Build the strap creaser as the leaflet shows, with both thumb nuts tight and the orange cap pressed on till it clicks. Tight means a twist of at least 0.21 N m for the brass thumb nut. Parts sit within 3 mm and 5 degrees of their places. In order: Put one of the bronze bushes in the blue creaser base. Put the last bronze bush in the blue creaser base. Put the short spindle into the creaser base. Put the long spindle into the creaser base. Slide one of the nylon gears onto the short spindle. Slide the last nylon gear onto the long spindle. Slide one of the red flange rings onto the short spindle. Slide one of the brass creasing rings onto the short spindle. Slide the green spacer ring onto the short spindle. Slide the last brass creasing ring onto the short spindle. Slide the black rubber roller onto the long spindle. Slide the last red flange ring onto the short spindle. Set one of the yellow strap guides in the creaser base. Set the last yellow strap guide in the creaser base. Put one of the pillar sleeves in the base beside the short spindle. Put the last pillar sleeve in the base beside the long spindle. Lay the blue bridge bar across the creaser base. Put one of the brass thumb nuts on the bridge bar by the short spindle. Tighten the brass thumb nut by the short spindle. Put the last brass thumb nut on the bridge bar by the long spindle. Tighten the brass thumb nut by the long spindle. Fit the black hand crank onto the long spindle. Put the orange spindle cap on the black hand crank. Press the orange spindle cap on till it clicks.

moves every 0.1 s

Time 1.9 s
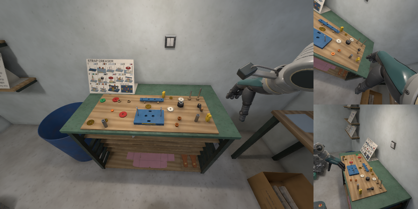C542 R569565318500600500515500599096t515488623i521606624m504606625r487607622l472604602e605504222 E508542

R499499499
R499497499
R498492499e501495499
R498486499e501486500
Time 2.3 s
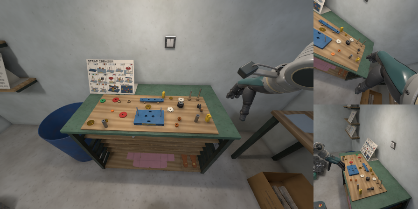C542 R569564318500600500515500599096t515488623i521606624m504606625r487607622l472604602e605505222 E508542

R498479499e501481500
R499475499e501480499
R499473499e501480498
R499476499e501481499
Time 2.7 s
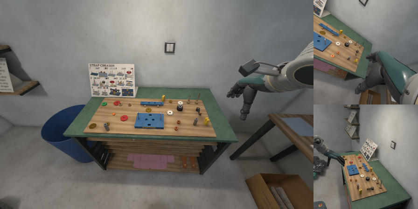C542 R569563318500600500515500599096t515488623i521606624m504606625r487607622l472604602e605505222 E508542

R499480499e501482500
R499481499e502482500
R498479499e502481500
R498477499e501480500
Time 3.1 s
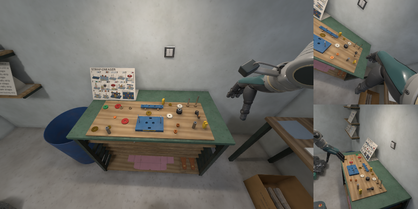C542 R569563318500600500515500599096t515488623i521606624m504606625r487607622l472604602e605505222 E508542

R498478499e501480499
R499479499e501481499
R499480499e502482500
R499482499e502482500
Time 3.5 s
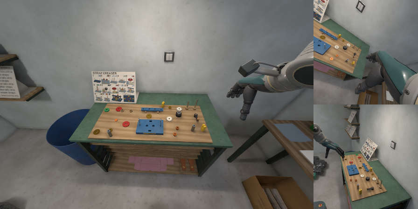C542 R569563318500600500515500599096t515488623i521606624m504606625r487607622l472604602e605505222 E508542

R498488499e502485501
R498494499
hold
hold
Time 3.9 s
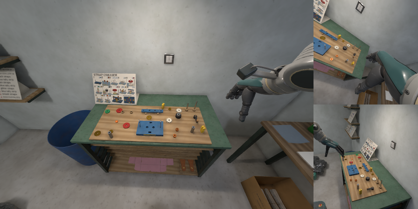C542 R569565318500600500515500599096t515488623i521606624m504606625r487607622l472604602e605504222 E508542

hold
hold
hold
B502500505
B506501514
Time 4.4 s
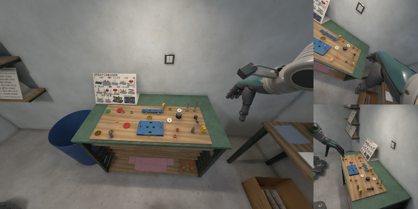C542 R569565318500600500515500599096t515488623i521606624m504606625r487607622l472604602e605504222 E508542

B511501526
B515502537
B519502547
B522503556
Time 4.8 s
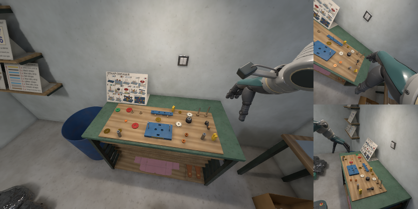C542 R569565318500600500515500599096t515488623i521606624m504606625r487607622l472604602e605504219 E508542

B525504563
B528505569
B530505573
B530505577
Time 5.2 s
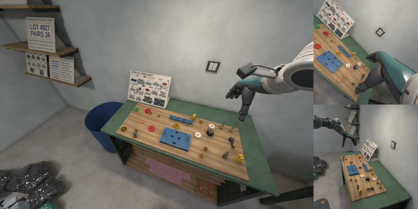C542 R569565318500600500515500599096t515488623i521606624m504606625r487607622l472604602e605504218 E508542

B531505578
B531505578
B530505575
B528505572
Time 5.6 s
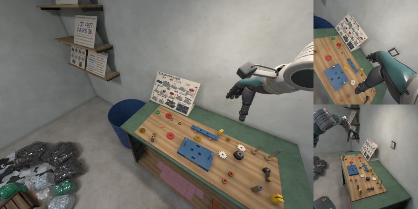C543 R569565318500600500515500599096t515488623i521606624m504606625r487607622l472604602e605504217 E508542

B527504567
B524503560
B521503552
B517502543
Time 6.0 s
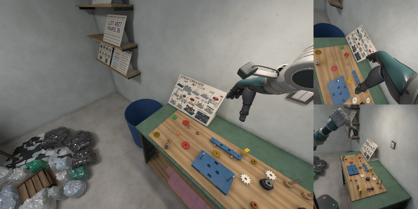C543 R569565318500600500515500599096t515488623i521606624m504606625r487607622l472604602e605504221 E508542

B513502533
B509501522
B504500511
hold
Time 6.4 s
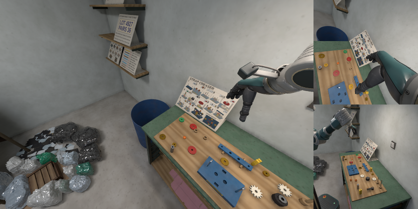C543 R569565318500600500515500599096t515488623i521606624m504606625r487607622l472604602e605504221 E508542

hold
hold
hold
R498500501
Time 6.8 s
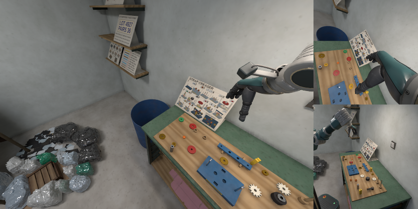C542 R569565318500600500515500599096t515488623i521606624m504606625r487607622l472604602e605504222 E508542

E491502
E468508
E435516
E402523
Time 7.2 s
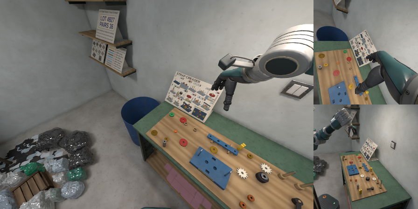C545 R553564329500600500499500600096t515488623i521606624m504606625r487607622l472604602e604503241 E499544

E378529
E367532
E371531
E390527
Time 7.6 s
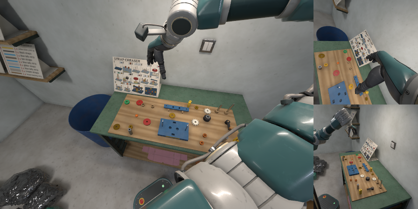C553 R489561345500600500446500584096t515488623i521606624m504606625r487607622l472604602e580500297 E467552

E420519
hold
hold
hold
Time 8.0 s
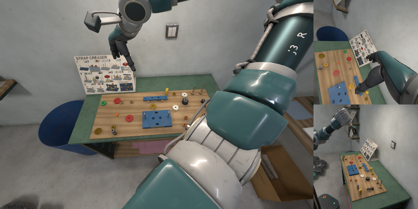C555 R465559342500600500430500571096t515488623i521606624m504606625r487607622l472604602e564499314 E455555

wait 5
R500500498
R500501497500499500500
R500503497499498501500e506512506
R501505497499497501500e508518509
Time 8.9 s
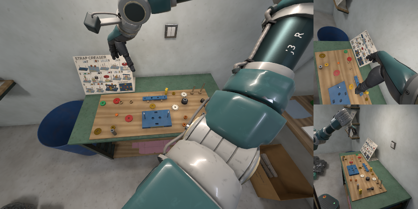C555 R465560342499600499428500570096t515488623i521606624m504606625r487607622l472604602e564500315 E455555

R502507497499496501500e509520510
R502507496499495501500e510522510
R502508495498494502500e511527511
R502510495498494503500e512532511
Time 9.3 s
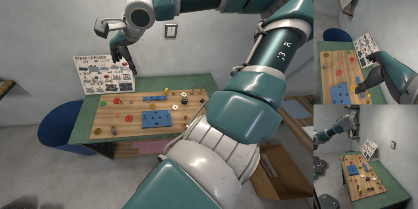C555 R465563341497600497423500564096t515488623i521606624m504606625r487607622l472604602e568509319 E455555

R503511496499494503500e513536511
R505511497499494503500e514539509
R506512498499494504500e515544507
R508513498499494505500e516548504
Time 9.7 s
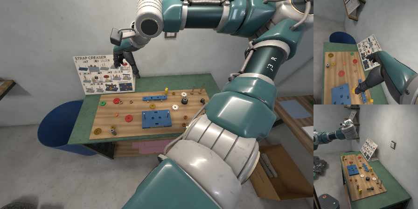C555 R467568340492600495418497557096t515488623i521606624m504606625r487607622l472604602e573525323 E455555

R510514499499495505500e518550500
R512514499500496505500e515553497
R514515500501497505500e516556494
R516516502501498505500e516555487
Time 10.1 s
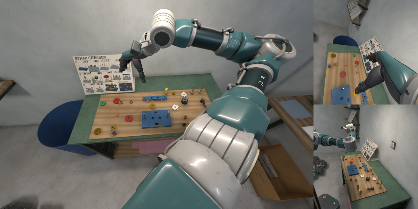C555 R472575341485599494415490552096t515488623i521606624m504606625r487607622l472604602e580547322 E455555

R519517502501499505500e515554481
R522519503501501504500
R524520503502502503500
R527522502502503503500
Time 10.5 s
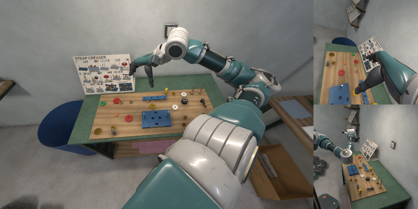C555 R481583343478598496416483552096t515488623i521606624m504606625r487607622l472604602e586571312 E455555

R530523502502504502500e511547460
R532524501502506501500
R534525499502507500500
R536526497501507498500e504535453
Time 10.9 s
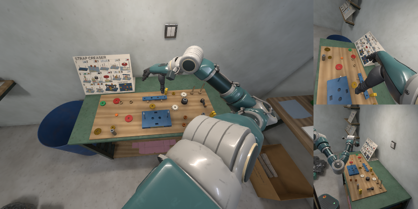C555 R495594344475597501421480558096t515488623i521606624m504606625r487607622l472604602e590590294 E455555

R538526495501507497500e502531451
R538526492501508496500e500526450
R538525490500508496500e498520450
R537524488500508495500e497516452
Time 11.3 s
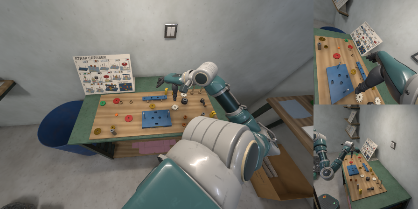C555 R512606341480598504428483567096t515488623i521606624m504606625r487607622l472604602e589601272 E455555

R536523486499508494500e496512454
R535521484499507494500e494509457
R533519484499507494500e493506460
R529517483498507494500e493504465
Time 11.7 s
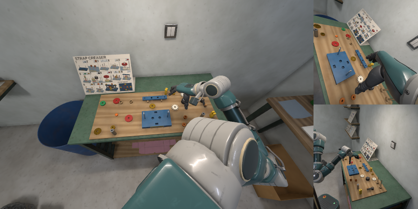C555 R528615335488599504435489575096t515488623i521606624m504606625r487607622l472604602e587606252 E455555

R526515483498506494500e492502468
R523513484498505494500e493501473
R520511486498504495500e494499478
R515508488498503496500e495499483
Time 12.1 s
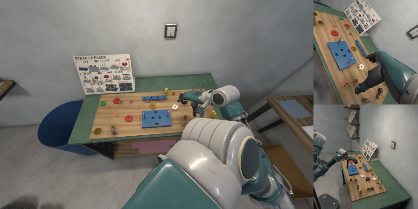C555 R540621328496600502441496581096t515488623i521606624m504606625r487607622l472604602e583607239 E455555

R511506490498503497500e496499487
R507504493499502498500e497499491
R504502496e498499495
R501501499500500499500
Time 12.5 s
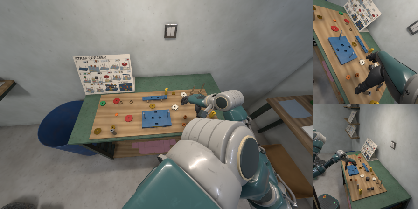C555 R544623325499600500443499582096t515488623i521606624m504606625r487607622l472604602e581606234 E455555

hold
hold
hold
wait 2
R497499499
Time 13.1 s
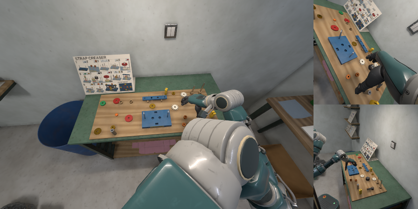C555 R544624325500600500443500582096t515488623i521606624m504606625r487607622l472604602e582606234 E455555

hold
hold
hold
R499507500
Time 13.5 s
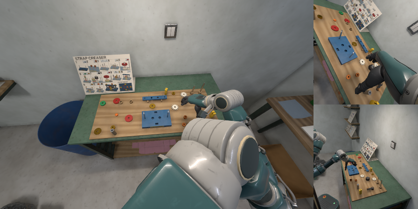C555 R544624325500600500443500582096t515488623i521606624m504606625r487607622l472604602e581606234 E455555

R499515500t500502501i500498501m500497500r500497500l500498501
R499523499t500508501i500492501m500492500r500492500l500494503
R499529499t500511501i500489501m500488500r500488500l500492504
R499537499501500500500t500512500i500487500m500488500r500488500
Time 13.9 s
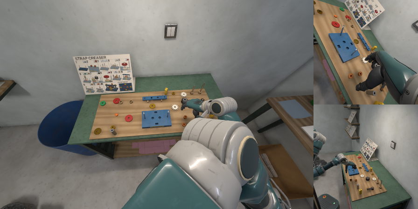C555 R544635325500600500443499582084t515497624i521596626m504596625r488597622l472598606e578608230 E455555

R499542499t500512500i500489500m500488500r500488500l501495502
R500543499501500501500t500512500i500488500m500488500r500488500l501493503e481509488
R500541499t500514500i500488500m500488500r500488500l500488503
R499535499501500500500t500513500i500489500m500488500r500488500l500485502
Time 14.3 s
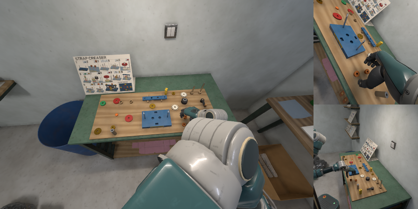C555 R544653324498600501443498582053t515513624i521580625m504581625r488581622l472586610e570612225 E455555

R499528500t500501500i500499500m500499500r500494500l500490500
R499521500t501511499i500494499m500497499r500495500l500493499
R499514500t500499500i500497500m500497500r500498500l500500499
R499507499t500503500i500495500r500497500l500497500
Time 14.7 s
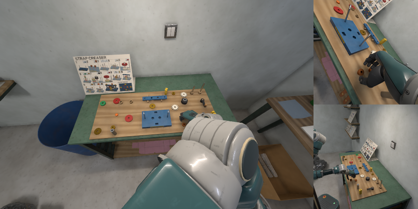C555 R544662325498600502443498582041t516519624i521575625m504576625r488575622l472578609e567613224 E455555

R499503499i500500501m500499500
R499501500t501519496i500491498m500496499
Rt500501500i500499500m500498500
Rt500509499i500494499m500496500
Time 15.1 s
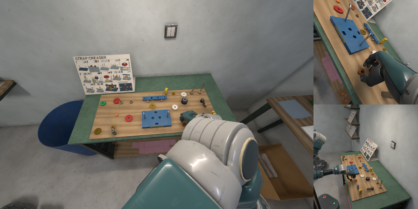C555 R544662325498600502443497582028t516529623i521569625m504573625r488574622l472576609e567613224 E455555

Rt499492502i500504501m500500501
hold
hold
Rt500497500
hold
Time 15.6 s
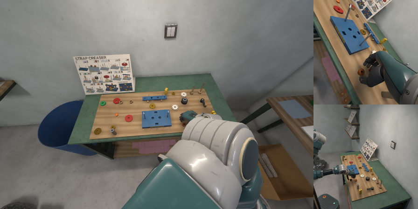C555 R544662325498600502443497582037t515521625i521573625m504573626r488574622l472576609e567613224 E455555

hold
Rt500496501i500505501m500502500r500499499
Rt500487502i501516502m500510501r500486493l501494499
Rt500476500i502524500m501522501r501470476l504477491
Rt500473498i502523499m502528500r502469457l507463469
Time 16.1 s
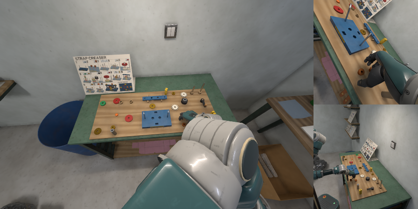C555 R544662325498600502443497582073t515503626i522593627m505589627r490550606l475560604e567613224 E455555

Rt500480497i502516498m502523499r501483458l505472458
Ri501509498r501496470l502488465
Rr501500488l500499483
Rr500500495l501500495
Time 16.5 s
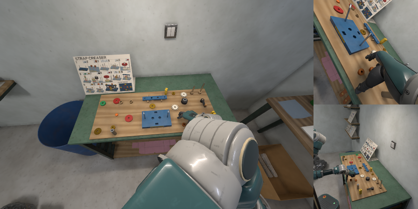C555 R544662325498600502443497582096t515488623i524605625m506606626r490540568l479538563e567613224 E455555

Rt500502501i500497501m500498500r500500498l500500496
Rt500508502i500491501m500492500
Rt500512501i500488500m500488499
Rt500513501i500490500m500489500
Ri500491500m500489500
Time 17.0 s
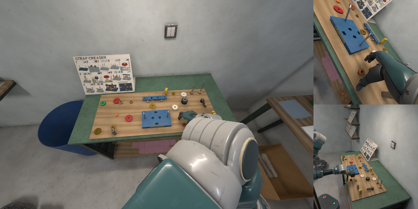C555 R544662325498600502443498582081t514498624i524593625m506595625r490540566l478539560e567613224 E455555

Ri500488500m500488500
Ri500489500m500488500
Rt500501498i500490500m500488500
Rt500506499i500495500m500489500
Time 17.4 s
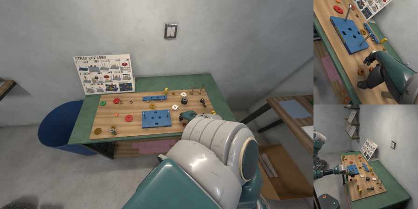C555 R544662325498600502443497582061t515504625i523580626m506580626r490540566l478539560e567613224 E455555

R499504500501500500500t500509500i500495500m500495500
R499508501t500510500i500496500m500497500e505498502
R499510502t500511500m500499500e509497504
R500511502t500502499i500497499m500497499l501500499e508497504
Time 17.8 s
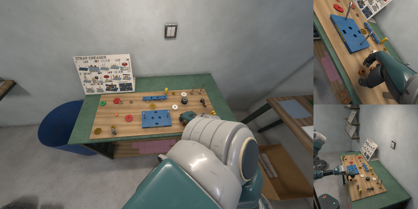C555 R544665325498600503443497582044t515516625i523574626m506574625r490540566l478539560e569613225 E455555

R499509501t500501500i500499500m500499500
R499507500t500504500i500497500m500497500
Rt500505500i500496500m500496500
Rt500506500i500495500m500495500
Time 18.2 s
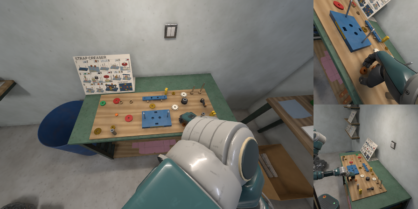C555 R544668326498600503443497582036t515520625i523571625m506571625r490540566l479539559e569612225 E455555

Rt500505500i500495500m500495500
Rt500505500i500495500m500495500
Rt500505500i500495500m500495500
Rt500505500i500495500m500495500
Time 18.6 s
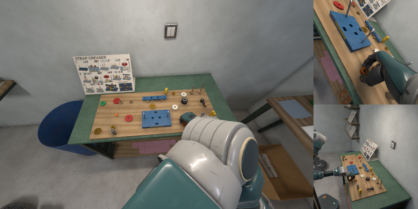C555 R544668326498600503443497582024t515525625i523565625m506565625r490540566l479539559e569612225 E455555

Rt500505500i500495500m500495500
Rt500501500i500499500m500499500
Rt501508498i500497499m500497499r500500499
Rt501514496i499494498m500495497r500500497l500500498
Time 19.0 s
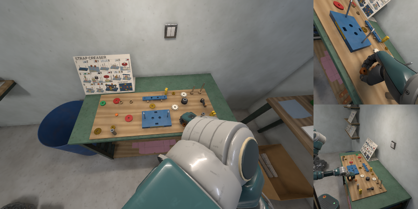C555 R544668326498600503443497582020t515528625i524563626m506562626r490540566l479539559e569612225 E455555

R499499499t502518494i499492497m500492496l501500497
R499493500r500500497
R499484500500500501500t501517495i498490497m500491497r500500497l501501497
R497475500t501514497i498491498m500493498r500500497
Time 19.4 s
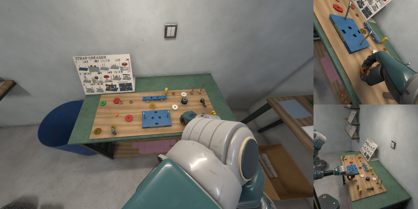C555 R544663325497600503443496582018t515529624i524563625m506562625r490540562l479539556e570612225 E455555

R495468501t500511497i499492498m500494498r500500497l500500498
R490464502t501512497r500500497l500500498
R485462504l500500498
R478466505r500501497l500501498
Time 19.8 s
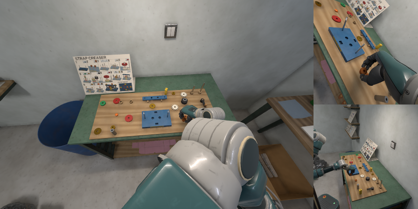C555 R539648327498600503443496582019t515528624i524562626m507561625r490540559l479540553e574610227 E455555

R471471507
R464478508e507506527
R460484509t501513497r500501499l500501499e505508532
R457491510
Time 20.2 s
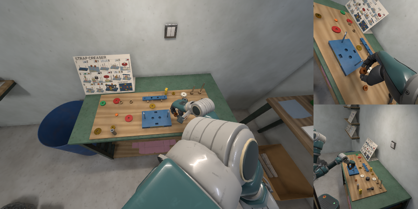C555 R524639330498600503443496582019t515528624i524562626m507561625r490541557l478541552e575613238 E455555

R453496510r500501499l500501499
R453500510r499502499
R454504510
R457511509m499495498
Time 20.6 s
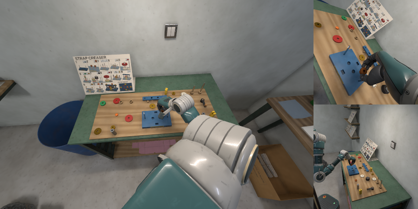C555 R504640335498600503444497583019t515528625i524562626m507561625r490543556l478542551e566623252 E455555

R461516508t502514496
R468522506t502516495i498492497m499494497
R474527504t502518495i498491497m500493497
R483529502i498490497m500492497
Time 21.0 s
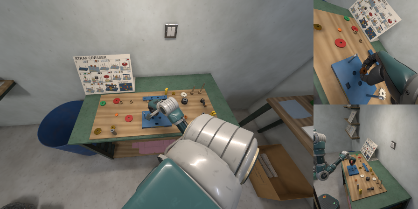C555 R493649338498600502444497583018t516529624i524562625m506561625r490543556l478542551e556628256 E455555

R491528501e500500496
R497522499e508496500
R499515498e510496501
R500508499t501515495i499491497m500494497
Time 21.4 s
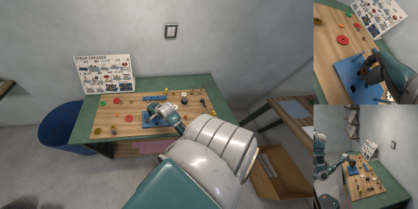C555 R490659338498600502444497583018t516529624i524562626m506561625r490543556l478542551e558627256 E455555

Rt501512497i499493498m500495498
hold
R499500499t501513497
hold
hold
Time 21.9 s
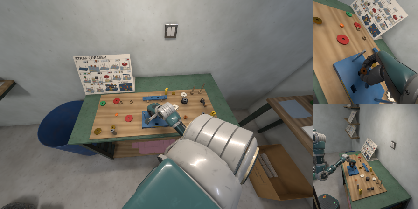C555 R490660339497600502444497583019t515528624i524562626m506561625r490543556l478542551e558627255 E455555

R500499499
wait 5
R501499499
hold
hold
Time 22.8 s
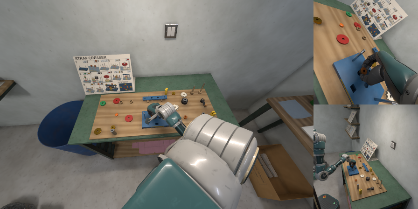C555 R490660339497600502444496583018t515528625i524562626m506561625r490543556l478542551e558627255 E455555

hold
R500501498501500500500
R501503498501500499500
R501504497501500499500
R501504497
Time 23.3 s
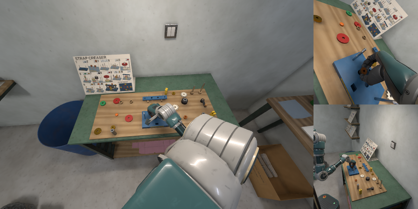C555 R491661338498600503444496583018t515528625i524562626m506561625r490543556l478542551e558627254 E455555

R500504498
R500504499
R500504499
R500504499
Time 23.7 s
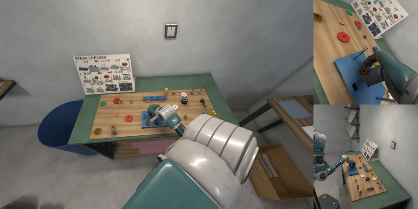C555 R491663338498600504444496583018t516528625i524562626m506561625r490543556l478542551e558627253 E455555

R500504499i499492497
Rt501515496i498491497
R500498499t501514496
Rt501513496
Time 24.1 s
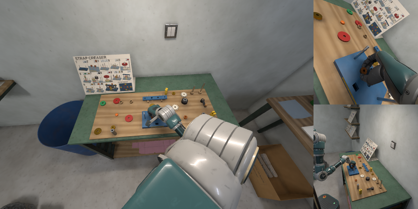C555 R491663338498600504444496583018t515529624i524562625m506561625r490543556l478542551e558627253 E455555

hold
hold
hold
hold
Rt501516495i499490497m499494497
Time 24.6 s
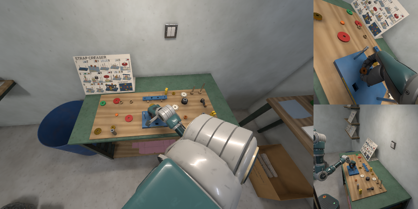C555 R491663338498600504444496583018t516529624i523562625m506561625r490543556l478542551e558627253 E455555

R501501499t501518495m499493497
R501502499t501516496m500494498
Rt501513496i498491497m500495498
Rt501514496i498490497m500494498
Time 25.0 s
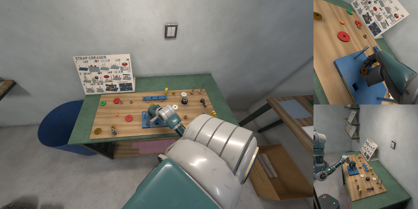C555 R491663338498600504444496583018t516529624i524563626m506562625r490543556l478542551e559627253 E455555

Rt501516495m500493497
Rt501517495i498489496
Rt501510497i499493498m500495498
Rt500502500i500499500m500499500
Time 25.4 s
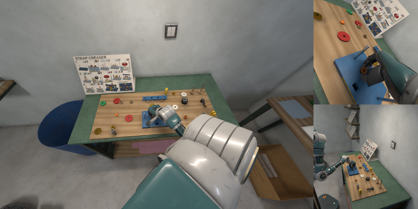C555 R491664338498600504444496583018t516529624i524563625m506561625r490543556l478542551e559627253 E455555

Rt500499500i500501500m500501500
Rt500498500i500501500m500502500
Rt500498500i500502500m500502500
Rt500497500i500502500m499502500
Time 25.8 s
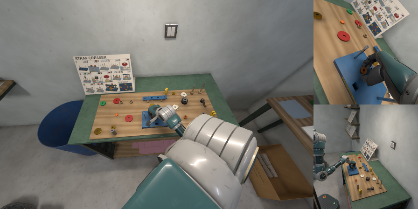C555 R491664338498600504444496583022t516527624i524565626m506564626r490543556l478542551e559627253 E455555

R499497499t500494500i499507500m500508500r500498502l500499502
R499490499t500496500r500499504l500499503
R500481499i500504500r501497505l501497504
R503473500r500499506l501499505
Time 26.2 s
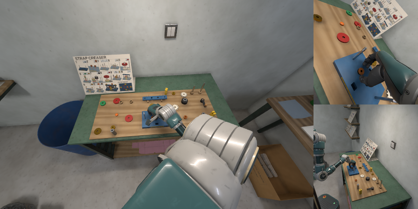C555 R491660338498600504444496583034t515523624i524572626m506571626r490541560l478540554e559627254 E455555

R508469500t500498500i500502500m500502500r500500504
R514467500r500500504l500500503
R521468499
R528473500r500500502l500500502
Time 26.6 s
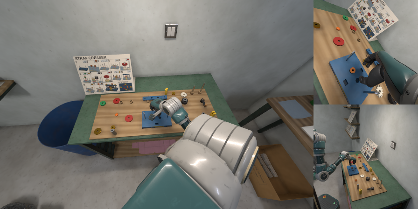C555 R498646338498600504444496583037t515521624i524574626m506573626r490540565l478539558e565624257 E455555

R534479500
R539486500r500500501
R542493500499500500500e524482485
R545498500l501500500e521482481
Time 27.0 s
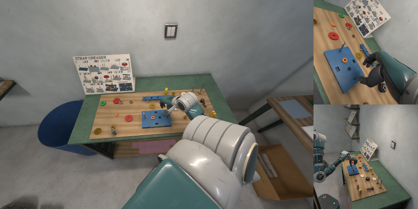C555 R514639338498600504443496582038t515521624i524574626m506573626r490540566l478539559e575617253 E455555

R546503501
R545507501
R543511500
R540517500
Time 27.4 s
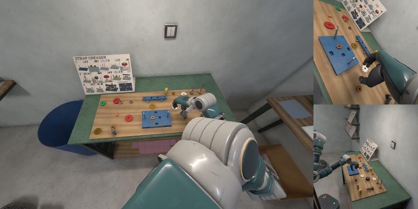C555 R534642338498600503443496582038t515521624i524574626m506573626r490540566l479539559e583609244 E455555

R535522500
R528527500
R520530500499500499500
R512530500e494505498
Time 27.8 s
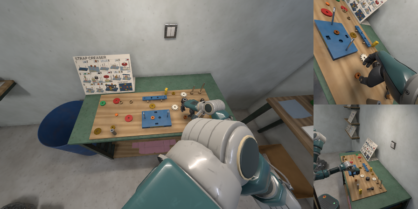C555 R547653339498600503443497582038t515521624i524574626m506573626r490540566l479539559e584606240 E455555

R505526500
R501520499
R500513499
R499506500
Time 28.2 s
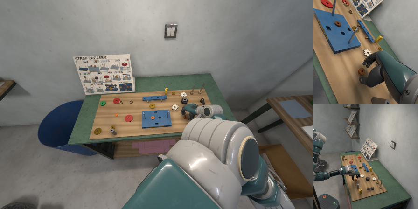C555 R549662338498600502443497582038t515521624i524574626m506573626r490540566l479539559e582608239 E455555

R499502500
hold
hold
R498500500
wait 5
R498500500
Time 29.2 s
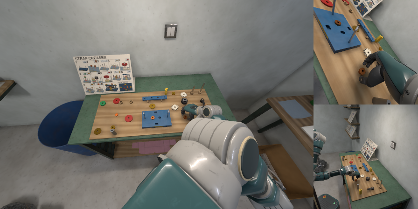C555 R549663339498600502443497582038t515521624i524574626m506573626r490540566l479539559e581608239 E455555

hold
hold
R498504503
R498509505501500500500
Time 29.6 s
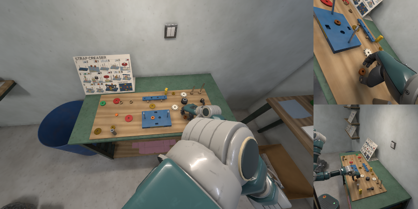C555 R548665340498600503443497582038t515521624i524574626m506573626r490540566l479539559e581609240 E455555

R499510504
R499508501t500503500i500495500m500497500
R499505500t500505500i500493500m500494500
Ri500493500
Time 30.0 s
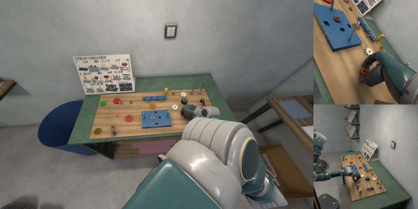C555 R548668340498600503443496582030t516524624i524568626m506569626r490540566l479539559e580610241 E455555

Rt499504500i500493499m500494500
Rt499504500i500493499m500494500
Rt500504500i500493500m500494500
Rt500502500i500497500m500494500
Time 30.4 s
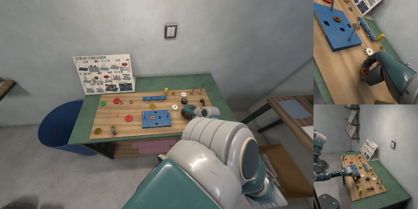C555 R548668340498600503443496582020t515527625i524562626m506563626r490540566l479539559e580610241 E455555

Rt500499500i500501500m500494500
Rt501507498i499496498m500497498r500500499
Rt501515496i499493498m500496497r500500497l500500497
Rt501513497i499495499m500498498
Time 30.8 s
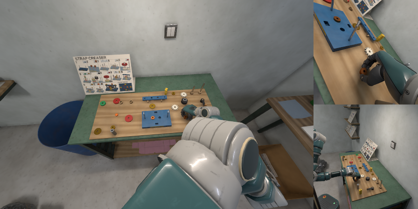C555 R548668340498600503443496582018t515528624i524561625m507561625r490540564l479539558e580610241 E455555

R499498499t501513497i499494499m499495498r500500497
R499492499i499493498r500500497l501501498
R499485500l501501498
R497477501r500500497l501501498
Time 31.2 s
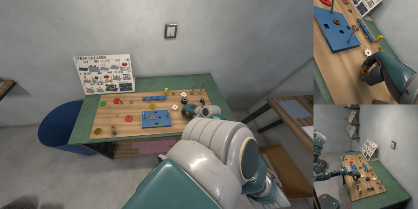C555 R548663340498600503443496582018t515529624i524561626m506562625r490540561l479540555e581609240 E455555

R493471500r500500497l500500498
R485467500500500501500
R478465500r500501497l500500498
R472467500
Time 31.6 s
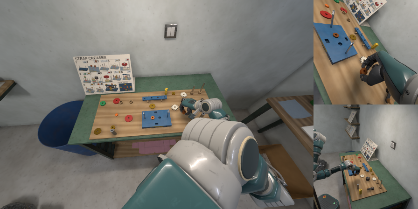C555 R541649340497600503443496582018t515528624i524561626m506561625r490541558l479540553e583607242 E455555

R467470500
R462472500r499501499l500501499
R459475499t501513497
R459480499t501514496i498492497m500493497r499501499
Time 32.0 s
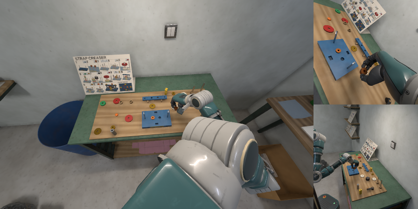C555 R525638340498600504443496582018t515529624i524561626m506561625r490542557l478541552e582611250 E455555

R459485499499500500500t501516495i498491497r500502499
R462494499t501517495m500492497
R465503499
R470514499
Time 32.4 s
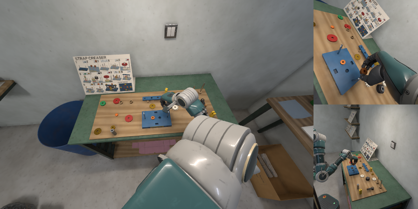C555 R510636340498600503444497582017t515529624i524561625m506561625r490543556l478541551e576616260 E455555

R476523498
R483532498
R488536498
R493534498
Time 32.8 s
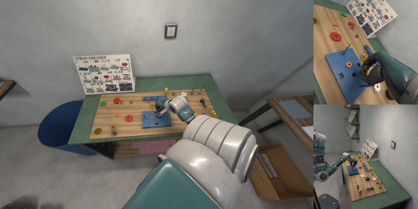C555 R503651340498600502444497582017t515529624i524561625m506561625r490543556l478541551e570621258 E455555

R497529498
R499521499
R499514499t501514496i498492497m500493497
R500507499t501512497i498493498m501494498
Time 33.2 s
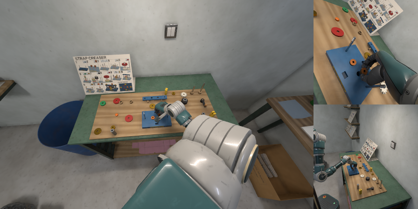C555 R502659340498600502444497582017t515529624i524561625m506561625r490543556l478541551e568622255 E455555

R500503499t501511497m501495498
Ri499493498
hold
hold
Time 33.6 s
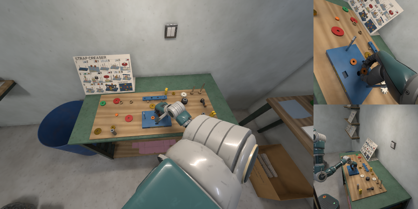C555 R503660340497600502444497582018t515528624i524561626m507562626r490543556l478541551e568622254 E455555

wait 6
R500500499
hold
hold
hold
R499500498
R499502497501500500500
R499504496
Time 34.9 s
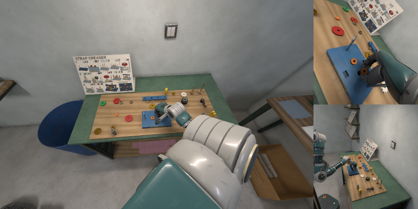C555 R503660339498600503444496582018t515528624i524561626m507562626r490543556l478541551e568622253 E455555

R500504496
R500504497
R499504498
R499504499
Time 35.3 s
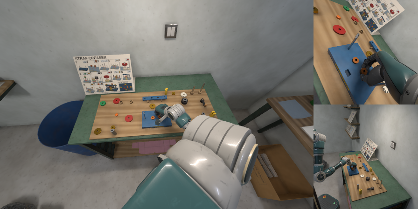C555 R503662339497600503444496583018t515528624i524561626m507562626r490543556l478541551e568622252 E455555

R499503499
R500504499
R500499500t502514497i498492497m499493497
R500499499500500500500
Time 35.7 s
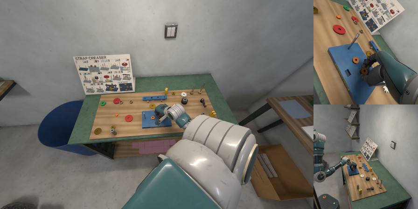C555 R503662339497600503444496582018t515528624i524561625m506562625r490543556l478541551e568622252 E455555

Rt502514496
hold
R499499499
hold
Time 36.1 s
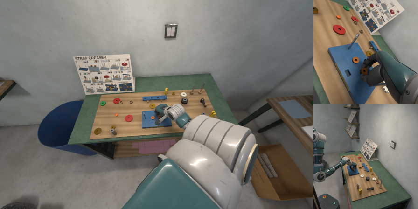C555 R503663339497600503444496582017t515529624i524561625m506561625r490543556l478541551e568622252 E455555

R499498499
R499494499
R500491499
hold
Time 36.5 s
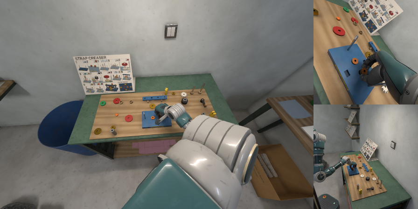C555 R503660339497600504444495582017t515529624i524561625m506561625r490543556l478541551e568621252 E455555

hold
hold
R499499500
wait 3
R499500499
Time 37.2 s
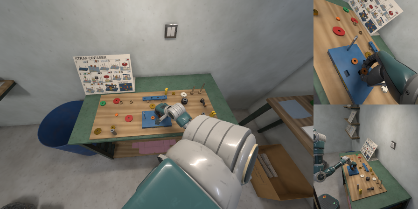C555 R503660339497600503444496582017t515529624i524561625m506561625r490543556l478541551e569621252 E455555

R499503500501500501500
R499505500501500502500
R499505500
R499504500
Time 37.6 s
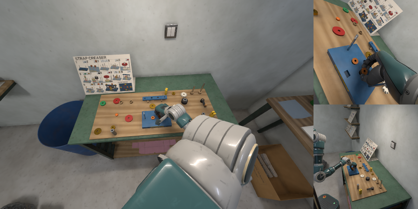C555 R502662339495600504444494582017t515529624i524561625m506561625r490543556l478541551e568621252 E455555

R499503499
R499503499
R500504499
R500504499
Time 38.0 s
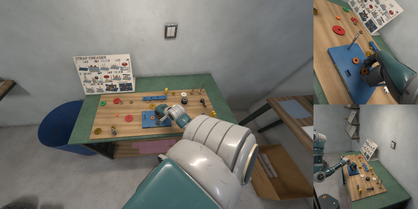C555 R502663339495600504444494582018t515528624i524560625m506561625r490543556l478541551e568622251 E455555

R499504499t501516495i499491497
R499502500
R499500499t501517495i498491497
Rm500493497
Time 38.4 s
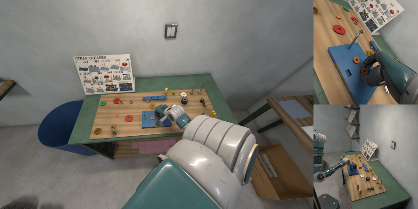C555 R502664339495600504444494582017t514528624i524560625m506561625r490543556l478541551e568622251 E455555

hold
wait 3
Rt501514496i499492497m500494497
Rt501506499i499497499m500498499
Rt500499500i500501500m500501500
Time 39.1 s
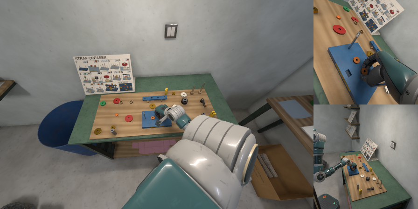C555 R502664339495600504444494582017t514528624i524560625m506561625r490543556l478541551e568622251 E455555

Rm500501500
Rt500498500i500502500m500502500
R500499500t500498500i500502500m500502500
R500492500t500495500i500505500m500505500
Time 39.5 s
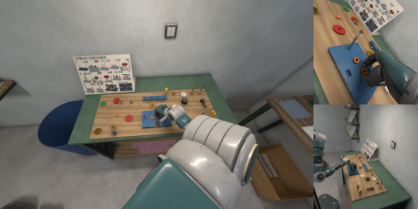C555 R502664339495600504444494582022t514526624i524563625m506564625r490543556l478541551e568622251 E455555

R500483500t500494500i500508500m500508500r500500503l500499504
R501474501t501497500m500506500r500499504l500499503
R502467502500501500500r500498507l501497504
R506462506500502500500r500499504l501499504
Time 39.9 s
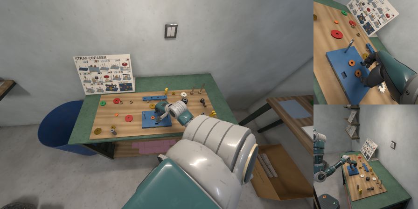C555 R503654340495600504444494583034t515522624i524571625m506571625r490542560l478540555e570621254 E455555

R510460509500502500500t500504500i500497500m500497500r500498506l501499505
R515462513500503500500t500503500i500499500m500499500
R520466518500504500500t501508499i500497500m500496499r500499501l500500501
R525472522500505500500t500503500i500497500m500497500r500500501l500500501
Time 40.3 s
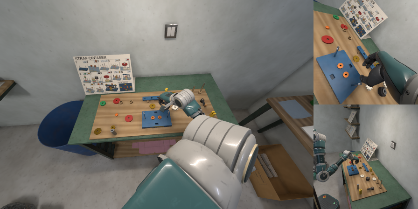C555 R510637345495600505448493585029t515525624i524569625m506569625r490540566l479539559e574618262 E455555

R528479524500506499500t500504499m500497499r500501500l500500499
R532486527500507499500t499499500m500499500r500500501l500500501
R534491529500507500500t500503500i500498500m500498500l500500499
R536496530500507500500t501509498i499495499m500496499r500500497l500501498
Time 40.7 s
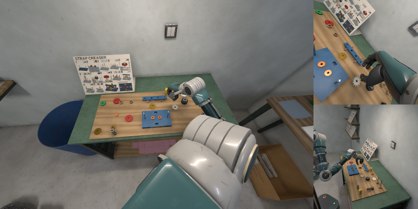C555 R524631357496600505457494590023t515528624i524566625m506566625r490540566l479539560e578614268 E455555

R537501531500508499500t500500501i500499500m501500500r499500500l501500500
R538505531501508499500t500496501i500502500m500502501r500500501
R538507531501508499500m500503501l500500501
R538508532500508499500
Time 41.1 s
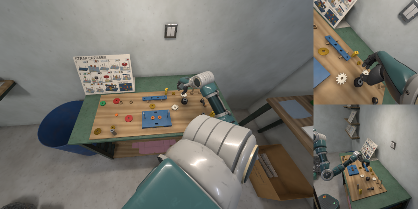C555 R541633371497600505467494594023t515528624i523566625m506566625r490540566l479539559e579612273 E455555

R539508533500508499500
R540509532501508499500
R540509532501508499500
R537508531501508499500
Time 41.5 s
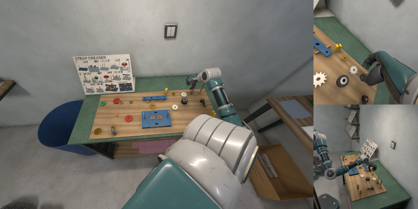C555 R558637385497600505479495598024t515527624i523566625m506567625r490540566l478539559e580609281 E455555

R535508529501507499500
R529509523501506499500
R523511517501505499500
R513512509
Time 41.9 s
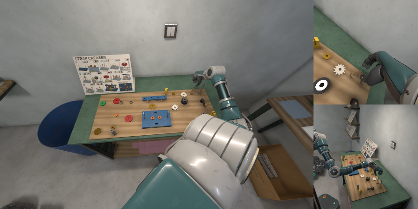C555 R571641396498600505488495599024t515527624i523566625m506567625r490540566l478539559e579606288 E455555

R504512503500501499500
R500508500
R499503499
hold
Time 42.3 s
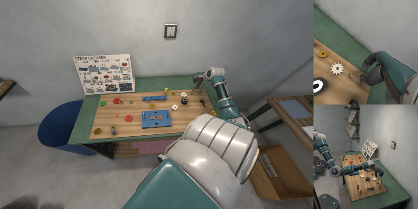C555 R573645397499600505488495599024t515527624i523566625m506567625r490540566l478539559e578607289 E455555

hold
hold
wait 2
R497504500
R494510501
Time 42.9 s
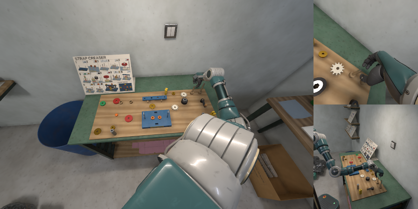C555 R572646397499600505488495599024t515527624i523566625m506567625r490540566l478539559e578607289 E455555

R495516500
R498520499501500501500
R500520499
R500518498
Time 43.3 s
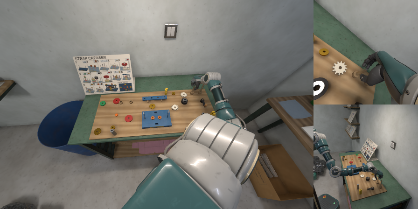C555 R571653398498600506489494599024t515527624i523566625m506567625r490540566l478539559e576609289 E455555

R499514499
R499509499t500503500i500498500m500497500
R499504499t500506500i500496500m500495500
Ri500496500
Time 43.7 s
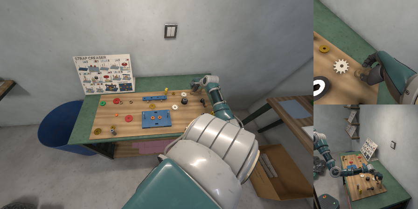C555 R571659398498600506489494599020t515530624i523565625m506564625r490540566l478539559e574611288 E455555

Rt500505500i500496500m500495500
Rt500504500i500496500m500495500
Rt500504500i500496500m500495500
Rt500504500i500496500m500495500
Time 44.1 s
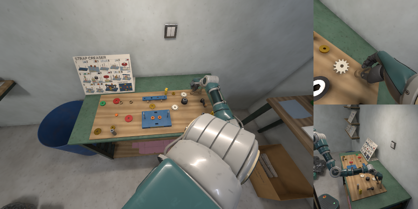C555 R571659398498600506489494599009t515535624i524560625m506558625r490540566l478539559e574611288 E455555

Rt500504500i500495500m500495500
Rt499499500i500495500m500500499
Rt499501499i500498500m500499499
Rt500506498m500497499r500500499
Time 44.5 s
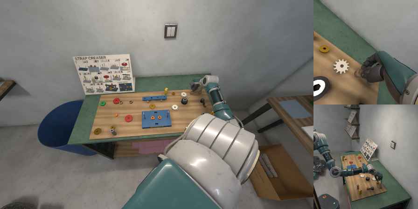C555 R571659398498600506489494599006t515535625i524555626m506556625r490540566l478539559e574611288 E455555

Rt501512497i499499499m500495499r500500497l501500497
Rt501509498
R500498499i499497498r500500497
R500492499t500506498i499495498r500500497l500500498
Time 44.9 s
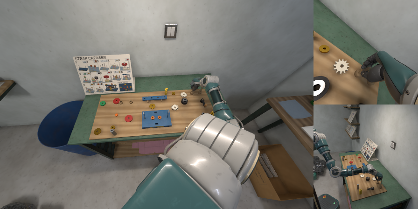C555 R571659398498600506489494599003t516538624i524557625m506555626r490540563l479539556e574611288 E455555

R499484499r500500497l500500498
R497477497i499496499r500500497l500501498
R493475494
R484479488t501508498m500495498r500501498l500501498
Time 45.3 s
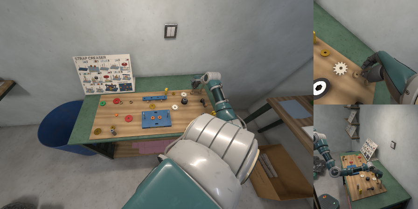C555 R570650397498600506489494599003t516538624i523557625m506555626r490540560l479540554e576609287 E455555

R475485481t501509497i499495498r500501498l500501498
R467490475t501510497m500495497r500501498l500501498
R462494472r499501498l500501498
R460498470
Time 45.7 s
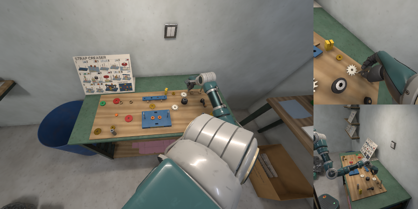C555 R557645387498600506489494599002t516538624i524556625m507555625r490541558l478541552e575613280 E455555

R459499469t500509497
R458499469m499495498r500501499
R458499469
R458499469
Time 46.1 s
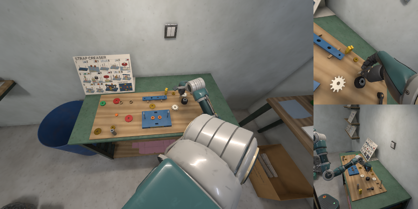C555 R539645374499600506489494599002t516538624i524556625m506554625r490542556l478542551e570619271 E455555

R458499469
R458499469
R458499469
R458499468
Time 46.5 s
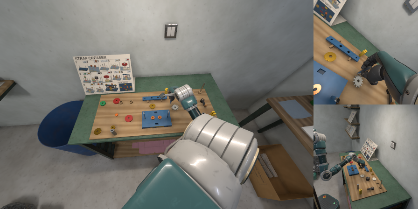C555 R521645361499600506489494599002t516539624i524557625m506554625r490542556l478542551e563625265 E455555

R459499468
R459498469
R459498469
R460499470e487505496
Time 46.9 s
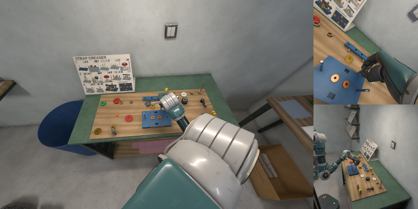C555 R503644348499600506490494599002t516539624i524557625m506554625r490542556l478542551e553629259 E455555

R464500472e495502502
R470502477e493502499
R476505482e495501500
R485508488e503499503
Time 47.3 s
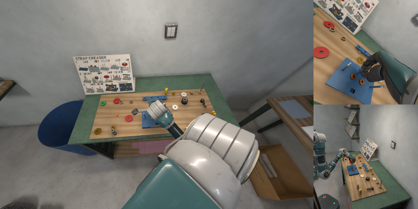C555 R490645338499600506490494599002t516539624i524557625m506554625r490542556l478542551e551630259 E455555

R494510494e508498504
R499507497e507498502
R500503498t499509497m500497499r500501499
hold
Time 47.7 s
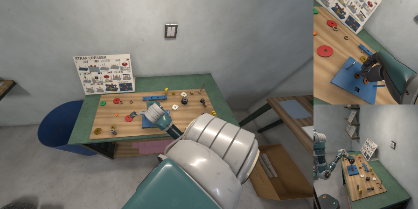C555 R488648337499600506490494599002t516539624i524557625m506554625r490542556l478542551e553629260 E455555

R499500499
hold
hold
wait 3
R501499499
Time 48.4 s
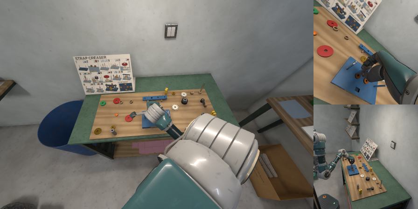C555 R488649337499600506490494599002t515539624i524557625m506554625r490543556l478542551e553629260 E455555

R503499500
R505500500500500499500
R505502499
R504504499
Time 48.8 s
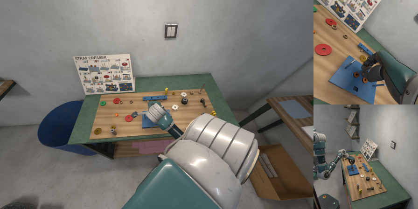C555 R490649337500600505490495599002t515539624i524557625m506554625r490543556l478542551e554629259 E455555

R503504499
R502504499499500500500
R501504500
R500504500
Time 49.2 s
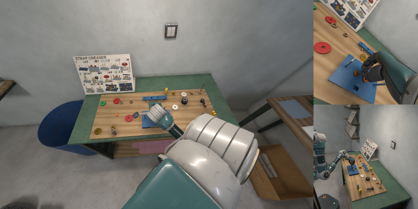C555 R491651337500600504490496599002t515539624i524557625m506554625r490543556l478542551e555629259 E455555

R500504499
R500504498
R500504498
R500504499
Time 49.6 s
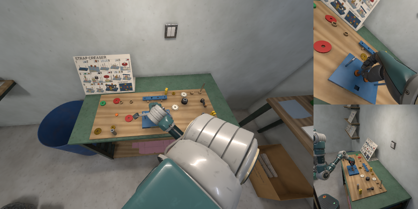C555 R491653337500600505490495599002t515539624i524557625m506554625r490543556l478542551e555628258 E455555

R500504499
R500504499
R499504499
R499504499
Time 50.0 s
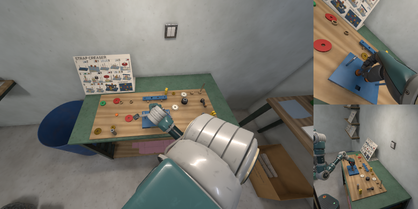C555 R491655337500600504490496599002t515539624i524557625m506554625r490543556l478542551e555628257 E455555

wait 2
R500500499
hold
Rt500507498
Rt500503499i500498499m500499499
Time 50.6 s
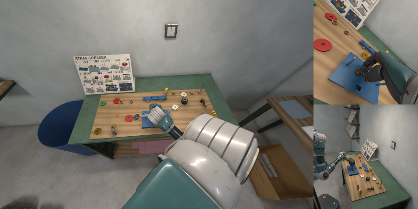C555 R491656337500600505490495599002t515539624i524557625m506554625r490543556l478542551e556628257 E455555

Rt500499500i500501500m500501500
Rt500499500
R499498499t500498500i500502500m500502500
R499492499t500498500i500502500m500503500
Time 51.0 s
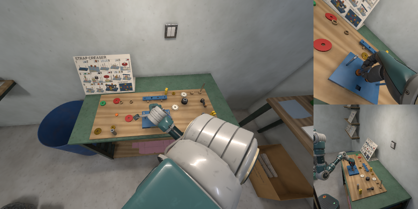C555 R491656337500600504490495599006t515537625i524558625m506556626r490543556l478542551e555628257 E455555

R499485499t500495500i500505500m500507500r500499501l500500501
R500477499t500491500i500509500m500510500r500498504l500499504
R501471500i500506500l500499503
R509475506r500499507l501498505
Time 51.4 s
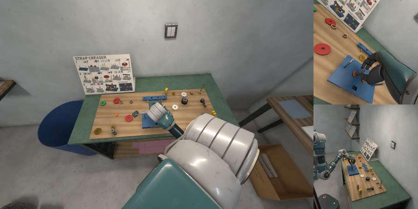C555 R491646337500600505490495599022t515529625i524566625m506565625r490541559l478541554e554629260 E455555

R518483512r500499505l500500503
R530489519r500500504l500500503
R539493524r500500502l500500502e527486508
R543495526r500500502e529484507
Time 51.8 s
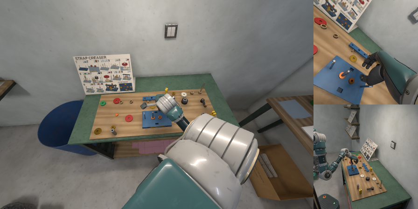C555 R504641345500600504489496599025t515527624i524566625m506567626r490541564l478540557e562625264 E455555

R544495527
R544495528l501500501
R544495528501500500500
R544495528
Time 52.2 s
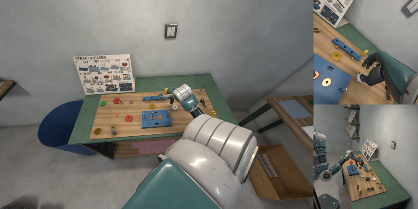C555 R523639357499600505489495599025t515527624i524566625m506567626r490540566l479540559e572619267 E455555

R544495527l500499501
R544495527
R544495528
R544495528
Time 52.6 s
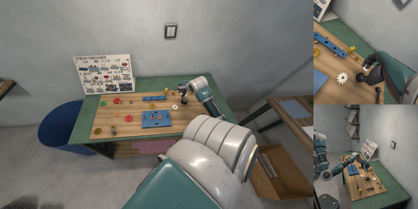C555 R542637370499600505489495599025t515527624i524566625m506567626r490540566l479539560e579613271 E455555

R544495528
R544495528
R544495528
R544495527
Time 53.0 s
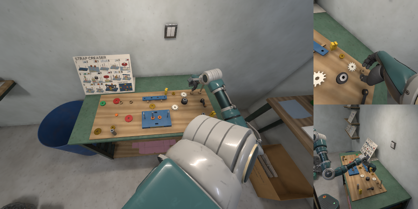C555 R562636382499600505488495599025t515527624i524566625m506567626r490540566l479539560e583607277 E455555

R544495527
R542495526
R540495525
R534498521
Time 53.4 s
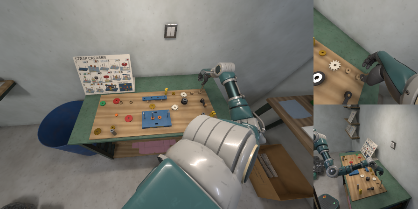C555 R581634394498600505488495599025t515527624i524566625m506567626r490540566l479539560e585600286 E455555

R527502516
R516507509
R506510503
R501508499
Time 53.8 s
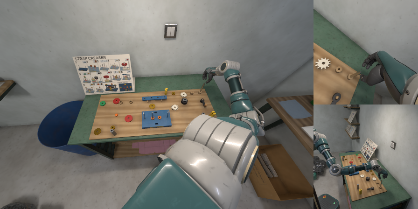C555 R589637399498600505488495599025t515527624i524566625m506567626r490540566l479539560e585598291 E455555

hold
R499501499
hold
hold
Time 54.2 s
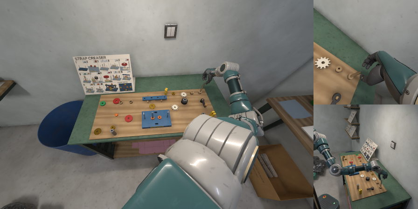C555 R589638399498600505488495599025t515527624i524566625m506567626r490540566l479539560e585598291 E455555

hold
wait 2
R498504498
R497510498
R498517498
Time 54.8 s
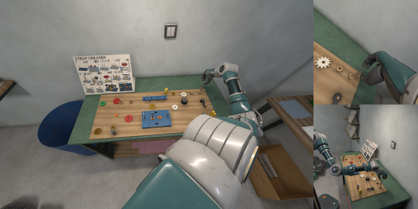C555 R588640399498600505488495599025t515527624i524566625m506567626r490540566l479539560e584599291 E455555

R499521498
R500525498
R500526499
R499525499
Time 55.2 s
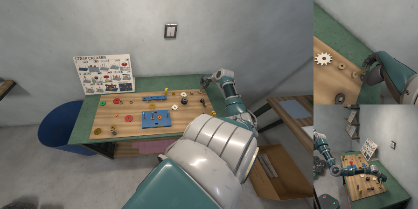C555 R588651399498600505488495599025t515527624i524566625m506567626r490540566l479539560e582602291 E455555

R499520499
R499514498
R499509498t500503500i500498500m501497500
R499504499t500505500i500495500m501495500
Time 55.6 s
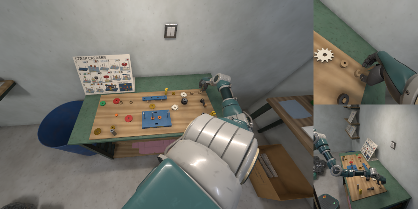C555 R588658399498600505488495599024t515527624i524566625m506566626r490540566l479539560e579604291 E455555

Rt500505500m500495500
Rt500505500i500495500m500494500
Rt500505500i500495500m500494500
Rt500505500i500495500m500494500
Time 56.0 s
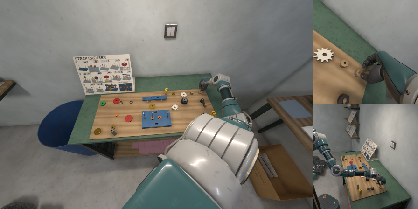C555 R588659399498600505488495599011t516534625i524560625m506559626r490540566l479539560e579604292 E455555

Rt499505500i500495500m500494500
Rt499501500i500495500m500499499
Rt499499500i500495500
Rt500505498i499499499m500497498
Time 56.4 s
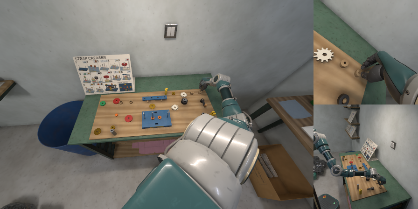C555 R588659399498600505488495599005t515535625i524555626m507556625r490540566l479539560e579604292 E455555

Rt501510497i499498498m499494498r500500498l501501498
Rr500500497
Rt501508498i499497499m500496499l501500497
Rt500506498r500500497l500500498
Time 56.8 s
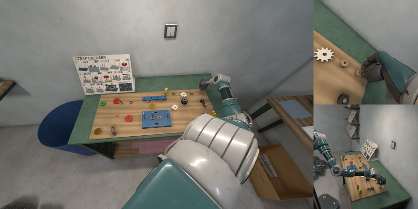C555 R588659399498600505488495599002t516538624i524556625m506554625r490540563l479540557e579604292 E455555

Rr500500497l500500498
R499498498l500500498
Rr500500497l500501498
hold
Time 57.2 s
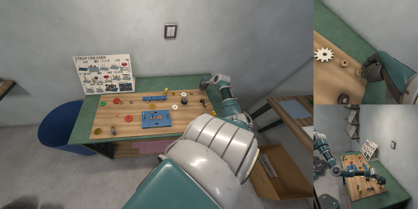C555 R588659399498600505488495599003t516537624i524556625m506554625r490540560l479540555e579604291 E455555

Rr500501498l500501498
hold
hold
R499491499t499506498r499501499
R498483498
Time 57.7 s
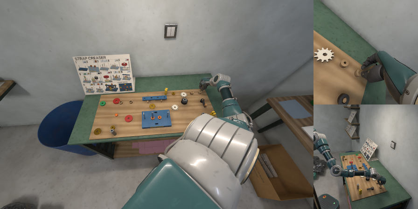C555 R588658399498600505488495599003t515537624i524555625m506554625r490541558l478541553e580604291 E455555

R495478496
R490477493
R479482485500498500500t500508498i499496498m499496498r500501499l500501499
R468489477500497500500i499495498m499495497
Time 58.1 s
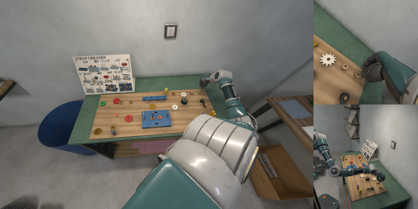C555 R583649395499600505487494599002t515538624i524555625m506554625r490542558l478541553e582603287 E455555

R461493471500497501500t500509497r500501498l500501499e503509475
R457494469500496501500m500495498l500500499
R457495468500496501500
R457495468500496500500
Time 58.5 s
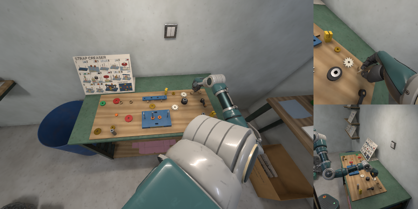C555 R566646383498600506482494598001t515538624i524555625m506554625r490543556l478542551e583608275 E455555

R456495468499496500500
R456495468499496501500
R456494468500496501500
R457494468500496500500
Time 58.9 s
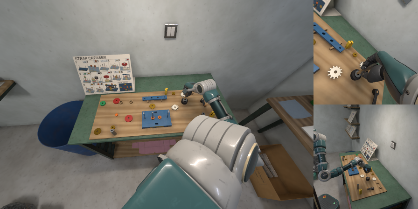C555 R547644369498600506477494597001t515538624i524555625m506554625r490543556l478542551e580612266 E455555

R457495468499496500500
R457495468499496500500
R457494469500496500500
R457495469500496500500
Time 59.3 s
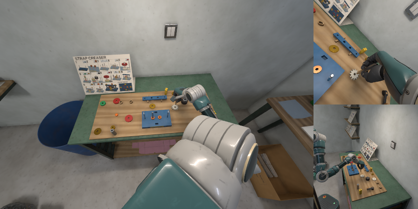C555 R529641356498600506472494596001t515538624i524555625m506554625r490543556l478542551e576616260 E455555

R457496469499496501500
R459498469499497501500
R461502470500497500500
R464506473500497500500
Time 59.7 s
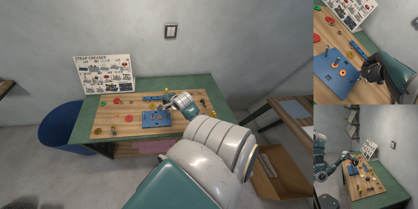C555 R513641344498600505468494594001t515538624i524555625m506554625r490543556l478542551e570621256 E455555

R471511478500497500500
R479516484
R488517491499498500500t499508498
R495514496
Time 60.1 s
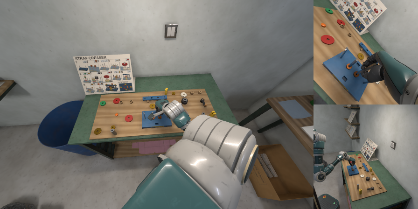C555 R502647336498600505464495593001t515538624i524555625m506554625r490543556l478542551e565623252 E455555

R499508498
R500503499
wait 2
R499500499
hold
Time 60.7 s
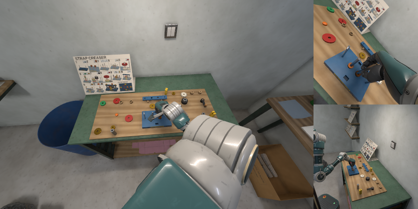C555 R502649336498600505464495593002t515538624i524555625m506554625r490543556l478542551e565623251 E455555

hold
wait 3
R500499499501500500500
R500500500
hold
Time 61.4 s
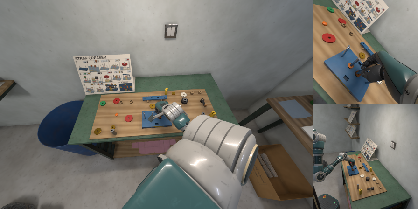C555 R502650336498600505464494593002t515538624i524555625m506554625r490543556l478542551e565623251 E455555

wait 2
R500500500
R501500502499501499500
R502500503
R502501504499500499500
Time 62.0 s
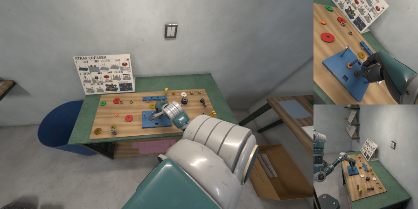C555 R502650337499600504464495593002t515538624i524555625m506554625r490543556l478542551e565623252 E455555

R502503503
R502504502
R500504500
R499504499
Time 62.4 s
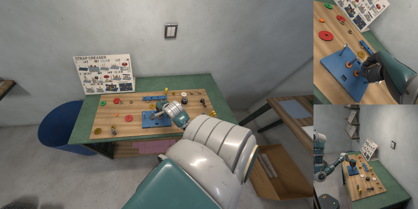C555 R503651338499600504464496593002t515538624i524555625m506554625r490543556l478542551e566623252 E455555

R499504499
R500504499
R500504499
R500504499
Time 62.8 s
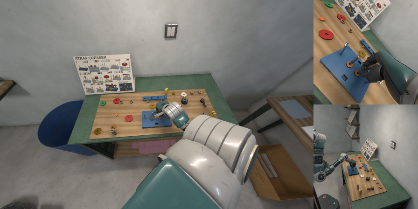C555 R503653338499600504464496593002t515538624i524555625m506554625r490543556l478542551e565623252 E455555

R499504499
R499504499
R499504499
R500504499
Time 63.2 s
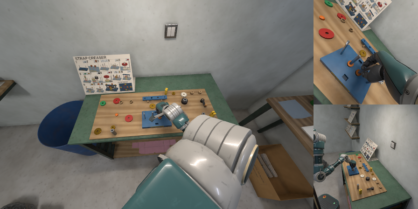C555 R503655338499600504464496593002t515538624i524555625m506554625r490543556l478542551e565623251 E455555

hold
hold
hold
Rt499504499i499498500m500497499
Rt500501500i500499500m500499500
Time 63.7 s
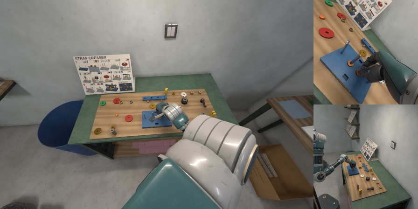C555 R503656338499600504464496593002t515538625i524555625m506554625r490543556l478542551e565623251 E455555

Rt500499500i500501500m500501500
R499499500t500498500i500502500m500502500
R499493500t500498500i500503500m500503500
R499485500t500497500i500503500m500503500
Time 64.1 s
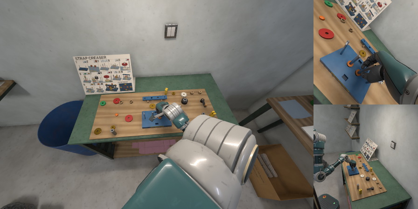C555 R503654339499600504464496593007t515535625i524558626m506557626r490543556l478542551e565623251 E455555

R499476500t500493500i500508500m500509500r500499504l501498502
R499470500t500492500i500508500m500509500l500499502
R500467500r500498507l501498506
R502468501499499500500t500500499i499499500m500501500l500500504
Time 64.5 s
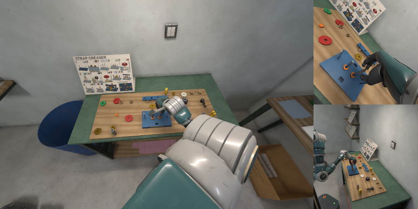C555 R504641339499600504464496593023t515527625i524566626m506566626r490541562l478540555e566623256 E455555

R508478507498496501500t500497500i499503500m500504500r500500504l501500502
R515490514498491502500t500491500i500509500m500509500r500500502l500500502
R524501520498487502500t500485500i500515500m500515500r500500502
R531509525497484503500t500487500i500513500m500513500
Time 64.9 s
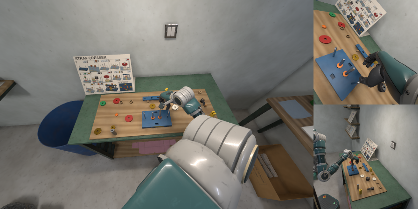C555 R510638344497600501453498588039t515520625i524574626m506574626r490541565l478540558e574618263 E455555

R533514527496483504500r500500502l501500501
R533518527496484503500l501500501
R530521526497485503500
R527524523497486503500e505491518
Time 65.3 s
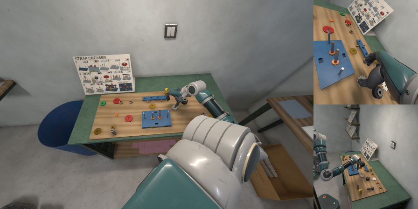C555 R525647357492599493430499571054t514512625i524581626m506582626r490541566l479540559e583609271 E455555

R523528518498488502500
R517531514498491501500
R511531508499494500500
R506528503
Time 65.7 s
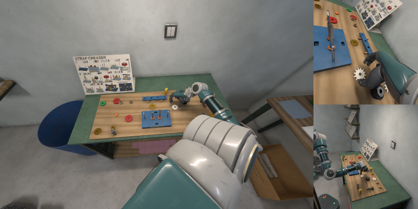C555 R532660362491599489422500562054t514512625i524581626m506582626r490541566l479540559e582608277 E455555

R502521500500499500500
R501514499
R500507499
R499503499
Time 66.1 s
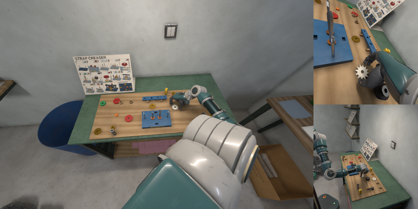C555 R532665362490599489421500562054t514512625i524581626m506582626r490541566l479540559e580610277 E455555

hold
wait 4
Rt501499500i500502500m500499499
Rt500494501i498508501m499489495
Rt500486501i495516501m499470479
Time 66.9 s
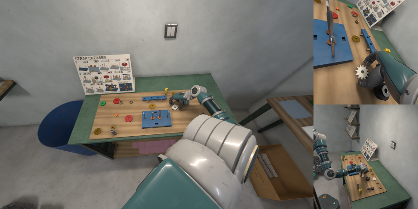C555 R532666363491599489421500562057t515509625i523587626m505575622r490541566l479540559e580610277 E455555

Rt500480499i494520499m500465461
Rt501482498i494515497m501476457
Rm501491475
Rm501497491
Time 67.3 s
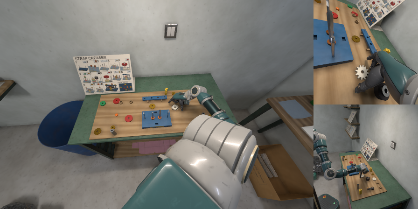C555 R532666362491599489421500562070t515489623i516605624m506544579r490541566l479540559e580610277 E455555

Rm500500495
Rt500499500
Rt499509501i499495501
Rt499512501i499489501
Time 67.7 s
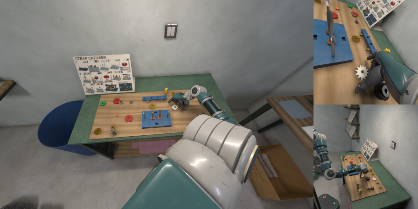C555 R532666362491599489421500562067t515491624i515602625m506544574r490541566l479540559e580610277 E455555

Rt500514501i500488501
Ri500488496
R499502499i500487488
R499506499i500494493
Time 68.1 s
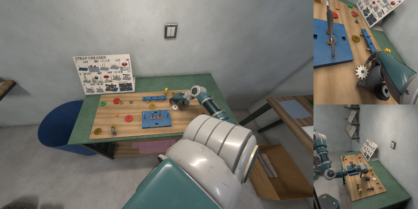C555 R532666363491599489421500562044t515504626i515583618m506544574r490541566l479540559e580610277 E455555

R499510499t500500497i500496492
R499513499t500504493
R500513499t500505492
R499510499t499504493
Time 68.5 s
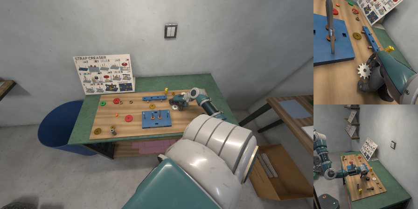C555 R532671363491599489421500562041t516507618i515582613m506544574r490541566l479540559e578612277 E455555

R499507498t499505492i500498497
R499506499t499506492
R499505500501499500500t500506493i501497496
R499503500t500504497i500500499
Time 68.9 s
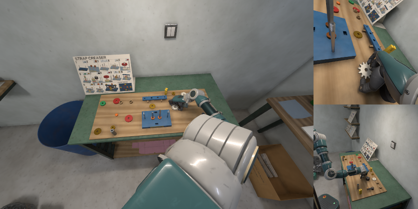C555 R532673363491599489421500561032t515514609i516579609m506544574r490541566l479540559e577612277 E455555

R499502499t500503501i500497499m500500499r500500498
R500501498t500504500i501495498m500500497r500500497l500500497
R500502498r500500497
Rt501504499i501496498m500500497r500500497
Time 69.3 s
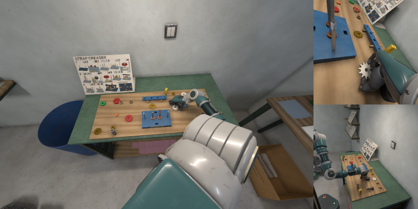C555 R532674363491599489421499561029t515516609i516575607m506544571r490541563l479540556e577613277 E455555

Rt501504498m500500497r500500497l501501498
Rm500500497l501501498
Rm500500497r500500497l500501498
Rm500500497l500500498
Rm500500497r500501497l500500498
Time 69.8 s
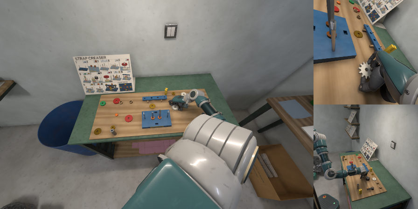C555 R532674363491599489421499561029t516516608i516576607m506544567r490541560l479541554e577613277 E455555

hold
hold
R499498499
R499495499
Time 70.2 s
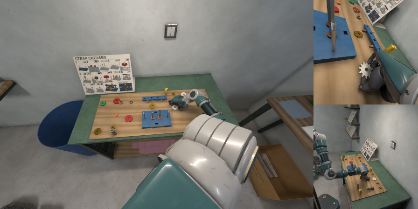C555 R532674362491599489421499561029t516516608i516576607m506544565r490541558l479541552e577613277 E455555

R499488499
R497482498
R492475495500501500500
R486470492
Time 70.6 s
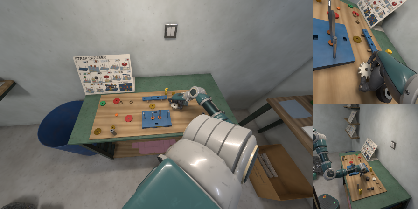C555 R530665361491599489421500562029t516516608i516576607m506544565r490541558l479541552e579611276 E455555

R480465488
R474462485500501500500
R470463483
R468464482499501501500
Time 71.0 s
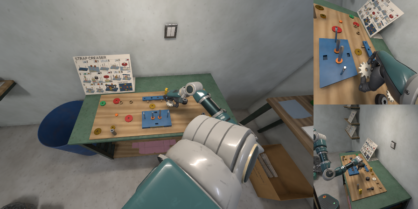C555 R519649355491599490422500563029t516516608i516576607m506544565r490541558l479541552e582609275 E455555

R467464480499501501500
R466465480500502500500
R465469480
R465473480500501500500
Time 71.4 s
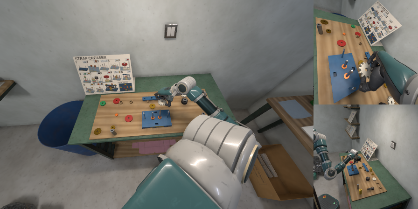C555 R504635347491599490424500565029t516516608i516576607m506544565r490541558l479541552e581609278 E455555

R467482480
R470492481499501501500
R475507484
R481519488500501500500
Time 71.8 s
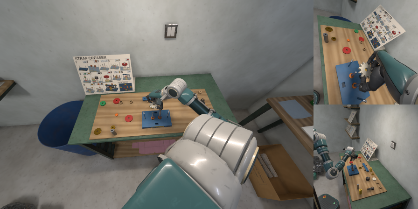C555 R492634340491599489425500566029t516516608i516576607m506544565r490541558l479541552e578611281 E455555

R489526492
R494528494
R498524496
R500516498
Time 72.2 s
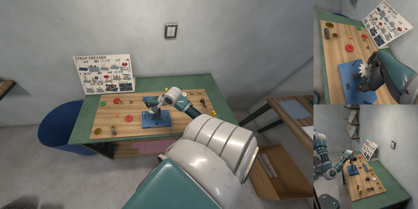C555 R490645338491599489425500566029t516516608i516576607m506544565r490541558l479541552e575615277 E455555

R500508499
R499503499
R499501499
hold
hold
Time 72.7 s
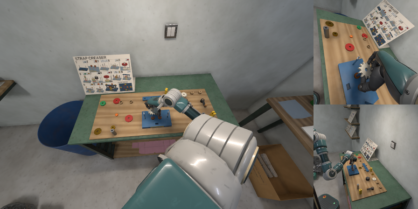C555 R490647338491599489425500566029t516516608i516576607m506544565r490541558l479541552e575615276 E455555

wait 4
R500500499502500500500
R500502497504499500500t499503499m500501499r500501499l500501500
R500504496503499500500e500503491
R500504498
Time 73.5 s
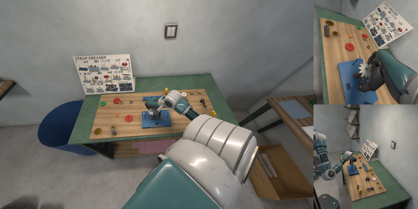C555 R490647338491599493425498566029t516516608i516576607m506545565r490542558l478541552e575616273 E455555

R500504499501500500500
R499504499
R500504499
R500503499
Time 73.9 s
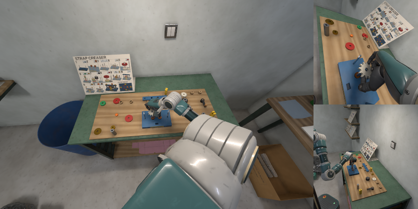C555 R490649338491599494425497566029t516516608i516576607m506545564r490542557l478542552e575616272 E455555

R500502499
R499501499
hold
hold
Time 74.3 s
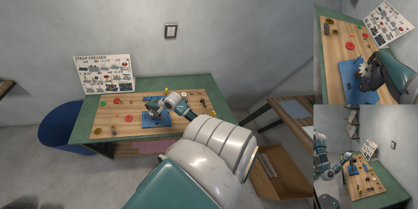C555 R490650338491599494425497566029t515516608i516576607m506545564r490542557l478542552e575616272 E455555

hold
R500505499
R500511499
R500516499
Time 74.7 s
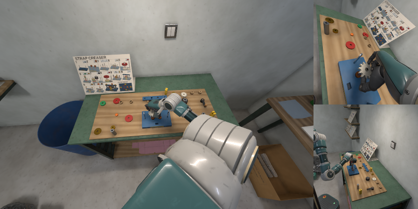C555 R490653338491599494425497566029t515516608i516576607m506545564r490542557l478542552e574616272 E455555

R500519499
R500520498
R499519498
R500514499t500504499i501495499
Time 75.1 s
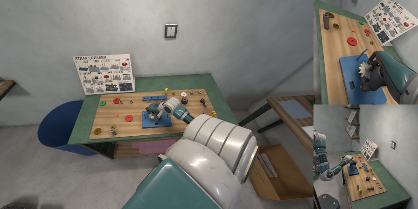C555 R490661338491599493425497566029t515517607i517576607m506545564r490542557l478542552e573618269 E455555

R500509499
R499505499
hold
hold
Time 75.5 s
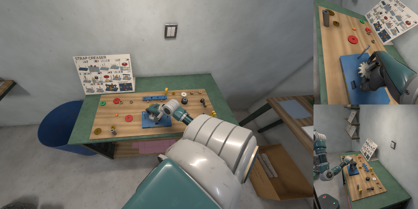C555 R490664338491599494425497566028t515517607i517575607m506545564r490542557l478542552e573618269 E455555

hold
Rt500502500i500497500
Rt500500499i500499500
Rt500499500i500501500
R500498499t500498500i500502499
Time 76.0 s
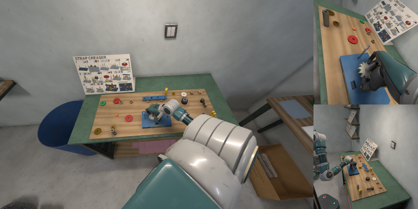C555 R490664338491599494425497566030t515516607i517576608m506545564r490542557l478542552e573618269 E455555

R500492499t500497502i500503501
R500484499t499496503i499503503
R499474499t499496504i499504505
R499467499
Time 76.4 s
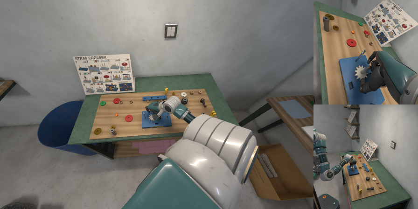C555 R490655338491599494425497566036t514511611i516581611m506545564r490542557l478542552e574617270 E455555

R500462501m500499503r500500502l500499502
R502460503499501500500t501500500m500499506l500498503
R508463508499503500500t501501500m500499507r500498506l500499502e504493513
R515470514500504500500m500500506l501498503
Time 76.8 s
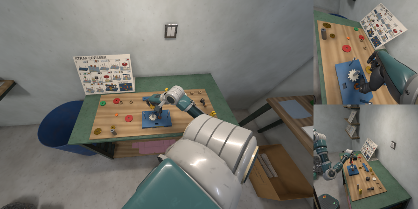C555 R493639340490599494427497568036t515511612i516581612m506544571r490541561l478540555e576614276 E455555

R523480520499506500500m500500504r500500504l501498503
R529487525499507500500r500500502
R533493530499508500500r500500502l500500502
R535498532499509500500m500500501
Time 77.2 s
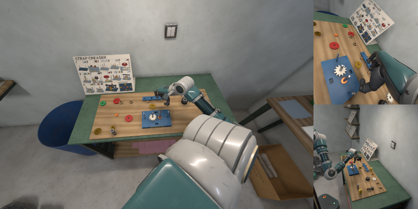C555 R506634352489599493435498576036t515512612i516581612m506544574r490541565l479538558e580610278 E455555

R536503532499510500500i499500500r500500502
R536506532500510501500l500501501
R537508532500509501500
R537510532499509500500
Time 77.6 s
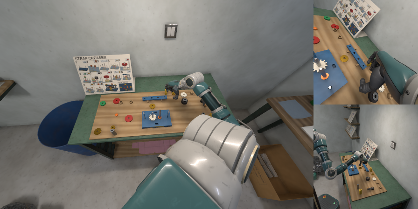C555 R522637366486599493446499584036t515512612i515582612m506544574r490541566l478539559e581609279 E455555

R537512532499510500500
R536514532500510500500
R535516531500509500500
R534517529500509500500
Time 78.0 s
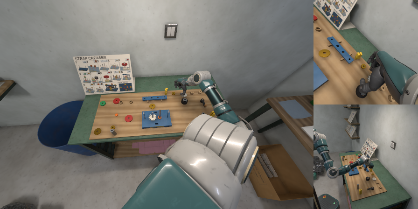C555 R538644380484599493458500591036t515512612i515582612m506544574r490541566l478539559e580608283 E455555

R533520527500509500500
R530524525500508500500
R526528521500507500500
R521531517501505500500
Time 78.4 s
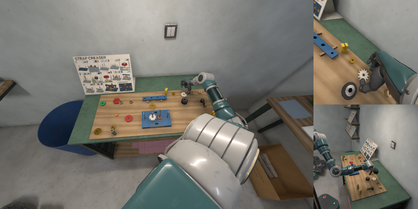C555 R550656391482598494469500595036t515512612i515582612m506544574r490541566l478539559e577608289 E455555

R514531511501504499500
R508529506
R503522502
R501515499
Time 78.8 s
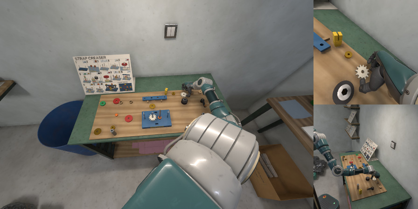C555 R554667394482598495471500596036t515512612i515582612m506544574r490541566l478539559e573610292 E455555

R500507499
R499503499
hold
hold
hold
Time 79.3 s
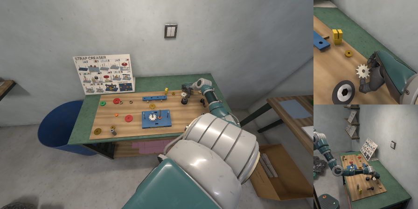C555 R554669394483598495471500596036t515512612i515582612m506544574r490541566l478539559e572610292 E455555

R500499498
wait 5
R499499498
hold
hold
hold
R499504499
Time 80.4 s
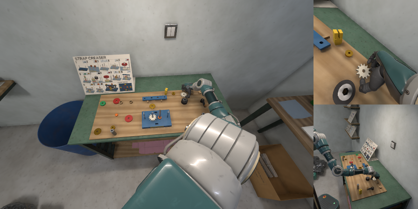C555 R554669394483598495471500596036t515512612i515582612m506544574r490541566l478539559e572610292 E455555

R498508499500501501500
R498509499
R499507499500500500500t500502497i500498497
R500504499t500503500i501497500m500500499r500500499
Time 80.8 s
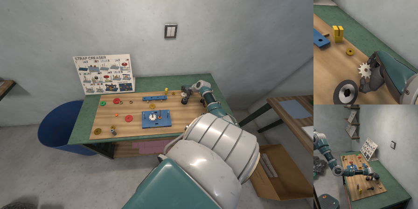C555 R553673394482598495472500596034t515513610i515580611m506544574r490541566l478539559e571611293 E455555

R500502499t501502497i501498497m501500500
R500501499t500501501i500499500m501500500
R499502499t500503500i500497499m500500498r500500498l501500498
Rt500503497i500497498m499500500r500500501l501500500
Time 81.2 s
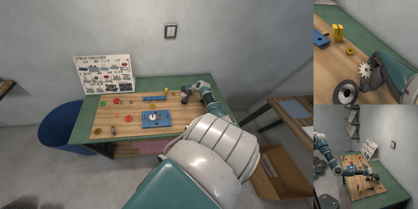C555 R553674394482598495472500596031t515515610i516577610m506544573r490541565l479539558e570612293 E455555

R499502498l500500501
Rt500498500i500503500
Rt500500502i500500501r500500499l500500499
Rt500502502i500498500m501500497r500500497l500500497
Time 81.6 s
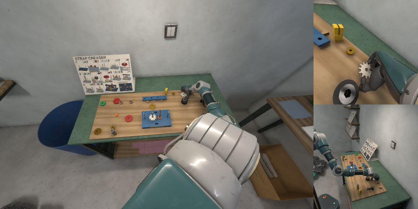C555 R553674394482598495472500596030t515516608i516578609m506544574r490541566l479539560e570612293 E455555

Rt500503500i500496498l501500497
Rm500500497r500500497l501500497
Rm500500497r500500497
Rt500504498i500497499m500500497l500500498
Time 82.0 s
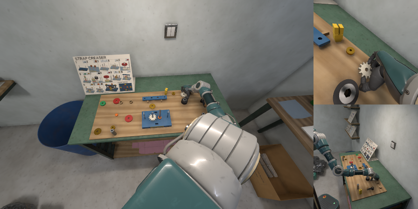C555 R553674394482598495472500596029t516516608i516576608m506544569r491540562l479539555e570612293 E455555

R500500499m500500497r500500497l500500498
Rm500500497l500501498
R499497499m500500497r499501497
R499493499l500501499
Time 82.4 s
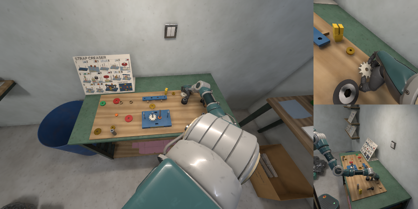C555 R553674394482598495472500596029t516517607i516577608m506544566r490541559l479540553e570612293 E455555

R499488499
R499482498
R497474496m500501499r500501499l500501499
R494468493500499500500
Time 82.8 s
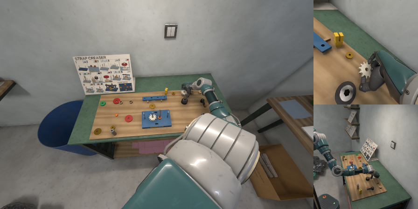C555 R552665393482598495472500596029t516517607i516577608m506544565r490542558l478541552e573610291 E455555

R489465488500498500500
R484464483500497501500
R479467478499497501500
R476472474499496500500
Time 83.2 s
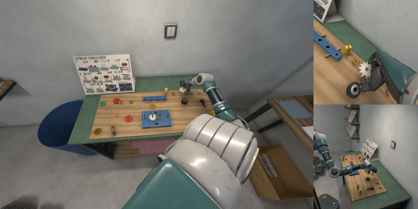C555 R545650386482598494468500595029t516517607i516577608m506545564r490542557l478542552e578608286 E455555

R473477470500495500500
R470481467500495501500
R468485465499495501500
R467487464499494500500
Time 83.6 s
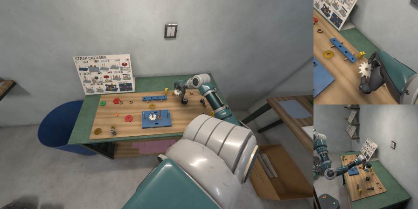C555 R532642371483598493461500592029t516517607i516577608m506545564r490542557l478542552e580609278 E455555

R466490463500494500500e498507484
R465492462500494500500
R465493461499494500500
R465493461499494500500
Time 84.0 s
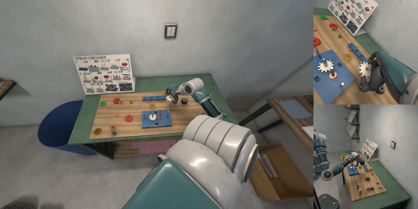C555 R518639355484598492453500588029t516517607i516577608m506545564r490542557l478542552e580612271 E455555

R466493462500494501500
R468495464500494501500
R473497470500495500500
R479501476499496500500
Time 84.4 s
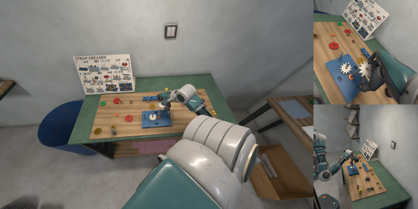C555 R505637341485598491447499585029t516517607i516577608m506545564r490542557l478542552e578614267 E455555

R486506485
R493510493500499500500
R498507497
R499503498
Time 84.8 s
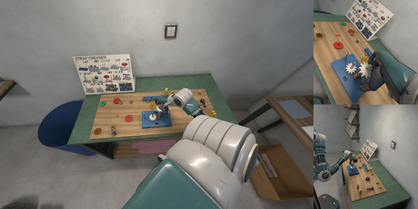C555 R502640338485598491445500584029t516517607i516577608m506545564r490542557l478542552e577615264 E455555

hold
hold
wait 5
R500501499500500499500
R500503498501501496500
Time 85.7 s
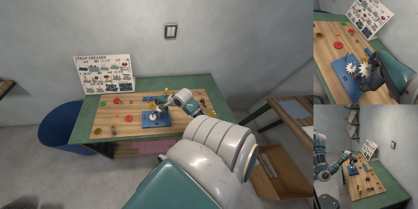C555 R503641338486599491446500584029t516517607i516577608m506545564r490542557l478542552e577615264 E455555

R500504498502502495500
R499504498
R499504499
R500504499
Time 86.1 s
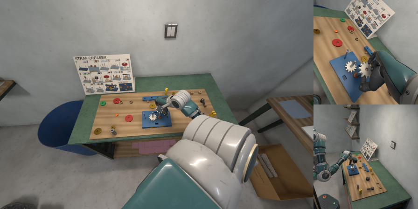C555 R503642338490599492447501585029t516517607i516577608m506545564r490542557l478542552e576616264 E455555

R500504499
R499503499
R499502499
hold
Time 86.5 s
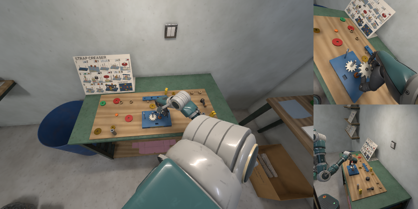C555 R503644338490599492447501585029t516517607i516577608m506545564r490542557l478542552e576616263 E455555

hold
hold
R500505499
R500511499
R499516499
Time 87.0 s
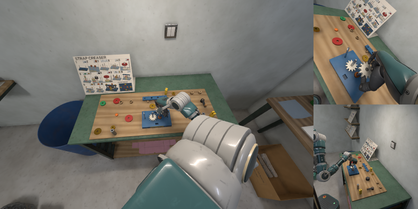C555 R503646338490599492447501585029t516517607i516577608m506545564r490542557l478542552e576616262 E455555

R499518499
R500521499
R500523499
R499521499501500500500
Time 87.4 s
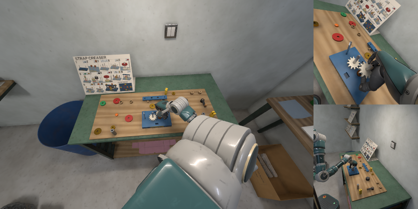C555 R503655338490599492447501585029t516517607i516577608m506545564r490542557l478542552e575617259 E455555

R499517499
R500513499
R500509499
hold
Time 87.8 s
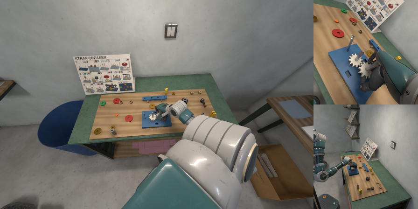C555 R503662338489599493447501585029t516517607i516577608m506545564r490542557l478542552e574618258 E455555

R499501499
hold
hold
Rt500502500i500498500
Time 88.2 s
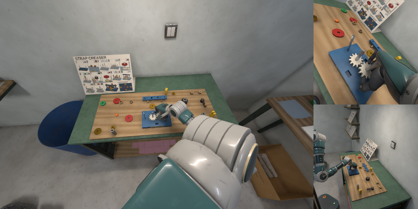C555 R503662338489599493447501585029t516517607i516576608m506545564r490542557l478542552e574618258 E455555

Rt500501500i500499500
Rt500499500i500501500
R500499500t500498500i500502500
R500493500t499497501i499503501
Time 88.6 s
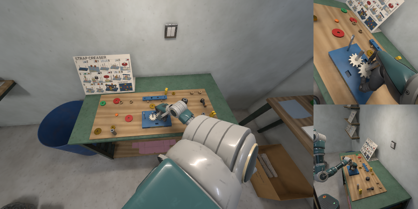C555 R503661338490599493447501585031t516515608i516578608m506545564r490542557l478542552e574618258 E455555

R499485499t499496502i499503503
R499477499t499497504i499503504m500499503r500500502l500499502
R499470500m500499504r500498503
R498464500m500499505r500499504
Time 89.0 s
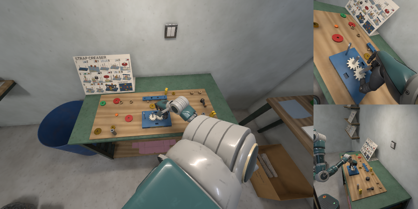C555 R503650338490599493447500585036t515512611i515582612m506544567r490541560l478541554e575617260 E455555

R497463500t500498504i500502504m500500504r500499504l500500502
R492473500500501500500t500494508i500507510m500500504r500500504
R485486500500503499500t500495508i500506509m500500504r500500504
R472500499501505499500r500500502l500500502
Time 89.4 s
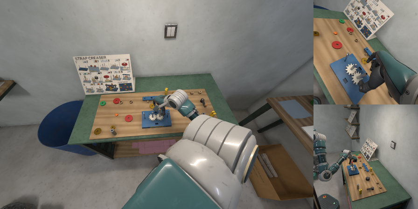C555 R498641339490599494450500586045t515506620i515588622m506544573r490540565l478541555e574617266 E455555

R461509499502507498500m500500502r500500502
R455514500503509498500
R453516500503510498500t500499501l501500501
R452516499503510498500
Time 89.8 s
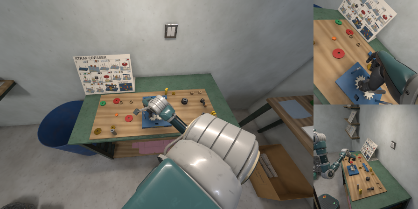C555 R479647339492600498462499593045t515506621i515588622m506544574r490540566l478541557e557627269 E455555

R452516499503509498500l500500501
R453516499503509497500l500499501
R454516499503509497500e461506512
R457517499503509498500e473500522
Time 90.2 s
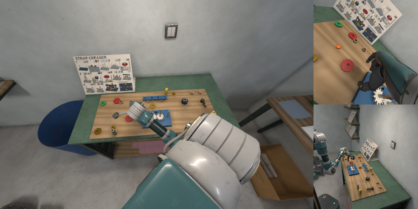C555 R459654340497600503476497597046t515505622i515588622m506544574r490540566l478540558e537633272 E455555

R464519500503508499500l501500501e476499518
R472520499502506499500e481499513
R480520498501503499500t499500500l500500501e488499512
R490517499l500499501e496499507
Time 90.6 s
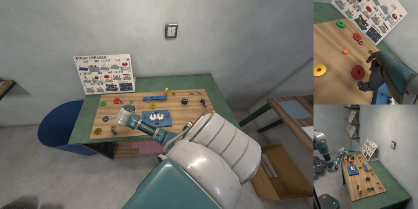C555 R448663340499600505483495598045t514505622i515588622m506544574r490540566l479540559e529632278 E455555

R498513499500501500500e500500501
R500507498
R500503498
hold
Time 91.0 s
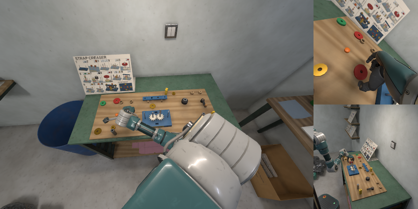C555 R447666340499600505484495599045t514506622i515588622m506544574r490540566l479539560e528632278 E455555

R500500499
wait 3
Rt500499500i501501501m500500501
Rt500496502i502505503m499501512
Rt501490502i505511503m498514535
Rt504485501i506514501m499537546
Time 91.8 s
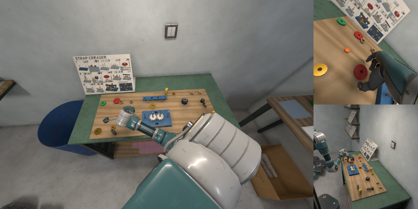C555 R447666340499600505484495599054t514501623i517595625m505545589r490540566l479539560e528632278 E455555

Rt503488500i506508500m501557537
Rt500492499i504506499m502547517
Rm501528503
Rm500511499
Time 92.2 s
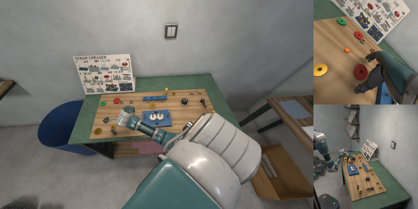C555 R447666340499600505484495599096t516488623i523605624m506602626r490540566l479539560e528632278 E455555

hold
hold
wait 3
Rt500512502i500490501m500494500
Rt500517502i500485501m500489500
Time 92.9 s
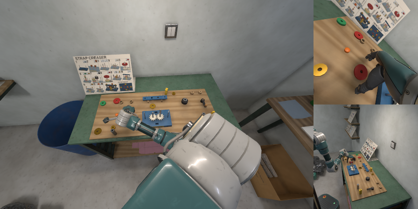C555 R447666340499600505484495599096t515490623i523603625m506605625r490540566l479539560e528632278 E455555

Ri500485501m500488500
R500500499t500505500i501495500m500488500
R499504500t500503500i501497500m500495500
R499508501m500495500
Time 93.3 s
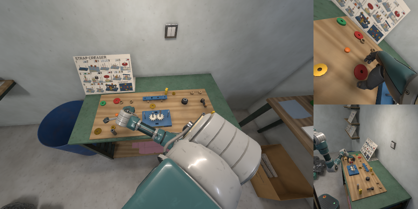C555 R447667340499600505484495599072t515504625i524590625m506591625r490540566l479539560e528632278 E455555

R499509500500500501500t500506500i500497500m501500500r500500499l500500499
R500507499t500501500i500499500m500498500r500499500
Rm500499500r500500501
Rt500502500i500497500m500497500r500500501
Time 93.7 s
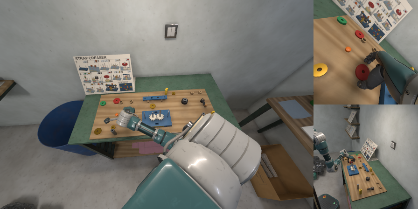C555 R447669341498600505484495599068t515506624i524588625m506589625r490540566l478539559e528632278 E455555

Rt500505500i500495500m500495500
Rt500505500i500495500m500495500
Rt500505500i500495500m500495500l500500501
Rt500505500i500495500m500495500
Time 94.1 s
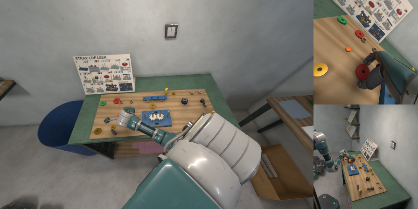C555 R447669341498600504484496599062t515506624i524582625m506583625r490540567l478539559e528632279 E455555

Rt500506500i500495500m500495500
Ri500495500m500495500
Ri500495500m500495500
Ri500495500m500495500
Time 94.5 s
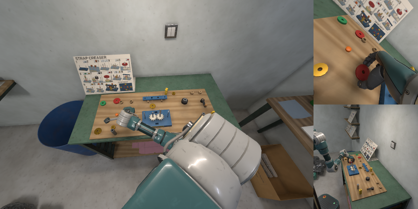C555 R447669341498600504484496599055t515507624i524576625m506577625r490540567l478539560e528632279 E455555

Rt500506500i500495500m500495500
Rt500502500i499500500m500495500
Rt500504501i499499500m500499500r500500499
Rt500509500i499497499m500498499r500500498l501500498
Rt501511500r500500497
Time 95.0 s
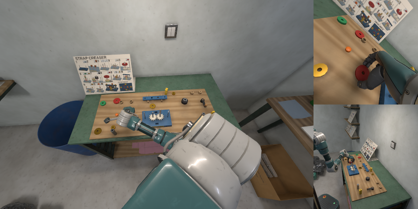C555 R447669341498600504484496599053t515506624i523574625m506574626r490540566l478539560e528632278 E455555

Rr500500497l501501497
Rr500500497
R500501499i500497500r500500497l501500497
R500498499t500510500m500497499r500500497l500500498
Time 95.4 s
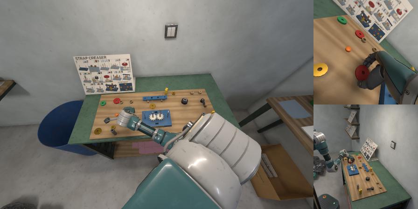C555 R447669341498600504484496599051t515507624i523574625m506574625r490540562l479540556e528632278 E455555

R500491499r500500497l500500498
R501484499i500496500l500500498
R502476499501499500500t500507500i500496500m500494499r500501498l500501498
R504469498
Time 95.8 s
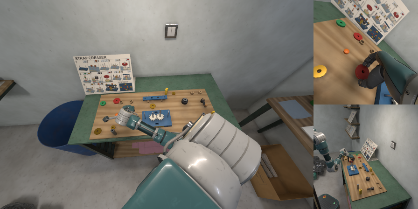C555 R447665341498600505484495599047t515511625i524571625m506575625r490540560l479540554e528632279 E455555

R508464498500497500500t500507499m500492498l500501499
R512462499500496500500t500508499r500501499l500501499e510496512
R519464499500494499500
R524467498500492499500
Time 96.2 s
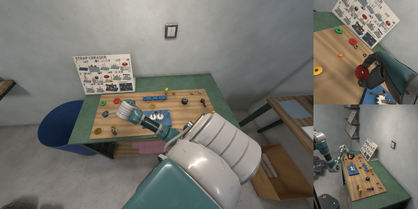C555 R453647340498600505477495597046t515511624i524570626m506574625r490541558l478541552e532631283 E455555

R530474498500490500500
R535480497500488500500
R541485497500486499500
R544489497499486499500
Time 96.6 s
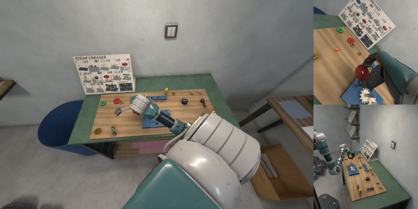C555 R468638340498600505460494592046t515511624i524570626m506574625r490542558l478541552e550626285 E455555

R544492497499486500500
R541496497500486500500
R533502498500488500500
R525507498500491500500
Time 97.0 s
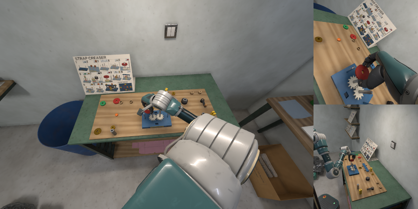C555 R484636339497600505444495583046t515511624i524570626m506574625r490542558l478541552e572615282 E455555

R515510499
R506511499500499500500
R500508499
R499504499
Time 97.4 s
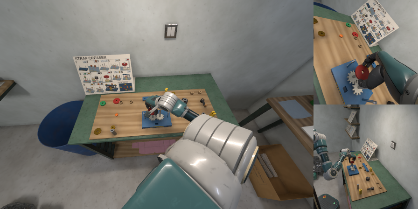C555 R489641339496600504439494579046t515511624i524570626m506574625r490542558l478541552e577613278 E455555

Rm500494499r499501499
hold
hold
hold
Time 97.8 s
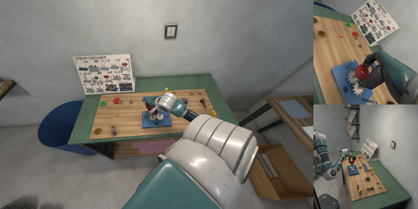C555 R489641339496600504439495579046t515511624i524570626m506574626r490542557l478541552e577613278 E455555

hold
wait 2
R500501498502500501500
R502502496505499504500
R503502495506499505500
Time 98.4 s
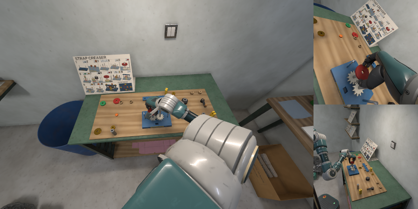C555 R490642338494600507439490579046t515511624i524570626m506574626r490542557l478541552e578613274 E455555

R502503496
R500503498
R499504500
R499504500
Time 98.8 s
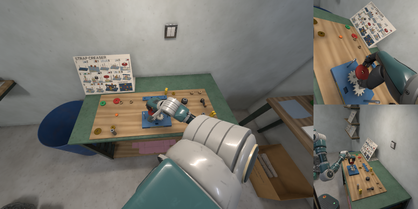C555 R490643338492599510439487578046t515511624i524570626m506574626r490542557l478541552e579613271 E455555

R499503499
R500503498
hold
R499500499
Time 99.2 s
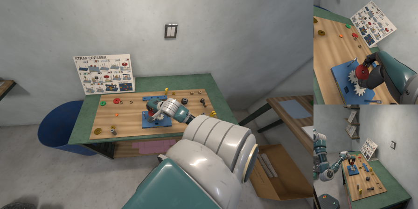C555 R490645338492599510439487578046t515511624i524570626m506574626r490542557l478541552e579613270 E455555

hold
hold
hold
R500505499
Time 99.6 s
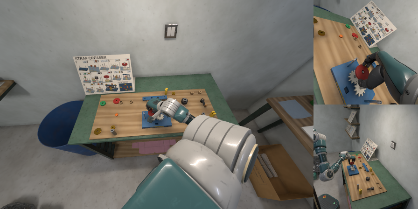C555 R490645338492599510439487578046t515511624i524570626m506574626r490542557l478541552e579613270 E455555

R500511499
R499516499
R500519499
R500519499
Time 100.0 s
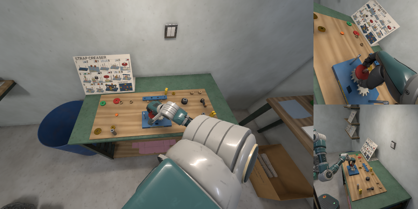C555 R490653338492599510439487578046t515511624i524570626m506574626r490542557l478541552e578614268 E455555

R500518499
R499514499
R499509498
R499504499
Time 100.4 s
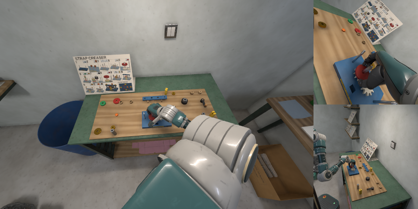C555 R490658338492599510439487578046t515511624i524570626m506574626r490542557l478541552e577615266 E455555

R500501499
hold
hold
hold
Rt500506500m500496499
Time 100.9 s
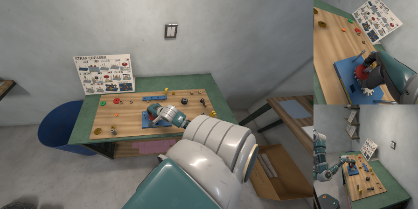C555 R490658338492599510439487578046t515511624i524570626m506574626r490542557l478541552e577615266 E455555

Rt500502500i500499500m500499500
Rt500499500i500501500m500501500
R499499499t500499500i500502500m500502500
R499492499t500498500i500502500m500502500
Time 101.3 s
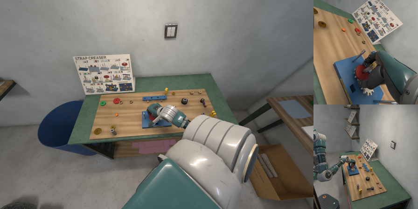C555 R490658338492599510439487578048t515510624i524571626m506575626r490542557l478541552e577615266 E455555

R499484499t500495500i500508500m500508500r500500502l500500502
R500475500t500491500i500515500m500513499r500499504
R500467500t500491500i500516500m500513499l501497504
R499463502500499500500t500495500l500499503
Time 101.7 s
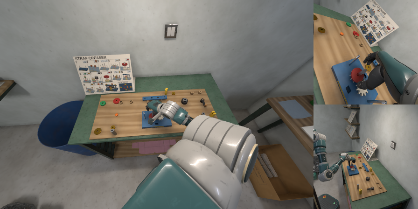C555 R490650338492599510439487578065t515504624i524583626m506585626r490542560l478541554e578614269 E455555

R498464506499497500500t500505500i500497500m500495500r500499506l501498505
R498475514497492500500t501509500i500497500m500495500
R498487523495488501500t500506500i500497500m500495500
R498502531493484501500t500505500i500497500m500497500
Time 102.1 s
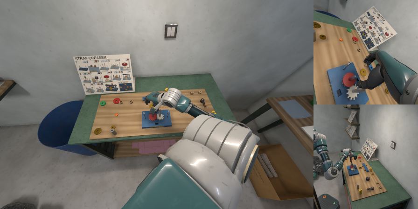C555 R490637342491599507432489573063t515507624i524585626m506584625r490540566l479539559e582607283 E455555

R498514536493481500500t500501500i500501500m500499500
R498523537493481500500t500506500i500498500m500497500r500500498l500501499e494477543
R499529535493482500500t501500500i500501500m500499500r501500500l500501500e484488537
R499534529495485499500t500504500i500498500m500497500r500500499
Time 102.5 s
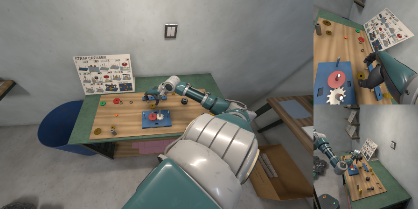C555 R488646359491599491413496549056t515511624i524584626m506581625r490540565l478539559e579597302 E455555

R499537522497488499500t500501500m500501500r500500501
R500536513498492500500t500503500i500500499m500499500
R501531506499496500500t500499500i500499500m500501500
R500523500t500499500i500499500
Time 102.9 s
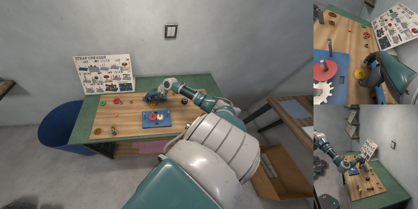C555 R488661365493599485407499537054t515513624i524583625m506581625r490540566l478540560e571602306 E455555

R500515499
R500508499
R500503499
hold
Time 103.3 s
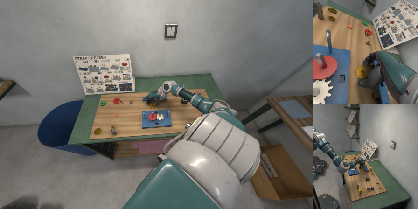C555 R488665366493599486407498537055t515512624i524582626m506581625r490540566l478540560e569604306 E455555

hold
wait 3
Ri500501500m500499500
Rt500494501i498507501m499489495
Rt500486501i496514501m499474481
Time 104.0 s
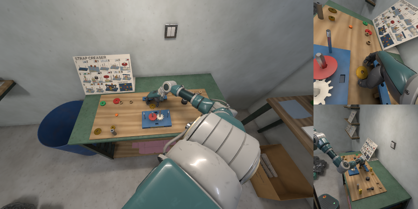C555 R488665366493599486407499537057t515509625i523587626m506574622r490540566l478540560e569604306 E455555

Rt500483500i495520499m499467463
Rt500484498i494513498m500475461
Rt500489498i495507498m501488472
Rt500493498i497504498
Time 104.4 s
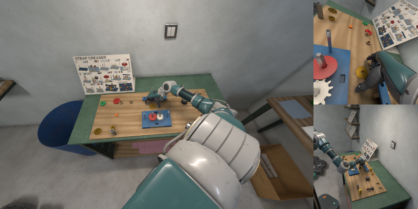C555 R488665366493599486407499537069t515490624i516604625m506544580r490540566l478540560e569604306 E455555

Rm501499494
Rm500500496
Rt500506502i500496501
Rt500512501i500491500
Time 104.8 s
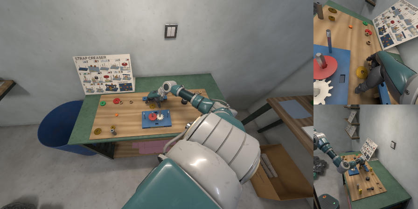C555 R488665366493599486407499537065t515491624i516598626m506543575r490540566l478540560e569604306 E455555

Rt500515501i499490500
Rt500511498i499493498
Rt500508493i500492490
Rt500505493i500494491
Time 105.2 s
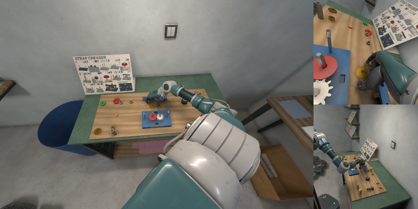C555 R488665366493599486407499537043t515507621i515585621m506543575r490540566l478540560e569604306 E455555

R500502499t500503494i500496492
R500506499t500505492i500498494
R499510498t500504498i500498500m500500499r500500499
R499512498500500499500t500502496i500499497r500499500
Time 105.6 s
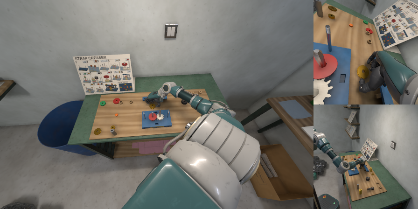C555 R488669366493599486407499537036t515511614i515582615m506543574r490540566l478540560e568605305 E455555

R499511498t500502499i500498499r500500499
R499508499500500500500t500505498i501495498m500500497r500500498l500500498
R500505499t500501498i500500499m500500501r500501500l500499500
R500503499t500502500i500498500m501500500r500501500l501500500
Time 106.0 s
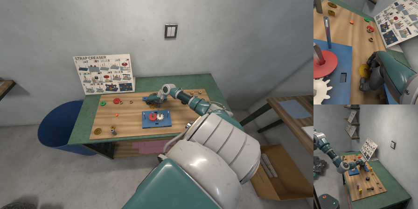C555 R488672366493599485407499537032t515515611i515579612m506543573r490540565l478539559e566607305 E455555

R500502498t500499497i500501497m500500502r500500502l501500501
R500502498t500499501i500501500r500500501
R500503498t500502500i500498499m500500498r500500499l500500499
R500502499t500504500i500496499m500500497r500500497l500500497
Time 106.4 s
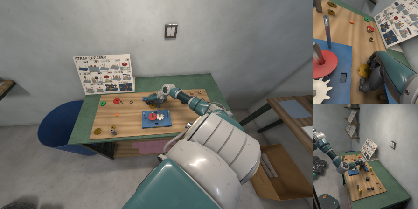C555 R488673366493599485407499537032t516514611i515578611m506543573r490541565l479539559e565607305 E455555

R500503498m500500497
R500503498m500500497r500500497l501500497
Rm500500497r500500497
Rt500502500m500500497l500500498
Rm500500497r500500497l500500498
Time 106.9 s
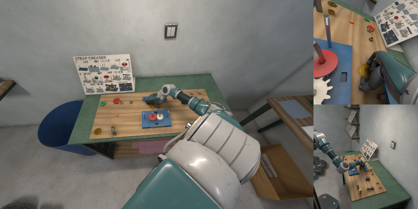C555 R488673366494599485407499537028t516517609i516576610m506543568r490540560l479540555e565607305 E455555

Rm500500497l500501498
Rt500502500i500499499r500501498
Rm500501498l500501499
Rr500501499l500501499
Rt500502499r499501499
R500501499
hold
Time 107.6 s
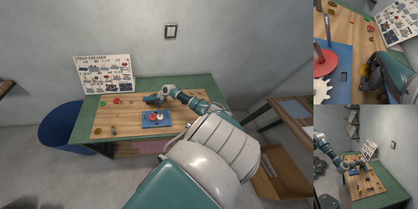C555 R488674366493599485407499537028t516517608i516575609m506544565r490542557l478541552e565607305 E455555

Ri500499499r500501499
hold
Rt500504498i500497498
Rt501506498i501495498
hold
Rt500505499
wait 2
R500497498
R500494498
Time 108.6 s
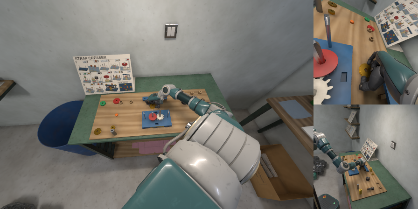C555 R488673366493599485407499537026t516518607i516574608m506544565r490542557l478541552e566607305 E455555

R499488499
R499481499
R500473498
R500466495500501500500
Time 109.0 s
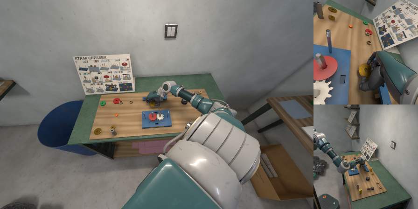C555 R488664365493599486407499537026t516518607i516575608m506544565r490542557l478541552e569604306 E455555

R500460492500503500500
R500457488500504500500
R500459482499506500500
R500463476499508501500
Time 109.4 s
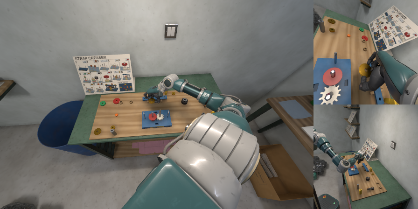C555 R488647359492599486411500545026t516518607i516575608m506544565r490542557l478541552e577596306 E455555

R501470469500510500500e521490485
R502477463500512500500e518498478
R502486460499513500500
R502494462499512500500
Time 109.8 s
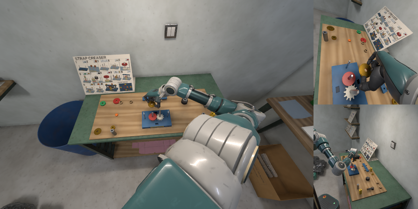C555 R489638344490599488420500560026t516518607i516575608m506544565r490542557l478541552e585594297 E455555

R502505470500510500500
R501513479500507500500
R500516489
R500514495
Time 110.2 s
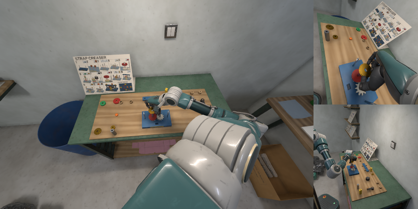C555 R490644337489599489426499567026t516518607i516575608m506544565r490542557l478541552e586600287 E455555

R500509498
hold
R499501499
hold
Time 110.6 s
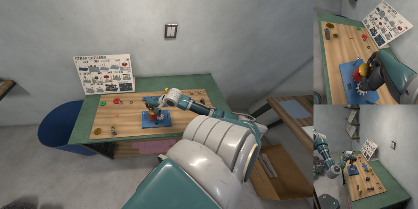C555 R490646337489599488426500567026t516518607i516575608m506544565r490542557l478541552e586600286 E455555

hold
hold
hold
hold
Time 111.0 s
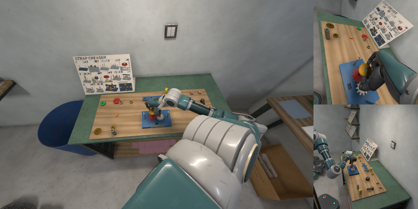C555 R490646337489599488426500567026t516518607i516575608m506544565r490542557l478541552e586600286 E455555

hold
R500500499501501500500
R500502499503501500500
R500504499504501501500
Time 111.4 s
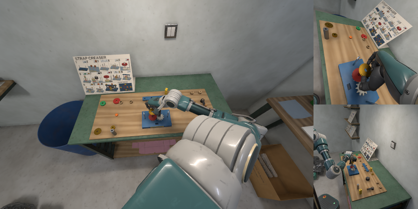C555 R490646337489599491426498568026t516518607i516575608m506544565r490542557l478541552e586601285 E455555

R500505499
R499504499
R499503500
R499503500
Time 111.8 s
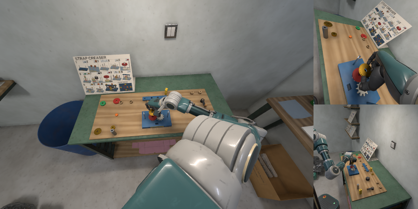C555 R490648338488599492427496568026t516518607i516575608m506544565r490542557l478541552e585602283 E455555

R500503499501500500500
R500503498
R499502498
Rt501505499
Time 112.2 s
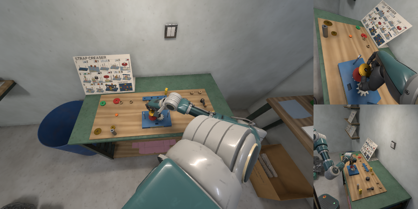C555 R490650338488599493427496568026t516518607i516575608m506544565r490542557l478541552e585603283 E455555

hold
hold
R500504499
R500509499
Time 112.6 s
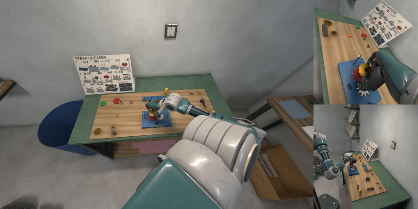C555 R490651338488599493427496568026t516518607i516575608m506544565r490542557l478541552e585603283 E455555

R500514499
R500516499
R500516498
R500514498
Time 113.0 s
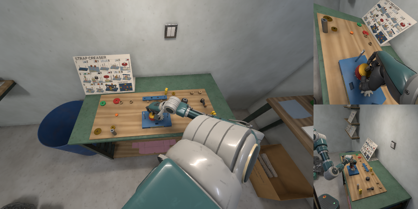C555 R490657338488599493427496568026t516518607i516575608m506544565r490542557l478541552e584605281 E455555

R499511499
R499508499
hold
R500500499
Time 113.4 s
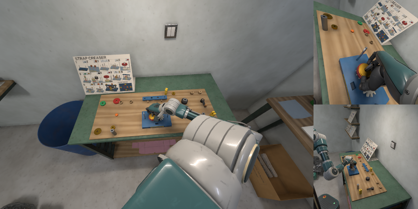C555 R490661338488599493427496568026t516518607i516575608m506544565r490542557l478541552e583606280 E455555

hold
hold
R500500499t501503499i500497499
Rt500501500i500499500
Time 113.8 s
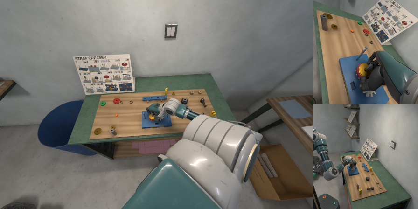C555 R490661338488599493427496568026t517518607i516575608m506544565r490542557l478541552e583606280 E455555

Rt500499500i500501500
R499498499t499498500i500502500
R499492499i500503500
R499484500t500497502i500503500
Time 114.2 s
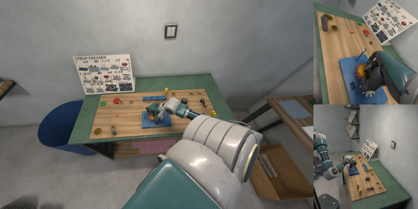C555 R490659338488599493427496568029t516517607i516577608m506544565r490542557l478541552e583606280 E455555

R500476499t499495505i499505505m500499503r500500502l500500502
R499470499t499496504m500499506r500500503l500498503
R494470501i499503503m500500506r500500504l500499503
R488474503t500500499i500500499m500500506r500500504
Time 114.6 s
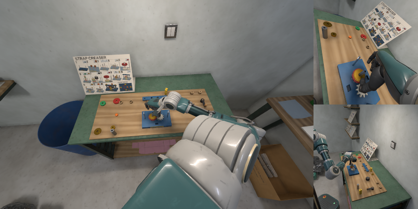C555 R488647338488599493427495568035t515512611i515582612m506544571r490542561l478540555e585603284 E455555

R477482507499501500500r500497504l501499503
R466489511r500498504
R459495514500502499500m500500501r500499503l501499503
R455500515500502499500r500500502
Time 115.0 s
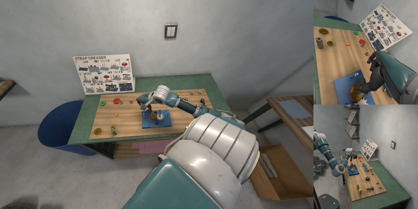C555 R474643343488599493428497570034t516513610i515581611m506543574r490540565l479539558e574608294 E455555

R452502515500502500500
R452502515500502501500l500500501
R452502515500502501500
R452502515500502500500
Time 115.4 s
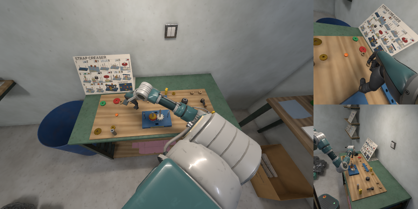C555 R453644351488599491430498572034t516513610i515581611m506543574r490540566l479539560e553616303 E455555

R452502515500502500500
R452502515
R452502515500502501500
R452502516
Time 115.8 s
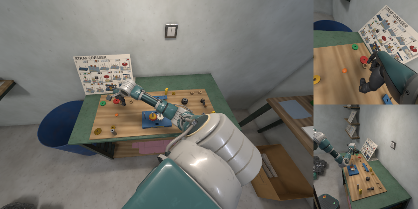C555 R431645358488599490432499573034t516513610i515581611m506543574r490540566l479539560e530618309 E455555

R453502516500502500500
R453502516500502500500
R453502515500502501500
R453502515501503501500
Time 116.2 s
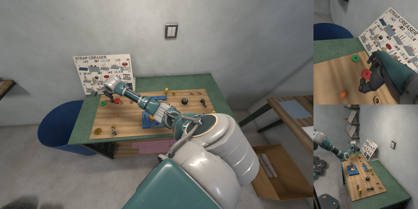C555 R410646365488599489434500575034t516513610i515581611m506543574r490540566l479539560e508613312 E455555

R455502515
R459503514500502500500
R466504512
R473505509501502501500
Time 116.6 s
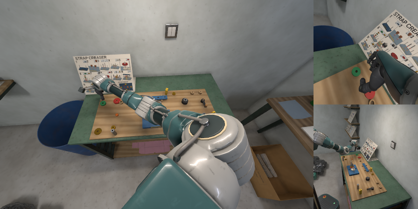C555 R395647371488599489435501576034t516513610i515581611m506543574r490540566l479539560e488603313 E455555

R483507506
R491508503
R497506501
R499503498
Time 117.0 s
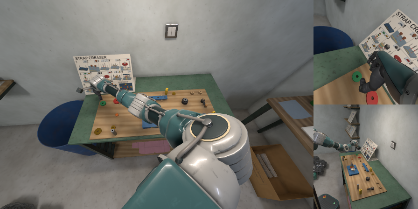C555 R389650373487599490436500577034t516513610i515581611m506543574r490540566l479539560e481598313 E455555

R501501498
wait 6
R501499498
hold
R501499498
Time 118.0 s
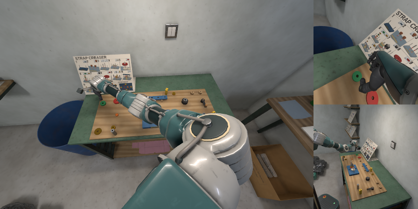C555 R389651373487599490436499577034t516513610i515581611m506543574r490540566l479539560e481598313 E455555

hold
hold
R501501498
R501507498e498506501
R500516498e498514501
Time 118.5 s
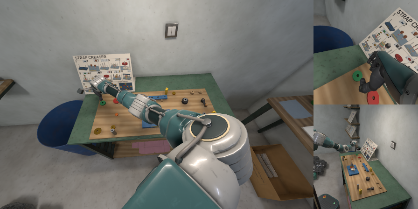C555 R390651373487599490436499577034t516513610i515581611m506543574r490540566l479539560e481597313 E455555

R500523498e497518501
R500523499e497518500
R500521498e497518500
R500519498e497518500
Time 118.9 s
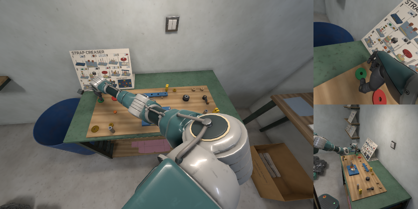C555 R389652373487599490436500577034t516513610i515581611m506543574r490540566l479539560e481597313 E455555

R501517498e498518500
R501511498e499517501
Re499508502
hold
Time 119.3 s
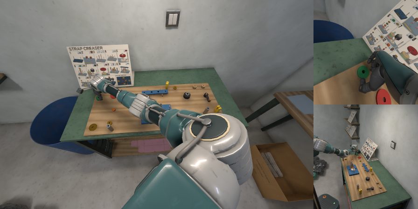C555 R390650373487599490436499577034t516513610i515581611m506543574r490540566l479539560e482599313 E455555

hold
R500500498
hold
hold
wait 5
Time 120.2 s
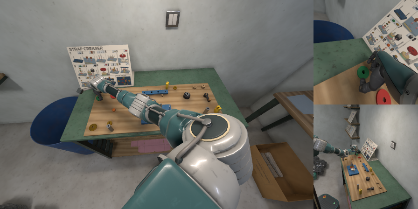C555 R389651373487599490436499577034t516513610i515581611m506543574r490540566l479539560e482598313 E455555

R501504497
R502508496
R502509496
R501507497t500502498i500498498
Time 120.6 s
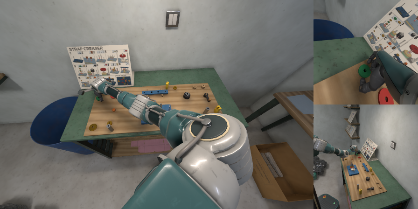C555 R390654372487599490436499577034t516513610i515581611m506543574r490540566l479539560e482599312 E455555

R500505498t500503500i500497500r500500499l500500499
R500502499t500502498i500498497r500501500l501500500
R501501499t500501500i500498499r500500499
R501502498t500502499i501497498m500500498r500500498l500501498
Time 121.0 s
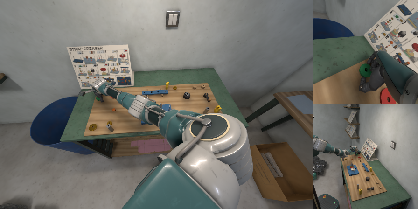C555 R390655372487599490436499577030t516515609i516578609m506543574r490541566l479539559e481599312 E455555

R501502498t500503499i500496499m500500497r500500497l500500497
R501502498m500500497r500500497
Rt501505498i501497498m500500497r500500497l501501498
R500501499m500500497r500500497l501501498
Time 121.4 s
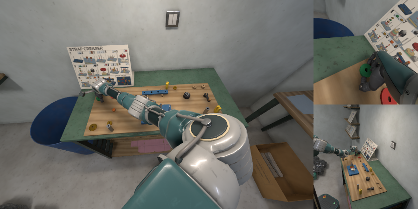C555 R390656372487599490436500577027t516517607i516575608m506543570r490540562l479539556e481599312 E455555

Rt501505499i501496499m500500497r500500497l501501498
Rm500500497r500500497l500500498
Ri500496500m500500497r500501498l500500498
Rr500501498l500501498
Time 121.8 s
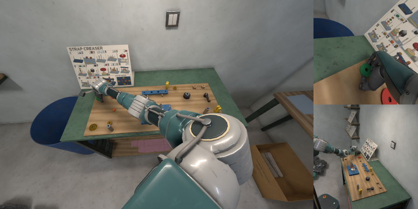C555 R390656372487599490436499577025t516519607i517574607m506544567r490540559l479540554e481599312 E455555

Rt500503499m500501498
hold
Rr499501499
R501495498e498493501
R501487498e498485501
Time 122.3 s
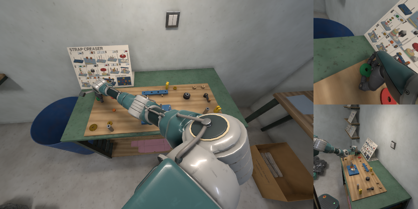C555 R390657372487599490436500577026t516519606i516575608m506544565r490542557l479541552e481600312 E455555

R500478499e498478501
R500473498e498477501
R501472498e499477501
R501475498e498476501
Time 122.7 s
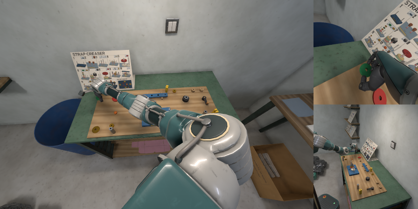C555 R390655372487599490436499577026t516519606i516575608m506544565r490542557l479541552e482601312 E455555

R501479499e497476500
R500485498e495476499
R500493498
hold
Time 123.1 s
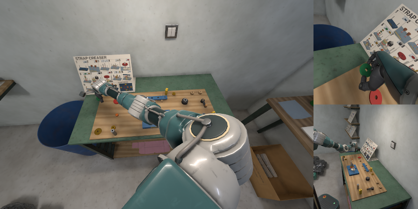C555 R390657372487599490436499577026t516519606i516575608m506544565r490542557l479541552e481599312 E455555

hold
hold
hold
R503491497
R507484496
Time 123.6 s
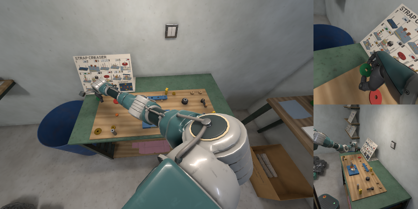C555 R390655372487599490436499577026t516519606i516575608m506544565r490542557l479541552e482600312 E455555

R516481493
R525481489
R535484485
R541487483499501500500
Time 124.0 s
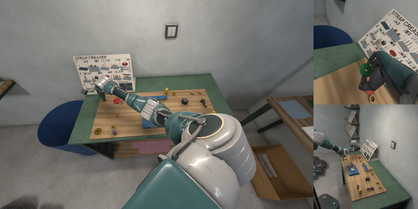C555 R401647368487599491437499577025t516519606i516575608m506544565r490542557l479541552e496608312 E455555

R546491482
R548493482
R549496481
R550497481499500499500
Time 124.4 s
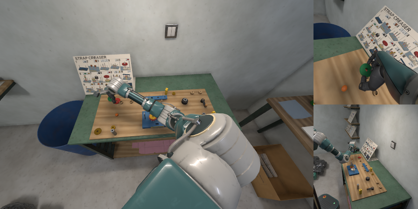C555 R421644361486599491438499578025t516519606i516575608m506544565r490542557l479541552e516617310 E455555

R550497481499501499500
R550497481t499503500
R551497481
R551497481
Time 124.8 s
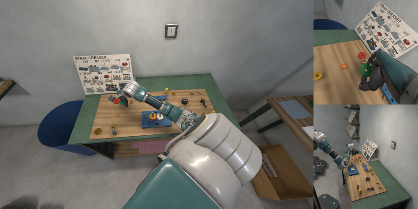C555 R443643353487599491439499579026t516519607i516574608m506544565r490542557l479541552e538619305 E455555

R550497482499501500500
R550497482
R551497481
R550497481
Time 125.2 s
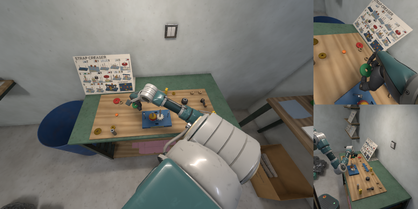C555 R466642346486599491440499580026t515519607i516574608m506544565r490542557l479541552e561615297 E455555

R548497482500501499500
R545498484
R539500486
R531503488
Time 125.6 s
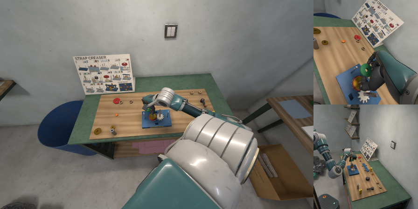C555 R485642339487599491440499580026t515519607i516574608m506544565r490542557l479541552e579607287 E455555

R519507493
R508510496
R502508498
R499504499
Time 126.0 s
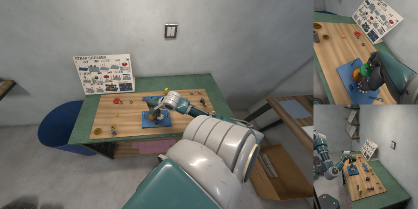C555 R490645337487599491440500580026t515519607i516574608m506544565r490542557l479541552e584605282 E455555

hold
hold
R500500499
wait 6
R498500500
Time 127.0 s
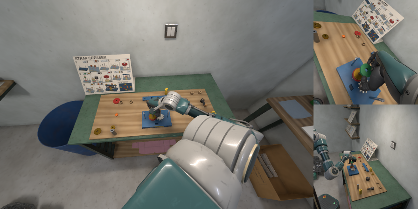C555 R490645337487599491440500580026t515519607i516574608m506544565r490542557l479541552e583605282 E455555

Ri501495498
hold
hold
R499501499500500501500
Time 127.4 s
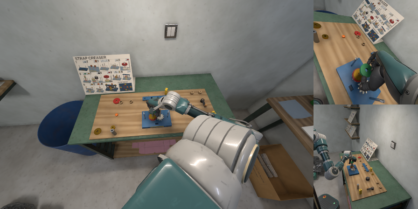C555 R490646338487599491440500580026t515519607i517574607m506544565r490542557l479541552e583606282 E455555

R499503499
R498504499500501501500
R498504499
R499504499500500501500
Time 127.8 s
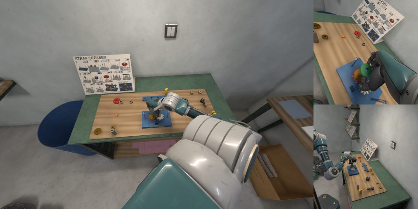C555 R489647338485599491441499581026t515519607i517574607m506544565r490542557l479541552e583607281 E455555

R499504499
R500504499
R499503499
R499503499
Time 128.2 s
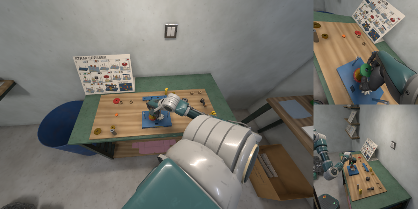C555 R489649338485598491441499581026t515519607i517574607m506544565r490542557l479541552e583607280 E455555

R499503499
hold
R500500499
hold
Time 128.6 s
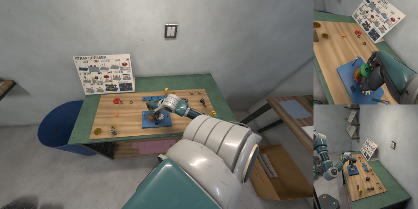C555 R489650338485598491441499581026t515519607i517574607m506544565r490542557l479541552e582607280 E455555

hold
R500505499
R500511499
R500516499
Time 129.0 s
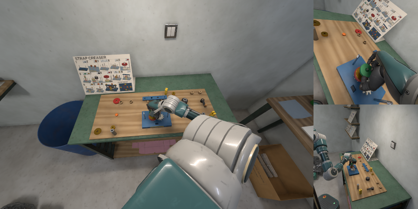C555 R489653338485598491441499581026t515519607i517574607m506544565r490542557l479541552e582608279 E455555

R499517499
R499515499
R499510499501500500500t501504499i500497499
R500505499
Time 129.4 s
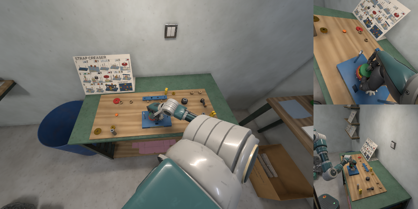C555 R489659338485598491441498581026t516519607i516574607m506544565r490542557l479541552e581610277 E455555

hold
hold
hold
Rt500502500i500498500
Rt499500500i500499500
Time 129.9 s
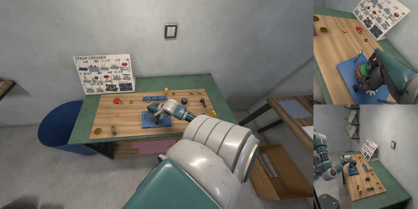C555 R489659338485598491441498581026t516519607i516574607m506544565r490542557l479541552e581610277 E455555

Rt499499500i500501500
R499498499t499498500i500502499
R499492499t499498501i500502500
R499484499t500497502i499503501
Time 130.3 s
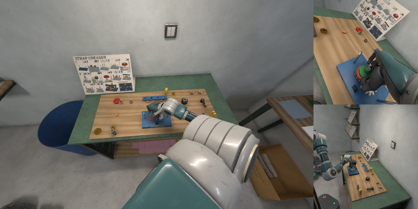C555 R489657338485598491441498581029t515516608i516577607m506544565r490542557l479541552e581609277 E455555

R499476499t500496503i499504504m500499504r500499502l500499502
R498470499t501499500i500502501m500500506r500499504l500499504
R491473498t500497503i499503504m500500506l500499503
R482480495t500498502m500500505
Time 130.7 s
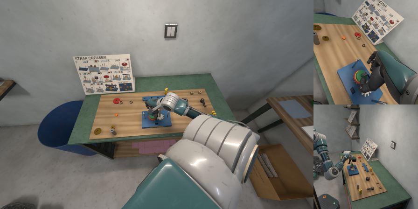C555 R487645337485598491441498581034t515513610i515581611m506544571r490541561l478540555e581607281 E455555

R469490492m500499504r500500502l500500502
R459498489
R453503487r500500502
R451506486r500500502l501500502
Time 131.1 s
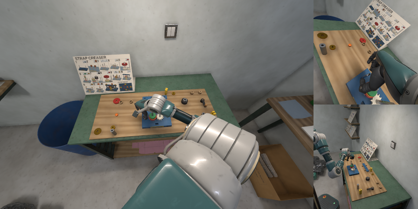C555 R469645333485598491441498581035t515512611i515582612m506543574r490541563l478540557e569616286 E455555

R449507486500500499500r500500502
R449508486r500500502
R450508486l500499501
R450508486r500499501
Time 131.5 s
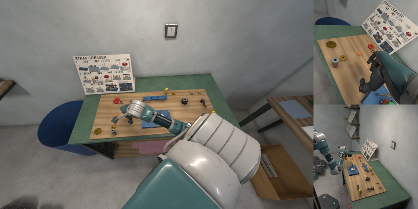C555 R447648327486599491441500581035t515512611i515582612m506543574r490541565l478539559e547626288 E455555

R450507486
R450507486
R450508486
R451508486e458500501
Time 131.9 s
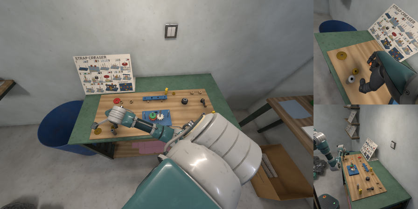C555 R425652322486599490441500581035t515512611i515582612m506543574r490540566l478539559e526630286 E455555

R452509486e463495511
R454511487e465491516
R457515488500500500500e468488519
R462518489e471485522
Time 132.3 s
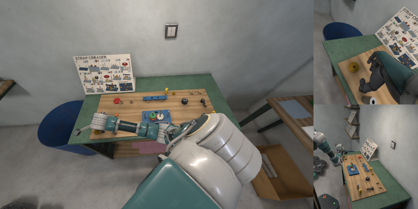C555 R407657318487599490441500581035t515512611i515582612m506543574r490540566l478539559e510626292 E455555

R472521492e478487516
R481522494e485494504
R491519495
R497514497
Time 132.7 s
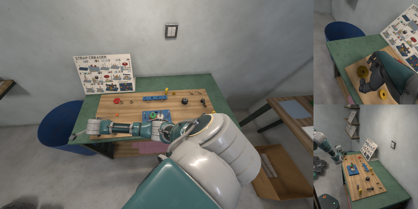C555 R398666315487599490441500581035t515512611i515582612m506543574r490540566l478539559e503623295 E455555

R500509499
hold
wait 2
R500500499
hold
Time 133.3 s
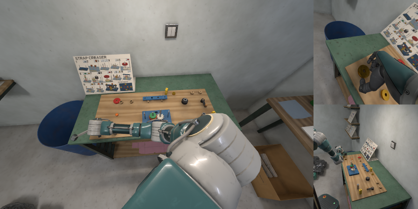C555 R397668315487599490441500581035t515512611i515582612m506543574r490540566l478539559e503623295 E455555

hold
hold
R500503499501500499500
R499507500502499499500
R499508500
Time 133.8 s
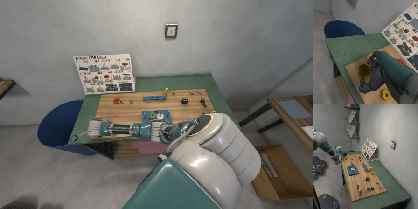C555 R397670315487599491441499580035t515512611i515582612m506543574r490540566l478539559e503623295 E455555

R500506499t500502497i501498497
R500504498t500503500i501497500
R500502498t500502497i500498497
R500502499t500501501i500499500
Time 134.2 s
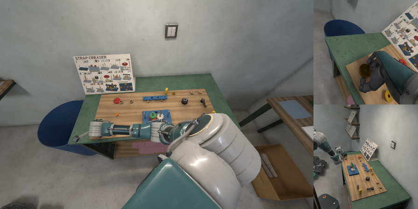C555 R397672316487599492440499580032t515514610i515579611m506543574r490540566l478539559e503624294 E455555

R500502499t500503500i500497499m500500498r500501498l501501498
R500502499t501503497i501497497m500501500r500500501l501500500
R501503499i501497497r500500501
Rt501502497i500503500
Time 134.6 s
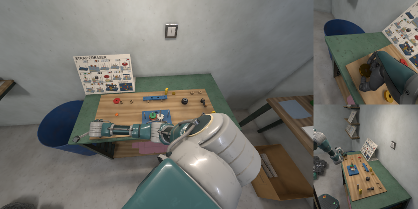C555 R397673316488599492440499580028t516517607i516576608m506544574r490540566l479539559e502624294 E455555

Rt500499501i500499500m500500501
Rt500501501i501496499m500500499r500500499l500500499
Rt500502501i501493498m500500497r500500497l500500497
Rt500504499i501494499
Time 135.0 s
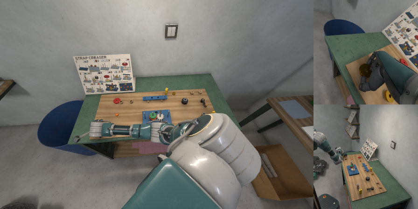C555 R397673316487599492440499580027t516517608i517575607m506544572r490540564l479539558e503624294 E455555

Rm500500497r500500497
Rt500505498m500500497r500500497l501501497
Ri500495499m500500497
R500500498t500504499m500500497r500500497
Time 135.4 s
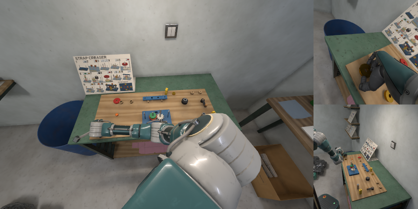C555 R397673316487599492440499580026t516518607i516575608m506544568r490540561l479540555e503624294 E455555

R500498499m500500497r500501497l500501498
R500495499
R501488499m500500497
R503482499
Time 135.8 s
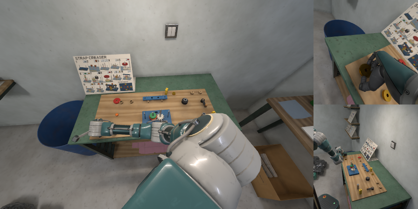C555 R398670315487599492440499580027t516518607i516575608m506544565r490541558l479541553e503624294 E455555

R509477501r500501499l500501499
R517474504500499500500
R527473506500498500500
R534475507500497500500e532496518
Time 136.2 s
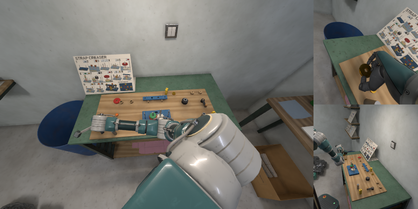C555 R407659318487599492439499579026t516518607i516575608m506544564r490542558l478542552e510624298 E455555

R540478508500496500500
R543481509499496499500
R545483510499496499500
R547485510500496500500
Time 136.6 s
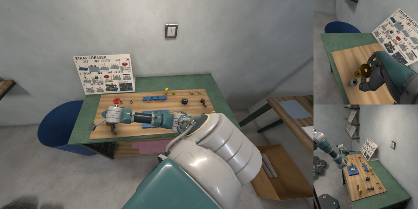C555 R426651322488599491434499575026t516518607i516575608m506544564r490542558l478542552e528621305 E455555

R548487510500496500500
R549488511499496500500
R549489511499496500500
R549490511500496499500
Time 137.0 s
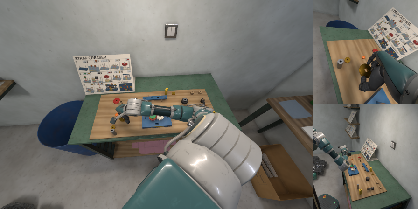C555 R447646327488599490430499571026t516518607i516575608m506544564r490542558l478542552e551612309 E455555

R550490511500496499500
R550489511499496500500
R550489511499496500500e552440510
R548490511500496500500
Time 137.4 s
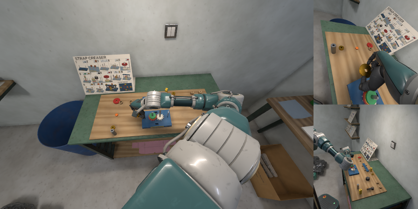C555 R469642332489599489425499567027t516518607i516575608m506544564r490542558l478542552e573592313 E455555

R541492509500497500500
R534494507500497500500
R530497507e505420520
R527502505500498499500e485411529
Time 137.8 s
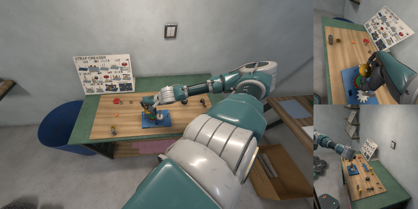C555 R484641336489599489423498564027t516518607i516575608m506544564r490542558l478542552e583561318 E455555

R523507503499497499500e478431523
R515510502e489472509
R507511500500499500500
R503508498
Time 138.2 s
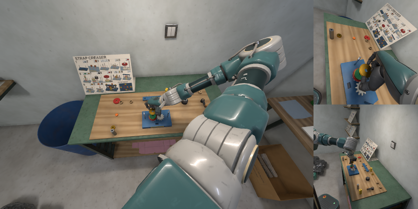C555 R490645337490599488421499562027t516518607i516575608m506544564r490542558l478542552e579546323 E455555

R501503499
hold
hold
hold
hold
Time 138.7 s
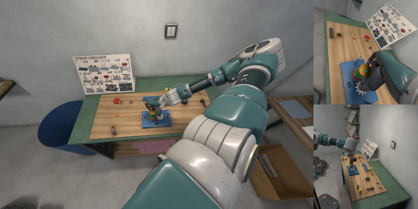C555 R490645337490599489421499562027t516518607i516575608m506544564r490542558l478542552e579547323 E455555

hold
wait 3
Re502503497
hold
hold
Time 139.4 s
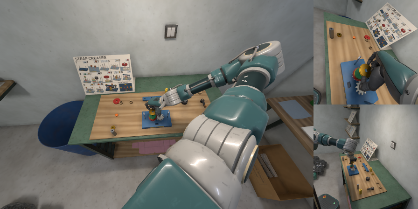C555 R490646337490599488421499562027t516518607i516575608m506544564r490542558l478542552e580549322 E455555

hold
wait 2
R500499499
hold
hold
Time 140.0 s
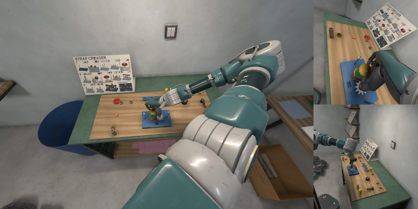C555 R490646337490599489421499562027t516518607i516575608m506544564r490542558l478542552e580548322 E455555

R500500499500501500500
hold
hold
hold
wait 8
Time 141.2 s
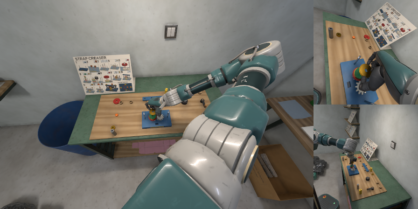C555 R490646337490599488422499562027t516518607i516575608m506544564r490542558l478542552e580549322 E455555

R498501499500498501500
R497503500500497502500
R496504501500497503500
R497504500500498502500
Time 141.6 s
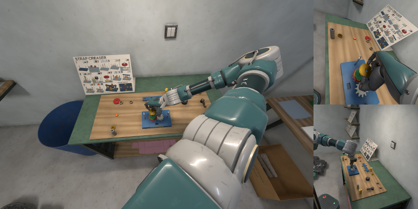C555 R489648337487598488420497559027t516518607i516575608m506544564r490542558l478542552e581552321 E455555

R499503499
R499503499
R499503499
R499503499
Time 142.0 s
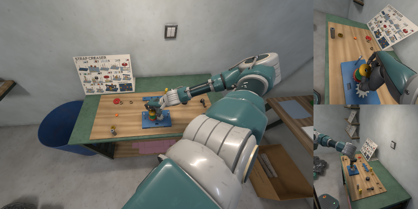C555 R489649338487598487419497559027t516518607i516575608m506544564r490542558l478542552e582556320 E455555

R499503499
hold
hold
hold
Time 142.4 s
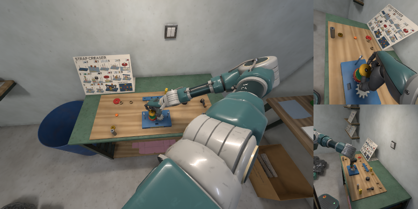C555 R489650338487598488419497559027t516518607i516575608m506544564r490542558l478542552e583558319 E455555

R500504499
R500509499
R500511499
R500512499
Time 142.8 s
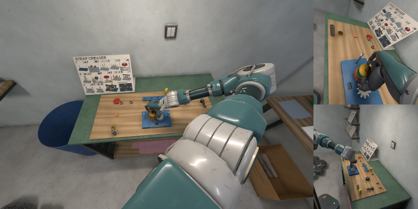C555 R489654338487598487419497559027t516518607i516575608m506544564r490542558l478542552e584563317 E455555

R500510498
R500507499
R499503499
hold
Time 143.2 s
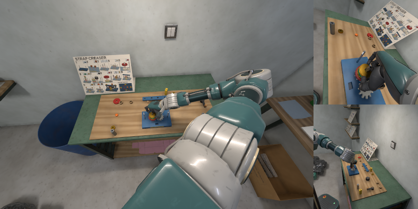C555 R488657338487598487419497559027t516518607i516575608m506544564r490542558l478542552e584567316 E455555

hold
R500500499t500502500i500496499
Rt500501500i500499500
Rt500499500i500501500
R500499498t499499500i500502500
R500496498t499498500i500503500
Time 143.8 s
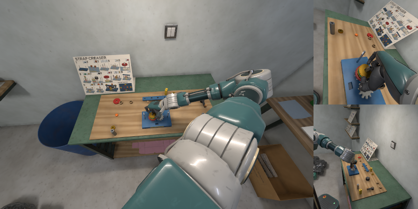C555 R488657338487598487419497559028t516517607i516576608m506544564r490542558l478542552e584568316 E455555

R500494498t499495504i499506503m500500503r500500502l500499501
R500492499i499505504m500500506r500500504
R500492499m500500506r500499503l501498504
Rm500500506l501498504
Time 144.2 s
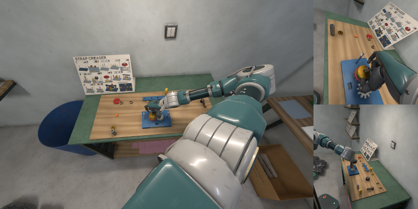C555 R489654338487598487419497559035t515512611i515581612m506544569r490541561l478540554e584564317 E455555

Rm500500504r500500502l500499505
Rm500500503r500500502
Rl500500502
Rm500500501r500500502l501500502
R499499499r500500502e503504496
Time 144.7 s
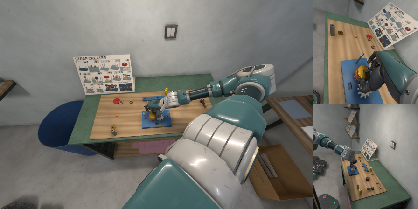C555 R489654338487598487419497559035t515512611i515581612m506544574r490541563l479539559e584564317 E455555

Re507512490
R500500498501500500500r500500502e509518485
Rr500499501e509522482
R499499499e508526479
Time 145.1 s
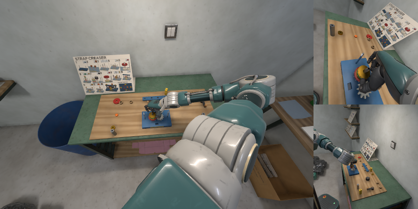C555 R489654338487598488419497559035t515512611i515581612m506544574r490541566l479539560e587572311 E455555

Re506530476
R499500499e504532474
Re502534471
Re498537469
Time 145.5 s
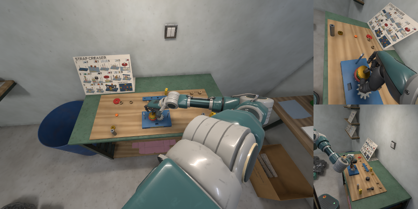C555 R489654338487598488419497559035t515512611i515581612m506544574r490540566l479539560e588586299 E455555

R499500499e494538468
Re489539467
Re484539467
R498499499e480538467
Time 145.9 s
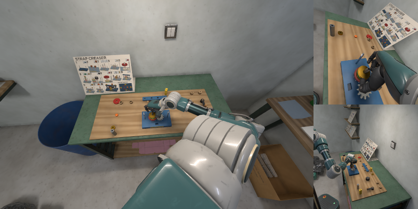C555 R489654338487598488419497559035t515512611i515581612m506544574r490540566l479539560e584604285 E455555

Re475537468
Re470535469
R499500500e466533471
Re462530473
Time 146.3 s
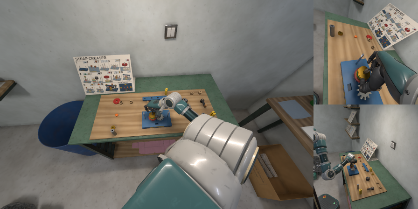C555 R489654338487598487419497559035t515512611i515581612m506544574r490540566l479539560e570619271 E455555

Re459527475
Re467519482
hold
hold
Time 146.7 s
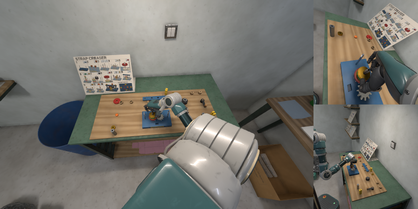C555 R489654338487598487419497559035t515512611i515581612m506544574r490540566l479539560e558627264 E455555

hold
hold
R499491499
R499482499
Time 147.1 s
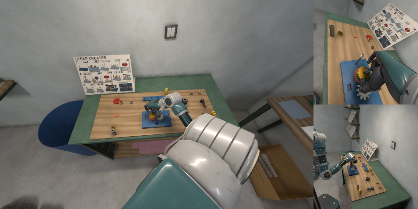C555 R489653338487598487419497559035t515512611i515581612m506544574r490540566l479539560e558627265 E455555

R501474500
R504469502501500500500t500497504i500503504
R511468506t500497505i500504506e505496515
R519472510501500499500
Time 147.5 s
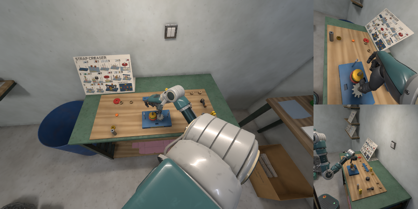C555 R491640339487599489419497559039t515510614i515585616m506544574r490540566l479539560e560626270 E455555

R527480516501500499500t500499502
R533488519502500498500t500499501
R538495521502500498500
R541501523503500498500
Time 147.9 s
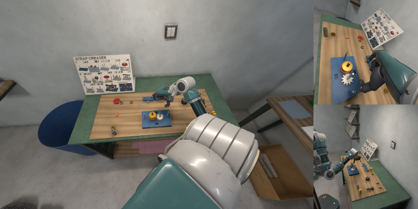C555 R505634348490599491419497559041t515509617i515586618m506544574r490540566l479539560e566621274 E455555

R542506524503500497500e512492503
R542509524503500497500e509493504
R543510524503500498500
R543512524503500498500
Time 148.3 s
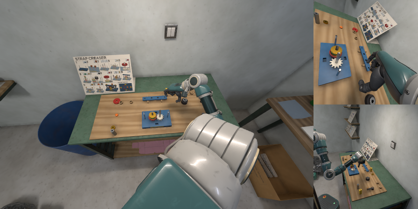C555 R524638359493600495419497558041t515508617i515586618m506544574r490540566l479539560e571618275 E455555

R542514524503500497500
R541515523503501497500
R538517522503501497500
R534521519
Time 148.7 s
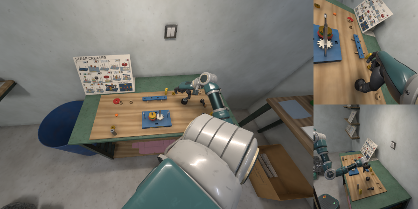C555 R542645369496600499419497559041t515508617i515586618m506544574r490540566l479539560e574615279 E455555

R526523514502500498500
R517523509502500498500
R508519504
R503514501
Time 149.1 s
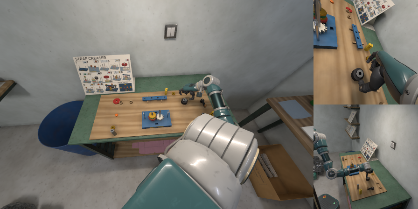C555 R551655374497600501419497558041t515508617i515586618m506544574r490540566l479539560e574614281 E455555

R500509499
hold
R499501499
hold
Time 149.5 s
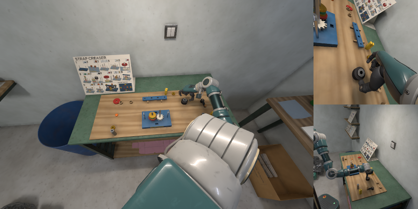C555 R551658374497600501419497558041t515508617i515586618m506544574r490540566l479539560e573615281 E455555

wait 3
Rt500500501i500501501m500500501
Rt501495504i501506505m499501512
Rt501489507i505513507m499511533
Rt500484506i505517505m499541547
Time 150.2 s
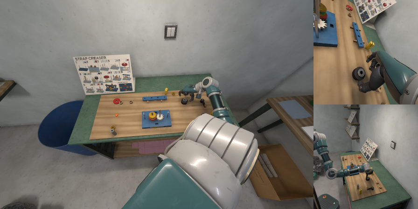C555 R551658374498600501419497558051t516503621i516593623m505544589r490540566l479539560e573615281 E455555

Rt499485502i506513501m501554538
Rt501492500i505506500m501549517
Rt500496499m501528502
hold
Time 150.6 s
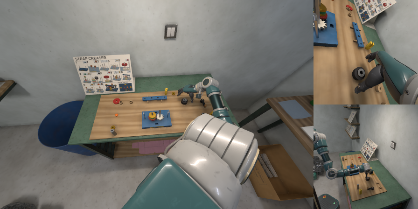C555 R551658374498600501419497558096t516489623i523605624m506602626r490540566l479539560e573615281 E455555

hold
hold
Rt499505501i500491501m500494500
Rt500510501i500486501m500489500
Rt500512501i500486501m500488500
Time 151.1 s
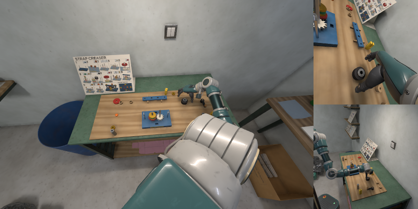C555 R551658374498600501419497559090t515493624i524597626m506600625r490540566l479539560e573615281 E455555

Rt500513500i500489500m500488500
Rt500511500i500496500m500489500
R500500499t500505500i500496500m500495500
R501505498t500502500i500499500m500499500
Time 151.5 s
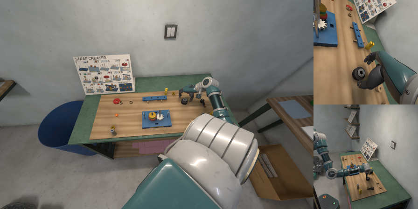C555 R551658374498600501419497558065t515507624i524587626m506587625r490540566l479539560e573615281 E455555

R502510498t500506500i500496500m500499500r500500499l500500499
R501515499t500502500i500499500m500498500r499500500l500500499
R500517499t500503500i500499500m500497500
R500514499t500498500i500501500m500499500r500500501l500500501
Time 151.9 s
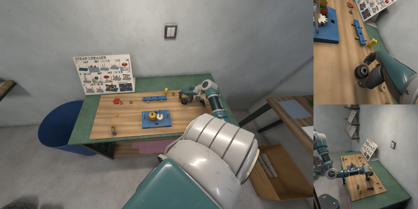C555 R551664374497600501419497559060t515510624i524585626m506586625r490540565l479539559e572616281 E455555

R500509499t500502500i500498500m500498500
R499504499t500504500i500496500m500495500
R499501499
Rt500504500i500495500m500495500
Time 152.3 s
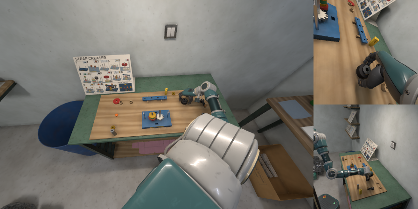C555 R551667374497600501419497559054t515513624i524581626m506581625r490540566l479539560e571616281 E455555

Rt500504500i500495500m500495500
Rt500504500i500495500m500495500
Rt499504500i500494500m500495500
Rt499504500i500494500m501500500
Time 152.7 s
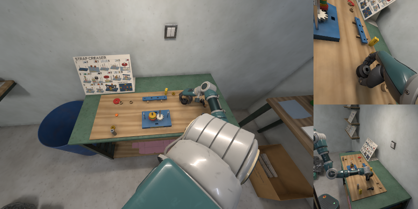C555 R551667374497600501419497559045t515516625i524576626m506576626r490540566l479539560e571616281 E455555

Rt500501500i500499500m500499500
Rt501506499i499498499m500497499r500500499l500500499
Rt501510499i499496499m500495499r500500497l501500497
R500498499t501512498i499494499m500494498
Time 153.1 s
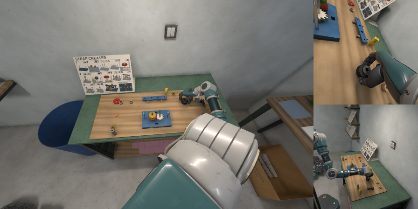C555 R551667374497600501419497559043t515517624i524576625m506576625r490540565l479539559e571616281 E455555

R499492499t501512498i499493499m500493498r500500497l501500497
R497484498500501500500r500500497l501500497
R492476494500503500500m500494499r500500497
R485471489500504500500r500500497l500500498
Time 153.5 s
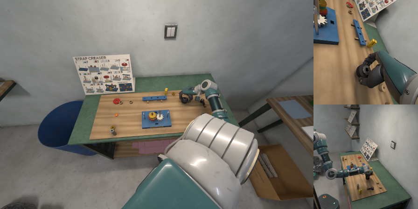C555 R550661373498600501420498560042t515518624i523575625m506575625r490540561l480539555e572616279 E455555

R477469483500506500500r500500497l500500498e497506485
R470470479500508500500e494509481
R465473476500510500500r500501498l500501498
R464475474500511500500
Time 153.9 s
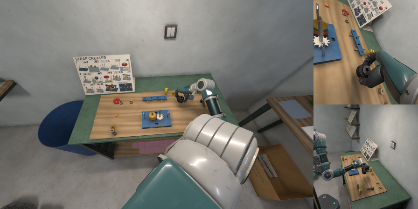C555 R538648365499600501428498569042t515518624i523575625m506575625r491540558l479539553e571619271 E455555

R462477472500511501500
R461477471500511501500r499501499l500501499
R460478471500512500500e481512487
R460478472500512500500e477513491
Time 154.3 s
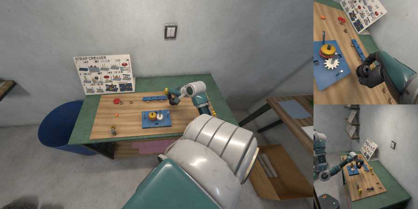C555 R522639353499600502442498581042t515518624i523575625m506575625r490541557l479541552e564624263 E455555

R461479472500511500500i500493499r500501499l500501499
R464481474500510500500
R470485477499509500500
R475491481499507500500r500502499
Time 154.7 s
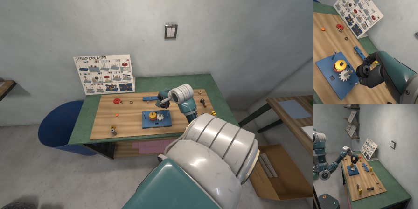C555 R507631342499600502456498590042t515518624i524575625m506575625r490542556l478542551e555629262 E455555

R484500488500505500500
R492506493
R497506497
R500503499
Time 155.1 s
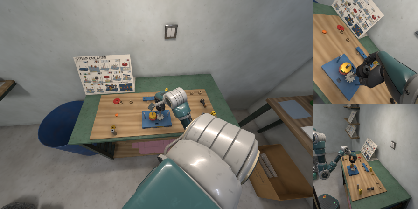C555 R503632339499600502460498592042t515518624i524575625m506575625r490543556l478542551e552630259 E455555

hold
hold
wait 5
R499501498
R500503497
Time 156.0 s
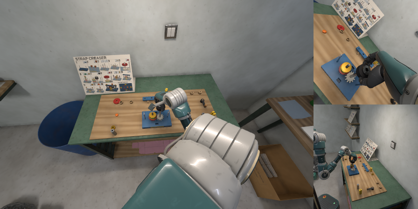C555 R503633339499600502460498592042t515518624i524575625m506575625r490543556l478542551e552630259 E455555

R500504496499499499500
R500503496
R500503498e508497500
R500503498e512496501
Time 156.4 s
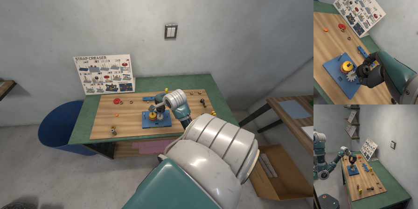C555 R503635338500600501459499591042t515518624i524575625m506575625r490543556l478542551e554629258 E455555

R500503499e513495502
R499503499e509496501
R499503499e504498499
R499502499e501500498
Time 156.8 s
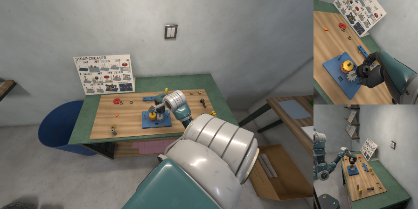C555 R503636338500600501459499591042t515518624i524575625m506575625r490543556l478542551e557628258 E455555

Re501500499
hold
hold
R500505499
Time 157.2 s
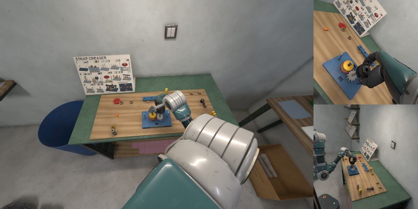C555 R503637338500600501459499591042t515518624i524575625m506575625r490543556l478542551e557628258 E455555

R500511498
R499516498
R499520498
R500524499e509496491
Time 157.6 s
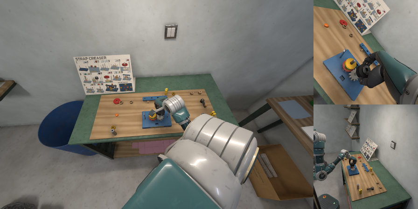C555 R503645338500600501459499591042t515518624i524575625m506575625r490543556l478542551e557627254 E455555

R500526499e516493495
R500524498e512495495
R499520498
R499514498
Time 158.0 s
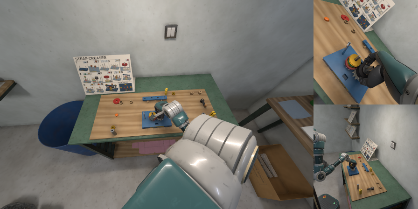C555 R503654338500600501459499591042t515518624i524575625m506575625r490543556l478542551e561625251 E455555

R500509498
R500505498
hold
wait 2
R499500499t501506499i499496499m500497499
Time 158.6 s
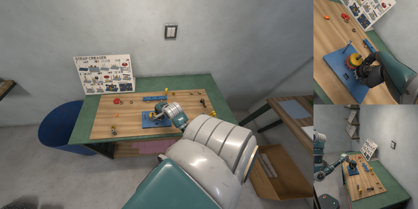C555 R503656338500600501459499591042t515518624i524575625m506575625r490543556l478542551e561625250 E455555

Rt500499500i500499500m500499500
Ri500501500m500501500
R500498499t500499500i500502500m500502500
R500492499t500498500i500503500m500503500
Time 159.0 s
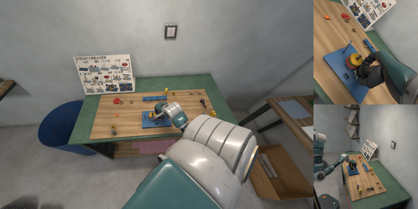C555 R503656338500600501459499591046t515516624i524577625m506577625r490543556l478542551e561625250 E455555

R499484499t500497500i500503500m500503500
R499475500t500494500i500506500m500506500r500498504l500499503
R499469500
R499467501t500497500m500503500r500498507l501498506
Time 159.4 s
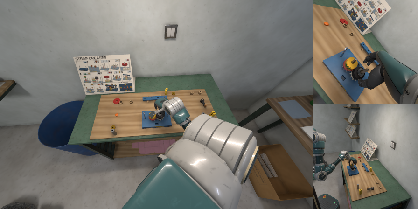C555 R503645338500600501459499591057t515511624i524583625m506583625r490541559l478541553e561625254 E455555

R495470502m500501500r500500504l500499503
R485481506500502500500t500495500i499505500m500505500r500500504l500500503
R474494510500504500500l500500502
R464503515500506500500r500500502
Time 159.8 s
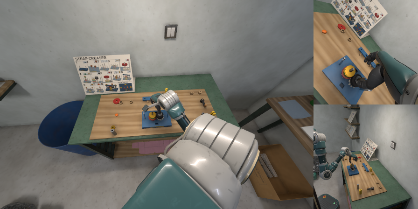C555 R495638342500600501463499593066t515506624i523587625m506588625r490541564l478540558e556628263 E455555

R457507519501507500500i500502500r500500502
R454509520501508500500l501500501
R454509520501508501500r500499501
R454509519501507501500r500499501e465501525
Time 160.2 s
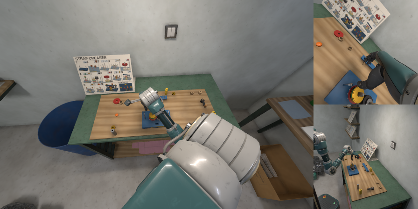C555 R475642351499600501474499597068t515506624i524588625m506588625r490541566l479540559e537632273 E455555

R455509519501507500500l500499501e471497529
R456509520501508500500e467495526
R455509520502508501500e468493527
R454508519502507501500e468490527
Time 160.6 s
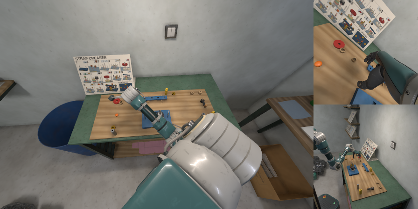C555 R455646360500600502486497599068t515505624i524588625m506588625r490540566l479539560e523630286 E455555

R455508519501507501500e469487528
R455509519501507501500e469483530
R457510519501507501500e469481529
R458511519501507501500e467478527
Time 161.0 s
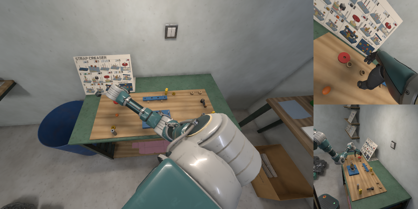C555 R436651369499600503496497600068t515505624i524588625m506588625r490540566l479539560e509623298 E455555

R459513518501507501500e466476525
R462515517501507501500e465475520
R467518515501506501500e463476511
R475520510501504501500
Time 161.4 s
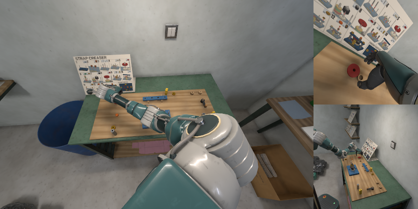C555 R420658377500600504506496600068t515505624i524588625m506588625r490540566l479539560e494612306 E455555

R483522505501503501500
R492519502
R498514499
R501508499
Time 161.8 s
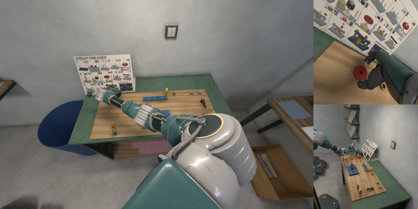C555 R416666379499600505508495600068t515505624i524588625m506588625r490540566l479539560e486609306 E455555

hold
R499500498
R499500498
hold
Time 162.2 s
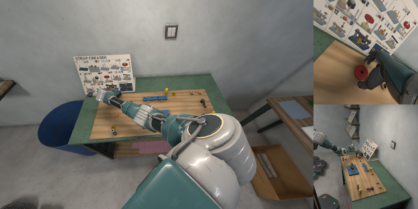C555 R416666379499600505508495600068t515505624i524588625m506588625r490540566l479539560e486608306 E455555

hold
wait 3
R502498498
hold
hold
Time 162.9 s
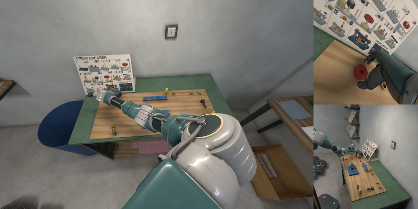C555 R417666378499600505508495600068t515505624i524588625m506588625r490540566l479539560e486609306 E455555

hold
R501504500
R502509502
R502510501
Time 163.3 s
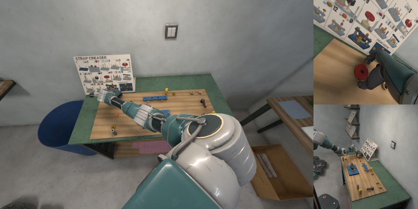C555 R417669379499600505508495600068t515505624i524588625m506588625r490540566l479539560e486608306 E455555

R500507499
R500504498
Rt501503500i500498500m500497500
R501503498500500499500t501506500i500495500m500495500
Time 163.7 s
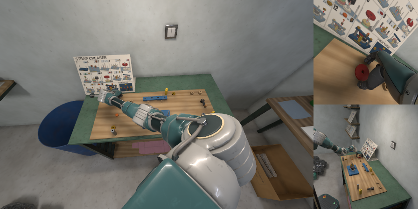C555 R416670380499600504508496600067t514506624i524587625m506587625r490540566l479539560e485608306 E455555

Rm500495500
Rt501506500i500495500m500495500
Ri500495500m500495500
Rt501506501i500495500m500495500
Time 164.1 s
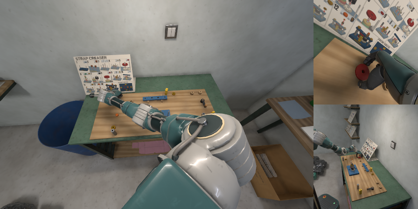C555 R416670380499600504508496600059t514507624i524581625m506580625r490540566l479539560e484607307 E455555

Rt501506501i500495500m500495500
Rt501506500i500495500m500495500
Rt501505500i500495500m500495500
Ri500495500m500495500
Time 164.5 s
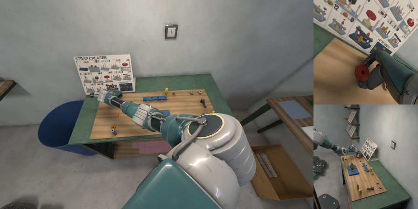C555 R416670380499600504508496600053t514507624i524575626m506575626r490540566l479539560e484607307 E455555

Rt501501500i500499500m500498500
Rt501506500i500499499m500499499r500500499
Rt502510500i500498499m500498499r500500497l501500497
hold
Ri500497500r500500497
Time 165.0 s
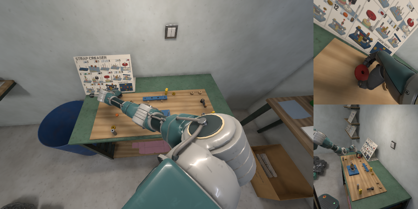C555 R416670380499600504508496600051t514508624i524574625m506574625r490540564l479539557e484607307 E455555

Rt501510500m500497499r500500497l500500497
R502501499r500500497
R502498498r500500497
R502491498i499496500m500497500r500501497l500501498
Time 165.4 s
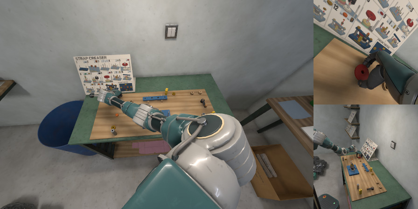C555 R417669379499600504508496600048t514510624i524574625m506573625r490540560l479539554e485608306 E455555

R504484496500499500500
R510479493500496500500t500507500i500496500m500493499
R518476488501493500500t500508499r499501499l500501499
R526476483500489500500
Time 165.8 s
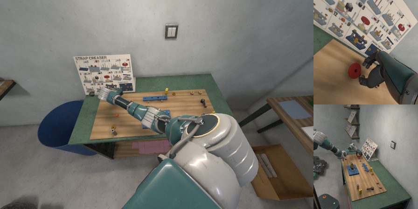C555 R423660376499600505500495600035t515518624i524569625m506568624r490541558l478540553e494613305 E455555

R532477479500486499500t501506499i500494499m500496500r499501499l500501499
R537479477500485499500t500505500r500501499e554514501
R491505505500504500500t500502501i500497500m500498501r500499508l501498507e485494502
Rt500502501i500497501m500497501
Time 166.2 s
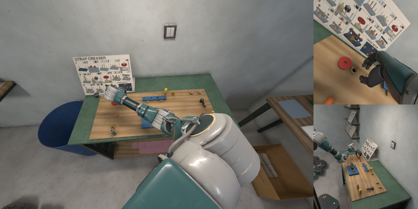C555 R426657374498600505494495600027t515523624i524565625m506565625r490541562l479539556e505618305 E455555

Rt500503501m500496501r500499507
Rt500505500i500496500m500495500l500500502
Rt500506500i500494500m500494500
Rt500504500i500497500m500497500
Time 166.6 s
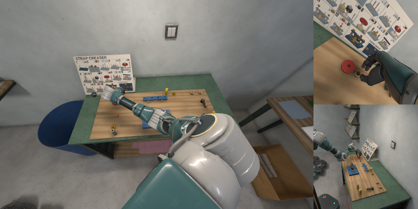C555 R426657374499600505496495600016t515528625i524560626m506558626r490540566l479539559e501617305 E455555

Rt500496500i500509500m500511500
Rt500489500i500517500m500518500
Rt500484500i500520500m500521500
Rt500482500i500519500m500519500
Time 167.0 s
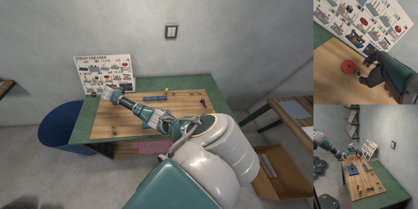C555 R426657374499600505496495600046t515516625i524578626m506577626r490540566l479539560e501617305 E455555

R500499498t500486500i500514500m500514500
hold
hold
hold
hold
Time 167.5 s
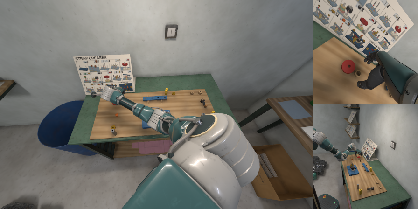C555 R426657374499600505496495600068t515505625i524588626m506588626r490540566l479539560e501617305 E455555

R499499499
R495497500500501500500
R490495500500503501500
R483501501500506501500
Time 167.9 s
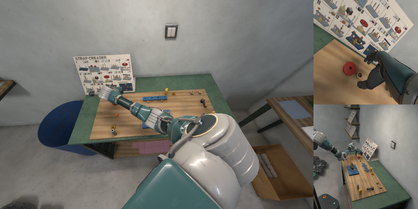C555 R422657375498600505499495600069t515505625i524589626m506588626r490540566l479539560e498616305 E455555

R479509502500507500500
R479513502501506500500
R484515502501505500500
R492514500500503500500
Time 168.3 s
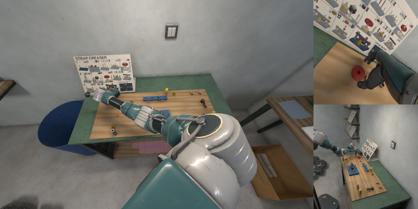C555 R415663376499600505508495600069t515505625i524589626m506588626r490540566l479539560e487610305 E455555

R498511499
R501506499
R500502499
hold
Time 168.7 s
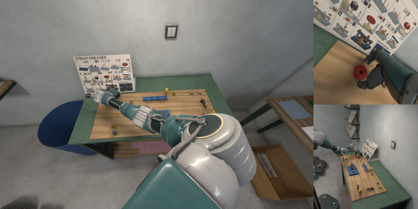C555 R414666376499600504508496600069t515505625i524589626m506588626r490540566l479539560e485609304 E455555

hold
hold
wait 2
R501504500
R501509500501501500500
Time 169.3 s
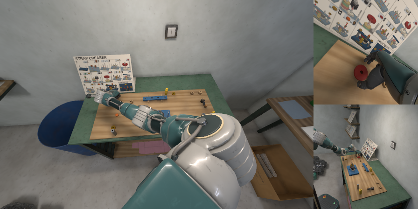C555 R414667377499600505508495600069t515505625i524589626m506588626r490540566l479539560e484609304 E455555

R500509500
R500507499
R500504498
Rt500502500i500499500m500497500
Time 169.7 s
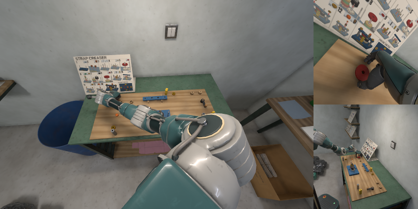C555 R414669377499600505509495599069t515505625i524589626m506588626r490540566l479539560e483608305 E455555

Rt500505500i500497500m500495500
Rm500495500
Rt501505500i500497500m500495500
Rt501505500i500496500m500495500
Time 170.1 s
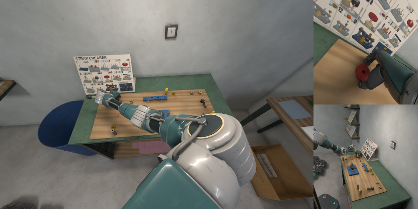C555 R414669377499600505509495600063t514506624i524585626m506582626r490540566l479539560e483607305 E455555

Rm500495500
Rt501505500i500496500m500494500
Rt501506500i500495499m500494499
Rm500494499
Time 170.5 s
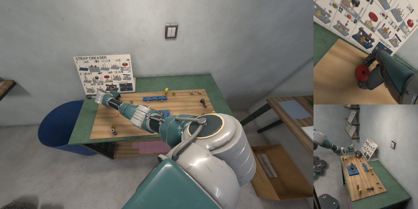C555 R414669377499600505509495600056t514506624i524579625m506575625r490540566l479539560e483607305 E455555

Ri500495500m500494500
Rt501502500i500495500m500501500
Rm500501500
Ri500495500
Ri500496500
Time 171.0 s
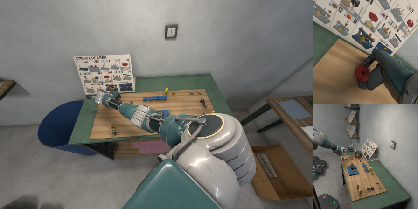C555 R414669377499600505509495600053t514506624i524574625m506575625r490540566l479539560e483607305 E455555

Rt501504501i500501500m500499500
Rt501509501i499499500m500497500r500500499l500500499
R502500498t501511500m500496499r500500497l501500497
R502497498i500497500m500497499
R502491498i500496499m500497499r500500497
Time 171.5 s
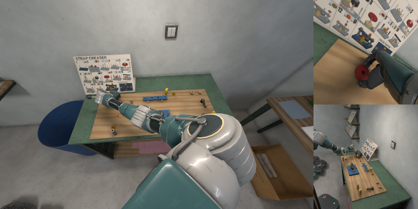C555 R414669377499600505509495599049t514510624i523574626m506573625r490540563l479539557e483608304 E455555

R503484497500499500500t500508500i500494499m500496499r500500497l500500497
R508476494500496500500m500493499
R516471490500493499500t500507500m500492499r500500497
R525472486500490499500r500501497l500501498e541517505
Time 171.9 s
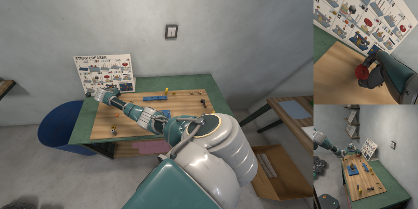C555 R418660375499600505503495600046t514511625i524571625m507573626r490540560l479539554e492613304 E455555

R531474482500488500500e550516507
R537477479500485500500e554514503
R540479478499483499500e555511501
R541482477499483499500i500498500r500501499l500501499e557507501
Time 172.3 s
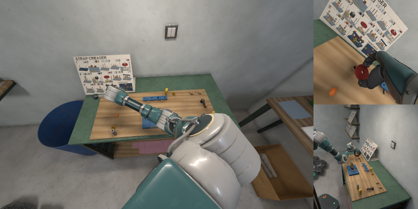C555 R433650367498600505482494598046t514511625i524571625m507573626r490541558l478540553e515620305 E455555

R543484476499483500500
R544485476499482500500
R545487476499481500500
R546488476499481500500
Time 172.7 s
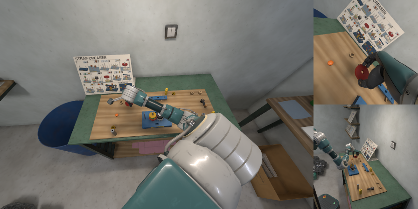C555 R452643357497600505456494590046t514511625i524570625m507573626r490542557l478541552e541619304 E455555

R546487476499481500500
R546487476499482500500
R545488476500482500500
R543490477500482500500
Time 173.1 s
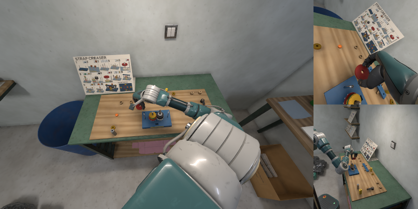C555 R472638346496600504433494574045t515511625i524569625m507573626r490542557l478541552e569607302 E455555

R541492479499483500500
R534498482499486500500
R525505485500489500500
R514510491500494500500
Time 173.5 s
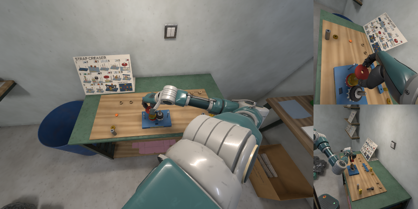C555 R487638339495600503418494558045t515511625i524569625m507573626r490542557l478541552e588590297 E455555

R506511496
R502508499499499499500
R500504500
R499501500500500500500
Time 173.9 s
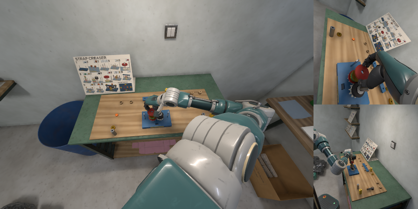C555 R489641338495600502417495555045t515511625i524569625m507573626r490542557l478541552e589589296 E455555

hold
hold
hold
R500500499
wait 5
R499500499
hold
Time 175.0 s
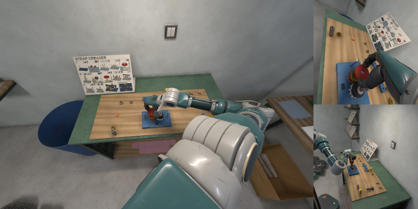C555 R488642338495600503417495556045t515511625i524569625m507573626r490542557l478541552e589589296 E455555

R499500499
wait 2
R499499499e499504496
Re496517487
Re492528478
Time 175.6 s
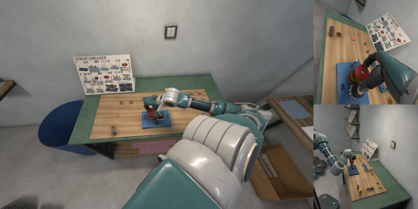C555 R488642338495600503417495556045t515511625i524569625m507573626r490542557l478541552e588593293 E455555

Re488533474
R499499499e484534474
Re481533474
Re478531475
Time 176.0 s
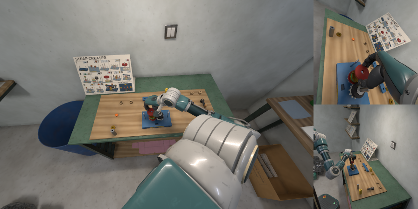C555 R488642338495600502417495556045t515511625i524569625m507573626r490542557l478541552e581608282 E455555

Re475530475
R499499500501501500500e472529476
Re469527477
Rt499508499e467524479
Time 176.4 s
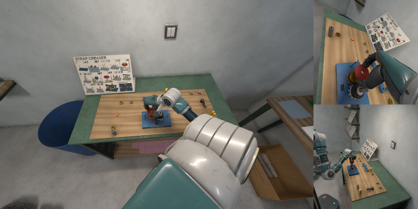C555 R488642338495600503417494556045t515511625i524569625m507573626r490542557l478541552e569621271 E455555

Re467521482
Re479512490
hold
hold
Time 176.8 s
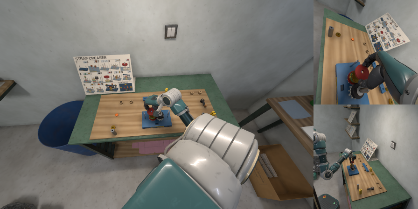C555 R489642338495600503417494556045t514511624i524569625m507574626r490542557l478541552e560626266 E455555

hold
hold
hold
R502501498500500503500
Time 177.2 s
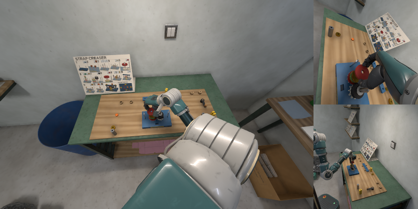C555 R489642338494600503417494556045t514511624i524569625m507574627r490542557l478541552e560626266 E455555

R505502498500501507500
R506502498500502508500
R505502498500501506500
R502503499500501503500
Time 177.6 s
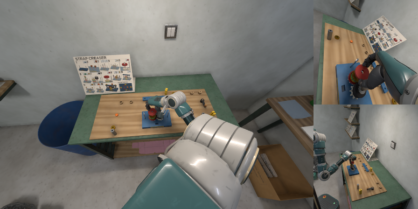C555 R491643338485599503419486557045t514511624i524569625m507574627r490542557l478541552e561626261 E455555

R500504499
R499504499500500500500
R499504499
R500503499t501507500m499493497
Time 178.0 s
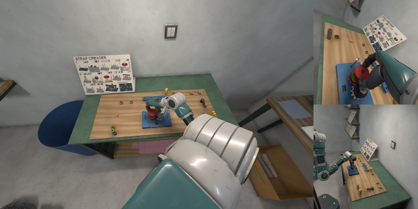C555 R490645338484599503420486558045t514512624i524569625m507574627r490542557l478541552e561626259 E455555

R500502499
hold
hold
hold
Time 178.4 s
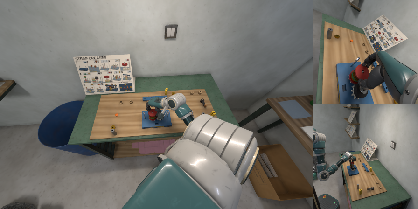C555 R491645338484599503420486558045t514512624i524569625m506574626r490542557l478541552e561626259 E455555

R500505499
R500511499
R499512498t501508500m500494499
R499509498
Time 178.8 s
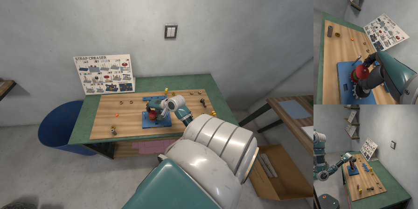C555 R490649338484599503420486558044t515512625i524569625m506575626r490542557l478541552e561626258 E455555

R500505499
hold
hold
hold
Rt500503500m500496499
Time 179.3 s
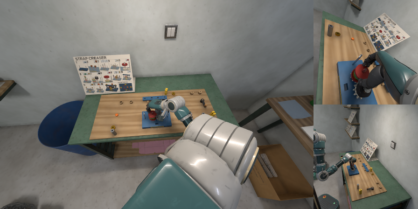C555 R491650338484599503420486558044t515513625i524569625m506575627r490542557l478541552e561626257 E455555

Rt499500500m500499500
Rt500499500i500501500m500501500
R499498499t500498500i500502500m500502500
R499492499t500497500i500503500m500503500
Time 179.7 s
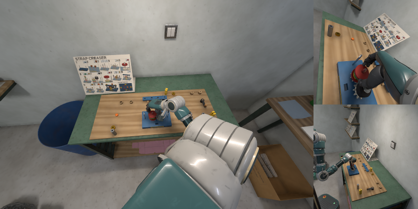C555 R490650338484599503420486558047t515511625i524570625m506576627r490542557l478541552e561626257 E455555

R499484500t500496500i500505500m500505500r500500501l500500501e499500505
R500474501500501500500t500493500i500514500m500510499r500499504l500499504e499500510
R500468502500502500500t500505499i500501500m500495498r500498509l501498508e500500515
R503465508500505499500t500511500m500493499e498500520
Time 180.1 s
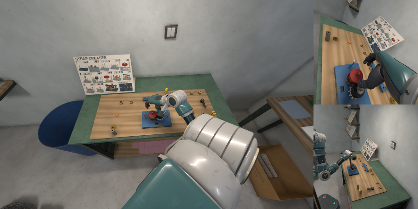C555 R491638339485599503421486560053t515510625i524577625m506579626r490540564l479539558e561626261 E455555

R505465514500509499500i500495500m500494499
R508472522500514499500t500506500i500498500m501497500r500500501l500500501
R511480528499518498500t500501500m500499500
R514489534499522497500t500504499i500497500m500496500r500500498l500500498
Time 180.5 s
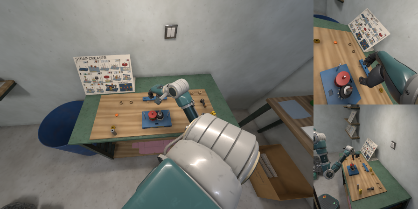C555 R496627350488599505437488577041t515518625i524573625m506574625r490540566l479539560e557627271 E455555

R516497539499524497500t500502500i500499500m500499500r500501500l500500499
R517505541499526497500t500503500i500499500m500498500
R518510542499527497500t500500501i500501500m500501500r500500501l500500501
R518513542499528497500t500499500
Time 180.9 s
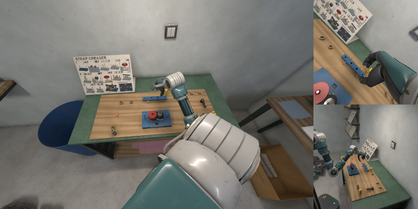C555 R504630368494600506471493596037t515521625i524572625m506573625r490540566l478539559e550627280 E455555

R518516543499528497500t500499500
R518518542499527498500
R518520541499526498500
R517522537499524498500
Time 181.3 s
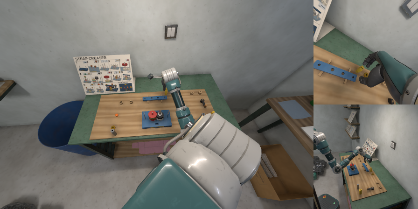C555 R512638387498600504512497599038t515520625i524573625m506573625r490540566l478539560e540627289 E455555

R515524533499521498500
R511526524500516499500
R508525515500511499500
R504521507500506499500
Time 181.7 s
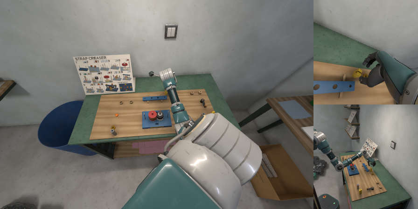C555 R517649396499600502533499594038t515520625i524573625m506573625r490540566l478539560e533626295 E455555

R501515501
R500508499
R500503499
hold
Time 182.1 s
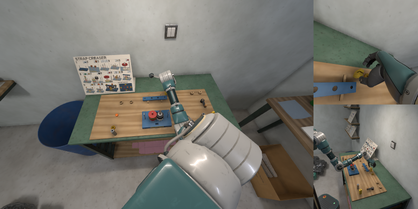C555 R517652397500600502534498594038t515520625i524573625m506573625r490540566l478539560e532626295 E455555

hold
R500500498
hold
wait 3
R500503498
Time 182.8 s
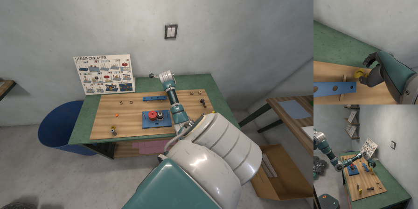C555 R517653397500600502534498594038t515520625i524573625m506573625r490540566l478539560e532626294 E455555

R501508497500501500500
R501512497
R500512498
R500510498
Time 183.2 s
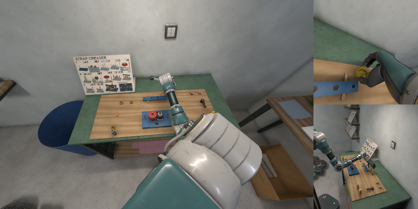C555 R517658396500600502534498594038t515520625i524573625m506573625r490540566l478539560e532627293 E455555

R500507499t500504500i500498500m500497500
R500503499t500506500i500496500m500495500
Rt500506500i500496500
Rt500505500i500496500m500495500
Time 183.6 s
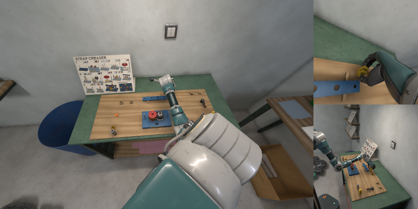C555 R517660396500600502534498594029t515525625i524570625m506569625r490540566l478539560e532627293 E455555

Rt500505500i500496500m500495500
Rt500505500i500496500m500495500
Rt500500499i500496500m500498500
Rt500504499i500499500
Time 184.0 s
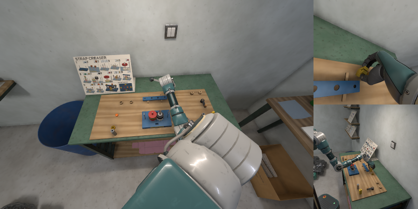C555 R517660396500600502534498594024t515527625i524566625m506566626r490540566l478539560e532627293 E455555

Rt501510497i499497499m500496498r500500498l501501498
Rt501516496i499495498m500494497r500500497
Ri499494498m500493497l501500497
Rr500500497l501500497
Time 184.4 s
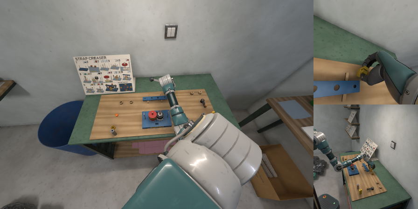C555 R517660396500600502534498594021t515529624i524566625m506565625r490540564l479540557e532627292 E455555

Rr500500497
Rr500500497l500500498
R501498498r500500497l500500498
hold
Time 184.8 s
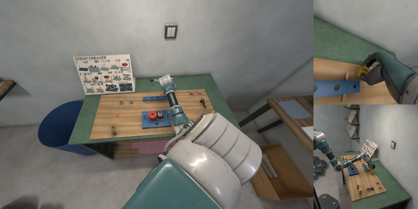C555 R517660396500600502534498594021t515529624i524566625m506565625r490540560l479540554e532627292 E455555

Rr500501497l500501498
hold
hold
R499492499r499501498l500501498
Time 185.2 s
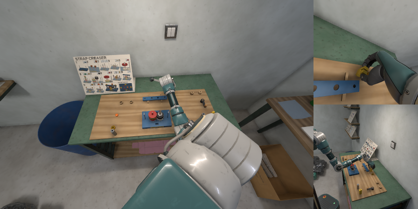C555 R517659396500600502534498594021t515529624i524566625m506565625r491541558l479541552e532627292 E455555

R499483498500499500500
R498477495500495500500
R496475490500490500500r500502499
R494476485500484500500
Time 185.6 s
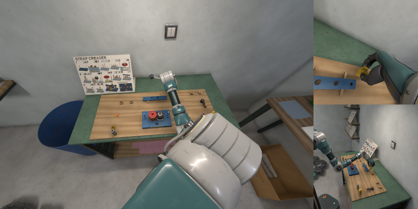C555 R516650393500600502524498597021t515529624i524566625m506565625r490542556l478541551e534627293 E455555

R492479480500479500500
R491483477500474500500
R490487475500472500500
R489491474500470501500
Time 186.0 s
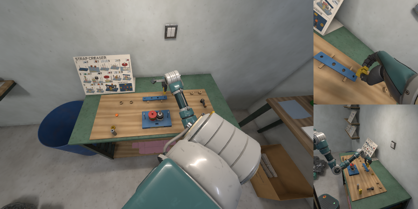C555 R512643384499600503485497599021t515529624i524566625m506565625r490543556l478541551e544626288 E455555

R489493474499469501500
R489495473499469500500
R488497473500469500500
R488498472500468501500
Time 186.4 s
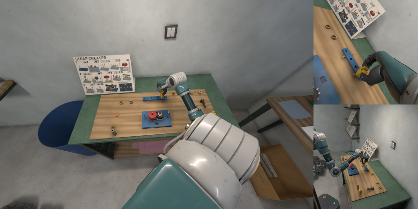C555 R506641373499600503441497581021t515529624i524566625m506565625r490543556l478541551e556623285 E455555

R488498472499468501500
R489498473499468501500
R489499473500468501500
R489501473500469501500
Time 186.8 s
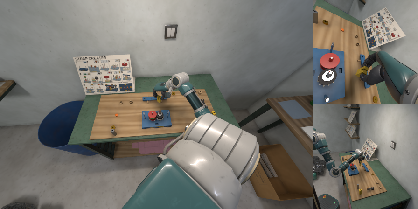C555 R501640361497600502410496544021t515529624i524566625m506565625r490543556l478541551e565618286 E455555

R489503474499470500500e507493507
R489506475499471500500
R490509478499474501500
R493515482499480501500
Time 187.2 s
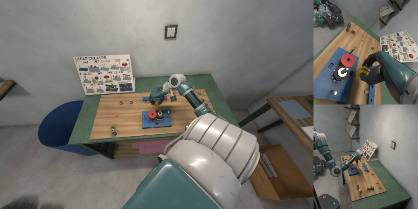C555 R496644352496600501400496504021t515529624i524566625m506565625r490543556l478541551e568616289 E455555

R495518487500485500500
R497517492500492500500
R499513497500497500500
R500507498
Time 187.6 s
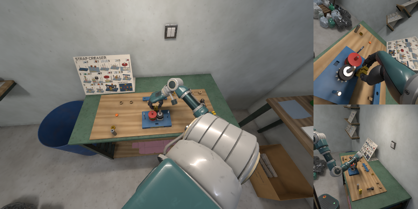C555 R495650349496600500400496493021t515529624i524566625m506565625r490543556l478541551e567616288 E455555

R500502499
R500501499
hold
hold
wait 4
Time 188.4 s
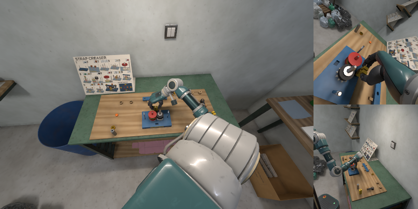C555 R495651349496600500400496493021t515529624i524566625m506565625r490543556l478541551e567616288 E455555

R501500498500499500500
R501503497500497501500
R502504497501495502500
R501505498
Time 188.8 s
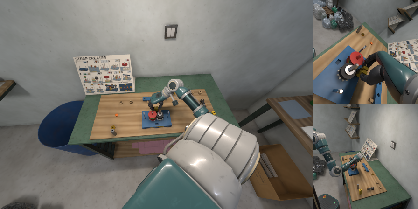C555 R496652349494600501401494488021t515529624i524566625m506565625r490543556l478541551e567616288 E455555

R500505499500498500500
R500505498
R500504498500500500500
R500504498
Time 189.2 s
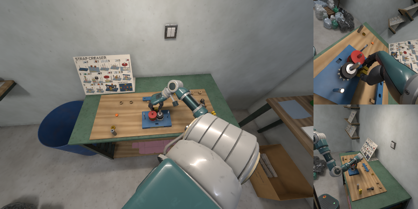C555 R496655349494600500401494487021t515529624i524566625m506565625r490543556l478541551e567616288 E455555

R500505498
hold
R500501499
hold
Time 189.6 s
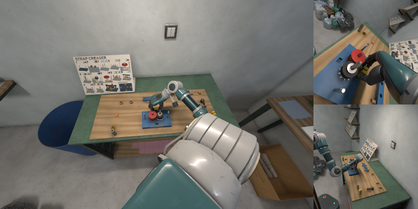C555 R496656349494600500401494487021t515529624i524566625m506565625r490543556l478541551e567617288 E455555

hold
Rt501511497i500495499m499494498
Rt500504499i500498499m500498499
Rt500499500i500501500m500501500
Rt500499500
Rt500498500i500502500m500502500
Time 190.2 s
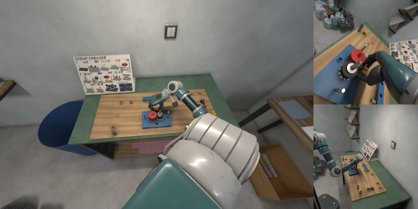C555 R496656349494600500401494487024t515527624i524567625m506566625r490543556l478541551e567617288 E455555

R500498498t500498500i500503500m500502500
R500492498t500496500i500505500m500504500
R502485499500501500500t500498500i500503500m500502500
R509481498500505500500t500495500i500506500m500504500r500498504l500500502
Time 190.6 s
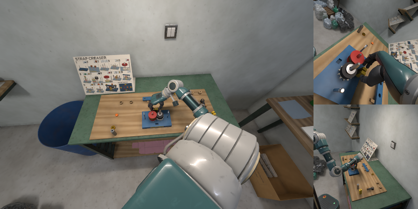C555 R496653349494600500401494488031t515524624i524571625m506570625r490543556l478541551e568616288 E455555

R519482497500509500500i500502500m500503500l500499503
R532486496500513500500m500503500r500498507l501498506e515499476
R541491496500517500500l500499504
R546496495500520500500
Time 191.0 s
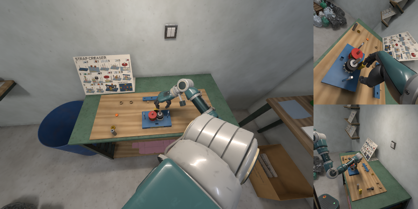C555 R509647348494600501400494507038t515521624i524574625m506573625r490541562l479540556e574615278 E455555

R549499496500522499500r500500502l500500502
R551500496500522499500r500500502
R551500496500522499500r500500502
R550500495500522499500r500500502l500500502
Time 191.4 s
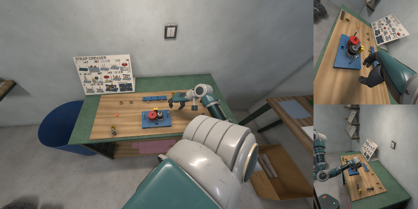C555 R529647346495600502407494536038t515521624i524573625m506573625r490541565l478540558e579614261 E455555

R551501496500522499500
R551501496499522499500
R551501496499522500500l501500500e497500477
R550500496500522499500
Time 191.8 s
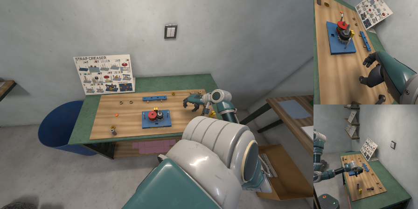C555 R554647344496600503427495568038t515521624i524573625m506573625r490541566l478540559e579613249 E455555

R550500496500522499500
R550501496500522499500
R550501497500522499500
R548500497499521499500
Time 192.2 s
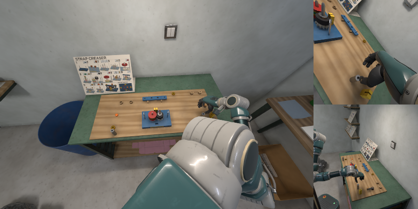C555 R577648343497600503454496589038t515521624i524573625m506573625r490541566l479540559e578613242 E455555

R544500497499520500500
R537504497500517499500
R528507498500513499500
R516509499500507499500
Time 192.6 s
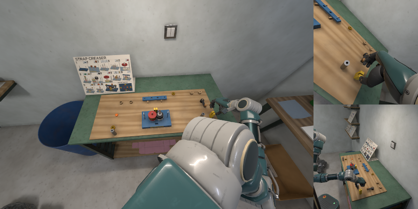C555 R594650341498600503478497598038t515521624i524573625m506573625r490541566l479540559e577612240 E455555

R505511500500503499500
R500508500
R498503500
hold
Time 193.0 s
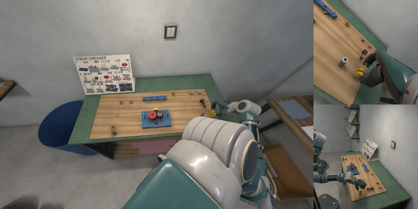C555 R596653341498600503481497598038t515521624i524573625m506573625r490541566l479540559e576613240 E455555

hold
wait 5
R498500501
R497500501
hold
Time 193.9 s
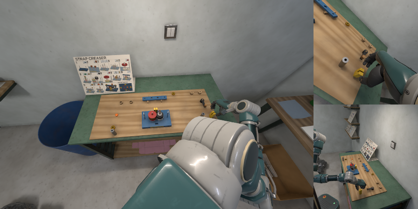C555 R595653342499600503481497598038t515521624i524573625m506573625r490541566l479540559e576613240 E455555

hold
R499500500
R499501500500499500500
R499504500500497500500
R499507500500495500500
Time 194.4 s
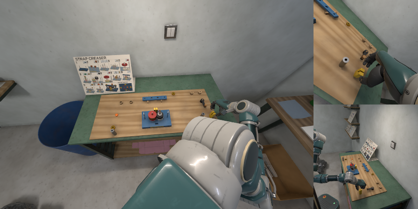C555 R595654342498600503479497598038t515521624i524573625m506573625r490541566l479540559e576613241 E455555

R499510500500495500500
R499512500
R499511500
R498508500t500503500i500498500m500497500
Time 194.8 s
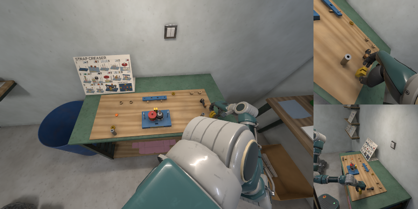C555 R595659342498600503474497597038t515521624i524573625m506573625r490541566l479540559e576614242 E455555

Rt500505500i500496500m500495500
hold
Rt500504500i500496500m500495500
Rt500504500i500496500m500495500
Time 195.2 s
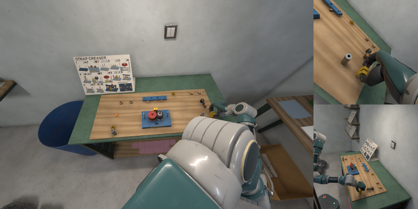C555 R595660342498600503474497597028t515525624i524569625m506568625r490541566l479540559e576614242 E455555

Rt500504500i500496500m500495500
Rt500504500i500496500m500495500
Rt500499500i500496500m500501500
Rt500503499i500501500m500498499
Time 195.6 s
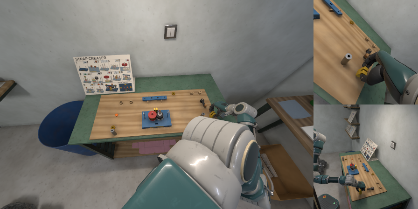C555 R595660342498600503474497597024t515527625i524565625m506565626r490541566l479540559e576614242 E455555

Rt501509497i500499499m500496498r500500499l500500499
Rt501515496i499496499m500493498r500500497l500500497
R499498500t501515496i499493498m500492497
R499492500r500500497
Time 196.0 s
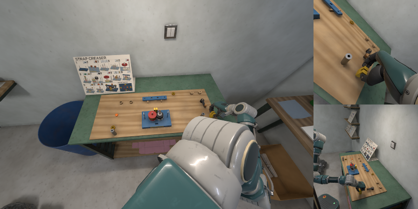C555 R595660342498600503474497597021t515529624i524566625m507565625r490540564l479540557e576614242 E455555

R497484500m499492497r500500497l501501498
R493476499500498500500l501501498e505496501
R488470498500495500500r500500497l500501498
R479467497500492500500
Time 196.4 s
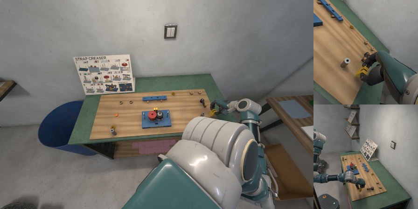C555 R593650341498600503471497596021t515529624i524565625m506564625r490540561l479541555e578612241 E455555

R471467496500489500500r500500497l500500498
R465470495500487500500
R460473494500485501500r500501498l500501498
R456476494499483501500
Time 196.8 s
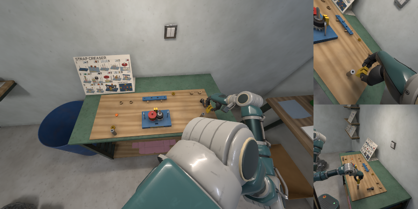C555 R579637339498600503453496588021t515529624i524565625m506564625r490541558l479541552e581609240 E455555

R454478494499482500500
R453481493500481500500r499501499l500500499
R451482492500481501500
R450483492499481501500
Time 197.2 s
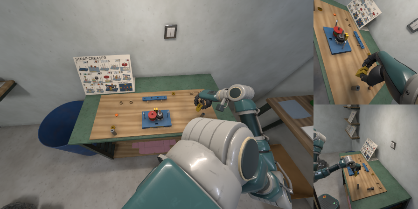C555 R561629337498600502433497574021t515529624i524565625m506564625r490542557l478542551e584606243 E455555

R450485493500480500500r500501499
R451487493500480500500
R450488492500481501500
R450491492499481501500e501502530
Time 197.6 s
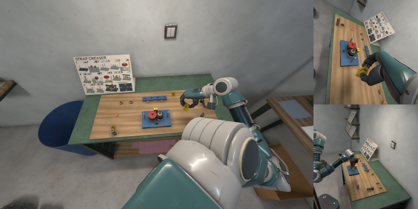C555 R537622333497600501412497548021t515529624i524565625m506564625r490543556l478542551e587605253 E455555

R451494492499481501500
R452499492500481501500
R453504492500481500500
R457510493500483500500t500513496
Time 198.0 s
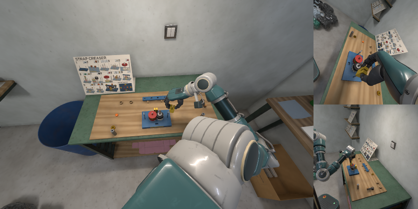C555 R517621330497600500402497521021t515529624i524565625m506564625r490543556l478542551e587605268 E455555

R461516493500485501500
R466524494500487501500
R472530495500489501500
R479536496501491501500
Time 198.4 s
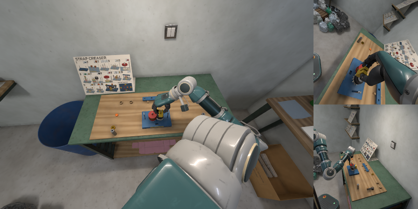C555 R502631327497600499400497500021t515529624i524565625m506564625r490543556l478542551e584606277 E455555

R485539497501494501500
R491537497500497500500
R495531498500499500500
R498523498
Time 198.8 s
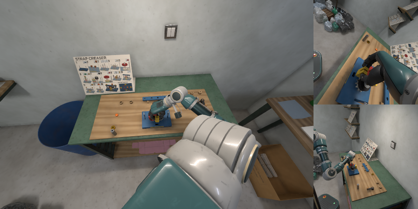C555 R497647327497600499400497494021t515529624i524565625m506564625r490543556l478542551e581610276 E455555

R500516498
R500508499501499500500t500511498i499495499m500494498
R499503499t499509498i499496499m500495498
hold
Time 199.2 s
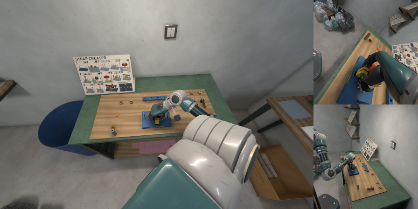C555 R497651327497600500400497493022t515528624i523565625m506564625r490543556l478542551e580611275 E455555

R500500499
Rt500509498
hold
hold
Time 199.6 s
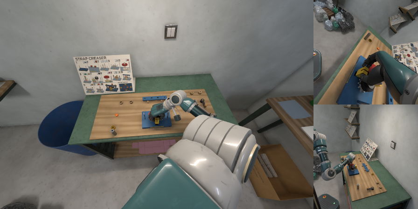C555 R497652327497600500400497493022t514528624i523565625m506565625r490543556l478542551e580611275 E455555

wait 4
R500500498
hold
hold
hold
R499501499500499501500
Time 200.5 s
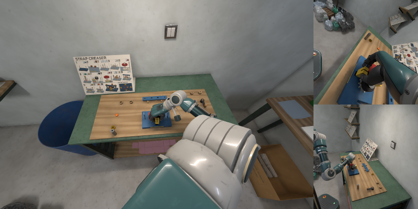C555 R497652327497600500400497493022t514528624i523565625m506565625r490543556l478542551e580611275 E455555

R500502497501497501500
R500504496501496501500
R499504497
R499505499
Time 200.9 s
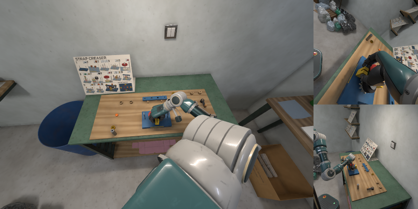C555 R497653326495600500401495489022t514528624i523565625m506565625r490543556l478542551e581611274 E455555

R499505499
R500505499t501510498
R500504499
R500504499
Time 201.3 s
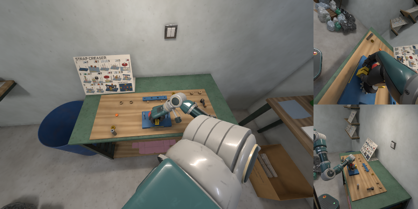C555 R497655326495600500401495489022t514528624i523565625m506564625r490543556l478542551e580611274 E455555

hold
hold
R499500499
R499501499
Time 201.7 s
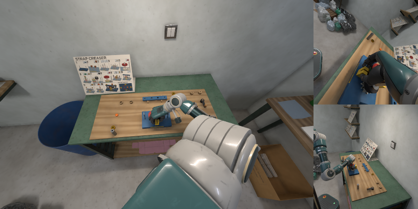C555 R497656326495600500401495489022t514528624i523565625m506564625r490543556l478542551e580611273 E455555

R500502499e498503497
hold
hold
Rt501507498i500497499m500496498
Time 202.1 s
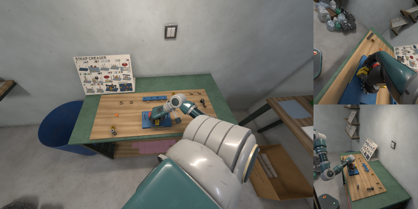C555 R497657326495600500401495489022t514528624i523565625m506565625r490543556l478542551e580612273 E455555

Rt500502500i500499500m500499500
Rt500499500i500501500m500501500
Rt500499500m500501500
Rt500498500i500502500m500502500
R499499499t500498500i500503500m500502500
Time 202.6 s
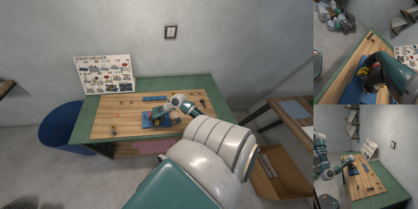C555 R497657326495600500401495489025t514526625i523567625m506566625r490543556l478542551e580612273 E455555

R499493499t500495500i500505500m500505500r500499501l500499501
R498486499t500498500i500502500m500502500r500498502
R491482498500503501500t501497500i500502500m500503500r500497503l501497503
R483482496500506501500m500502500r500499506l501499505
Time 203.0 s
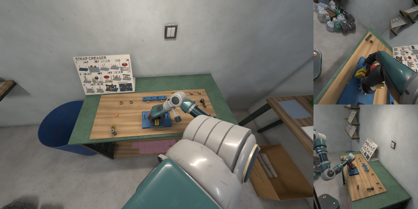C555 R496652325495600500401495490032t514523625i523570625m506570625r490540558l478540552e580611274 E455555

R471486493500510500500r500500504l501499504
R462491491500514499500r500500503
R456495490500516500500r500500502l500500502
R453498489501517500500r500500502e462527493
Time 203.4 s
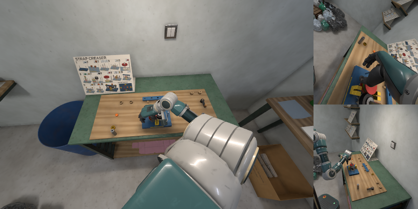C555 R481647322495600501401495510035t515522625i523571625m506572625r490540563l479539557e571618275 E455555

R452499489501518500500r500500502l500500502e454529489
R451499489500519500500r500500502e450526487
R451499489500518500500r500500502l501500502e448522485
R451500489501518500500e448518485
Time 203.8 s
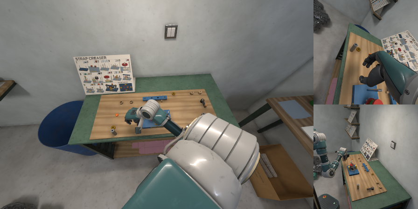C555 R460647318496600502407496537035t515522625i523571625m506572625r490540565l479539559e549630269 E455555

R451500488501518500500e456512496
R452500488500518500500e463506510
R455500490500517500500e466502514
R459501491501516500500e467500513
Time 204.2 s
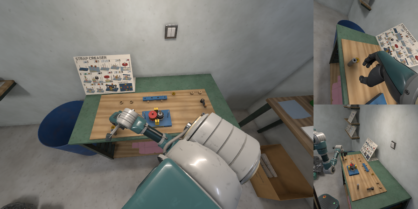C555 R439647314497600502421497561035t515522625i523571625m506572625r490540566l479539560e531633271 E455555

R466503491501513500500e472500510
R475507492500510500500e480499509
R485509495500506501500e492499508
R495510498e502499508
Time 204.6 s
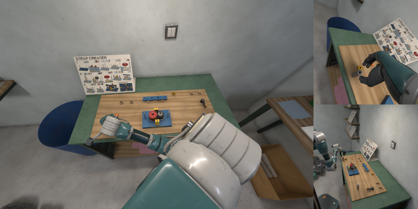C555 R428650312498600503431496573035t515522625i523571625m506572625r490540566l479539560e523633276 E455555

R500508499e505498508
Re504497509
R500501498e503497510
Re503498510
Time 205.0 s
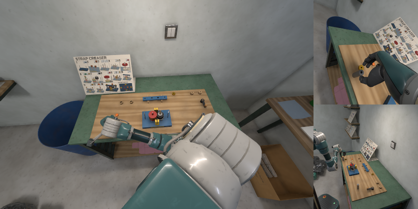C555 R427652312497600503431496573035t515522625i523571625m506572625r490540566l479539560e524632279 E455555

R500500499
hold
hold
hold
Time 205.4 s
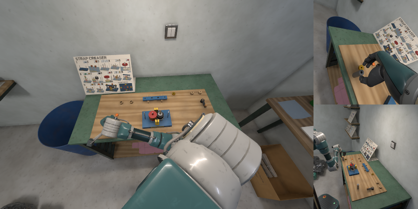C555 R427652312497600503431496573035t515522625i523571625m506572625r490540566l479539560e525632281 E455555

R502504499
R503510499
R502513499
R500514499
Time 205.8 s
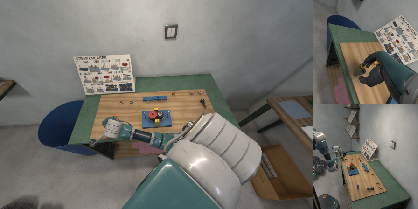C555 R428657312497600503431496573035t515522625i523571625m506572625r490540566l479539560e526632280 E455555

R500512499
R500509498t500504500i500498500m500497500
R500504498t500506500i500496500m500495500
Rm500495500
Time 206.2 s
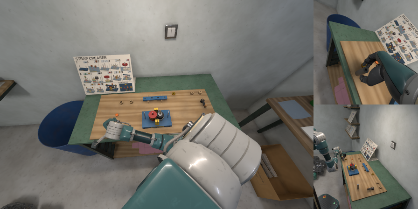C555 R428660312497600503431496573028t515526625i523569625m506568625r490540566l479539560e527632279 E455555

Rt500505500i500496500m500495500
Rt500505500i500496500m500495500
Rt500505500i500496500m500495500
Rt500505500i500496500m500495500
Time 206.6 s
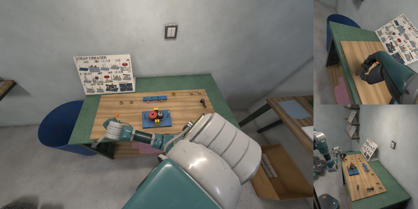C555 R428660312497600503431496573018t515531625i524564625m506563625r490540566l479539560e527632279 E455555

Rt500503500i500496500m500495500
Rt500502499i500501500m500499499
Rt500507498i500499500m500498499r500500499l500500499
Rt501512496i499497499m500497498r500500497l500500497
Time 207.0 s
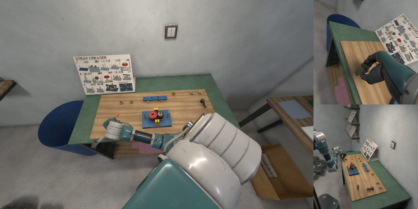C555 R428660312497600503431496573016t515532624i524564625m506562625r490540565l479539559e527632279 E455555

Ri499495499m500495498
Ri499494498r500500497l501500497
R500498499m500494498r500500497l501501497
R501492499
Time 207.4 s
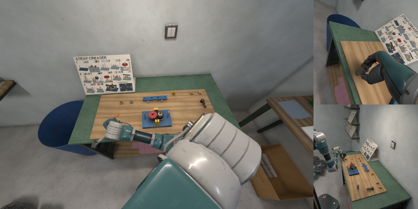C555 R428659312497600503431496573014t515533624i524563625m506561625r490540561l479540555e527632279 E455555

R503484501r500500497l500500498
R510477505500501500500m500495498r500500497l500500498
R519474509
R529474513500501500500
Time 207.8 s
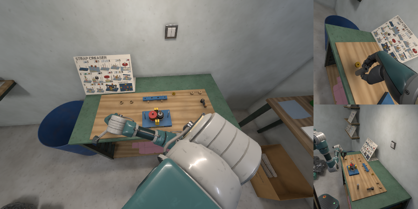C555 R434650315497600503432496573014t515533624i524563625m506561625r490540558l479540553e529631281 E455555

R537474517500502500500r500501498l500501498
R541475520500503499500
R542477521e533489516
R543477521500502500500r499501499l500501499
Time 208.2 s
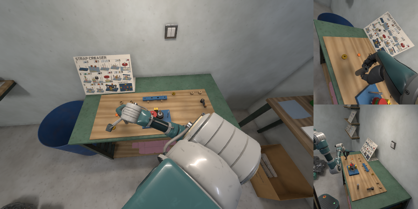C555 R450640323497600503434496575014t515533624i524563625m506561625r491541557l479541551e542628287 E455555

R543477521500503500500
R542477520499503499500
R539479519r500502500
R534484516500502500500
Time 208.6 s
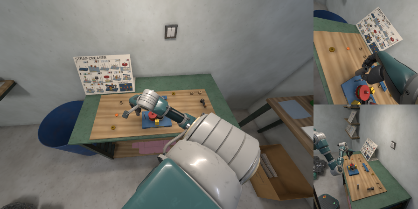C555 R470630333498600502437497578014t515533624i524563625m506561625r490542556l478542551e556621291 E455555

R528490512
R518498507
R509506504
R503507501500501499500
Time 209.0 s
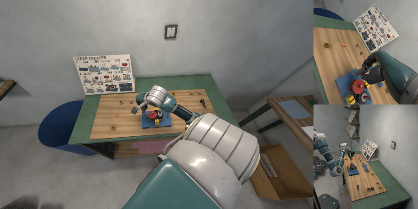C555 R477630336498600502438497578014t515533624i524563625m506561625r490543556l478542551e564618289 E455555

R500503499
hold
hold
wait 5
R500501499501500501500
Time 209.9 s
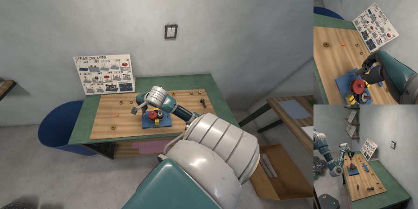C555 R477631336498600503438497579014t515533624i524563625m506561625r490543556l478542551e564618289 E455555

R500503498503500502500
R500505497504500502500
R500504497
R500504498
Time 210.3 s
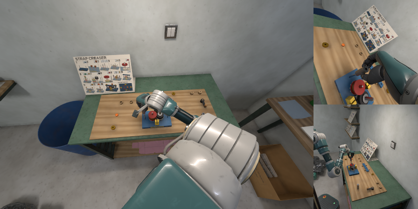C555 R477633336496600506439492579014t515533624i524563625m506561625r490543556l478542551e566618285 E455555

R500505499
R500505499
R500499499
hold
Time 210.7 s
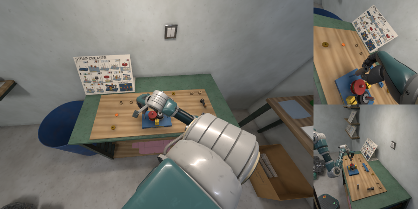C555 R477633336496600506439492579014t515533624i524563625m506561625r490543556l478542551e566618285 E455555

hold
hold
hold
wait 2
R500501499
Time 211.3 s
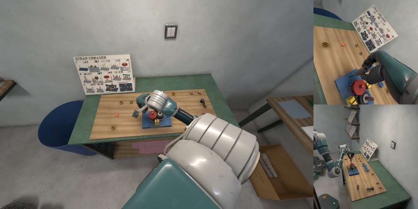C555 R477633336496600506439492579014t515533624i524563625m506561625r490543556l478542551e566618285 E455555

R500503499
R500503499
R500503499
R500504499t502509498r500500499
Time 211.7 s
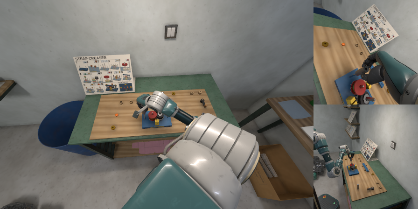C555 R477635336496600506439492578014t515533624i524563625m506561625r490543556l478542551e566619284 E455555

R500504498
R500503498
R500503499
R500503499
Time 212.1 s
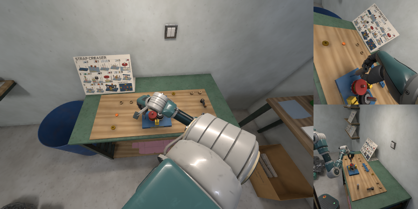C555 R477637336496600506439492579014t516532624i524563625m506560625r490543556l478542550e567619283 E455555

R499503499
R499503499
R500504499
hold
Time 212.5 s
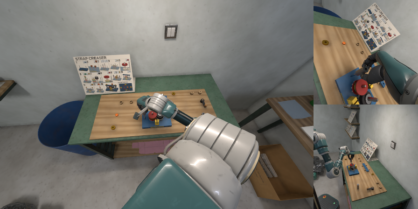C555 R477638336496600506439493579014t516532624i524563625m506560625r490543556l478542550e567619283 E455555

Rt500510497
hold
hold
R499505498
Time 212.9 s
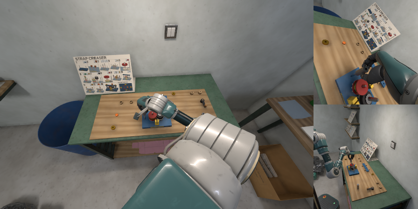C555 R477639336496600506439492579014t516533624i524563625m506560625r490543556l478542550e567619282 E455555

R499512498
R500520499
R500524499
R500524498
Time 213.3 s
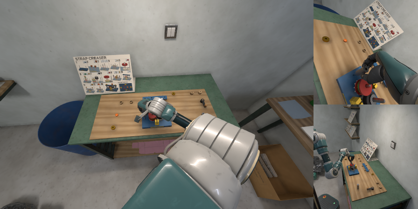C555 R477646336496600506439493579014t515533624i524563625m506561625r490543556l478542550e567620279 E455555

R500522498
R500518498
R500512498
R499506498
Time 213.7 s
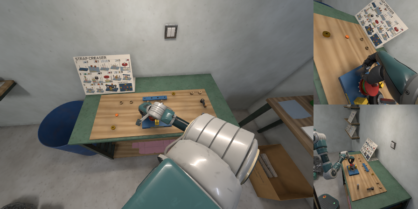C555 R477654337496600506439492579014t515533624i524563625m506561625r490543556l478542550e567621276 E455555

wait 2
R500499498
Rt501506498i499496499m500496498
Rt500502500i500499500m500499500
Rt500499500i500501500m500501500
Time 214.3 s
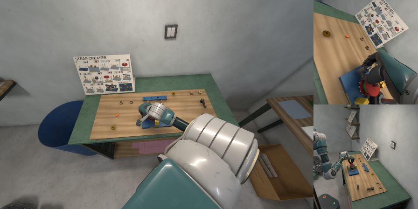C555 R477655336496600506439492579015t515533624i524564625m506561625r490543556l478542550e567621275 E455555

Rt500499500i500501500m500501500
R500498498t500498500i500502500m500502500
R499492499t500497500i500502500m500502500
R499484499t500493500i500506500m500506499r500499501l500499501
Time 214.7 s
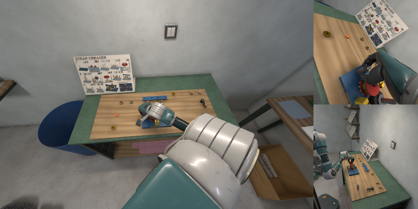C555 R477653336496600506439493579020t515531624i524566625m506565626r490543556l478542550e567621276 E455555

R500475499m500507499r500499502l500499503
R501470500t500498500i500501500m500502500r500498506l501498506
R507470500500502500500t500496500i500503500m500503500r500499504
R516474500500504500500i500501500l500499503
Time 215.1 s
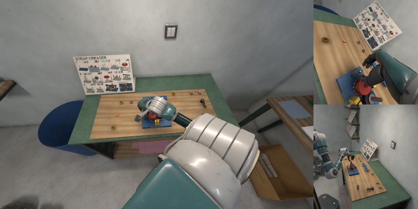C555 R478643336496600507439492579029t515526624i524570625m506570625r490541560l479540555e568619280 E455555

R527480500500507500500i500502500r500498503l500500502
R536485500500509499500r500498503
R543490500499511499500r500499503l501500502
R547495501500513500500r500500502
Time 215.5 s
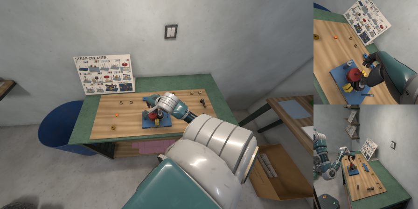C555 R494635337497600506450493587034t515522624i524572625m506572625r490539564l479539558e576614274 E455555

R548498501500513500500l500500502
R549499501499513499500r500501501
R550500502499513499500r500501501l500500501
R550502502500514500500
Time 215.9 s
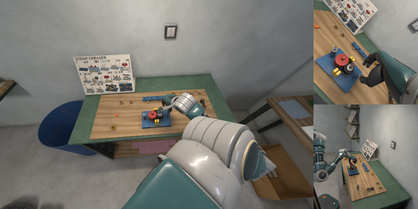C555 R516635338498600506469494595034t515522624i524572625m506572625r490540565l478539559e585609258 E455555

R550502502500514500500
R550501501499513499500
R550502502499513499500
R549503502500513500500
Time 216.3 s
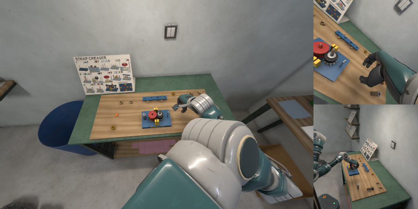C555 R538635338499600505489495599034t515522624i524572625m506572625r490540566l479539560e588603244 E455555

R548504502500513500500e495498476
R548506502500513499500e488506480
R546509502499513499500e490505485
R544511502499512500500
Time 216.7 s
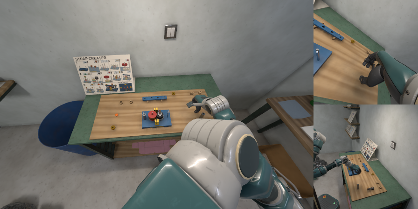C555 R559638339499600504508496600034t515522624i524572625m506572625r490540566l479539560e584604235 E455555

R541515502500511500500
R536519501500510499500
R525522501500507499500
R515523501500504499500
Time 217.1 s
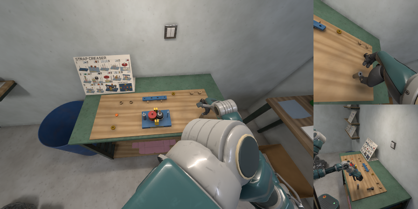C555 R575647339499600504522497597034t515522624i524572625m506572625r490540566l479539560e582604232 E455555

R507520500500502499500e498503500
R501515500500501500500e502499501
R499508500e503498502
R499503500
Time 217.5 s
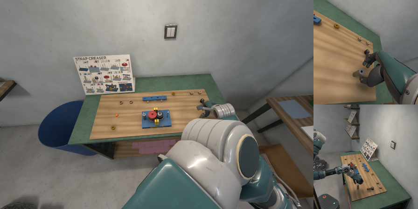C555 R577653340499600503524497597034t515522624i524572625m506572625r490540566l479539560e582604232 E455555

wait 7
R498500500
hold
R498500501
hold
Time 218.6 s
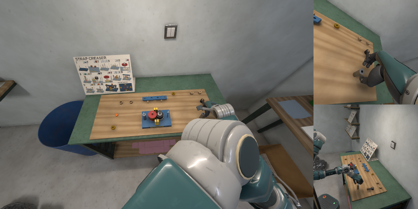C555 R577654340500600504524497597034t515522624i524572625m506572625r490540566l479539560e582605232 E455555

hold
R499504500500500499500
R499508500
R499512500
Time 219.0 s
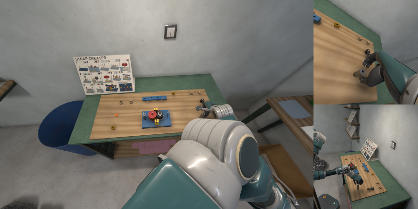C555 R577655340500600503524497597034t515522624i524572625m506572625r490540566l479539560e581605232 E455555

R499514500
R498512500
R499508500t500503500i500497500m500498500
R499504500t500505500i500495500m500495500
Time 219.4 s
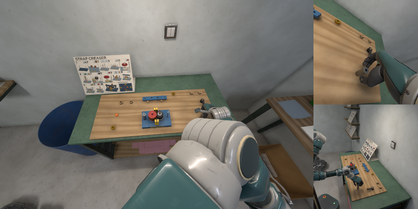C555 R577661340500600503524497597034t515523624i524571625m506571625r490540566l479539560e580607232 E455555

Ri500495500
Rt500504500i500495500m500495500
R499499500t500504500i500495500m500495500
Rt500504500i500495500m500495500
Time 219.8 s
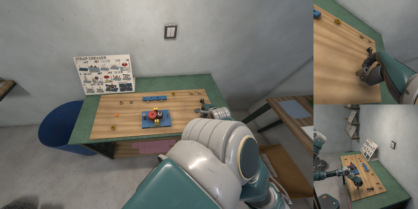C555 R577661340500600503524497597021t515528624i524565625m506565625r490540566l479539560e579607232 E455555

Rt500504500i500495500m500495500
Rt500501500i500495500m500495500
Rt500499500i500497500m500501500
Rt501505499m500498499
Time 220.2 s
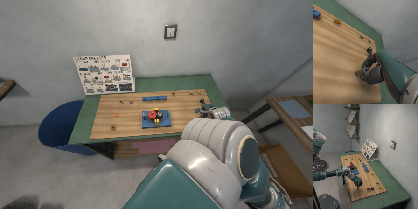C555 R577661340500600504524497597017t515529625i524560626m507561626r490540566l479539560e579607232 E455555

Rt501511497i499498499m500497498r500500498l500500498
Rr500500497l501500497
Rt501508498i499497499m500496499
R499498500i499496499r500500497l501501497
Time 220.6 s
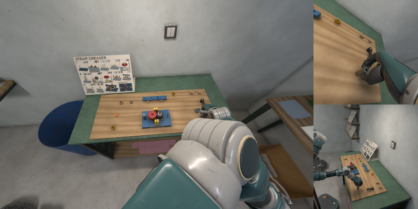C555 R577661340500600503524497597015t515531624i524561626m507562625r490540563l479539557e579607232 E455555

R498492500r500500497
R496485500m499495498l500500498
R489478500500497500500r500500497l500500498
R481474500499494500500
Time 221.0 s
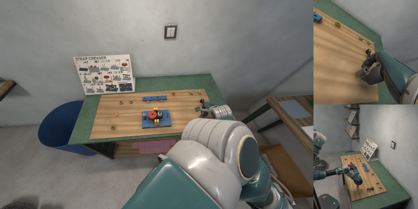C555 R575655340500600504522496597015t515531624i524561626m506562625r491540560l479540554e581606232 E455555

R472473500499491500500
R464474500500489500500r499501499l500501499
R457477499500487500500
R454479499500485500500
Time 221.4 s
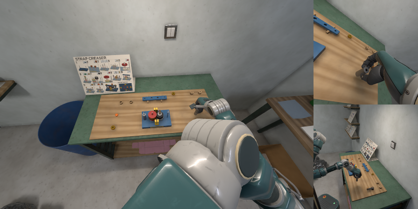C555 R561644340500600503507497600015t515531624i524561626m506561625r490541558l478541553e585603235 E455555

R452481499500484500500t500508498r500501499l500500499
R451482499499484500500i499495498
R450482500500484501500t500509498r500501499l500501499e509498530
R450483500500484501500m500495498r500501499l500501499
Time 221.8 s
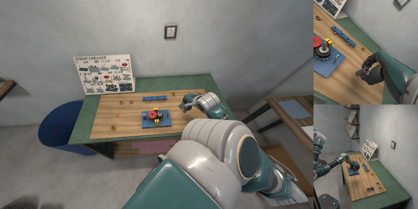C555 R540636340499600503482497598015t514531624i523560625m506561625r490542557l478541552e589602245 E455555

R452484499499485500500t501510498
R456485499500486500500t501511497r500501499
R462489499500488501500
R469494498500490501500
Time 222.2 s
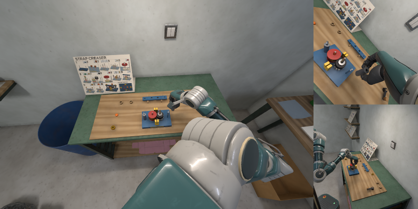C555 R522629340499600503462497592015t514531624i523560625m506561625r490543556l478542551e590603260 E455555

R480502498500493500500m500494498
R490507499
R496506499
R499503499500500501500
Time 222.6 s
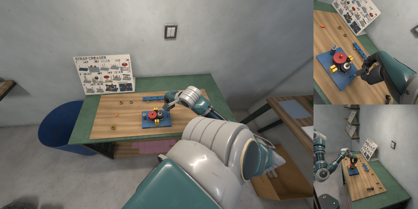C555 R516631339499600503456497590015t514531624i524560625m506562626r490543556l478542551e589604264 E455555

hold
hold
R499500500
hold
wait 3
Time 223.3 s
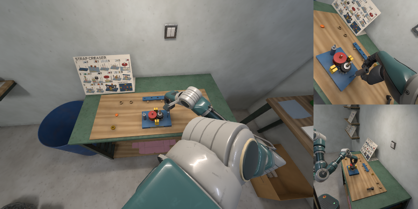C555 R516632340498600503456496590015t514531624i524560625m506562626r490543556l478542551e589604263 E455555

R499501499501500498500
R499503498503500497500
R498504497503500497500
R499504497
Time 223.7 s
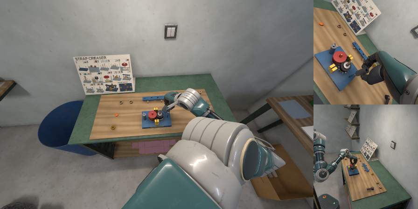C555 R516633339501600506456495590015t514531624i524560625m506562626r490543556l478542551e588604263 E455555

R499504499
R499505499
R499505499t502510497
R499504499
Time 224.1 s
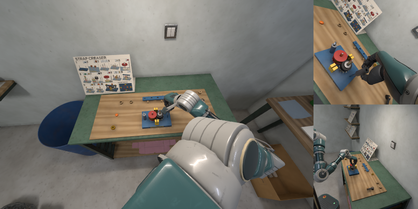C555 R516635339502600506456495590015t514531624i524560625m506561626r490543556l478542551e588605262 E455555

R499504499
R499504499
R499505499
R499505499
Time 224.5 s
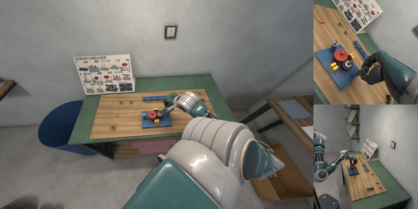C555 R516637339502600506456495590015t515531624i524560625m506561625r490543556l478542551e587605261 E455555

R500504500
R500504500
R499504499
hold
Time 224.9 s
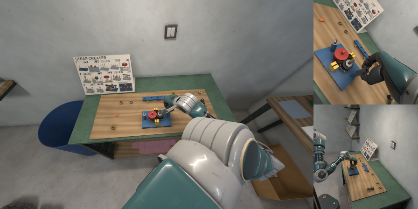C555 R516639339502600506456495590015t515531624i524560625m506561625r490543556l478542551e587606260 E455555

hold
hold
R499505499
R499512499
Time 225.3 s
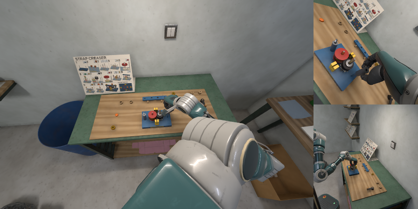C555 R516640339502600506456495590015t515531624i524560625m506561625r490543556l478542551e587606259 E455555

R499520499
R500524499e498502494
R499524498
R499522498
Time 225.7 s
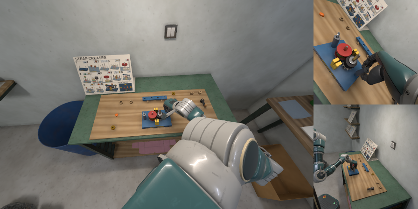C555 R516649339502600506456495590014t515531624i524560625m506561626r490543556l478542551e586607257 E455555

R499518498
R499513498
hold
R499502498
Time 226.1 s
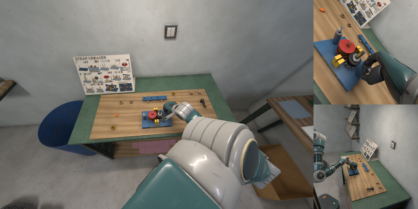C555 R516655339501600506456495590014t514532624i524560625m506562626r490543556l478542551e584609255 E455555

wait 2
R499499499
hold
R499500499
hold
R499499499
hold
Rt502509498m500493497
hold
R499500499t501507498i500497499m500495497
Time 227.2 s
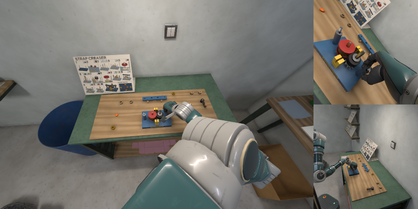C555 R516655339502600506456495590015t514531624i524560625m506562626r490543556l478542551e584609255 E455555

R499501499t500502500i500499500m500499500
R499501498t500499500i500501500m500501500
Rt500499500i500502500m500501500
R500499499t500498500i500502500m500502500
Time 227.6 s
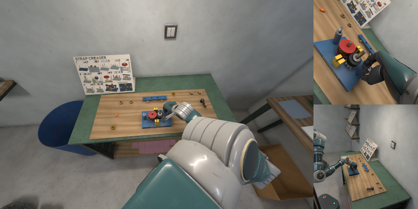C555 R516655339501600506456495590017t514530624i524561625m506563626r490543556l478542551e584609255 E455555

R500492499t500497500i500503500m500502500
R499482500t501494500i500507500m500506500r500499502l500499501
R499473500i500507500m500506499l501498503
R498470502t501499500i500503500m500502499r500498506l501498506
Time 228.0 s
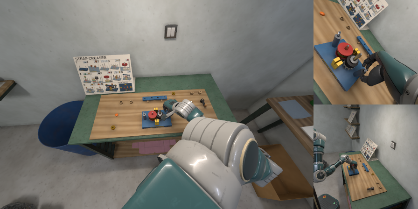C555 R516648339501600506456495590028t515525624i524568625m506569626r490542558l478541552e586607257 E455555

R494474509500502500500t500496500i500505500m500504500r500499504l500499504
R490482519499505500500t500490500i500510500m500509500l500500502
R485494529499507500500i500510500r500500502l500500502
R481504537499509500500m500506500
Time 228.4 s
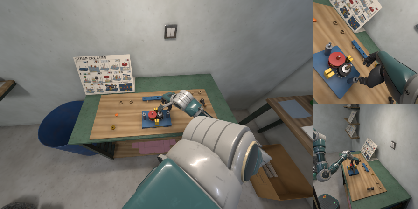C555 R513640345501600505461496592041t515519624i524575625m506575625r490541562l478540556e582610268 E455555

R479511541499511500500r500500502
R478516542499511501500m500501500r500500502l501500501
R478519542499511501500r500500502l501500501
R479520542500511501500r500500502
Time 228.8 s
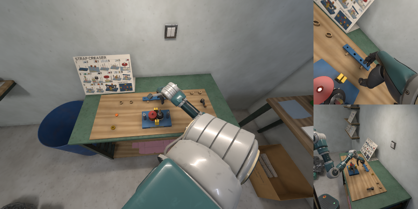C555 R503647365501600502478498598049t515515624i524579625m506579625r490541565l479540559e567618284 E455555

R480521539500510501500l500499501e465509526
R482523535500509501500e468506522
R487523527500507501500
R491523518501505501500
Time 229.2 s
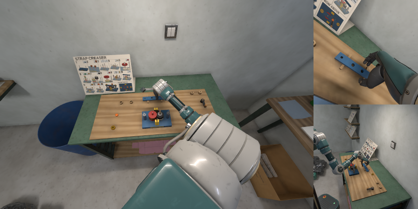C555 R496657381500600500491500600050t515515624i524579625m506579625r490541566l479539560e554621294 E455555

R496519508501503500500
R499514501
R500508498
hold
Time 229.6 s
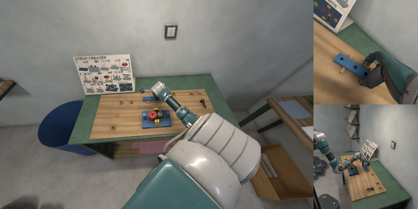C555 R495663383500600501494499600050t515515624i524579625m506579625r490541566l479539560e550622294 E455555

R500501499
R500500499
hold
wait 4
R501499498
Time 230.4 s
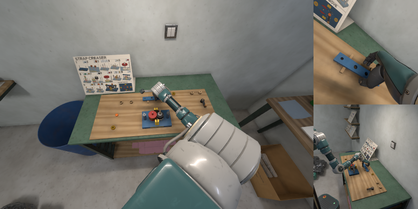C555 R495664384500600501494499600050t515515624i524579625m506579625r490541566l479539560e550622294 E455555

hold
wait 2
Rt500499500i500502500
Rt500493501i499509502m500505501r500499506l501500502
Rt500483501i498517501m499514501r499503529l502496514
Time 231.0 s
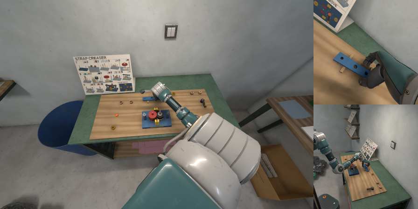C555 R495664383500600501494499600053t515513625i524582626m507580626r490540567l479539560e550622293 E455555

Rt500477499i498522499m498522500r496530552l499512540
Rt501481498i498515498m498521499r496556548l493546546
Ri499509498r497562525l491567526
Ri499503499m499506499r501535504l492553502
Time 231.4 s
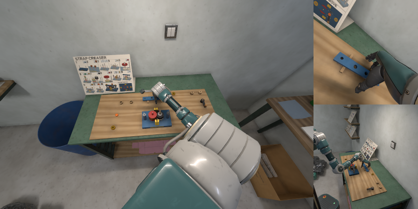C555 R495664383500600501494499600096t515490624i522603625m505603626r486579622l475564608e550622293 E455555

Rr501516498l499525492
Rt500503501i500499500m500499500r501504499l501502499
Rt500510501i500493501m500493500r500496499l502494503
R500499498t500515501i500488501m500488500r500489500
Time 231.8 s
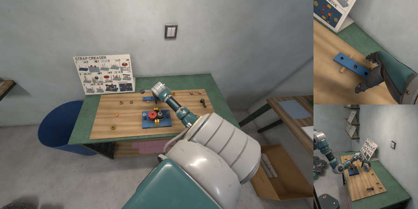C555 R495664383500600501494499600096t515492624i521602625m504604625r487603622l472599605e550622293 E455555

Ri500487500m500488500r500489500
Rt499510500i500489500m500488500r500488500l500494503
Rt499512500i500489500m500488500r500489500l500489503
Rt500507500i500494500m500488500r500489500l500489502
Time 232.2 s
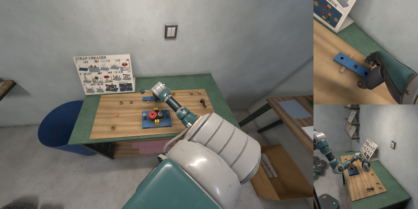C555 R495664383500600501494499600064t515508625i521586625m504588625r487587622l472591609e550622293 E455555

Rt500504500i500495500m500495500r500495500
Rt500503500i500496500m500495500r500496500l500496500
R500503500t500505500m500499500
R500508500501500501500t501521497i500489499m500495499
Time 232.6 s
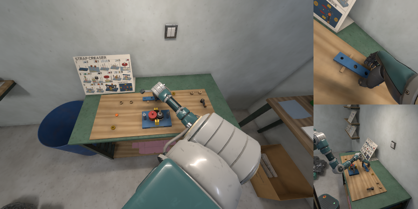C555 R495664383500600501494499600052t515514625i521580625m504580625r487580622l473582609e550622293 E455555

R500511500t500502500i500498500m500499500
R500511499t500496500i500501500
R500507499t500489501
Rt500499500i500499500r500499500
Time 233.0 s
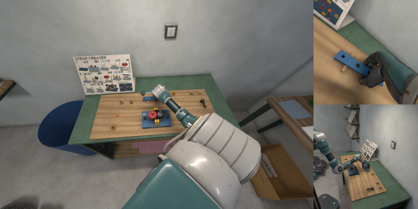C555 R495669384499600501494498600048t515516624i521578625m504579625r487580622l473582609e549623292 E455555

Rt500505500i500495500m500495500r500495500l500496500
hold
Rt500505500i500495500m500495500r500495500l500496500
Rt500504500i500495500m500495500r500495500l500496500
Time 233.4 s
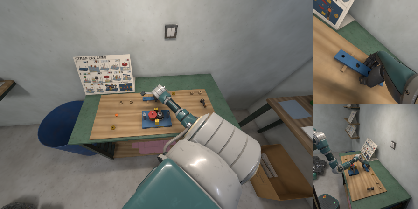C555 R495669384499600502494498600038t515521624i521573625m504574625r487575622l473578609e549623292 E455555

Rt500504500i500495500m500495500r500494500l500496500
Rt500504500i500495500m500495500r500494500l500496500
Rt500504500i500501500m500495500r500494500l500496500
Rt500502500i500499500m499500500r500495500l500494500
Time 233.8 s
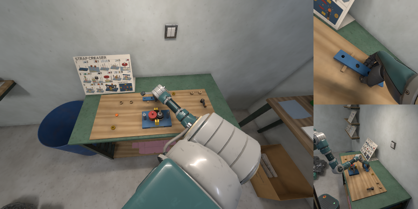C555 R495669384499600502494498600032t515523625i521570626m504569626r487569622l472573609e549623292 E455555

Rt501520494i500490497m500496498r500497499l500494500
Rt504536486i499480494m500492497r501494498
Rt505544479i499476492m501488496r501493498
hold
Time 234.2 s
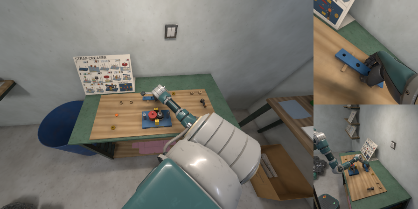C555 R495669384499600502494498600028t517526624i520569625m504569625r487568622l472567609e549623292 E455555

Rt503542480i500474491m501487496l500498500
R500494499i500473490m500487495
R499487498
R500478494
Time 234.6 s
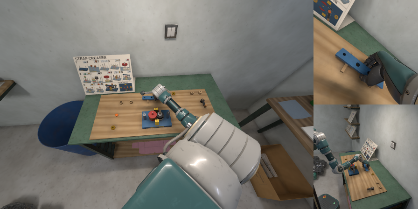C555 R495667383499600501494498600027t517527624i521570626m504569625r487567622l472565609e550623292 E455555

R501471488
R502467479500501500500
R502466471
R502468463
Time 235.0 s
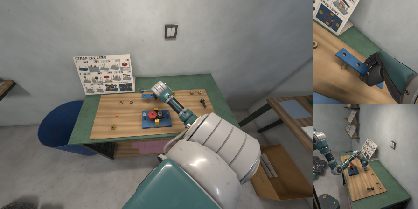C555 R496653375499600502495498600027t517527624i521569626m503568625r487567622l472565609e554623289 E455555

R502470459
R502472456t501542479r501493498e516499484
R503472455
R503474455
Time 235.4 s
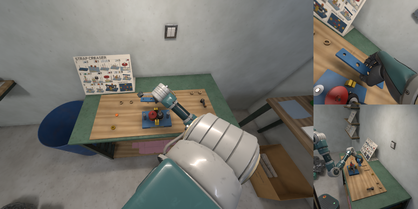C555 R497641357499600502495498600027t517527624i521570626m503568625r488567622l472565609e560623282 E455555

R503477455
R503484460t500541480m501487495r500493498
R502493467
R501502477
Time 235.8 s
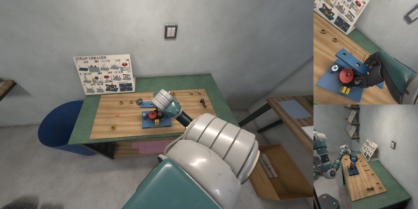C555 R498634342499600502495498600027t517527624i521569626m503568625r487567622l472565609e564623274 E455555

R500509487
R500509495
R499505499
hold
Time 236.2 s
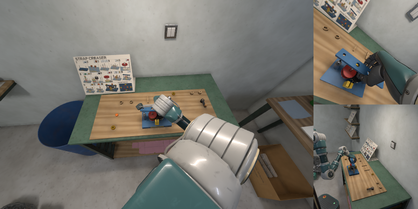C555 R498638338499600502495498600027t516527624i521569625m503568625r487567622l472565609e565623270 E455555

hold
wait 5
R500500499500499500500
R501502499501495502500t499541480
R502503498501491503500
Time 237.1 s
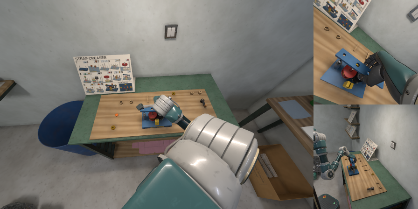C555 R499638338498600502492498600027t516527624i521569625m503569625r487567622l472565609e566622269 E455555

R502504498501493502500
R500504499
R499505499
R499504499
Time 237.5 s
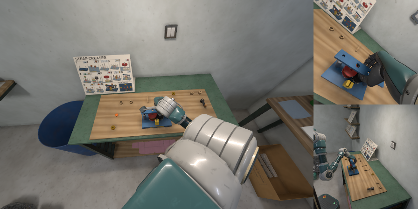C555 R499641338496600503486497599027t514526624i521569625m503569625r487568622l472565609e569621267 E455555

R500504499
R500504499
R499505499
R499505499
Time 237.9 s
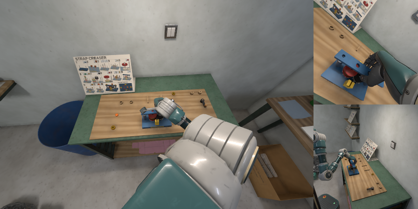C555 R499643338496600503486497599027t514526624i521569625m503569625r487568622l472565609e569621266 E455555

R500504499
R500504499
R500504499
R500504499e504498501
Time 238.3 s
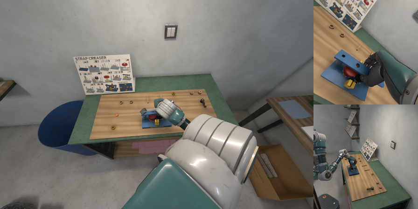C555 R499645338496600503486497599027t514526624i521569625m503569625r487568622l472565609e569621265 E455555

R500505499t503542480i499475491r501492497
R500499499e499500499
hold
hold
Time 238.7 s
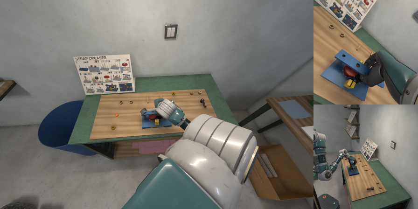C555 R499645338496600503486497599027t514526624i519569625m503568625r487568621l472565609e570621265 E455555

Rr501494498
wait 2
R499500499
R499502499
R499505499
R499499499
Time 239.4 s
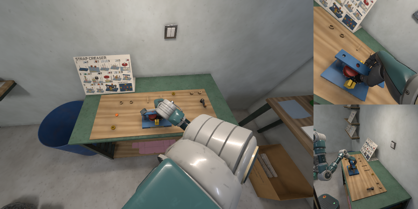C555 R499645338496600503486496599027t514526624i519569625m503568625r487568621l472565609e569621265 E455555

hold
hold
hold
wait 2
R501500499
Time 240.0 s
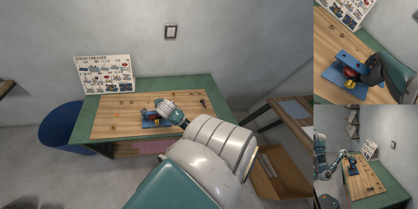C555 R499645338496600503486497599027t514526624i519569625m503568625r487568621l472565609e569621265 E455555

R502501499
R499501499
R497501498
R499501499
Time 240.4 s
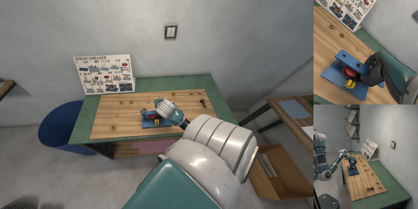C555 R498645338496600503486497599027t514526624i519569625m503568625r488568621l472565609e569621265 E455555

R502501499
R501501499
R499502499
hold
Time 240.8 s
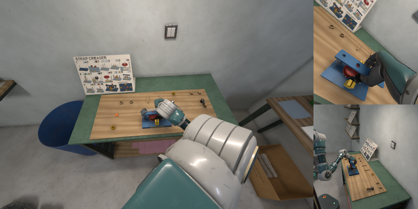C555 R499645338496600503486496599027t514526624i519569625m503568625r488568621l472565609e569621265 E455555

hold
R499503499
R499505499
R499507499
R499499499
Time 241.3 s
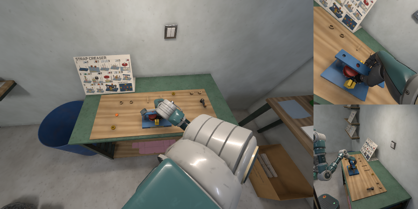C555 R499645339496600503486496599027t514526624i519569625m503569625r488568621l472565609e569621265 E455555

Rr500495499
R499500500
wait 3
R500501500
R501501500
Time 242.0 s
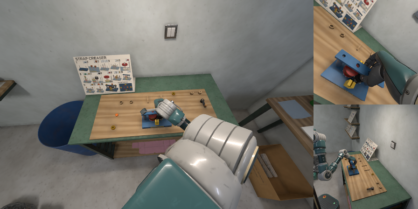C555 R499645338496600503486497599027t514526624i519569625m503568625r487568621l472565609e569621265 E455555

R499501499
R498501497
R499502499
R501502501
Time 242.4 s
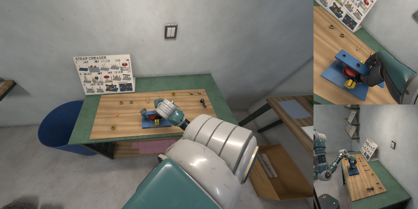C555 R499645338496600503486497599027t514526624i519569625m503569625r487568621l472565609e569621265 E455555

R500502500
R499502499
hold
hold
R499503499
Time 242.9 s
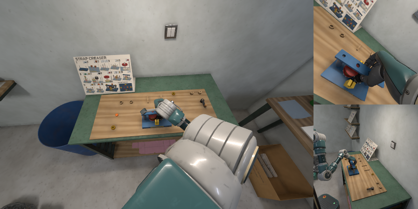C555 R499645338496600503486496599027t514526624i519569625m503569625r487568621l472565609e569621265 E455555

R499505499t504542481i501474491
R499507499
R499499500
R499499499
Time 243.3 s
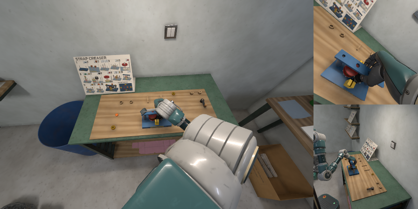C555 R499645338496600503486497599028t514526624i520569625m504569625r487568621l472565609e569621265 E455555

hold
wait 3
R498501499
R498501500
R499501498
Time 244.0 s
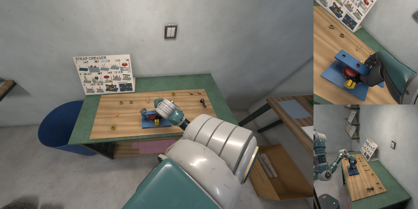C555 R498645338496600503486497599028t514526624i520569625m504569625r487568621l472565609e569621265 E455555

R501501497
R499502499
R497502501
R498502500t505542481r500494498
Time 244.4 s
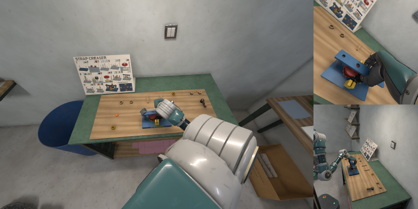C555 R498645338496600503486497599028t514526624i520568625m504568625r487568621l472565609e568621265 E455555

R500502499
hold
hold
R499503499
R499505499
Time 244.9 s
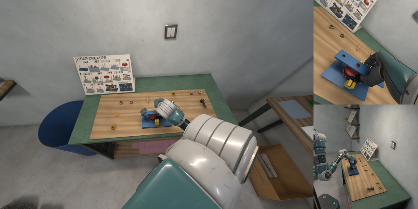C555 R499645338496600503486496599028t514526624i520568625m504568625r487568621l472565609e569621265 E455555

R499507499
R499499500
R499499499t505542480m501488496r500495499
hold
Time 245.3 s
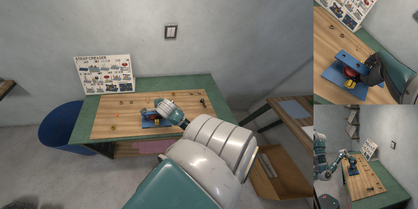C555 R499645338496600503486497599028t514526624i520568625m504568625r487568621l472565609e569621265 E455555

hold
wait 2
R500501500
R500501501
R500501499
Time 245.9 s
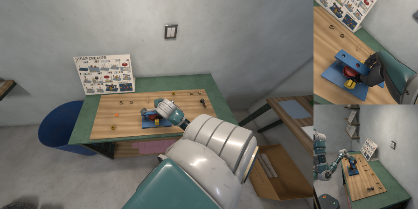C555 R499645338496600503486497599028t515526624i520569625m504569625r486568621l472565609e569621265 E455555

R500501497
R500502499
R500502501
hold
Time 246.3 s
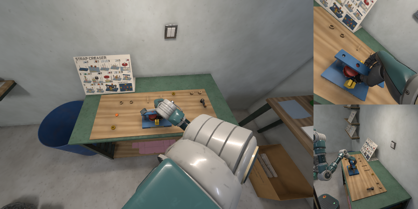C555 R499645338496600503486497599028t515526624i520569625m504569625r486568621l472565609e569621265 E455555

R500502499
hold
hold
R500503499
R500505499
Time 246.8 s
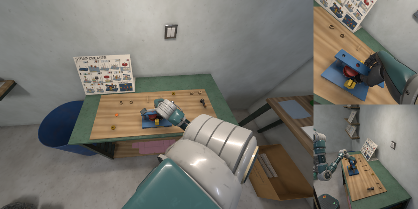C555 R499645338496600503486496599027t515526624i520569625m504569625r486568621l472565609e569621265 E455555

R500507499
R499499499500500500500
hold
hold
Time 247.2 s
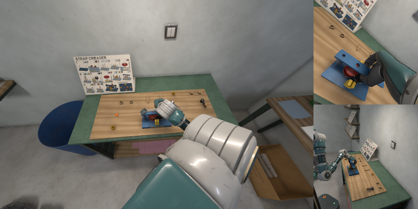C555 R499645338496600503486496599027t515526624i520569626m504569625r486568621l472565609e569621264 E455555

R500500499
hold
hold
R501500499499500499500
R502501499
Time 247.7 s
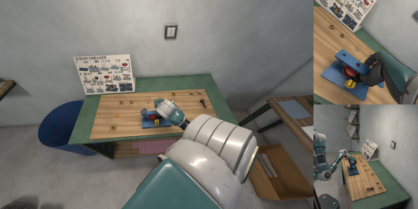C555 R499645338496600503486497599027t515526624i520569626m504569625r486568621l472565609e569621264 E455555

R499501500
R497501499
R499500499
R502499499
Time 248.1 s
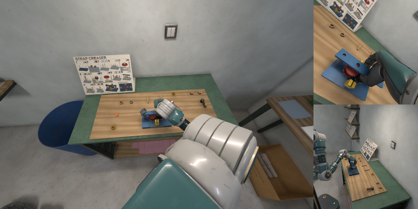C555 R499646338497600502486497599028t515526624i520569626m504569625r486568621l472565609e568622264 E455555

hold
R499500499
hold
hold
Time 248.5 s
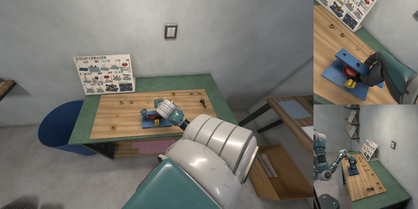C555 R499646338497600502486497599028t515526624i520569626m504569625r486568621l472565609e569621264 E455555

hold
hold
hold
R499500499t503541481i500474490
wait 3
R499500499
R499502499
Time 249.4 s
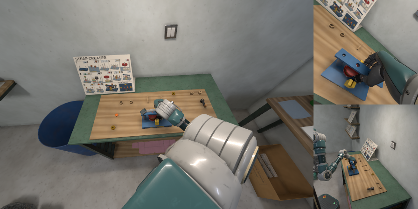C555 R499646338497600502486497599028t515526624i522569625m504568625r486568621l472565609e568622264 E455555

R499504499
R499504499
R499504499
R499505499
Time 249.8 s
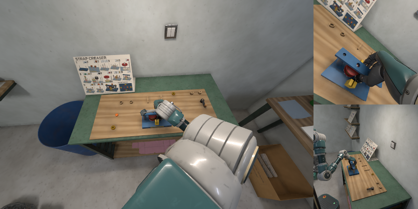C555 R498647338496600502486497599027t515526624i522568625m504568625r486568621l472565609e568622264 E455555

R499499499
hold
hold
hold
Rr501494498
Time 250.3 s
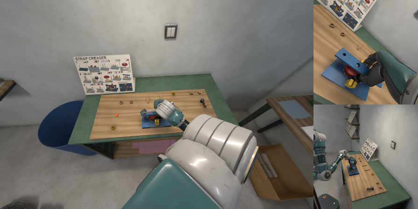C555 R498647338496600502486497599028t515526624i522568625m504568625r486568621l472565609e568622264 E455555

R499500500
hold
R500500501
R500501501
R499501499
R498501498
R499501500
R500501501
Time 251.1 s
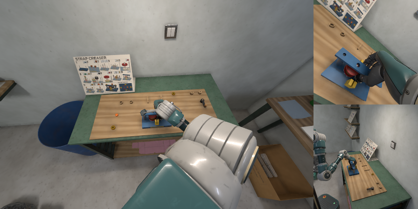C555 R498647338496600502486497599028t516526624i522568625m504568625r487568621l472565609e568622264 E455555

R500501500
R499502499
hold
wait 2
R499504499
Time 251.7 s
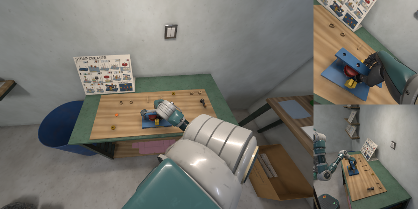C555 R499647338496600502486497599027t516526624i522568625m504568625r487568621l472565609e568622264 E455555

R499506499
R499499500
hold
R499500500
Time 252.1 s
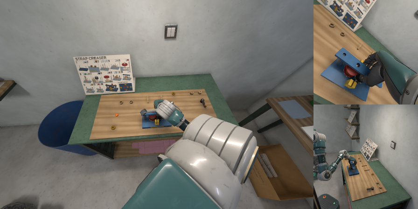C555 R499647338496600502486497599027t516526624i522568625m504568625r487568621l472565609e568622264 E455555

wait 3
R499499499
hold
R499499500500501500500
R499499500500502500500
hold
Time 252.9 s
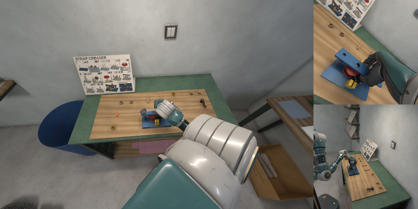C555 R499647338496600502488498599028t515526624i522568625m504568625r487568621l472565609e568622263 E455555

R499499500500501499500
hold
R499499499500501500500
R499499499t502542481i497474490m500487495r502494499
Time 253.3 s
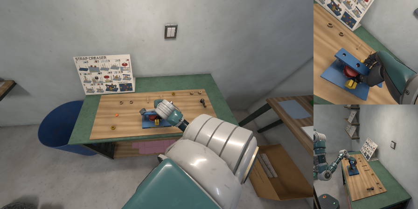C555 R499647338497600502489498599028t515526624i522568625m504568625r487568621l472565609e567623264 E455555

hold
hold
hold
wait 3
R500501499501500498500
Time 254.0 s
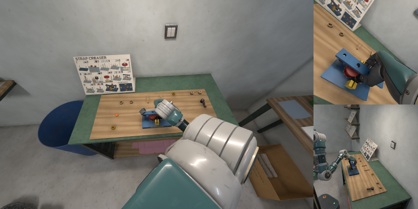C555 R498647338497600502489498599027t514526624i518568625m503568625r488568622l472565609e567623264 E455555

R500503499501500497500
R499504499501500497500
R499503499501500497500
R500504499500500498500
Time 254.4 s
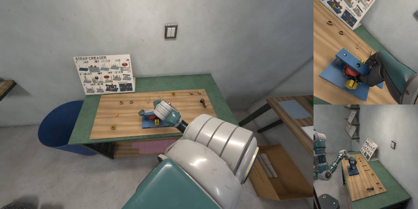C555 R498648338501600503488497599027t514526624i518568625m503568625r488568622l472565609e566623264 E455555

R500504499
R500504499
R500499499
hold
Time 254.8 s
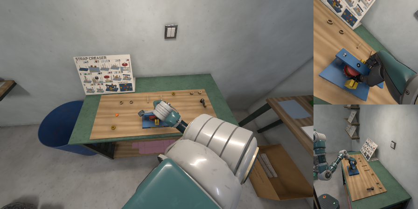C555 R498649339502600503488497599027t514526624i518568625m503568625r488568622l472565609e566623265 E455555

hold
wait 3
R500500499
R500501498
R499503498
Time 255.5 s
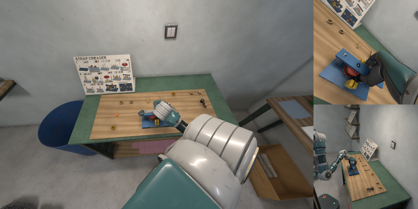C555 R498649338502600503488497599027t514526624i518568625m503568625r488568622l472565609e566623264 E455555

R499504498
R500499499
hold
hold
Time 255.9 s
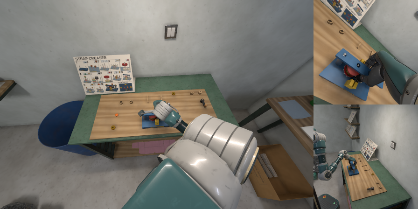C555 R498649338502600503488498599027t514526624i518568625m503568625r488568622l472565609e566623264 E455555

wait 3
Rt505542480i502474490r499495498
R499499498
hold
hold
R499499498
R499500498
R499502498
R499504498
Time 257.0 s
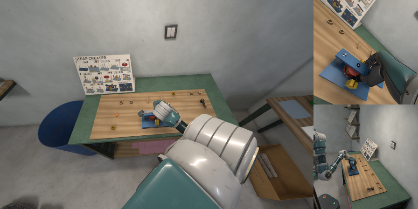C555 R498649338502600503488497599027t514526624i519568625m503568625r487568621l472565609e565623264 E455555

R499505498
R499499499
hold
hold
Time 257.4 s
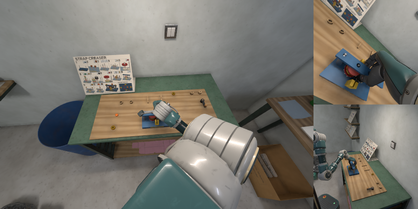C555 R498649338502600503488498599027t514526624i519569625m503568625r487568621l472565609e565623264 E455555

Rt504542481r500496499
hold
hold
R500499498
hold
R500500498
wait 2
R500500498
R500501498
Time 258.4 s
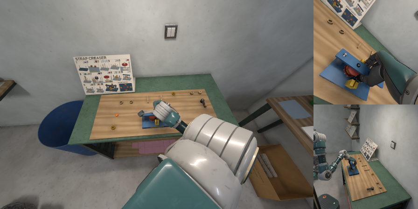C555 R498649338502600503488497599027t514526624i519569625m503568625r486568621l472565609e565623264 E455555

hold
R500502498
R500502498
R500502498
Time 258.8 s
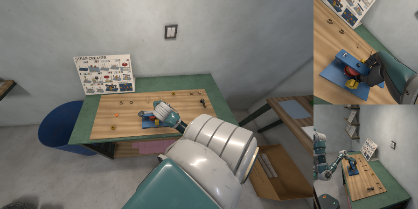C555 R498650338502600503488497599027t514526624i519569625m503568625r486568621l472565609e565623263 E455555

hold
hold
R500500499500500501500
R500499500500500502500
R501499500500500503500
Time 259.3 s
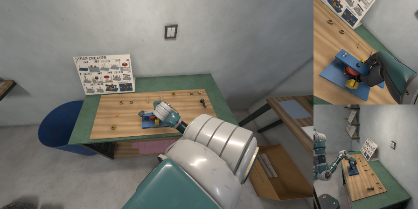C555 R498650338501600503488497599027t514526624i519569625m503568625r486568621l472565609e566623263 E455555

hold
R500499499500500501500
R500499498
hold
R499499497
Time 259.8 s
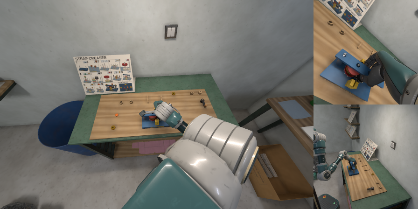C555 R498650338499600503488497599027t514526624i519569625m503568625r486568621l472565609e567623262 E455555

R498499498
hold
R499499499
R499499500
hold
R500499499
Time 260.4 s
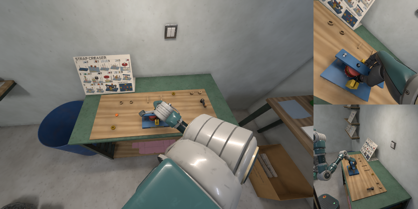C555 R498650338498600503488497599027t514526624i519569625m503568625r486568621l472565609e566623263 E455555

hold
R500500498
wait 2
R500500499
R500501499
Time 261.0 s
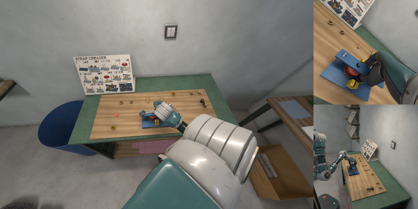C555 R498650338498600503488497599027t514526624i519569625m503568625r486568621l472565609e566623262 E455555

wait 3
Rt502523493i501486496m501493498r500498500
Rt500501500i500499500m500499500r500499500
Rt500499500i500501500m500501500r500501500l500501500
R499500499t500499500i499502500m500502500r500502500l500502500
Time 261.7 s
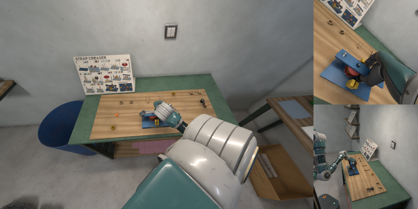C555 R498651338498600503488497599031t514524625i519570625m503569625r486568621l472565609e566623262 E455555

Rt500499500i500502500m500502500r500503500l500503500
R499498499t500498500i500502500m500503500r500503500l500504500
R499492499t500491499i501508500m500508500r500508500l500513500
R498485499t501496500i501504500m500503500r501503500l500508500
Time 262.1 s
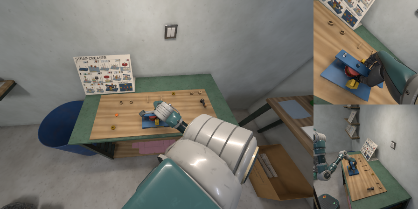C555 R498649338498600503488497599038t514520624i519574625m504574625r486573622l472572610e566623263 E455555

R491481498r501502500l500506500
R482480496i501498500
R470484493t500501500i501498500
R461491491t500501500
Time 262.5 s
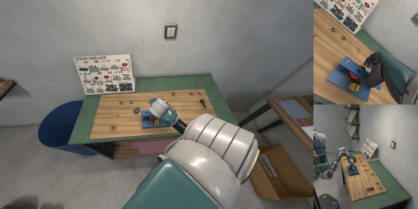C555 R490642337498600503488497599042t515518624i520575625m504575625r487575622l472577610e559626268 E455555

R455497490l501500500e462512515
R453501489e460511512
R452503488e458510508
R451505488e458508505
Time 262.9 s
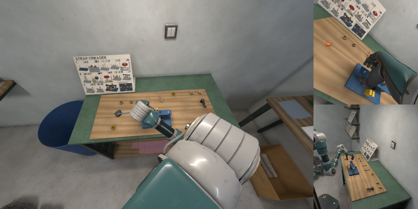C555 R471641332499600502488497599041t515519624i521575625m504574625r487575622l473577610e541631273 E455555

R450506488e460504506
R451507488e465500514
R452509488e470497522
R454511489500500500500e470495520
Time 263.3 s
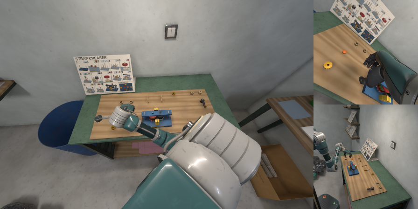C555 R451644329499600502488498599040t515519624i521575625m504574625r487575622l473577610e526632279 E455555

R456512489e468496508
R457515489e467498498
R461519489e471498495
R467523491e478496502
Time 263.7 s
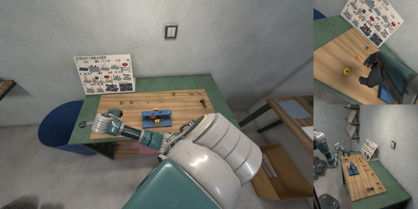C555 R430652324499600502489498599040t515519624i521575625m504574625r487575622l473577610e512631280 E455555

R477525494e488496509
R486525496e496496511
R494521497e500497510
R499515498e502498507
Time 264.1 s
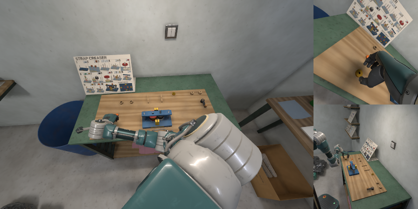C555 R423662322499600502489498599040t515519624i521575625m504574625r487575622l473577610e509629284 E455555

R500508499e502499504
Re500499502
hold
hold
R500500499
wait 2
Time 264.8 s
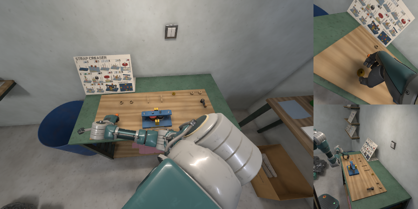C555 R423665323499600502489498599040t515519624i521575625m504574625r487575622l473577610e509629285 E455555

hold
hold
hold
R501499498
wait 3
Rt500499500i500501500
Rt500493501i501509502m501505501r500494498l500498499
Rt500482501i502520501m501515501r501478487l502484496
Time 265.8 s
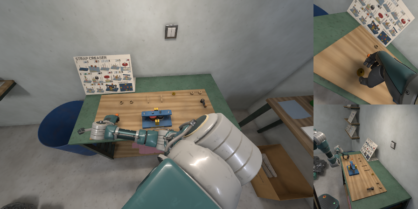C555 R423665322499600502489498599044t515518625i521577626m504575626r487574621l473577609e510629285 E455555

Rt500474500i502523500m502525501r502467467l506466481
Rt500476497i502521497m502526499r503473453l506466463
Rt500485497r501488461l502480459
Ri501506498r501498478l501495470
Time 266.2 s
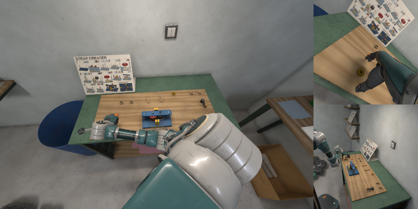C555 R423665322499600502489498599096t515490623i523604625m506604626r490540574l478538574e510629285 E455555

Rl501501487
Rl501500495
Rr500501499
Rl500500499
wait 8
Rt500506502i500496501m500498500
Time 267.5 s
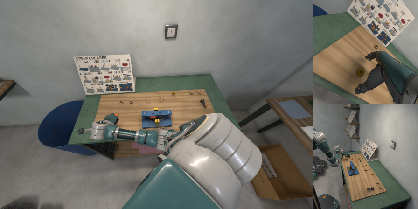C555 R423665322499600502489498599096t515488623i524606624m506606625r490540566l479539560e510629285 E455555

Rt500513502i500489501m500493500
Rt500517501i500484501m500488500
Ri500487500m500488500
Rt500510500i500488500m500488500
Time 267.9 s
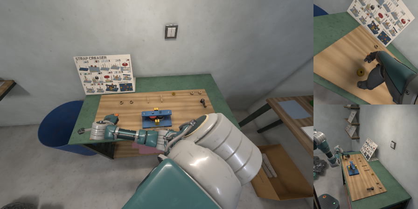C555 R423665322499600502489498599073t515504624i524590625m506595625r490540566l479539560e510629285 E455555

Rt500511500i500488500m500488500
Ri500487500m500488500
R500500499i500495500m500488500
R500505498t500503500i500495500m500495500
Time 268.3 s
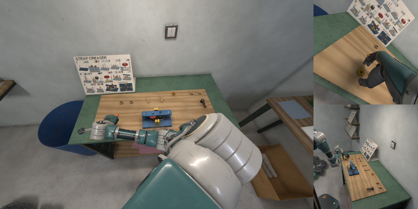C555 R423665322499600502489498599048t515515624i524577625m506578625r490540566l479539560e510629285 E455555

R500510496t500503500m500495500
R500512496t500503500m500497500
R500510498t500500499m500499500
R500506499t500505499i500497499m500497499r500500499l500500499e501499504
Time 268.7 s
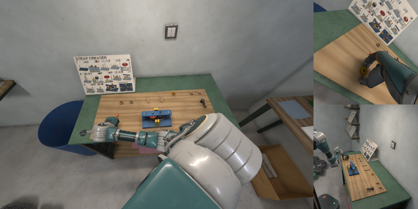C555 R423669322499600502489498599042t515517624i524574625m506575625r490540566l479539560e510629284 E455555

Rt500502500i500498500m500498500r500499500l501500500e501498507
Rt500504500i500496500m500495500r500499500
Rt500503501
Rt500504500i500496500m500495500
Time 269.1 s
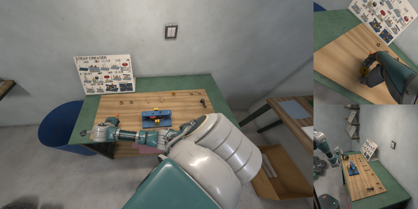C555 R423670322499600502489498599034t515521624i524570625m506571625r490540566l479539560e510629286 E455555

Rt500504500i500496500m500495500r500501500
Rt500505500i500496500m500495500
Rt500504500i500496500m500495500
Rt500504500i500496500m500495500
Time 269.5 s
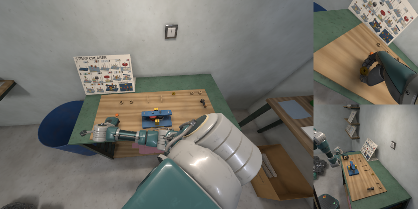C555 R423670322499600502489498599025t515525624i524566625m506565625r490540566l479539560e510629286 E455555

Rt500501500i499500500m501500500
Rt500507498i499498499m500498498r500500499l500500499
Rt501514496i499495498m500495497r500500497l500500497
R500498499t501518495i499492498m499492497
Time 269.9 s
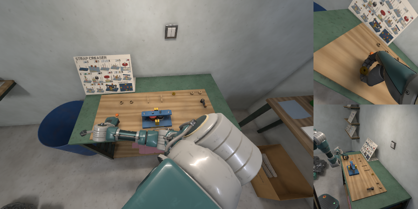C555 R423670322499600502489498599023t515527624i523566625m506565625r490540564l479539558e510629286 E455555

R500492499t501516496r500500497l501500497
R502484499501499500500t500510498i500494499m500495499r500500497l501501497
R506477500501494500500r500500497
R512474502500488500500r500500497l500500498
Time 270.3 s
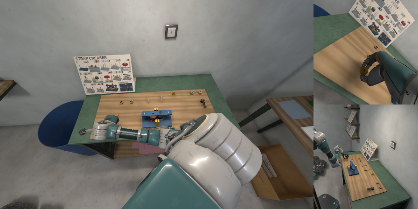C555 R425662322499600503482497598023t515527624i524565625m506565625r490540561l479540554e512629287 E455555

R519475504499481500500r500500497l500500498e532495523
R524478505500476500500e542491528
R528481506500472499500t501511497i499494498r500501498l500501498
R529483506499470499500t501513497i499493498m500494498
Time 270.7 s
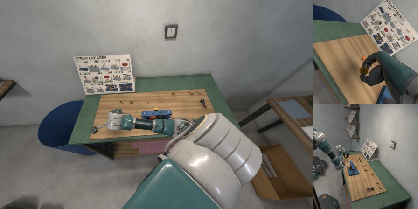C555 R435653325498600503447497585023t515527624i524565625m506564625r491541558l479540552e529625298 E455555

R530485507499469500500t502515496i498492498m499493497r499501498
R531486507500468500500t502516496r499501499l500501499
R532486507500468500500t502517496i498491498m499491497
R533487508499468500500i499490497m500492497r500501499
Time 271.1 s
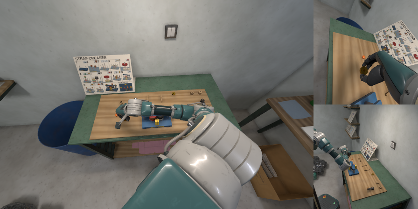C555 R449647328498600502413497550022t516528624i523565626m505564625r490542557l478541551e551611310 E455555

R533487508499467500500
R532487509499467500500
R532486510500468500500
R532486510500469500500
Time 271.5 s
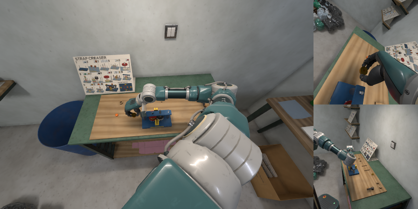C555 R463642331498600502400498502022t516527625i524565625m506563625r490542556l478542551e567587321 E455555

R531487509499470500500
R528488509499472500500
R524492508500475500500
R519496506500480500500
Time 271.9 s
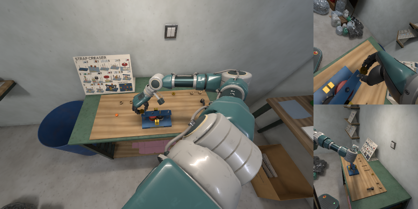C555 R474638335497600501408498462022t516527625i524565625m506563625r490542556l478542551e573574323 E455555

R512503503499487500500t500515496i499492498m500494498r500501499
R506508500500494500500t500513496i499493498m500495498
R502507499500498500500t500512497m500496499
R500504499
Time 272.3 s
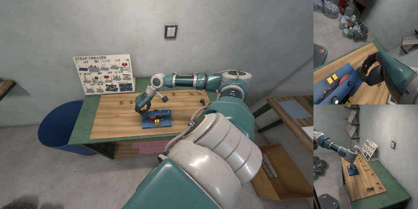C555 R476640335497600500411497454022t515527624i524565625m506564625r490543556l478542551e573574323 E455555

hold
hold
hold
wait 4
Re500506497
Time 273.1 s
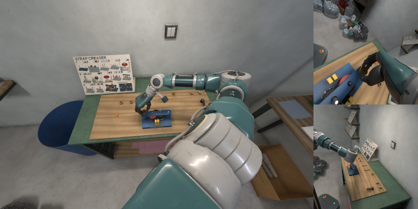C555 R476640335497600500411497454022t515527624i524565625m506564625r490543556l478542551e573575323 E455555

Re501516492
Re500524489
R499499497e498528487
Re496530485
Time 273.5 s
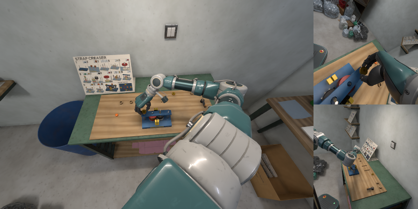C555 R476640335497600500411497454022t515527624i524565625m506564625r490543556l478542551e573584319 E455555

Re494533483
Re491535482
R499500498t502513497m500494498e487535481
Re484535480
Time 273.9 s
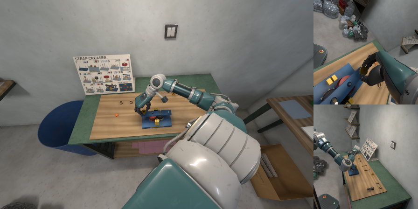C555 R476640335497600500411497454022t515527624i524565625m506564625r490543556l478542551e569599311 E455555

R499499498500499499500t502514496e480534479
Re477533479
R499499499t502515496i499492498e475531479
Rt502517495i499491497m500493497e477526482
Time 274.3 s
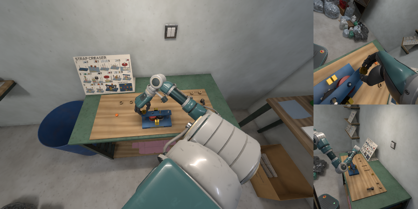C555 R477641335497600500411497454022t516527624i524565625m506564625r490543556l478542551e560614301 E455555

R499499499
Rt501515496i498492498m500494498
Rt501512497i498493498m499495498
hold
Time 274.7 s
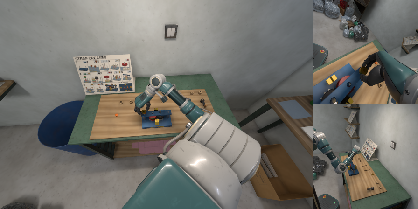C555 R477641336498600500411498454022t516527624i524565625m506564625r490543556l478542551e556617299 E455555

hold
R500500499m500495498
R500501501501500501500
R500502502
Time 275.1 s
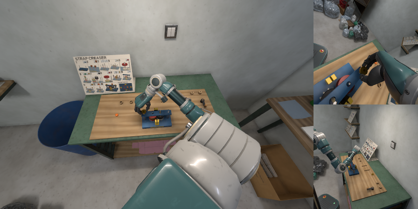C555 R477641336497600500411497454022t516527624i523565625m506564625r490543556l478542551e556617299 E455555

R500503501
R500504499
R500504498
R500503498
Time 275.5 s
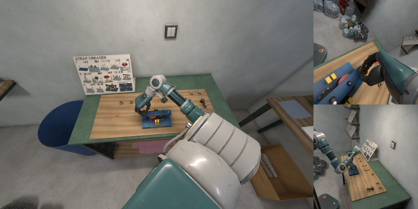C555 R477643337497600500411497454022t516527624i523565625m506564625r490543556l478542551e556617299 E455555

R501504499
R501505499
R500504499
R500503499t500513497i499492498m500494498
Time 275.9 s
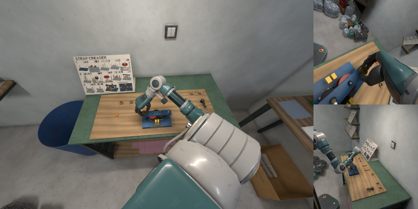C555 R477645337497600500411497454022t516527624i523565625m506564625r490543556l478542551e556617298 E455555

Rt500512497m500495498
hold
Rt500514496i499491497m500493497
Rt500516495i499490497
R501499499500510500500m500492497e501505489
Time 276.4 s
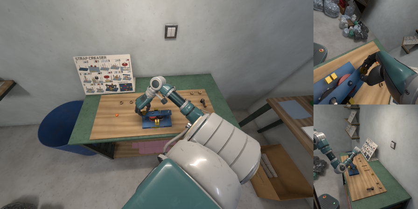C555 R477645337497600500411497455022t515528624i524566625m506564625r490543556l478542551e557617298 E455555

R501499499500530500500
R501499498501546500500t501513497i498491498m500493498e506517457
R500499498501551500500t501511497m500494498
R500499499501552500500t502513497m500492497e486521449
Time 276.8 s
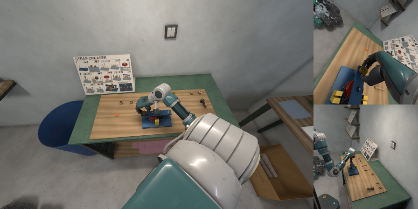C555 R477645337498600502402497521022t514528624i524565626m506565626r490543556l478542551e557624282 E455555

R500499499501552500500t503515496i499490497
R500499499501552500500t502516496m499491497
R500499499501552499500m499492497e476511470
R500499498501552499500e489504493
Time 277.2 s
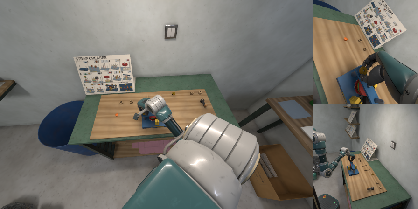C555 R478646337500600502447498585022t514528624i524565625m506564625r490543556l478542551e546632264 E455555

R501500499501552499500e491502509
R501499499501542500500e489501515
R500499499501522500500
R500499499501506499500t503517495
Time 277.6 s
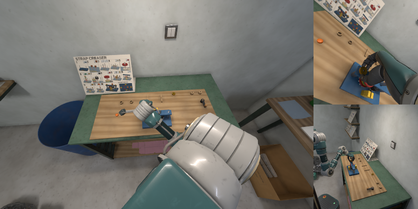C555 R478646337501600503493497600021t514527624i524565625m506563625r490543556l478542551e542632267 E455555

hold
hold
Rt501510498i499495499m500496499
R500499500t500501500i500499500m500499500
Rt500499500i500501500m500501500
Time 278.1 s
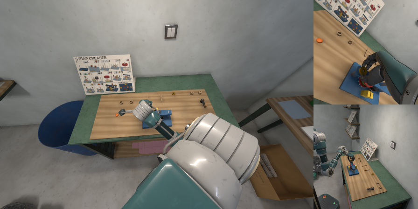C555 R478645337502600503493497600023t515526625i525565626m506563626r490543556l478542551e542632267 E455555

Rt500499500i500502500m500502500
R500500499t500499500i500503500m500503500
Rt500498500i500503500m500503500
Rt500496500i500505500m500507500r500499502l500499502
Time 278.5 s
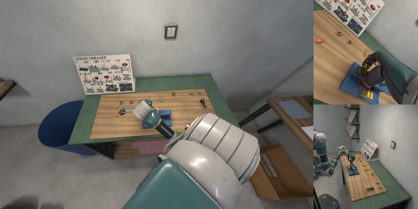C555 R478646337502600503493497600029t515523625i525568625m506566625r490543556l478542551e542632267 E455555

Rt500496499i499504500r500498506l500498505
Rt500498500r500499504l500499504
Rm501501500r500498504l500499502
R500499498500497500500t500501500r500499505l500500502
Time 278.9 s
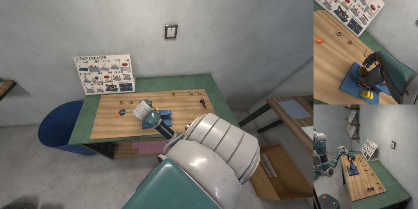C555 R478646337502600503492497600036t515521625i524572626m506572626r490540561l478540555e542632267 E455555

R500500498499478500500e530491512
R500501498499458501500
R502500498499449501500r500500502l501500502
R501499498499447501500
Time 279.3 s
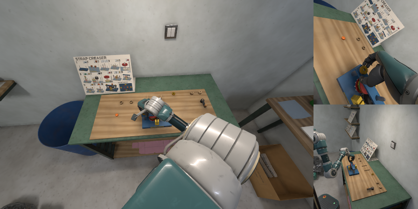C555 R477646337500600503436498577035t515522624i524572626m507572626r490540566l479540558e559625276 E455555

R500499498499447501500
R499499499499447501500l500500501e536451552
R499499500499447501500e520455551
R500499501499448501500e504464547
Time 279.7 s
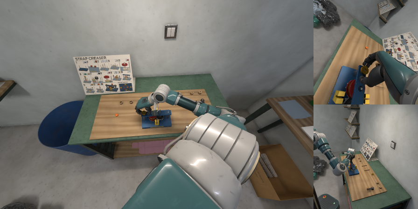C555 R477646336499600502401498517035t515522624i524572626m507572626r490540566l479540559e574605297 E455555

R500499501499448501500l500499501
R499499500499451501500e477490533
R499498500499469501500
R500498499499488500500
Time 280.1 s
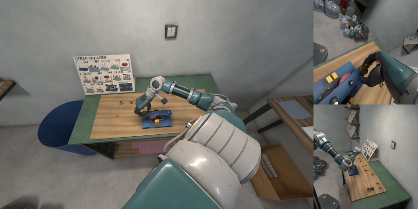C555 R477645336497600499413497452035t515522624i524572626m507572626r490540566l478539560e569599311 E455555

R501499498
hold
hold
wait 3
R499499498
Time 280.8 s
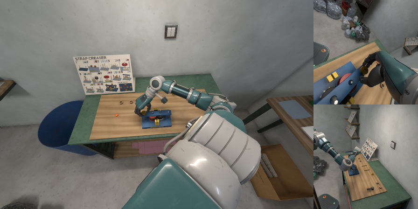C555 R476645336498600499413497451035t515522624i524572626m507572626r490540566l478539560e568599311 E455555

hold
R499499498500501500500
Rt500503500i500497500m500497500
Rt500505500i500495500m500494500
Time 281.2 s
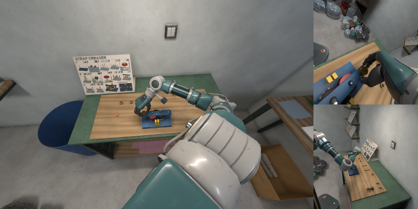C555 R476645336498600499412497452034t515522624i524571626m507571626r490540566l478539560e568599311 E455555

R500500499t500505500i500495500
Rt500505500i500494500m500494500
Rt500504500i500494500m500499500
Rt500503499i500498499m500498499
Rt501511497i499495498m499494497r500501498l501501498
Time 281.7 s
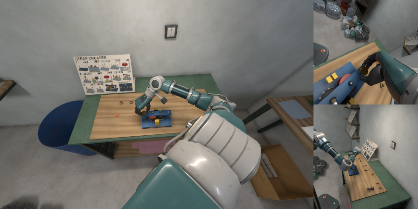C555 R476645336498600499412497452024t515527625i524566626m507566626r490540566l478539560e568599311 E455555

Rt502517494i498492497m499491496r500500497
Rt501513496i499493498m499493497l501500497
R500499499500504500500t501514497i499492498m500493498r500500497l500500497
R500499498501522500500m500492498r500500497
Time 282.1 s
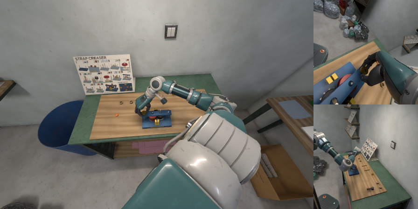C555 R476645336498600499409497458022t515528624i524566625m506565625r490540562l479539556e568599311 E455555

R500499498501542500500r500500497l500500498e524502475
R500500497500551500500t502516495i499492498r500500497l501501498
R500500496500553500500t503518494i498491497m500491496l501501498e509524460
R499500496501553500500t504519494i498490497m500490496r500501497l500501498e493539452
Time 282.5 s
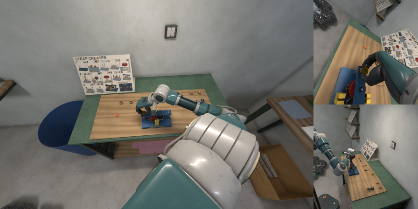C555 R476646336498600500405498532022t513529624i524566625m506565625r491540559l479540553e575604298 E455555

R499500497501553500500l500500498e477546449
R499500497500553500500l500501498
R499500497500554499500r499501499
R499500498500554499500
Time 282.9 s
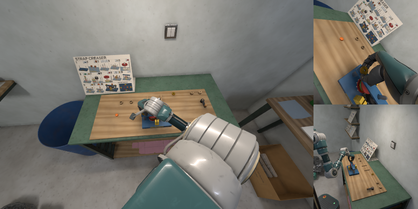C555 R477646336498600501458498591022t514529624i524566625m507565625r490541557l479541551e560624277 E455555

R499499498500550499500
R499499498500531499500r500501499l500500499
R499499498500511499500
hold
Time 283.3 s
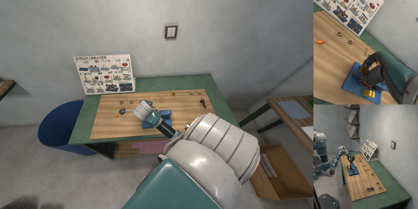C555 R477646336499600501495499600022t515529624i524566625m507565625r490542556l478541551e544631269 E455555

hold
R499499498500500500500
hold
Rt502510498i499495499m500495499
Rt501500500i500499500m500499500
R499500498500488500500t500499500i500501500m500501500
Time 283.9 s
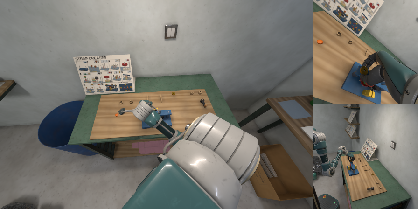C555 R477646336499600501495499600023t515528624i524566626m507565626r490542556l478541550e544631269 E455555

R499500498500467500500t500499500i500502500m500501500e542484519
R501500498500452500500t500498500i500502500m500502500
R501500498500447500500t500497500i500503500m500502499
R500499498500446500500t500495500i500503500m500505499r500500503l500498502
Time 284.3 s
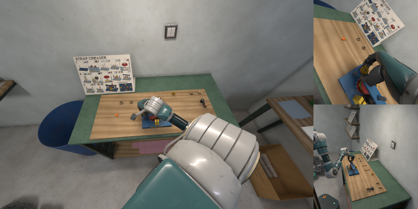C555 R477646336499600501437498578028t515525624i524569626m506569626r490542556l478541550e564621281 E455555

R500499499500447501500i500503500m500505499r500499504l500498505e541449550
R500499500499447501500r500497505l500499504e527449550
R500499501499447501500m500501500r500499506l501499506e510456548
R500498503500447501500m500499500e495470542
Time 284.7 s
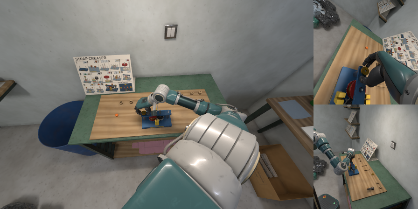C555 R476646336499600500400499508036t515522624i524572626m506573625r490540562l478539556e575601302 E455555

R500499502500447501500r500501503l501500504
R499498501499459501500r500500502
R499498500499480501500l500500501
Rt500505500i500494500m500496500
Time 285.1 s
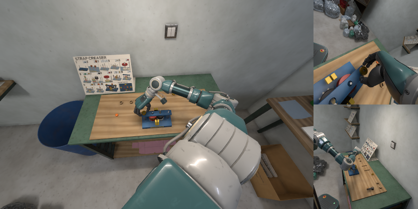C555 R476645336497600499412497452036t515522624i524572626m506572625r490540565l479539559e569597312 E455555

hold
Ri500494500m500496500
Rt500504500i500494500m500496500
Rt500504500i500499499m500496500
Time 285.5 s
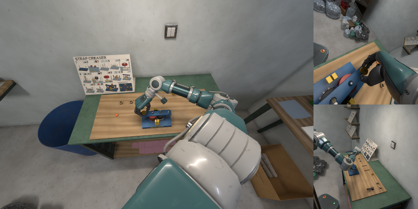C555 R476645336497600499412497452026t515526624i524566626m506567625r490540566l479539560e569597313 E455555

Rt500499500i500499499m500496500
Rm500495500
Rt501506498i499495499m500499499
Rt501514497i499492499m500495498r500500498l500501498
R501500499500512500500t501516496i499491498m500495497r500500497l501500497
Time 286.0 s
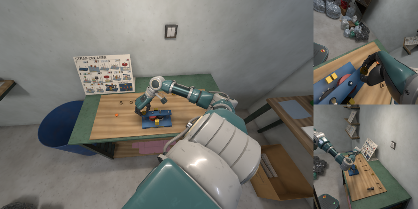C555 R476645336497600499411497454023t515527624i524565626m507565625r490540565l479539558e569597313 E455555

R501500498501533500500m500494498e522498482
R501500497501547500500t502515496i498490497r500500497l501500497
R500500497500551500500t503516495i498490497m499492497r500500497e517513468
R499500496500551500500t505519494i498488496m499490496l500500498e503531459
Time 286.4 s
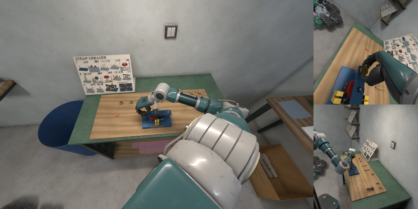C555 R476646336498600500402498521022t513528624i524565625m506565625r490540561l479539555e577599303 E455555

R499500496500552500500r500500497l500500498e488545452
R499500497500553500500m500491497l500500498e472551450
R499500497500554499500t505519495r500501497l500501498
R499500497500554499500
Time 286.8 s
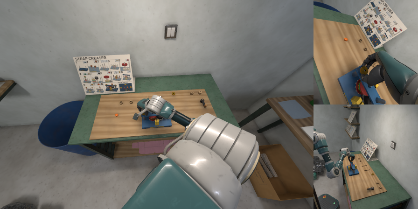C555 R477646337498600501448498585021t513529624i525565625m506565625r491540558l479540553e566619283 E455555

R499500498501554499500
R499499498501543499500r499501499l500501499
R499499497500522499500
hold
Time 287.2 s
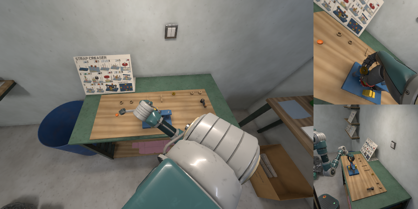C555 R477646336499600502496498600021t514529624i525565625m506565625r490541557l478541552e547630272 E455555

Rt505519494r500501499l500501499
R499500498500500500500
hold
hold
Rt502510497i498493498m500495498
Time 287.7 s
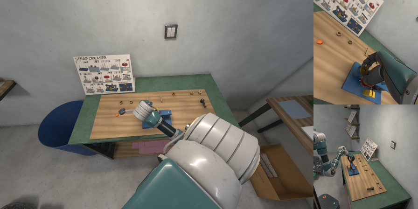C555 R477646336499600502496498600021t515529624i525565625m506565625r490542556l478542551e546631272 E455555

R499499498500496500500t500501500i500499500m500499500
R499500498500478499500t500499500i500501500m500501500e529488514
R500500498500458499500t500499500i500501500m500502500
R501500498499448500500t500498500i500502500m500502500
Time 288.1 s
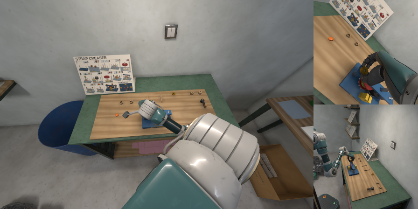C555 R477646337500600502464498593025t515527624i525567626m506567626r490542556l478542551e557625278 E455555

R500499498499446501500t500497500i500503500m500502500
R499499498500447501500t500495500i500505500m500504500r500498502l500499501
R499499499500447501500i499505499m500505499r500498506l501498505e532446550
R500499500499448501500i499502500r500499505l500498504e517449549
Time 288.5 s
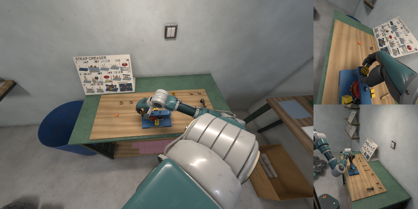C555 R476646336499600501407499537034t514523624i525572625m506571625r490540558l478541552e576605297 E455555

R500498502499450501500m500501500r500500504l501498504e502461542
R500498502500450501500r500500502l501498503
R499498501499451501500r500500502l501499503e477496526
R499498500499466501500m500499500r500500502
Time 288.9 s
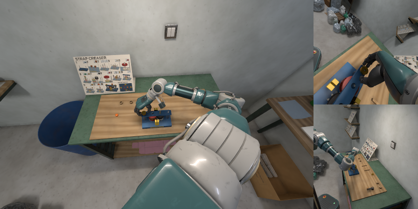C555 R476646336498600500407498464036t514522624i524572626m506573625r490540563l479538557e572594312 E455555

R499499499499486501500t501502500i500498500m500498500r500500503l500501502
Rt501505500i500494500m500495500r500500503
Rm500495500
Rt500504500i500494500m500495500
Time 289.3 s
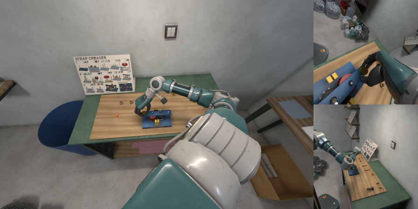C555 R476645336497600499412497452028t515525624i524567626m506568625r490540566l479539559e569595314 E455555

Rt500504500i500499500m500495500
Rm500495500
Rt500502499i499496499m500499499
Rt500509498i499492498m500496498r500500498l500500499
Rt501514496i498490497m500494497r500500497l501500497
R500500499501501500500m500493497
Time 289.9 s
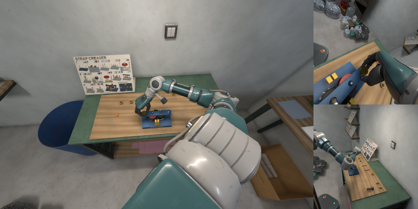C555 R476645336497600499412497452023t515528624i524566626m506565625r490540565l479539558e569595314 E455555

R500500499501517500500t501514496i498490497r500500497
R501499498500538500500t501514496m499493498r500500497l500500498
R500499497500548500500t501515496l500500498e521511469
R500500497500550500500t502516495i499489497m500492497r500500497l500500498e510531458
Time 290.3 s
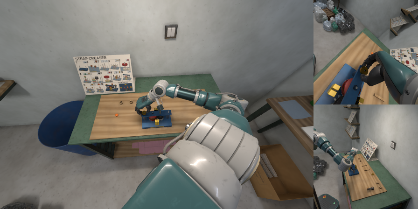C555 R476646336498600500400498497022t514528624i524565625m506565625r490540561l479539555e576596307 E455555

R499500497500551500500t503518495i499488497m500491497l500501498
R499500497501552500500t504519495r500501497l500501498e484547451
R499500497501553500500l500501498
R499500497500554499500r500501498l500501498
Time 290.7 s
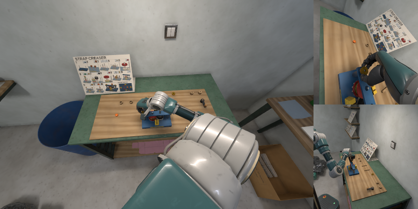C555 R476646336498600501427497569021t514528624i525565626m506565625r490541558l479540553e570615286 E455555

R499500498500554499500
R499500498500554499500
R499500498500540499500t504519494m500491496r499501499l500501499
R499500498500518499500
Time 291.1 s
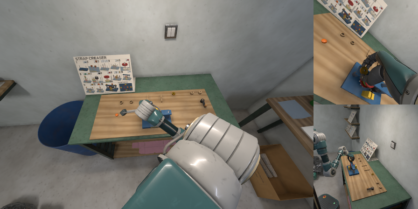C555 R477646337498600501492499600021t514528624i525565626m506565625r490541557l478541551e547630272 E455555

hold
Ri497488496r500502499
hold
hold
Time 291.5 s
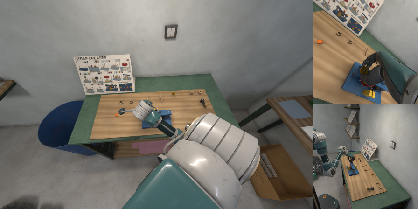C555 R477646336499600501496499600021t515528624i525565626m506564625r490543556l478542551e545631272 E455555

hold
R499500497
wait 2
Rt503513497i498491498m500494498
R499500498500497500500t501504499i499497499m500498499
R499500498500478500500t500499500i500501500m500501500
R499500497500458500500t500499500i500501500m500501500e553475524
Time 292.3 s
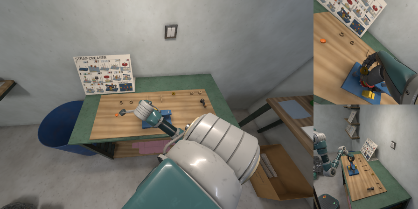C555 R477646336499600501482499598023t515528624i525565626m506566625r490543556l478542551e550629274 E455555

R500500498500448500500t500498500i500502500m500501500
R500500498500447501500t500497500i500503500m500501500
R500500498499447501500t500494500i500506500m500505500r500499502l500499501
R500499499499447501500t500496500m500505500r500498504l500498504e533446551
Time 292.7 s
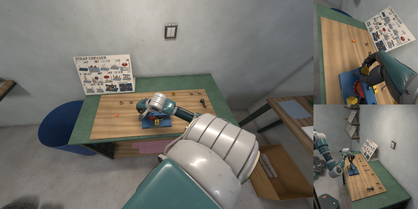C555 R476646336499600501423498564028t515525624i525568626m506569626r490543556l478542551e573611291 E455555

R500498501500448501500m501504499r500496505l501497504
R500498502500449501500i499500500m500501500r500498506l501499505e502461542
R500498502499450501500m500499500r500500504
R499499501499451501500r500501503l500500503
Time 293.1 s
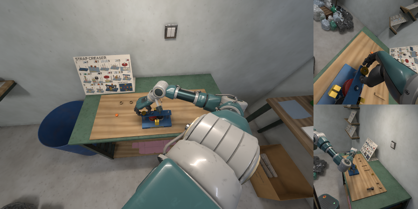C555 R476646336498600500402498481035t515522624i524572626m506573625r490540563l479540556e574594310 E455555

R499499500500466501500r500500502
Rt500501500i500497500m500498500r500499503l500499503
Rt500505500i500493500m500495500
Rr500500501
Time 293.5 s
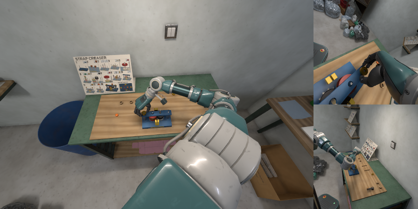C555 R476646336497600500412497453031t515523624i524569626m506570625r490540566l478539560e570595314 E455555

R500499499t500504500i500493499m500495500
Rt500499500i500493499m500495500
Ri500498499m500495500
Rt500502500i499498500m500499500
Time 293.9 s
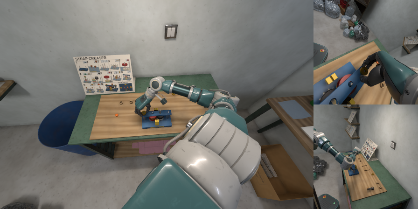C555 R476646336497600499412497453025t515524624i524564626m506565626r490540566l478539560e570595314 E455555

Rt501511498i499495499m500497499r500500499l501501498
Rt502519496i499491498m500494497r500500497
Rt501515496i499492497m500494497l501501497
Rt501515496i498490497m500492497r500500497
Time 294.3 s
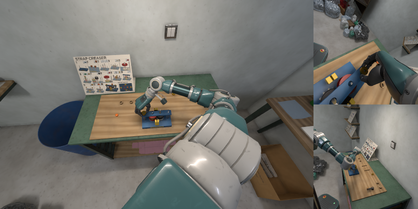C555 R476646336497600499412497453023t515527624i524564626m506565625r490540563l479540557e570595314 E455555

Rr500500497l500500498
R500499499r500500497l500500498
Rr500500497l500500498
hold
Rr500501497l500501498
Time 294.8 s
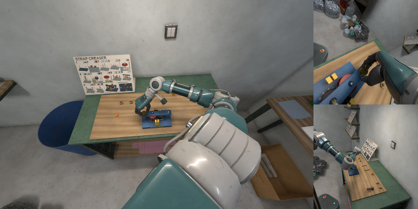C555 R476646336497600499412497453023t515527624i524564626m506564625r490540559l479540554e570595314 E455555

hold
R500499499500508500500
R501499499500527500500r500501498l500501498e518497487
R500499498500543500500e523505475
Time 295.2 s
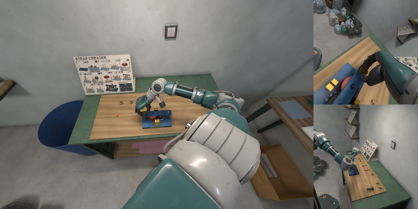C555 R476646336498600500402498479022t515527624i524564626m507565626r490541557l478541552e573594312 E455555

R500499497500549500500t501516496e516522463
R500500497500551500500t501519495i498489497m499491496r499502499e505535456
R500500497500552500500t503520494i498488496m499489495
R499500497501553499500e476549450
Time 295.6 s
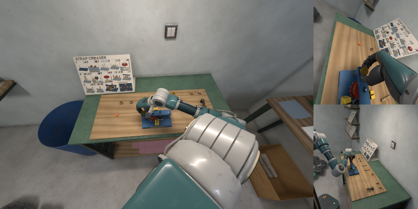C555 R476646336497600500415498553022t513528624i524564626m506565625r490543556l478542551e575607294 E455555

R499500497501553499500
R500500498500554499500m500489496
R500500498500554499500
R500499497500548499500
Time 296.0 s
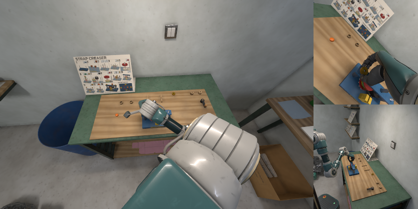C555 R477646337498600501480498598022t514527624i524563626m506565625r490543556l478542551e555627275 E455555

R500499497500529499500
R500499497500510499500
hold
hold
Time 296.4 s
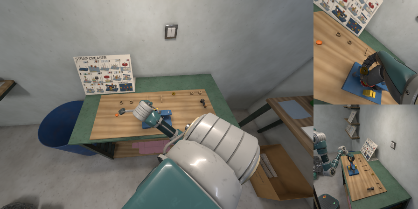C555 R477646336498600502497498600022t515527624i524564626m507565626r490543556l478542551e546631271 E455555

R500499498500500500500
hold
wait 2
Rt502516495i499490497m499491496
R500499497500496499500t501506499i500496499m500497499
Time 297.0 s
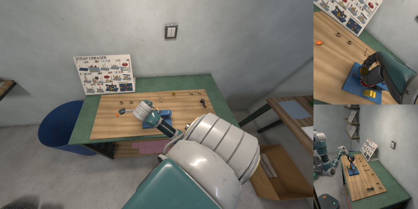C555 R477646337498600502498498600022t515527624i524564626m506565625r490543556l478542551e546631271 E455555

R499500497499477499500t500499500i500501500m500501500
R499500497499457499500t500499500i499501500
R500500497500447499500t500498500i499502500m500502500
R500500497500445500500t500498500i499501500m500502500
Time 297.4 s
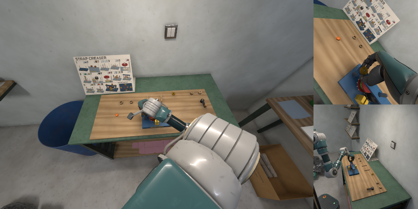C555 R477646337499600502447498585026t515526624i524567626m506567626r490543556l478542551e562622280 E455555

R499500497499446501500t500495500i500504499m500505500r500499501l500500501
R499499498499446501500t500497500i500506499m500506499r500498504l501498503
R500498499499447501500m500504499r500499503l500499503e519448551
R500498501500449501500i500502500m500501500r500499506l501498505e502462543
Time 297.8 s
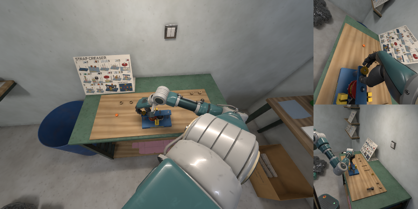C555 R476646336499600501402499520036t515522624i524572625m506573625r490541559l478540554e577600301 E455555

R499499501500448501500l500500503
R499499500499449501500i500499500r500500502l500500503e476494528
R499498499499466501500r500500502l500500502
Rt500502500i500498500m500497500r500499504l501499503
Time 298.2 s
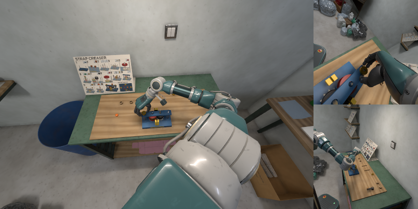C555 R476646336498600500411498455035t515522624i524572625m506572625r490541563l478540558e570596313 E455555

Rt500505500i500495500m500495500l501499502
Rm500495500
Rt500504500i500495500m500495500
R499500500500499500500t500504500i500495500m500495500
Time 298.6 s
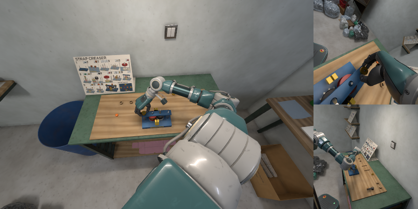C555 R476646336497600499411497454026t516526624i524567625m506567626r490540566l479539560e569596313 E455555

Rt499500500i500495500m500499500
Rt499503499i500499500m500498499
Rt500511497i499496498m500495497r500500498l500500498
Rt501516496i499494498m500492497r500500497l501500497
R500500498500503500500t500514496
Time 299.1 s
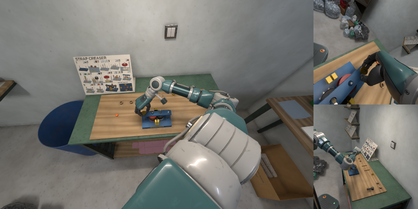C555 R476646336497600499412497453023t516528624i524565625m507566625r490540565l479539558e569596313 E455555

R500499498500520500500r500500497l501501497
R500500498500539500500r500500497e524496482
R500499496500547500500t501515496i498493498l500500498e519515467
R499499496500549500500t502517496i498492498m499491497r500500497l500500498e508532457
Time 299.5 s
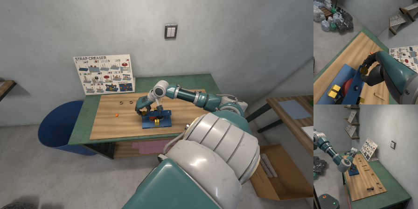C555 R476646336498600500400498499022t514528624i524565625m507566625r490540561l479540555e576597305 E455555

R499500497500552500500t504519494i498491497m499489496l500500498e495541453
R499500497501553499500t505519494r500501497l500501498
R499500497501553499500l500501498
R499500498500553499500r500501498
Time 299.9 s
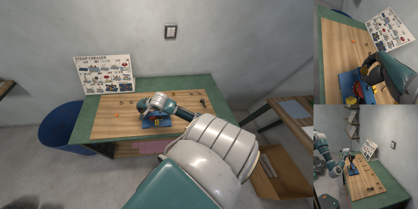C555 R476646336498600501430498571021t514529624i524565625m506566625r490540558l479540553e569617285 E455555

R499500498500554500500
R499500498500553499500t504518495r500501499l500501499
R499499498500538499500
R499499498500516499500
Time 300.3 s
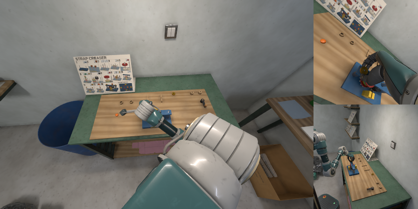C555 R477646336498600501494498600021t515529624i524565625m506565625r490541557l478542551e547631271 E455555

Ri498490497m500490496r499501499
R499499498500500499500
hold
Rt503517495i498491498m500491497r500501499
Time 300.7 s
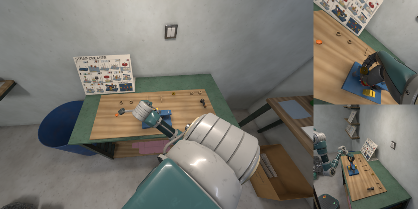C555 R477646336499600502497498600021t515529624i524565625m506565625r490542556l478542551e545631271 E455555

Rt501508498i499496499m500496499
Rt500499500i501500500m500501500r500499500
R499500498500484500500i500501500r500499500
R499500498500462500500t500498500i500502500m500501500
R501500498500450500500t500498500i500502500m500501499
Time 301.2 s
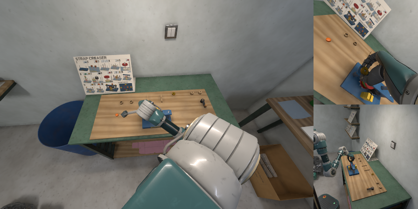C555 R477646336499600502470498595025t515527624i524567625m506568626r490542556l478542551e554628275 E455555

R502500499500447500500t500496500i500504500m500503500
R501499499499447501500t500495500i500504500m500505499r500499502l500498504
R500499499499447501500t500496500m501504500r500499506l500499503
R500498500500448501500t500498500m501502500r500499505l501498506e524446551
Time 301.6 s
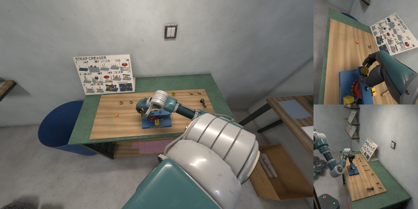C555 R476646336499600501410499544034t515522624i524571625m506572625r490541559l478540554e574608294 E455555

R500498501500449501500l501500503e507457545
R500499502499449501500m500499500r500501504l500500503
R499499502499448501500l500500502e479489532
R499498501500461501500r500500502
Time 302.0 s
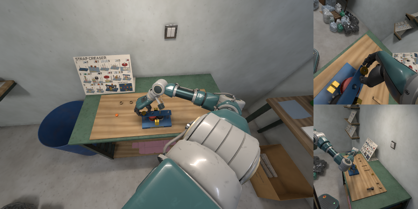C555 R476646336498600500405498468035t515522624i524572625m506572625r490541564l478540558e572595311 E455555

R499498499499482501500i500499500m500499500r500499502l501499502
Rt500505500i500495500m500495500
Rm500495500
Ri500495500m500495500
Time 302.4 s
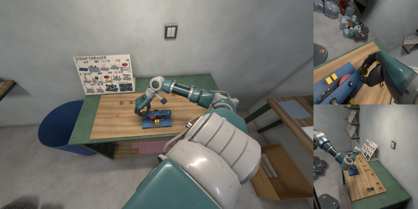C555 R476645336497600499412497454028t515525624i524568625m506568625r490540566l479539560e569596313 E455555

Rt500504500i500495500m500495500
R500500499t500499500i500495500m500495500
Rt500501500i499499500m500499500
Rt500509498i499496499m500496498r500500499l500500499
Rt501517495i498493497m500493496r500500497l500500497
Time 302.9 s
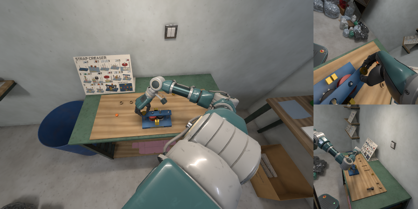C555 R476645336497600499411497454023t515527624i524565626m506565626r490540565l479539559e569596313 E455555

Rt502520494i499491497m500491496l501500497
Ri499490497r500500497
R500499499501504500500m499489496r500500497l501501497
R500500498501523500500t501518495
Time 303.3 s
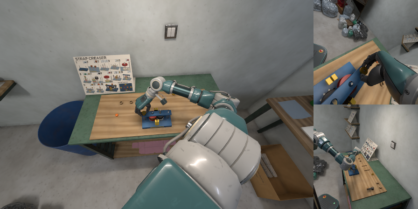C555 R476646336498600499408497460021t516528624i525564625m506564625r490540561l479539555e570596313 E455555

R500500497500541500500i498490497r500500497e523500478
R500499496500549500500m500491497r500501497l500500498e516520463
R499500496500551500500e505535455
R499500497500552500500e493543452
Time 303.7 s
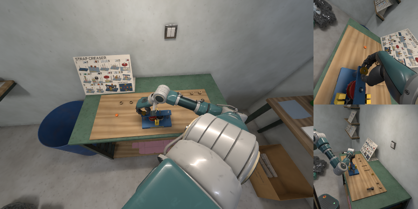C555 R476646336498600500405498532021t513528624i525564625m506565625r490541558l479540553e576603299 E455555

R499500497500553500500t505519495m500490496r500501498l500501498
R499500497501554499500
R499500497501554499500
R499500498500554500500r499501499l500501499
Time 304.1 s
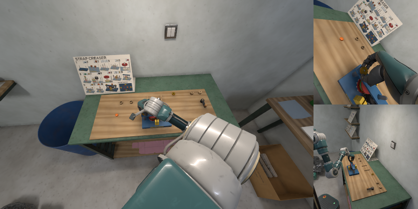C555 R477646336498600502458498591021t514529624i525564625m506565625r490541557l479541551e561623279 E455555

R499500498500551500500
R499500498500533499500
R499500498500513499500
hold
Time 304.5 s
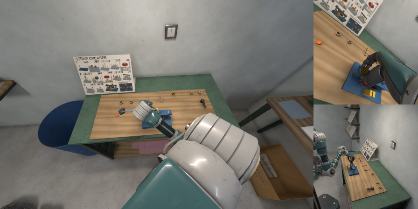C555 R477646336499600502498498600021t514529624i525564625m506565625r490542556l478542551e545631270 E455555

Rt505518494i497489497r500501500
Rt504515496i498491498m500492497
Rt501506499i499497499m500497499
R499500498500498500500t499500500i501500500m500501500r500499500
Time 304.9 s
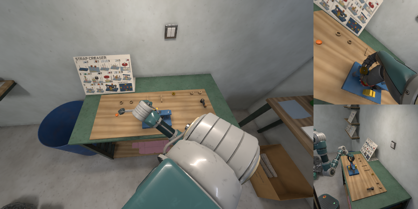C555 R477646336499600502497498600022t514528624i525565626m506565626r490543556l478542551e544631270 E455555

R499500498500480500500t499499500i500501500m500501500
R499500498500459500500t500498500i500502500m500502500
R500500498500449500500t500498500i500502500m500501500
R501499498500447500500t500495500i500505500m500504500r500500501l500500501
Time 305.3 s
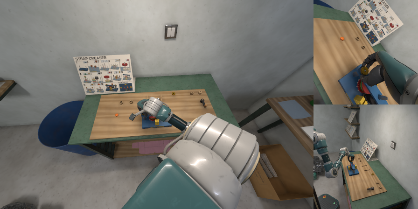C555 R476646336499600502441498580027t514526624i525567626m506568626r490542556l478542551e560624279 E455555

R501499499500446501500i499505500m500505499r500500503l501498503
R500499500499447501500t501497500m501505499r500499504l501498505
R500498501499448501500m501502500r500499507l500499503e521448552
R499498502500449501500m500499500l500500502
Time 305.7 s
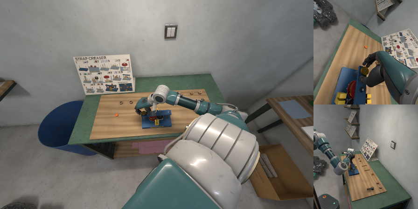C555 R476646336499600500401499512035t515522624i524572626m507573625r490541562l478540555e576602300 E455555

R499498502500449501500r500499504l500500503e490476537
R500498501500450501500m500499500r500500502l500500503
R499498500499465502500r500500502
R499499499499485501500t500501500i500497500m500499500l501499502
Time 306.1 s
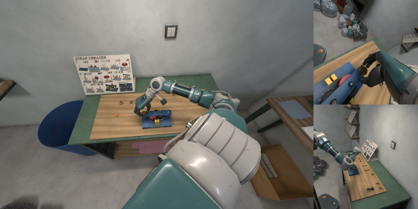C555 R476645336497600499411497454035t515522624i524572626m506572625r490540566l478540558e570596312 E455555

Rt500505500i500494500m500495500
Ri500494500
Rt500504500i500494500m500495500
Rt500499500i500494500m500495500
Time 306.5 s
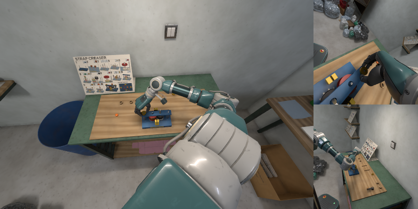C555 R476645336497600499412497453025t515526624i524566626m506567625r490540566l479539559e569596313 E455555

Ri500498500m500495500
Rm500498500
Rt501508498i499495498m500498498r500500499
Rt501515497i499491497m500495497r500500497l500501498
Rt501515496m500494497l501500497
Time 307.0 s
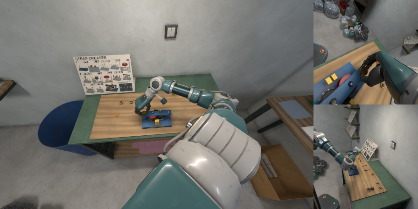C555 R476645336497600499412497453023t515526624i524564626m506564625r490540565l479539559e569596313 E455555

Rt501513497i498491498r500500497l501500497
R500499499500508500500r500500497l501501498
R501499499500528500500r500500497l500500498
R500499498501544500500r500500497l500500498e522505474
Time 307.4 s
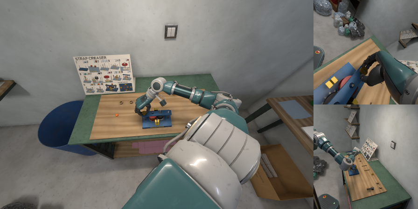C555 R476645336497600499404497471022t515527624i524564626m507564625r490540561l479540555e573595311 E455555

R500500497501550500500t501513497i498490497r500500497l500500498e513525459
R500500497500553500500t502515496i498489496m499492497l500501498e501538452
R499500497500554499500t504517495i498489496r500501497l500501498
R499500497500554499500t505518495i498488496m499490497
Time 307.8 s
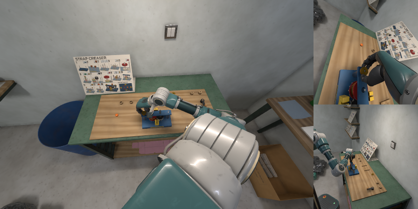C555 R476646336498600500412498547021t513528624i524563626m506565625r490540558l479540553e574609292 E455555

R500500497501554500500m500491497l500501499
R500500497501554500500r500501499l500501499
R499500498500553499500
R499499498500547499500
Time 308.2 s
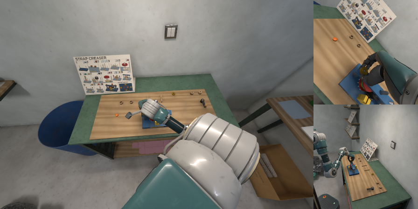C555 R477646337498600501474498596021t514528624i524563626m506564625r490542557l478541551e553628274 E455555

R499499497500527499500r499501499
R499499497500509499500
hold
hold
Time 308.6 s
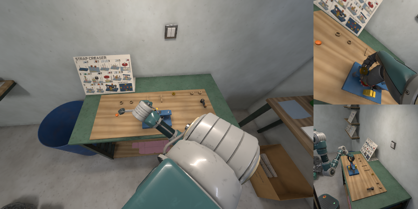C555 R477646336499600502498498600021t515528624i524564626m506564625r490542556l478541551e544631270 E455555

Rt502512497i498492498m500494498
R499500497500496500500t500503500i500498500m500499500
R499500497499477500500t500499500i500501500m500501500
R499500497499457499500t500499500i500501500m500501500
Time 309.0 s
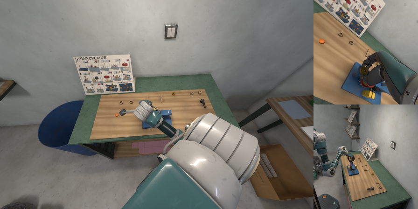C555 R477646337499600502484498599023t514527624i525565626m506566626r490542556l478541551e549630272 E455555

R500500498500448500500t500498500i500502500m500501500
R500500498500446500500t500497500m500502500
R499499498499446500500t500494500i500507499m500505499r500499502l500499502
R499499498499447501500t500496500i499507499m501506499r501497503l501497503
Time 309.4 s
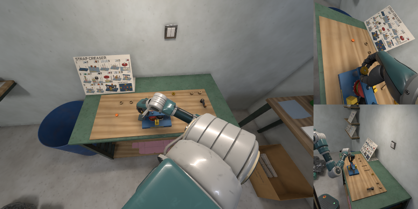C555 R476646336500600501418499557030t515524624i525568626m506569625r490542556l478541551e571613289 E455555

R500499500499448502500i499505499r500499506l501498505e521450549
R500499501500449501500i499501500m500501500r500499504
R499498502500449501500i500499500r500500503e488477537
R499498502499450501500r500500502l500500502
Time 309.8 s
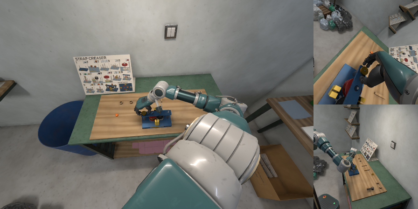C555 R476646336498600501401499483036t514521624i524573625m506572625r490540562l479539556e574596308 E455555

R499498500499466501500i500499500r500500502
Rt501502500i500498500m500499500r500500504l500500503
Rt501505500i500495500m500496500r500500503
Ri500495500
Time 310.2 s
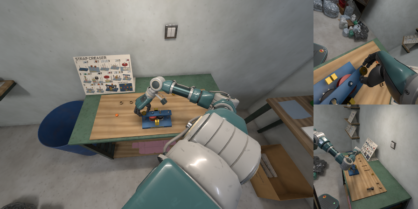C555 R476645336497600499411497454033t515523624i524570625m506571625r490540566l478539559e570596313 E455555

Rt500504500i500495500m500496500
R499500499t500504500i500495500m500496500
Ri500494500m500496501
Rt500499500i500500499m501496501
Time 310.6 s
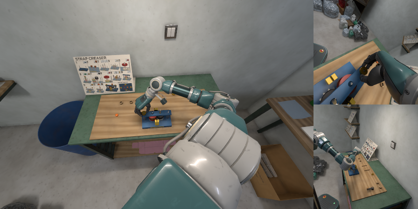C555 R476646336497600499411497455025t515526625i524566626m506566625r490540566l478539560e569596313 E455555

Ri500501499m501495500
R500500499500499500500t500504499i499496499m500499499
Rt501513497i499491499m499496498r500500498l501500498
Rt501513497m499495497r500500497
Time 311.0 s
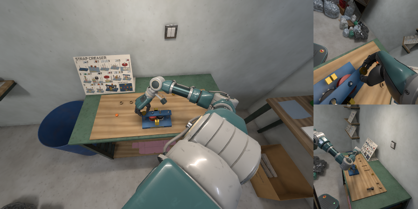C555 R476646336497600499411497454023t515526624i524565626m506564625r490540566l479539559e569596313 E455555

R501500498500503500500t501515496i499491497m500493497l501500497
R501500498501520500500i498491497r500500497l501500497
R501500498501539500500t502516496i498490497r500500497e523499480
R500500496500548500500t503518495i498489497m500492497r500500497l500500498e517519464
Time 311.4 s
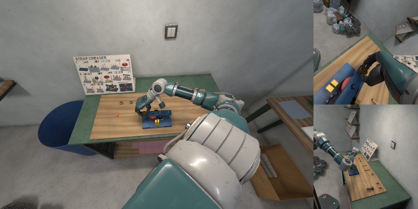C555 R476646336498600500402498482022t514527624i524564625m506564625r490540562l479539556e575596309 E455555

R499500496500552500500t503520495i498488497m499491497r500500497l500500498e505536454
R499500496500554500500l500500498e492543450
R499500496500554500500t505520495r500501497l500501498e478547449
R499500497500554500500t506520494l500501498e464548450
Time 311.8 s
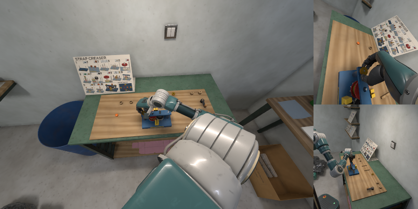C555 R476646336498600501418498558021t512528624i524564626m506564625r490540559l479539553e571613288 E455555

R499500497500554499500
R499500497500554499500t506519494r500501499l500501499
R499500498501552499500
R499500497501536499500
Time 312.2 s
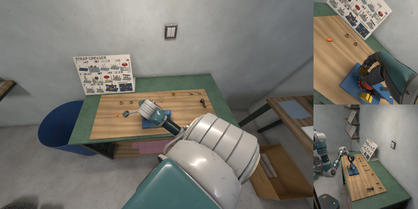C555 R477646337499600501485498599021t514528624i524565626m506564625r490541557l478541552e548630271 E455555

R498500497500515500500i498487495r499501499l500501499
hold
hold
Rt503516495i499488497m500493497r500501499
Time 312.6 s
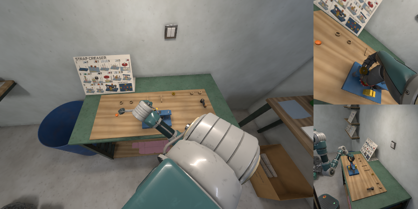C555 R477646336499600502499498600021t515528624i524565625m505564625r490542556l478542551e543632269 E455555

R498500498500496499500t501507499i499495499m500497499r500501500
R498500498500477499500t500499500i499500500m500501500r500500501
R499500497499457500500t500499500i499501500r500499501
R499500497499448501500t500499500i500502500m500502500r500499500
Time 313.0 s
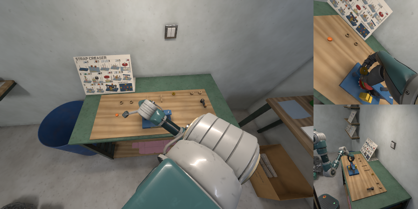C555 R477646337500600501466499594025t514527624i523567626m505566626r490542557l478542551e554627275 E455555

R500500498500447501500t500498500i500502500m500502500
R499499498500446501500t500495500i500504500m500504500l500500501
R499498499500446501500t500495500i500505500m501506500r500500503l500499504
R500498500499447501500t501497500r500499504l500499503e521448553
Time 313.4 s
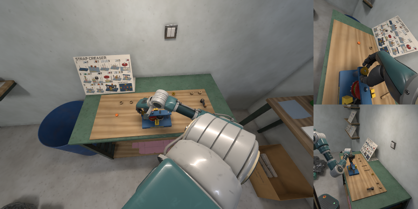C555 R476646336499600501408498539033t514522624i523571626m505570626r490542557l478541552e574607295 E455555

R500499501499448501500i500501500m501502500r500499507l501498505e503461545
R499499502500447501500l500500503
R499498501500450501500r500499504l500500503
R499498500499469501500r500500502l500500502
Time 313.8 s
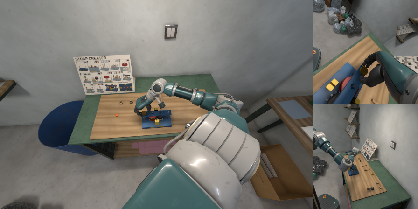C555 R476646336498600500407498463036t515521624i523572626m506572626r490540564l478540557e571596312 E455555

R499498499499489501500t500503500i500495500m500496500r500500502l501499503
Rt500505500i500493500m500494500
Rt500505500i500493500m500494500
R500500499t500505500i500493499m500494499
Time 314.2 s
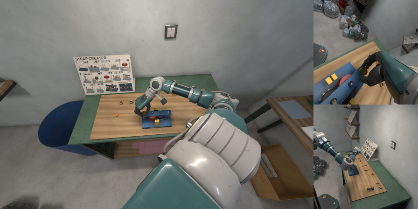C555 R476646336497600499411497454027t515525624i523566626m506567626r490540566l479539559e569596313 E455555

Rt500499500i500498499m500494499
Rt500499500m500494500
Rt500506499i500495499m500498499
Rt501515497i499492499m500496498r500500498l500500498
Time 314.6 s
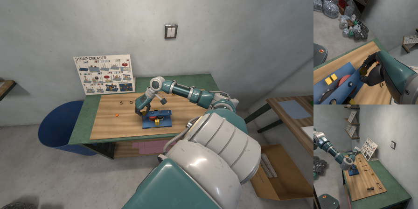C555 R476646336497600499411497454024t515525625i524564626m507564626r490540566l479539559e569596313 E455555

Rt502522494i499489497m499493496r500500497
Rt502515496i499491498m499494498l501500497
Ri498491497r500500497
R500500498500511500500i498491497r500500497l501501498
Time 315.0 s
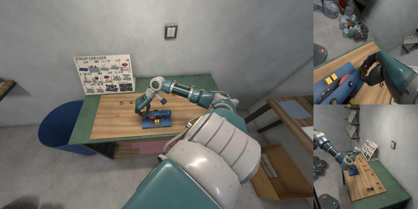C555 R476646336497600499410497456022t515527624i524564626m506564625r490540562l479539556e569596313 E455555

R501500498500532500500l501500498e520499483
R500500497501546500500t502515496m500494497r500500497l500500498e522508472
R500500496501550500500t502517495i498489497m500493497l500500498e511528458
R499500496500551500500t503520494i498488496m500492496r500501497l500500498e497541451
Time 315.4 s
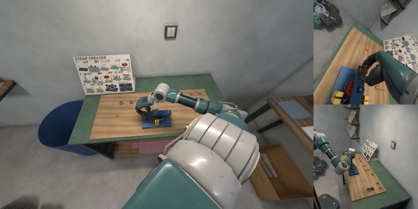C555 R476646336498600501403498522022t513527624i524564626m506564625r490540559l479540554e576601301 E455555

R499500496500552500500t504520494l500501498e484546449
R499500496500553500500t505519494r500501498l500501498e470548450
R499500497500554499500m500491497e457547452
R499500497500554499500t506519495r499501499l500501499
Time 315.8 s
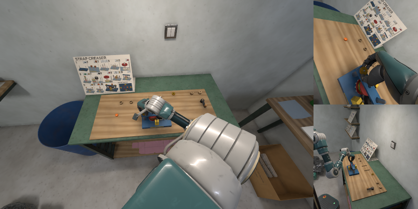C555 R477646337498600501449498586022t513528624i524564626m506564625r490541557l478541552e564621280 E455555

R498499497501554500500
R498499497501545500500
R498499497500524499500t505519494r500501499
hold
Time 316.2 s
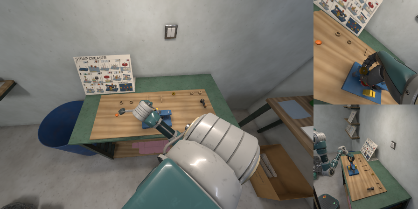C555 R477646336499600502498498600022t514528624i524565626m506564625r490542556l478542551e544632269 E455555

R498499497500501500500
R498499497
hold
Rt502512497i499492498m500495498
Rt500502500i500499500m500499500
R498500498499491500500t500499500i500501500m500501500
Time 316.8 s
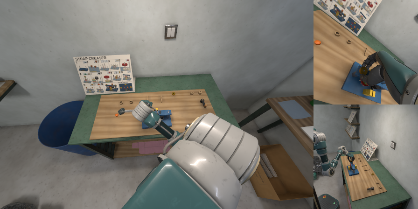C555 R477646336499600502499498600023t515527624i524565626m506565625r490543556l478542551e543632269 E455555

R498500498499471499500t500498500i500501500m500501500e536487518
R499500497500453500500t501498500i500502500m500502500
R500499498500447500500t500497500i500503500m500502500
R500499498500446501500t500495500i500506500m500505499r500499502l500499501
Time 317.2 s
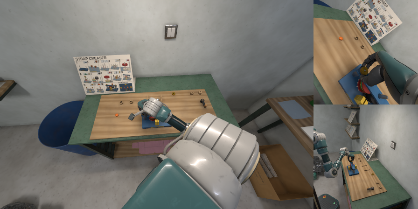C555 R477646336500600502443498582028t515525624i524568626m506568626r490543556l478542551e562622280 E455555

R499499499499446501500t500497500m500505499r500499504l500499503e545451549
R500499499499447501500i500502500m500503500r500497505
R499498501500447501500r500499506l501499505e516452550
R499498502500447501500r500500504e499465544
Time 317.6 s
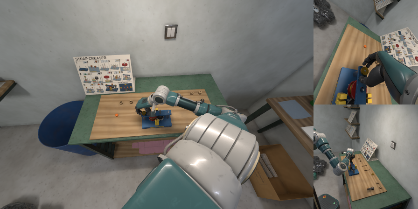C555 R476646336499600501401499515035t515522624i524572626m506572625r490540561l478540555e576602301 E455555

R499498502499447501500r500501503l500500503
R499498501499455502500r500500502l500500502
R499498500499475502500r500500502l500500502
hold
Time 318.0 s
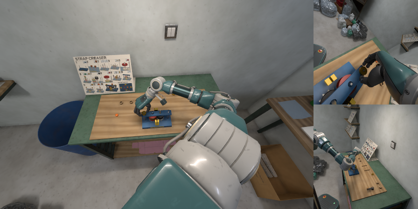C555 R476646336497600499411497455035t515522624i524572626m506572626r490540565l478540558e570596312 E455555

R501499498500499500500r500500501
Rl501499501
R500499499
hold
Rt500504500i500493500m500495500
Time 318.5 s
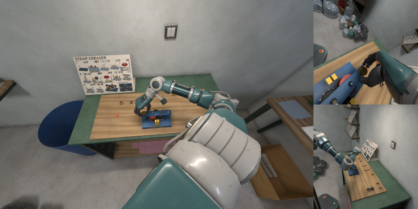C555 R476645336497600499411497455035t515522624i524572626m506572626r490540566l479539560e569596313 E455555

Rt500505500
Ri500492499m500494499
Rt500504500i500495499m500494499
Rt500499500i499498499m500495500
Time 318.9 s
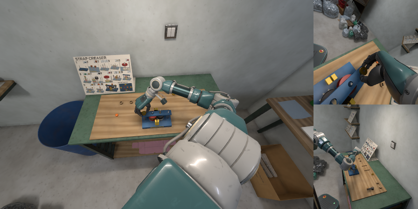C555 R476645336497600499411497455025t515526624i525566626m506565625r490540566l479539560e569596313 E455555

R500500499m500496501
Rt501509498i499494499m500498499l500500499
Rt502520495i498489497m500493496r500500497l500500498
Rt502524493i498487496m500491495l501500497
Rt502520494i498488496m500492496r500500497
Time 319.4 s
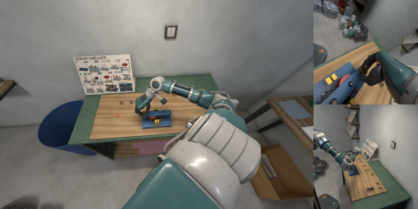C555 R476646336497600499411497455022t515528624i524565626m506563625r490540564l479539558e569597313 E455555

Rt502519494r500500497l501501497
R500499498500504500500r500500497
R500499498500512500500r500500497l500500498
R500499498501519500500r500500497l500500498e512500489
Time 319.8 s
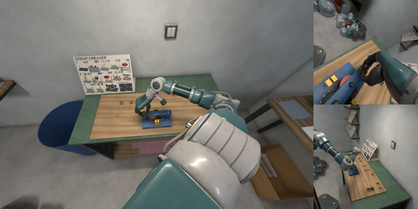C555 R476646336497600499409497459021t514528624i524565626m506563625r490540561l479540555e571596311 E455555

R500499498501522500500
R500499498500522500500m499492497r500501497l500501498
R500499498500522500500
R500499497500522500500t505519494l500501498
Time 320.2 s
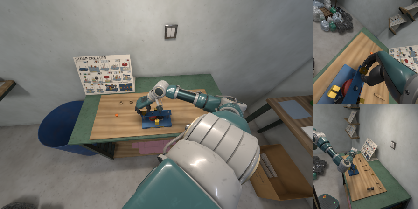C555 R476646336497600500400497495021t513528624i524564625m506564625r490541557l479540552e576597306 E455555

R500499497500522500500r499501499
R500499497500522500500t506521494i498487496m500491497l500501499
R500499497500522500500t506524492i498485495m500490496r500501499
R499499497500521499500t506527490i498484494m500488495r500502499
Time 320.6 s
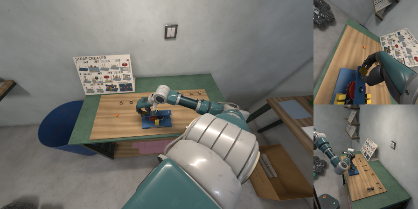C555 R476646336497600500404497529021t513528624i524564625m506564625r490542556l478541551e577601299 E455555

R499499496500521499500e492523478
R499500496500522500500
R499499496500522500500
R499499496500522499500
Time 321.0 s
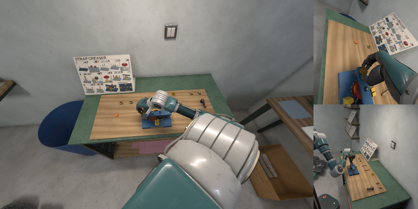C555 R476646336498600501419497558020t512528624i525564625m506564625r490543556l478541551e573611290 E455555

R499500497500522499500t508526491i496484495
R499499497500522500500
R499499496500522500500
R498500496500522499500
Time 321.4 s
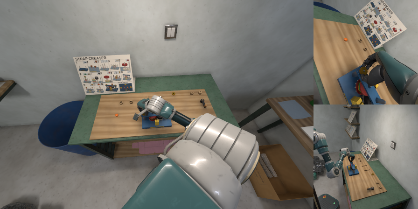C555 R477646336498600501443497582021t513528624i524564626m506564625r490543556l478541551e565620281 E455555

R498500497500522499500
R499500497500522500500t509526490
R499500497500522500500
R498500497499520499500
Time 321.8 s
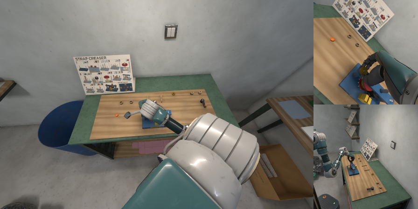C555 R477646337498600502473497596021t513528624i524564626m506564625r490543556l478541551e554627274 E455555

R498499497499514499500
R499499497500509499500e490504499
R499500497500507500500
R499500497500507500500
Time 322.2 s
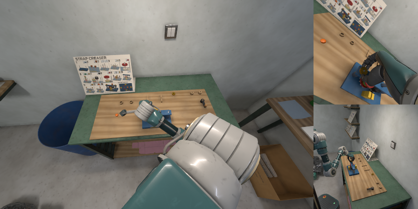C555 R477646336498600502490498599021t512528624i524564626m506564625r490543556l478541551e549630273 E455555

R499499497499508499500t511526491i497483494
R500499499500499500500
hold
R500499498
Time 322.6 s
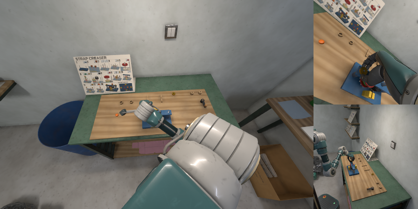C555 R477646337498600502492498600021t513528624i524564626m506564625r490543556l478541551e548630272 E455555

hold
hold
R499499498500504500500
R499499498500507500500t511527490m499489496
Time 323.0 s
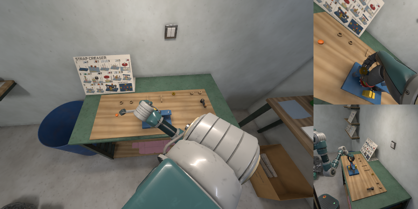C555 R477646337498600502495498600021t513528624i524564626m506564625r490543556l478541551e547630272 E455555

R499499498500506500500
hold
hold
R500499498500504500500
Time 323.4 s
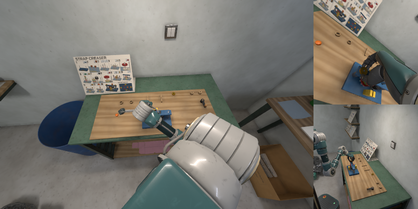C555 R477646336498600502499498600021t513528624i524564626m505564625r490543556l478541551e545631271 E455555

R500499498500507500500
R499499498500506500500
hold
hold
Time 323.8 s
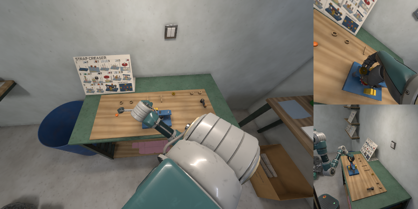C555 R477646336498600502505498600020t513528624i524564626m505563625r490543556l478541551e543631271 E455555

R499499499500504500500
R499499499500508500500
Rt512528489i497482493m501492496
hold
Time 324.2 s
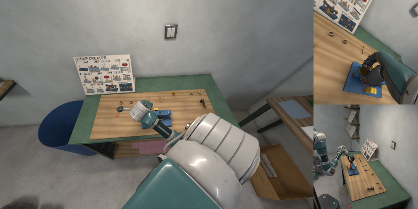C555 R477646337499600502512498599020t513528624i524564626m505562625r490543556l478541551e541632270 E455555

hold
R498499499500505501500
R498499499500508501500
R498499499501506500500t514527490
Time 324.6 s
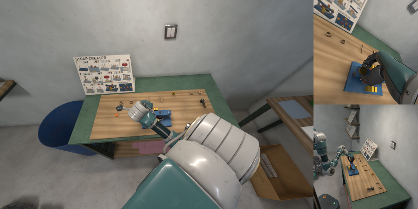C555 R477646336498600502518498598020t512528624i524564626m506563625r490543556l478541551e539633269 E455555

hold
R498499499500501500500
hold
R499500499500500500500
hold
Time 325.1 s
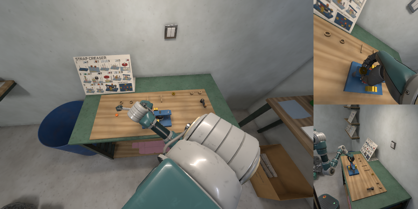C555 R477646336499600502518498598020t512528624i524564626m506563625r490543556l478541551e538633269 E455555

hold
Rt515527490i497481493m500491497
Rt513524492i497483494m500493498
Rt506510498i498493498m500497499
R498499499500502500500t499500500i499500500m500501500
R497499499t500499500i500501500
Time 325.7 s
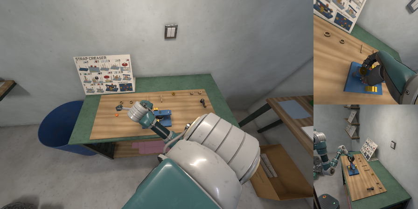C555 R477646336499600502519498598022t512527624i524565626m506564625r490543556l478541551e538633269 E455555

Rt501499500i500502500m500502500
Rt502498500i500502500
Rt502496500i500505500m500504500
R500494500t502494500i500506500m500507499r500500503l501498503
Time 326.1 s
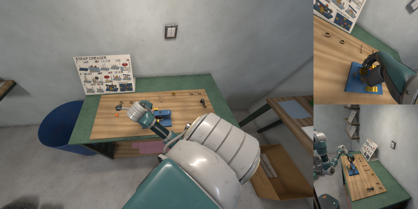C555 R477646336499600502520498598030t513523624i524569626m506568625r490543556l478541551e537633269 E455555

R502487501t502500500i499501499m500504499r500498506l500498505
R507483506t502497500i499504500m500506500r500499504l500499504
R513483513m500503500r500498505l500500502
R521490521r500499504l500500502
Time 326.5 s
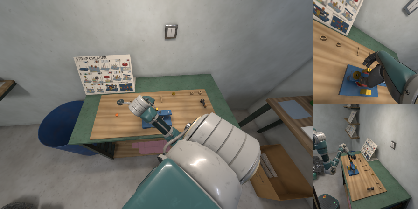C555 R481639341498600502520498598039t515520624i523574626m506574625r490541562l478540556e537632273 E455555

R526497527r500498503
R530504531r500500502
R532508533r500500502l501500502e523492511
R533510534500500500500
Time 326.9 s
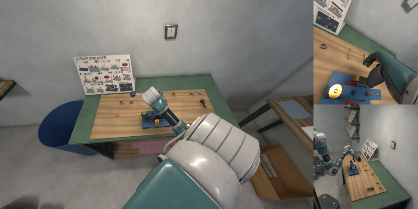C555 R494642355499600502519499598040t515520624i523574626m506574625r490540565l478539558e545630277 E455555

R533511535
R533513535l500500501
R533513535
R534513534
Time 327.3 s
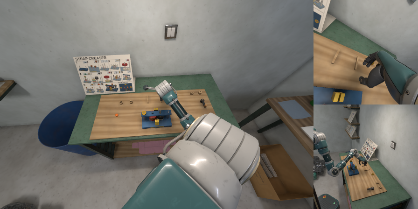C555 R509648371498600501519499598040t515519624i523574626m506574625r490540566l478539559e552626281 E455555

R534513534501499500500
R534513534
R533513534500500499500
R530514532e509489517
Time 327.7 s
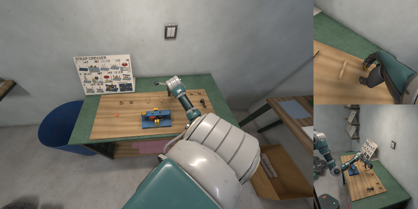C555 R523654386499600501518500598040t515519624i523574626m506574625r490540566l478539559e556623287 E455555

R528516530
R523518523
R517519515
R509517508
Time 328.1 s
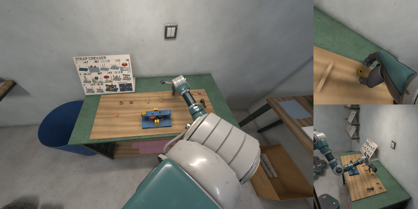C555 R532662396499600500518500598040t515519624i523574626m506574625r490540566l478539559e558619292 E455555

R503513502
R500509499
R500504498
hold
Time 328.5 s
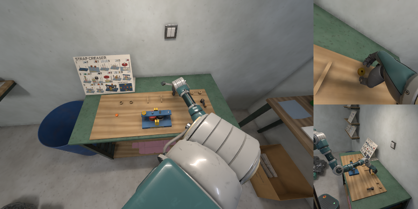C555 R533666396499600501518499598040t515519624i523574626m506574625r490540566l478539559e557620292 E455555

hold
hold
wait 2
R500505499
R500510500501500500500
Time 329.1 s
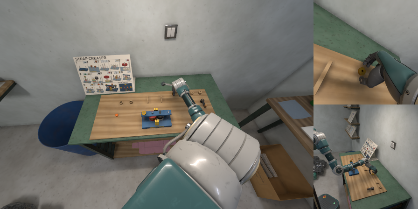C555 R533668396499600501519499598040t515519624i523574626m506574625r490540566l478539559e557620292 E455555

R500510500
R500508499
R500504498
R500501498t500502500i500496499m500498500
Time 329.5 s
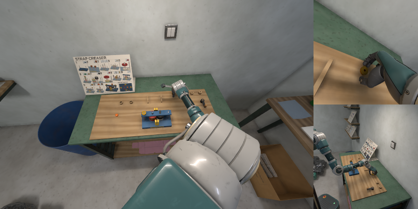C555 R533671397499600502518499598040t515519624i523574626m506574625r490540566l478539559e556621292 E455555

Rt500505500i500494499m500496500
Ri500494500
Rt500504500i500496500m500496500
Rt500503500i500496500m500496500
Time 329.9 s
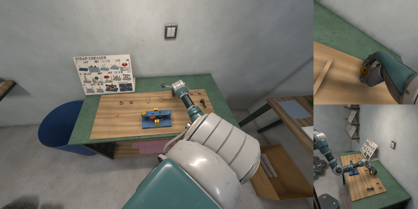C555 R533671397499600502519498598029t515525624i523568625m506570625r490540566l478539559e556621292 E455555

Rt500503500i500495500m500496500
Rt500503500m500496500
Rt500499500i500501500m500496500
Rm500496501
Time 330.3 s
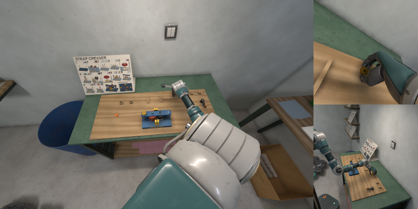C555 R533671397499600502519498598026t515525624i524565626m506566625r490540566l478539559e556621292 E455555

Rt500504499i500497499m501500500
Rt501511498i499493499m500498499r500500498l501500499
R500498499t501510498r500500497l501500497
R499492498
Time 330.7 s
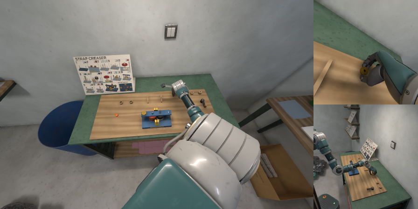C555 R533670397499600502519499598024t515526624i523565626m506565625r490540564l479539557e556621292 E455555

R499484497500498500500t501510498i499494498m500496498r500500497
R497477491500494499500t501512497i499493498m500495498r500500497l500500498
R495473483500490499500l500500498
R493472473500485500500t501513497i499493498r500500497l500501498
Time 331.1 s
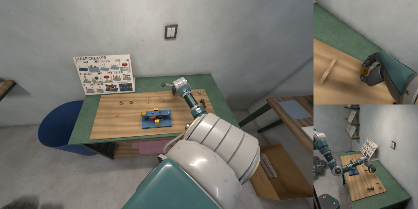C555 R531660391500600502507498600023t515527624i523564625m506565625r490540561l479540555e561619290 E455555

R491473465500480501500t501515497i499492498m500494498l501501498
R489476459500476501500t502516496i499491498r500501497l500501498
R487478457499475500500t502517495i499490497m500493497l500501498
R487480455499473500500r500501498
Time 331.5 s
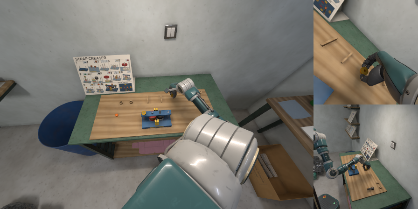C555 R526650375499600502472498596022t515527624i524564626m506565625r490541558l479541552e574614281 E455555

R487481454499472501500r500501498l500501498
R487482453499472501500
R486482453500472500500
R487483455500473500500r499501499
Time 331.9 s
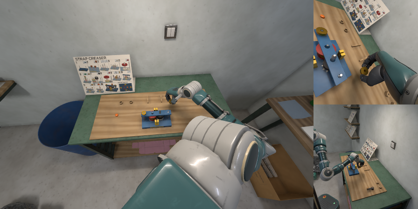C555 R520642354499600502435498576022t515527624i524563625m507565625r490542556l478542551e587604272 E455555

R488484458499474501500
R489488464499478501500
R491494471499482501500
R494502481499489500500
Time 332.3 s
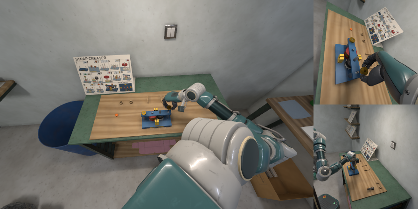C555 R516639340498600501415498552022t515527624i524563625m507565625r490542556l478542551e594596269 E455555

R497507491500495500500
R498507497
R499503499
hold
R499500499
hold
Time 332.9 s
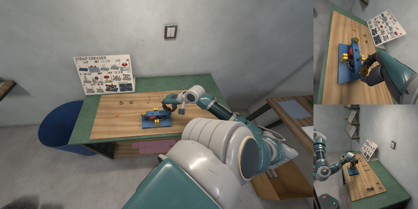C555 R516641339498600501414497550022t515527624i524563625m507565625r490542556l478542551e594596268 E455555

hold
hold
hold
Rt503517495r500501500
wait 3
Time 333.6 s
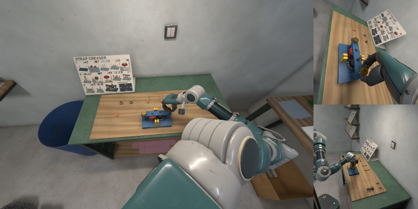C555 R516641339498600501414497551022t515527624i524563625m507565625r490543556l478542551e594596268 E455555

hold
R499500500
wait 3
R499501499499499500500
R499503499498499501500
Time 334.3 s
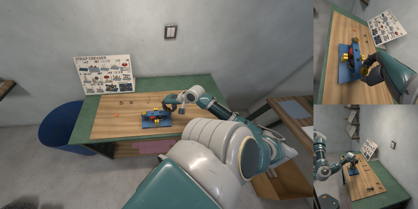C555 R516641339497600500413498550022t515527624i524563625m507565625r490543556l478542551e594596268 E455555

R500504500498500501500
R500504500
R499504499
R499504499
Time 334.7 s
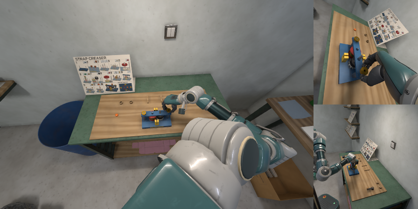C555 R516643339497600499413498550022t515527624i524563625m507565625r490543556l478542551e593597268 E455555

R499504499
R499504499
R499504499
R500504499
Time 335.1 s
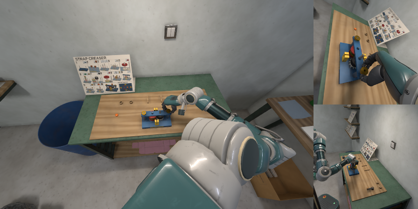C555 R516645339497600499413498550022t515527624i524563625m507565625r490543556l478542551e593597268 E455555

R500503499
R499501499
hold
hold
R499500499500518500500e490516482
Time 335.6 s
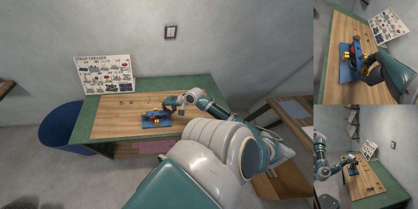C555 R516646339496600499413498550022t516527624i524564625m507565625r490543556l478542551e593597268 E455555

R498500498500537500500
R498499498501544499500
R498500499501545499500
R498500500501545500500
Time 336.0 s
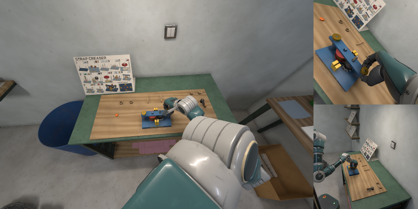C555 R516646339497600501466498594022t514528624i524563625m507566625r490543556l478542551e579614253 E455555

R498500500500545500500
R498500499500544499500e457526499
R499500500500544499500t504516496m499492497e473516515
R500500500501545499500e473515522
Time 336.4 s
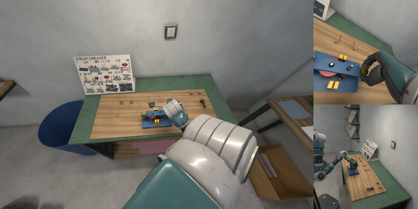C555 R516646340498600503531498595022t515528624i524563625m506566625r490543556l478542551e560626251 E455555

R500500500501545499500e468515526
R500500500500545499500e462514527
R501500500500542499500
R500499500500526499500
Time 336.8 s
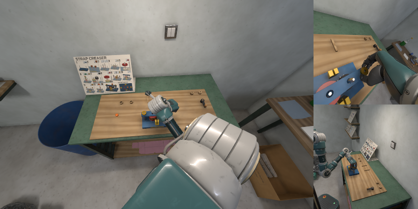C555 R517646339500600504581498559021t516528624i524563625m506565625r490543556l478542551e544632260 E455555

R500499500500510499500
hold
hold
Rt502512497i499494498m500495498
Rt501504499i500498499m500498499
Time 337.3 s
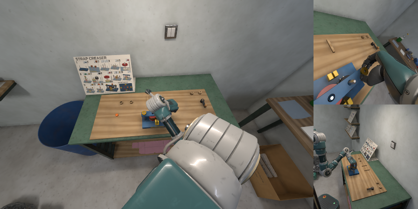C555 R517646340501600504583497555023t515526624i524563625m506565625r490543556l478542551e541633262 E455555

R501500499t500499500i500501500m500501500
Rt500499500m500502500
Rt500499500i500502500m500502500
Rt500499500i500503500m500503500
Rt500496500i500507500m500505500r500499501l500499501
Rr500500503
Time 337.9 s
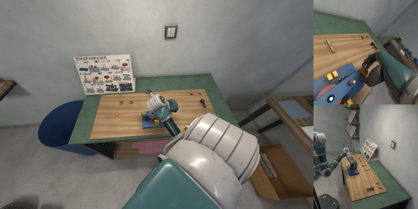C555 R517646340501600504583497555032t515522624i524569625m506570625r490543556l478541551e541633262 E455555

Rr500499505l500499504
Rt499500500i500502500m500501501r500499503l501497505
R499499499500496500500t500501500r500498506l501498506
R499500499499478500500e531493495
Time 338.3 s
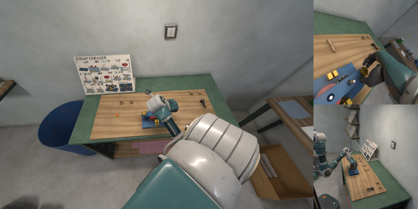C555 R517646340501600504579497561035t515521624i524572625m506572625r490541563l479539557e542633261 E455555

R500500498499458500500r500499505l500501503
R501499497499449500500r500500502l500500502
R500499497499447500500e573464492
R499499498500446501500
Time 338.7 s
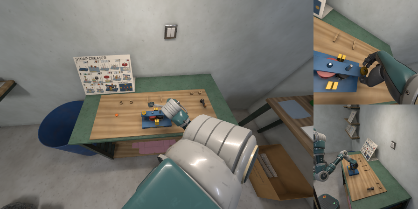C555 R517646340500600502516498599035t515522624i524572625m506572626r490540566l478539559e568622258 E455555

R499499498500446501500
R499499498500447501500
R499499499500448501500
R499499499500451501500
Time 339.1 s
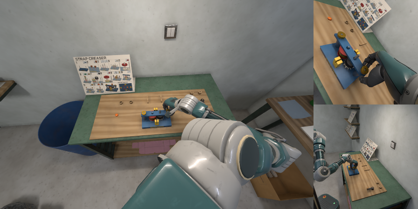C555 R516646339499600501440498580035t515522624i524572625m506572626r490541566l478539559e594596266 E455555

R499499500500454500500
R499498501500468501500
R498498502500486501500
hold
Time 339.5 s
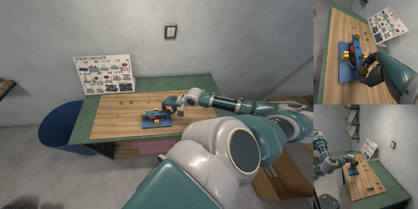C555 R516646339498600501414498552035t515522624i524572625m506572626r490541566l478539559e602573282 E455555

R499500498
hold
hold
hold
R499500500e500505496
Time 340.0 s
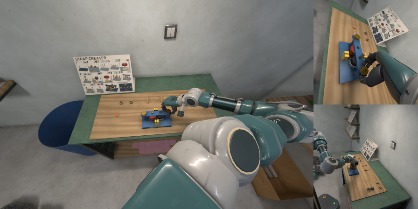C555 R516646339498600501415498552035t515522624i524572625m506572626r490541566l478539559e602573282 E455555

Re499509494
R499500500501500500500
Rt500503500i500498500m500497500e499508494
Rt500505500i500496500m500494500
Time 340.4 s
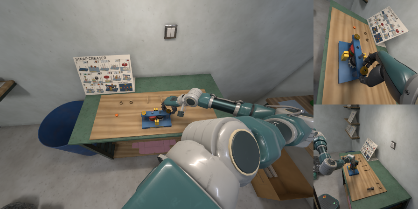C555 R516646340498600501415497552034t515522624i524571625m506571626r490541566l478539559e601577279 E455555

Rt500505500i500496500e499509494
Rt500505500i500496500m500494500e498510494
Rt500501500i500496500m500494500
Rt500499500i500496500m500499499e499504497
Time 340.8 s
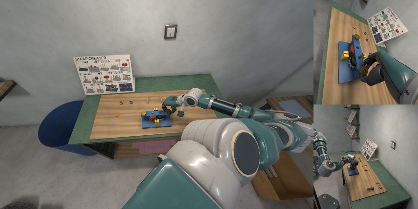C555 R516646340498600502415497552025t515526625i524567625m506566626r490541566l478539559e600580277 E455555

Rt500502500i499500500m500498499
Rt501511497i499498499m500495497r500500499l501501499
Rt501518495i499494498m500491497r500500497l501500497
R499500499500503500500t502522493i499491497m500489495l501501497
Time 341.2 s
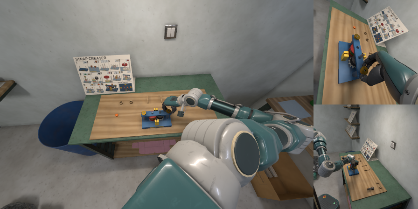C555 R516646340498600501415497552023t515528624i524566625m506565625r490541565l479539558e600581277 E455555

R499499498500519500500t502520494m500489496r500500497e489535472
R498499498500535500500r500500497l501500498e476559455
R497499498500545500500l500500498
R497500498500550499500m499488496r500500497l500500498
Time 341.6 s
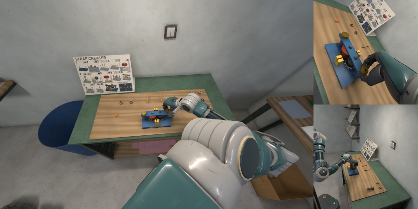C555 R516646339498600502446498584022t515528624i524566625m506566626r490540561l479539555e591601261 E455555

R498500499500553499500
R498499500500553499500r500501497l500501498
R498499500500553499500
R498500500500554499500e435533510
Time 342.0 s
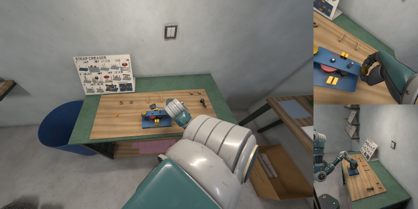C555 R517646339500600502523499597022t515528624i524565625m506565626r490541558l479540553e562625253 E455555

R499499500500554500500r500501498l500501498
R500499501500553500500e436519521
R499499500500539499500
R499499500500518499500r499501499
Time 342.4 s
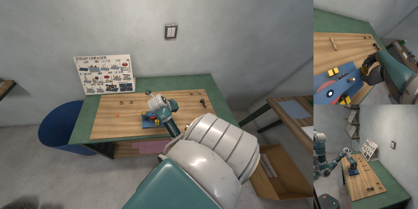C555 R517647339500600501582500557022t514529624i524565625m505565626r490542556l478541551e538633260 E455555

hold
hold
Rt503514496i499495499m500492497
R500499500500497500500t501504499i500498500m500498499
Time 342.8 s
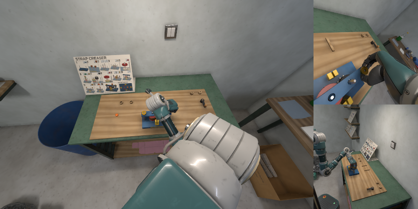C555 R516647339500600501584500554022t514528624i524565625m505565626r490543556l478541551e536634261 E455555

R500499499500478500500t500499500i500501500m500501500
R500500499500457499500t500499500i500501500m500501500e560485490
R500500498500448500500t500499500i500502500m500502500e576475492
R501500498499447500500t499498500i500503500m500502500
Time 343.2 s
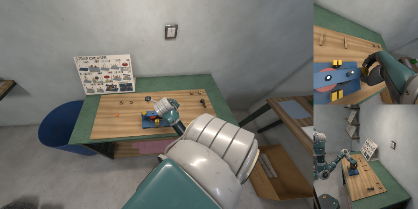C555 R517647340501600501545499589026t514526624i524566625m505567626r490543556l478541551e557628257 E455555

R500499498500447501500t500495500i500505500m500506500r500499502l500500501e573457498
R499499498500447501500m501504499r500499504l500499504
R500500498500446501500l500499503
R500500499500447502500t501500500r500499506l501498505
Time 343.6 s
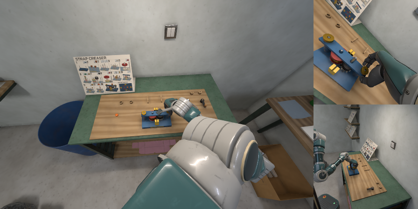C555 R516647339501600501467499594035t514521624i524571625m506572625r490541559l478541554e587607261 E455555

R501499500500451502500r500500504l501500503
R501499501500455501500r500500504l500500503
R499499502500468501500r500500502l500500502e516451537
R499499502501486501500i500501500r500499503l501499503
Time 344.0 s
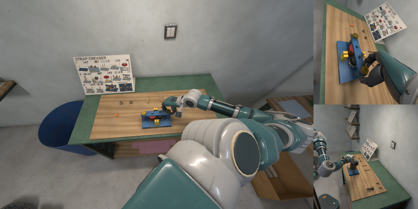C555 R516646339499600501417498555035t515522624i524571625m506572625r490541564l478540558e600579277 E455555

R499499500t500505500i500496500m500495500l501499502e500502498
Re498509494
Rt500505500m500495500e498509494
Rt500504500i500496500m500495500e498508495
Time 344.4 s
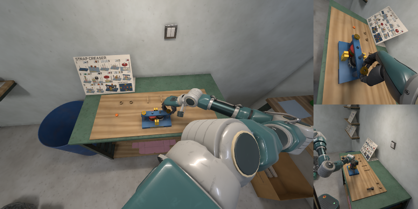C555 R516646340498600502415497553027t515526624i524568625m506567625r490540566l479539560e600582276 E455555

Rt500499500m500499500
Rt500499500i500496501
Rt500506499i499500500m500497499
Rt501514497i499496499m500493498r500500497l500501498
Rt501516496i499495498m500492498l501500497
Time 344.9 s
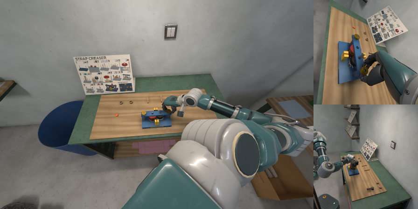C555 R516646340498600502415497553024t515527625i524566625m506566625r490540566l479539559e600583275 E455555

R499500499499512500500t501514496i499494498m500493497r500500497l501500497e495516486
R498500498499530500500t501514496i499493498m499492497r500500497l501501497
R498500498500543500500m499491497r500500497l501500497
R498500499501549499500t501516496i499493498m499490497r500500497l500500498
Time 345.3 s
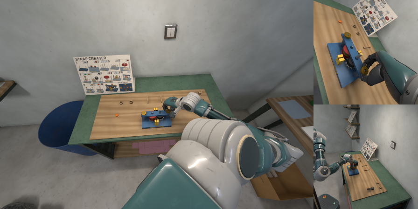C555 R516647339498600501441498581022t515529624i524566625m506566625r490540561l479540555e593598264 E455555

R498500499500552499500t502517495i499492498m500489496r500501497l500500498
R498500500500554499500t502519494i499491497l500500498
R498500500500554499500m500488495r500501497l500501498
R499500500500553499500l500501498e430540504
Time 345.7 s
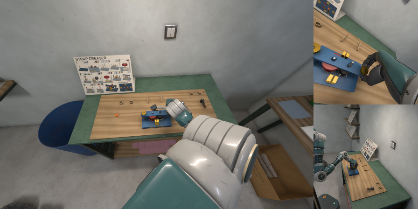C555 R516647339499600502518498598022t514529624i524565625m506566625r490541558l479540553e565623254 E455555

R499500500499553499500i498492498r500501498e443527520
R500500500500554499500e446519527
R500499500500545499500
R500499499500524499500t503520494m499489496r500501499l500501499
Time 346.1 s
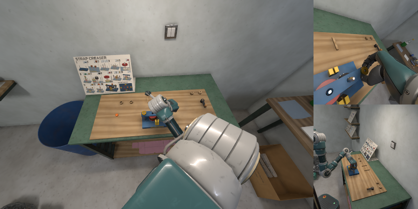C555 R517647339500600501581500559022t514528624i524564625m507566625r490542556l478541551e542633261 E455555

hold
R500499498499501500500t503518495i499493498
Rt502514496i499495498m500491497
hold
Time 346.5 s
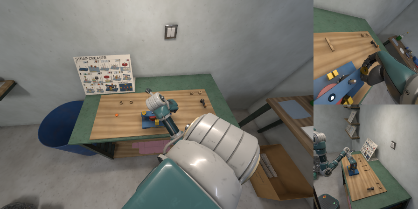C555 R516647339500600500584500554022t515528624i524565625m506566625r490543556l478542551e539633262 E455555

R500499499t501508498i500497499m500495498
Rt500501500i500499500m500499500
R500500499501492500500t500499500i500501500m500501500
R500500499500471500500t500499500i500501500m500501500
R500500498500454500500t500499500i500502500m500502500e559483486
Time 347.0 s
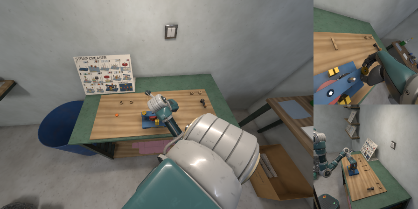C555 R517647339500600500572500569026t515526625i524567625m506567626r490543556l478542551e546632260 E455555

R501500498500448500500t500498500i500502500m500502500
R500499498500446500500t500495500i500505501m500504500r500499502l500499502
R499499498500446501500r500499503l500499503e572454499
R499499498500446502500t500497500r500498507l501498506
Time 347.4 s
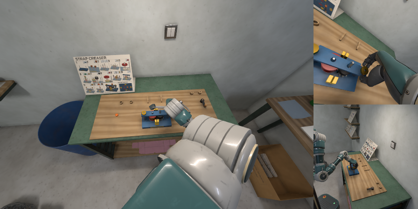C555 R516647339501600501501499600034t515522625i524571626m506571626r490542557l478541552e575617258 E455555

R500499499501447502500i500501500r500499506l500499504
R500499500501449502500l500500502
R500499500500452501500r500500502l500500502
R500499501500456501500r500500502
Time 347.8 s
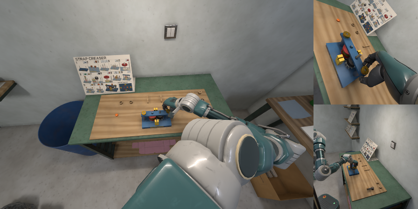C555 R516647339499600501431499572036t515521625i524572626m506572626r490541563l478540556e598589271 E455555

R499499502500473502500e512458532
Rt500503500i500496500m500497500r500500502l501499502e502492507
Rt500506500i500494500m500494500e499506496
R500499498501500500500i500494500e498508494
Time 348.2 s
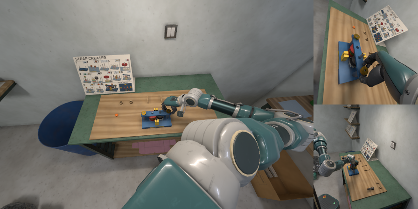C555 R516646339497600501416497553030t515524625i524569626m506569626r490540566l479539559e601579277 E455555

Rt500505500i500493500m500494500e498507494
R499500500t500505500i500498500m500499500e497508496
Rt500504499i499497499m500497499e498505498
Rt501511497i499494498m500494497r500500498l500501499
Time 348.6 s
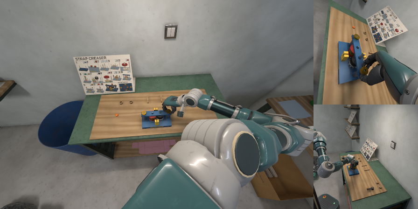C555 R516646340498600502415497553025t515527625i524566626m506566626r490540566l479539559e600583275 E455555

Rt501518494i498490497m500491496r500500497l500500497
Rt502520494i498489497m500490496l501500497
R499500499500502500500i498488496m500490496r500500497l501501497
R499500499500517500500t501520494r500500497l501501498e490528478
R499500499500534499500l500500498
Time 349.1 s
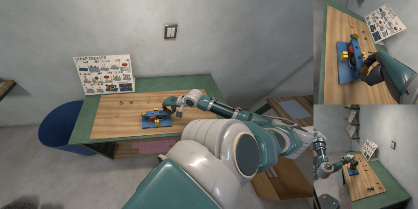C555 R516646339498600501421497562022t515528624i524564625m507565625r491540562l479540555e598588271 E455555

R498500498500546499500t501517495i499491498m499491497r500500497l500500498
R498500499500551499500t502519494i499490497m499490496l500500498
R499500499500553499500t503520494m499489496r499500497l500501498
R499500500500553499500i498490497r499501498l500501498
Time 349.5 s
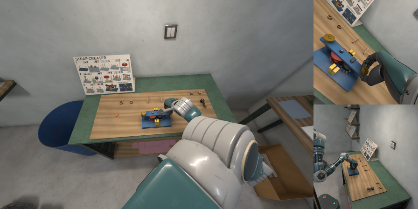C555 R516646339499600502484498599022t514529624i525564625m506566625r490540559l479540553e578615255 E455555

R499500500500553499500t504519494
R499500500500553499500e434533508
R500500500500553499500r500501499l500501499e438524518
R501499500500553499500
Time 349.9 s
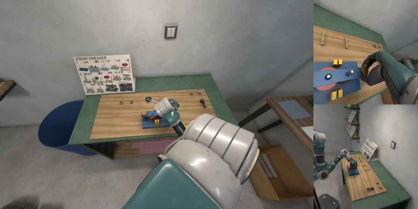C555 R516647339500600501561499580022t515528624i524564625m506565625r490541557l478541551e549631257 E455555

R500499499500539499500
R500499499499517499500t502520494r500501499
hold
R501499498500500500500
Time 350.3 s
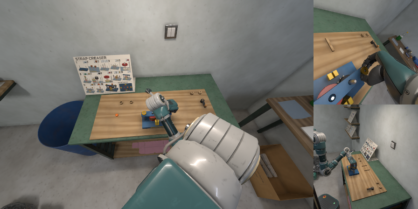C555 R516647339500600500585500553021t515528624i524564625m506566625r490542556l478542551e536634260 E455555

Rt502514496i499493498m500492497r500501499
Rt502515496i499492498
Rt501507498i499496499m500496499
R500499499t499500500i499500500m499500500r500499500
R500500499500486500500t500499500i500501500m500501500e520497498
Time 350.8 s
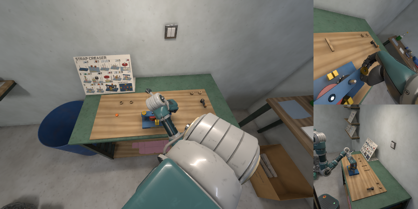C555 R516647339500600500583500555024t515527624i524565626m506567626r490542556l478542551e536634260 E455555

R500500499500464499500t500499500i500502500m500502500e550489492
R500500498500451500500t500498500i500502500m500502500e571479490
R500500497500447500500t499497500i500503500m500503500
R500499498500446501500t500495500i500505500m500504500r500500503l500499501
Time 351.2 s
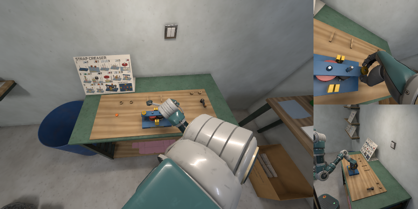C555 R517647339501600501535499594028t515525624i524568626m506569626r490542556l478542551e561626257 E455555

R499499499500446501500t500497500r500499503l500498505e573452503
R499499499500447501500r500498507l500499504
R500499499500447501500l501499506
R501499500500449502500
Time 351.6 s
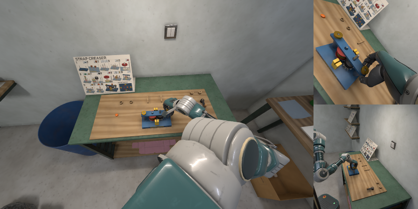C555 R516647339500600501448499585035t515522624i524572626m506572626r490540563l479540557e590602263 E455555

R501499501500453502500r500500502l501499504
R500499502501461502500r500500502l500500502
R498498502501479502500r500500502l500500501e508469524
R498498501500494501500t500504500i500495500m500495500r500500502e500498503
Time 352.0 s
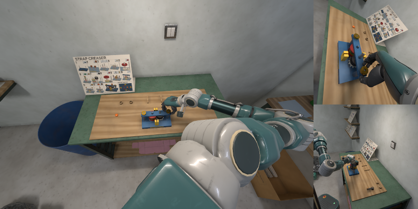C555 R516646339498600501416497553035t515522624i524572626m506572626r490540565l479539559e601578278 E455555

Rt500505500i500494500m500494500
Rt500505500i499494500m500494500e498508495
Rt500504500i499493500m500494500e497511493
Rt500499500i500498499m500494499
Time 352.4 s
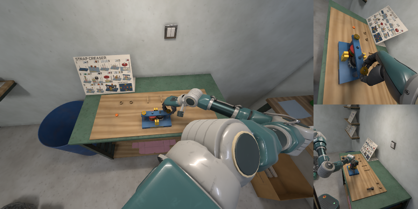C555 R516646340497600501415497553025t515526625i524565626m506566626r490540566l479539559e600583276 E455555

Rt500505499i500496499m500496498r500500499
R500501499t501514496i499493497m500494496r500500497l500500498
Rt501521494i498490497m500491496
Rr500500497l501500497
Ri498489497r500500497
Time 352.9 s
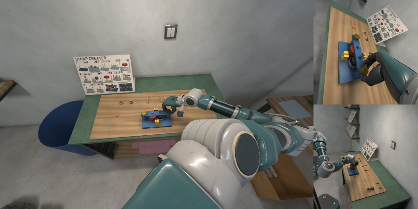C555 R516647339497600501415497553022t515528624i524565625m507565625r490540563l479539557e600583275 E455555

Rm499490496r500500497l501501498
R499500499500513499500r500500497l500500498e495519484
R499500498500532499500
R498500498500545500500r500500497l500500498
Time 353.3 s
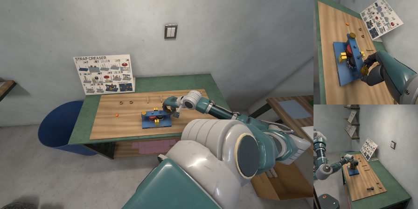C555 R516646339498600501430498571022t515528624i524565625m506565625r491540560l479540554e596592268 E455555

R498500499500550499500
R499500499500552499500t503518494i499490497r500501498l500501498
R499500499500553499500
R499500500500554499500
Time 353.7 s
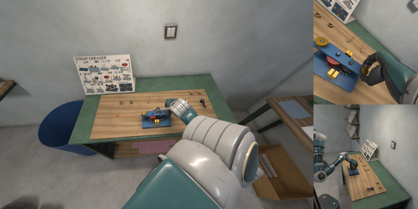C555 R516647339499600501500499600022t515528624i524564625m506566625r491540557l479540552e573619255 E455555

R499500499500554499500r499501499l500501499e432537506
R500500499500553499500e444525521
R500500500500553499500
R500499499499543499500r500502499
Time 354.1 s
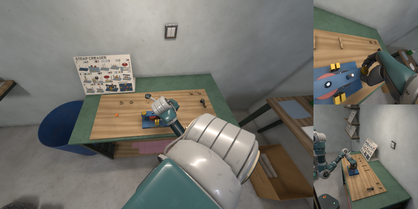C555 R517647339500600501573499569022t516528624i524564625m506565625r490541557l478541551e545632260 E455555

R499499498499522499500
hold
hold
Rt502515496i498492498m500492497
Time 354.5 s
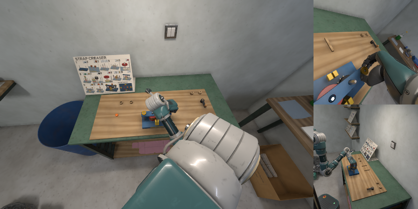C555 R516647339500600501585499552022t516528624i524564625m506565625r490543556l478542551e538633262 E455555

R500500499500496500500t500506499i499497499m500497499
R500500499500477500500t499500500i500501500m500501500e530493493
R500500498499457500500t500499500m500501500
R500500498500448500500t500498500i500501500m500502500e569476486
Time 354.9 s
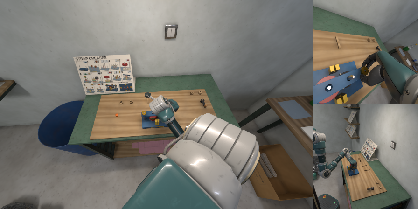C555 R517647339501600500564499577025t516527624i524566626m506567625r490543556l478542551e550631259 E455555

R500500498500446500500t500498500i500502500m500502500
R499499498500445501500t500496500i500505500m500505500r500499501l500500501
R499499499500446501500i500506500r500498504
R500499499500446501500i499504500l501498505
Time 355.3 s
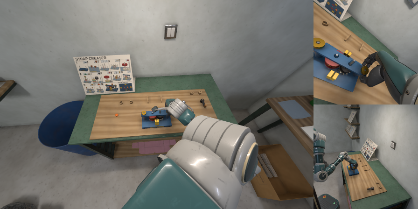C555 R516647339501600501488499599033t515523624i524571626m506571625r490542557l478542552e579614258 E455555

R500499500500447502500i499501500r500499507l500499503
R500499500501450502500l501497504
R500499500500454502500r500500504l501498503
R499499501500467501500r500500502l501499503
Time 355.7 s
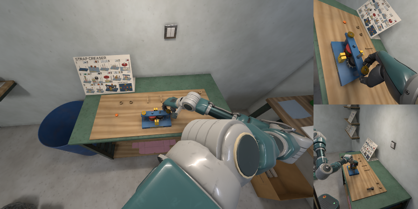C555 R516647339499600501423499564035t515522624i523572626m506572625r490540564l479538557e600584274 E455555

R498499502501486501500i500498500m500499500r500500502l500501503e504480517
Rt500504501i500494500m500495500e499503498
Re498508494
Rt500504500i500494500m500495500e498508495
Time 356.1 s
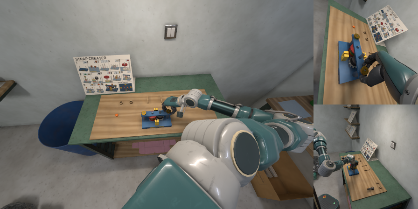C555 R516647339498600502416497554028t515525625i523567626m506568626r490540566l479539560e600580277 E455555

Rt500505500i500494500m500495500e498508495
Rt499506500i500498500m500499500
Rt499501499i500497499m500498499
Rt500508498i499494498m500495498r500500499l500500499
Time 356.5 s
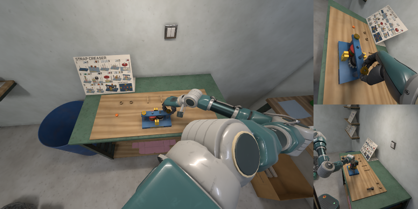C555 R516647339498600501416497554024t515527625i524566626m506567626r490540566l479539560e600583276 E455555

Rt501515495i499490497m500491496r500500497l500500497
Rt502520494i498488497m500489496l501500497
R499499499500511500500r500500497
R499499498500530500500i498488496r500500497l501501498e484542466
R498500498500543500500l500500498
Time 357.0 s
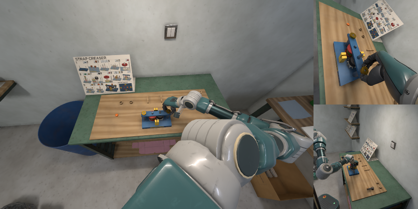C555 R516647339498600501429498570021t515529624i524564626m506566625r490540562l479540556e597591268 E455555

R498500498500550499500r500500497l500500498
R498500499500552499500i498489497r500500497l500500498
R499500499500553499500
R499499499500553499500t504519494r500501497l500501498e431548493
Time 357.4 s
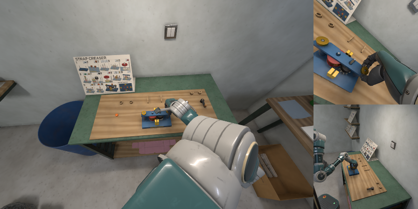C555 R516647339499600502499498600021t514529624i524564626m506566625r490540559l479540554e573618254 E455555

R499499500499553499500
R499500500499553499500e441527519
R500500499500554499500r499501499l500501499e447518526
R500499499500545499500
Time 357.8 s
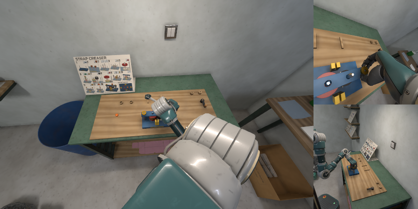C555 R517647339500600501572499570021t515528624i524564626m506565625r490541557l478541552e547631260 E455555

R500499499499524499500
R500499499499507500500r500501499l500500499
hold
Rt503514496i498491497m500492497r500501499
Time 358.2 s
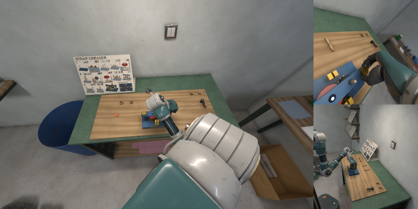C555 R516647339500600500585500553021t515529624i524564626m506566625r490542556l478541551e539633262 E455555

Rt503513496m500493497
hold
R501499498i498492497
hold
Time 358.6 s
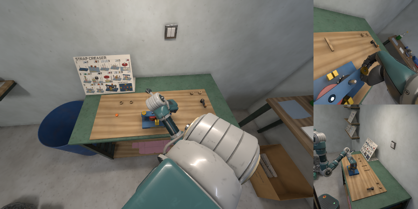C555 R517647339500600500585500553022t516528624i524564626m506565625r490543556l478541551e539633262 E455555

hold
Rt501512497i499493498m500495498
R500498498500497500500t501505499i499497499m500498499
R500498498500478500500t500499500i500501500m500501500
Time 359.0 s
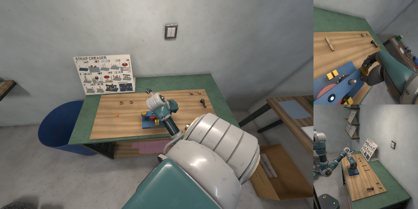C555 R517647339500600500584500554022t517528624i524564625m506566625r490543556l478541551e540633262 E455555

R500499498500458500500t500499500m500501500
R500499498501448500500t499498500i500501500m500502500
R500499498501446500500t499498500i500502500m500502500
R499500498500446501500t499496500i500504500m500504500e573458498
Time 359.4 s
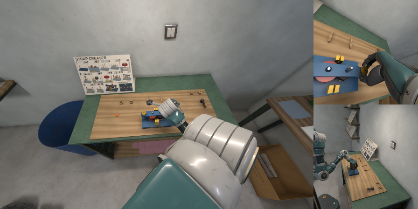C555 R517647339501600501528499596027t517525624i524567626m506568625r490543556l478541551e564624256 E455555

R499500498500447501500i500506500m500504500r500499502l500499501
R499499499500447501500r500498506l501498505
R500499499500447502500t499499500i500502500r500499504l501499504
R500499500500451502500r500499507l501499503
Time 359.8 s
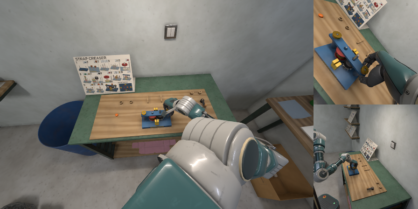C555 R517647339500600501450499586035t516522624i524573626m506572625r490541560l478540555e592599264 E455555

R500499501500455502500i500499500l501498503
R499498502500467502500r500499505
R499498502501486501500t500501500i500498500l500500504e504481515
Rt500505500i500494500m500495500e499505496
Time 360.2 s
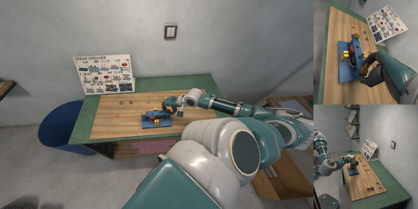C555 R516646339498600501416498554035t515522624i524572626m506572625r490540566l479538558e601578278 E455555

Ri500494500e498510493
R499500499t500505500i500494500m500495500e498508495
Rt500504500m501500500e498508495
Rt500504500i499499500m500501500
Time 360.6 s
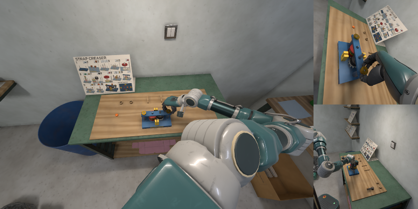C555 R516646339498600502416497554025t516527624i524566626m506568625r490540566l478539560e600582275 E455555

Rt500504499i499496499m500497499
Rt500511497i499492498m499493498r500501498l500501498
Rt501516495i499488497m500490497r500500497l501500497
Rl501501497
R499500498500511500500t501517495i498488497m500491497r500500497l501501497
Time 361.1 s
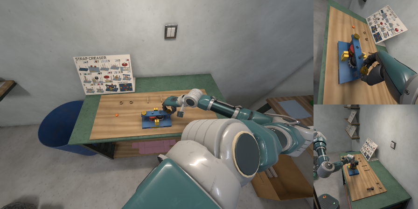C555 R516646339498600502416497554022t516529624i525565626m507567625r490540563l479539557e600583275 E455555

R499500498500530500500r500500497e484542466
R499500498500544499500t502518495m499491497r500500497l500500498
R498500498500550499500t503519494i497488496m499490496r500500497l500500498
R498501499500552499500l500500498
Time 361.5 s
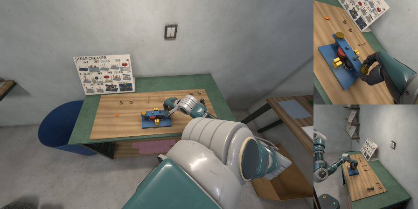C555 R516646339499600502460498592021t514530624i525565626m506567625r490540560l479540554e587606259 E455555

R499501500500553499500t504518494r500501497l500501498
R499500500500553499500
R499500500499553499500e433537506
R500500500499553499500m500491497r500501499l500501498e445524521
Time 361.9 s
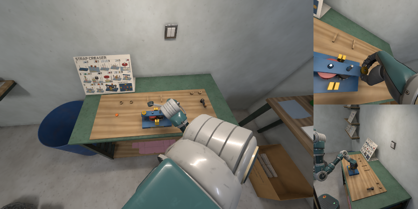C555 R517647339499600501539499592021t515529624i524565626m506566625r490541557l478541552e558627255 E455555

R501500500500553499500e446518524
R501500499500545499500
R500499499500524499500t503520494r499501499
R501500499499507499500
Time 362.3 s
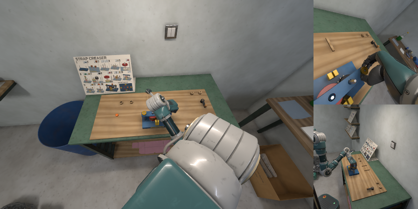C555 R517647339500600501585500553021t515529624i524564626m506566625r490542557l478542551e539633262 E455555

Rt503517495i498489497m500493498
Rt502514496i498491497m501494498r500501499
Rt501509498i499494499m500497499
Rt500502500i500499500m500499500r500499500
R500500498500491500500t500499500i500501500m500501500r500499500
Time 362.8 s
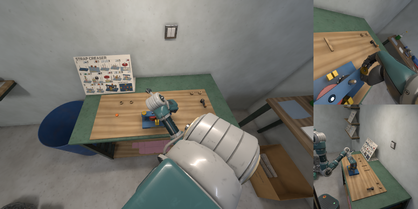C555 R517647339500600500585500552023t515527624i524565626m506566625r490543556l478542550e539633263 E455555

R500500498500471500500i500502500m500502500
R500500498500454500500t500499500i500502500m500502500
R500499498500447500500t499498500i500502500m500502500
R499499498500446501500t499495500i499506499m500505500r500499502l500498502
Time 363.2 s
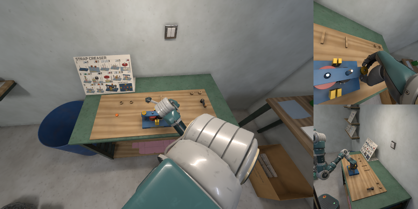C555 R517647339501600500542499591027t516526625i525568626m506568625r490542556l478542550e559627257 E455555

R499499498500446501500m500504500r500499506l501497503e573456499
R499499499501447502500t500497500i500503500r500499505l500499504
R499499499501447502500l500499503
R500499499500448502500m501500500r500500502l501500505
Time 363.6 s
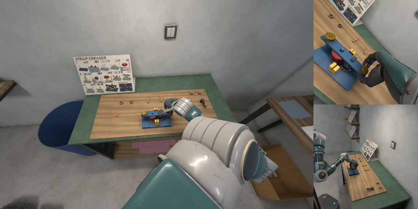C555 R517647339500600502463499593036t515522625i524572626m506572625r490541561l478540554e588605261 E455555

R500498500500451502500r500500502l501499504
R500499501500457502500r500500502l501500504
R498498502501473501500r500500502l500500502e512459532
R497498501501490501500t500503500i499496500r500500503e502490509
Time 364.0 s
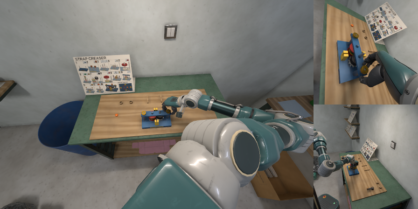C555 R516647339498600501417498555036t515521625i524572626m507572625r490541564l479539559e601579277 E455555

Rt500506500i499493500e498506497
Ri500493500e498509494
Rt500505500i500493500e497509495
Rt500505500i500498499e498507495
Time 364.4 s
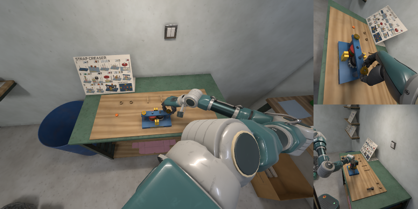C555 R516646339498600502416497554027t515527625i524566626m507572625r490541566l479539559e600582275 E455555

Rt500500499i500496499
Rt500507498i499493498m500496499r500500499l500500499
Rt501514496i499489497m499493498r500500497l501500497
Rt502520494i498487496m499491497
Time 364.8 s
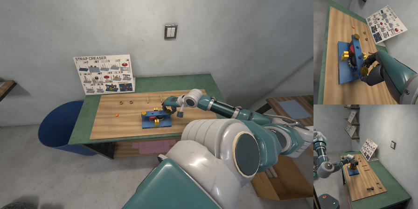C555 R516646339497600502416497554025t515528624i524565626m507570625r490541565l478539559e600583274 E455555

Rr500500497
Ri497486496m500494498r500500497l501500498
R499500500t501516496i498488497m500495499l501500498
Rt500512497i498489497m500497499r500500497l500500498
Rl500500498
Rr500501497l500500498
Rt501515496i498489497m500496499l500501498
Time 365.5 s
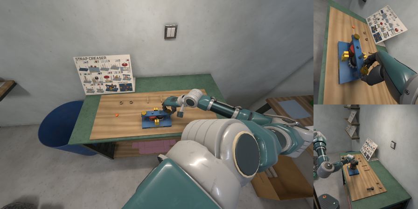C555 R516647339497600502416497554022t515529624i524565626m506567624r490541559l479539553e600583275 E455555

Rt501517495i498488497m500495499r500501498l500501498
R499501500500509500500t501519494i498487496m500494498r500501498
R499501499499527499500l500501499
R498500499500541499500r499501499
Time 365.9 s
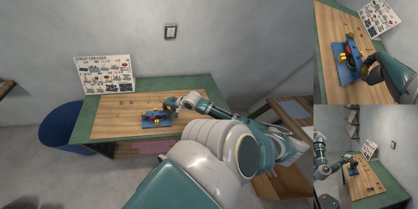C555 R516647339498600501433498574021t514530624i525564626m506567624r490542556l478541551e597590269 E455555

R498501500500549499500t503518494r499501499l500501499
R498501500500552500500
R499500500500553499500
R499500500500554499500
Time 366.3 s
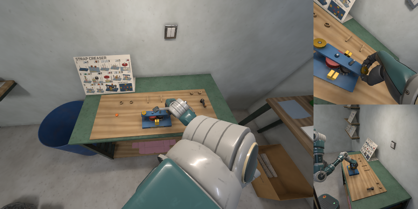C555 R516647339499600501506499600021t514529624i525564626m506567624r490543556l478542551e575617255 E455555

R499500500500554499500e428541501
R500500500500553499500e442528518
R501500500500553499500t505518494i497487496e446520525
R501500500500548499500
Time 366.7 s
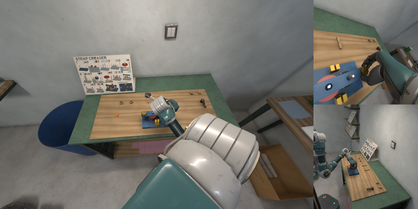C555 R516647339500600501576500565021t515529624i524564626m506567624r490543556l478542551e548631259 E455555

R501500499499528499500
R501500499499509499500t504517495i498489497m500496499r500501500
Rt504519494i498487496m500494498
Rt503517495i498489496m500495498
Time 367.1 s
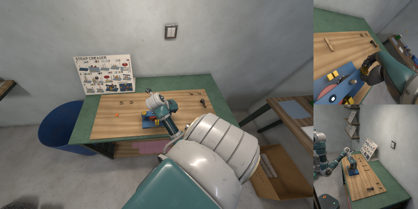C555 R517647339500600500586500552021t515529624i525564626m506567624r490543556l478542551e538633263 E455555

Rt502513497i498491498m500497499
Rt500504500i499498500m500499500
R500500498500495500500t500499500i500501500m500501500
R500500498500475500500i500502500m500502500
R500500498500456500500t500499500i500502500m500502500
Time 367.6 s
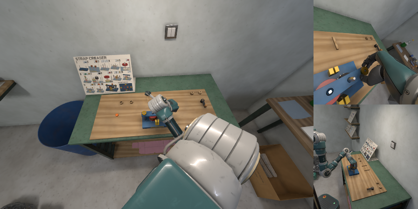C555 R517647339501600500570499571026t516526624i525566626m506568624r490543556l478542551e544632261 E455555

R500500498500448500500t500498500i500502500m500503500
R500499498500446501500t499496499i500506499m500505500r500499502l500499501e572467490
R499499498500446501500t499495499i499506499m500503500r500497503l500499503
R499499498501446501500t499497500m500501501r500499503l501498506
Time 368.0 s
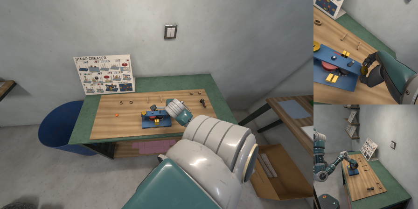C555 R517647339501600501497499600035t515522624i524572625m506573624r490541558l478540553e572619257 E455555

R499499499501446502500i499501500m500499501r500499506
R499498499500447502500r500499505l500500502
R499498500500451502500r500500504l500500502
R500499500500455502500r500500502
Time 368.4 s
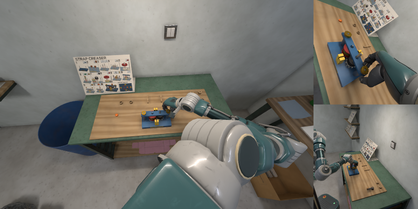C555 R516647339499600501435499576035t515522624i523572626m506572625r490540563l478540556e596591269 E455555

R499499501501469502500r500500502e516451536
R498498501501487501500t500501500i500498500m500499500r500499502l501500502e503485513
Rt500505500i500495500m500495500e498504499
R498499498i500495500r500500501e498507496
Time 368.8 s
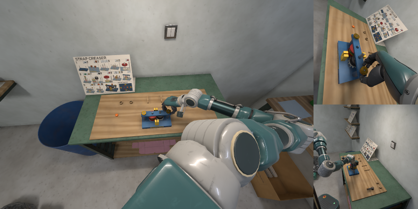C555 R516646339498600502416497554030t515524624i523569626m506569625r490540566l479539559e601581277 E455555

Rt500505500i500495500m500495500e498508495
Rt500504500i500495500m500495500e498508495
Rt501500500i500499500m500499500
Rt501508498i500496499m500497499r500500499l500500499
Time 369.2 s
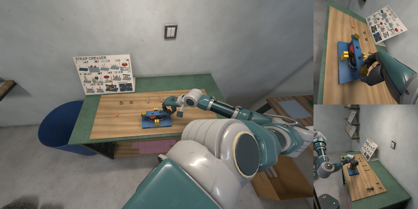C555 R516646339498600502416497554025t515526624i524566626m506566626r490540566l479539559e600584275 E455555

Rt501516496i499493498m500494497r500500497l500500497
Rt501520494i499490497m500491496
R499500499500501500500t501514496i499493498m500493497r500500497
R499500499500514500500t500512497m500494498r500500497l501501498
R498500499500532500500i499494498l501501498
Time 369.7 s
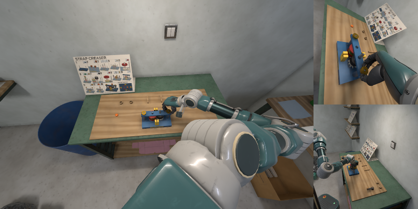C555 R516647339498600502421497561022t515528624i524565625m507566625r490540562l479540556e599587272 E455555

R498500498500544499500t501513496r500500497l501501498
R498500499500550499500t502515496i499493498m499492497r500500497l500500498
R498500500500552499500t503516495i499491497m499490496l500500498
R498500500500553499500t503517495r500501497l500500498
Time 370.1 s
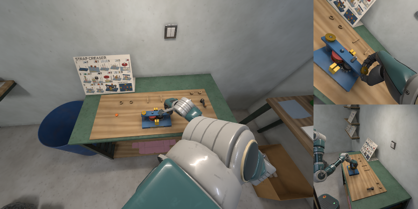C555 R516647339499600502482498598022t514529624i524565625m506567625r490540559l479540553e579613256 E455555

R499500500500553499500l500501498
R499500500500553499500i498492498e432536506
R499500500500553499500e443524521
R500499500500553500500r499501499
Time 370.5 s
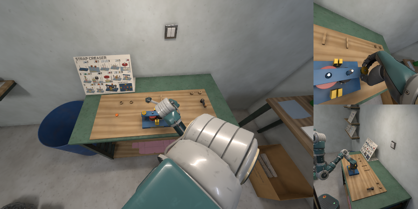C555 R516647339500600501559499581022t515529624i524565625m506566625r490541557l478541551e552630258 E455555

R501499500500543500500
R500499499499522499500
R501500499499506499500r500502499
R501500499
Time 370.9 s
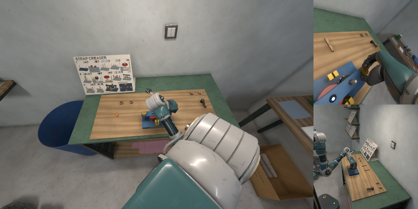C555 R516647339500600501586500552022t515529624i524565625m506566625r490542556l478541551e537633261 E455555

Rt502512497i499494499m500493498
Rt501506498i499497499m500496499
Rt500501500i500499500m500499500r500499500
R500499499500490500500t500499500i500501500m500501500
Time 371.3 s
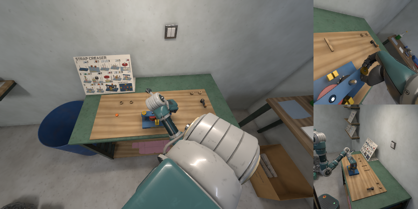C555 R516647339500600500584500554024t515527624i524565625m506567625r490543556l478541551e537633262 E455555

R500500498500469500500t500499500i500502500m500502500
R500500498500453500500t500499500i500502500m500502500e561483485
R500499497500447500500t500498500i500503500m500503500
R500499498500446500500t499496500i500504500m500503500
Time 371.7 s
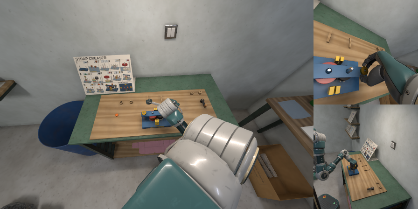C555 R516647339501600501531499595029t515525624i524568625m506570625r490542556l478541551e559627257 E455555

R499500498500447501500r500500501e573455500
R499499498501447501500t500498500r500498503l501498503
R500499499501446502500t500499500i500501500r500498506l500498505
R500499500500448502500l500498504
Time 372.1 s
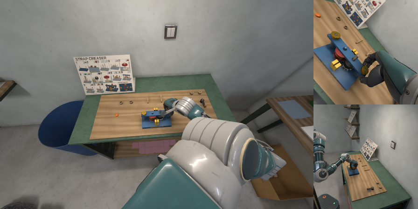C555 R516647339500600502453498588034t515522624i524571625m506571625r490540560l478539555e588604261 E455555

R500498500500452502500e542429543
R500499501500458501500r500500502l501500502
R499499501500475501500m500501500r500500502e512462529
R498499501t500503500i500497500m500497500r500500504l501500504e502492507
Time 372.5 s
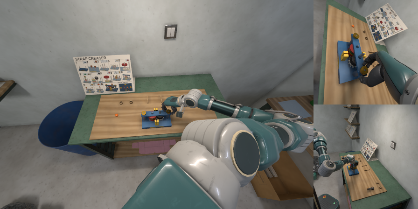C555 R516647339498600501417498555034t515522624i524571625m506572625r490540563l479539557e601580277 E455555

Rt500505500i500495500m500495500l500500503e499506496
Ri500495500e498509494
R499500499500500500500t500504500i500495500m500495500e498509494
Rt500504500i500495500m500499500e498507495
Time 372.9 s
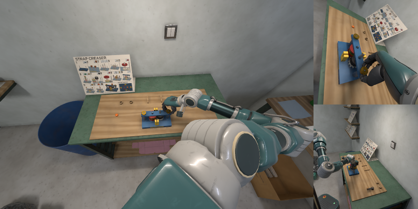C555 R516646340498600501417497555025t515526624i524566626m506566626r490540566l479539560e600583275 E455555

Rt501504499i500498499m500498499l500500499
Rt501512497i499495498m500495498r500500497l500500498
Rt502519494i499492497m500491496l501500497
Rt502519494i499491497r500500497
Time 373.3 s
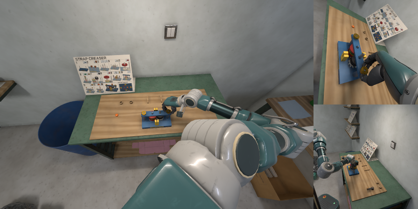C555 R516647339498600501417498555023t515528624i524566625m507566625r490540564l479539558e599585274 E455555

R499499499500503500500t502519494i499490497m499490496r500500497l501501497
R499499498500519500500m499491497r500500497
R498500498500536500500r500500497l500500498
R498500498500546499500r500500497l500500498
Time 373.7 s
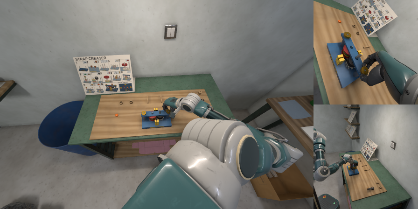C555 R516647339498600501435498576022t515529624i524565625m506566625r490540561l479540555e595595265 E455555

R498500499500551499500
R498500500500553499500m500489496r500501497l500501498
R498500500500553499500
R499500500500553499500
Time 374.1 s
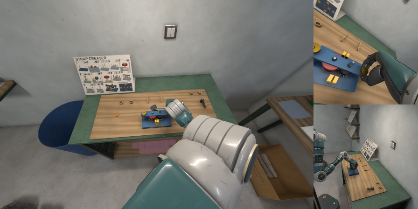C555 R516647339499600502518499598022t514529624i524565625m506566625r490541557l479541552e569621254 E455555

R499500500499553499500i498491498r500501499l500501499e437533513
R500500500499554499500e445523526
R501499500500553499500
R500499499500537499500r499501499l500501499
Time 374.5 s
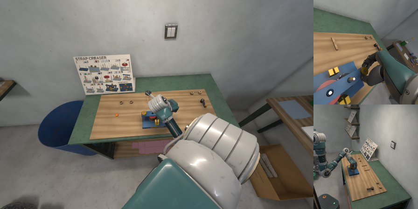C555 R516647339499600501582500557022t514529624i524564625m506566625r490542557l478541552e543632260 E455555

R500499499499516499500
hold
Rt504518495r500501500
Rt503511498i499495499m500494498
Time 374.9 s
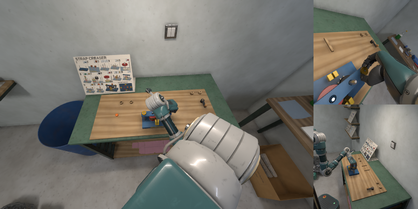C555 R516647339500600500586500551022t515528624i524564625m506566625r490543556l478542551e537633262 E455555

Rt501505499i499498499m500497499
Rt499500500i500500499m500501500r500499500
R500500498500484500500t499500500i500501500m500501500
R500500498500462500500t499499499i500502500m500502500
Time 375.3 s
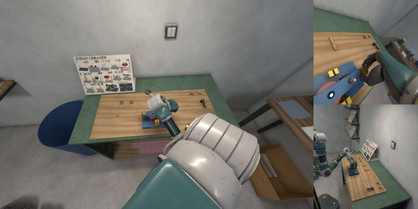C555 R517647339500600500575500566026t515526624i524566625m507568625r490542556l478542551e541633261 E455555

R500500497500450500500t500498499i500502500m500502499
R500500498500447500500t500497500i500503500m500504500e571471489
R499499498500446500500t500496500i500505500m500504500r500500503l500498503
R499499498500446501500r500499503l501497505
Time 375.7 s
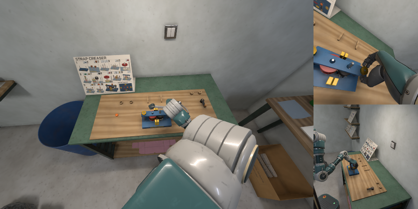C555 R516647339501600501506499600033t514523624i524570625m507572625r490542558l478541552e568622257 E455555

R499499498500446502500m500501500r500499507l500499503
R500499499501447502500l501498503
R500499500501449502500t501500501l501498503
R500499500500452501500r500500502
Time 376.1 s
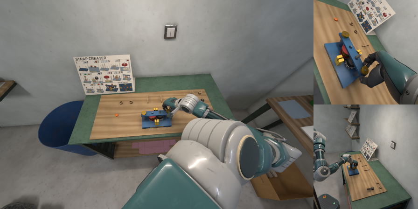C555 R516647339499600502433498574035t515522624i524572625m507572625r490541563l479538557e594595266 E455555

R500499501500463501500r500500502l500500502
R499499501500481502500r500500502
Rl500501501
Rl500501501
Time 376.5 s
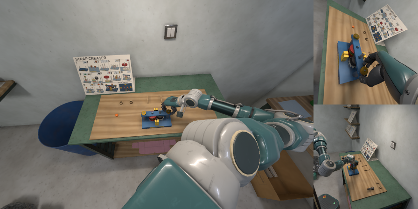C555 R516647339497600501416497555035t515522625i524572625m507572625r490541566l479539559e601579277 E455555

hold
R499500500
R499500500
Rt500506500i500495500m500495500
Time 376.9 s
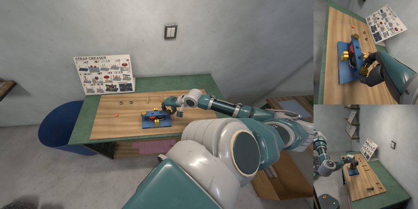C555 R516647339497600501417497555035t515522625i524572625m507572625r490541566l478539559e601579278 E455555

Re499505497
Rt500506500m500495500e498509494
Rt500506500i500495500m500495500e498509494
Rt500500499m500495500e498508495
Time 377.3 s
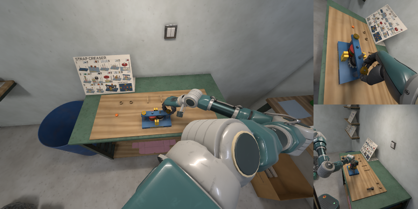C555 R516646339497600501417497555025t515527625i524567626m507567626r490541566l478539559e600582276 E455555

Rt500502499i499500500m500499500e497508495
Rt501513497i499496499m499495498r500500499
Rt502524493i498492497m499491496r500500497l501500497
Rt503531489i498487496m499487494
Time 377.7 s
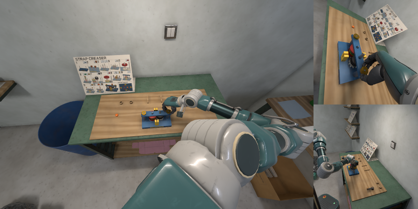C555 R516647339497600501417497555022t515529625i523566625m506566626r490541564l479539558e599585274 E455555

Rt503529489i498487496m500486494r500500497
Ri498486496r500500497l501501498
R499499500501504500500l501501498e496512491
R498499500501513499500t502528489r500500497l500500498e488531477
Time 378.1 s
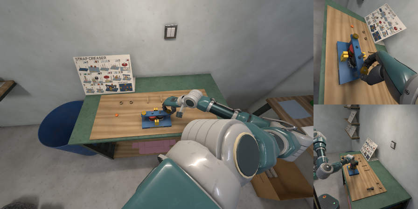C555 R516647339498600502419497559021t516529624i523565625m507566625r490541561l479540555e599586272 E455555

R498499499500520499500t501526491i499488497m499487495l500500498
R498499500500522500500t502528489i499487496m499486494r500501497l500500498
R499500500500522500500t502526490i499489496m499486494l500501498
R499500500500522500500t502522492i498492497m499489495r500501498l500501498
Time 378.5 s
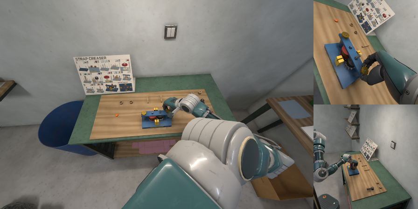C555 R516647339498600502443498582021t514529624i524564625m507566625r490541558l479540552e591601262 E455555

R499500500500522500500t502521494m499489496r499501498
R499499500500522499500l500501499
R499499500500522499500i499492498r500501499
R499500500500522499500t503521493r500501499
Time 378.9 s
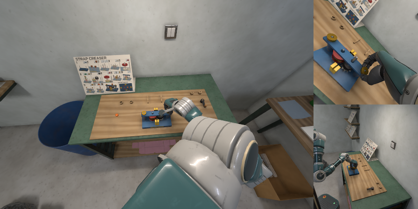C555 R516647339499600502474498596022t513529625i524564625m506566626r490542556l478542551e581613255 E455555

R499500500500522499500
R499500500500522500500t504524492i498491498m500487495
R499500500500522500500t505526490i498490497m500486494
R500500499500522499500t506529489i498489496m499485493
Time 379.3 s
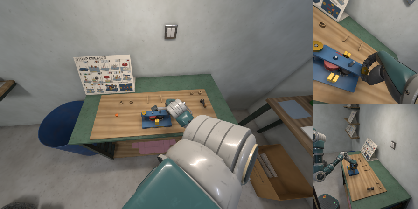C555 R516647339499600501507499600021t512529624i524564625m507567626r490543556l478542551e567622252 E455555

R500500499500522499500t507529489m499484493e477514504
R500500500500522499500
R501499499500519499500e481509507
R500499499500514500500e491504507
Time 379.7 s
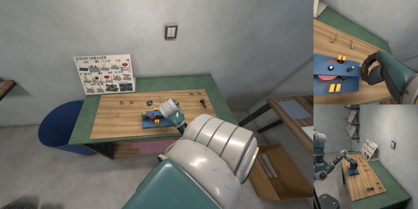C555 R516647339500600501536499593021t512530624i524563625m508567626r490543556l478542551e558627253 E455555

R501500499500509500500
R501499499500507500500t509528489m498483493
R501499499500508500500
R501500498500508499500t510528489
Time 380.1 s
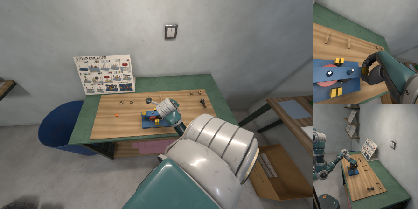C555 R516647339500600501547499588020t512530624i524563624m507567626r490543556l478542551e554629255 E455555

R500499499500497500500
R500499499
hold
hold
hold
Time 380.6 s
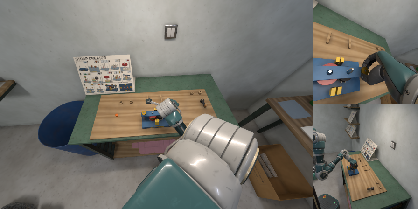C555 R516647339500600501543499590021t514530624i524563625m507567626r490543556l478542551e555629255 E455555

R500499499500504500500e501500504
R500499499500507500500t509528489e500500507
R500499499500505500500
hold
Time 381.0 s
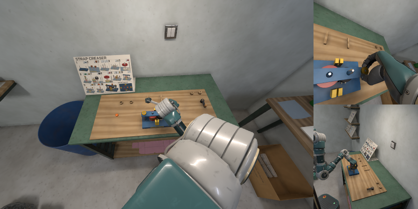C555 R516647339500600501548499588021t514530624i524563624m507567626r490543556l478542551e555629256 E455555

hold
R500499499501505500500
R500499499501508500500
R500499499500506500500
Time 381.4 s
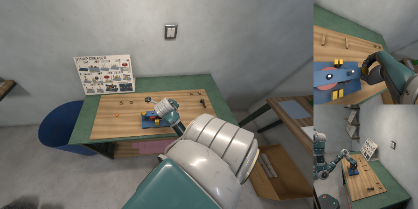C555 R516647339500600502553499585021t514530624i524563625m506567626r490543556l478542551e553629256 E455555

hold
hold
R500499499500505500500e499501505
R500499499500508500500e498501508
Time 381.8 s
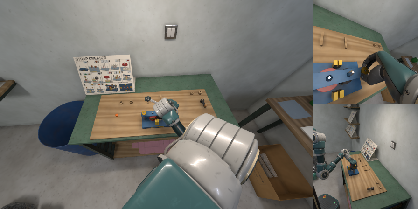C555 R516647339500600501557499582020t514530624i524563625m506567626r490543556l478542551e552630257 E455555

R500499499500506500500
hold
Rt510528489m499482492
hold
hold
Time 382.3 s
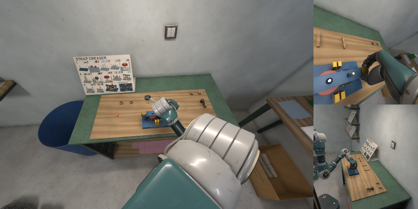C555 R516647339500600501560499580020t514530624i524563625m506567625r490543556l478542551e551630258 E455555

R500499499501505500500
R500499499501508500500
R500499499500506500500
hold
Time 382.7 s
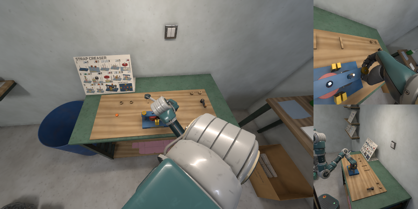C555 R516647339500600501566499575020t514530624i524563624m506567625r490543556l478542551e549631259 E455555

hold
Rt511528489
hold
R500499499500505500500
R500499499500508500500
R500499499500506500500
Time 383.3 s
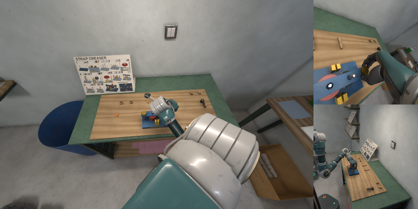C555 R516647339499600501569500572020t517531624i524563624m506567625r490543556l478542551e546631259 E455555

hold
Rt499523491m500482492
Rt491512495i498491497m500481491
R500499498500500500500t490515494i499493498m500487495
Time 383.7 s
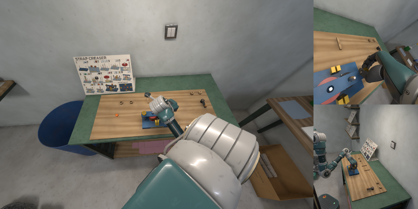C555 R516647339499600501571499571006t528541621i523560624m506566625r490543556l478542551e546632259 E455555

hold
R500499497
hold
hold
R501499496t495511496i499496499m500491497
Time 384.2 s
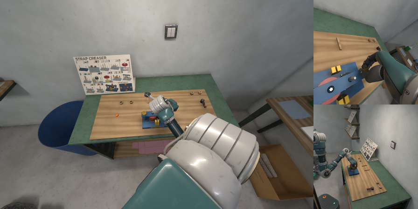C555 R516647340499600501571499571006t527541621i524559624m505566625r490543556l478542551e545632259 E455555

R501499495t499503499i500499499m500498499
Rt500499500i500501500m500501500
Rt499498500i500501500m500501500
Rt498498500i500501500m500501500
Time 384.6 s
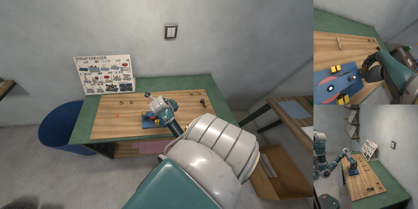C555 R516647339499600502571499570011t529540621i524562625m505568626r490543556l478542551e546632259 E455555

R501498497t498497500i499501499m500502499
R501493497t495488502i499507500m500506500r500499502l500499501
R503486499t491489502i499504500m501503499r500498503
R509482503500495499500t488481502i499510501m501507500r500498506l501498505
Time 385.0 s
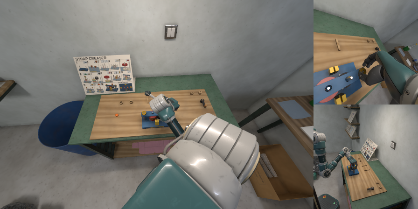C555 R517643340499600501570499571027t523529623i523568624m505573625r490541558l478541552e545632261 E455555

R516483508500488499500t492488501i500508501r500499504l500500504
R527490512500481500500t495492501i500506501m500503501l500499503
R535496516500476500500m500499500r500500502l500500502
R539501518500473500500r500500502
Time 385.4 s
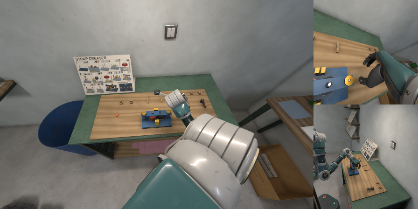C555 R530640346500600501545499589042t516518624i523575626m506576625r490540562l478540556e559627261 E455555

R541506519501472500500t499500500r500500502l501500502
R542509519501471500500r500500502
R544510520501470500500r500500502l500500502
R545511521501470501500r500500502
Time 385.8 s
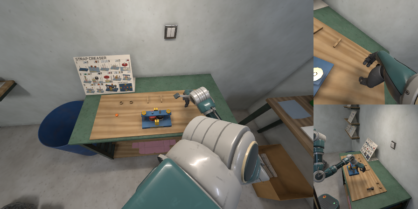C555 R548644355500600501502499600042t515518624i523575626m506575625r490540565l478540558e579613256 E455555

R545512521501470501500
R545512521501470500500r500500501l501499501
R546512522501471500500
R546512522501471500500e516473529
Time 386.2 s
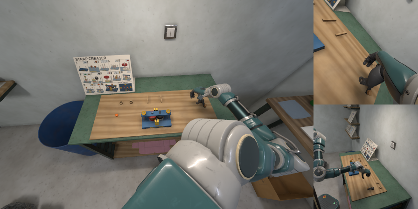C555 R567649364498600501457498590042t515518624i523575626m506575625r490540566l479539560e595595261 E455555

R545512522501472500500e504488534
R541513520501473500500e495498539
R536515518501475500500
R528517514500480500500
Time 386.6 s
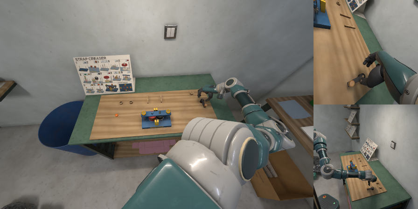C555 R584656373496600502426496567042t515518624i523575626m506575625r490540566l479539560e594592277 E455555

R520518509500486499500
R510515504501493499500
R503512500
R500507498500500499500
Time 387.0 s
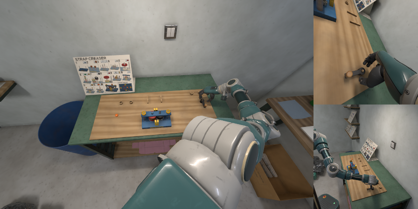C555 R588662375496600502420495560042t515518624i523575626m506575625r490540566l479539560e590594286 E455555

R499503498
hold
R499500500
hold
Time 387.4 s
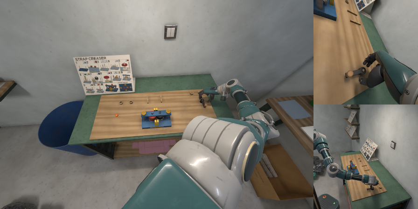C555 R588663375496600502420496560042t515518624i523575626m506575625r490540566l479539560e590594286 E455555

R499499499
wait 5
R498499499
hold
hold
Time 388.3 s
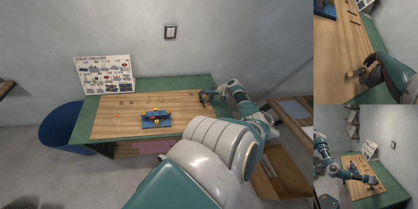C555 R588663375496600502420496560042t515518624i523575626m506575625r490540566l479539560e590594286 E455555

hold
R497503503
R496507506
R496510505
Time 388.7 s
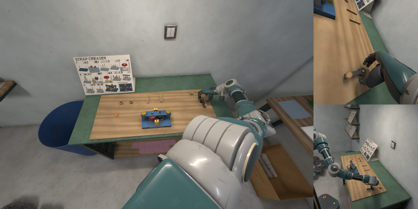C555 R587665377496600502420496560042t515518624i523575626m506575625r490540566l479539560e589595288 E455555

R497512502
R499510499
R499506499
R499503498
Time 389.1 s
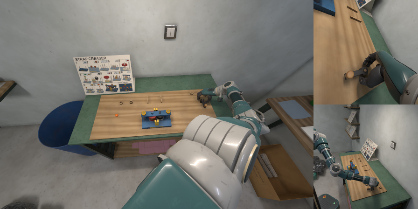C555 R587669377496600502420496560042t515518624i523575626m506575625r490540566l479539560e586596290 E455555

Rt500503500i500497500m500498500
Rt500505500i500494500m500495500
R499499499
Rt500504500i500494500m500495500
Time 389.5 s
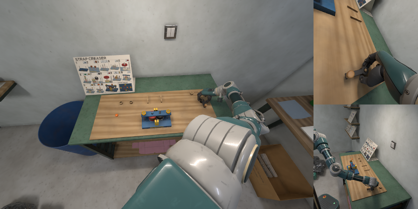C555 R587670377496600502420496560033t515523624i523570626m506571625r490540566l479539560e586597290 E455555

Rt500504500i500494500m500495500
Rt500504500i500494500m500495500
Rt500504500i500494500m500495500
Rt500505500m500495500
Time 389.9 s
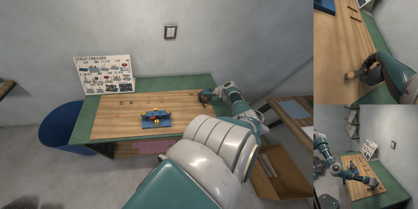C555 R587670377496600502420496560024t515526625i524564626m506565625r490540566l479539560e586597290 E455555

Rt499500500i500499499m500495500
Rt500502499i500496499m501500500
Rt501511497i499492498m500497498r500500499l500500499
R499498499t502519495i499489497m500493497r500500497l500500497
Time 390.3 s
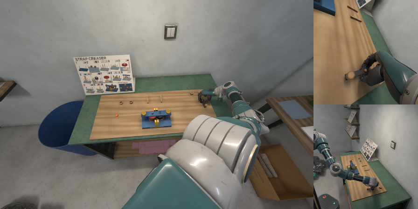C555 R587670377496600502420496560022t515527624i524563626m506564625r490540566l479539559e586597290 E455555

R499491499l501500497
R498483499m500493497r500500497
R496475498i498490497r500500497l501501497
R493471496500499501500t501518495m500493497
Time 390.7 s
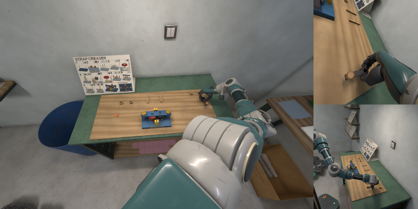C555 R586661377496600502420496560020t515527624i524562626m506563625r490540562l479539555e589594288 E455555

R483472492500498501500i498490497r500500497l500500498e512490488
R472476487500498500500t502519494i498489497m499493497r500500497l500500498
R462481483499497500500m499492497l500500498
R456484481499496501500t503521493i498489496r500501497l500501498
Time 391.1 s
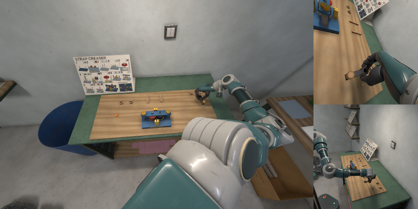C555 R573651371496600501418496557020t515528624i524563626m506563625r490540559l479540553e594591280 E455555

R453486479499496501500t503522493i497488495m500491496
R452486478499496501500t503523493i497487496m500490496l500501499e505496488
R452486478499496500500i498487496r499501499l500501499
R452487478499495500500
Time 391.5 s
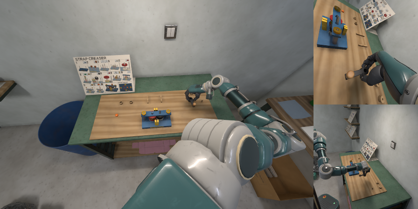C555 R553645362497600500414498551020t515528624i524563626m506563625r490541557l478541551e597590274 E455555

R452486478499495501500r499502499l500501499
R451486478499496501500e497506499
R451486478499496500500e493512501
R452486478499496500500
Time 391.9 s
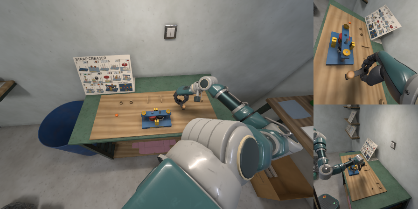C555 R532639353497600499411498546020t515528624i525562626m506563625r490543556l478542551e596592273 E455555

R452486478499496500500
R452486478499495501500
R454487478499495501500
R457488480499496500500
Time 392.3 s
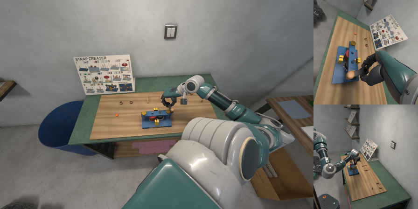C555 R515634344497600497409499541020t515528624i525562626m506563625r490543556l478542551e594592278 E455555

R462491482499497500500
R470496486499498500500
R481503491
R491508495500499501500
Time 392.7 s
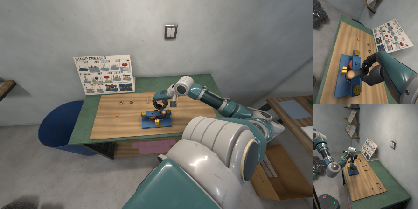C555 R502633339498600496407500538020t515528624i525562626m506563625r490543556l478542551e592592286 E455555

R497507497
R499503498
Rt503523493i497486495
hold
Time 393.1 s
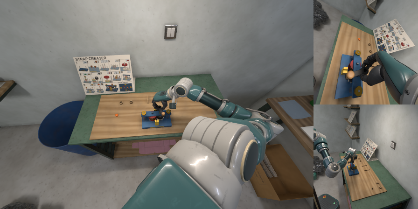C555 R501635338497600496407499537020t515528624i525562626m506563625r490543556l478542551e592593285 E455555

hold
hold
R500500499
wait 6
R500500499
Rt504523492
hold
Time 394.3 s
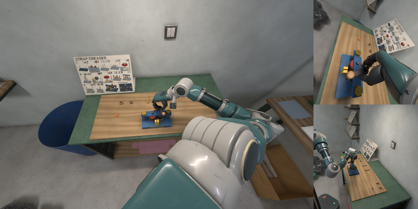C555 R501635338497600496407499537020t516528624i525562626m506563625r490543556l478542551e592593285 E455555

hold
R500500499500500499500
R501502499500501497500
R502503499500502497500
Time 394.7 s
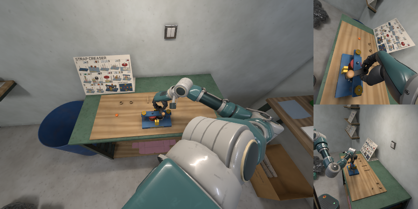C555 R502636338499600496407501538020t516528624i525562626m506563625r490543556l478542551e592593286 E455555

R502504499
R501504499
R500504499
R499504499500500499500
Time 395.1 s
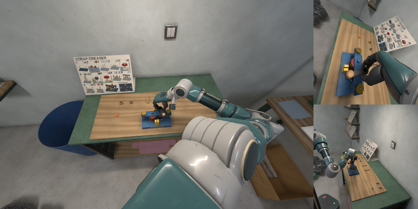C555 R503637338500600496408502539019t516528624i525562626m506563625r490543556l478542551e592593285 E455555

R499504499
R499504499
R499505499
R500505499
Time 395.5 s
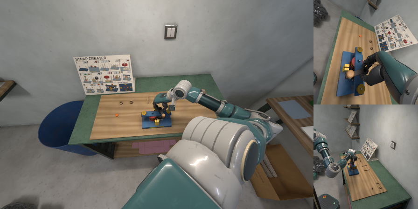C555 R503640338501600496408503539019t516528624i525562626m506563625r490543556l478542551e591593285 E455555

R500504499
R500504499
hold
hold
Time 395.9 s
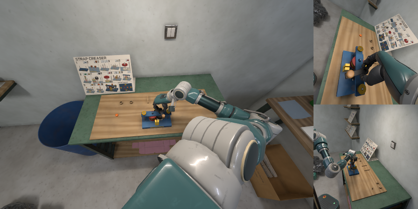C555 R503641338501600496408503539019t517528624i525563626m506563625r490543556l478542551e591594285 E455555

hold
R500504499
R500509499
R500510499
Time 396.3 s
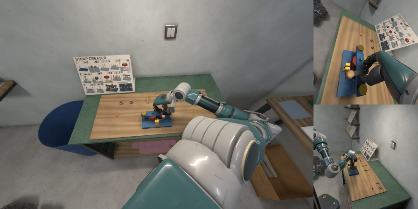C555 R503644338501600496408503539019t517528624i525563626m506563625r490543556l478542551e591594285 E455555

R500508499
hold
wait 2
Rt501512497i498493498m500495498
Rt499500500i500499500m500499500
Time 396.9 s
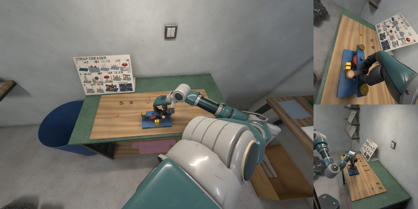C555 R503645338501600496408502539020t517528624i525563626m506563625r490543556l478542551e591595284 E455555

Rt500499500i500501500m500501500
Rt500499500i500501500m500502500
Rt500499500i500502500m500502500
R499499499t500498500i500502500m500503500
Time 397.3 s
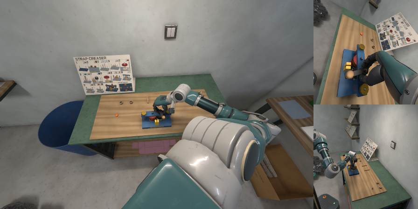C555 R503645338501600496408503539025t516526625i525566626m506566625r490543556l478542551e591595284 E455555

R499492499t500492500i500510499m500508500r500500503l500499503
R498485499t499494500i499509499r500499504
R495479499t499496500i499506499m500505500r500498507l501498506
R491476500500501500500t499502500i499498500m500499500l500499504
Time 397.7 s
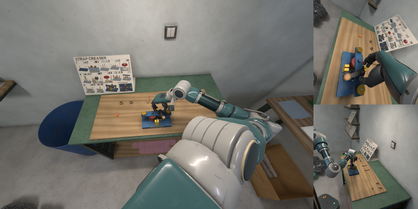C555 R501638338501600496408503539039t516520625i524574625m506573625r490541562l478540555e591593286 E455555

R480481501r500501503l500500503e494495521
R470489502500502500500r500500502l500500502e488497529
R461497503r500500502e480502533
R455502504501502501500r500499503
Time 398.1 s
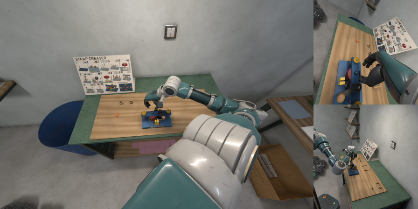C555 R488635340501600496409503541034t515522625i524571625m506571625r490541565l478540558e586593297 E455555

R452506504501502501500r500500501l501500501
R452510503501503500500r500499501
R452512502501503501500
R451512502501502501500l500499501
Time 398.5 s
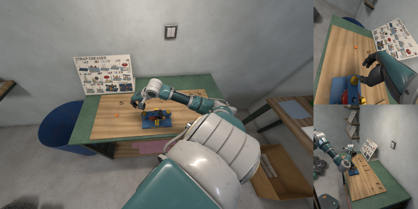C555 R467639342500600497411502545034t515522625i524571625m506571625r490540566l479540559e569603307 E455555

R451512502502502501500
R452513502502502501500
R454515502501502500500
R455516503501502500500
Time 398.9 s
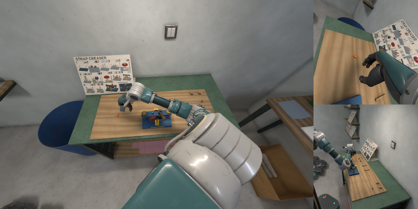C555 R446645344501600498412502548034t515522625i524571625m506571625r490540566l478539560e548613310 E455555

R456518503502502501500
R459521502502502501500
R464524501501502501500
R470526501501502501500
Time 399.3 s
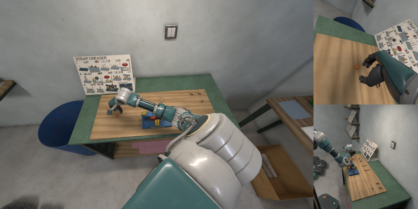C555 R429655346500600499414501550033t515522625i524571625m506571625r490540566l478539560e530618308 E455555

R479527501
R488526500
R495521499
R499515498
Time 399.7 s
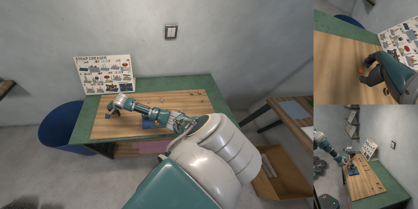C555 R424665346500600499414500551033t515522625i524571625m506571625r490540566l478539560e523620305 E455555

R501508499
R501503499
R500501499
hold
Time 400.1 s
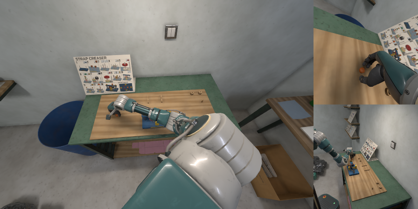C555 R424667346499600499414500551033t515522625i524571625m506571625r490540566l478539560e523621305 E455555

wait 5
R501499498
hold
hold
hold
Rt500499500i500502500m500499500
Rt500492501i499511502m499492496
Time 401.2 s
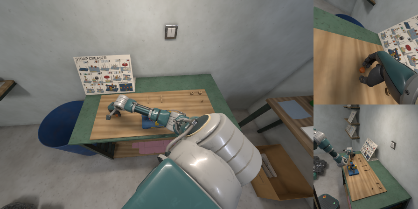C555 R424667346499600499414500551034t515522625i524571625m506571625r490540566l478539560e523621305 E455555

Rt500480501i496523501m499476477
Rt500471499i494528499m500476462
Rt500474497i493523496m501485461
Ri495513497m501495476
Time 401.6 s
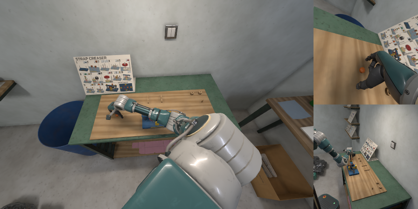C555 R424667346499600499414500551063t515495625i518600625m506545588r490540566l478539560e523621305 E455555

Rt500493498m500498490
Rm500499494
Rm500500495
Rt500499500
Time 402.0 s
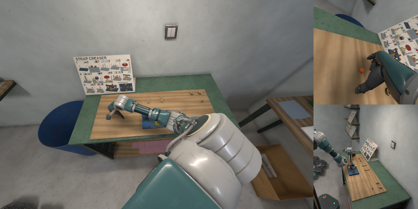C555 R424667346499600499414500551071t515488623i515606624m506544576r490540566l478539560e523621305 E455555

hold
hold
Rt500508502i500498501
Rt500514502i499493502
Rt500515500i499489501
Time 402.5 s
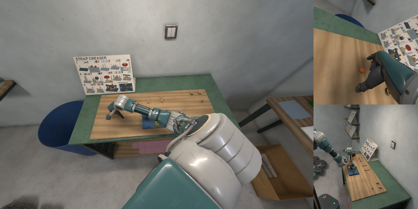C555 R424667346499600499414500551064t515494624i515603625m506544574r490540566l478539560e523621305 E455555

Rt500512496i500488501
Rt500510490i500491498
R500500499t501512484i500490490
R498504500501501500500t501509486i501488483
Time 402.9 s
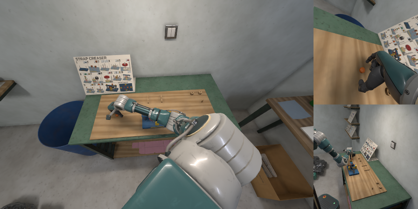C555 R424667346499600499414500551039t516511615i515587623m506544574r490540566l478539560e523621305 E455555

R497509501t501511491i501490484
R497514502t500504497i501491491
R498516502t500504499i500497497
R499513500t500503500i500495500
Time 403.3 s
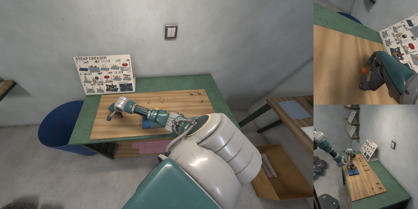C555 R423672347499600500414500552024t516520607i516574607m506544574r490540566l478539560e521621304 E455555

R499509499t500501500i500499500
R500505499t500502499i500497499m500500497r500501498l501501498
Rt500502500i500496500m501500500r500501500l501500500
Rm500500501
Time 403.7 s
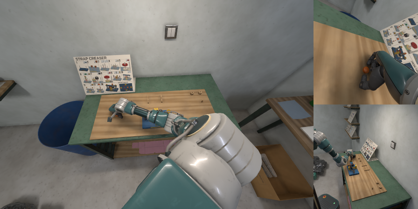C555 R422675348499600500414499552020t516522606i517571607m506544573r490541565l479539559e521622303 E455555

Rt501503500i500496501r500500501
Rt501503500i500496501
Rt501503500i501496500
Rt500503500i500495500
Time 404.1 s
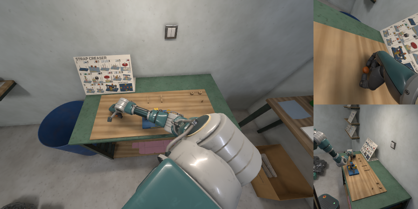C555 R422675348499600500414499552015t517526606i517567607m506544574r490540566l479539560e521622303 E455555

Rt500503500i500495500
Rt500503500i500496501
Rt500503500i500496500
Rt500499500i500499500
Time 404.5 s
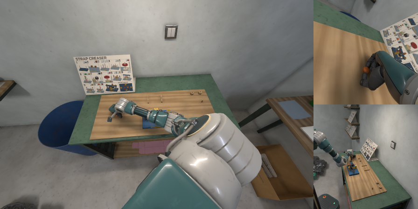C555 R422675348499600500414499552010t517529607i518563608m506544574r490540566l479539560e521622303 E455555

Rt500501499i500498499m500500498r500500498l500500499
Rt501502498i501497498m500500497r500500497l500500497
Rm500500497l501500497
Rt501503499i501496499m500500497r500500497
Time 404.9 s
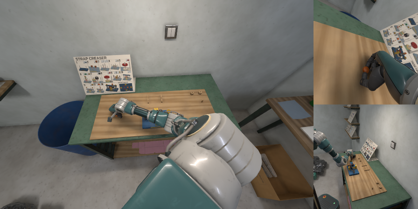C555 R422675348499600500414499552009t518529605i518562607m506544572r490540564l479539557e521622303 E455555

R500497498t500503500m500500497r500500497l501501497
R500494498m500500497
R501488499m500500497r500500497l500500498
R503483499m500500497r500501497l500500498
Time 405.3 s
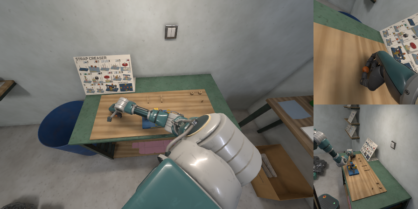C555 R423673347499600500414499552008t518530607i518562607m506544568r490540561l479540554e521622303 E455555

R510478498
R519474497500499500500i500495498m500500497r500501498l500501498
R528472496
R535472495500499500500
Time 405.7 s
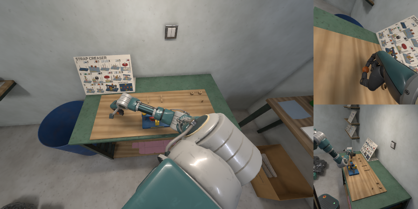C555 R431662347499600500414499551008t518530607i518562607m506544564r490541558l479540552e531620305 E455555

R540474494500498500500m500501499r500501499l500501499
R543476494
R545478494499498499500
R547479494
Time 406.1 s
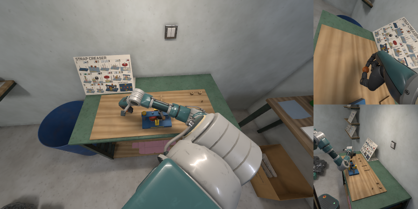C555 R449652344499600501413499549008t518530607i518562607m506545563r490542557l478541551e549615307 E455555

R548480494500498500500
R548480494
R548479494499499500500
R547479494499499499500e548461495
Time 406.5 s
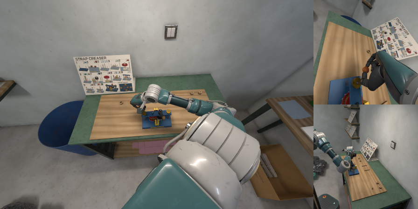C555 R468644342499600501412498547008t518530607i518562607m506545563r490542557l478541551e571602306 E455555

R546481494499498499500e545460490
R545483494500498500500e542461484
R544487494500498500500e537471475
R542492495e529483468
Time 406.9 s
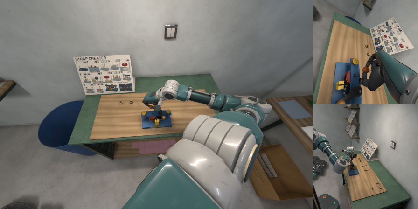C555 R490636340499600501410499545008t518530607i518562608m506545563r490542557l478541551e589586298 E455555

R535501496
R526509497500499499500
R514513499
R505513500
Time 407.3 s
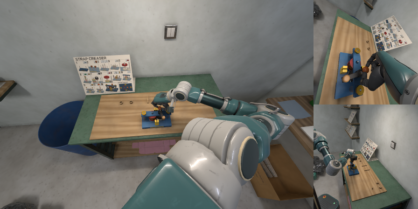C555 R502638339499600501410499543008t518530607i518562608m506545563r490542557l478541551e595585288 E455555

R501509499
R500503499t499502498r499501499
R499501499
hold
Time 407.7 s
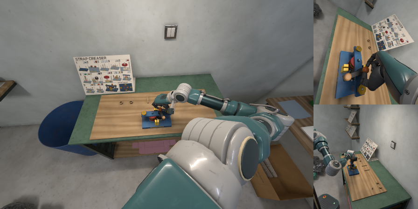C555 R502641339500600501410500543008t518530606i518562608m506545563r490543556l478541551e595585288 E455555

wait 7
R499500499
hold
hold
hold
Re495517490
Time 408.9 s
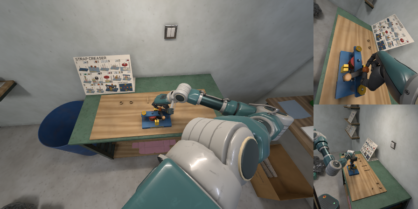C555 R502641339500600501410500543008t517530606i518562608m506545563r490543556l478541551e595585288 E455555

Re489533480
R498499499e484538477
Re481537478
Re478536479
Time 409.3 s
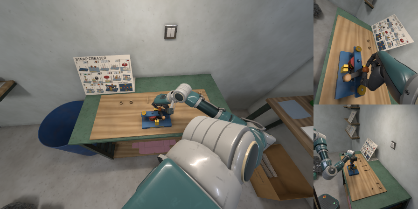C555 R502641339500600501410499543008t517530606i518562608m506545563r490543556l478541551e588601279 E455555

Re474535480
Re471534481
R499500500e468532482
Re469527486
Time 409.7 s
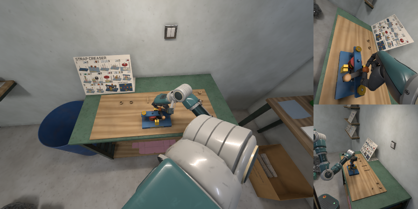C555 R502641339499600500410499543008t517530606i518562608m506545563r490543556l478541551e576616270 E455555

hold
hold
hold
hold
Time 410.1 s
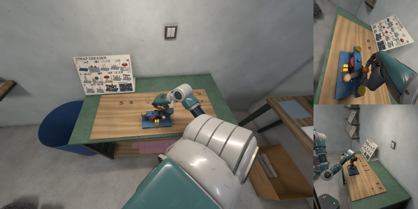C555 R502641339500600500410500543008t517530606i518562608m506545563r490543556l478541551e571619269 E455555

R499499499
R499500499
R501502498499500499500
R502503498
R502504498499500499500
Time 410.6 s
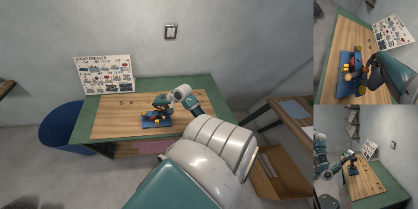C555 R503642339501600499410501543008t517530606i518562608m506545563r490543556l478541551e572619269 E455555

R501504499
R500504499
R499504499
R499504499e497503498
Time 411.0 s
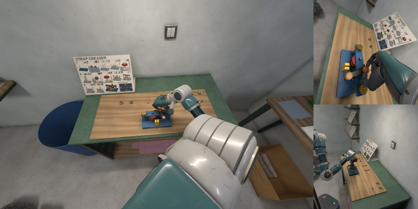C555 R503644339501600499410502543008t517530606i518562608m506545563r490543556l478541551e572619268 E455555

R499503499
R500502499
hold
hold
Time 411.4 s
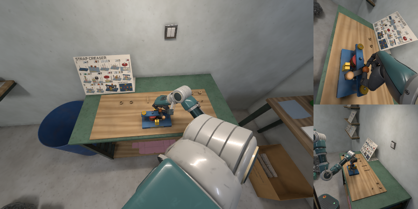C555 R503645339501600499410502543008t517530606i518562608m506545563r490543556l478541551e571620268 E455555

Rt499501499i501495498
Rt499501500i500498499
Rt500499500i500500501
Ri500501500
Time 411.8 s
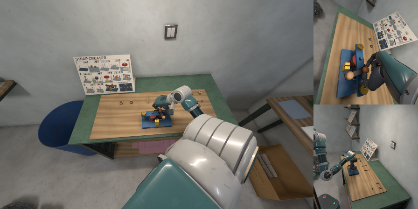C555 R503645339501600499410501543009t517530607i518563608m506545563r490543556l478541551e571620268 E455555

Rt500498500i500502500
R499500499t500497500i500502499
R499499499t500496501i500503500
R499496499t499495500i499506500m500499504r500499504l501498502
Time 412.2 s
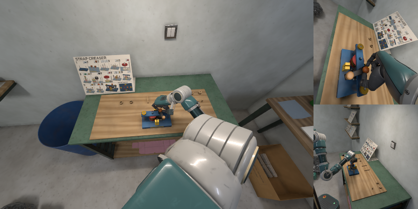C555 R503645339501600499410502543014t517527607i518565607m506545563r490543556l478541551e571620268 E455555

R499492499m500499507r500499503l501498505
R499489499m500499507r501497504l501498505
R500486499500501500500m500500506r500499505
R499483500m500500504r500499505
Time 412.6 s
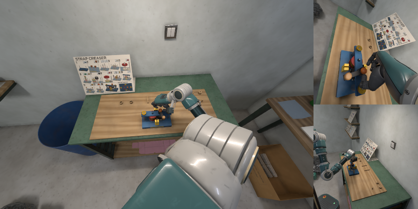C555 R503640338501600499410501544019t516523606i517571608m506543571r490540561l479539556e572619269 E455555

R497482501501500501500t501500500r500500504l500500502
R498486501
R499492499m500500501r500500502l500500502
R499496499r500500501
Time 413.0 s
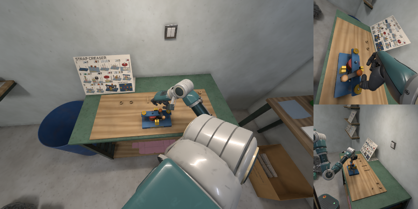C555 R503634339500600500410500544019t517523606i517571608m506543574r490540565l479539558e572618272 E455555

R500498499l500500501
R500499499l500500501
hold
hold
Rt504502501i500503502m500500501
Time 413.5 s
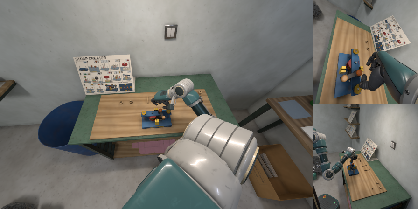C555 R503634339500600500410500544019t517523606i517571608m506543574r490540566l478539560e572618272 E455555

Rt526516503i499520508m500499515r500499505l501500501
Rt544535496i501541508m498529545r498509535l500500514
Rt545552482i504558494m497581544r494551554l492523541
Rt522559469i508547486m499602514r492596531l482564537
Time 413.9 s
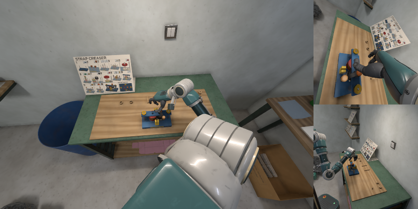C555 R503634339500600500410500544030t567563600i518623612m503594627r486566616l477547591e572618273 E455555

Rt495550469i508526485m501577486r495589501l481578512
Rt487531479i506509492r498555477l487557489
Rt493511491i502500501m500507494r500519485l496522488
Rt497494505i495478517m499480512r500498501l499503497
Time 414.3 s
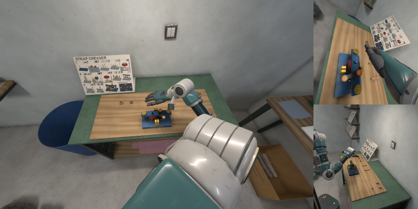C555 R503634339500600500410500544025t560603573i525638603m504647608r482642600l459617591e572618273 E455555

Rt494477514i491446527m499432515r502452520l503479511
Rt483464514i493422520m501404483r506409501l511443508
Rt470456503i497432506m503423455r507412462l517427479
Rt470463494m502464455r505449451l514446462
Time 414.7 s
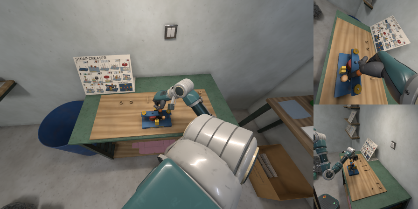C555 R503634339500600500410500544000t536562587i516556627m505546588r489544589l471546588e572618272 E455555

R499499499t480476496i501486497r502486468l509479463
Rt492490497i501497499m500499494l503498483
Ri501496499m500500497r500500494l501500493
R500501499t498498497i500498500
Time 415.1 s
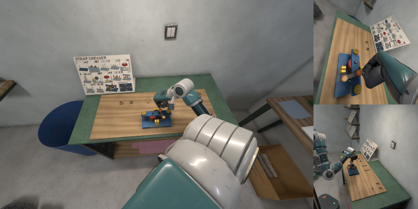C555 R503634339500600500410500544000t523546582i517549625m506544575r490540569l477539561e572618273 E455555

R501504498501500501500i500499500r500501496
R501507498
R501506498
R500504499
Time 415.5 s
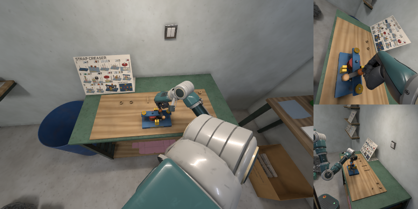C555 R503636339499600500410499544000t521544580i517548625m506544574r490540566l478538560e572618270 E455555

hold
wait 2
R499500499
R499501499
R499502499
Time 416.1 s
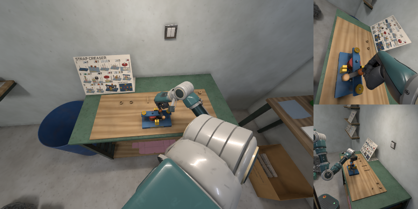C555 R503637339499600500410499544000t521544580i517548625m506544574r490540566l478538560e572619270 E455555

R500502499
R500503499
R500504499
R500505499
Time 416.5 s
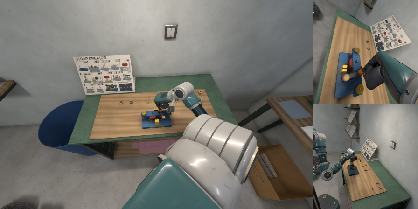C555 R503638339499600501410499544000t521544580i517548625m506544574r490540566l478538560e572619270 E455555

R500506499
R500507499
R501507499
R501507499
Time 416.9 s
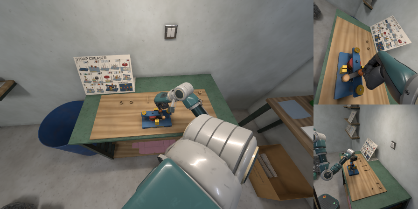C555 R503638339498600501410498544000t521544580i518547624m506544574r490540566l478538560e572619270 E455555

Ri499501500
hold
hold
Ri500499500
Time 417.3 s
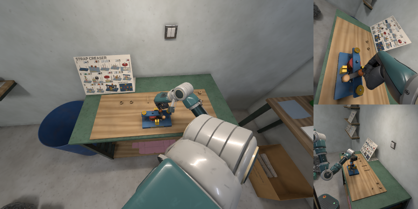C555 R503638339498600501410498544000t521544580i517547624m506544574r490540566l478538560e572619270 E455555

R502506499i499500500
R502503499i500499500
R502500499i499502500
R501498499i499502501
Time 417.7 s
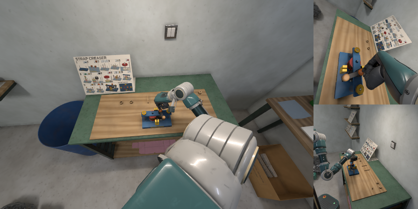C555 R503638339499600500410499544000t521544580i517549625m506544574r490540566l478538560e572619270 E455555

R500497499
R500497499i499503501
Ri500499500
R499499498500499500500
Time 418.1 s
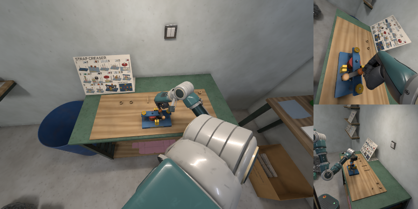C555 R503637339499600500410499544000t521544580i517550625m506544574r490540566l478538560e572618270 E455555

hold
hold
Ri500499500
R501499498
R502500497
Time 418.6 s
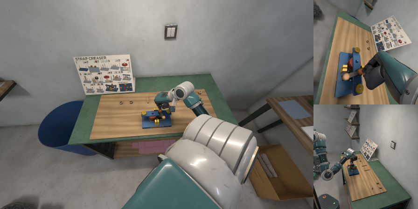C555 R503637338499600500410499543000t521544580i517547624m506544574r490540566l478538560e572618270 E455555

R501501497e498502495
R500501498
R499502499
R500503499
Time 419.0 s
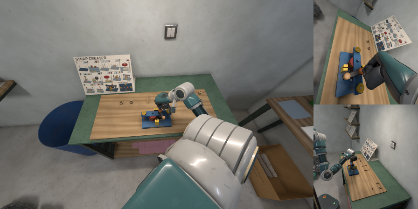C555 R504638338499600500410499543000t521544580i517547624m506544574r490540566l478538560e572619269 E455555

R500503499
R500503499
hold
R500504499i500502501
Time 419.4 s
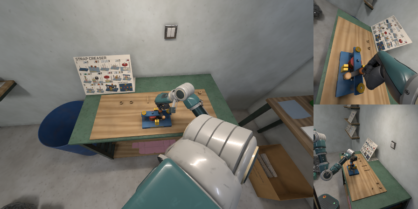C555 R504638338499600500410499543000t521544580i518546624m506544574r490540566l478538560e572619268 E455555

R500504499
R501505498i499504501
R501506499
R501508499i499503501
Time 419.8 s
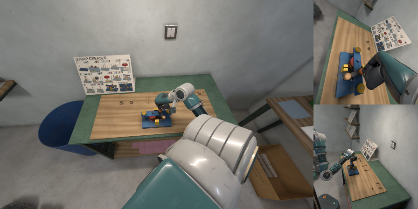C555 R504638339498600501410498543000t521544580i518545623m506544574r490540566l478538560e572619268 E455555

R502509499
R502510499
hold
R500500500i499505502
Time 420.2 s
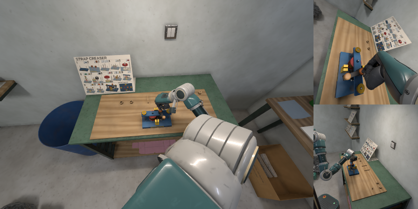C555 R504638339498600501410498543000t521544580i518545623m506544574r490540566l478538560e572619268 E455555

Ri499506502
Ri499506502
Ri499503501
hold
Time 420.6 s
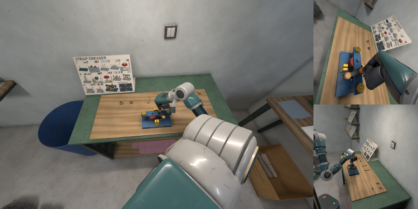C555 R504638338499600500410499543000t521544580i517550625m506544574r490540566l478538560e572619269 E455555

hold
Ri500501500
hold
Ri500501500
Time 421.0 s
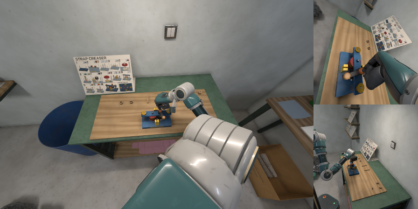C555 R504638338499600500410499543000t521544580i517549624m506544574r490540566l478538560e572619269 E455555

Ri499504501
R499502500i499505502
R499503500
R499504499
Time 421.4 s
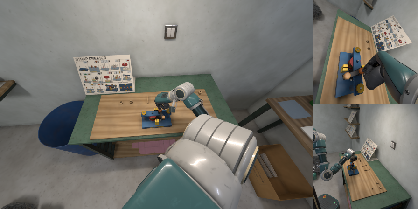C555 R503638339499600500410499543000t521544580i517549625m506544574r490540566l478538560e572619269 E455555

R499505499i500502500
R499506499i500501500
R499507500
Ri500501501
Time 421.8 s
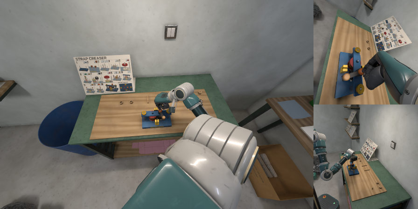C555 R503638339498600501410498543000t521544580i518546623m506544574r490540566l478538560e572619269 E455555

Ri499506502
Ri499504501
Ri499504501
hold
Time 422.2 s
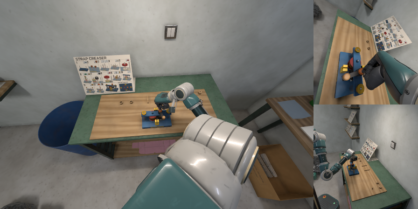C555 R503638339499600501410498543000t521543580i518545623m506544574r490540566l478538560e572619269 E455555

Rt500501500i499504501
R500506499
R500507498i499505501
R500508498
R500510499i499506502
R500511499
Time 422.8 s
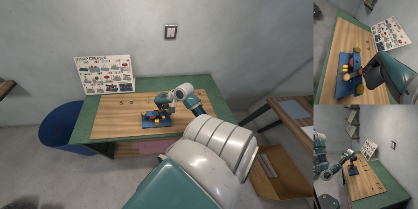C555 R503639339498600501410498543000t521543580i518544623m506544574r490540566l478538560e572619269 E455555

R500512499i499507502
R500513499
R501514499i498508502
Ri498509503
R501514498i498510503
Ri498511503
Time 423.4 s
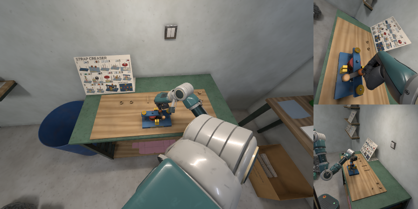C555 R503639340498600502410497543000t521543580i518543623m506544574r490540566l478538560e571619270 E455555

hold
Ri498512503
Ri498512504
R501512499i498513504
R501510499i498514504
R501508498i497515504
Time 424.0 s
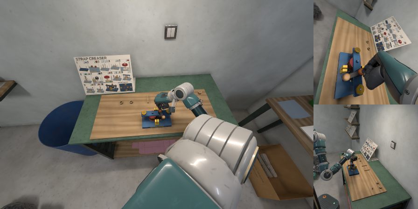C555 R503638340498600501410498543000t521544580i518545624m506544574r490540566l478538560e572619270 E455555

R501505498i497516504
R501503498
R500502499
R499500500
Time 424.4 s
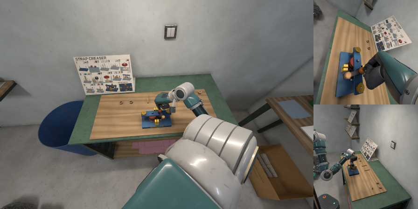C555 R504638338499600500410499543000t521544580i516557627m506544574r490540566l478538560e572619269 E455555

R499496499i499507501
R499494499i499504501
R499492499i501495499
R499491499i501492498
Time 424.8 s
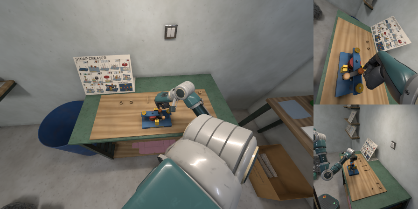C555 R504636338499600500410499543000t521544580i515560628m506544574r490540566l478538560e572618270 E455555

R500492499i501492498
R500493499i501494498
R499495499i501496499
R499497499i501496499
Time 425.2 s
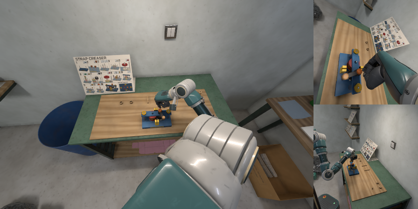C555 R504633338499600500410499543000t521544580i517550625m506544574r490540566l478538560e573618271 E455555

Ri501496499
Ri500498500
hold
hold
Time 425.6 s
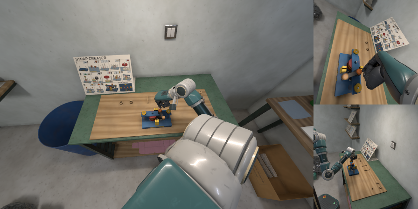C555 R504633338499600500410499543000t521544580i517547624m506544574r490540566l478538560e573618271 E455555

R499503501
R500506502
R500508501
R499508500
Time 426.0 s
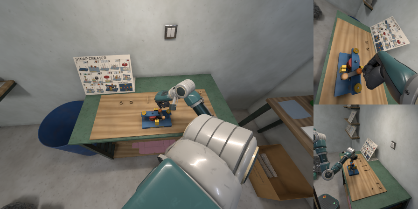C555 R504635339499600500410499543000t521544580i517546624m506544574r490540566l478538560e573618271 E455555

R499506500
R499504499
R500504499
R500503499
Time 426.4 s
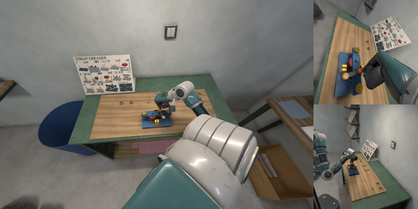C555 R504637339499600500410499543000t521544580i517546624m506544574r490540566l478538560e572618270 E455555

R499503499
R499502499
R500502499
hold
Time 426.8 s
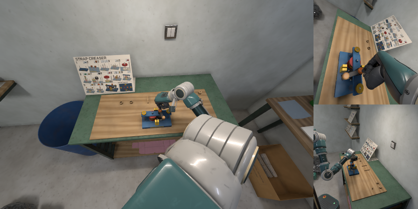C555 R504638339499600500410499543000t521544580i518546624m506544574r490540566l478538560e572618270 E455555

R500502499i500502501
hold
Ri499503501
R500503499i499503501
hold
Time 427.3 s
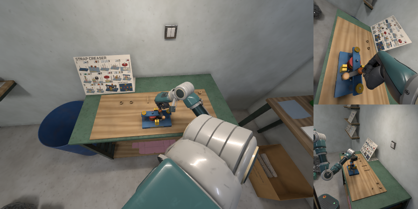C555 R504638339499600500410499543000t521544580i517547624m506544574r490540566l478538560e572618270 E455555

Ri499503501
hold
R500501499i499504501
R499500499
R498500498
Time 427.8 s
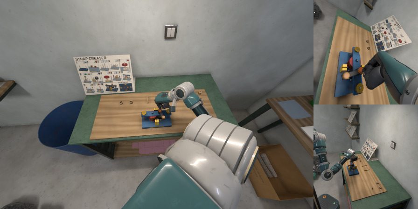C555 R504638339499600500410499543000t521544580i517547624m506544574r490540566l478538560e572618270 E455555

R497499498i499504501
R498500498
R499501499i500503501
R499502499i500501500
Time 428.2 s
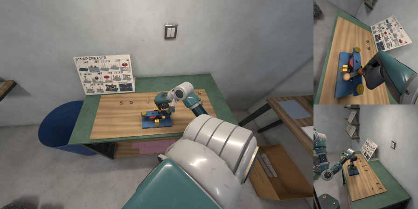C555 R503638339499600500410499543000t521544580i517548625m506544574r490540566l478538560e572618269 E455555

R499502499
R499503499
R500503499
R500503499
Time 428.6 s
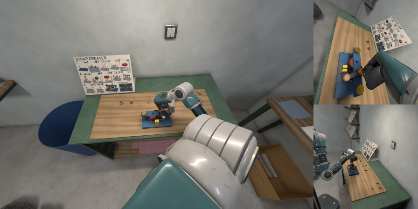C555 R503638339499600501410499543000t521544580i518546624m506544574r490540566l478538560e572619270 E455555

hold
Ri499502501
hold
Ri499504501
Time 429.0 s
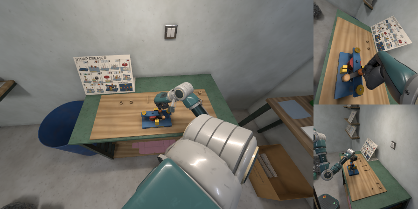C555 R503638339499600501410499543000t521544580i517546624m506544574r490540566l478538560e572619270 E455555

R500505499i499504501
R500506499i499503501
R500507499i499505502
R500509499i499505502
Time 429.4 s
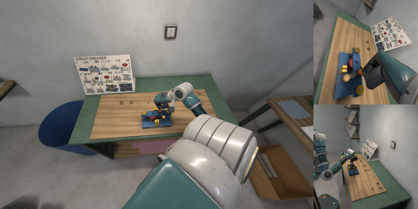C555 R502638339498600501410498543000t521544580i518546624m506544574r490540566l478538560e572619270 E455555

R500510499i499504501
R500511498i499506502
Ri499506502
Ri499505502
Ri499507502
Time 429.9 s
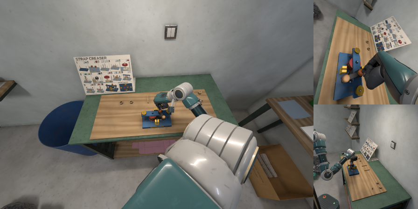C555 R502639340498600501410498543000t521544580i518544623m506544574r490540566l478538560e572619270 E455555

Ri498508503
Ri498509503
Ri498508503
Ri498509503
hold
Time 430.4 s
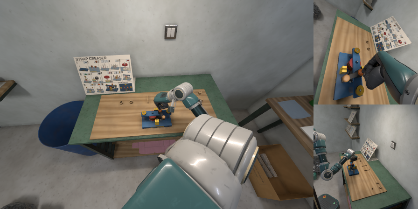C555 R502638340498600501410498543000t521544580i518545623m506544574r490540566l478538560e572619270 E455555

Ri498511503
hold
Ri498512503
R500509499i498511503
R501507499
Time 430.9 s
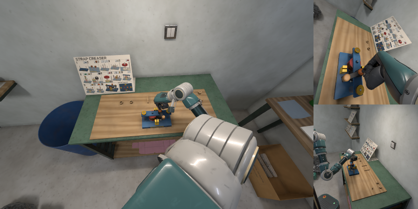C555 R502638340498600501410498543000t521544580i518546624m506544574r490540566l478538560e572619270 E455555

R501504499i498511503
R501502499i498512503e498502497
R500500499
R499498499
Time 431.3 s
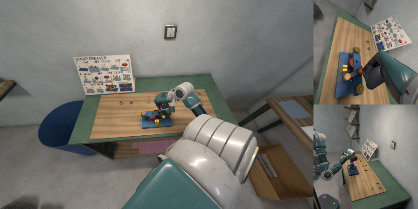C555 R503638339499600500410499543000t521544580i516552626m506544574r490540566l478538560e571619269 E455555

R499495499i499505501
R500492499i499500500
R500491499i501495499
R499492499i501494498
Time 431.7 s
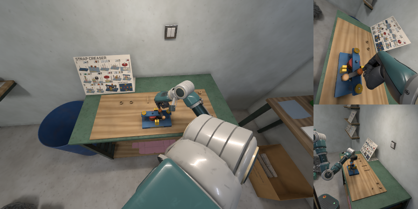C555 R503635339499600500410499543000t521544580i516553626m506544574r490540566l478538560e572618271 E455555

R499494499
R499496499
Ri500499500
hold
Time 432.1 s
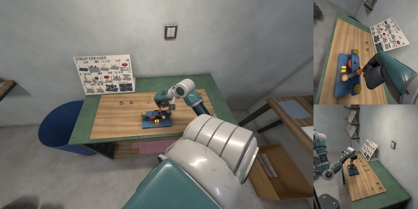C555 R503634339499600500410499543000t521544580i517548624m506544574r490540566l478538560e572618272 E455555

hold
Rt500500502i500502501
Rt499498518i498517504
Rt497481538i497538504
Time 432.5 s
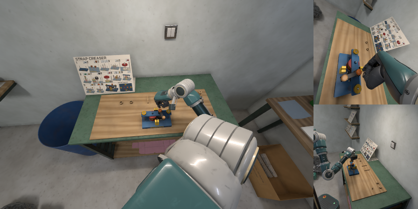C555 R503634339499600500410499543000t521544591i516557627m506544574r490540566l478538560e572618272 E455555

Rt495458540i498547500
Rt495448524i500541495l501501500
hold
Rt499481499
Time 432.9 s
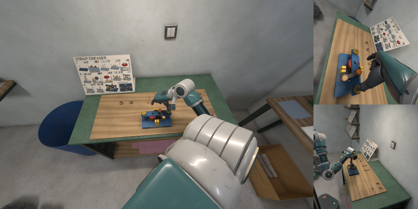C555 R503634339499600500410499543066t515492624i515604624m506544574r490540566l478539560e572618272 E455555

Rt500493498
Rt500497499i500501500
Rt500506501i500491502
Rt500512502i500484502
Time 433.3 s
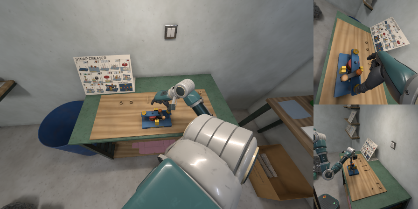C555 R503634339499600500410499543065t515492624i515600625m506544574r490540566l479539560e572618272 E455555

Rt500515500i500483496
Rt500513495i500487491
Rt500511489i501489483
Rt501511484i501490487
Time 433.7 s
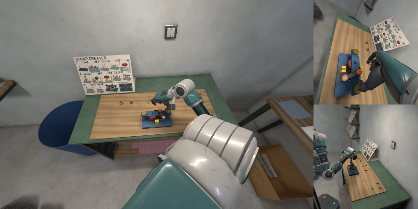C555 R503634339499600500410499543037t516510617i516580612m506544574r490540566l479539560e572618272 E455555

Rt501510487i501490492
R499504498t501511492i500496498
R499509497t499503497i500496500
R499511497t500504499i500497500
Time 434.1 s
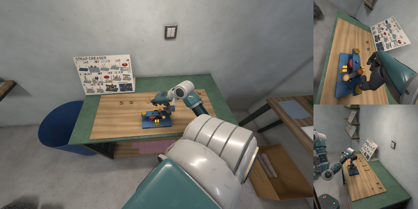C555 R503636338499600500410499543024t516520607i516573608m506544574r490540566l479539560e572618270 E455555

R499510498t499500500i500498500
R500508499t500503499i500496498m500500497r500500497l500500498
R500505500500501500500t501502500i500499500m501500500r500499500l501500500
R499503499t500501500i500498500m501500500r500499500
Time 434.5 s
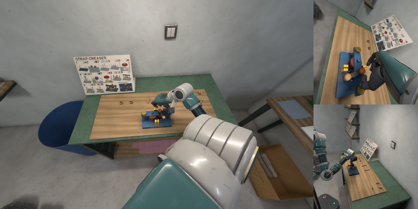C555 R503639338499600500410499544020t517522606i517570607m507543573r490540565l479539559e572619268 E455555

Rt501501500i500501501m500500502r500500502l500500501
Ri500501500
R500500499
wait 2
R499503501500499499500
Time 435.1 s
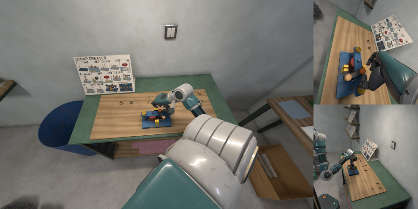C555 R503640338499600500410499544019t517523606i517571607m506544575r490540566l478539560e572619268 E455555

R499507502
R500509501
R500509499
R500507499
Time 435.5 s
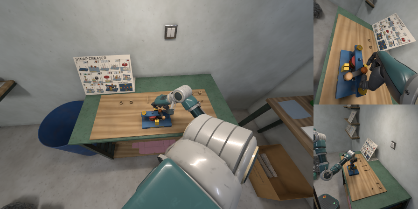C555 R503644339500600500410500543019t517523606i517571607m506544575r490540566l478539560e571619268 E455555

R500505499
R499504499
R499503499t500502500i500497500
Rt500505500i500495500
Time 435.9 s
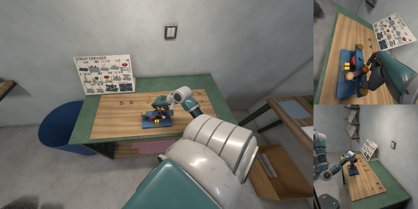C555 R503645339500600500410500543019t517523606i517570607m506544575r490540566l478539560e571620267 E455555

hold
Ri500495500
Rt500502500i500495500
hold
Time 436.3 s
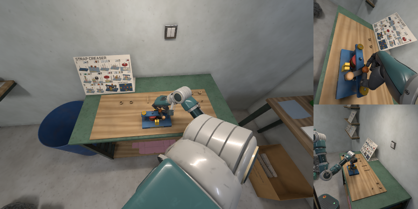C555 R503645339500600500410500543010t517528606i518564608m506544575r490540566l478539560e571620267 E455555

Rt500502500i500495500
Rt500499500i500499500
Rt500501499i500497498m500500498r500500498l501500499
Rt501503499i501497498m500500497r500500497l501500497
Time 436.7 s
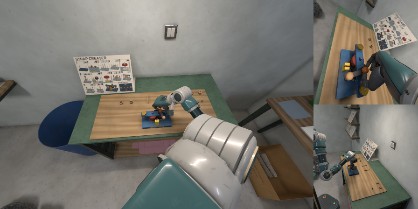C555 R503645339500600500410500543010t517528606i518562608m506544574r490540565l479539559e571620267 E455555

Rm500500497
Rt501504499i501496499m500500497r500500497l501500497
Rt500504499i501495499m500500497r500500497l500500497
Rm500500497r500500497
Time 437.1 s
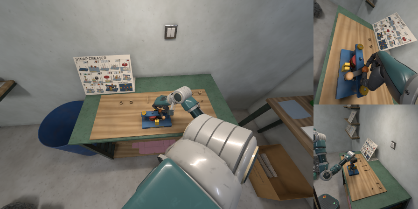C555 R503645339500600500410500543008t518530606i518562608m506544570r490540562l479539555e571620267 E455555

Rm500500497r500500497l500500498
Rm500500497r500500497l500501498
R500499499
Rm500500497r500501498l500501498
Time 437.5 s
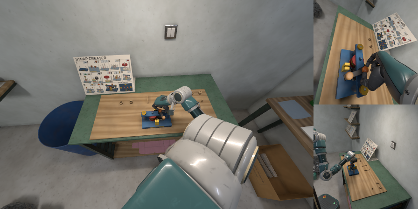C555 R503645339500600500410500543008t518530607i518562608m506544566r490540558l479540553e571619267 E455555

R499498499
R499497499
Rm500501499r499501499l500501499
R500498499
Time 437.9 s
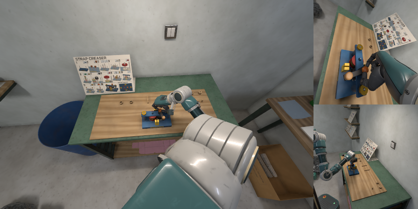C555 R503644339500600500410500543008t518530607i518562608m506544564r490541557l478541552e571619267 E455555

hold
R500498499i500494497r500502499
hold
hold
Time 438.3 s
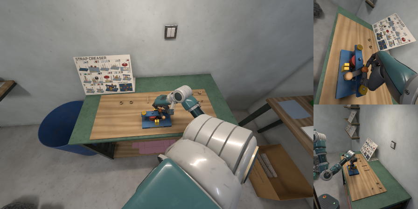C555 R503644339500600500410500543008t518530607i518562608m506545564r490543556l478542551e571619267 E455555

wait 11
R499499499
R499498499
R499497499
R499496500
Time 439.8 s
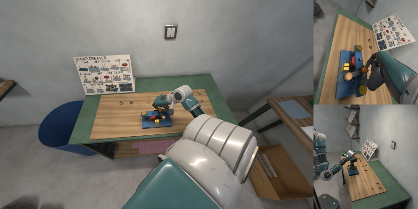C555 R503643339500600500410500543008t518530607i518562608m506545564r490543556l478542551e571619268 E455555

R500496500
R500497499
R499497499
R499498499
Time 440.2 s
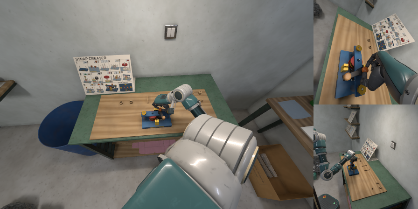C555 R503642339500600500410500543008t518530607i518562608m506545564r490543556l478542551e572619269 E455555

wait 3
R500499500
R501498501
R501498502
R500498502
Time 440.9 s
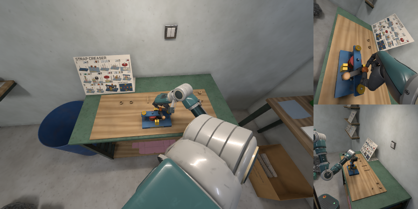C555 R503641340500600500410500543008t518530607i518562608m506545564r490543556l478542551e572619269 E455555

hold
hold
hold
R500496499
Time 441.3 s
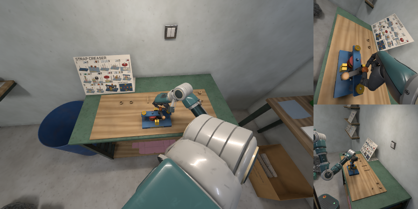C555 R503641340500600500410500543008t518530607i518562608m506545564r490543556l478542551e572619270 E455555

R500493499
R499492498
R498492498
R498496498
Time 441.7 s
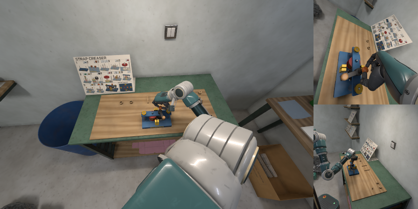C555 R503638340500600500410500543008t518530607i518562608m506545564r490543556l478542551e572618271 E455555

R498501497
R499505497
R499506498
R500505499
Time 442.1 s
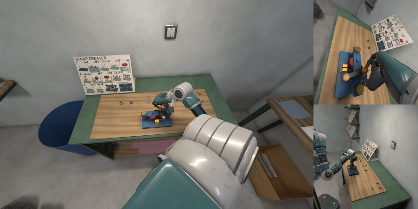C555 R503640339500600500410500543008t518530607i518562608m506545564r490543556l478542551e572618270 E455555

hold
R499501499
R499500499
hold
Rt499503498
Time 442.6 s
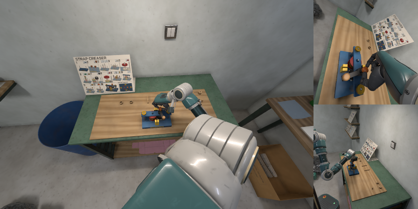C555 R503640339500600500410500543008t518530607i518562608m506545564r490543556l478542551e572619270 E455555

hold
R499502498e497502498
R499504498
R499505498
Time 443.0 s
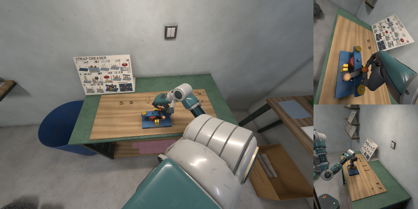C555 R503641339500600500410500543007t517531606i518562608m506545564r490543556l478542551e571619269 E455555

R500505498
R500505499
R500504499
R499503499
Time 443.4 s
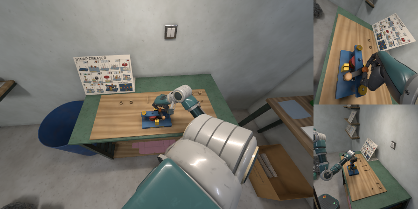C555 R503643339500600500410500543007t517531606i518562608m506545564r490543556l478542551e571619268 E455555

R499503499
R500503499
R500503499
R500503499
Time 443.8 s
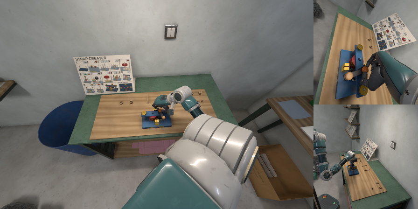C555 R503645339500600500410500543007t517531606i518562608m506545564r490543556l478542551e571620267 E455555

R499503499
R499503499
hold
hold
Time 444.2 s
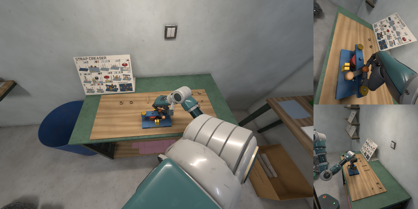C555 R503645339500600500410500543007t517531606i518562608m506545564r490543556l478542551e571620267 E455555

Rt500503498i501493497r500500501
Rt500507497i502490496l501500501
Rt500510495i502488494
Rr500500499
Rm500500499l500500499
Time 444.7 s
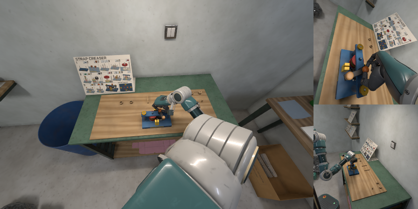C555 R503645339500600500410500543007t517531606i518562607m506545564r490543557l479542552e571620267 E455555

Rt501509496
R499502499
R499503499
R500503499
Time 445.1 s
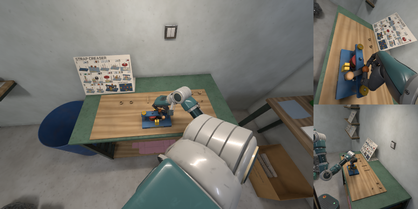C555 R503646339500600500410500543007t517531606i518562607m506545563r490543556l478542551e571620267 E455555

R500504499
hold
R499505499
R499504499
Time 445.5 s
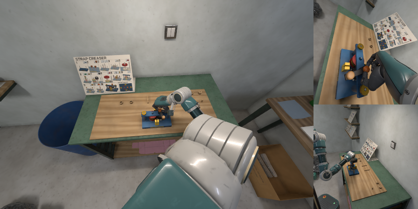C555 R503646339500600500410500543005t517532605i518559606m506545563r490543556l478542551e571620267 E455555

hold
Rt501510497i501491497
hold
hold
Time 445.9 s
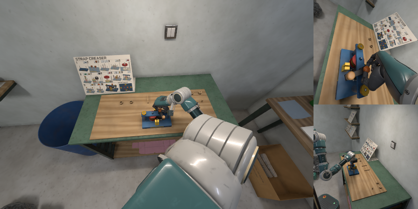C555 R503646339500600500410500543002t517534605i519557606m506545563r490543556l478542551e571620267 E455555

Rt501507497i501493498
R500501499t500502499i500497499
R500500499t500499500i500500499
R499500499t500498499i500501499
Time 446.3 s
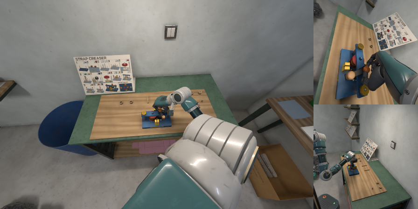C555 R503646339500600500410500543003t517534606i518559606m506545563r490543556l478542551e571620267 E455555

R499500499t500497500i500501499
R499499499t500497501i500502500
R499496499t500494501i499506501m500500502r500499501l500499501
R499493499t500490500i499511501m500499506r500497503l501497503
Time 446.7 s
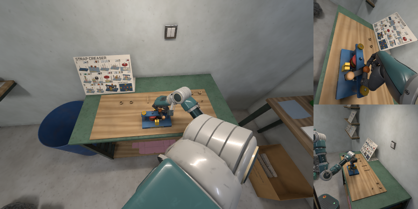C555 R503646339500600500410500543009t517530606i518562606m506545563r490542556l478541551e571620267 E455555

R499489499t500493500i499509501r500498506l500498505
R500485499t500497500i499505501m500500506r500499504
R500480499m500500506r500500503l500500502
R499477500r500500502l501500502
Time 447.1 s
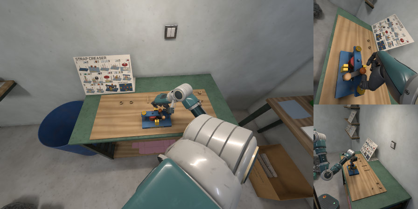C555 R503639339500600500410500543019t517523606i517570607m506544571r490540561l478539556e572619269 E455555

R499482500r500500502
R500490499m500500501r500500502
R500495499r500500502l500500502
R499497499r500500502
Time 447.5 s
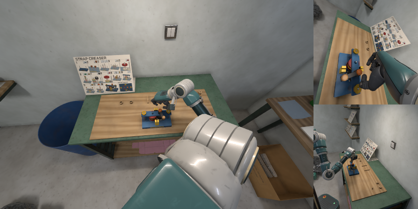C555 R503634339500600500410500543019t517523606i517570607m506544574r490540564l479539558e573618272 E455555

R499498499r500500502l500500502
hold
hold
hold
Rt504502502i500503502m500500501
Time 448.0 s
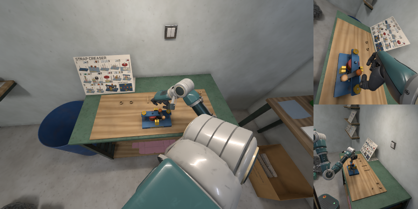C555 R503634339500600500410500543019t517523606i517570607m506544574r490540566l479539560e573618273 E455555

Rt526515503i499521508m499499515r500499505l500500501
Rt544534496i501542508m497528546r498509535l500500514
Rt545552482i506560493m497581544r494551554l493522540
Rt523559470i508546487m499602515r493595531l481565537
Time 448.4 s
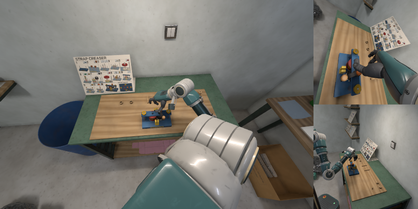C555 R503634339500600500410500543031t567563600i519624612m503594627r486566616l477547590e573618273 E455555

Rt496551470i508525486m501577486r495589501l479577513
Rt487530481i505509492r498556478l487558489
Rt493509494i502500500m500507494r499518487l497522487
Rt497493506i495479516m499480512r500498502l500504497
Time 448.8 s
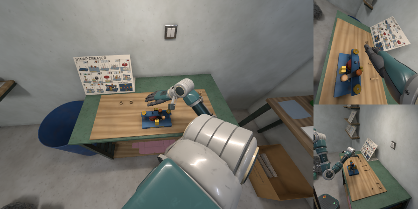C555 R503634339500600500410500543026t560601576i525638603m504647608r483641601l459617591e573618273 E455555

Rt493478513i491445527m499432515r502457519l503479512
Rt482465512i492422520m501404483r505413502l511443509
Rt470456501i498429505m503423455r506412464l517426479
Rt472463493i501460497m502465453r505446447l514446461
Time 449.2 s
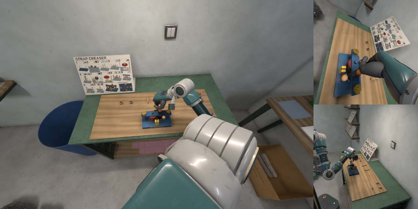C555 R503634339500600500410500543000t536561586i517555626m505546588r489546591l471546588e573618273 E455555

Rt480477493m501493476r502484462l509480464
Rr501498486l504497485
Rt496497499i500498499l501499494
R499501499t498498499l500500496
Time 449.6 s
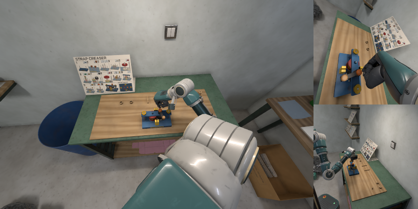C555 R503634339500600500410500543000t522545581i517548624m506544575r490540566l478538562e573618273 E455555

R500503499
R500505498i500498499e497503496
R500506498
R499505499i500498500
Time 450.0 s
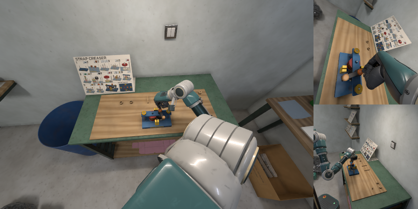C555 R503636339500600500410500543000t521544580i518546623m506544575r490540566l478539560e572618271 E455555

R499504499
hold
R500500499i500501500
R500500499
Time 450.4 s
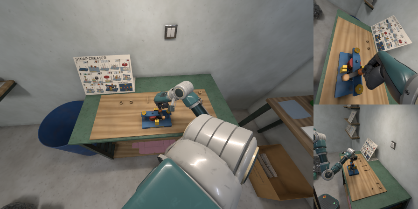C555 R503637339500600500410500543000t521544580i518546624m506544575r490540566l478539560e572619271 E455555

hold
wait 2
R500502500
R500503500
R499503500
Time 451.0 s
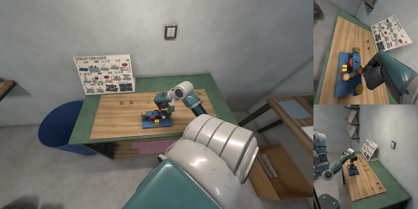C555 R503638339500600500410500543000t521544580i518545624m506544575r490540566l478539560e572619270 E455555

R499503499
R500504499i500502501
R500505499i499505502
R500506499
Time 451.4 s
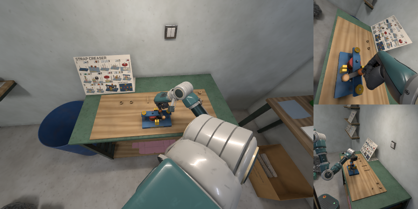C555 R503638339500600500410500543000t521544580i518546624m506544575r490540566l478539560e572619270 E455555

R500506499
R500507499
R500508499i499505501
R500509499
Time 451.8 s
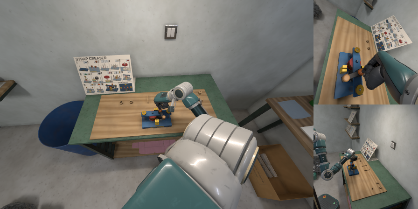C555 R503638340499600501410499543000t521544580i518545624m506544575r490540566l478539560e571619271 E455555

R501510499
R499500500500500500500i499505502
R500500499i499506502
Ri499506502
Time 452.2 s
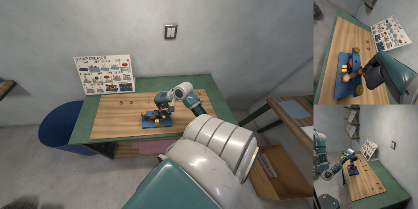C555 R503638339499600500410499543000t521544580i517548625m506544575r490540566l478539560e572619270 E455555

R500501498500500499500i499503501
hold
hold
R500499499499500500500i500499500
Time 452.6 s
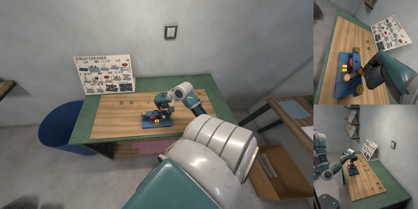C555 R503638339499600500410499543000t521544580i517551625m506544575r490540566l478539560e572619270 E455555

R500497499
R502496499i500498499
R503497499
R503498498i500499500
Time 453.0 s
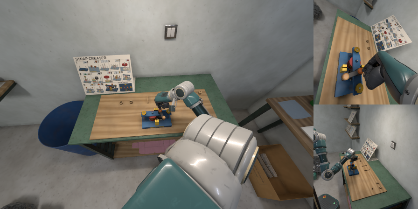C555 R504637339499600500410500543000t521544580i517548624m506544575r490540566l478539560e572618270 E455555

R502499498
R501501499
R500503499i500499500
R499503499
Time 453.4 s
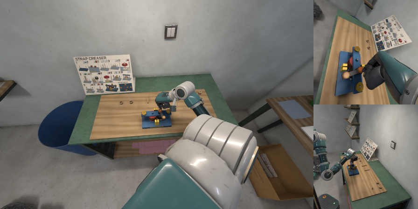C555 R504638339499600499410500543000t521544580i517549625m506544575r490540566l478539560e573618269 E455555

R499502499
R500502499
R500503499
hold
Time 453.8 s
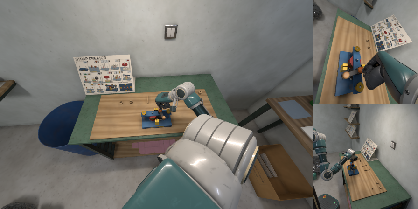C555 R504638339499600500410499543000t521544580i517546624m506544575r490540566l478539560e573618269 E455555

Ri500502501
hold
Ri499503501
hold
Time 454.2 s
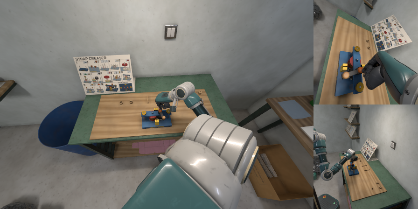C555 R504638339499600500410499543000t521544580i518546624m506544575r490540566l478539560e572618269 E455555

Ri499504501
hold
hold
hold
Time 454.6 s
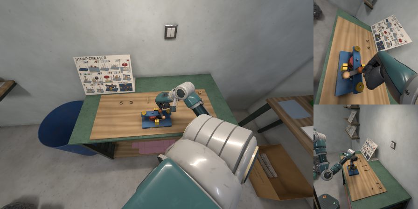C555 R504638339499600500410499543000t521544580i518546624m506544575r490540566l478539560e572618269 E455555

Ri499505502
hold
hold
Ri499505501
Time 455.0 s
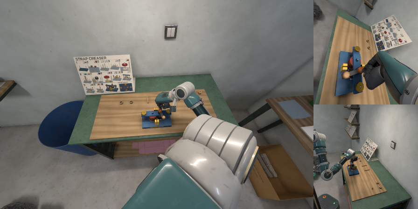C555 R504638339499600500410499543000t521544580i517547624m506544575r490540566l478539560e572618270 E455555

Ri499504501
Ri499503501
Ri499504502
R499503499i499503501
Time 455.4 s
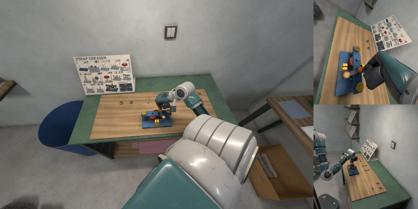C555 R504638339499600500410499543000t521544580i517548624m506544575r490540566l478539560e572618269 E455555

R498504499
R498505499i499504501
R498505498i499506502
R498506498i499506502
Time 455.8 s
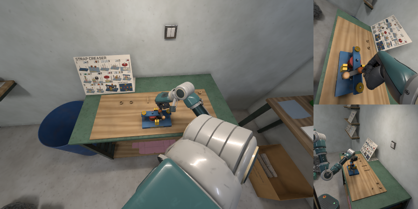C555 R504638339499600500410499543000t521544580i518546624m506544575r490540566l478539560e572618270 E455555

R499508499
R499509499i499508502
R500510498
R500510498
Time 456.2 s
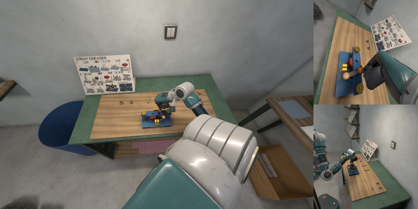C555 R504638340499600500410499543000t521544580i518544623m506544575r490540566l478539560e572619270 E455555

Ri498508503
Ri498509503
hold
Ri498510503
Ri498511503
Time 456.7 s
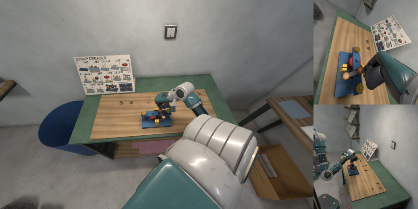C555 R504638340498600500410498543000t521544580i518544623m506544575r490540566l478539560e572619270 E455555

Ri498512504
hold
Ri498512503
R499508498i498513504
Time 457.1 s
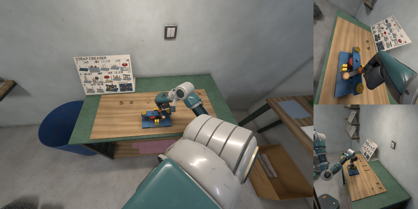C555 R504638340498600500410498543000t521544580i518546623m506544575r490540566l478539560e572619270 E455555

R500505498i498515504
R499499499i497516504
R498493499
R497485500i499506502
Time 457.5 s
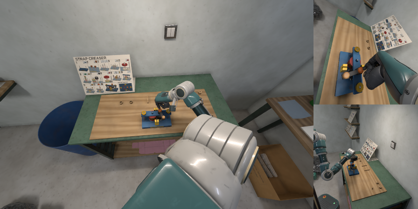C555 R504637339499600499410500543000t521544580i515560627m506544575r490540566l478539560e572618270 E455555

R498476499i501492499
R499471499i502489498
R500470500i501491498
R499473500i501494498
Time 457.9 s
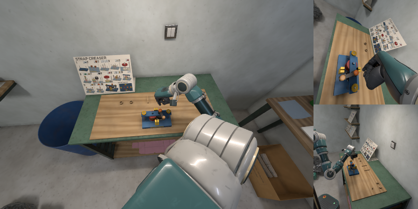C555 R504625339499600500410500543000t521544580i517551626m506544575r490540566l478539560e574616277 E455555

R499477499
R499482499e498497512
R499488499
R499493499
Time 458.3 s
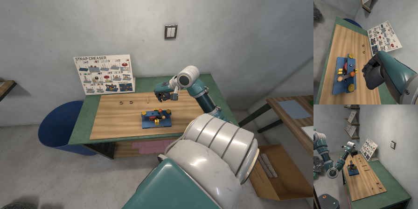C555 R504617339499600500410500543000t521544580i517547624m506544575r490540566l478539560e573614282 E455555

hold
hold
hold
hold
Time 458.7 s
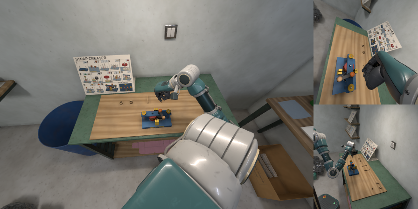C555 R504617339499600500410500543000t521544580i517547624m506544575r490540566l478539560e573614283 E455555

hold
hold
hold
hold
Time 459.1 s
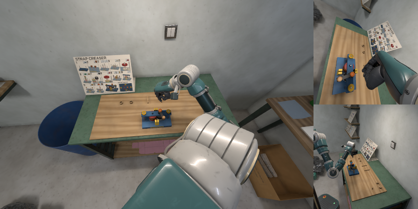C555 R504617339499600500410500543000t521544580i517547624m506544575r490540566l478539560e574614283 E455555

done
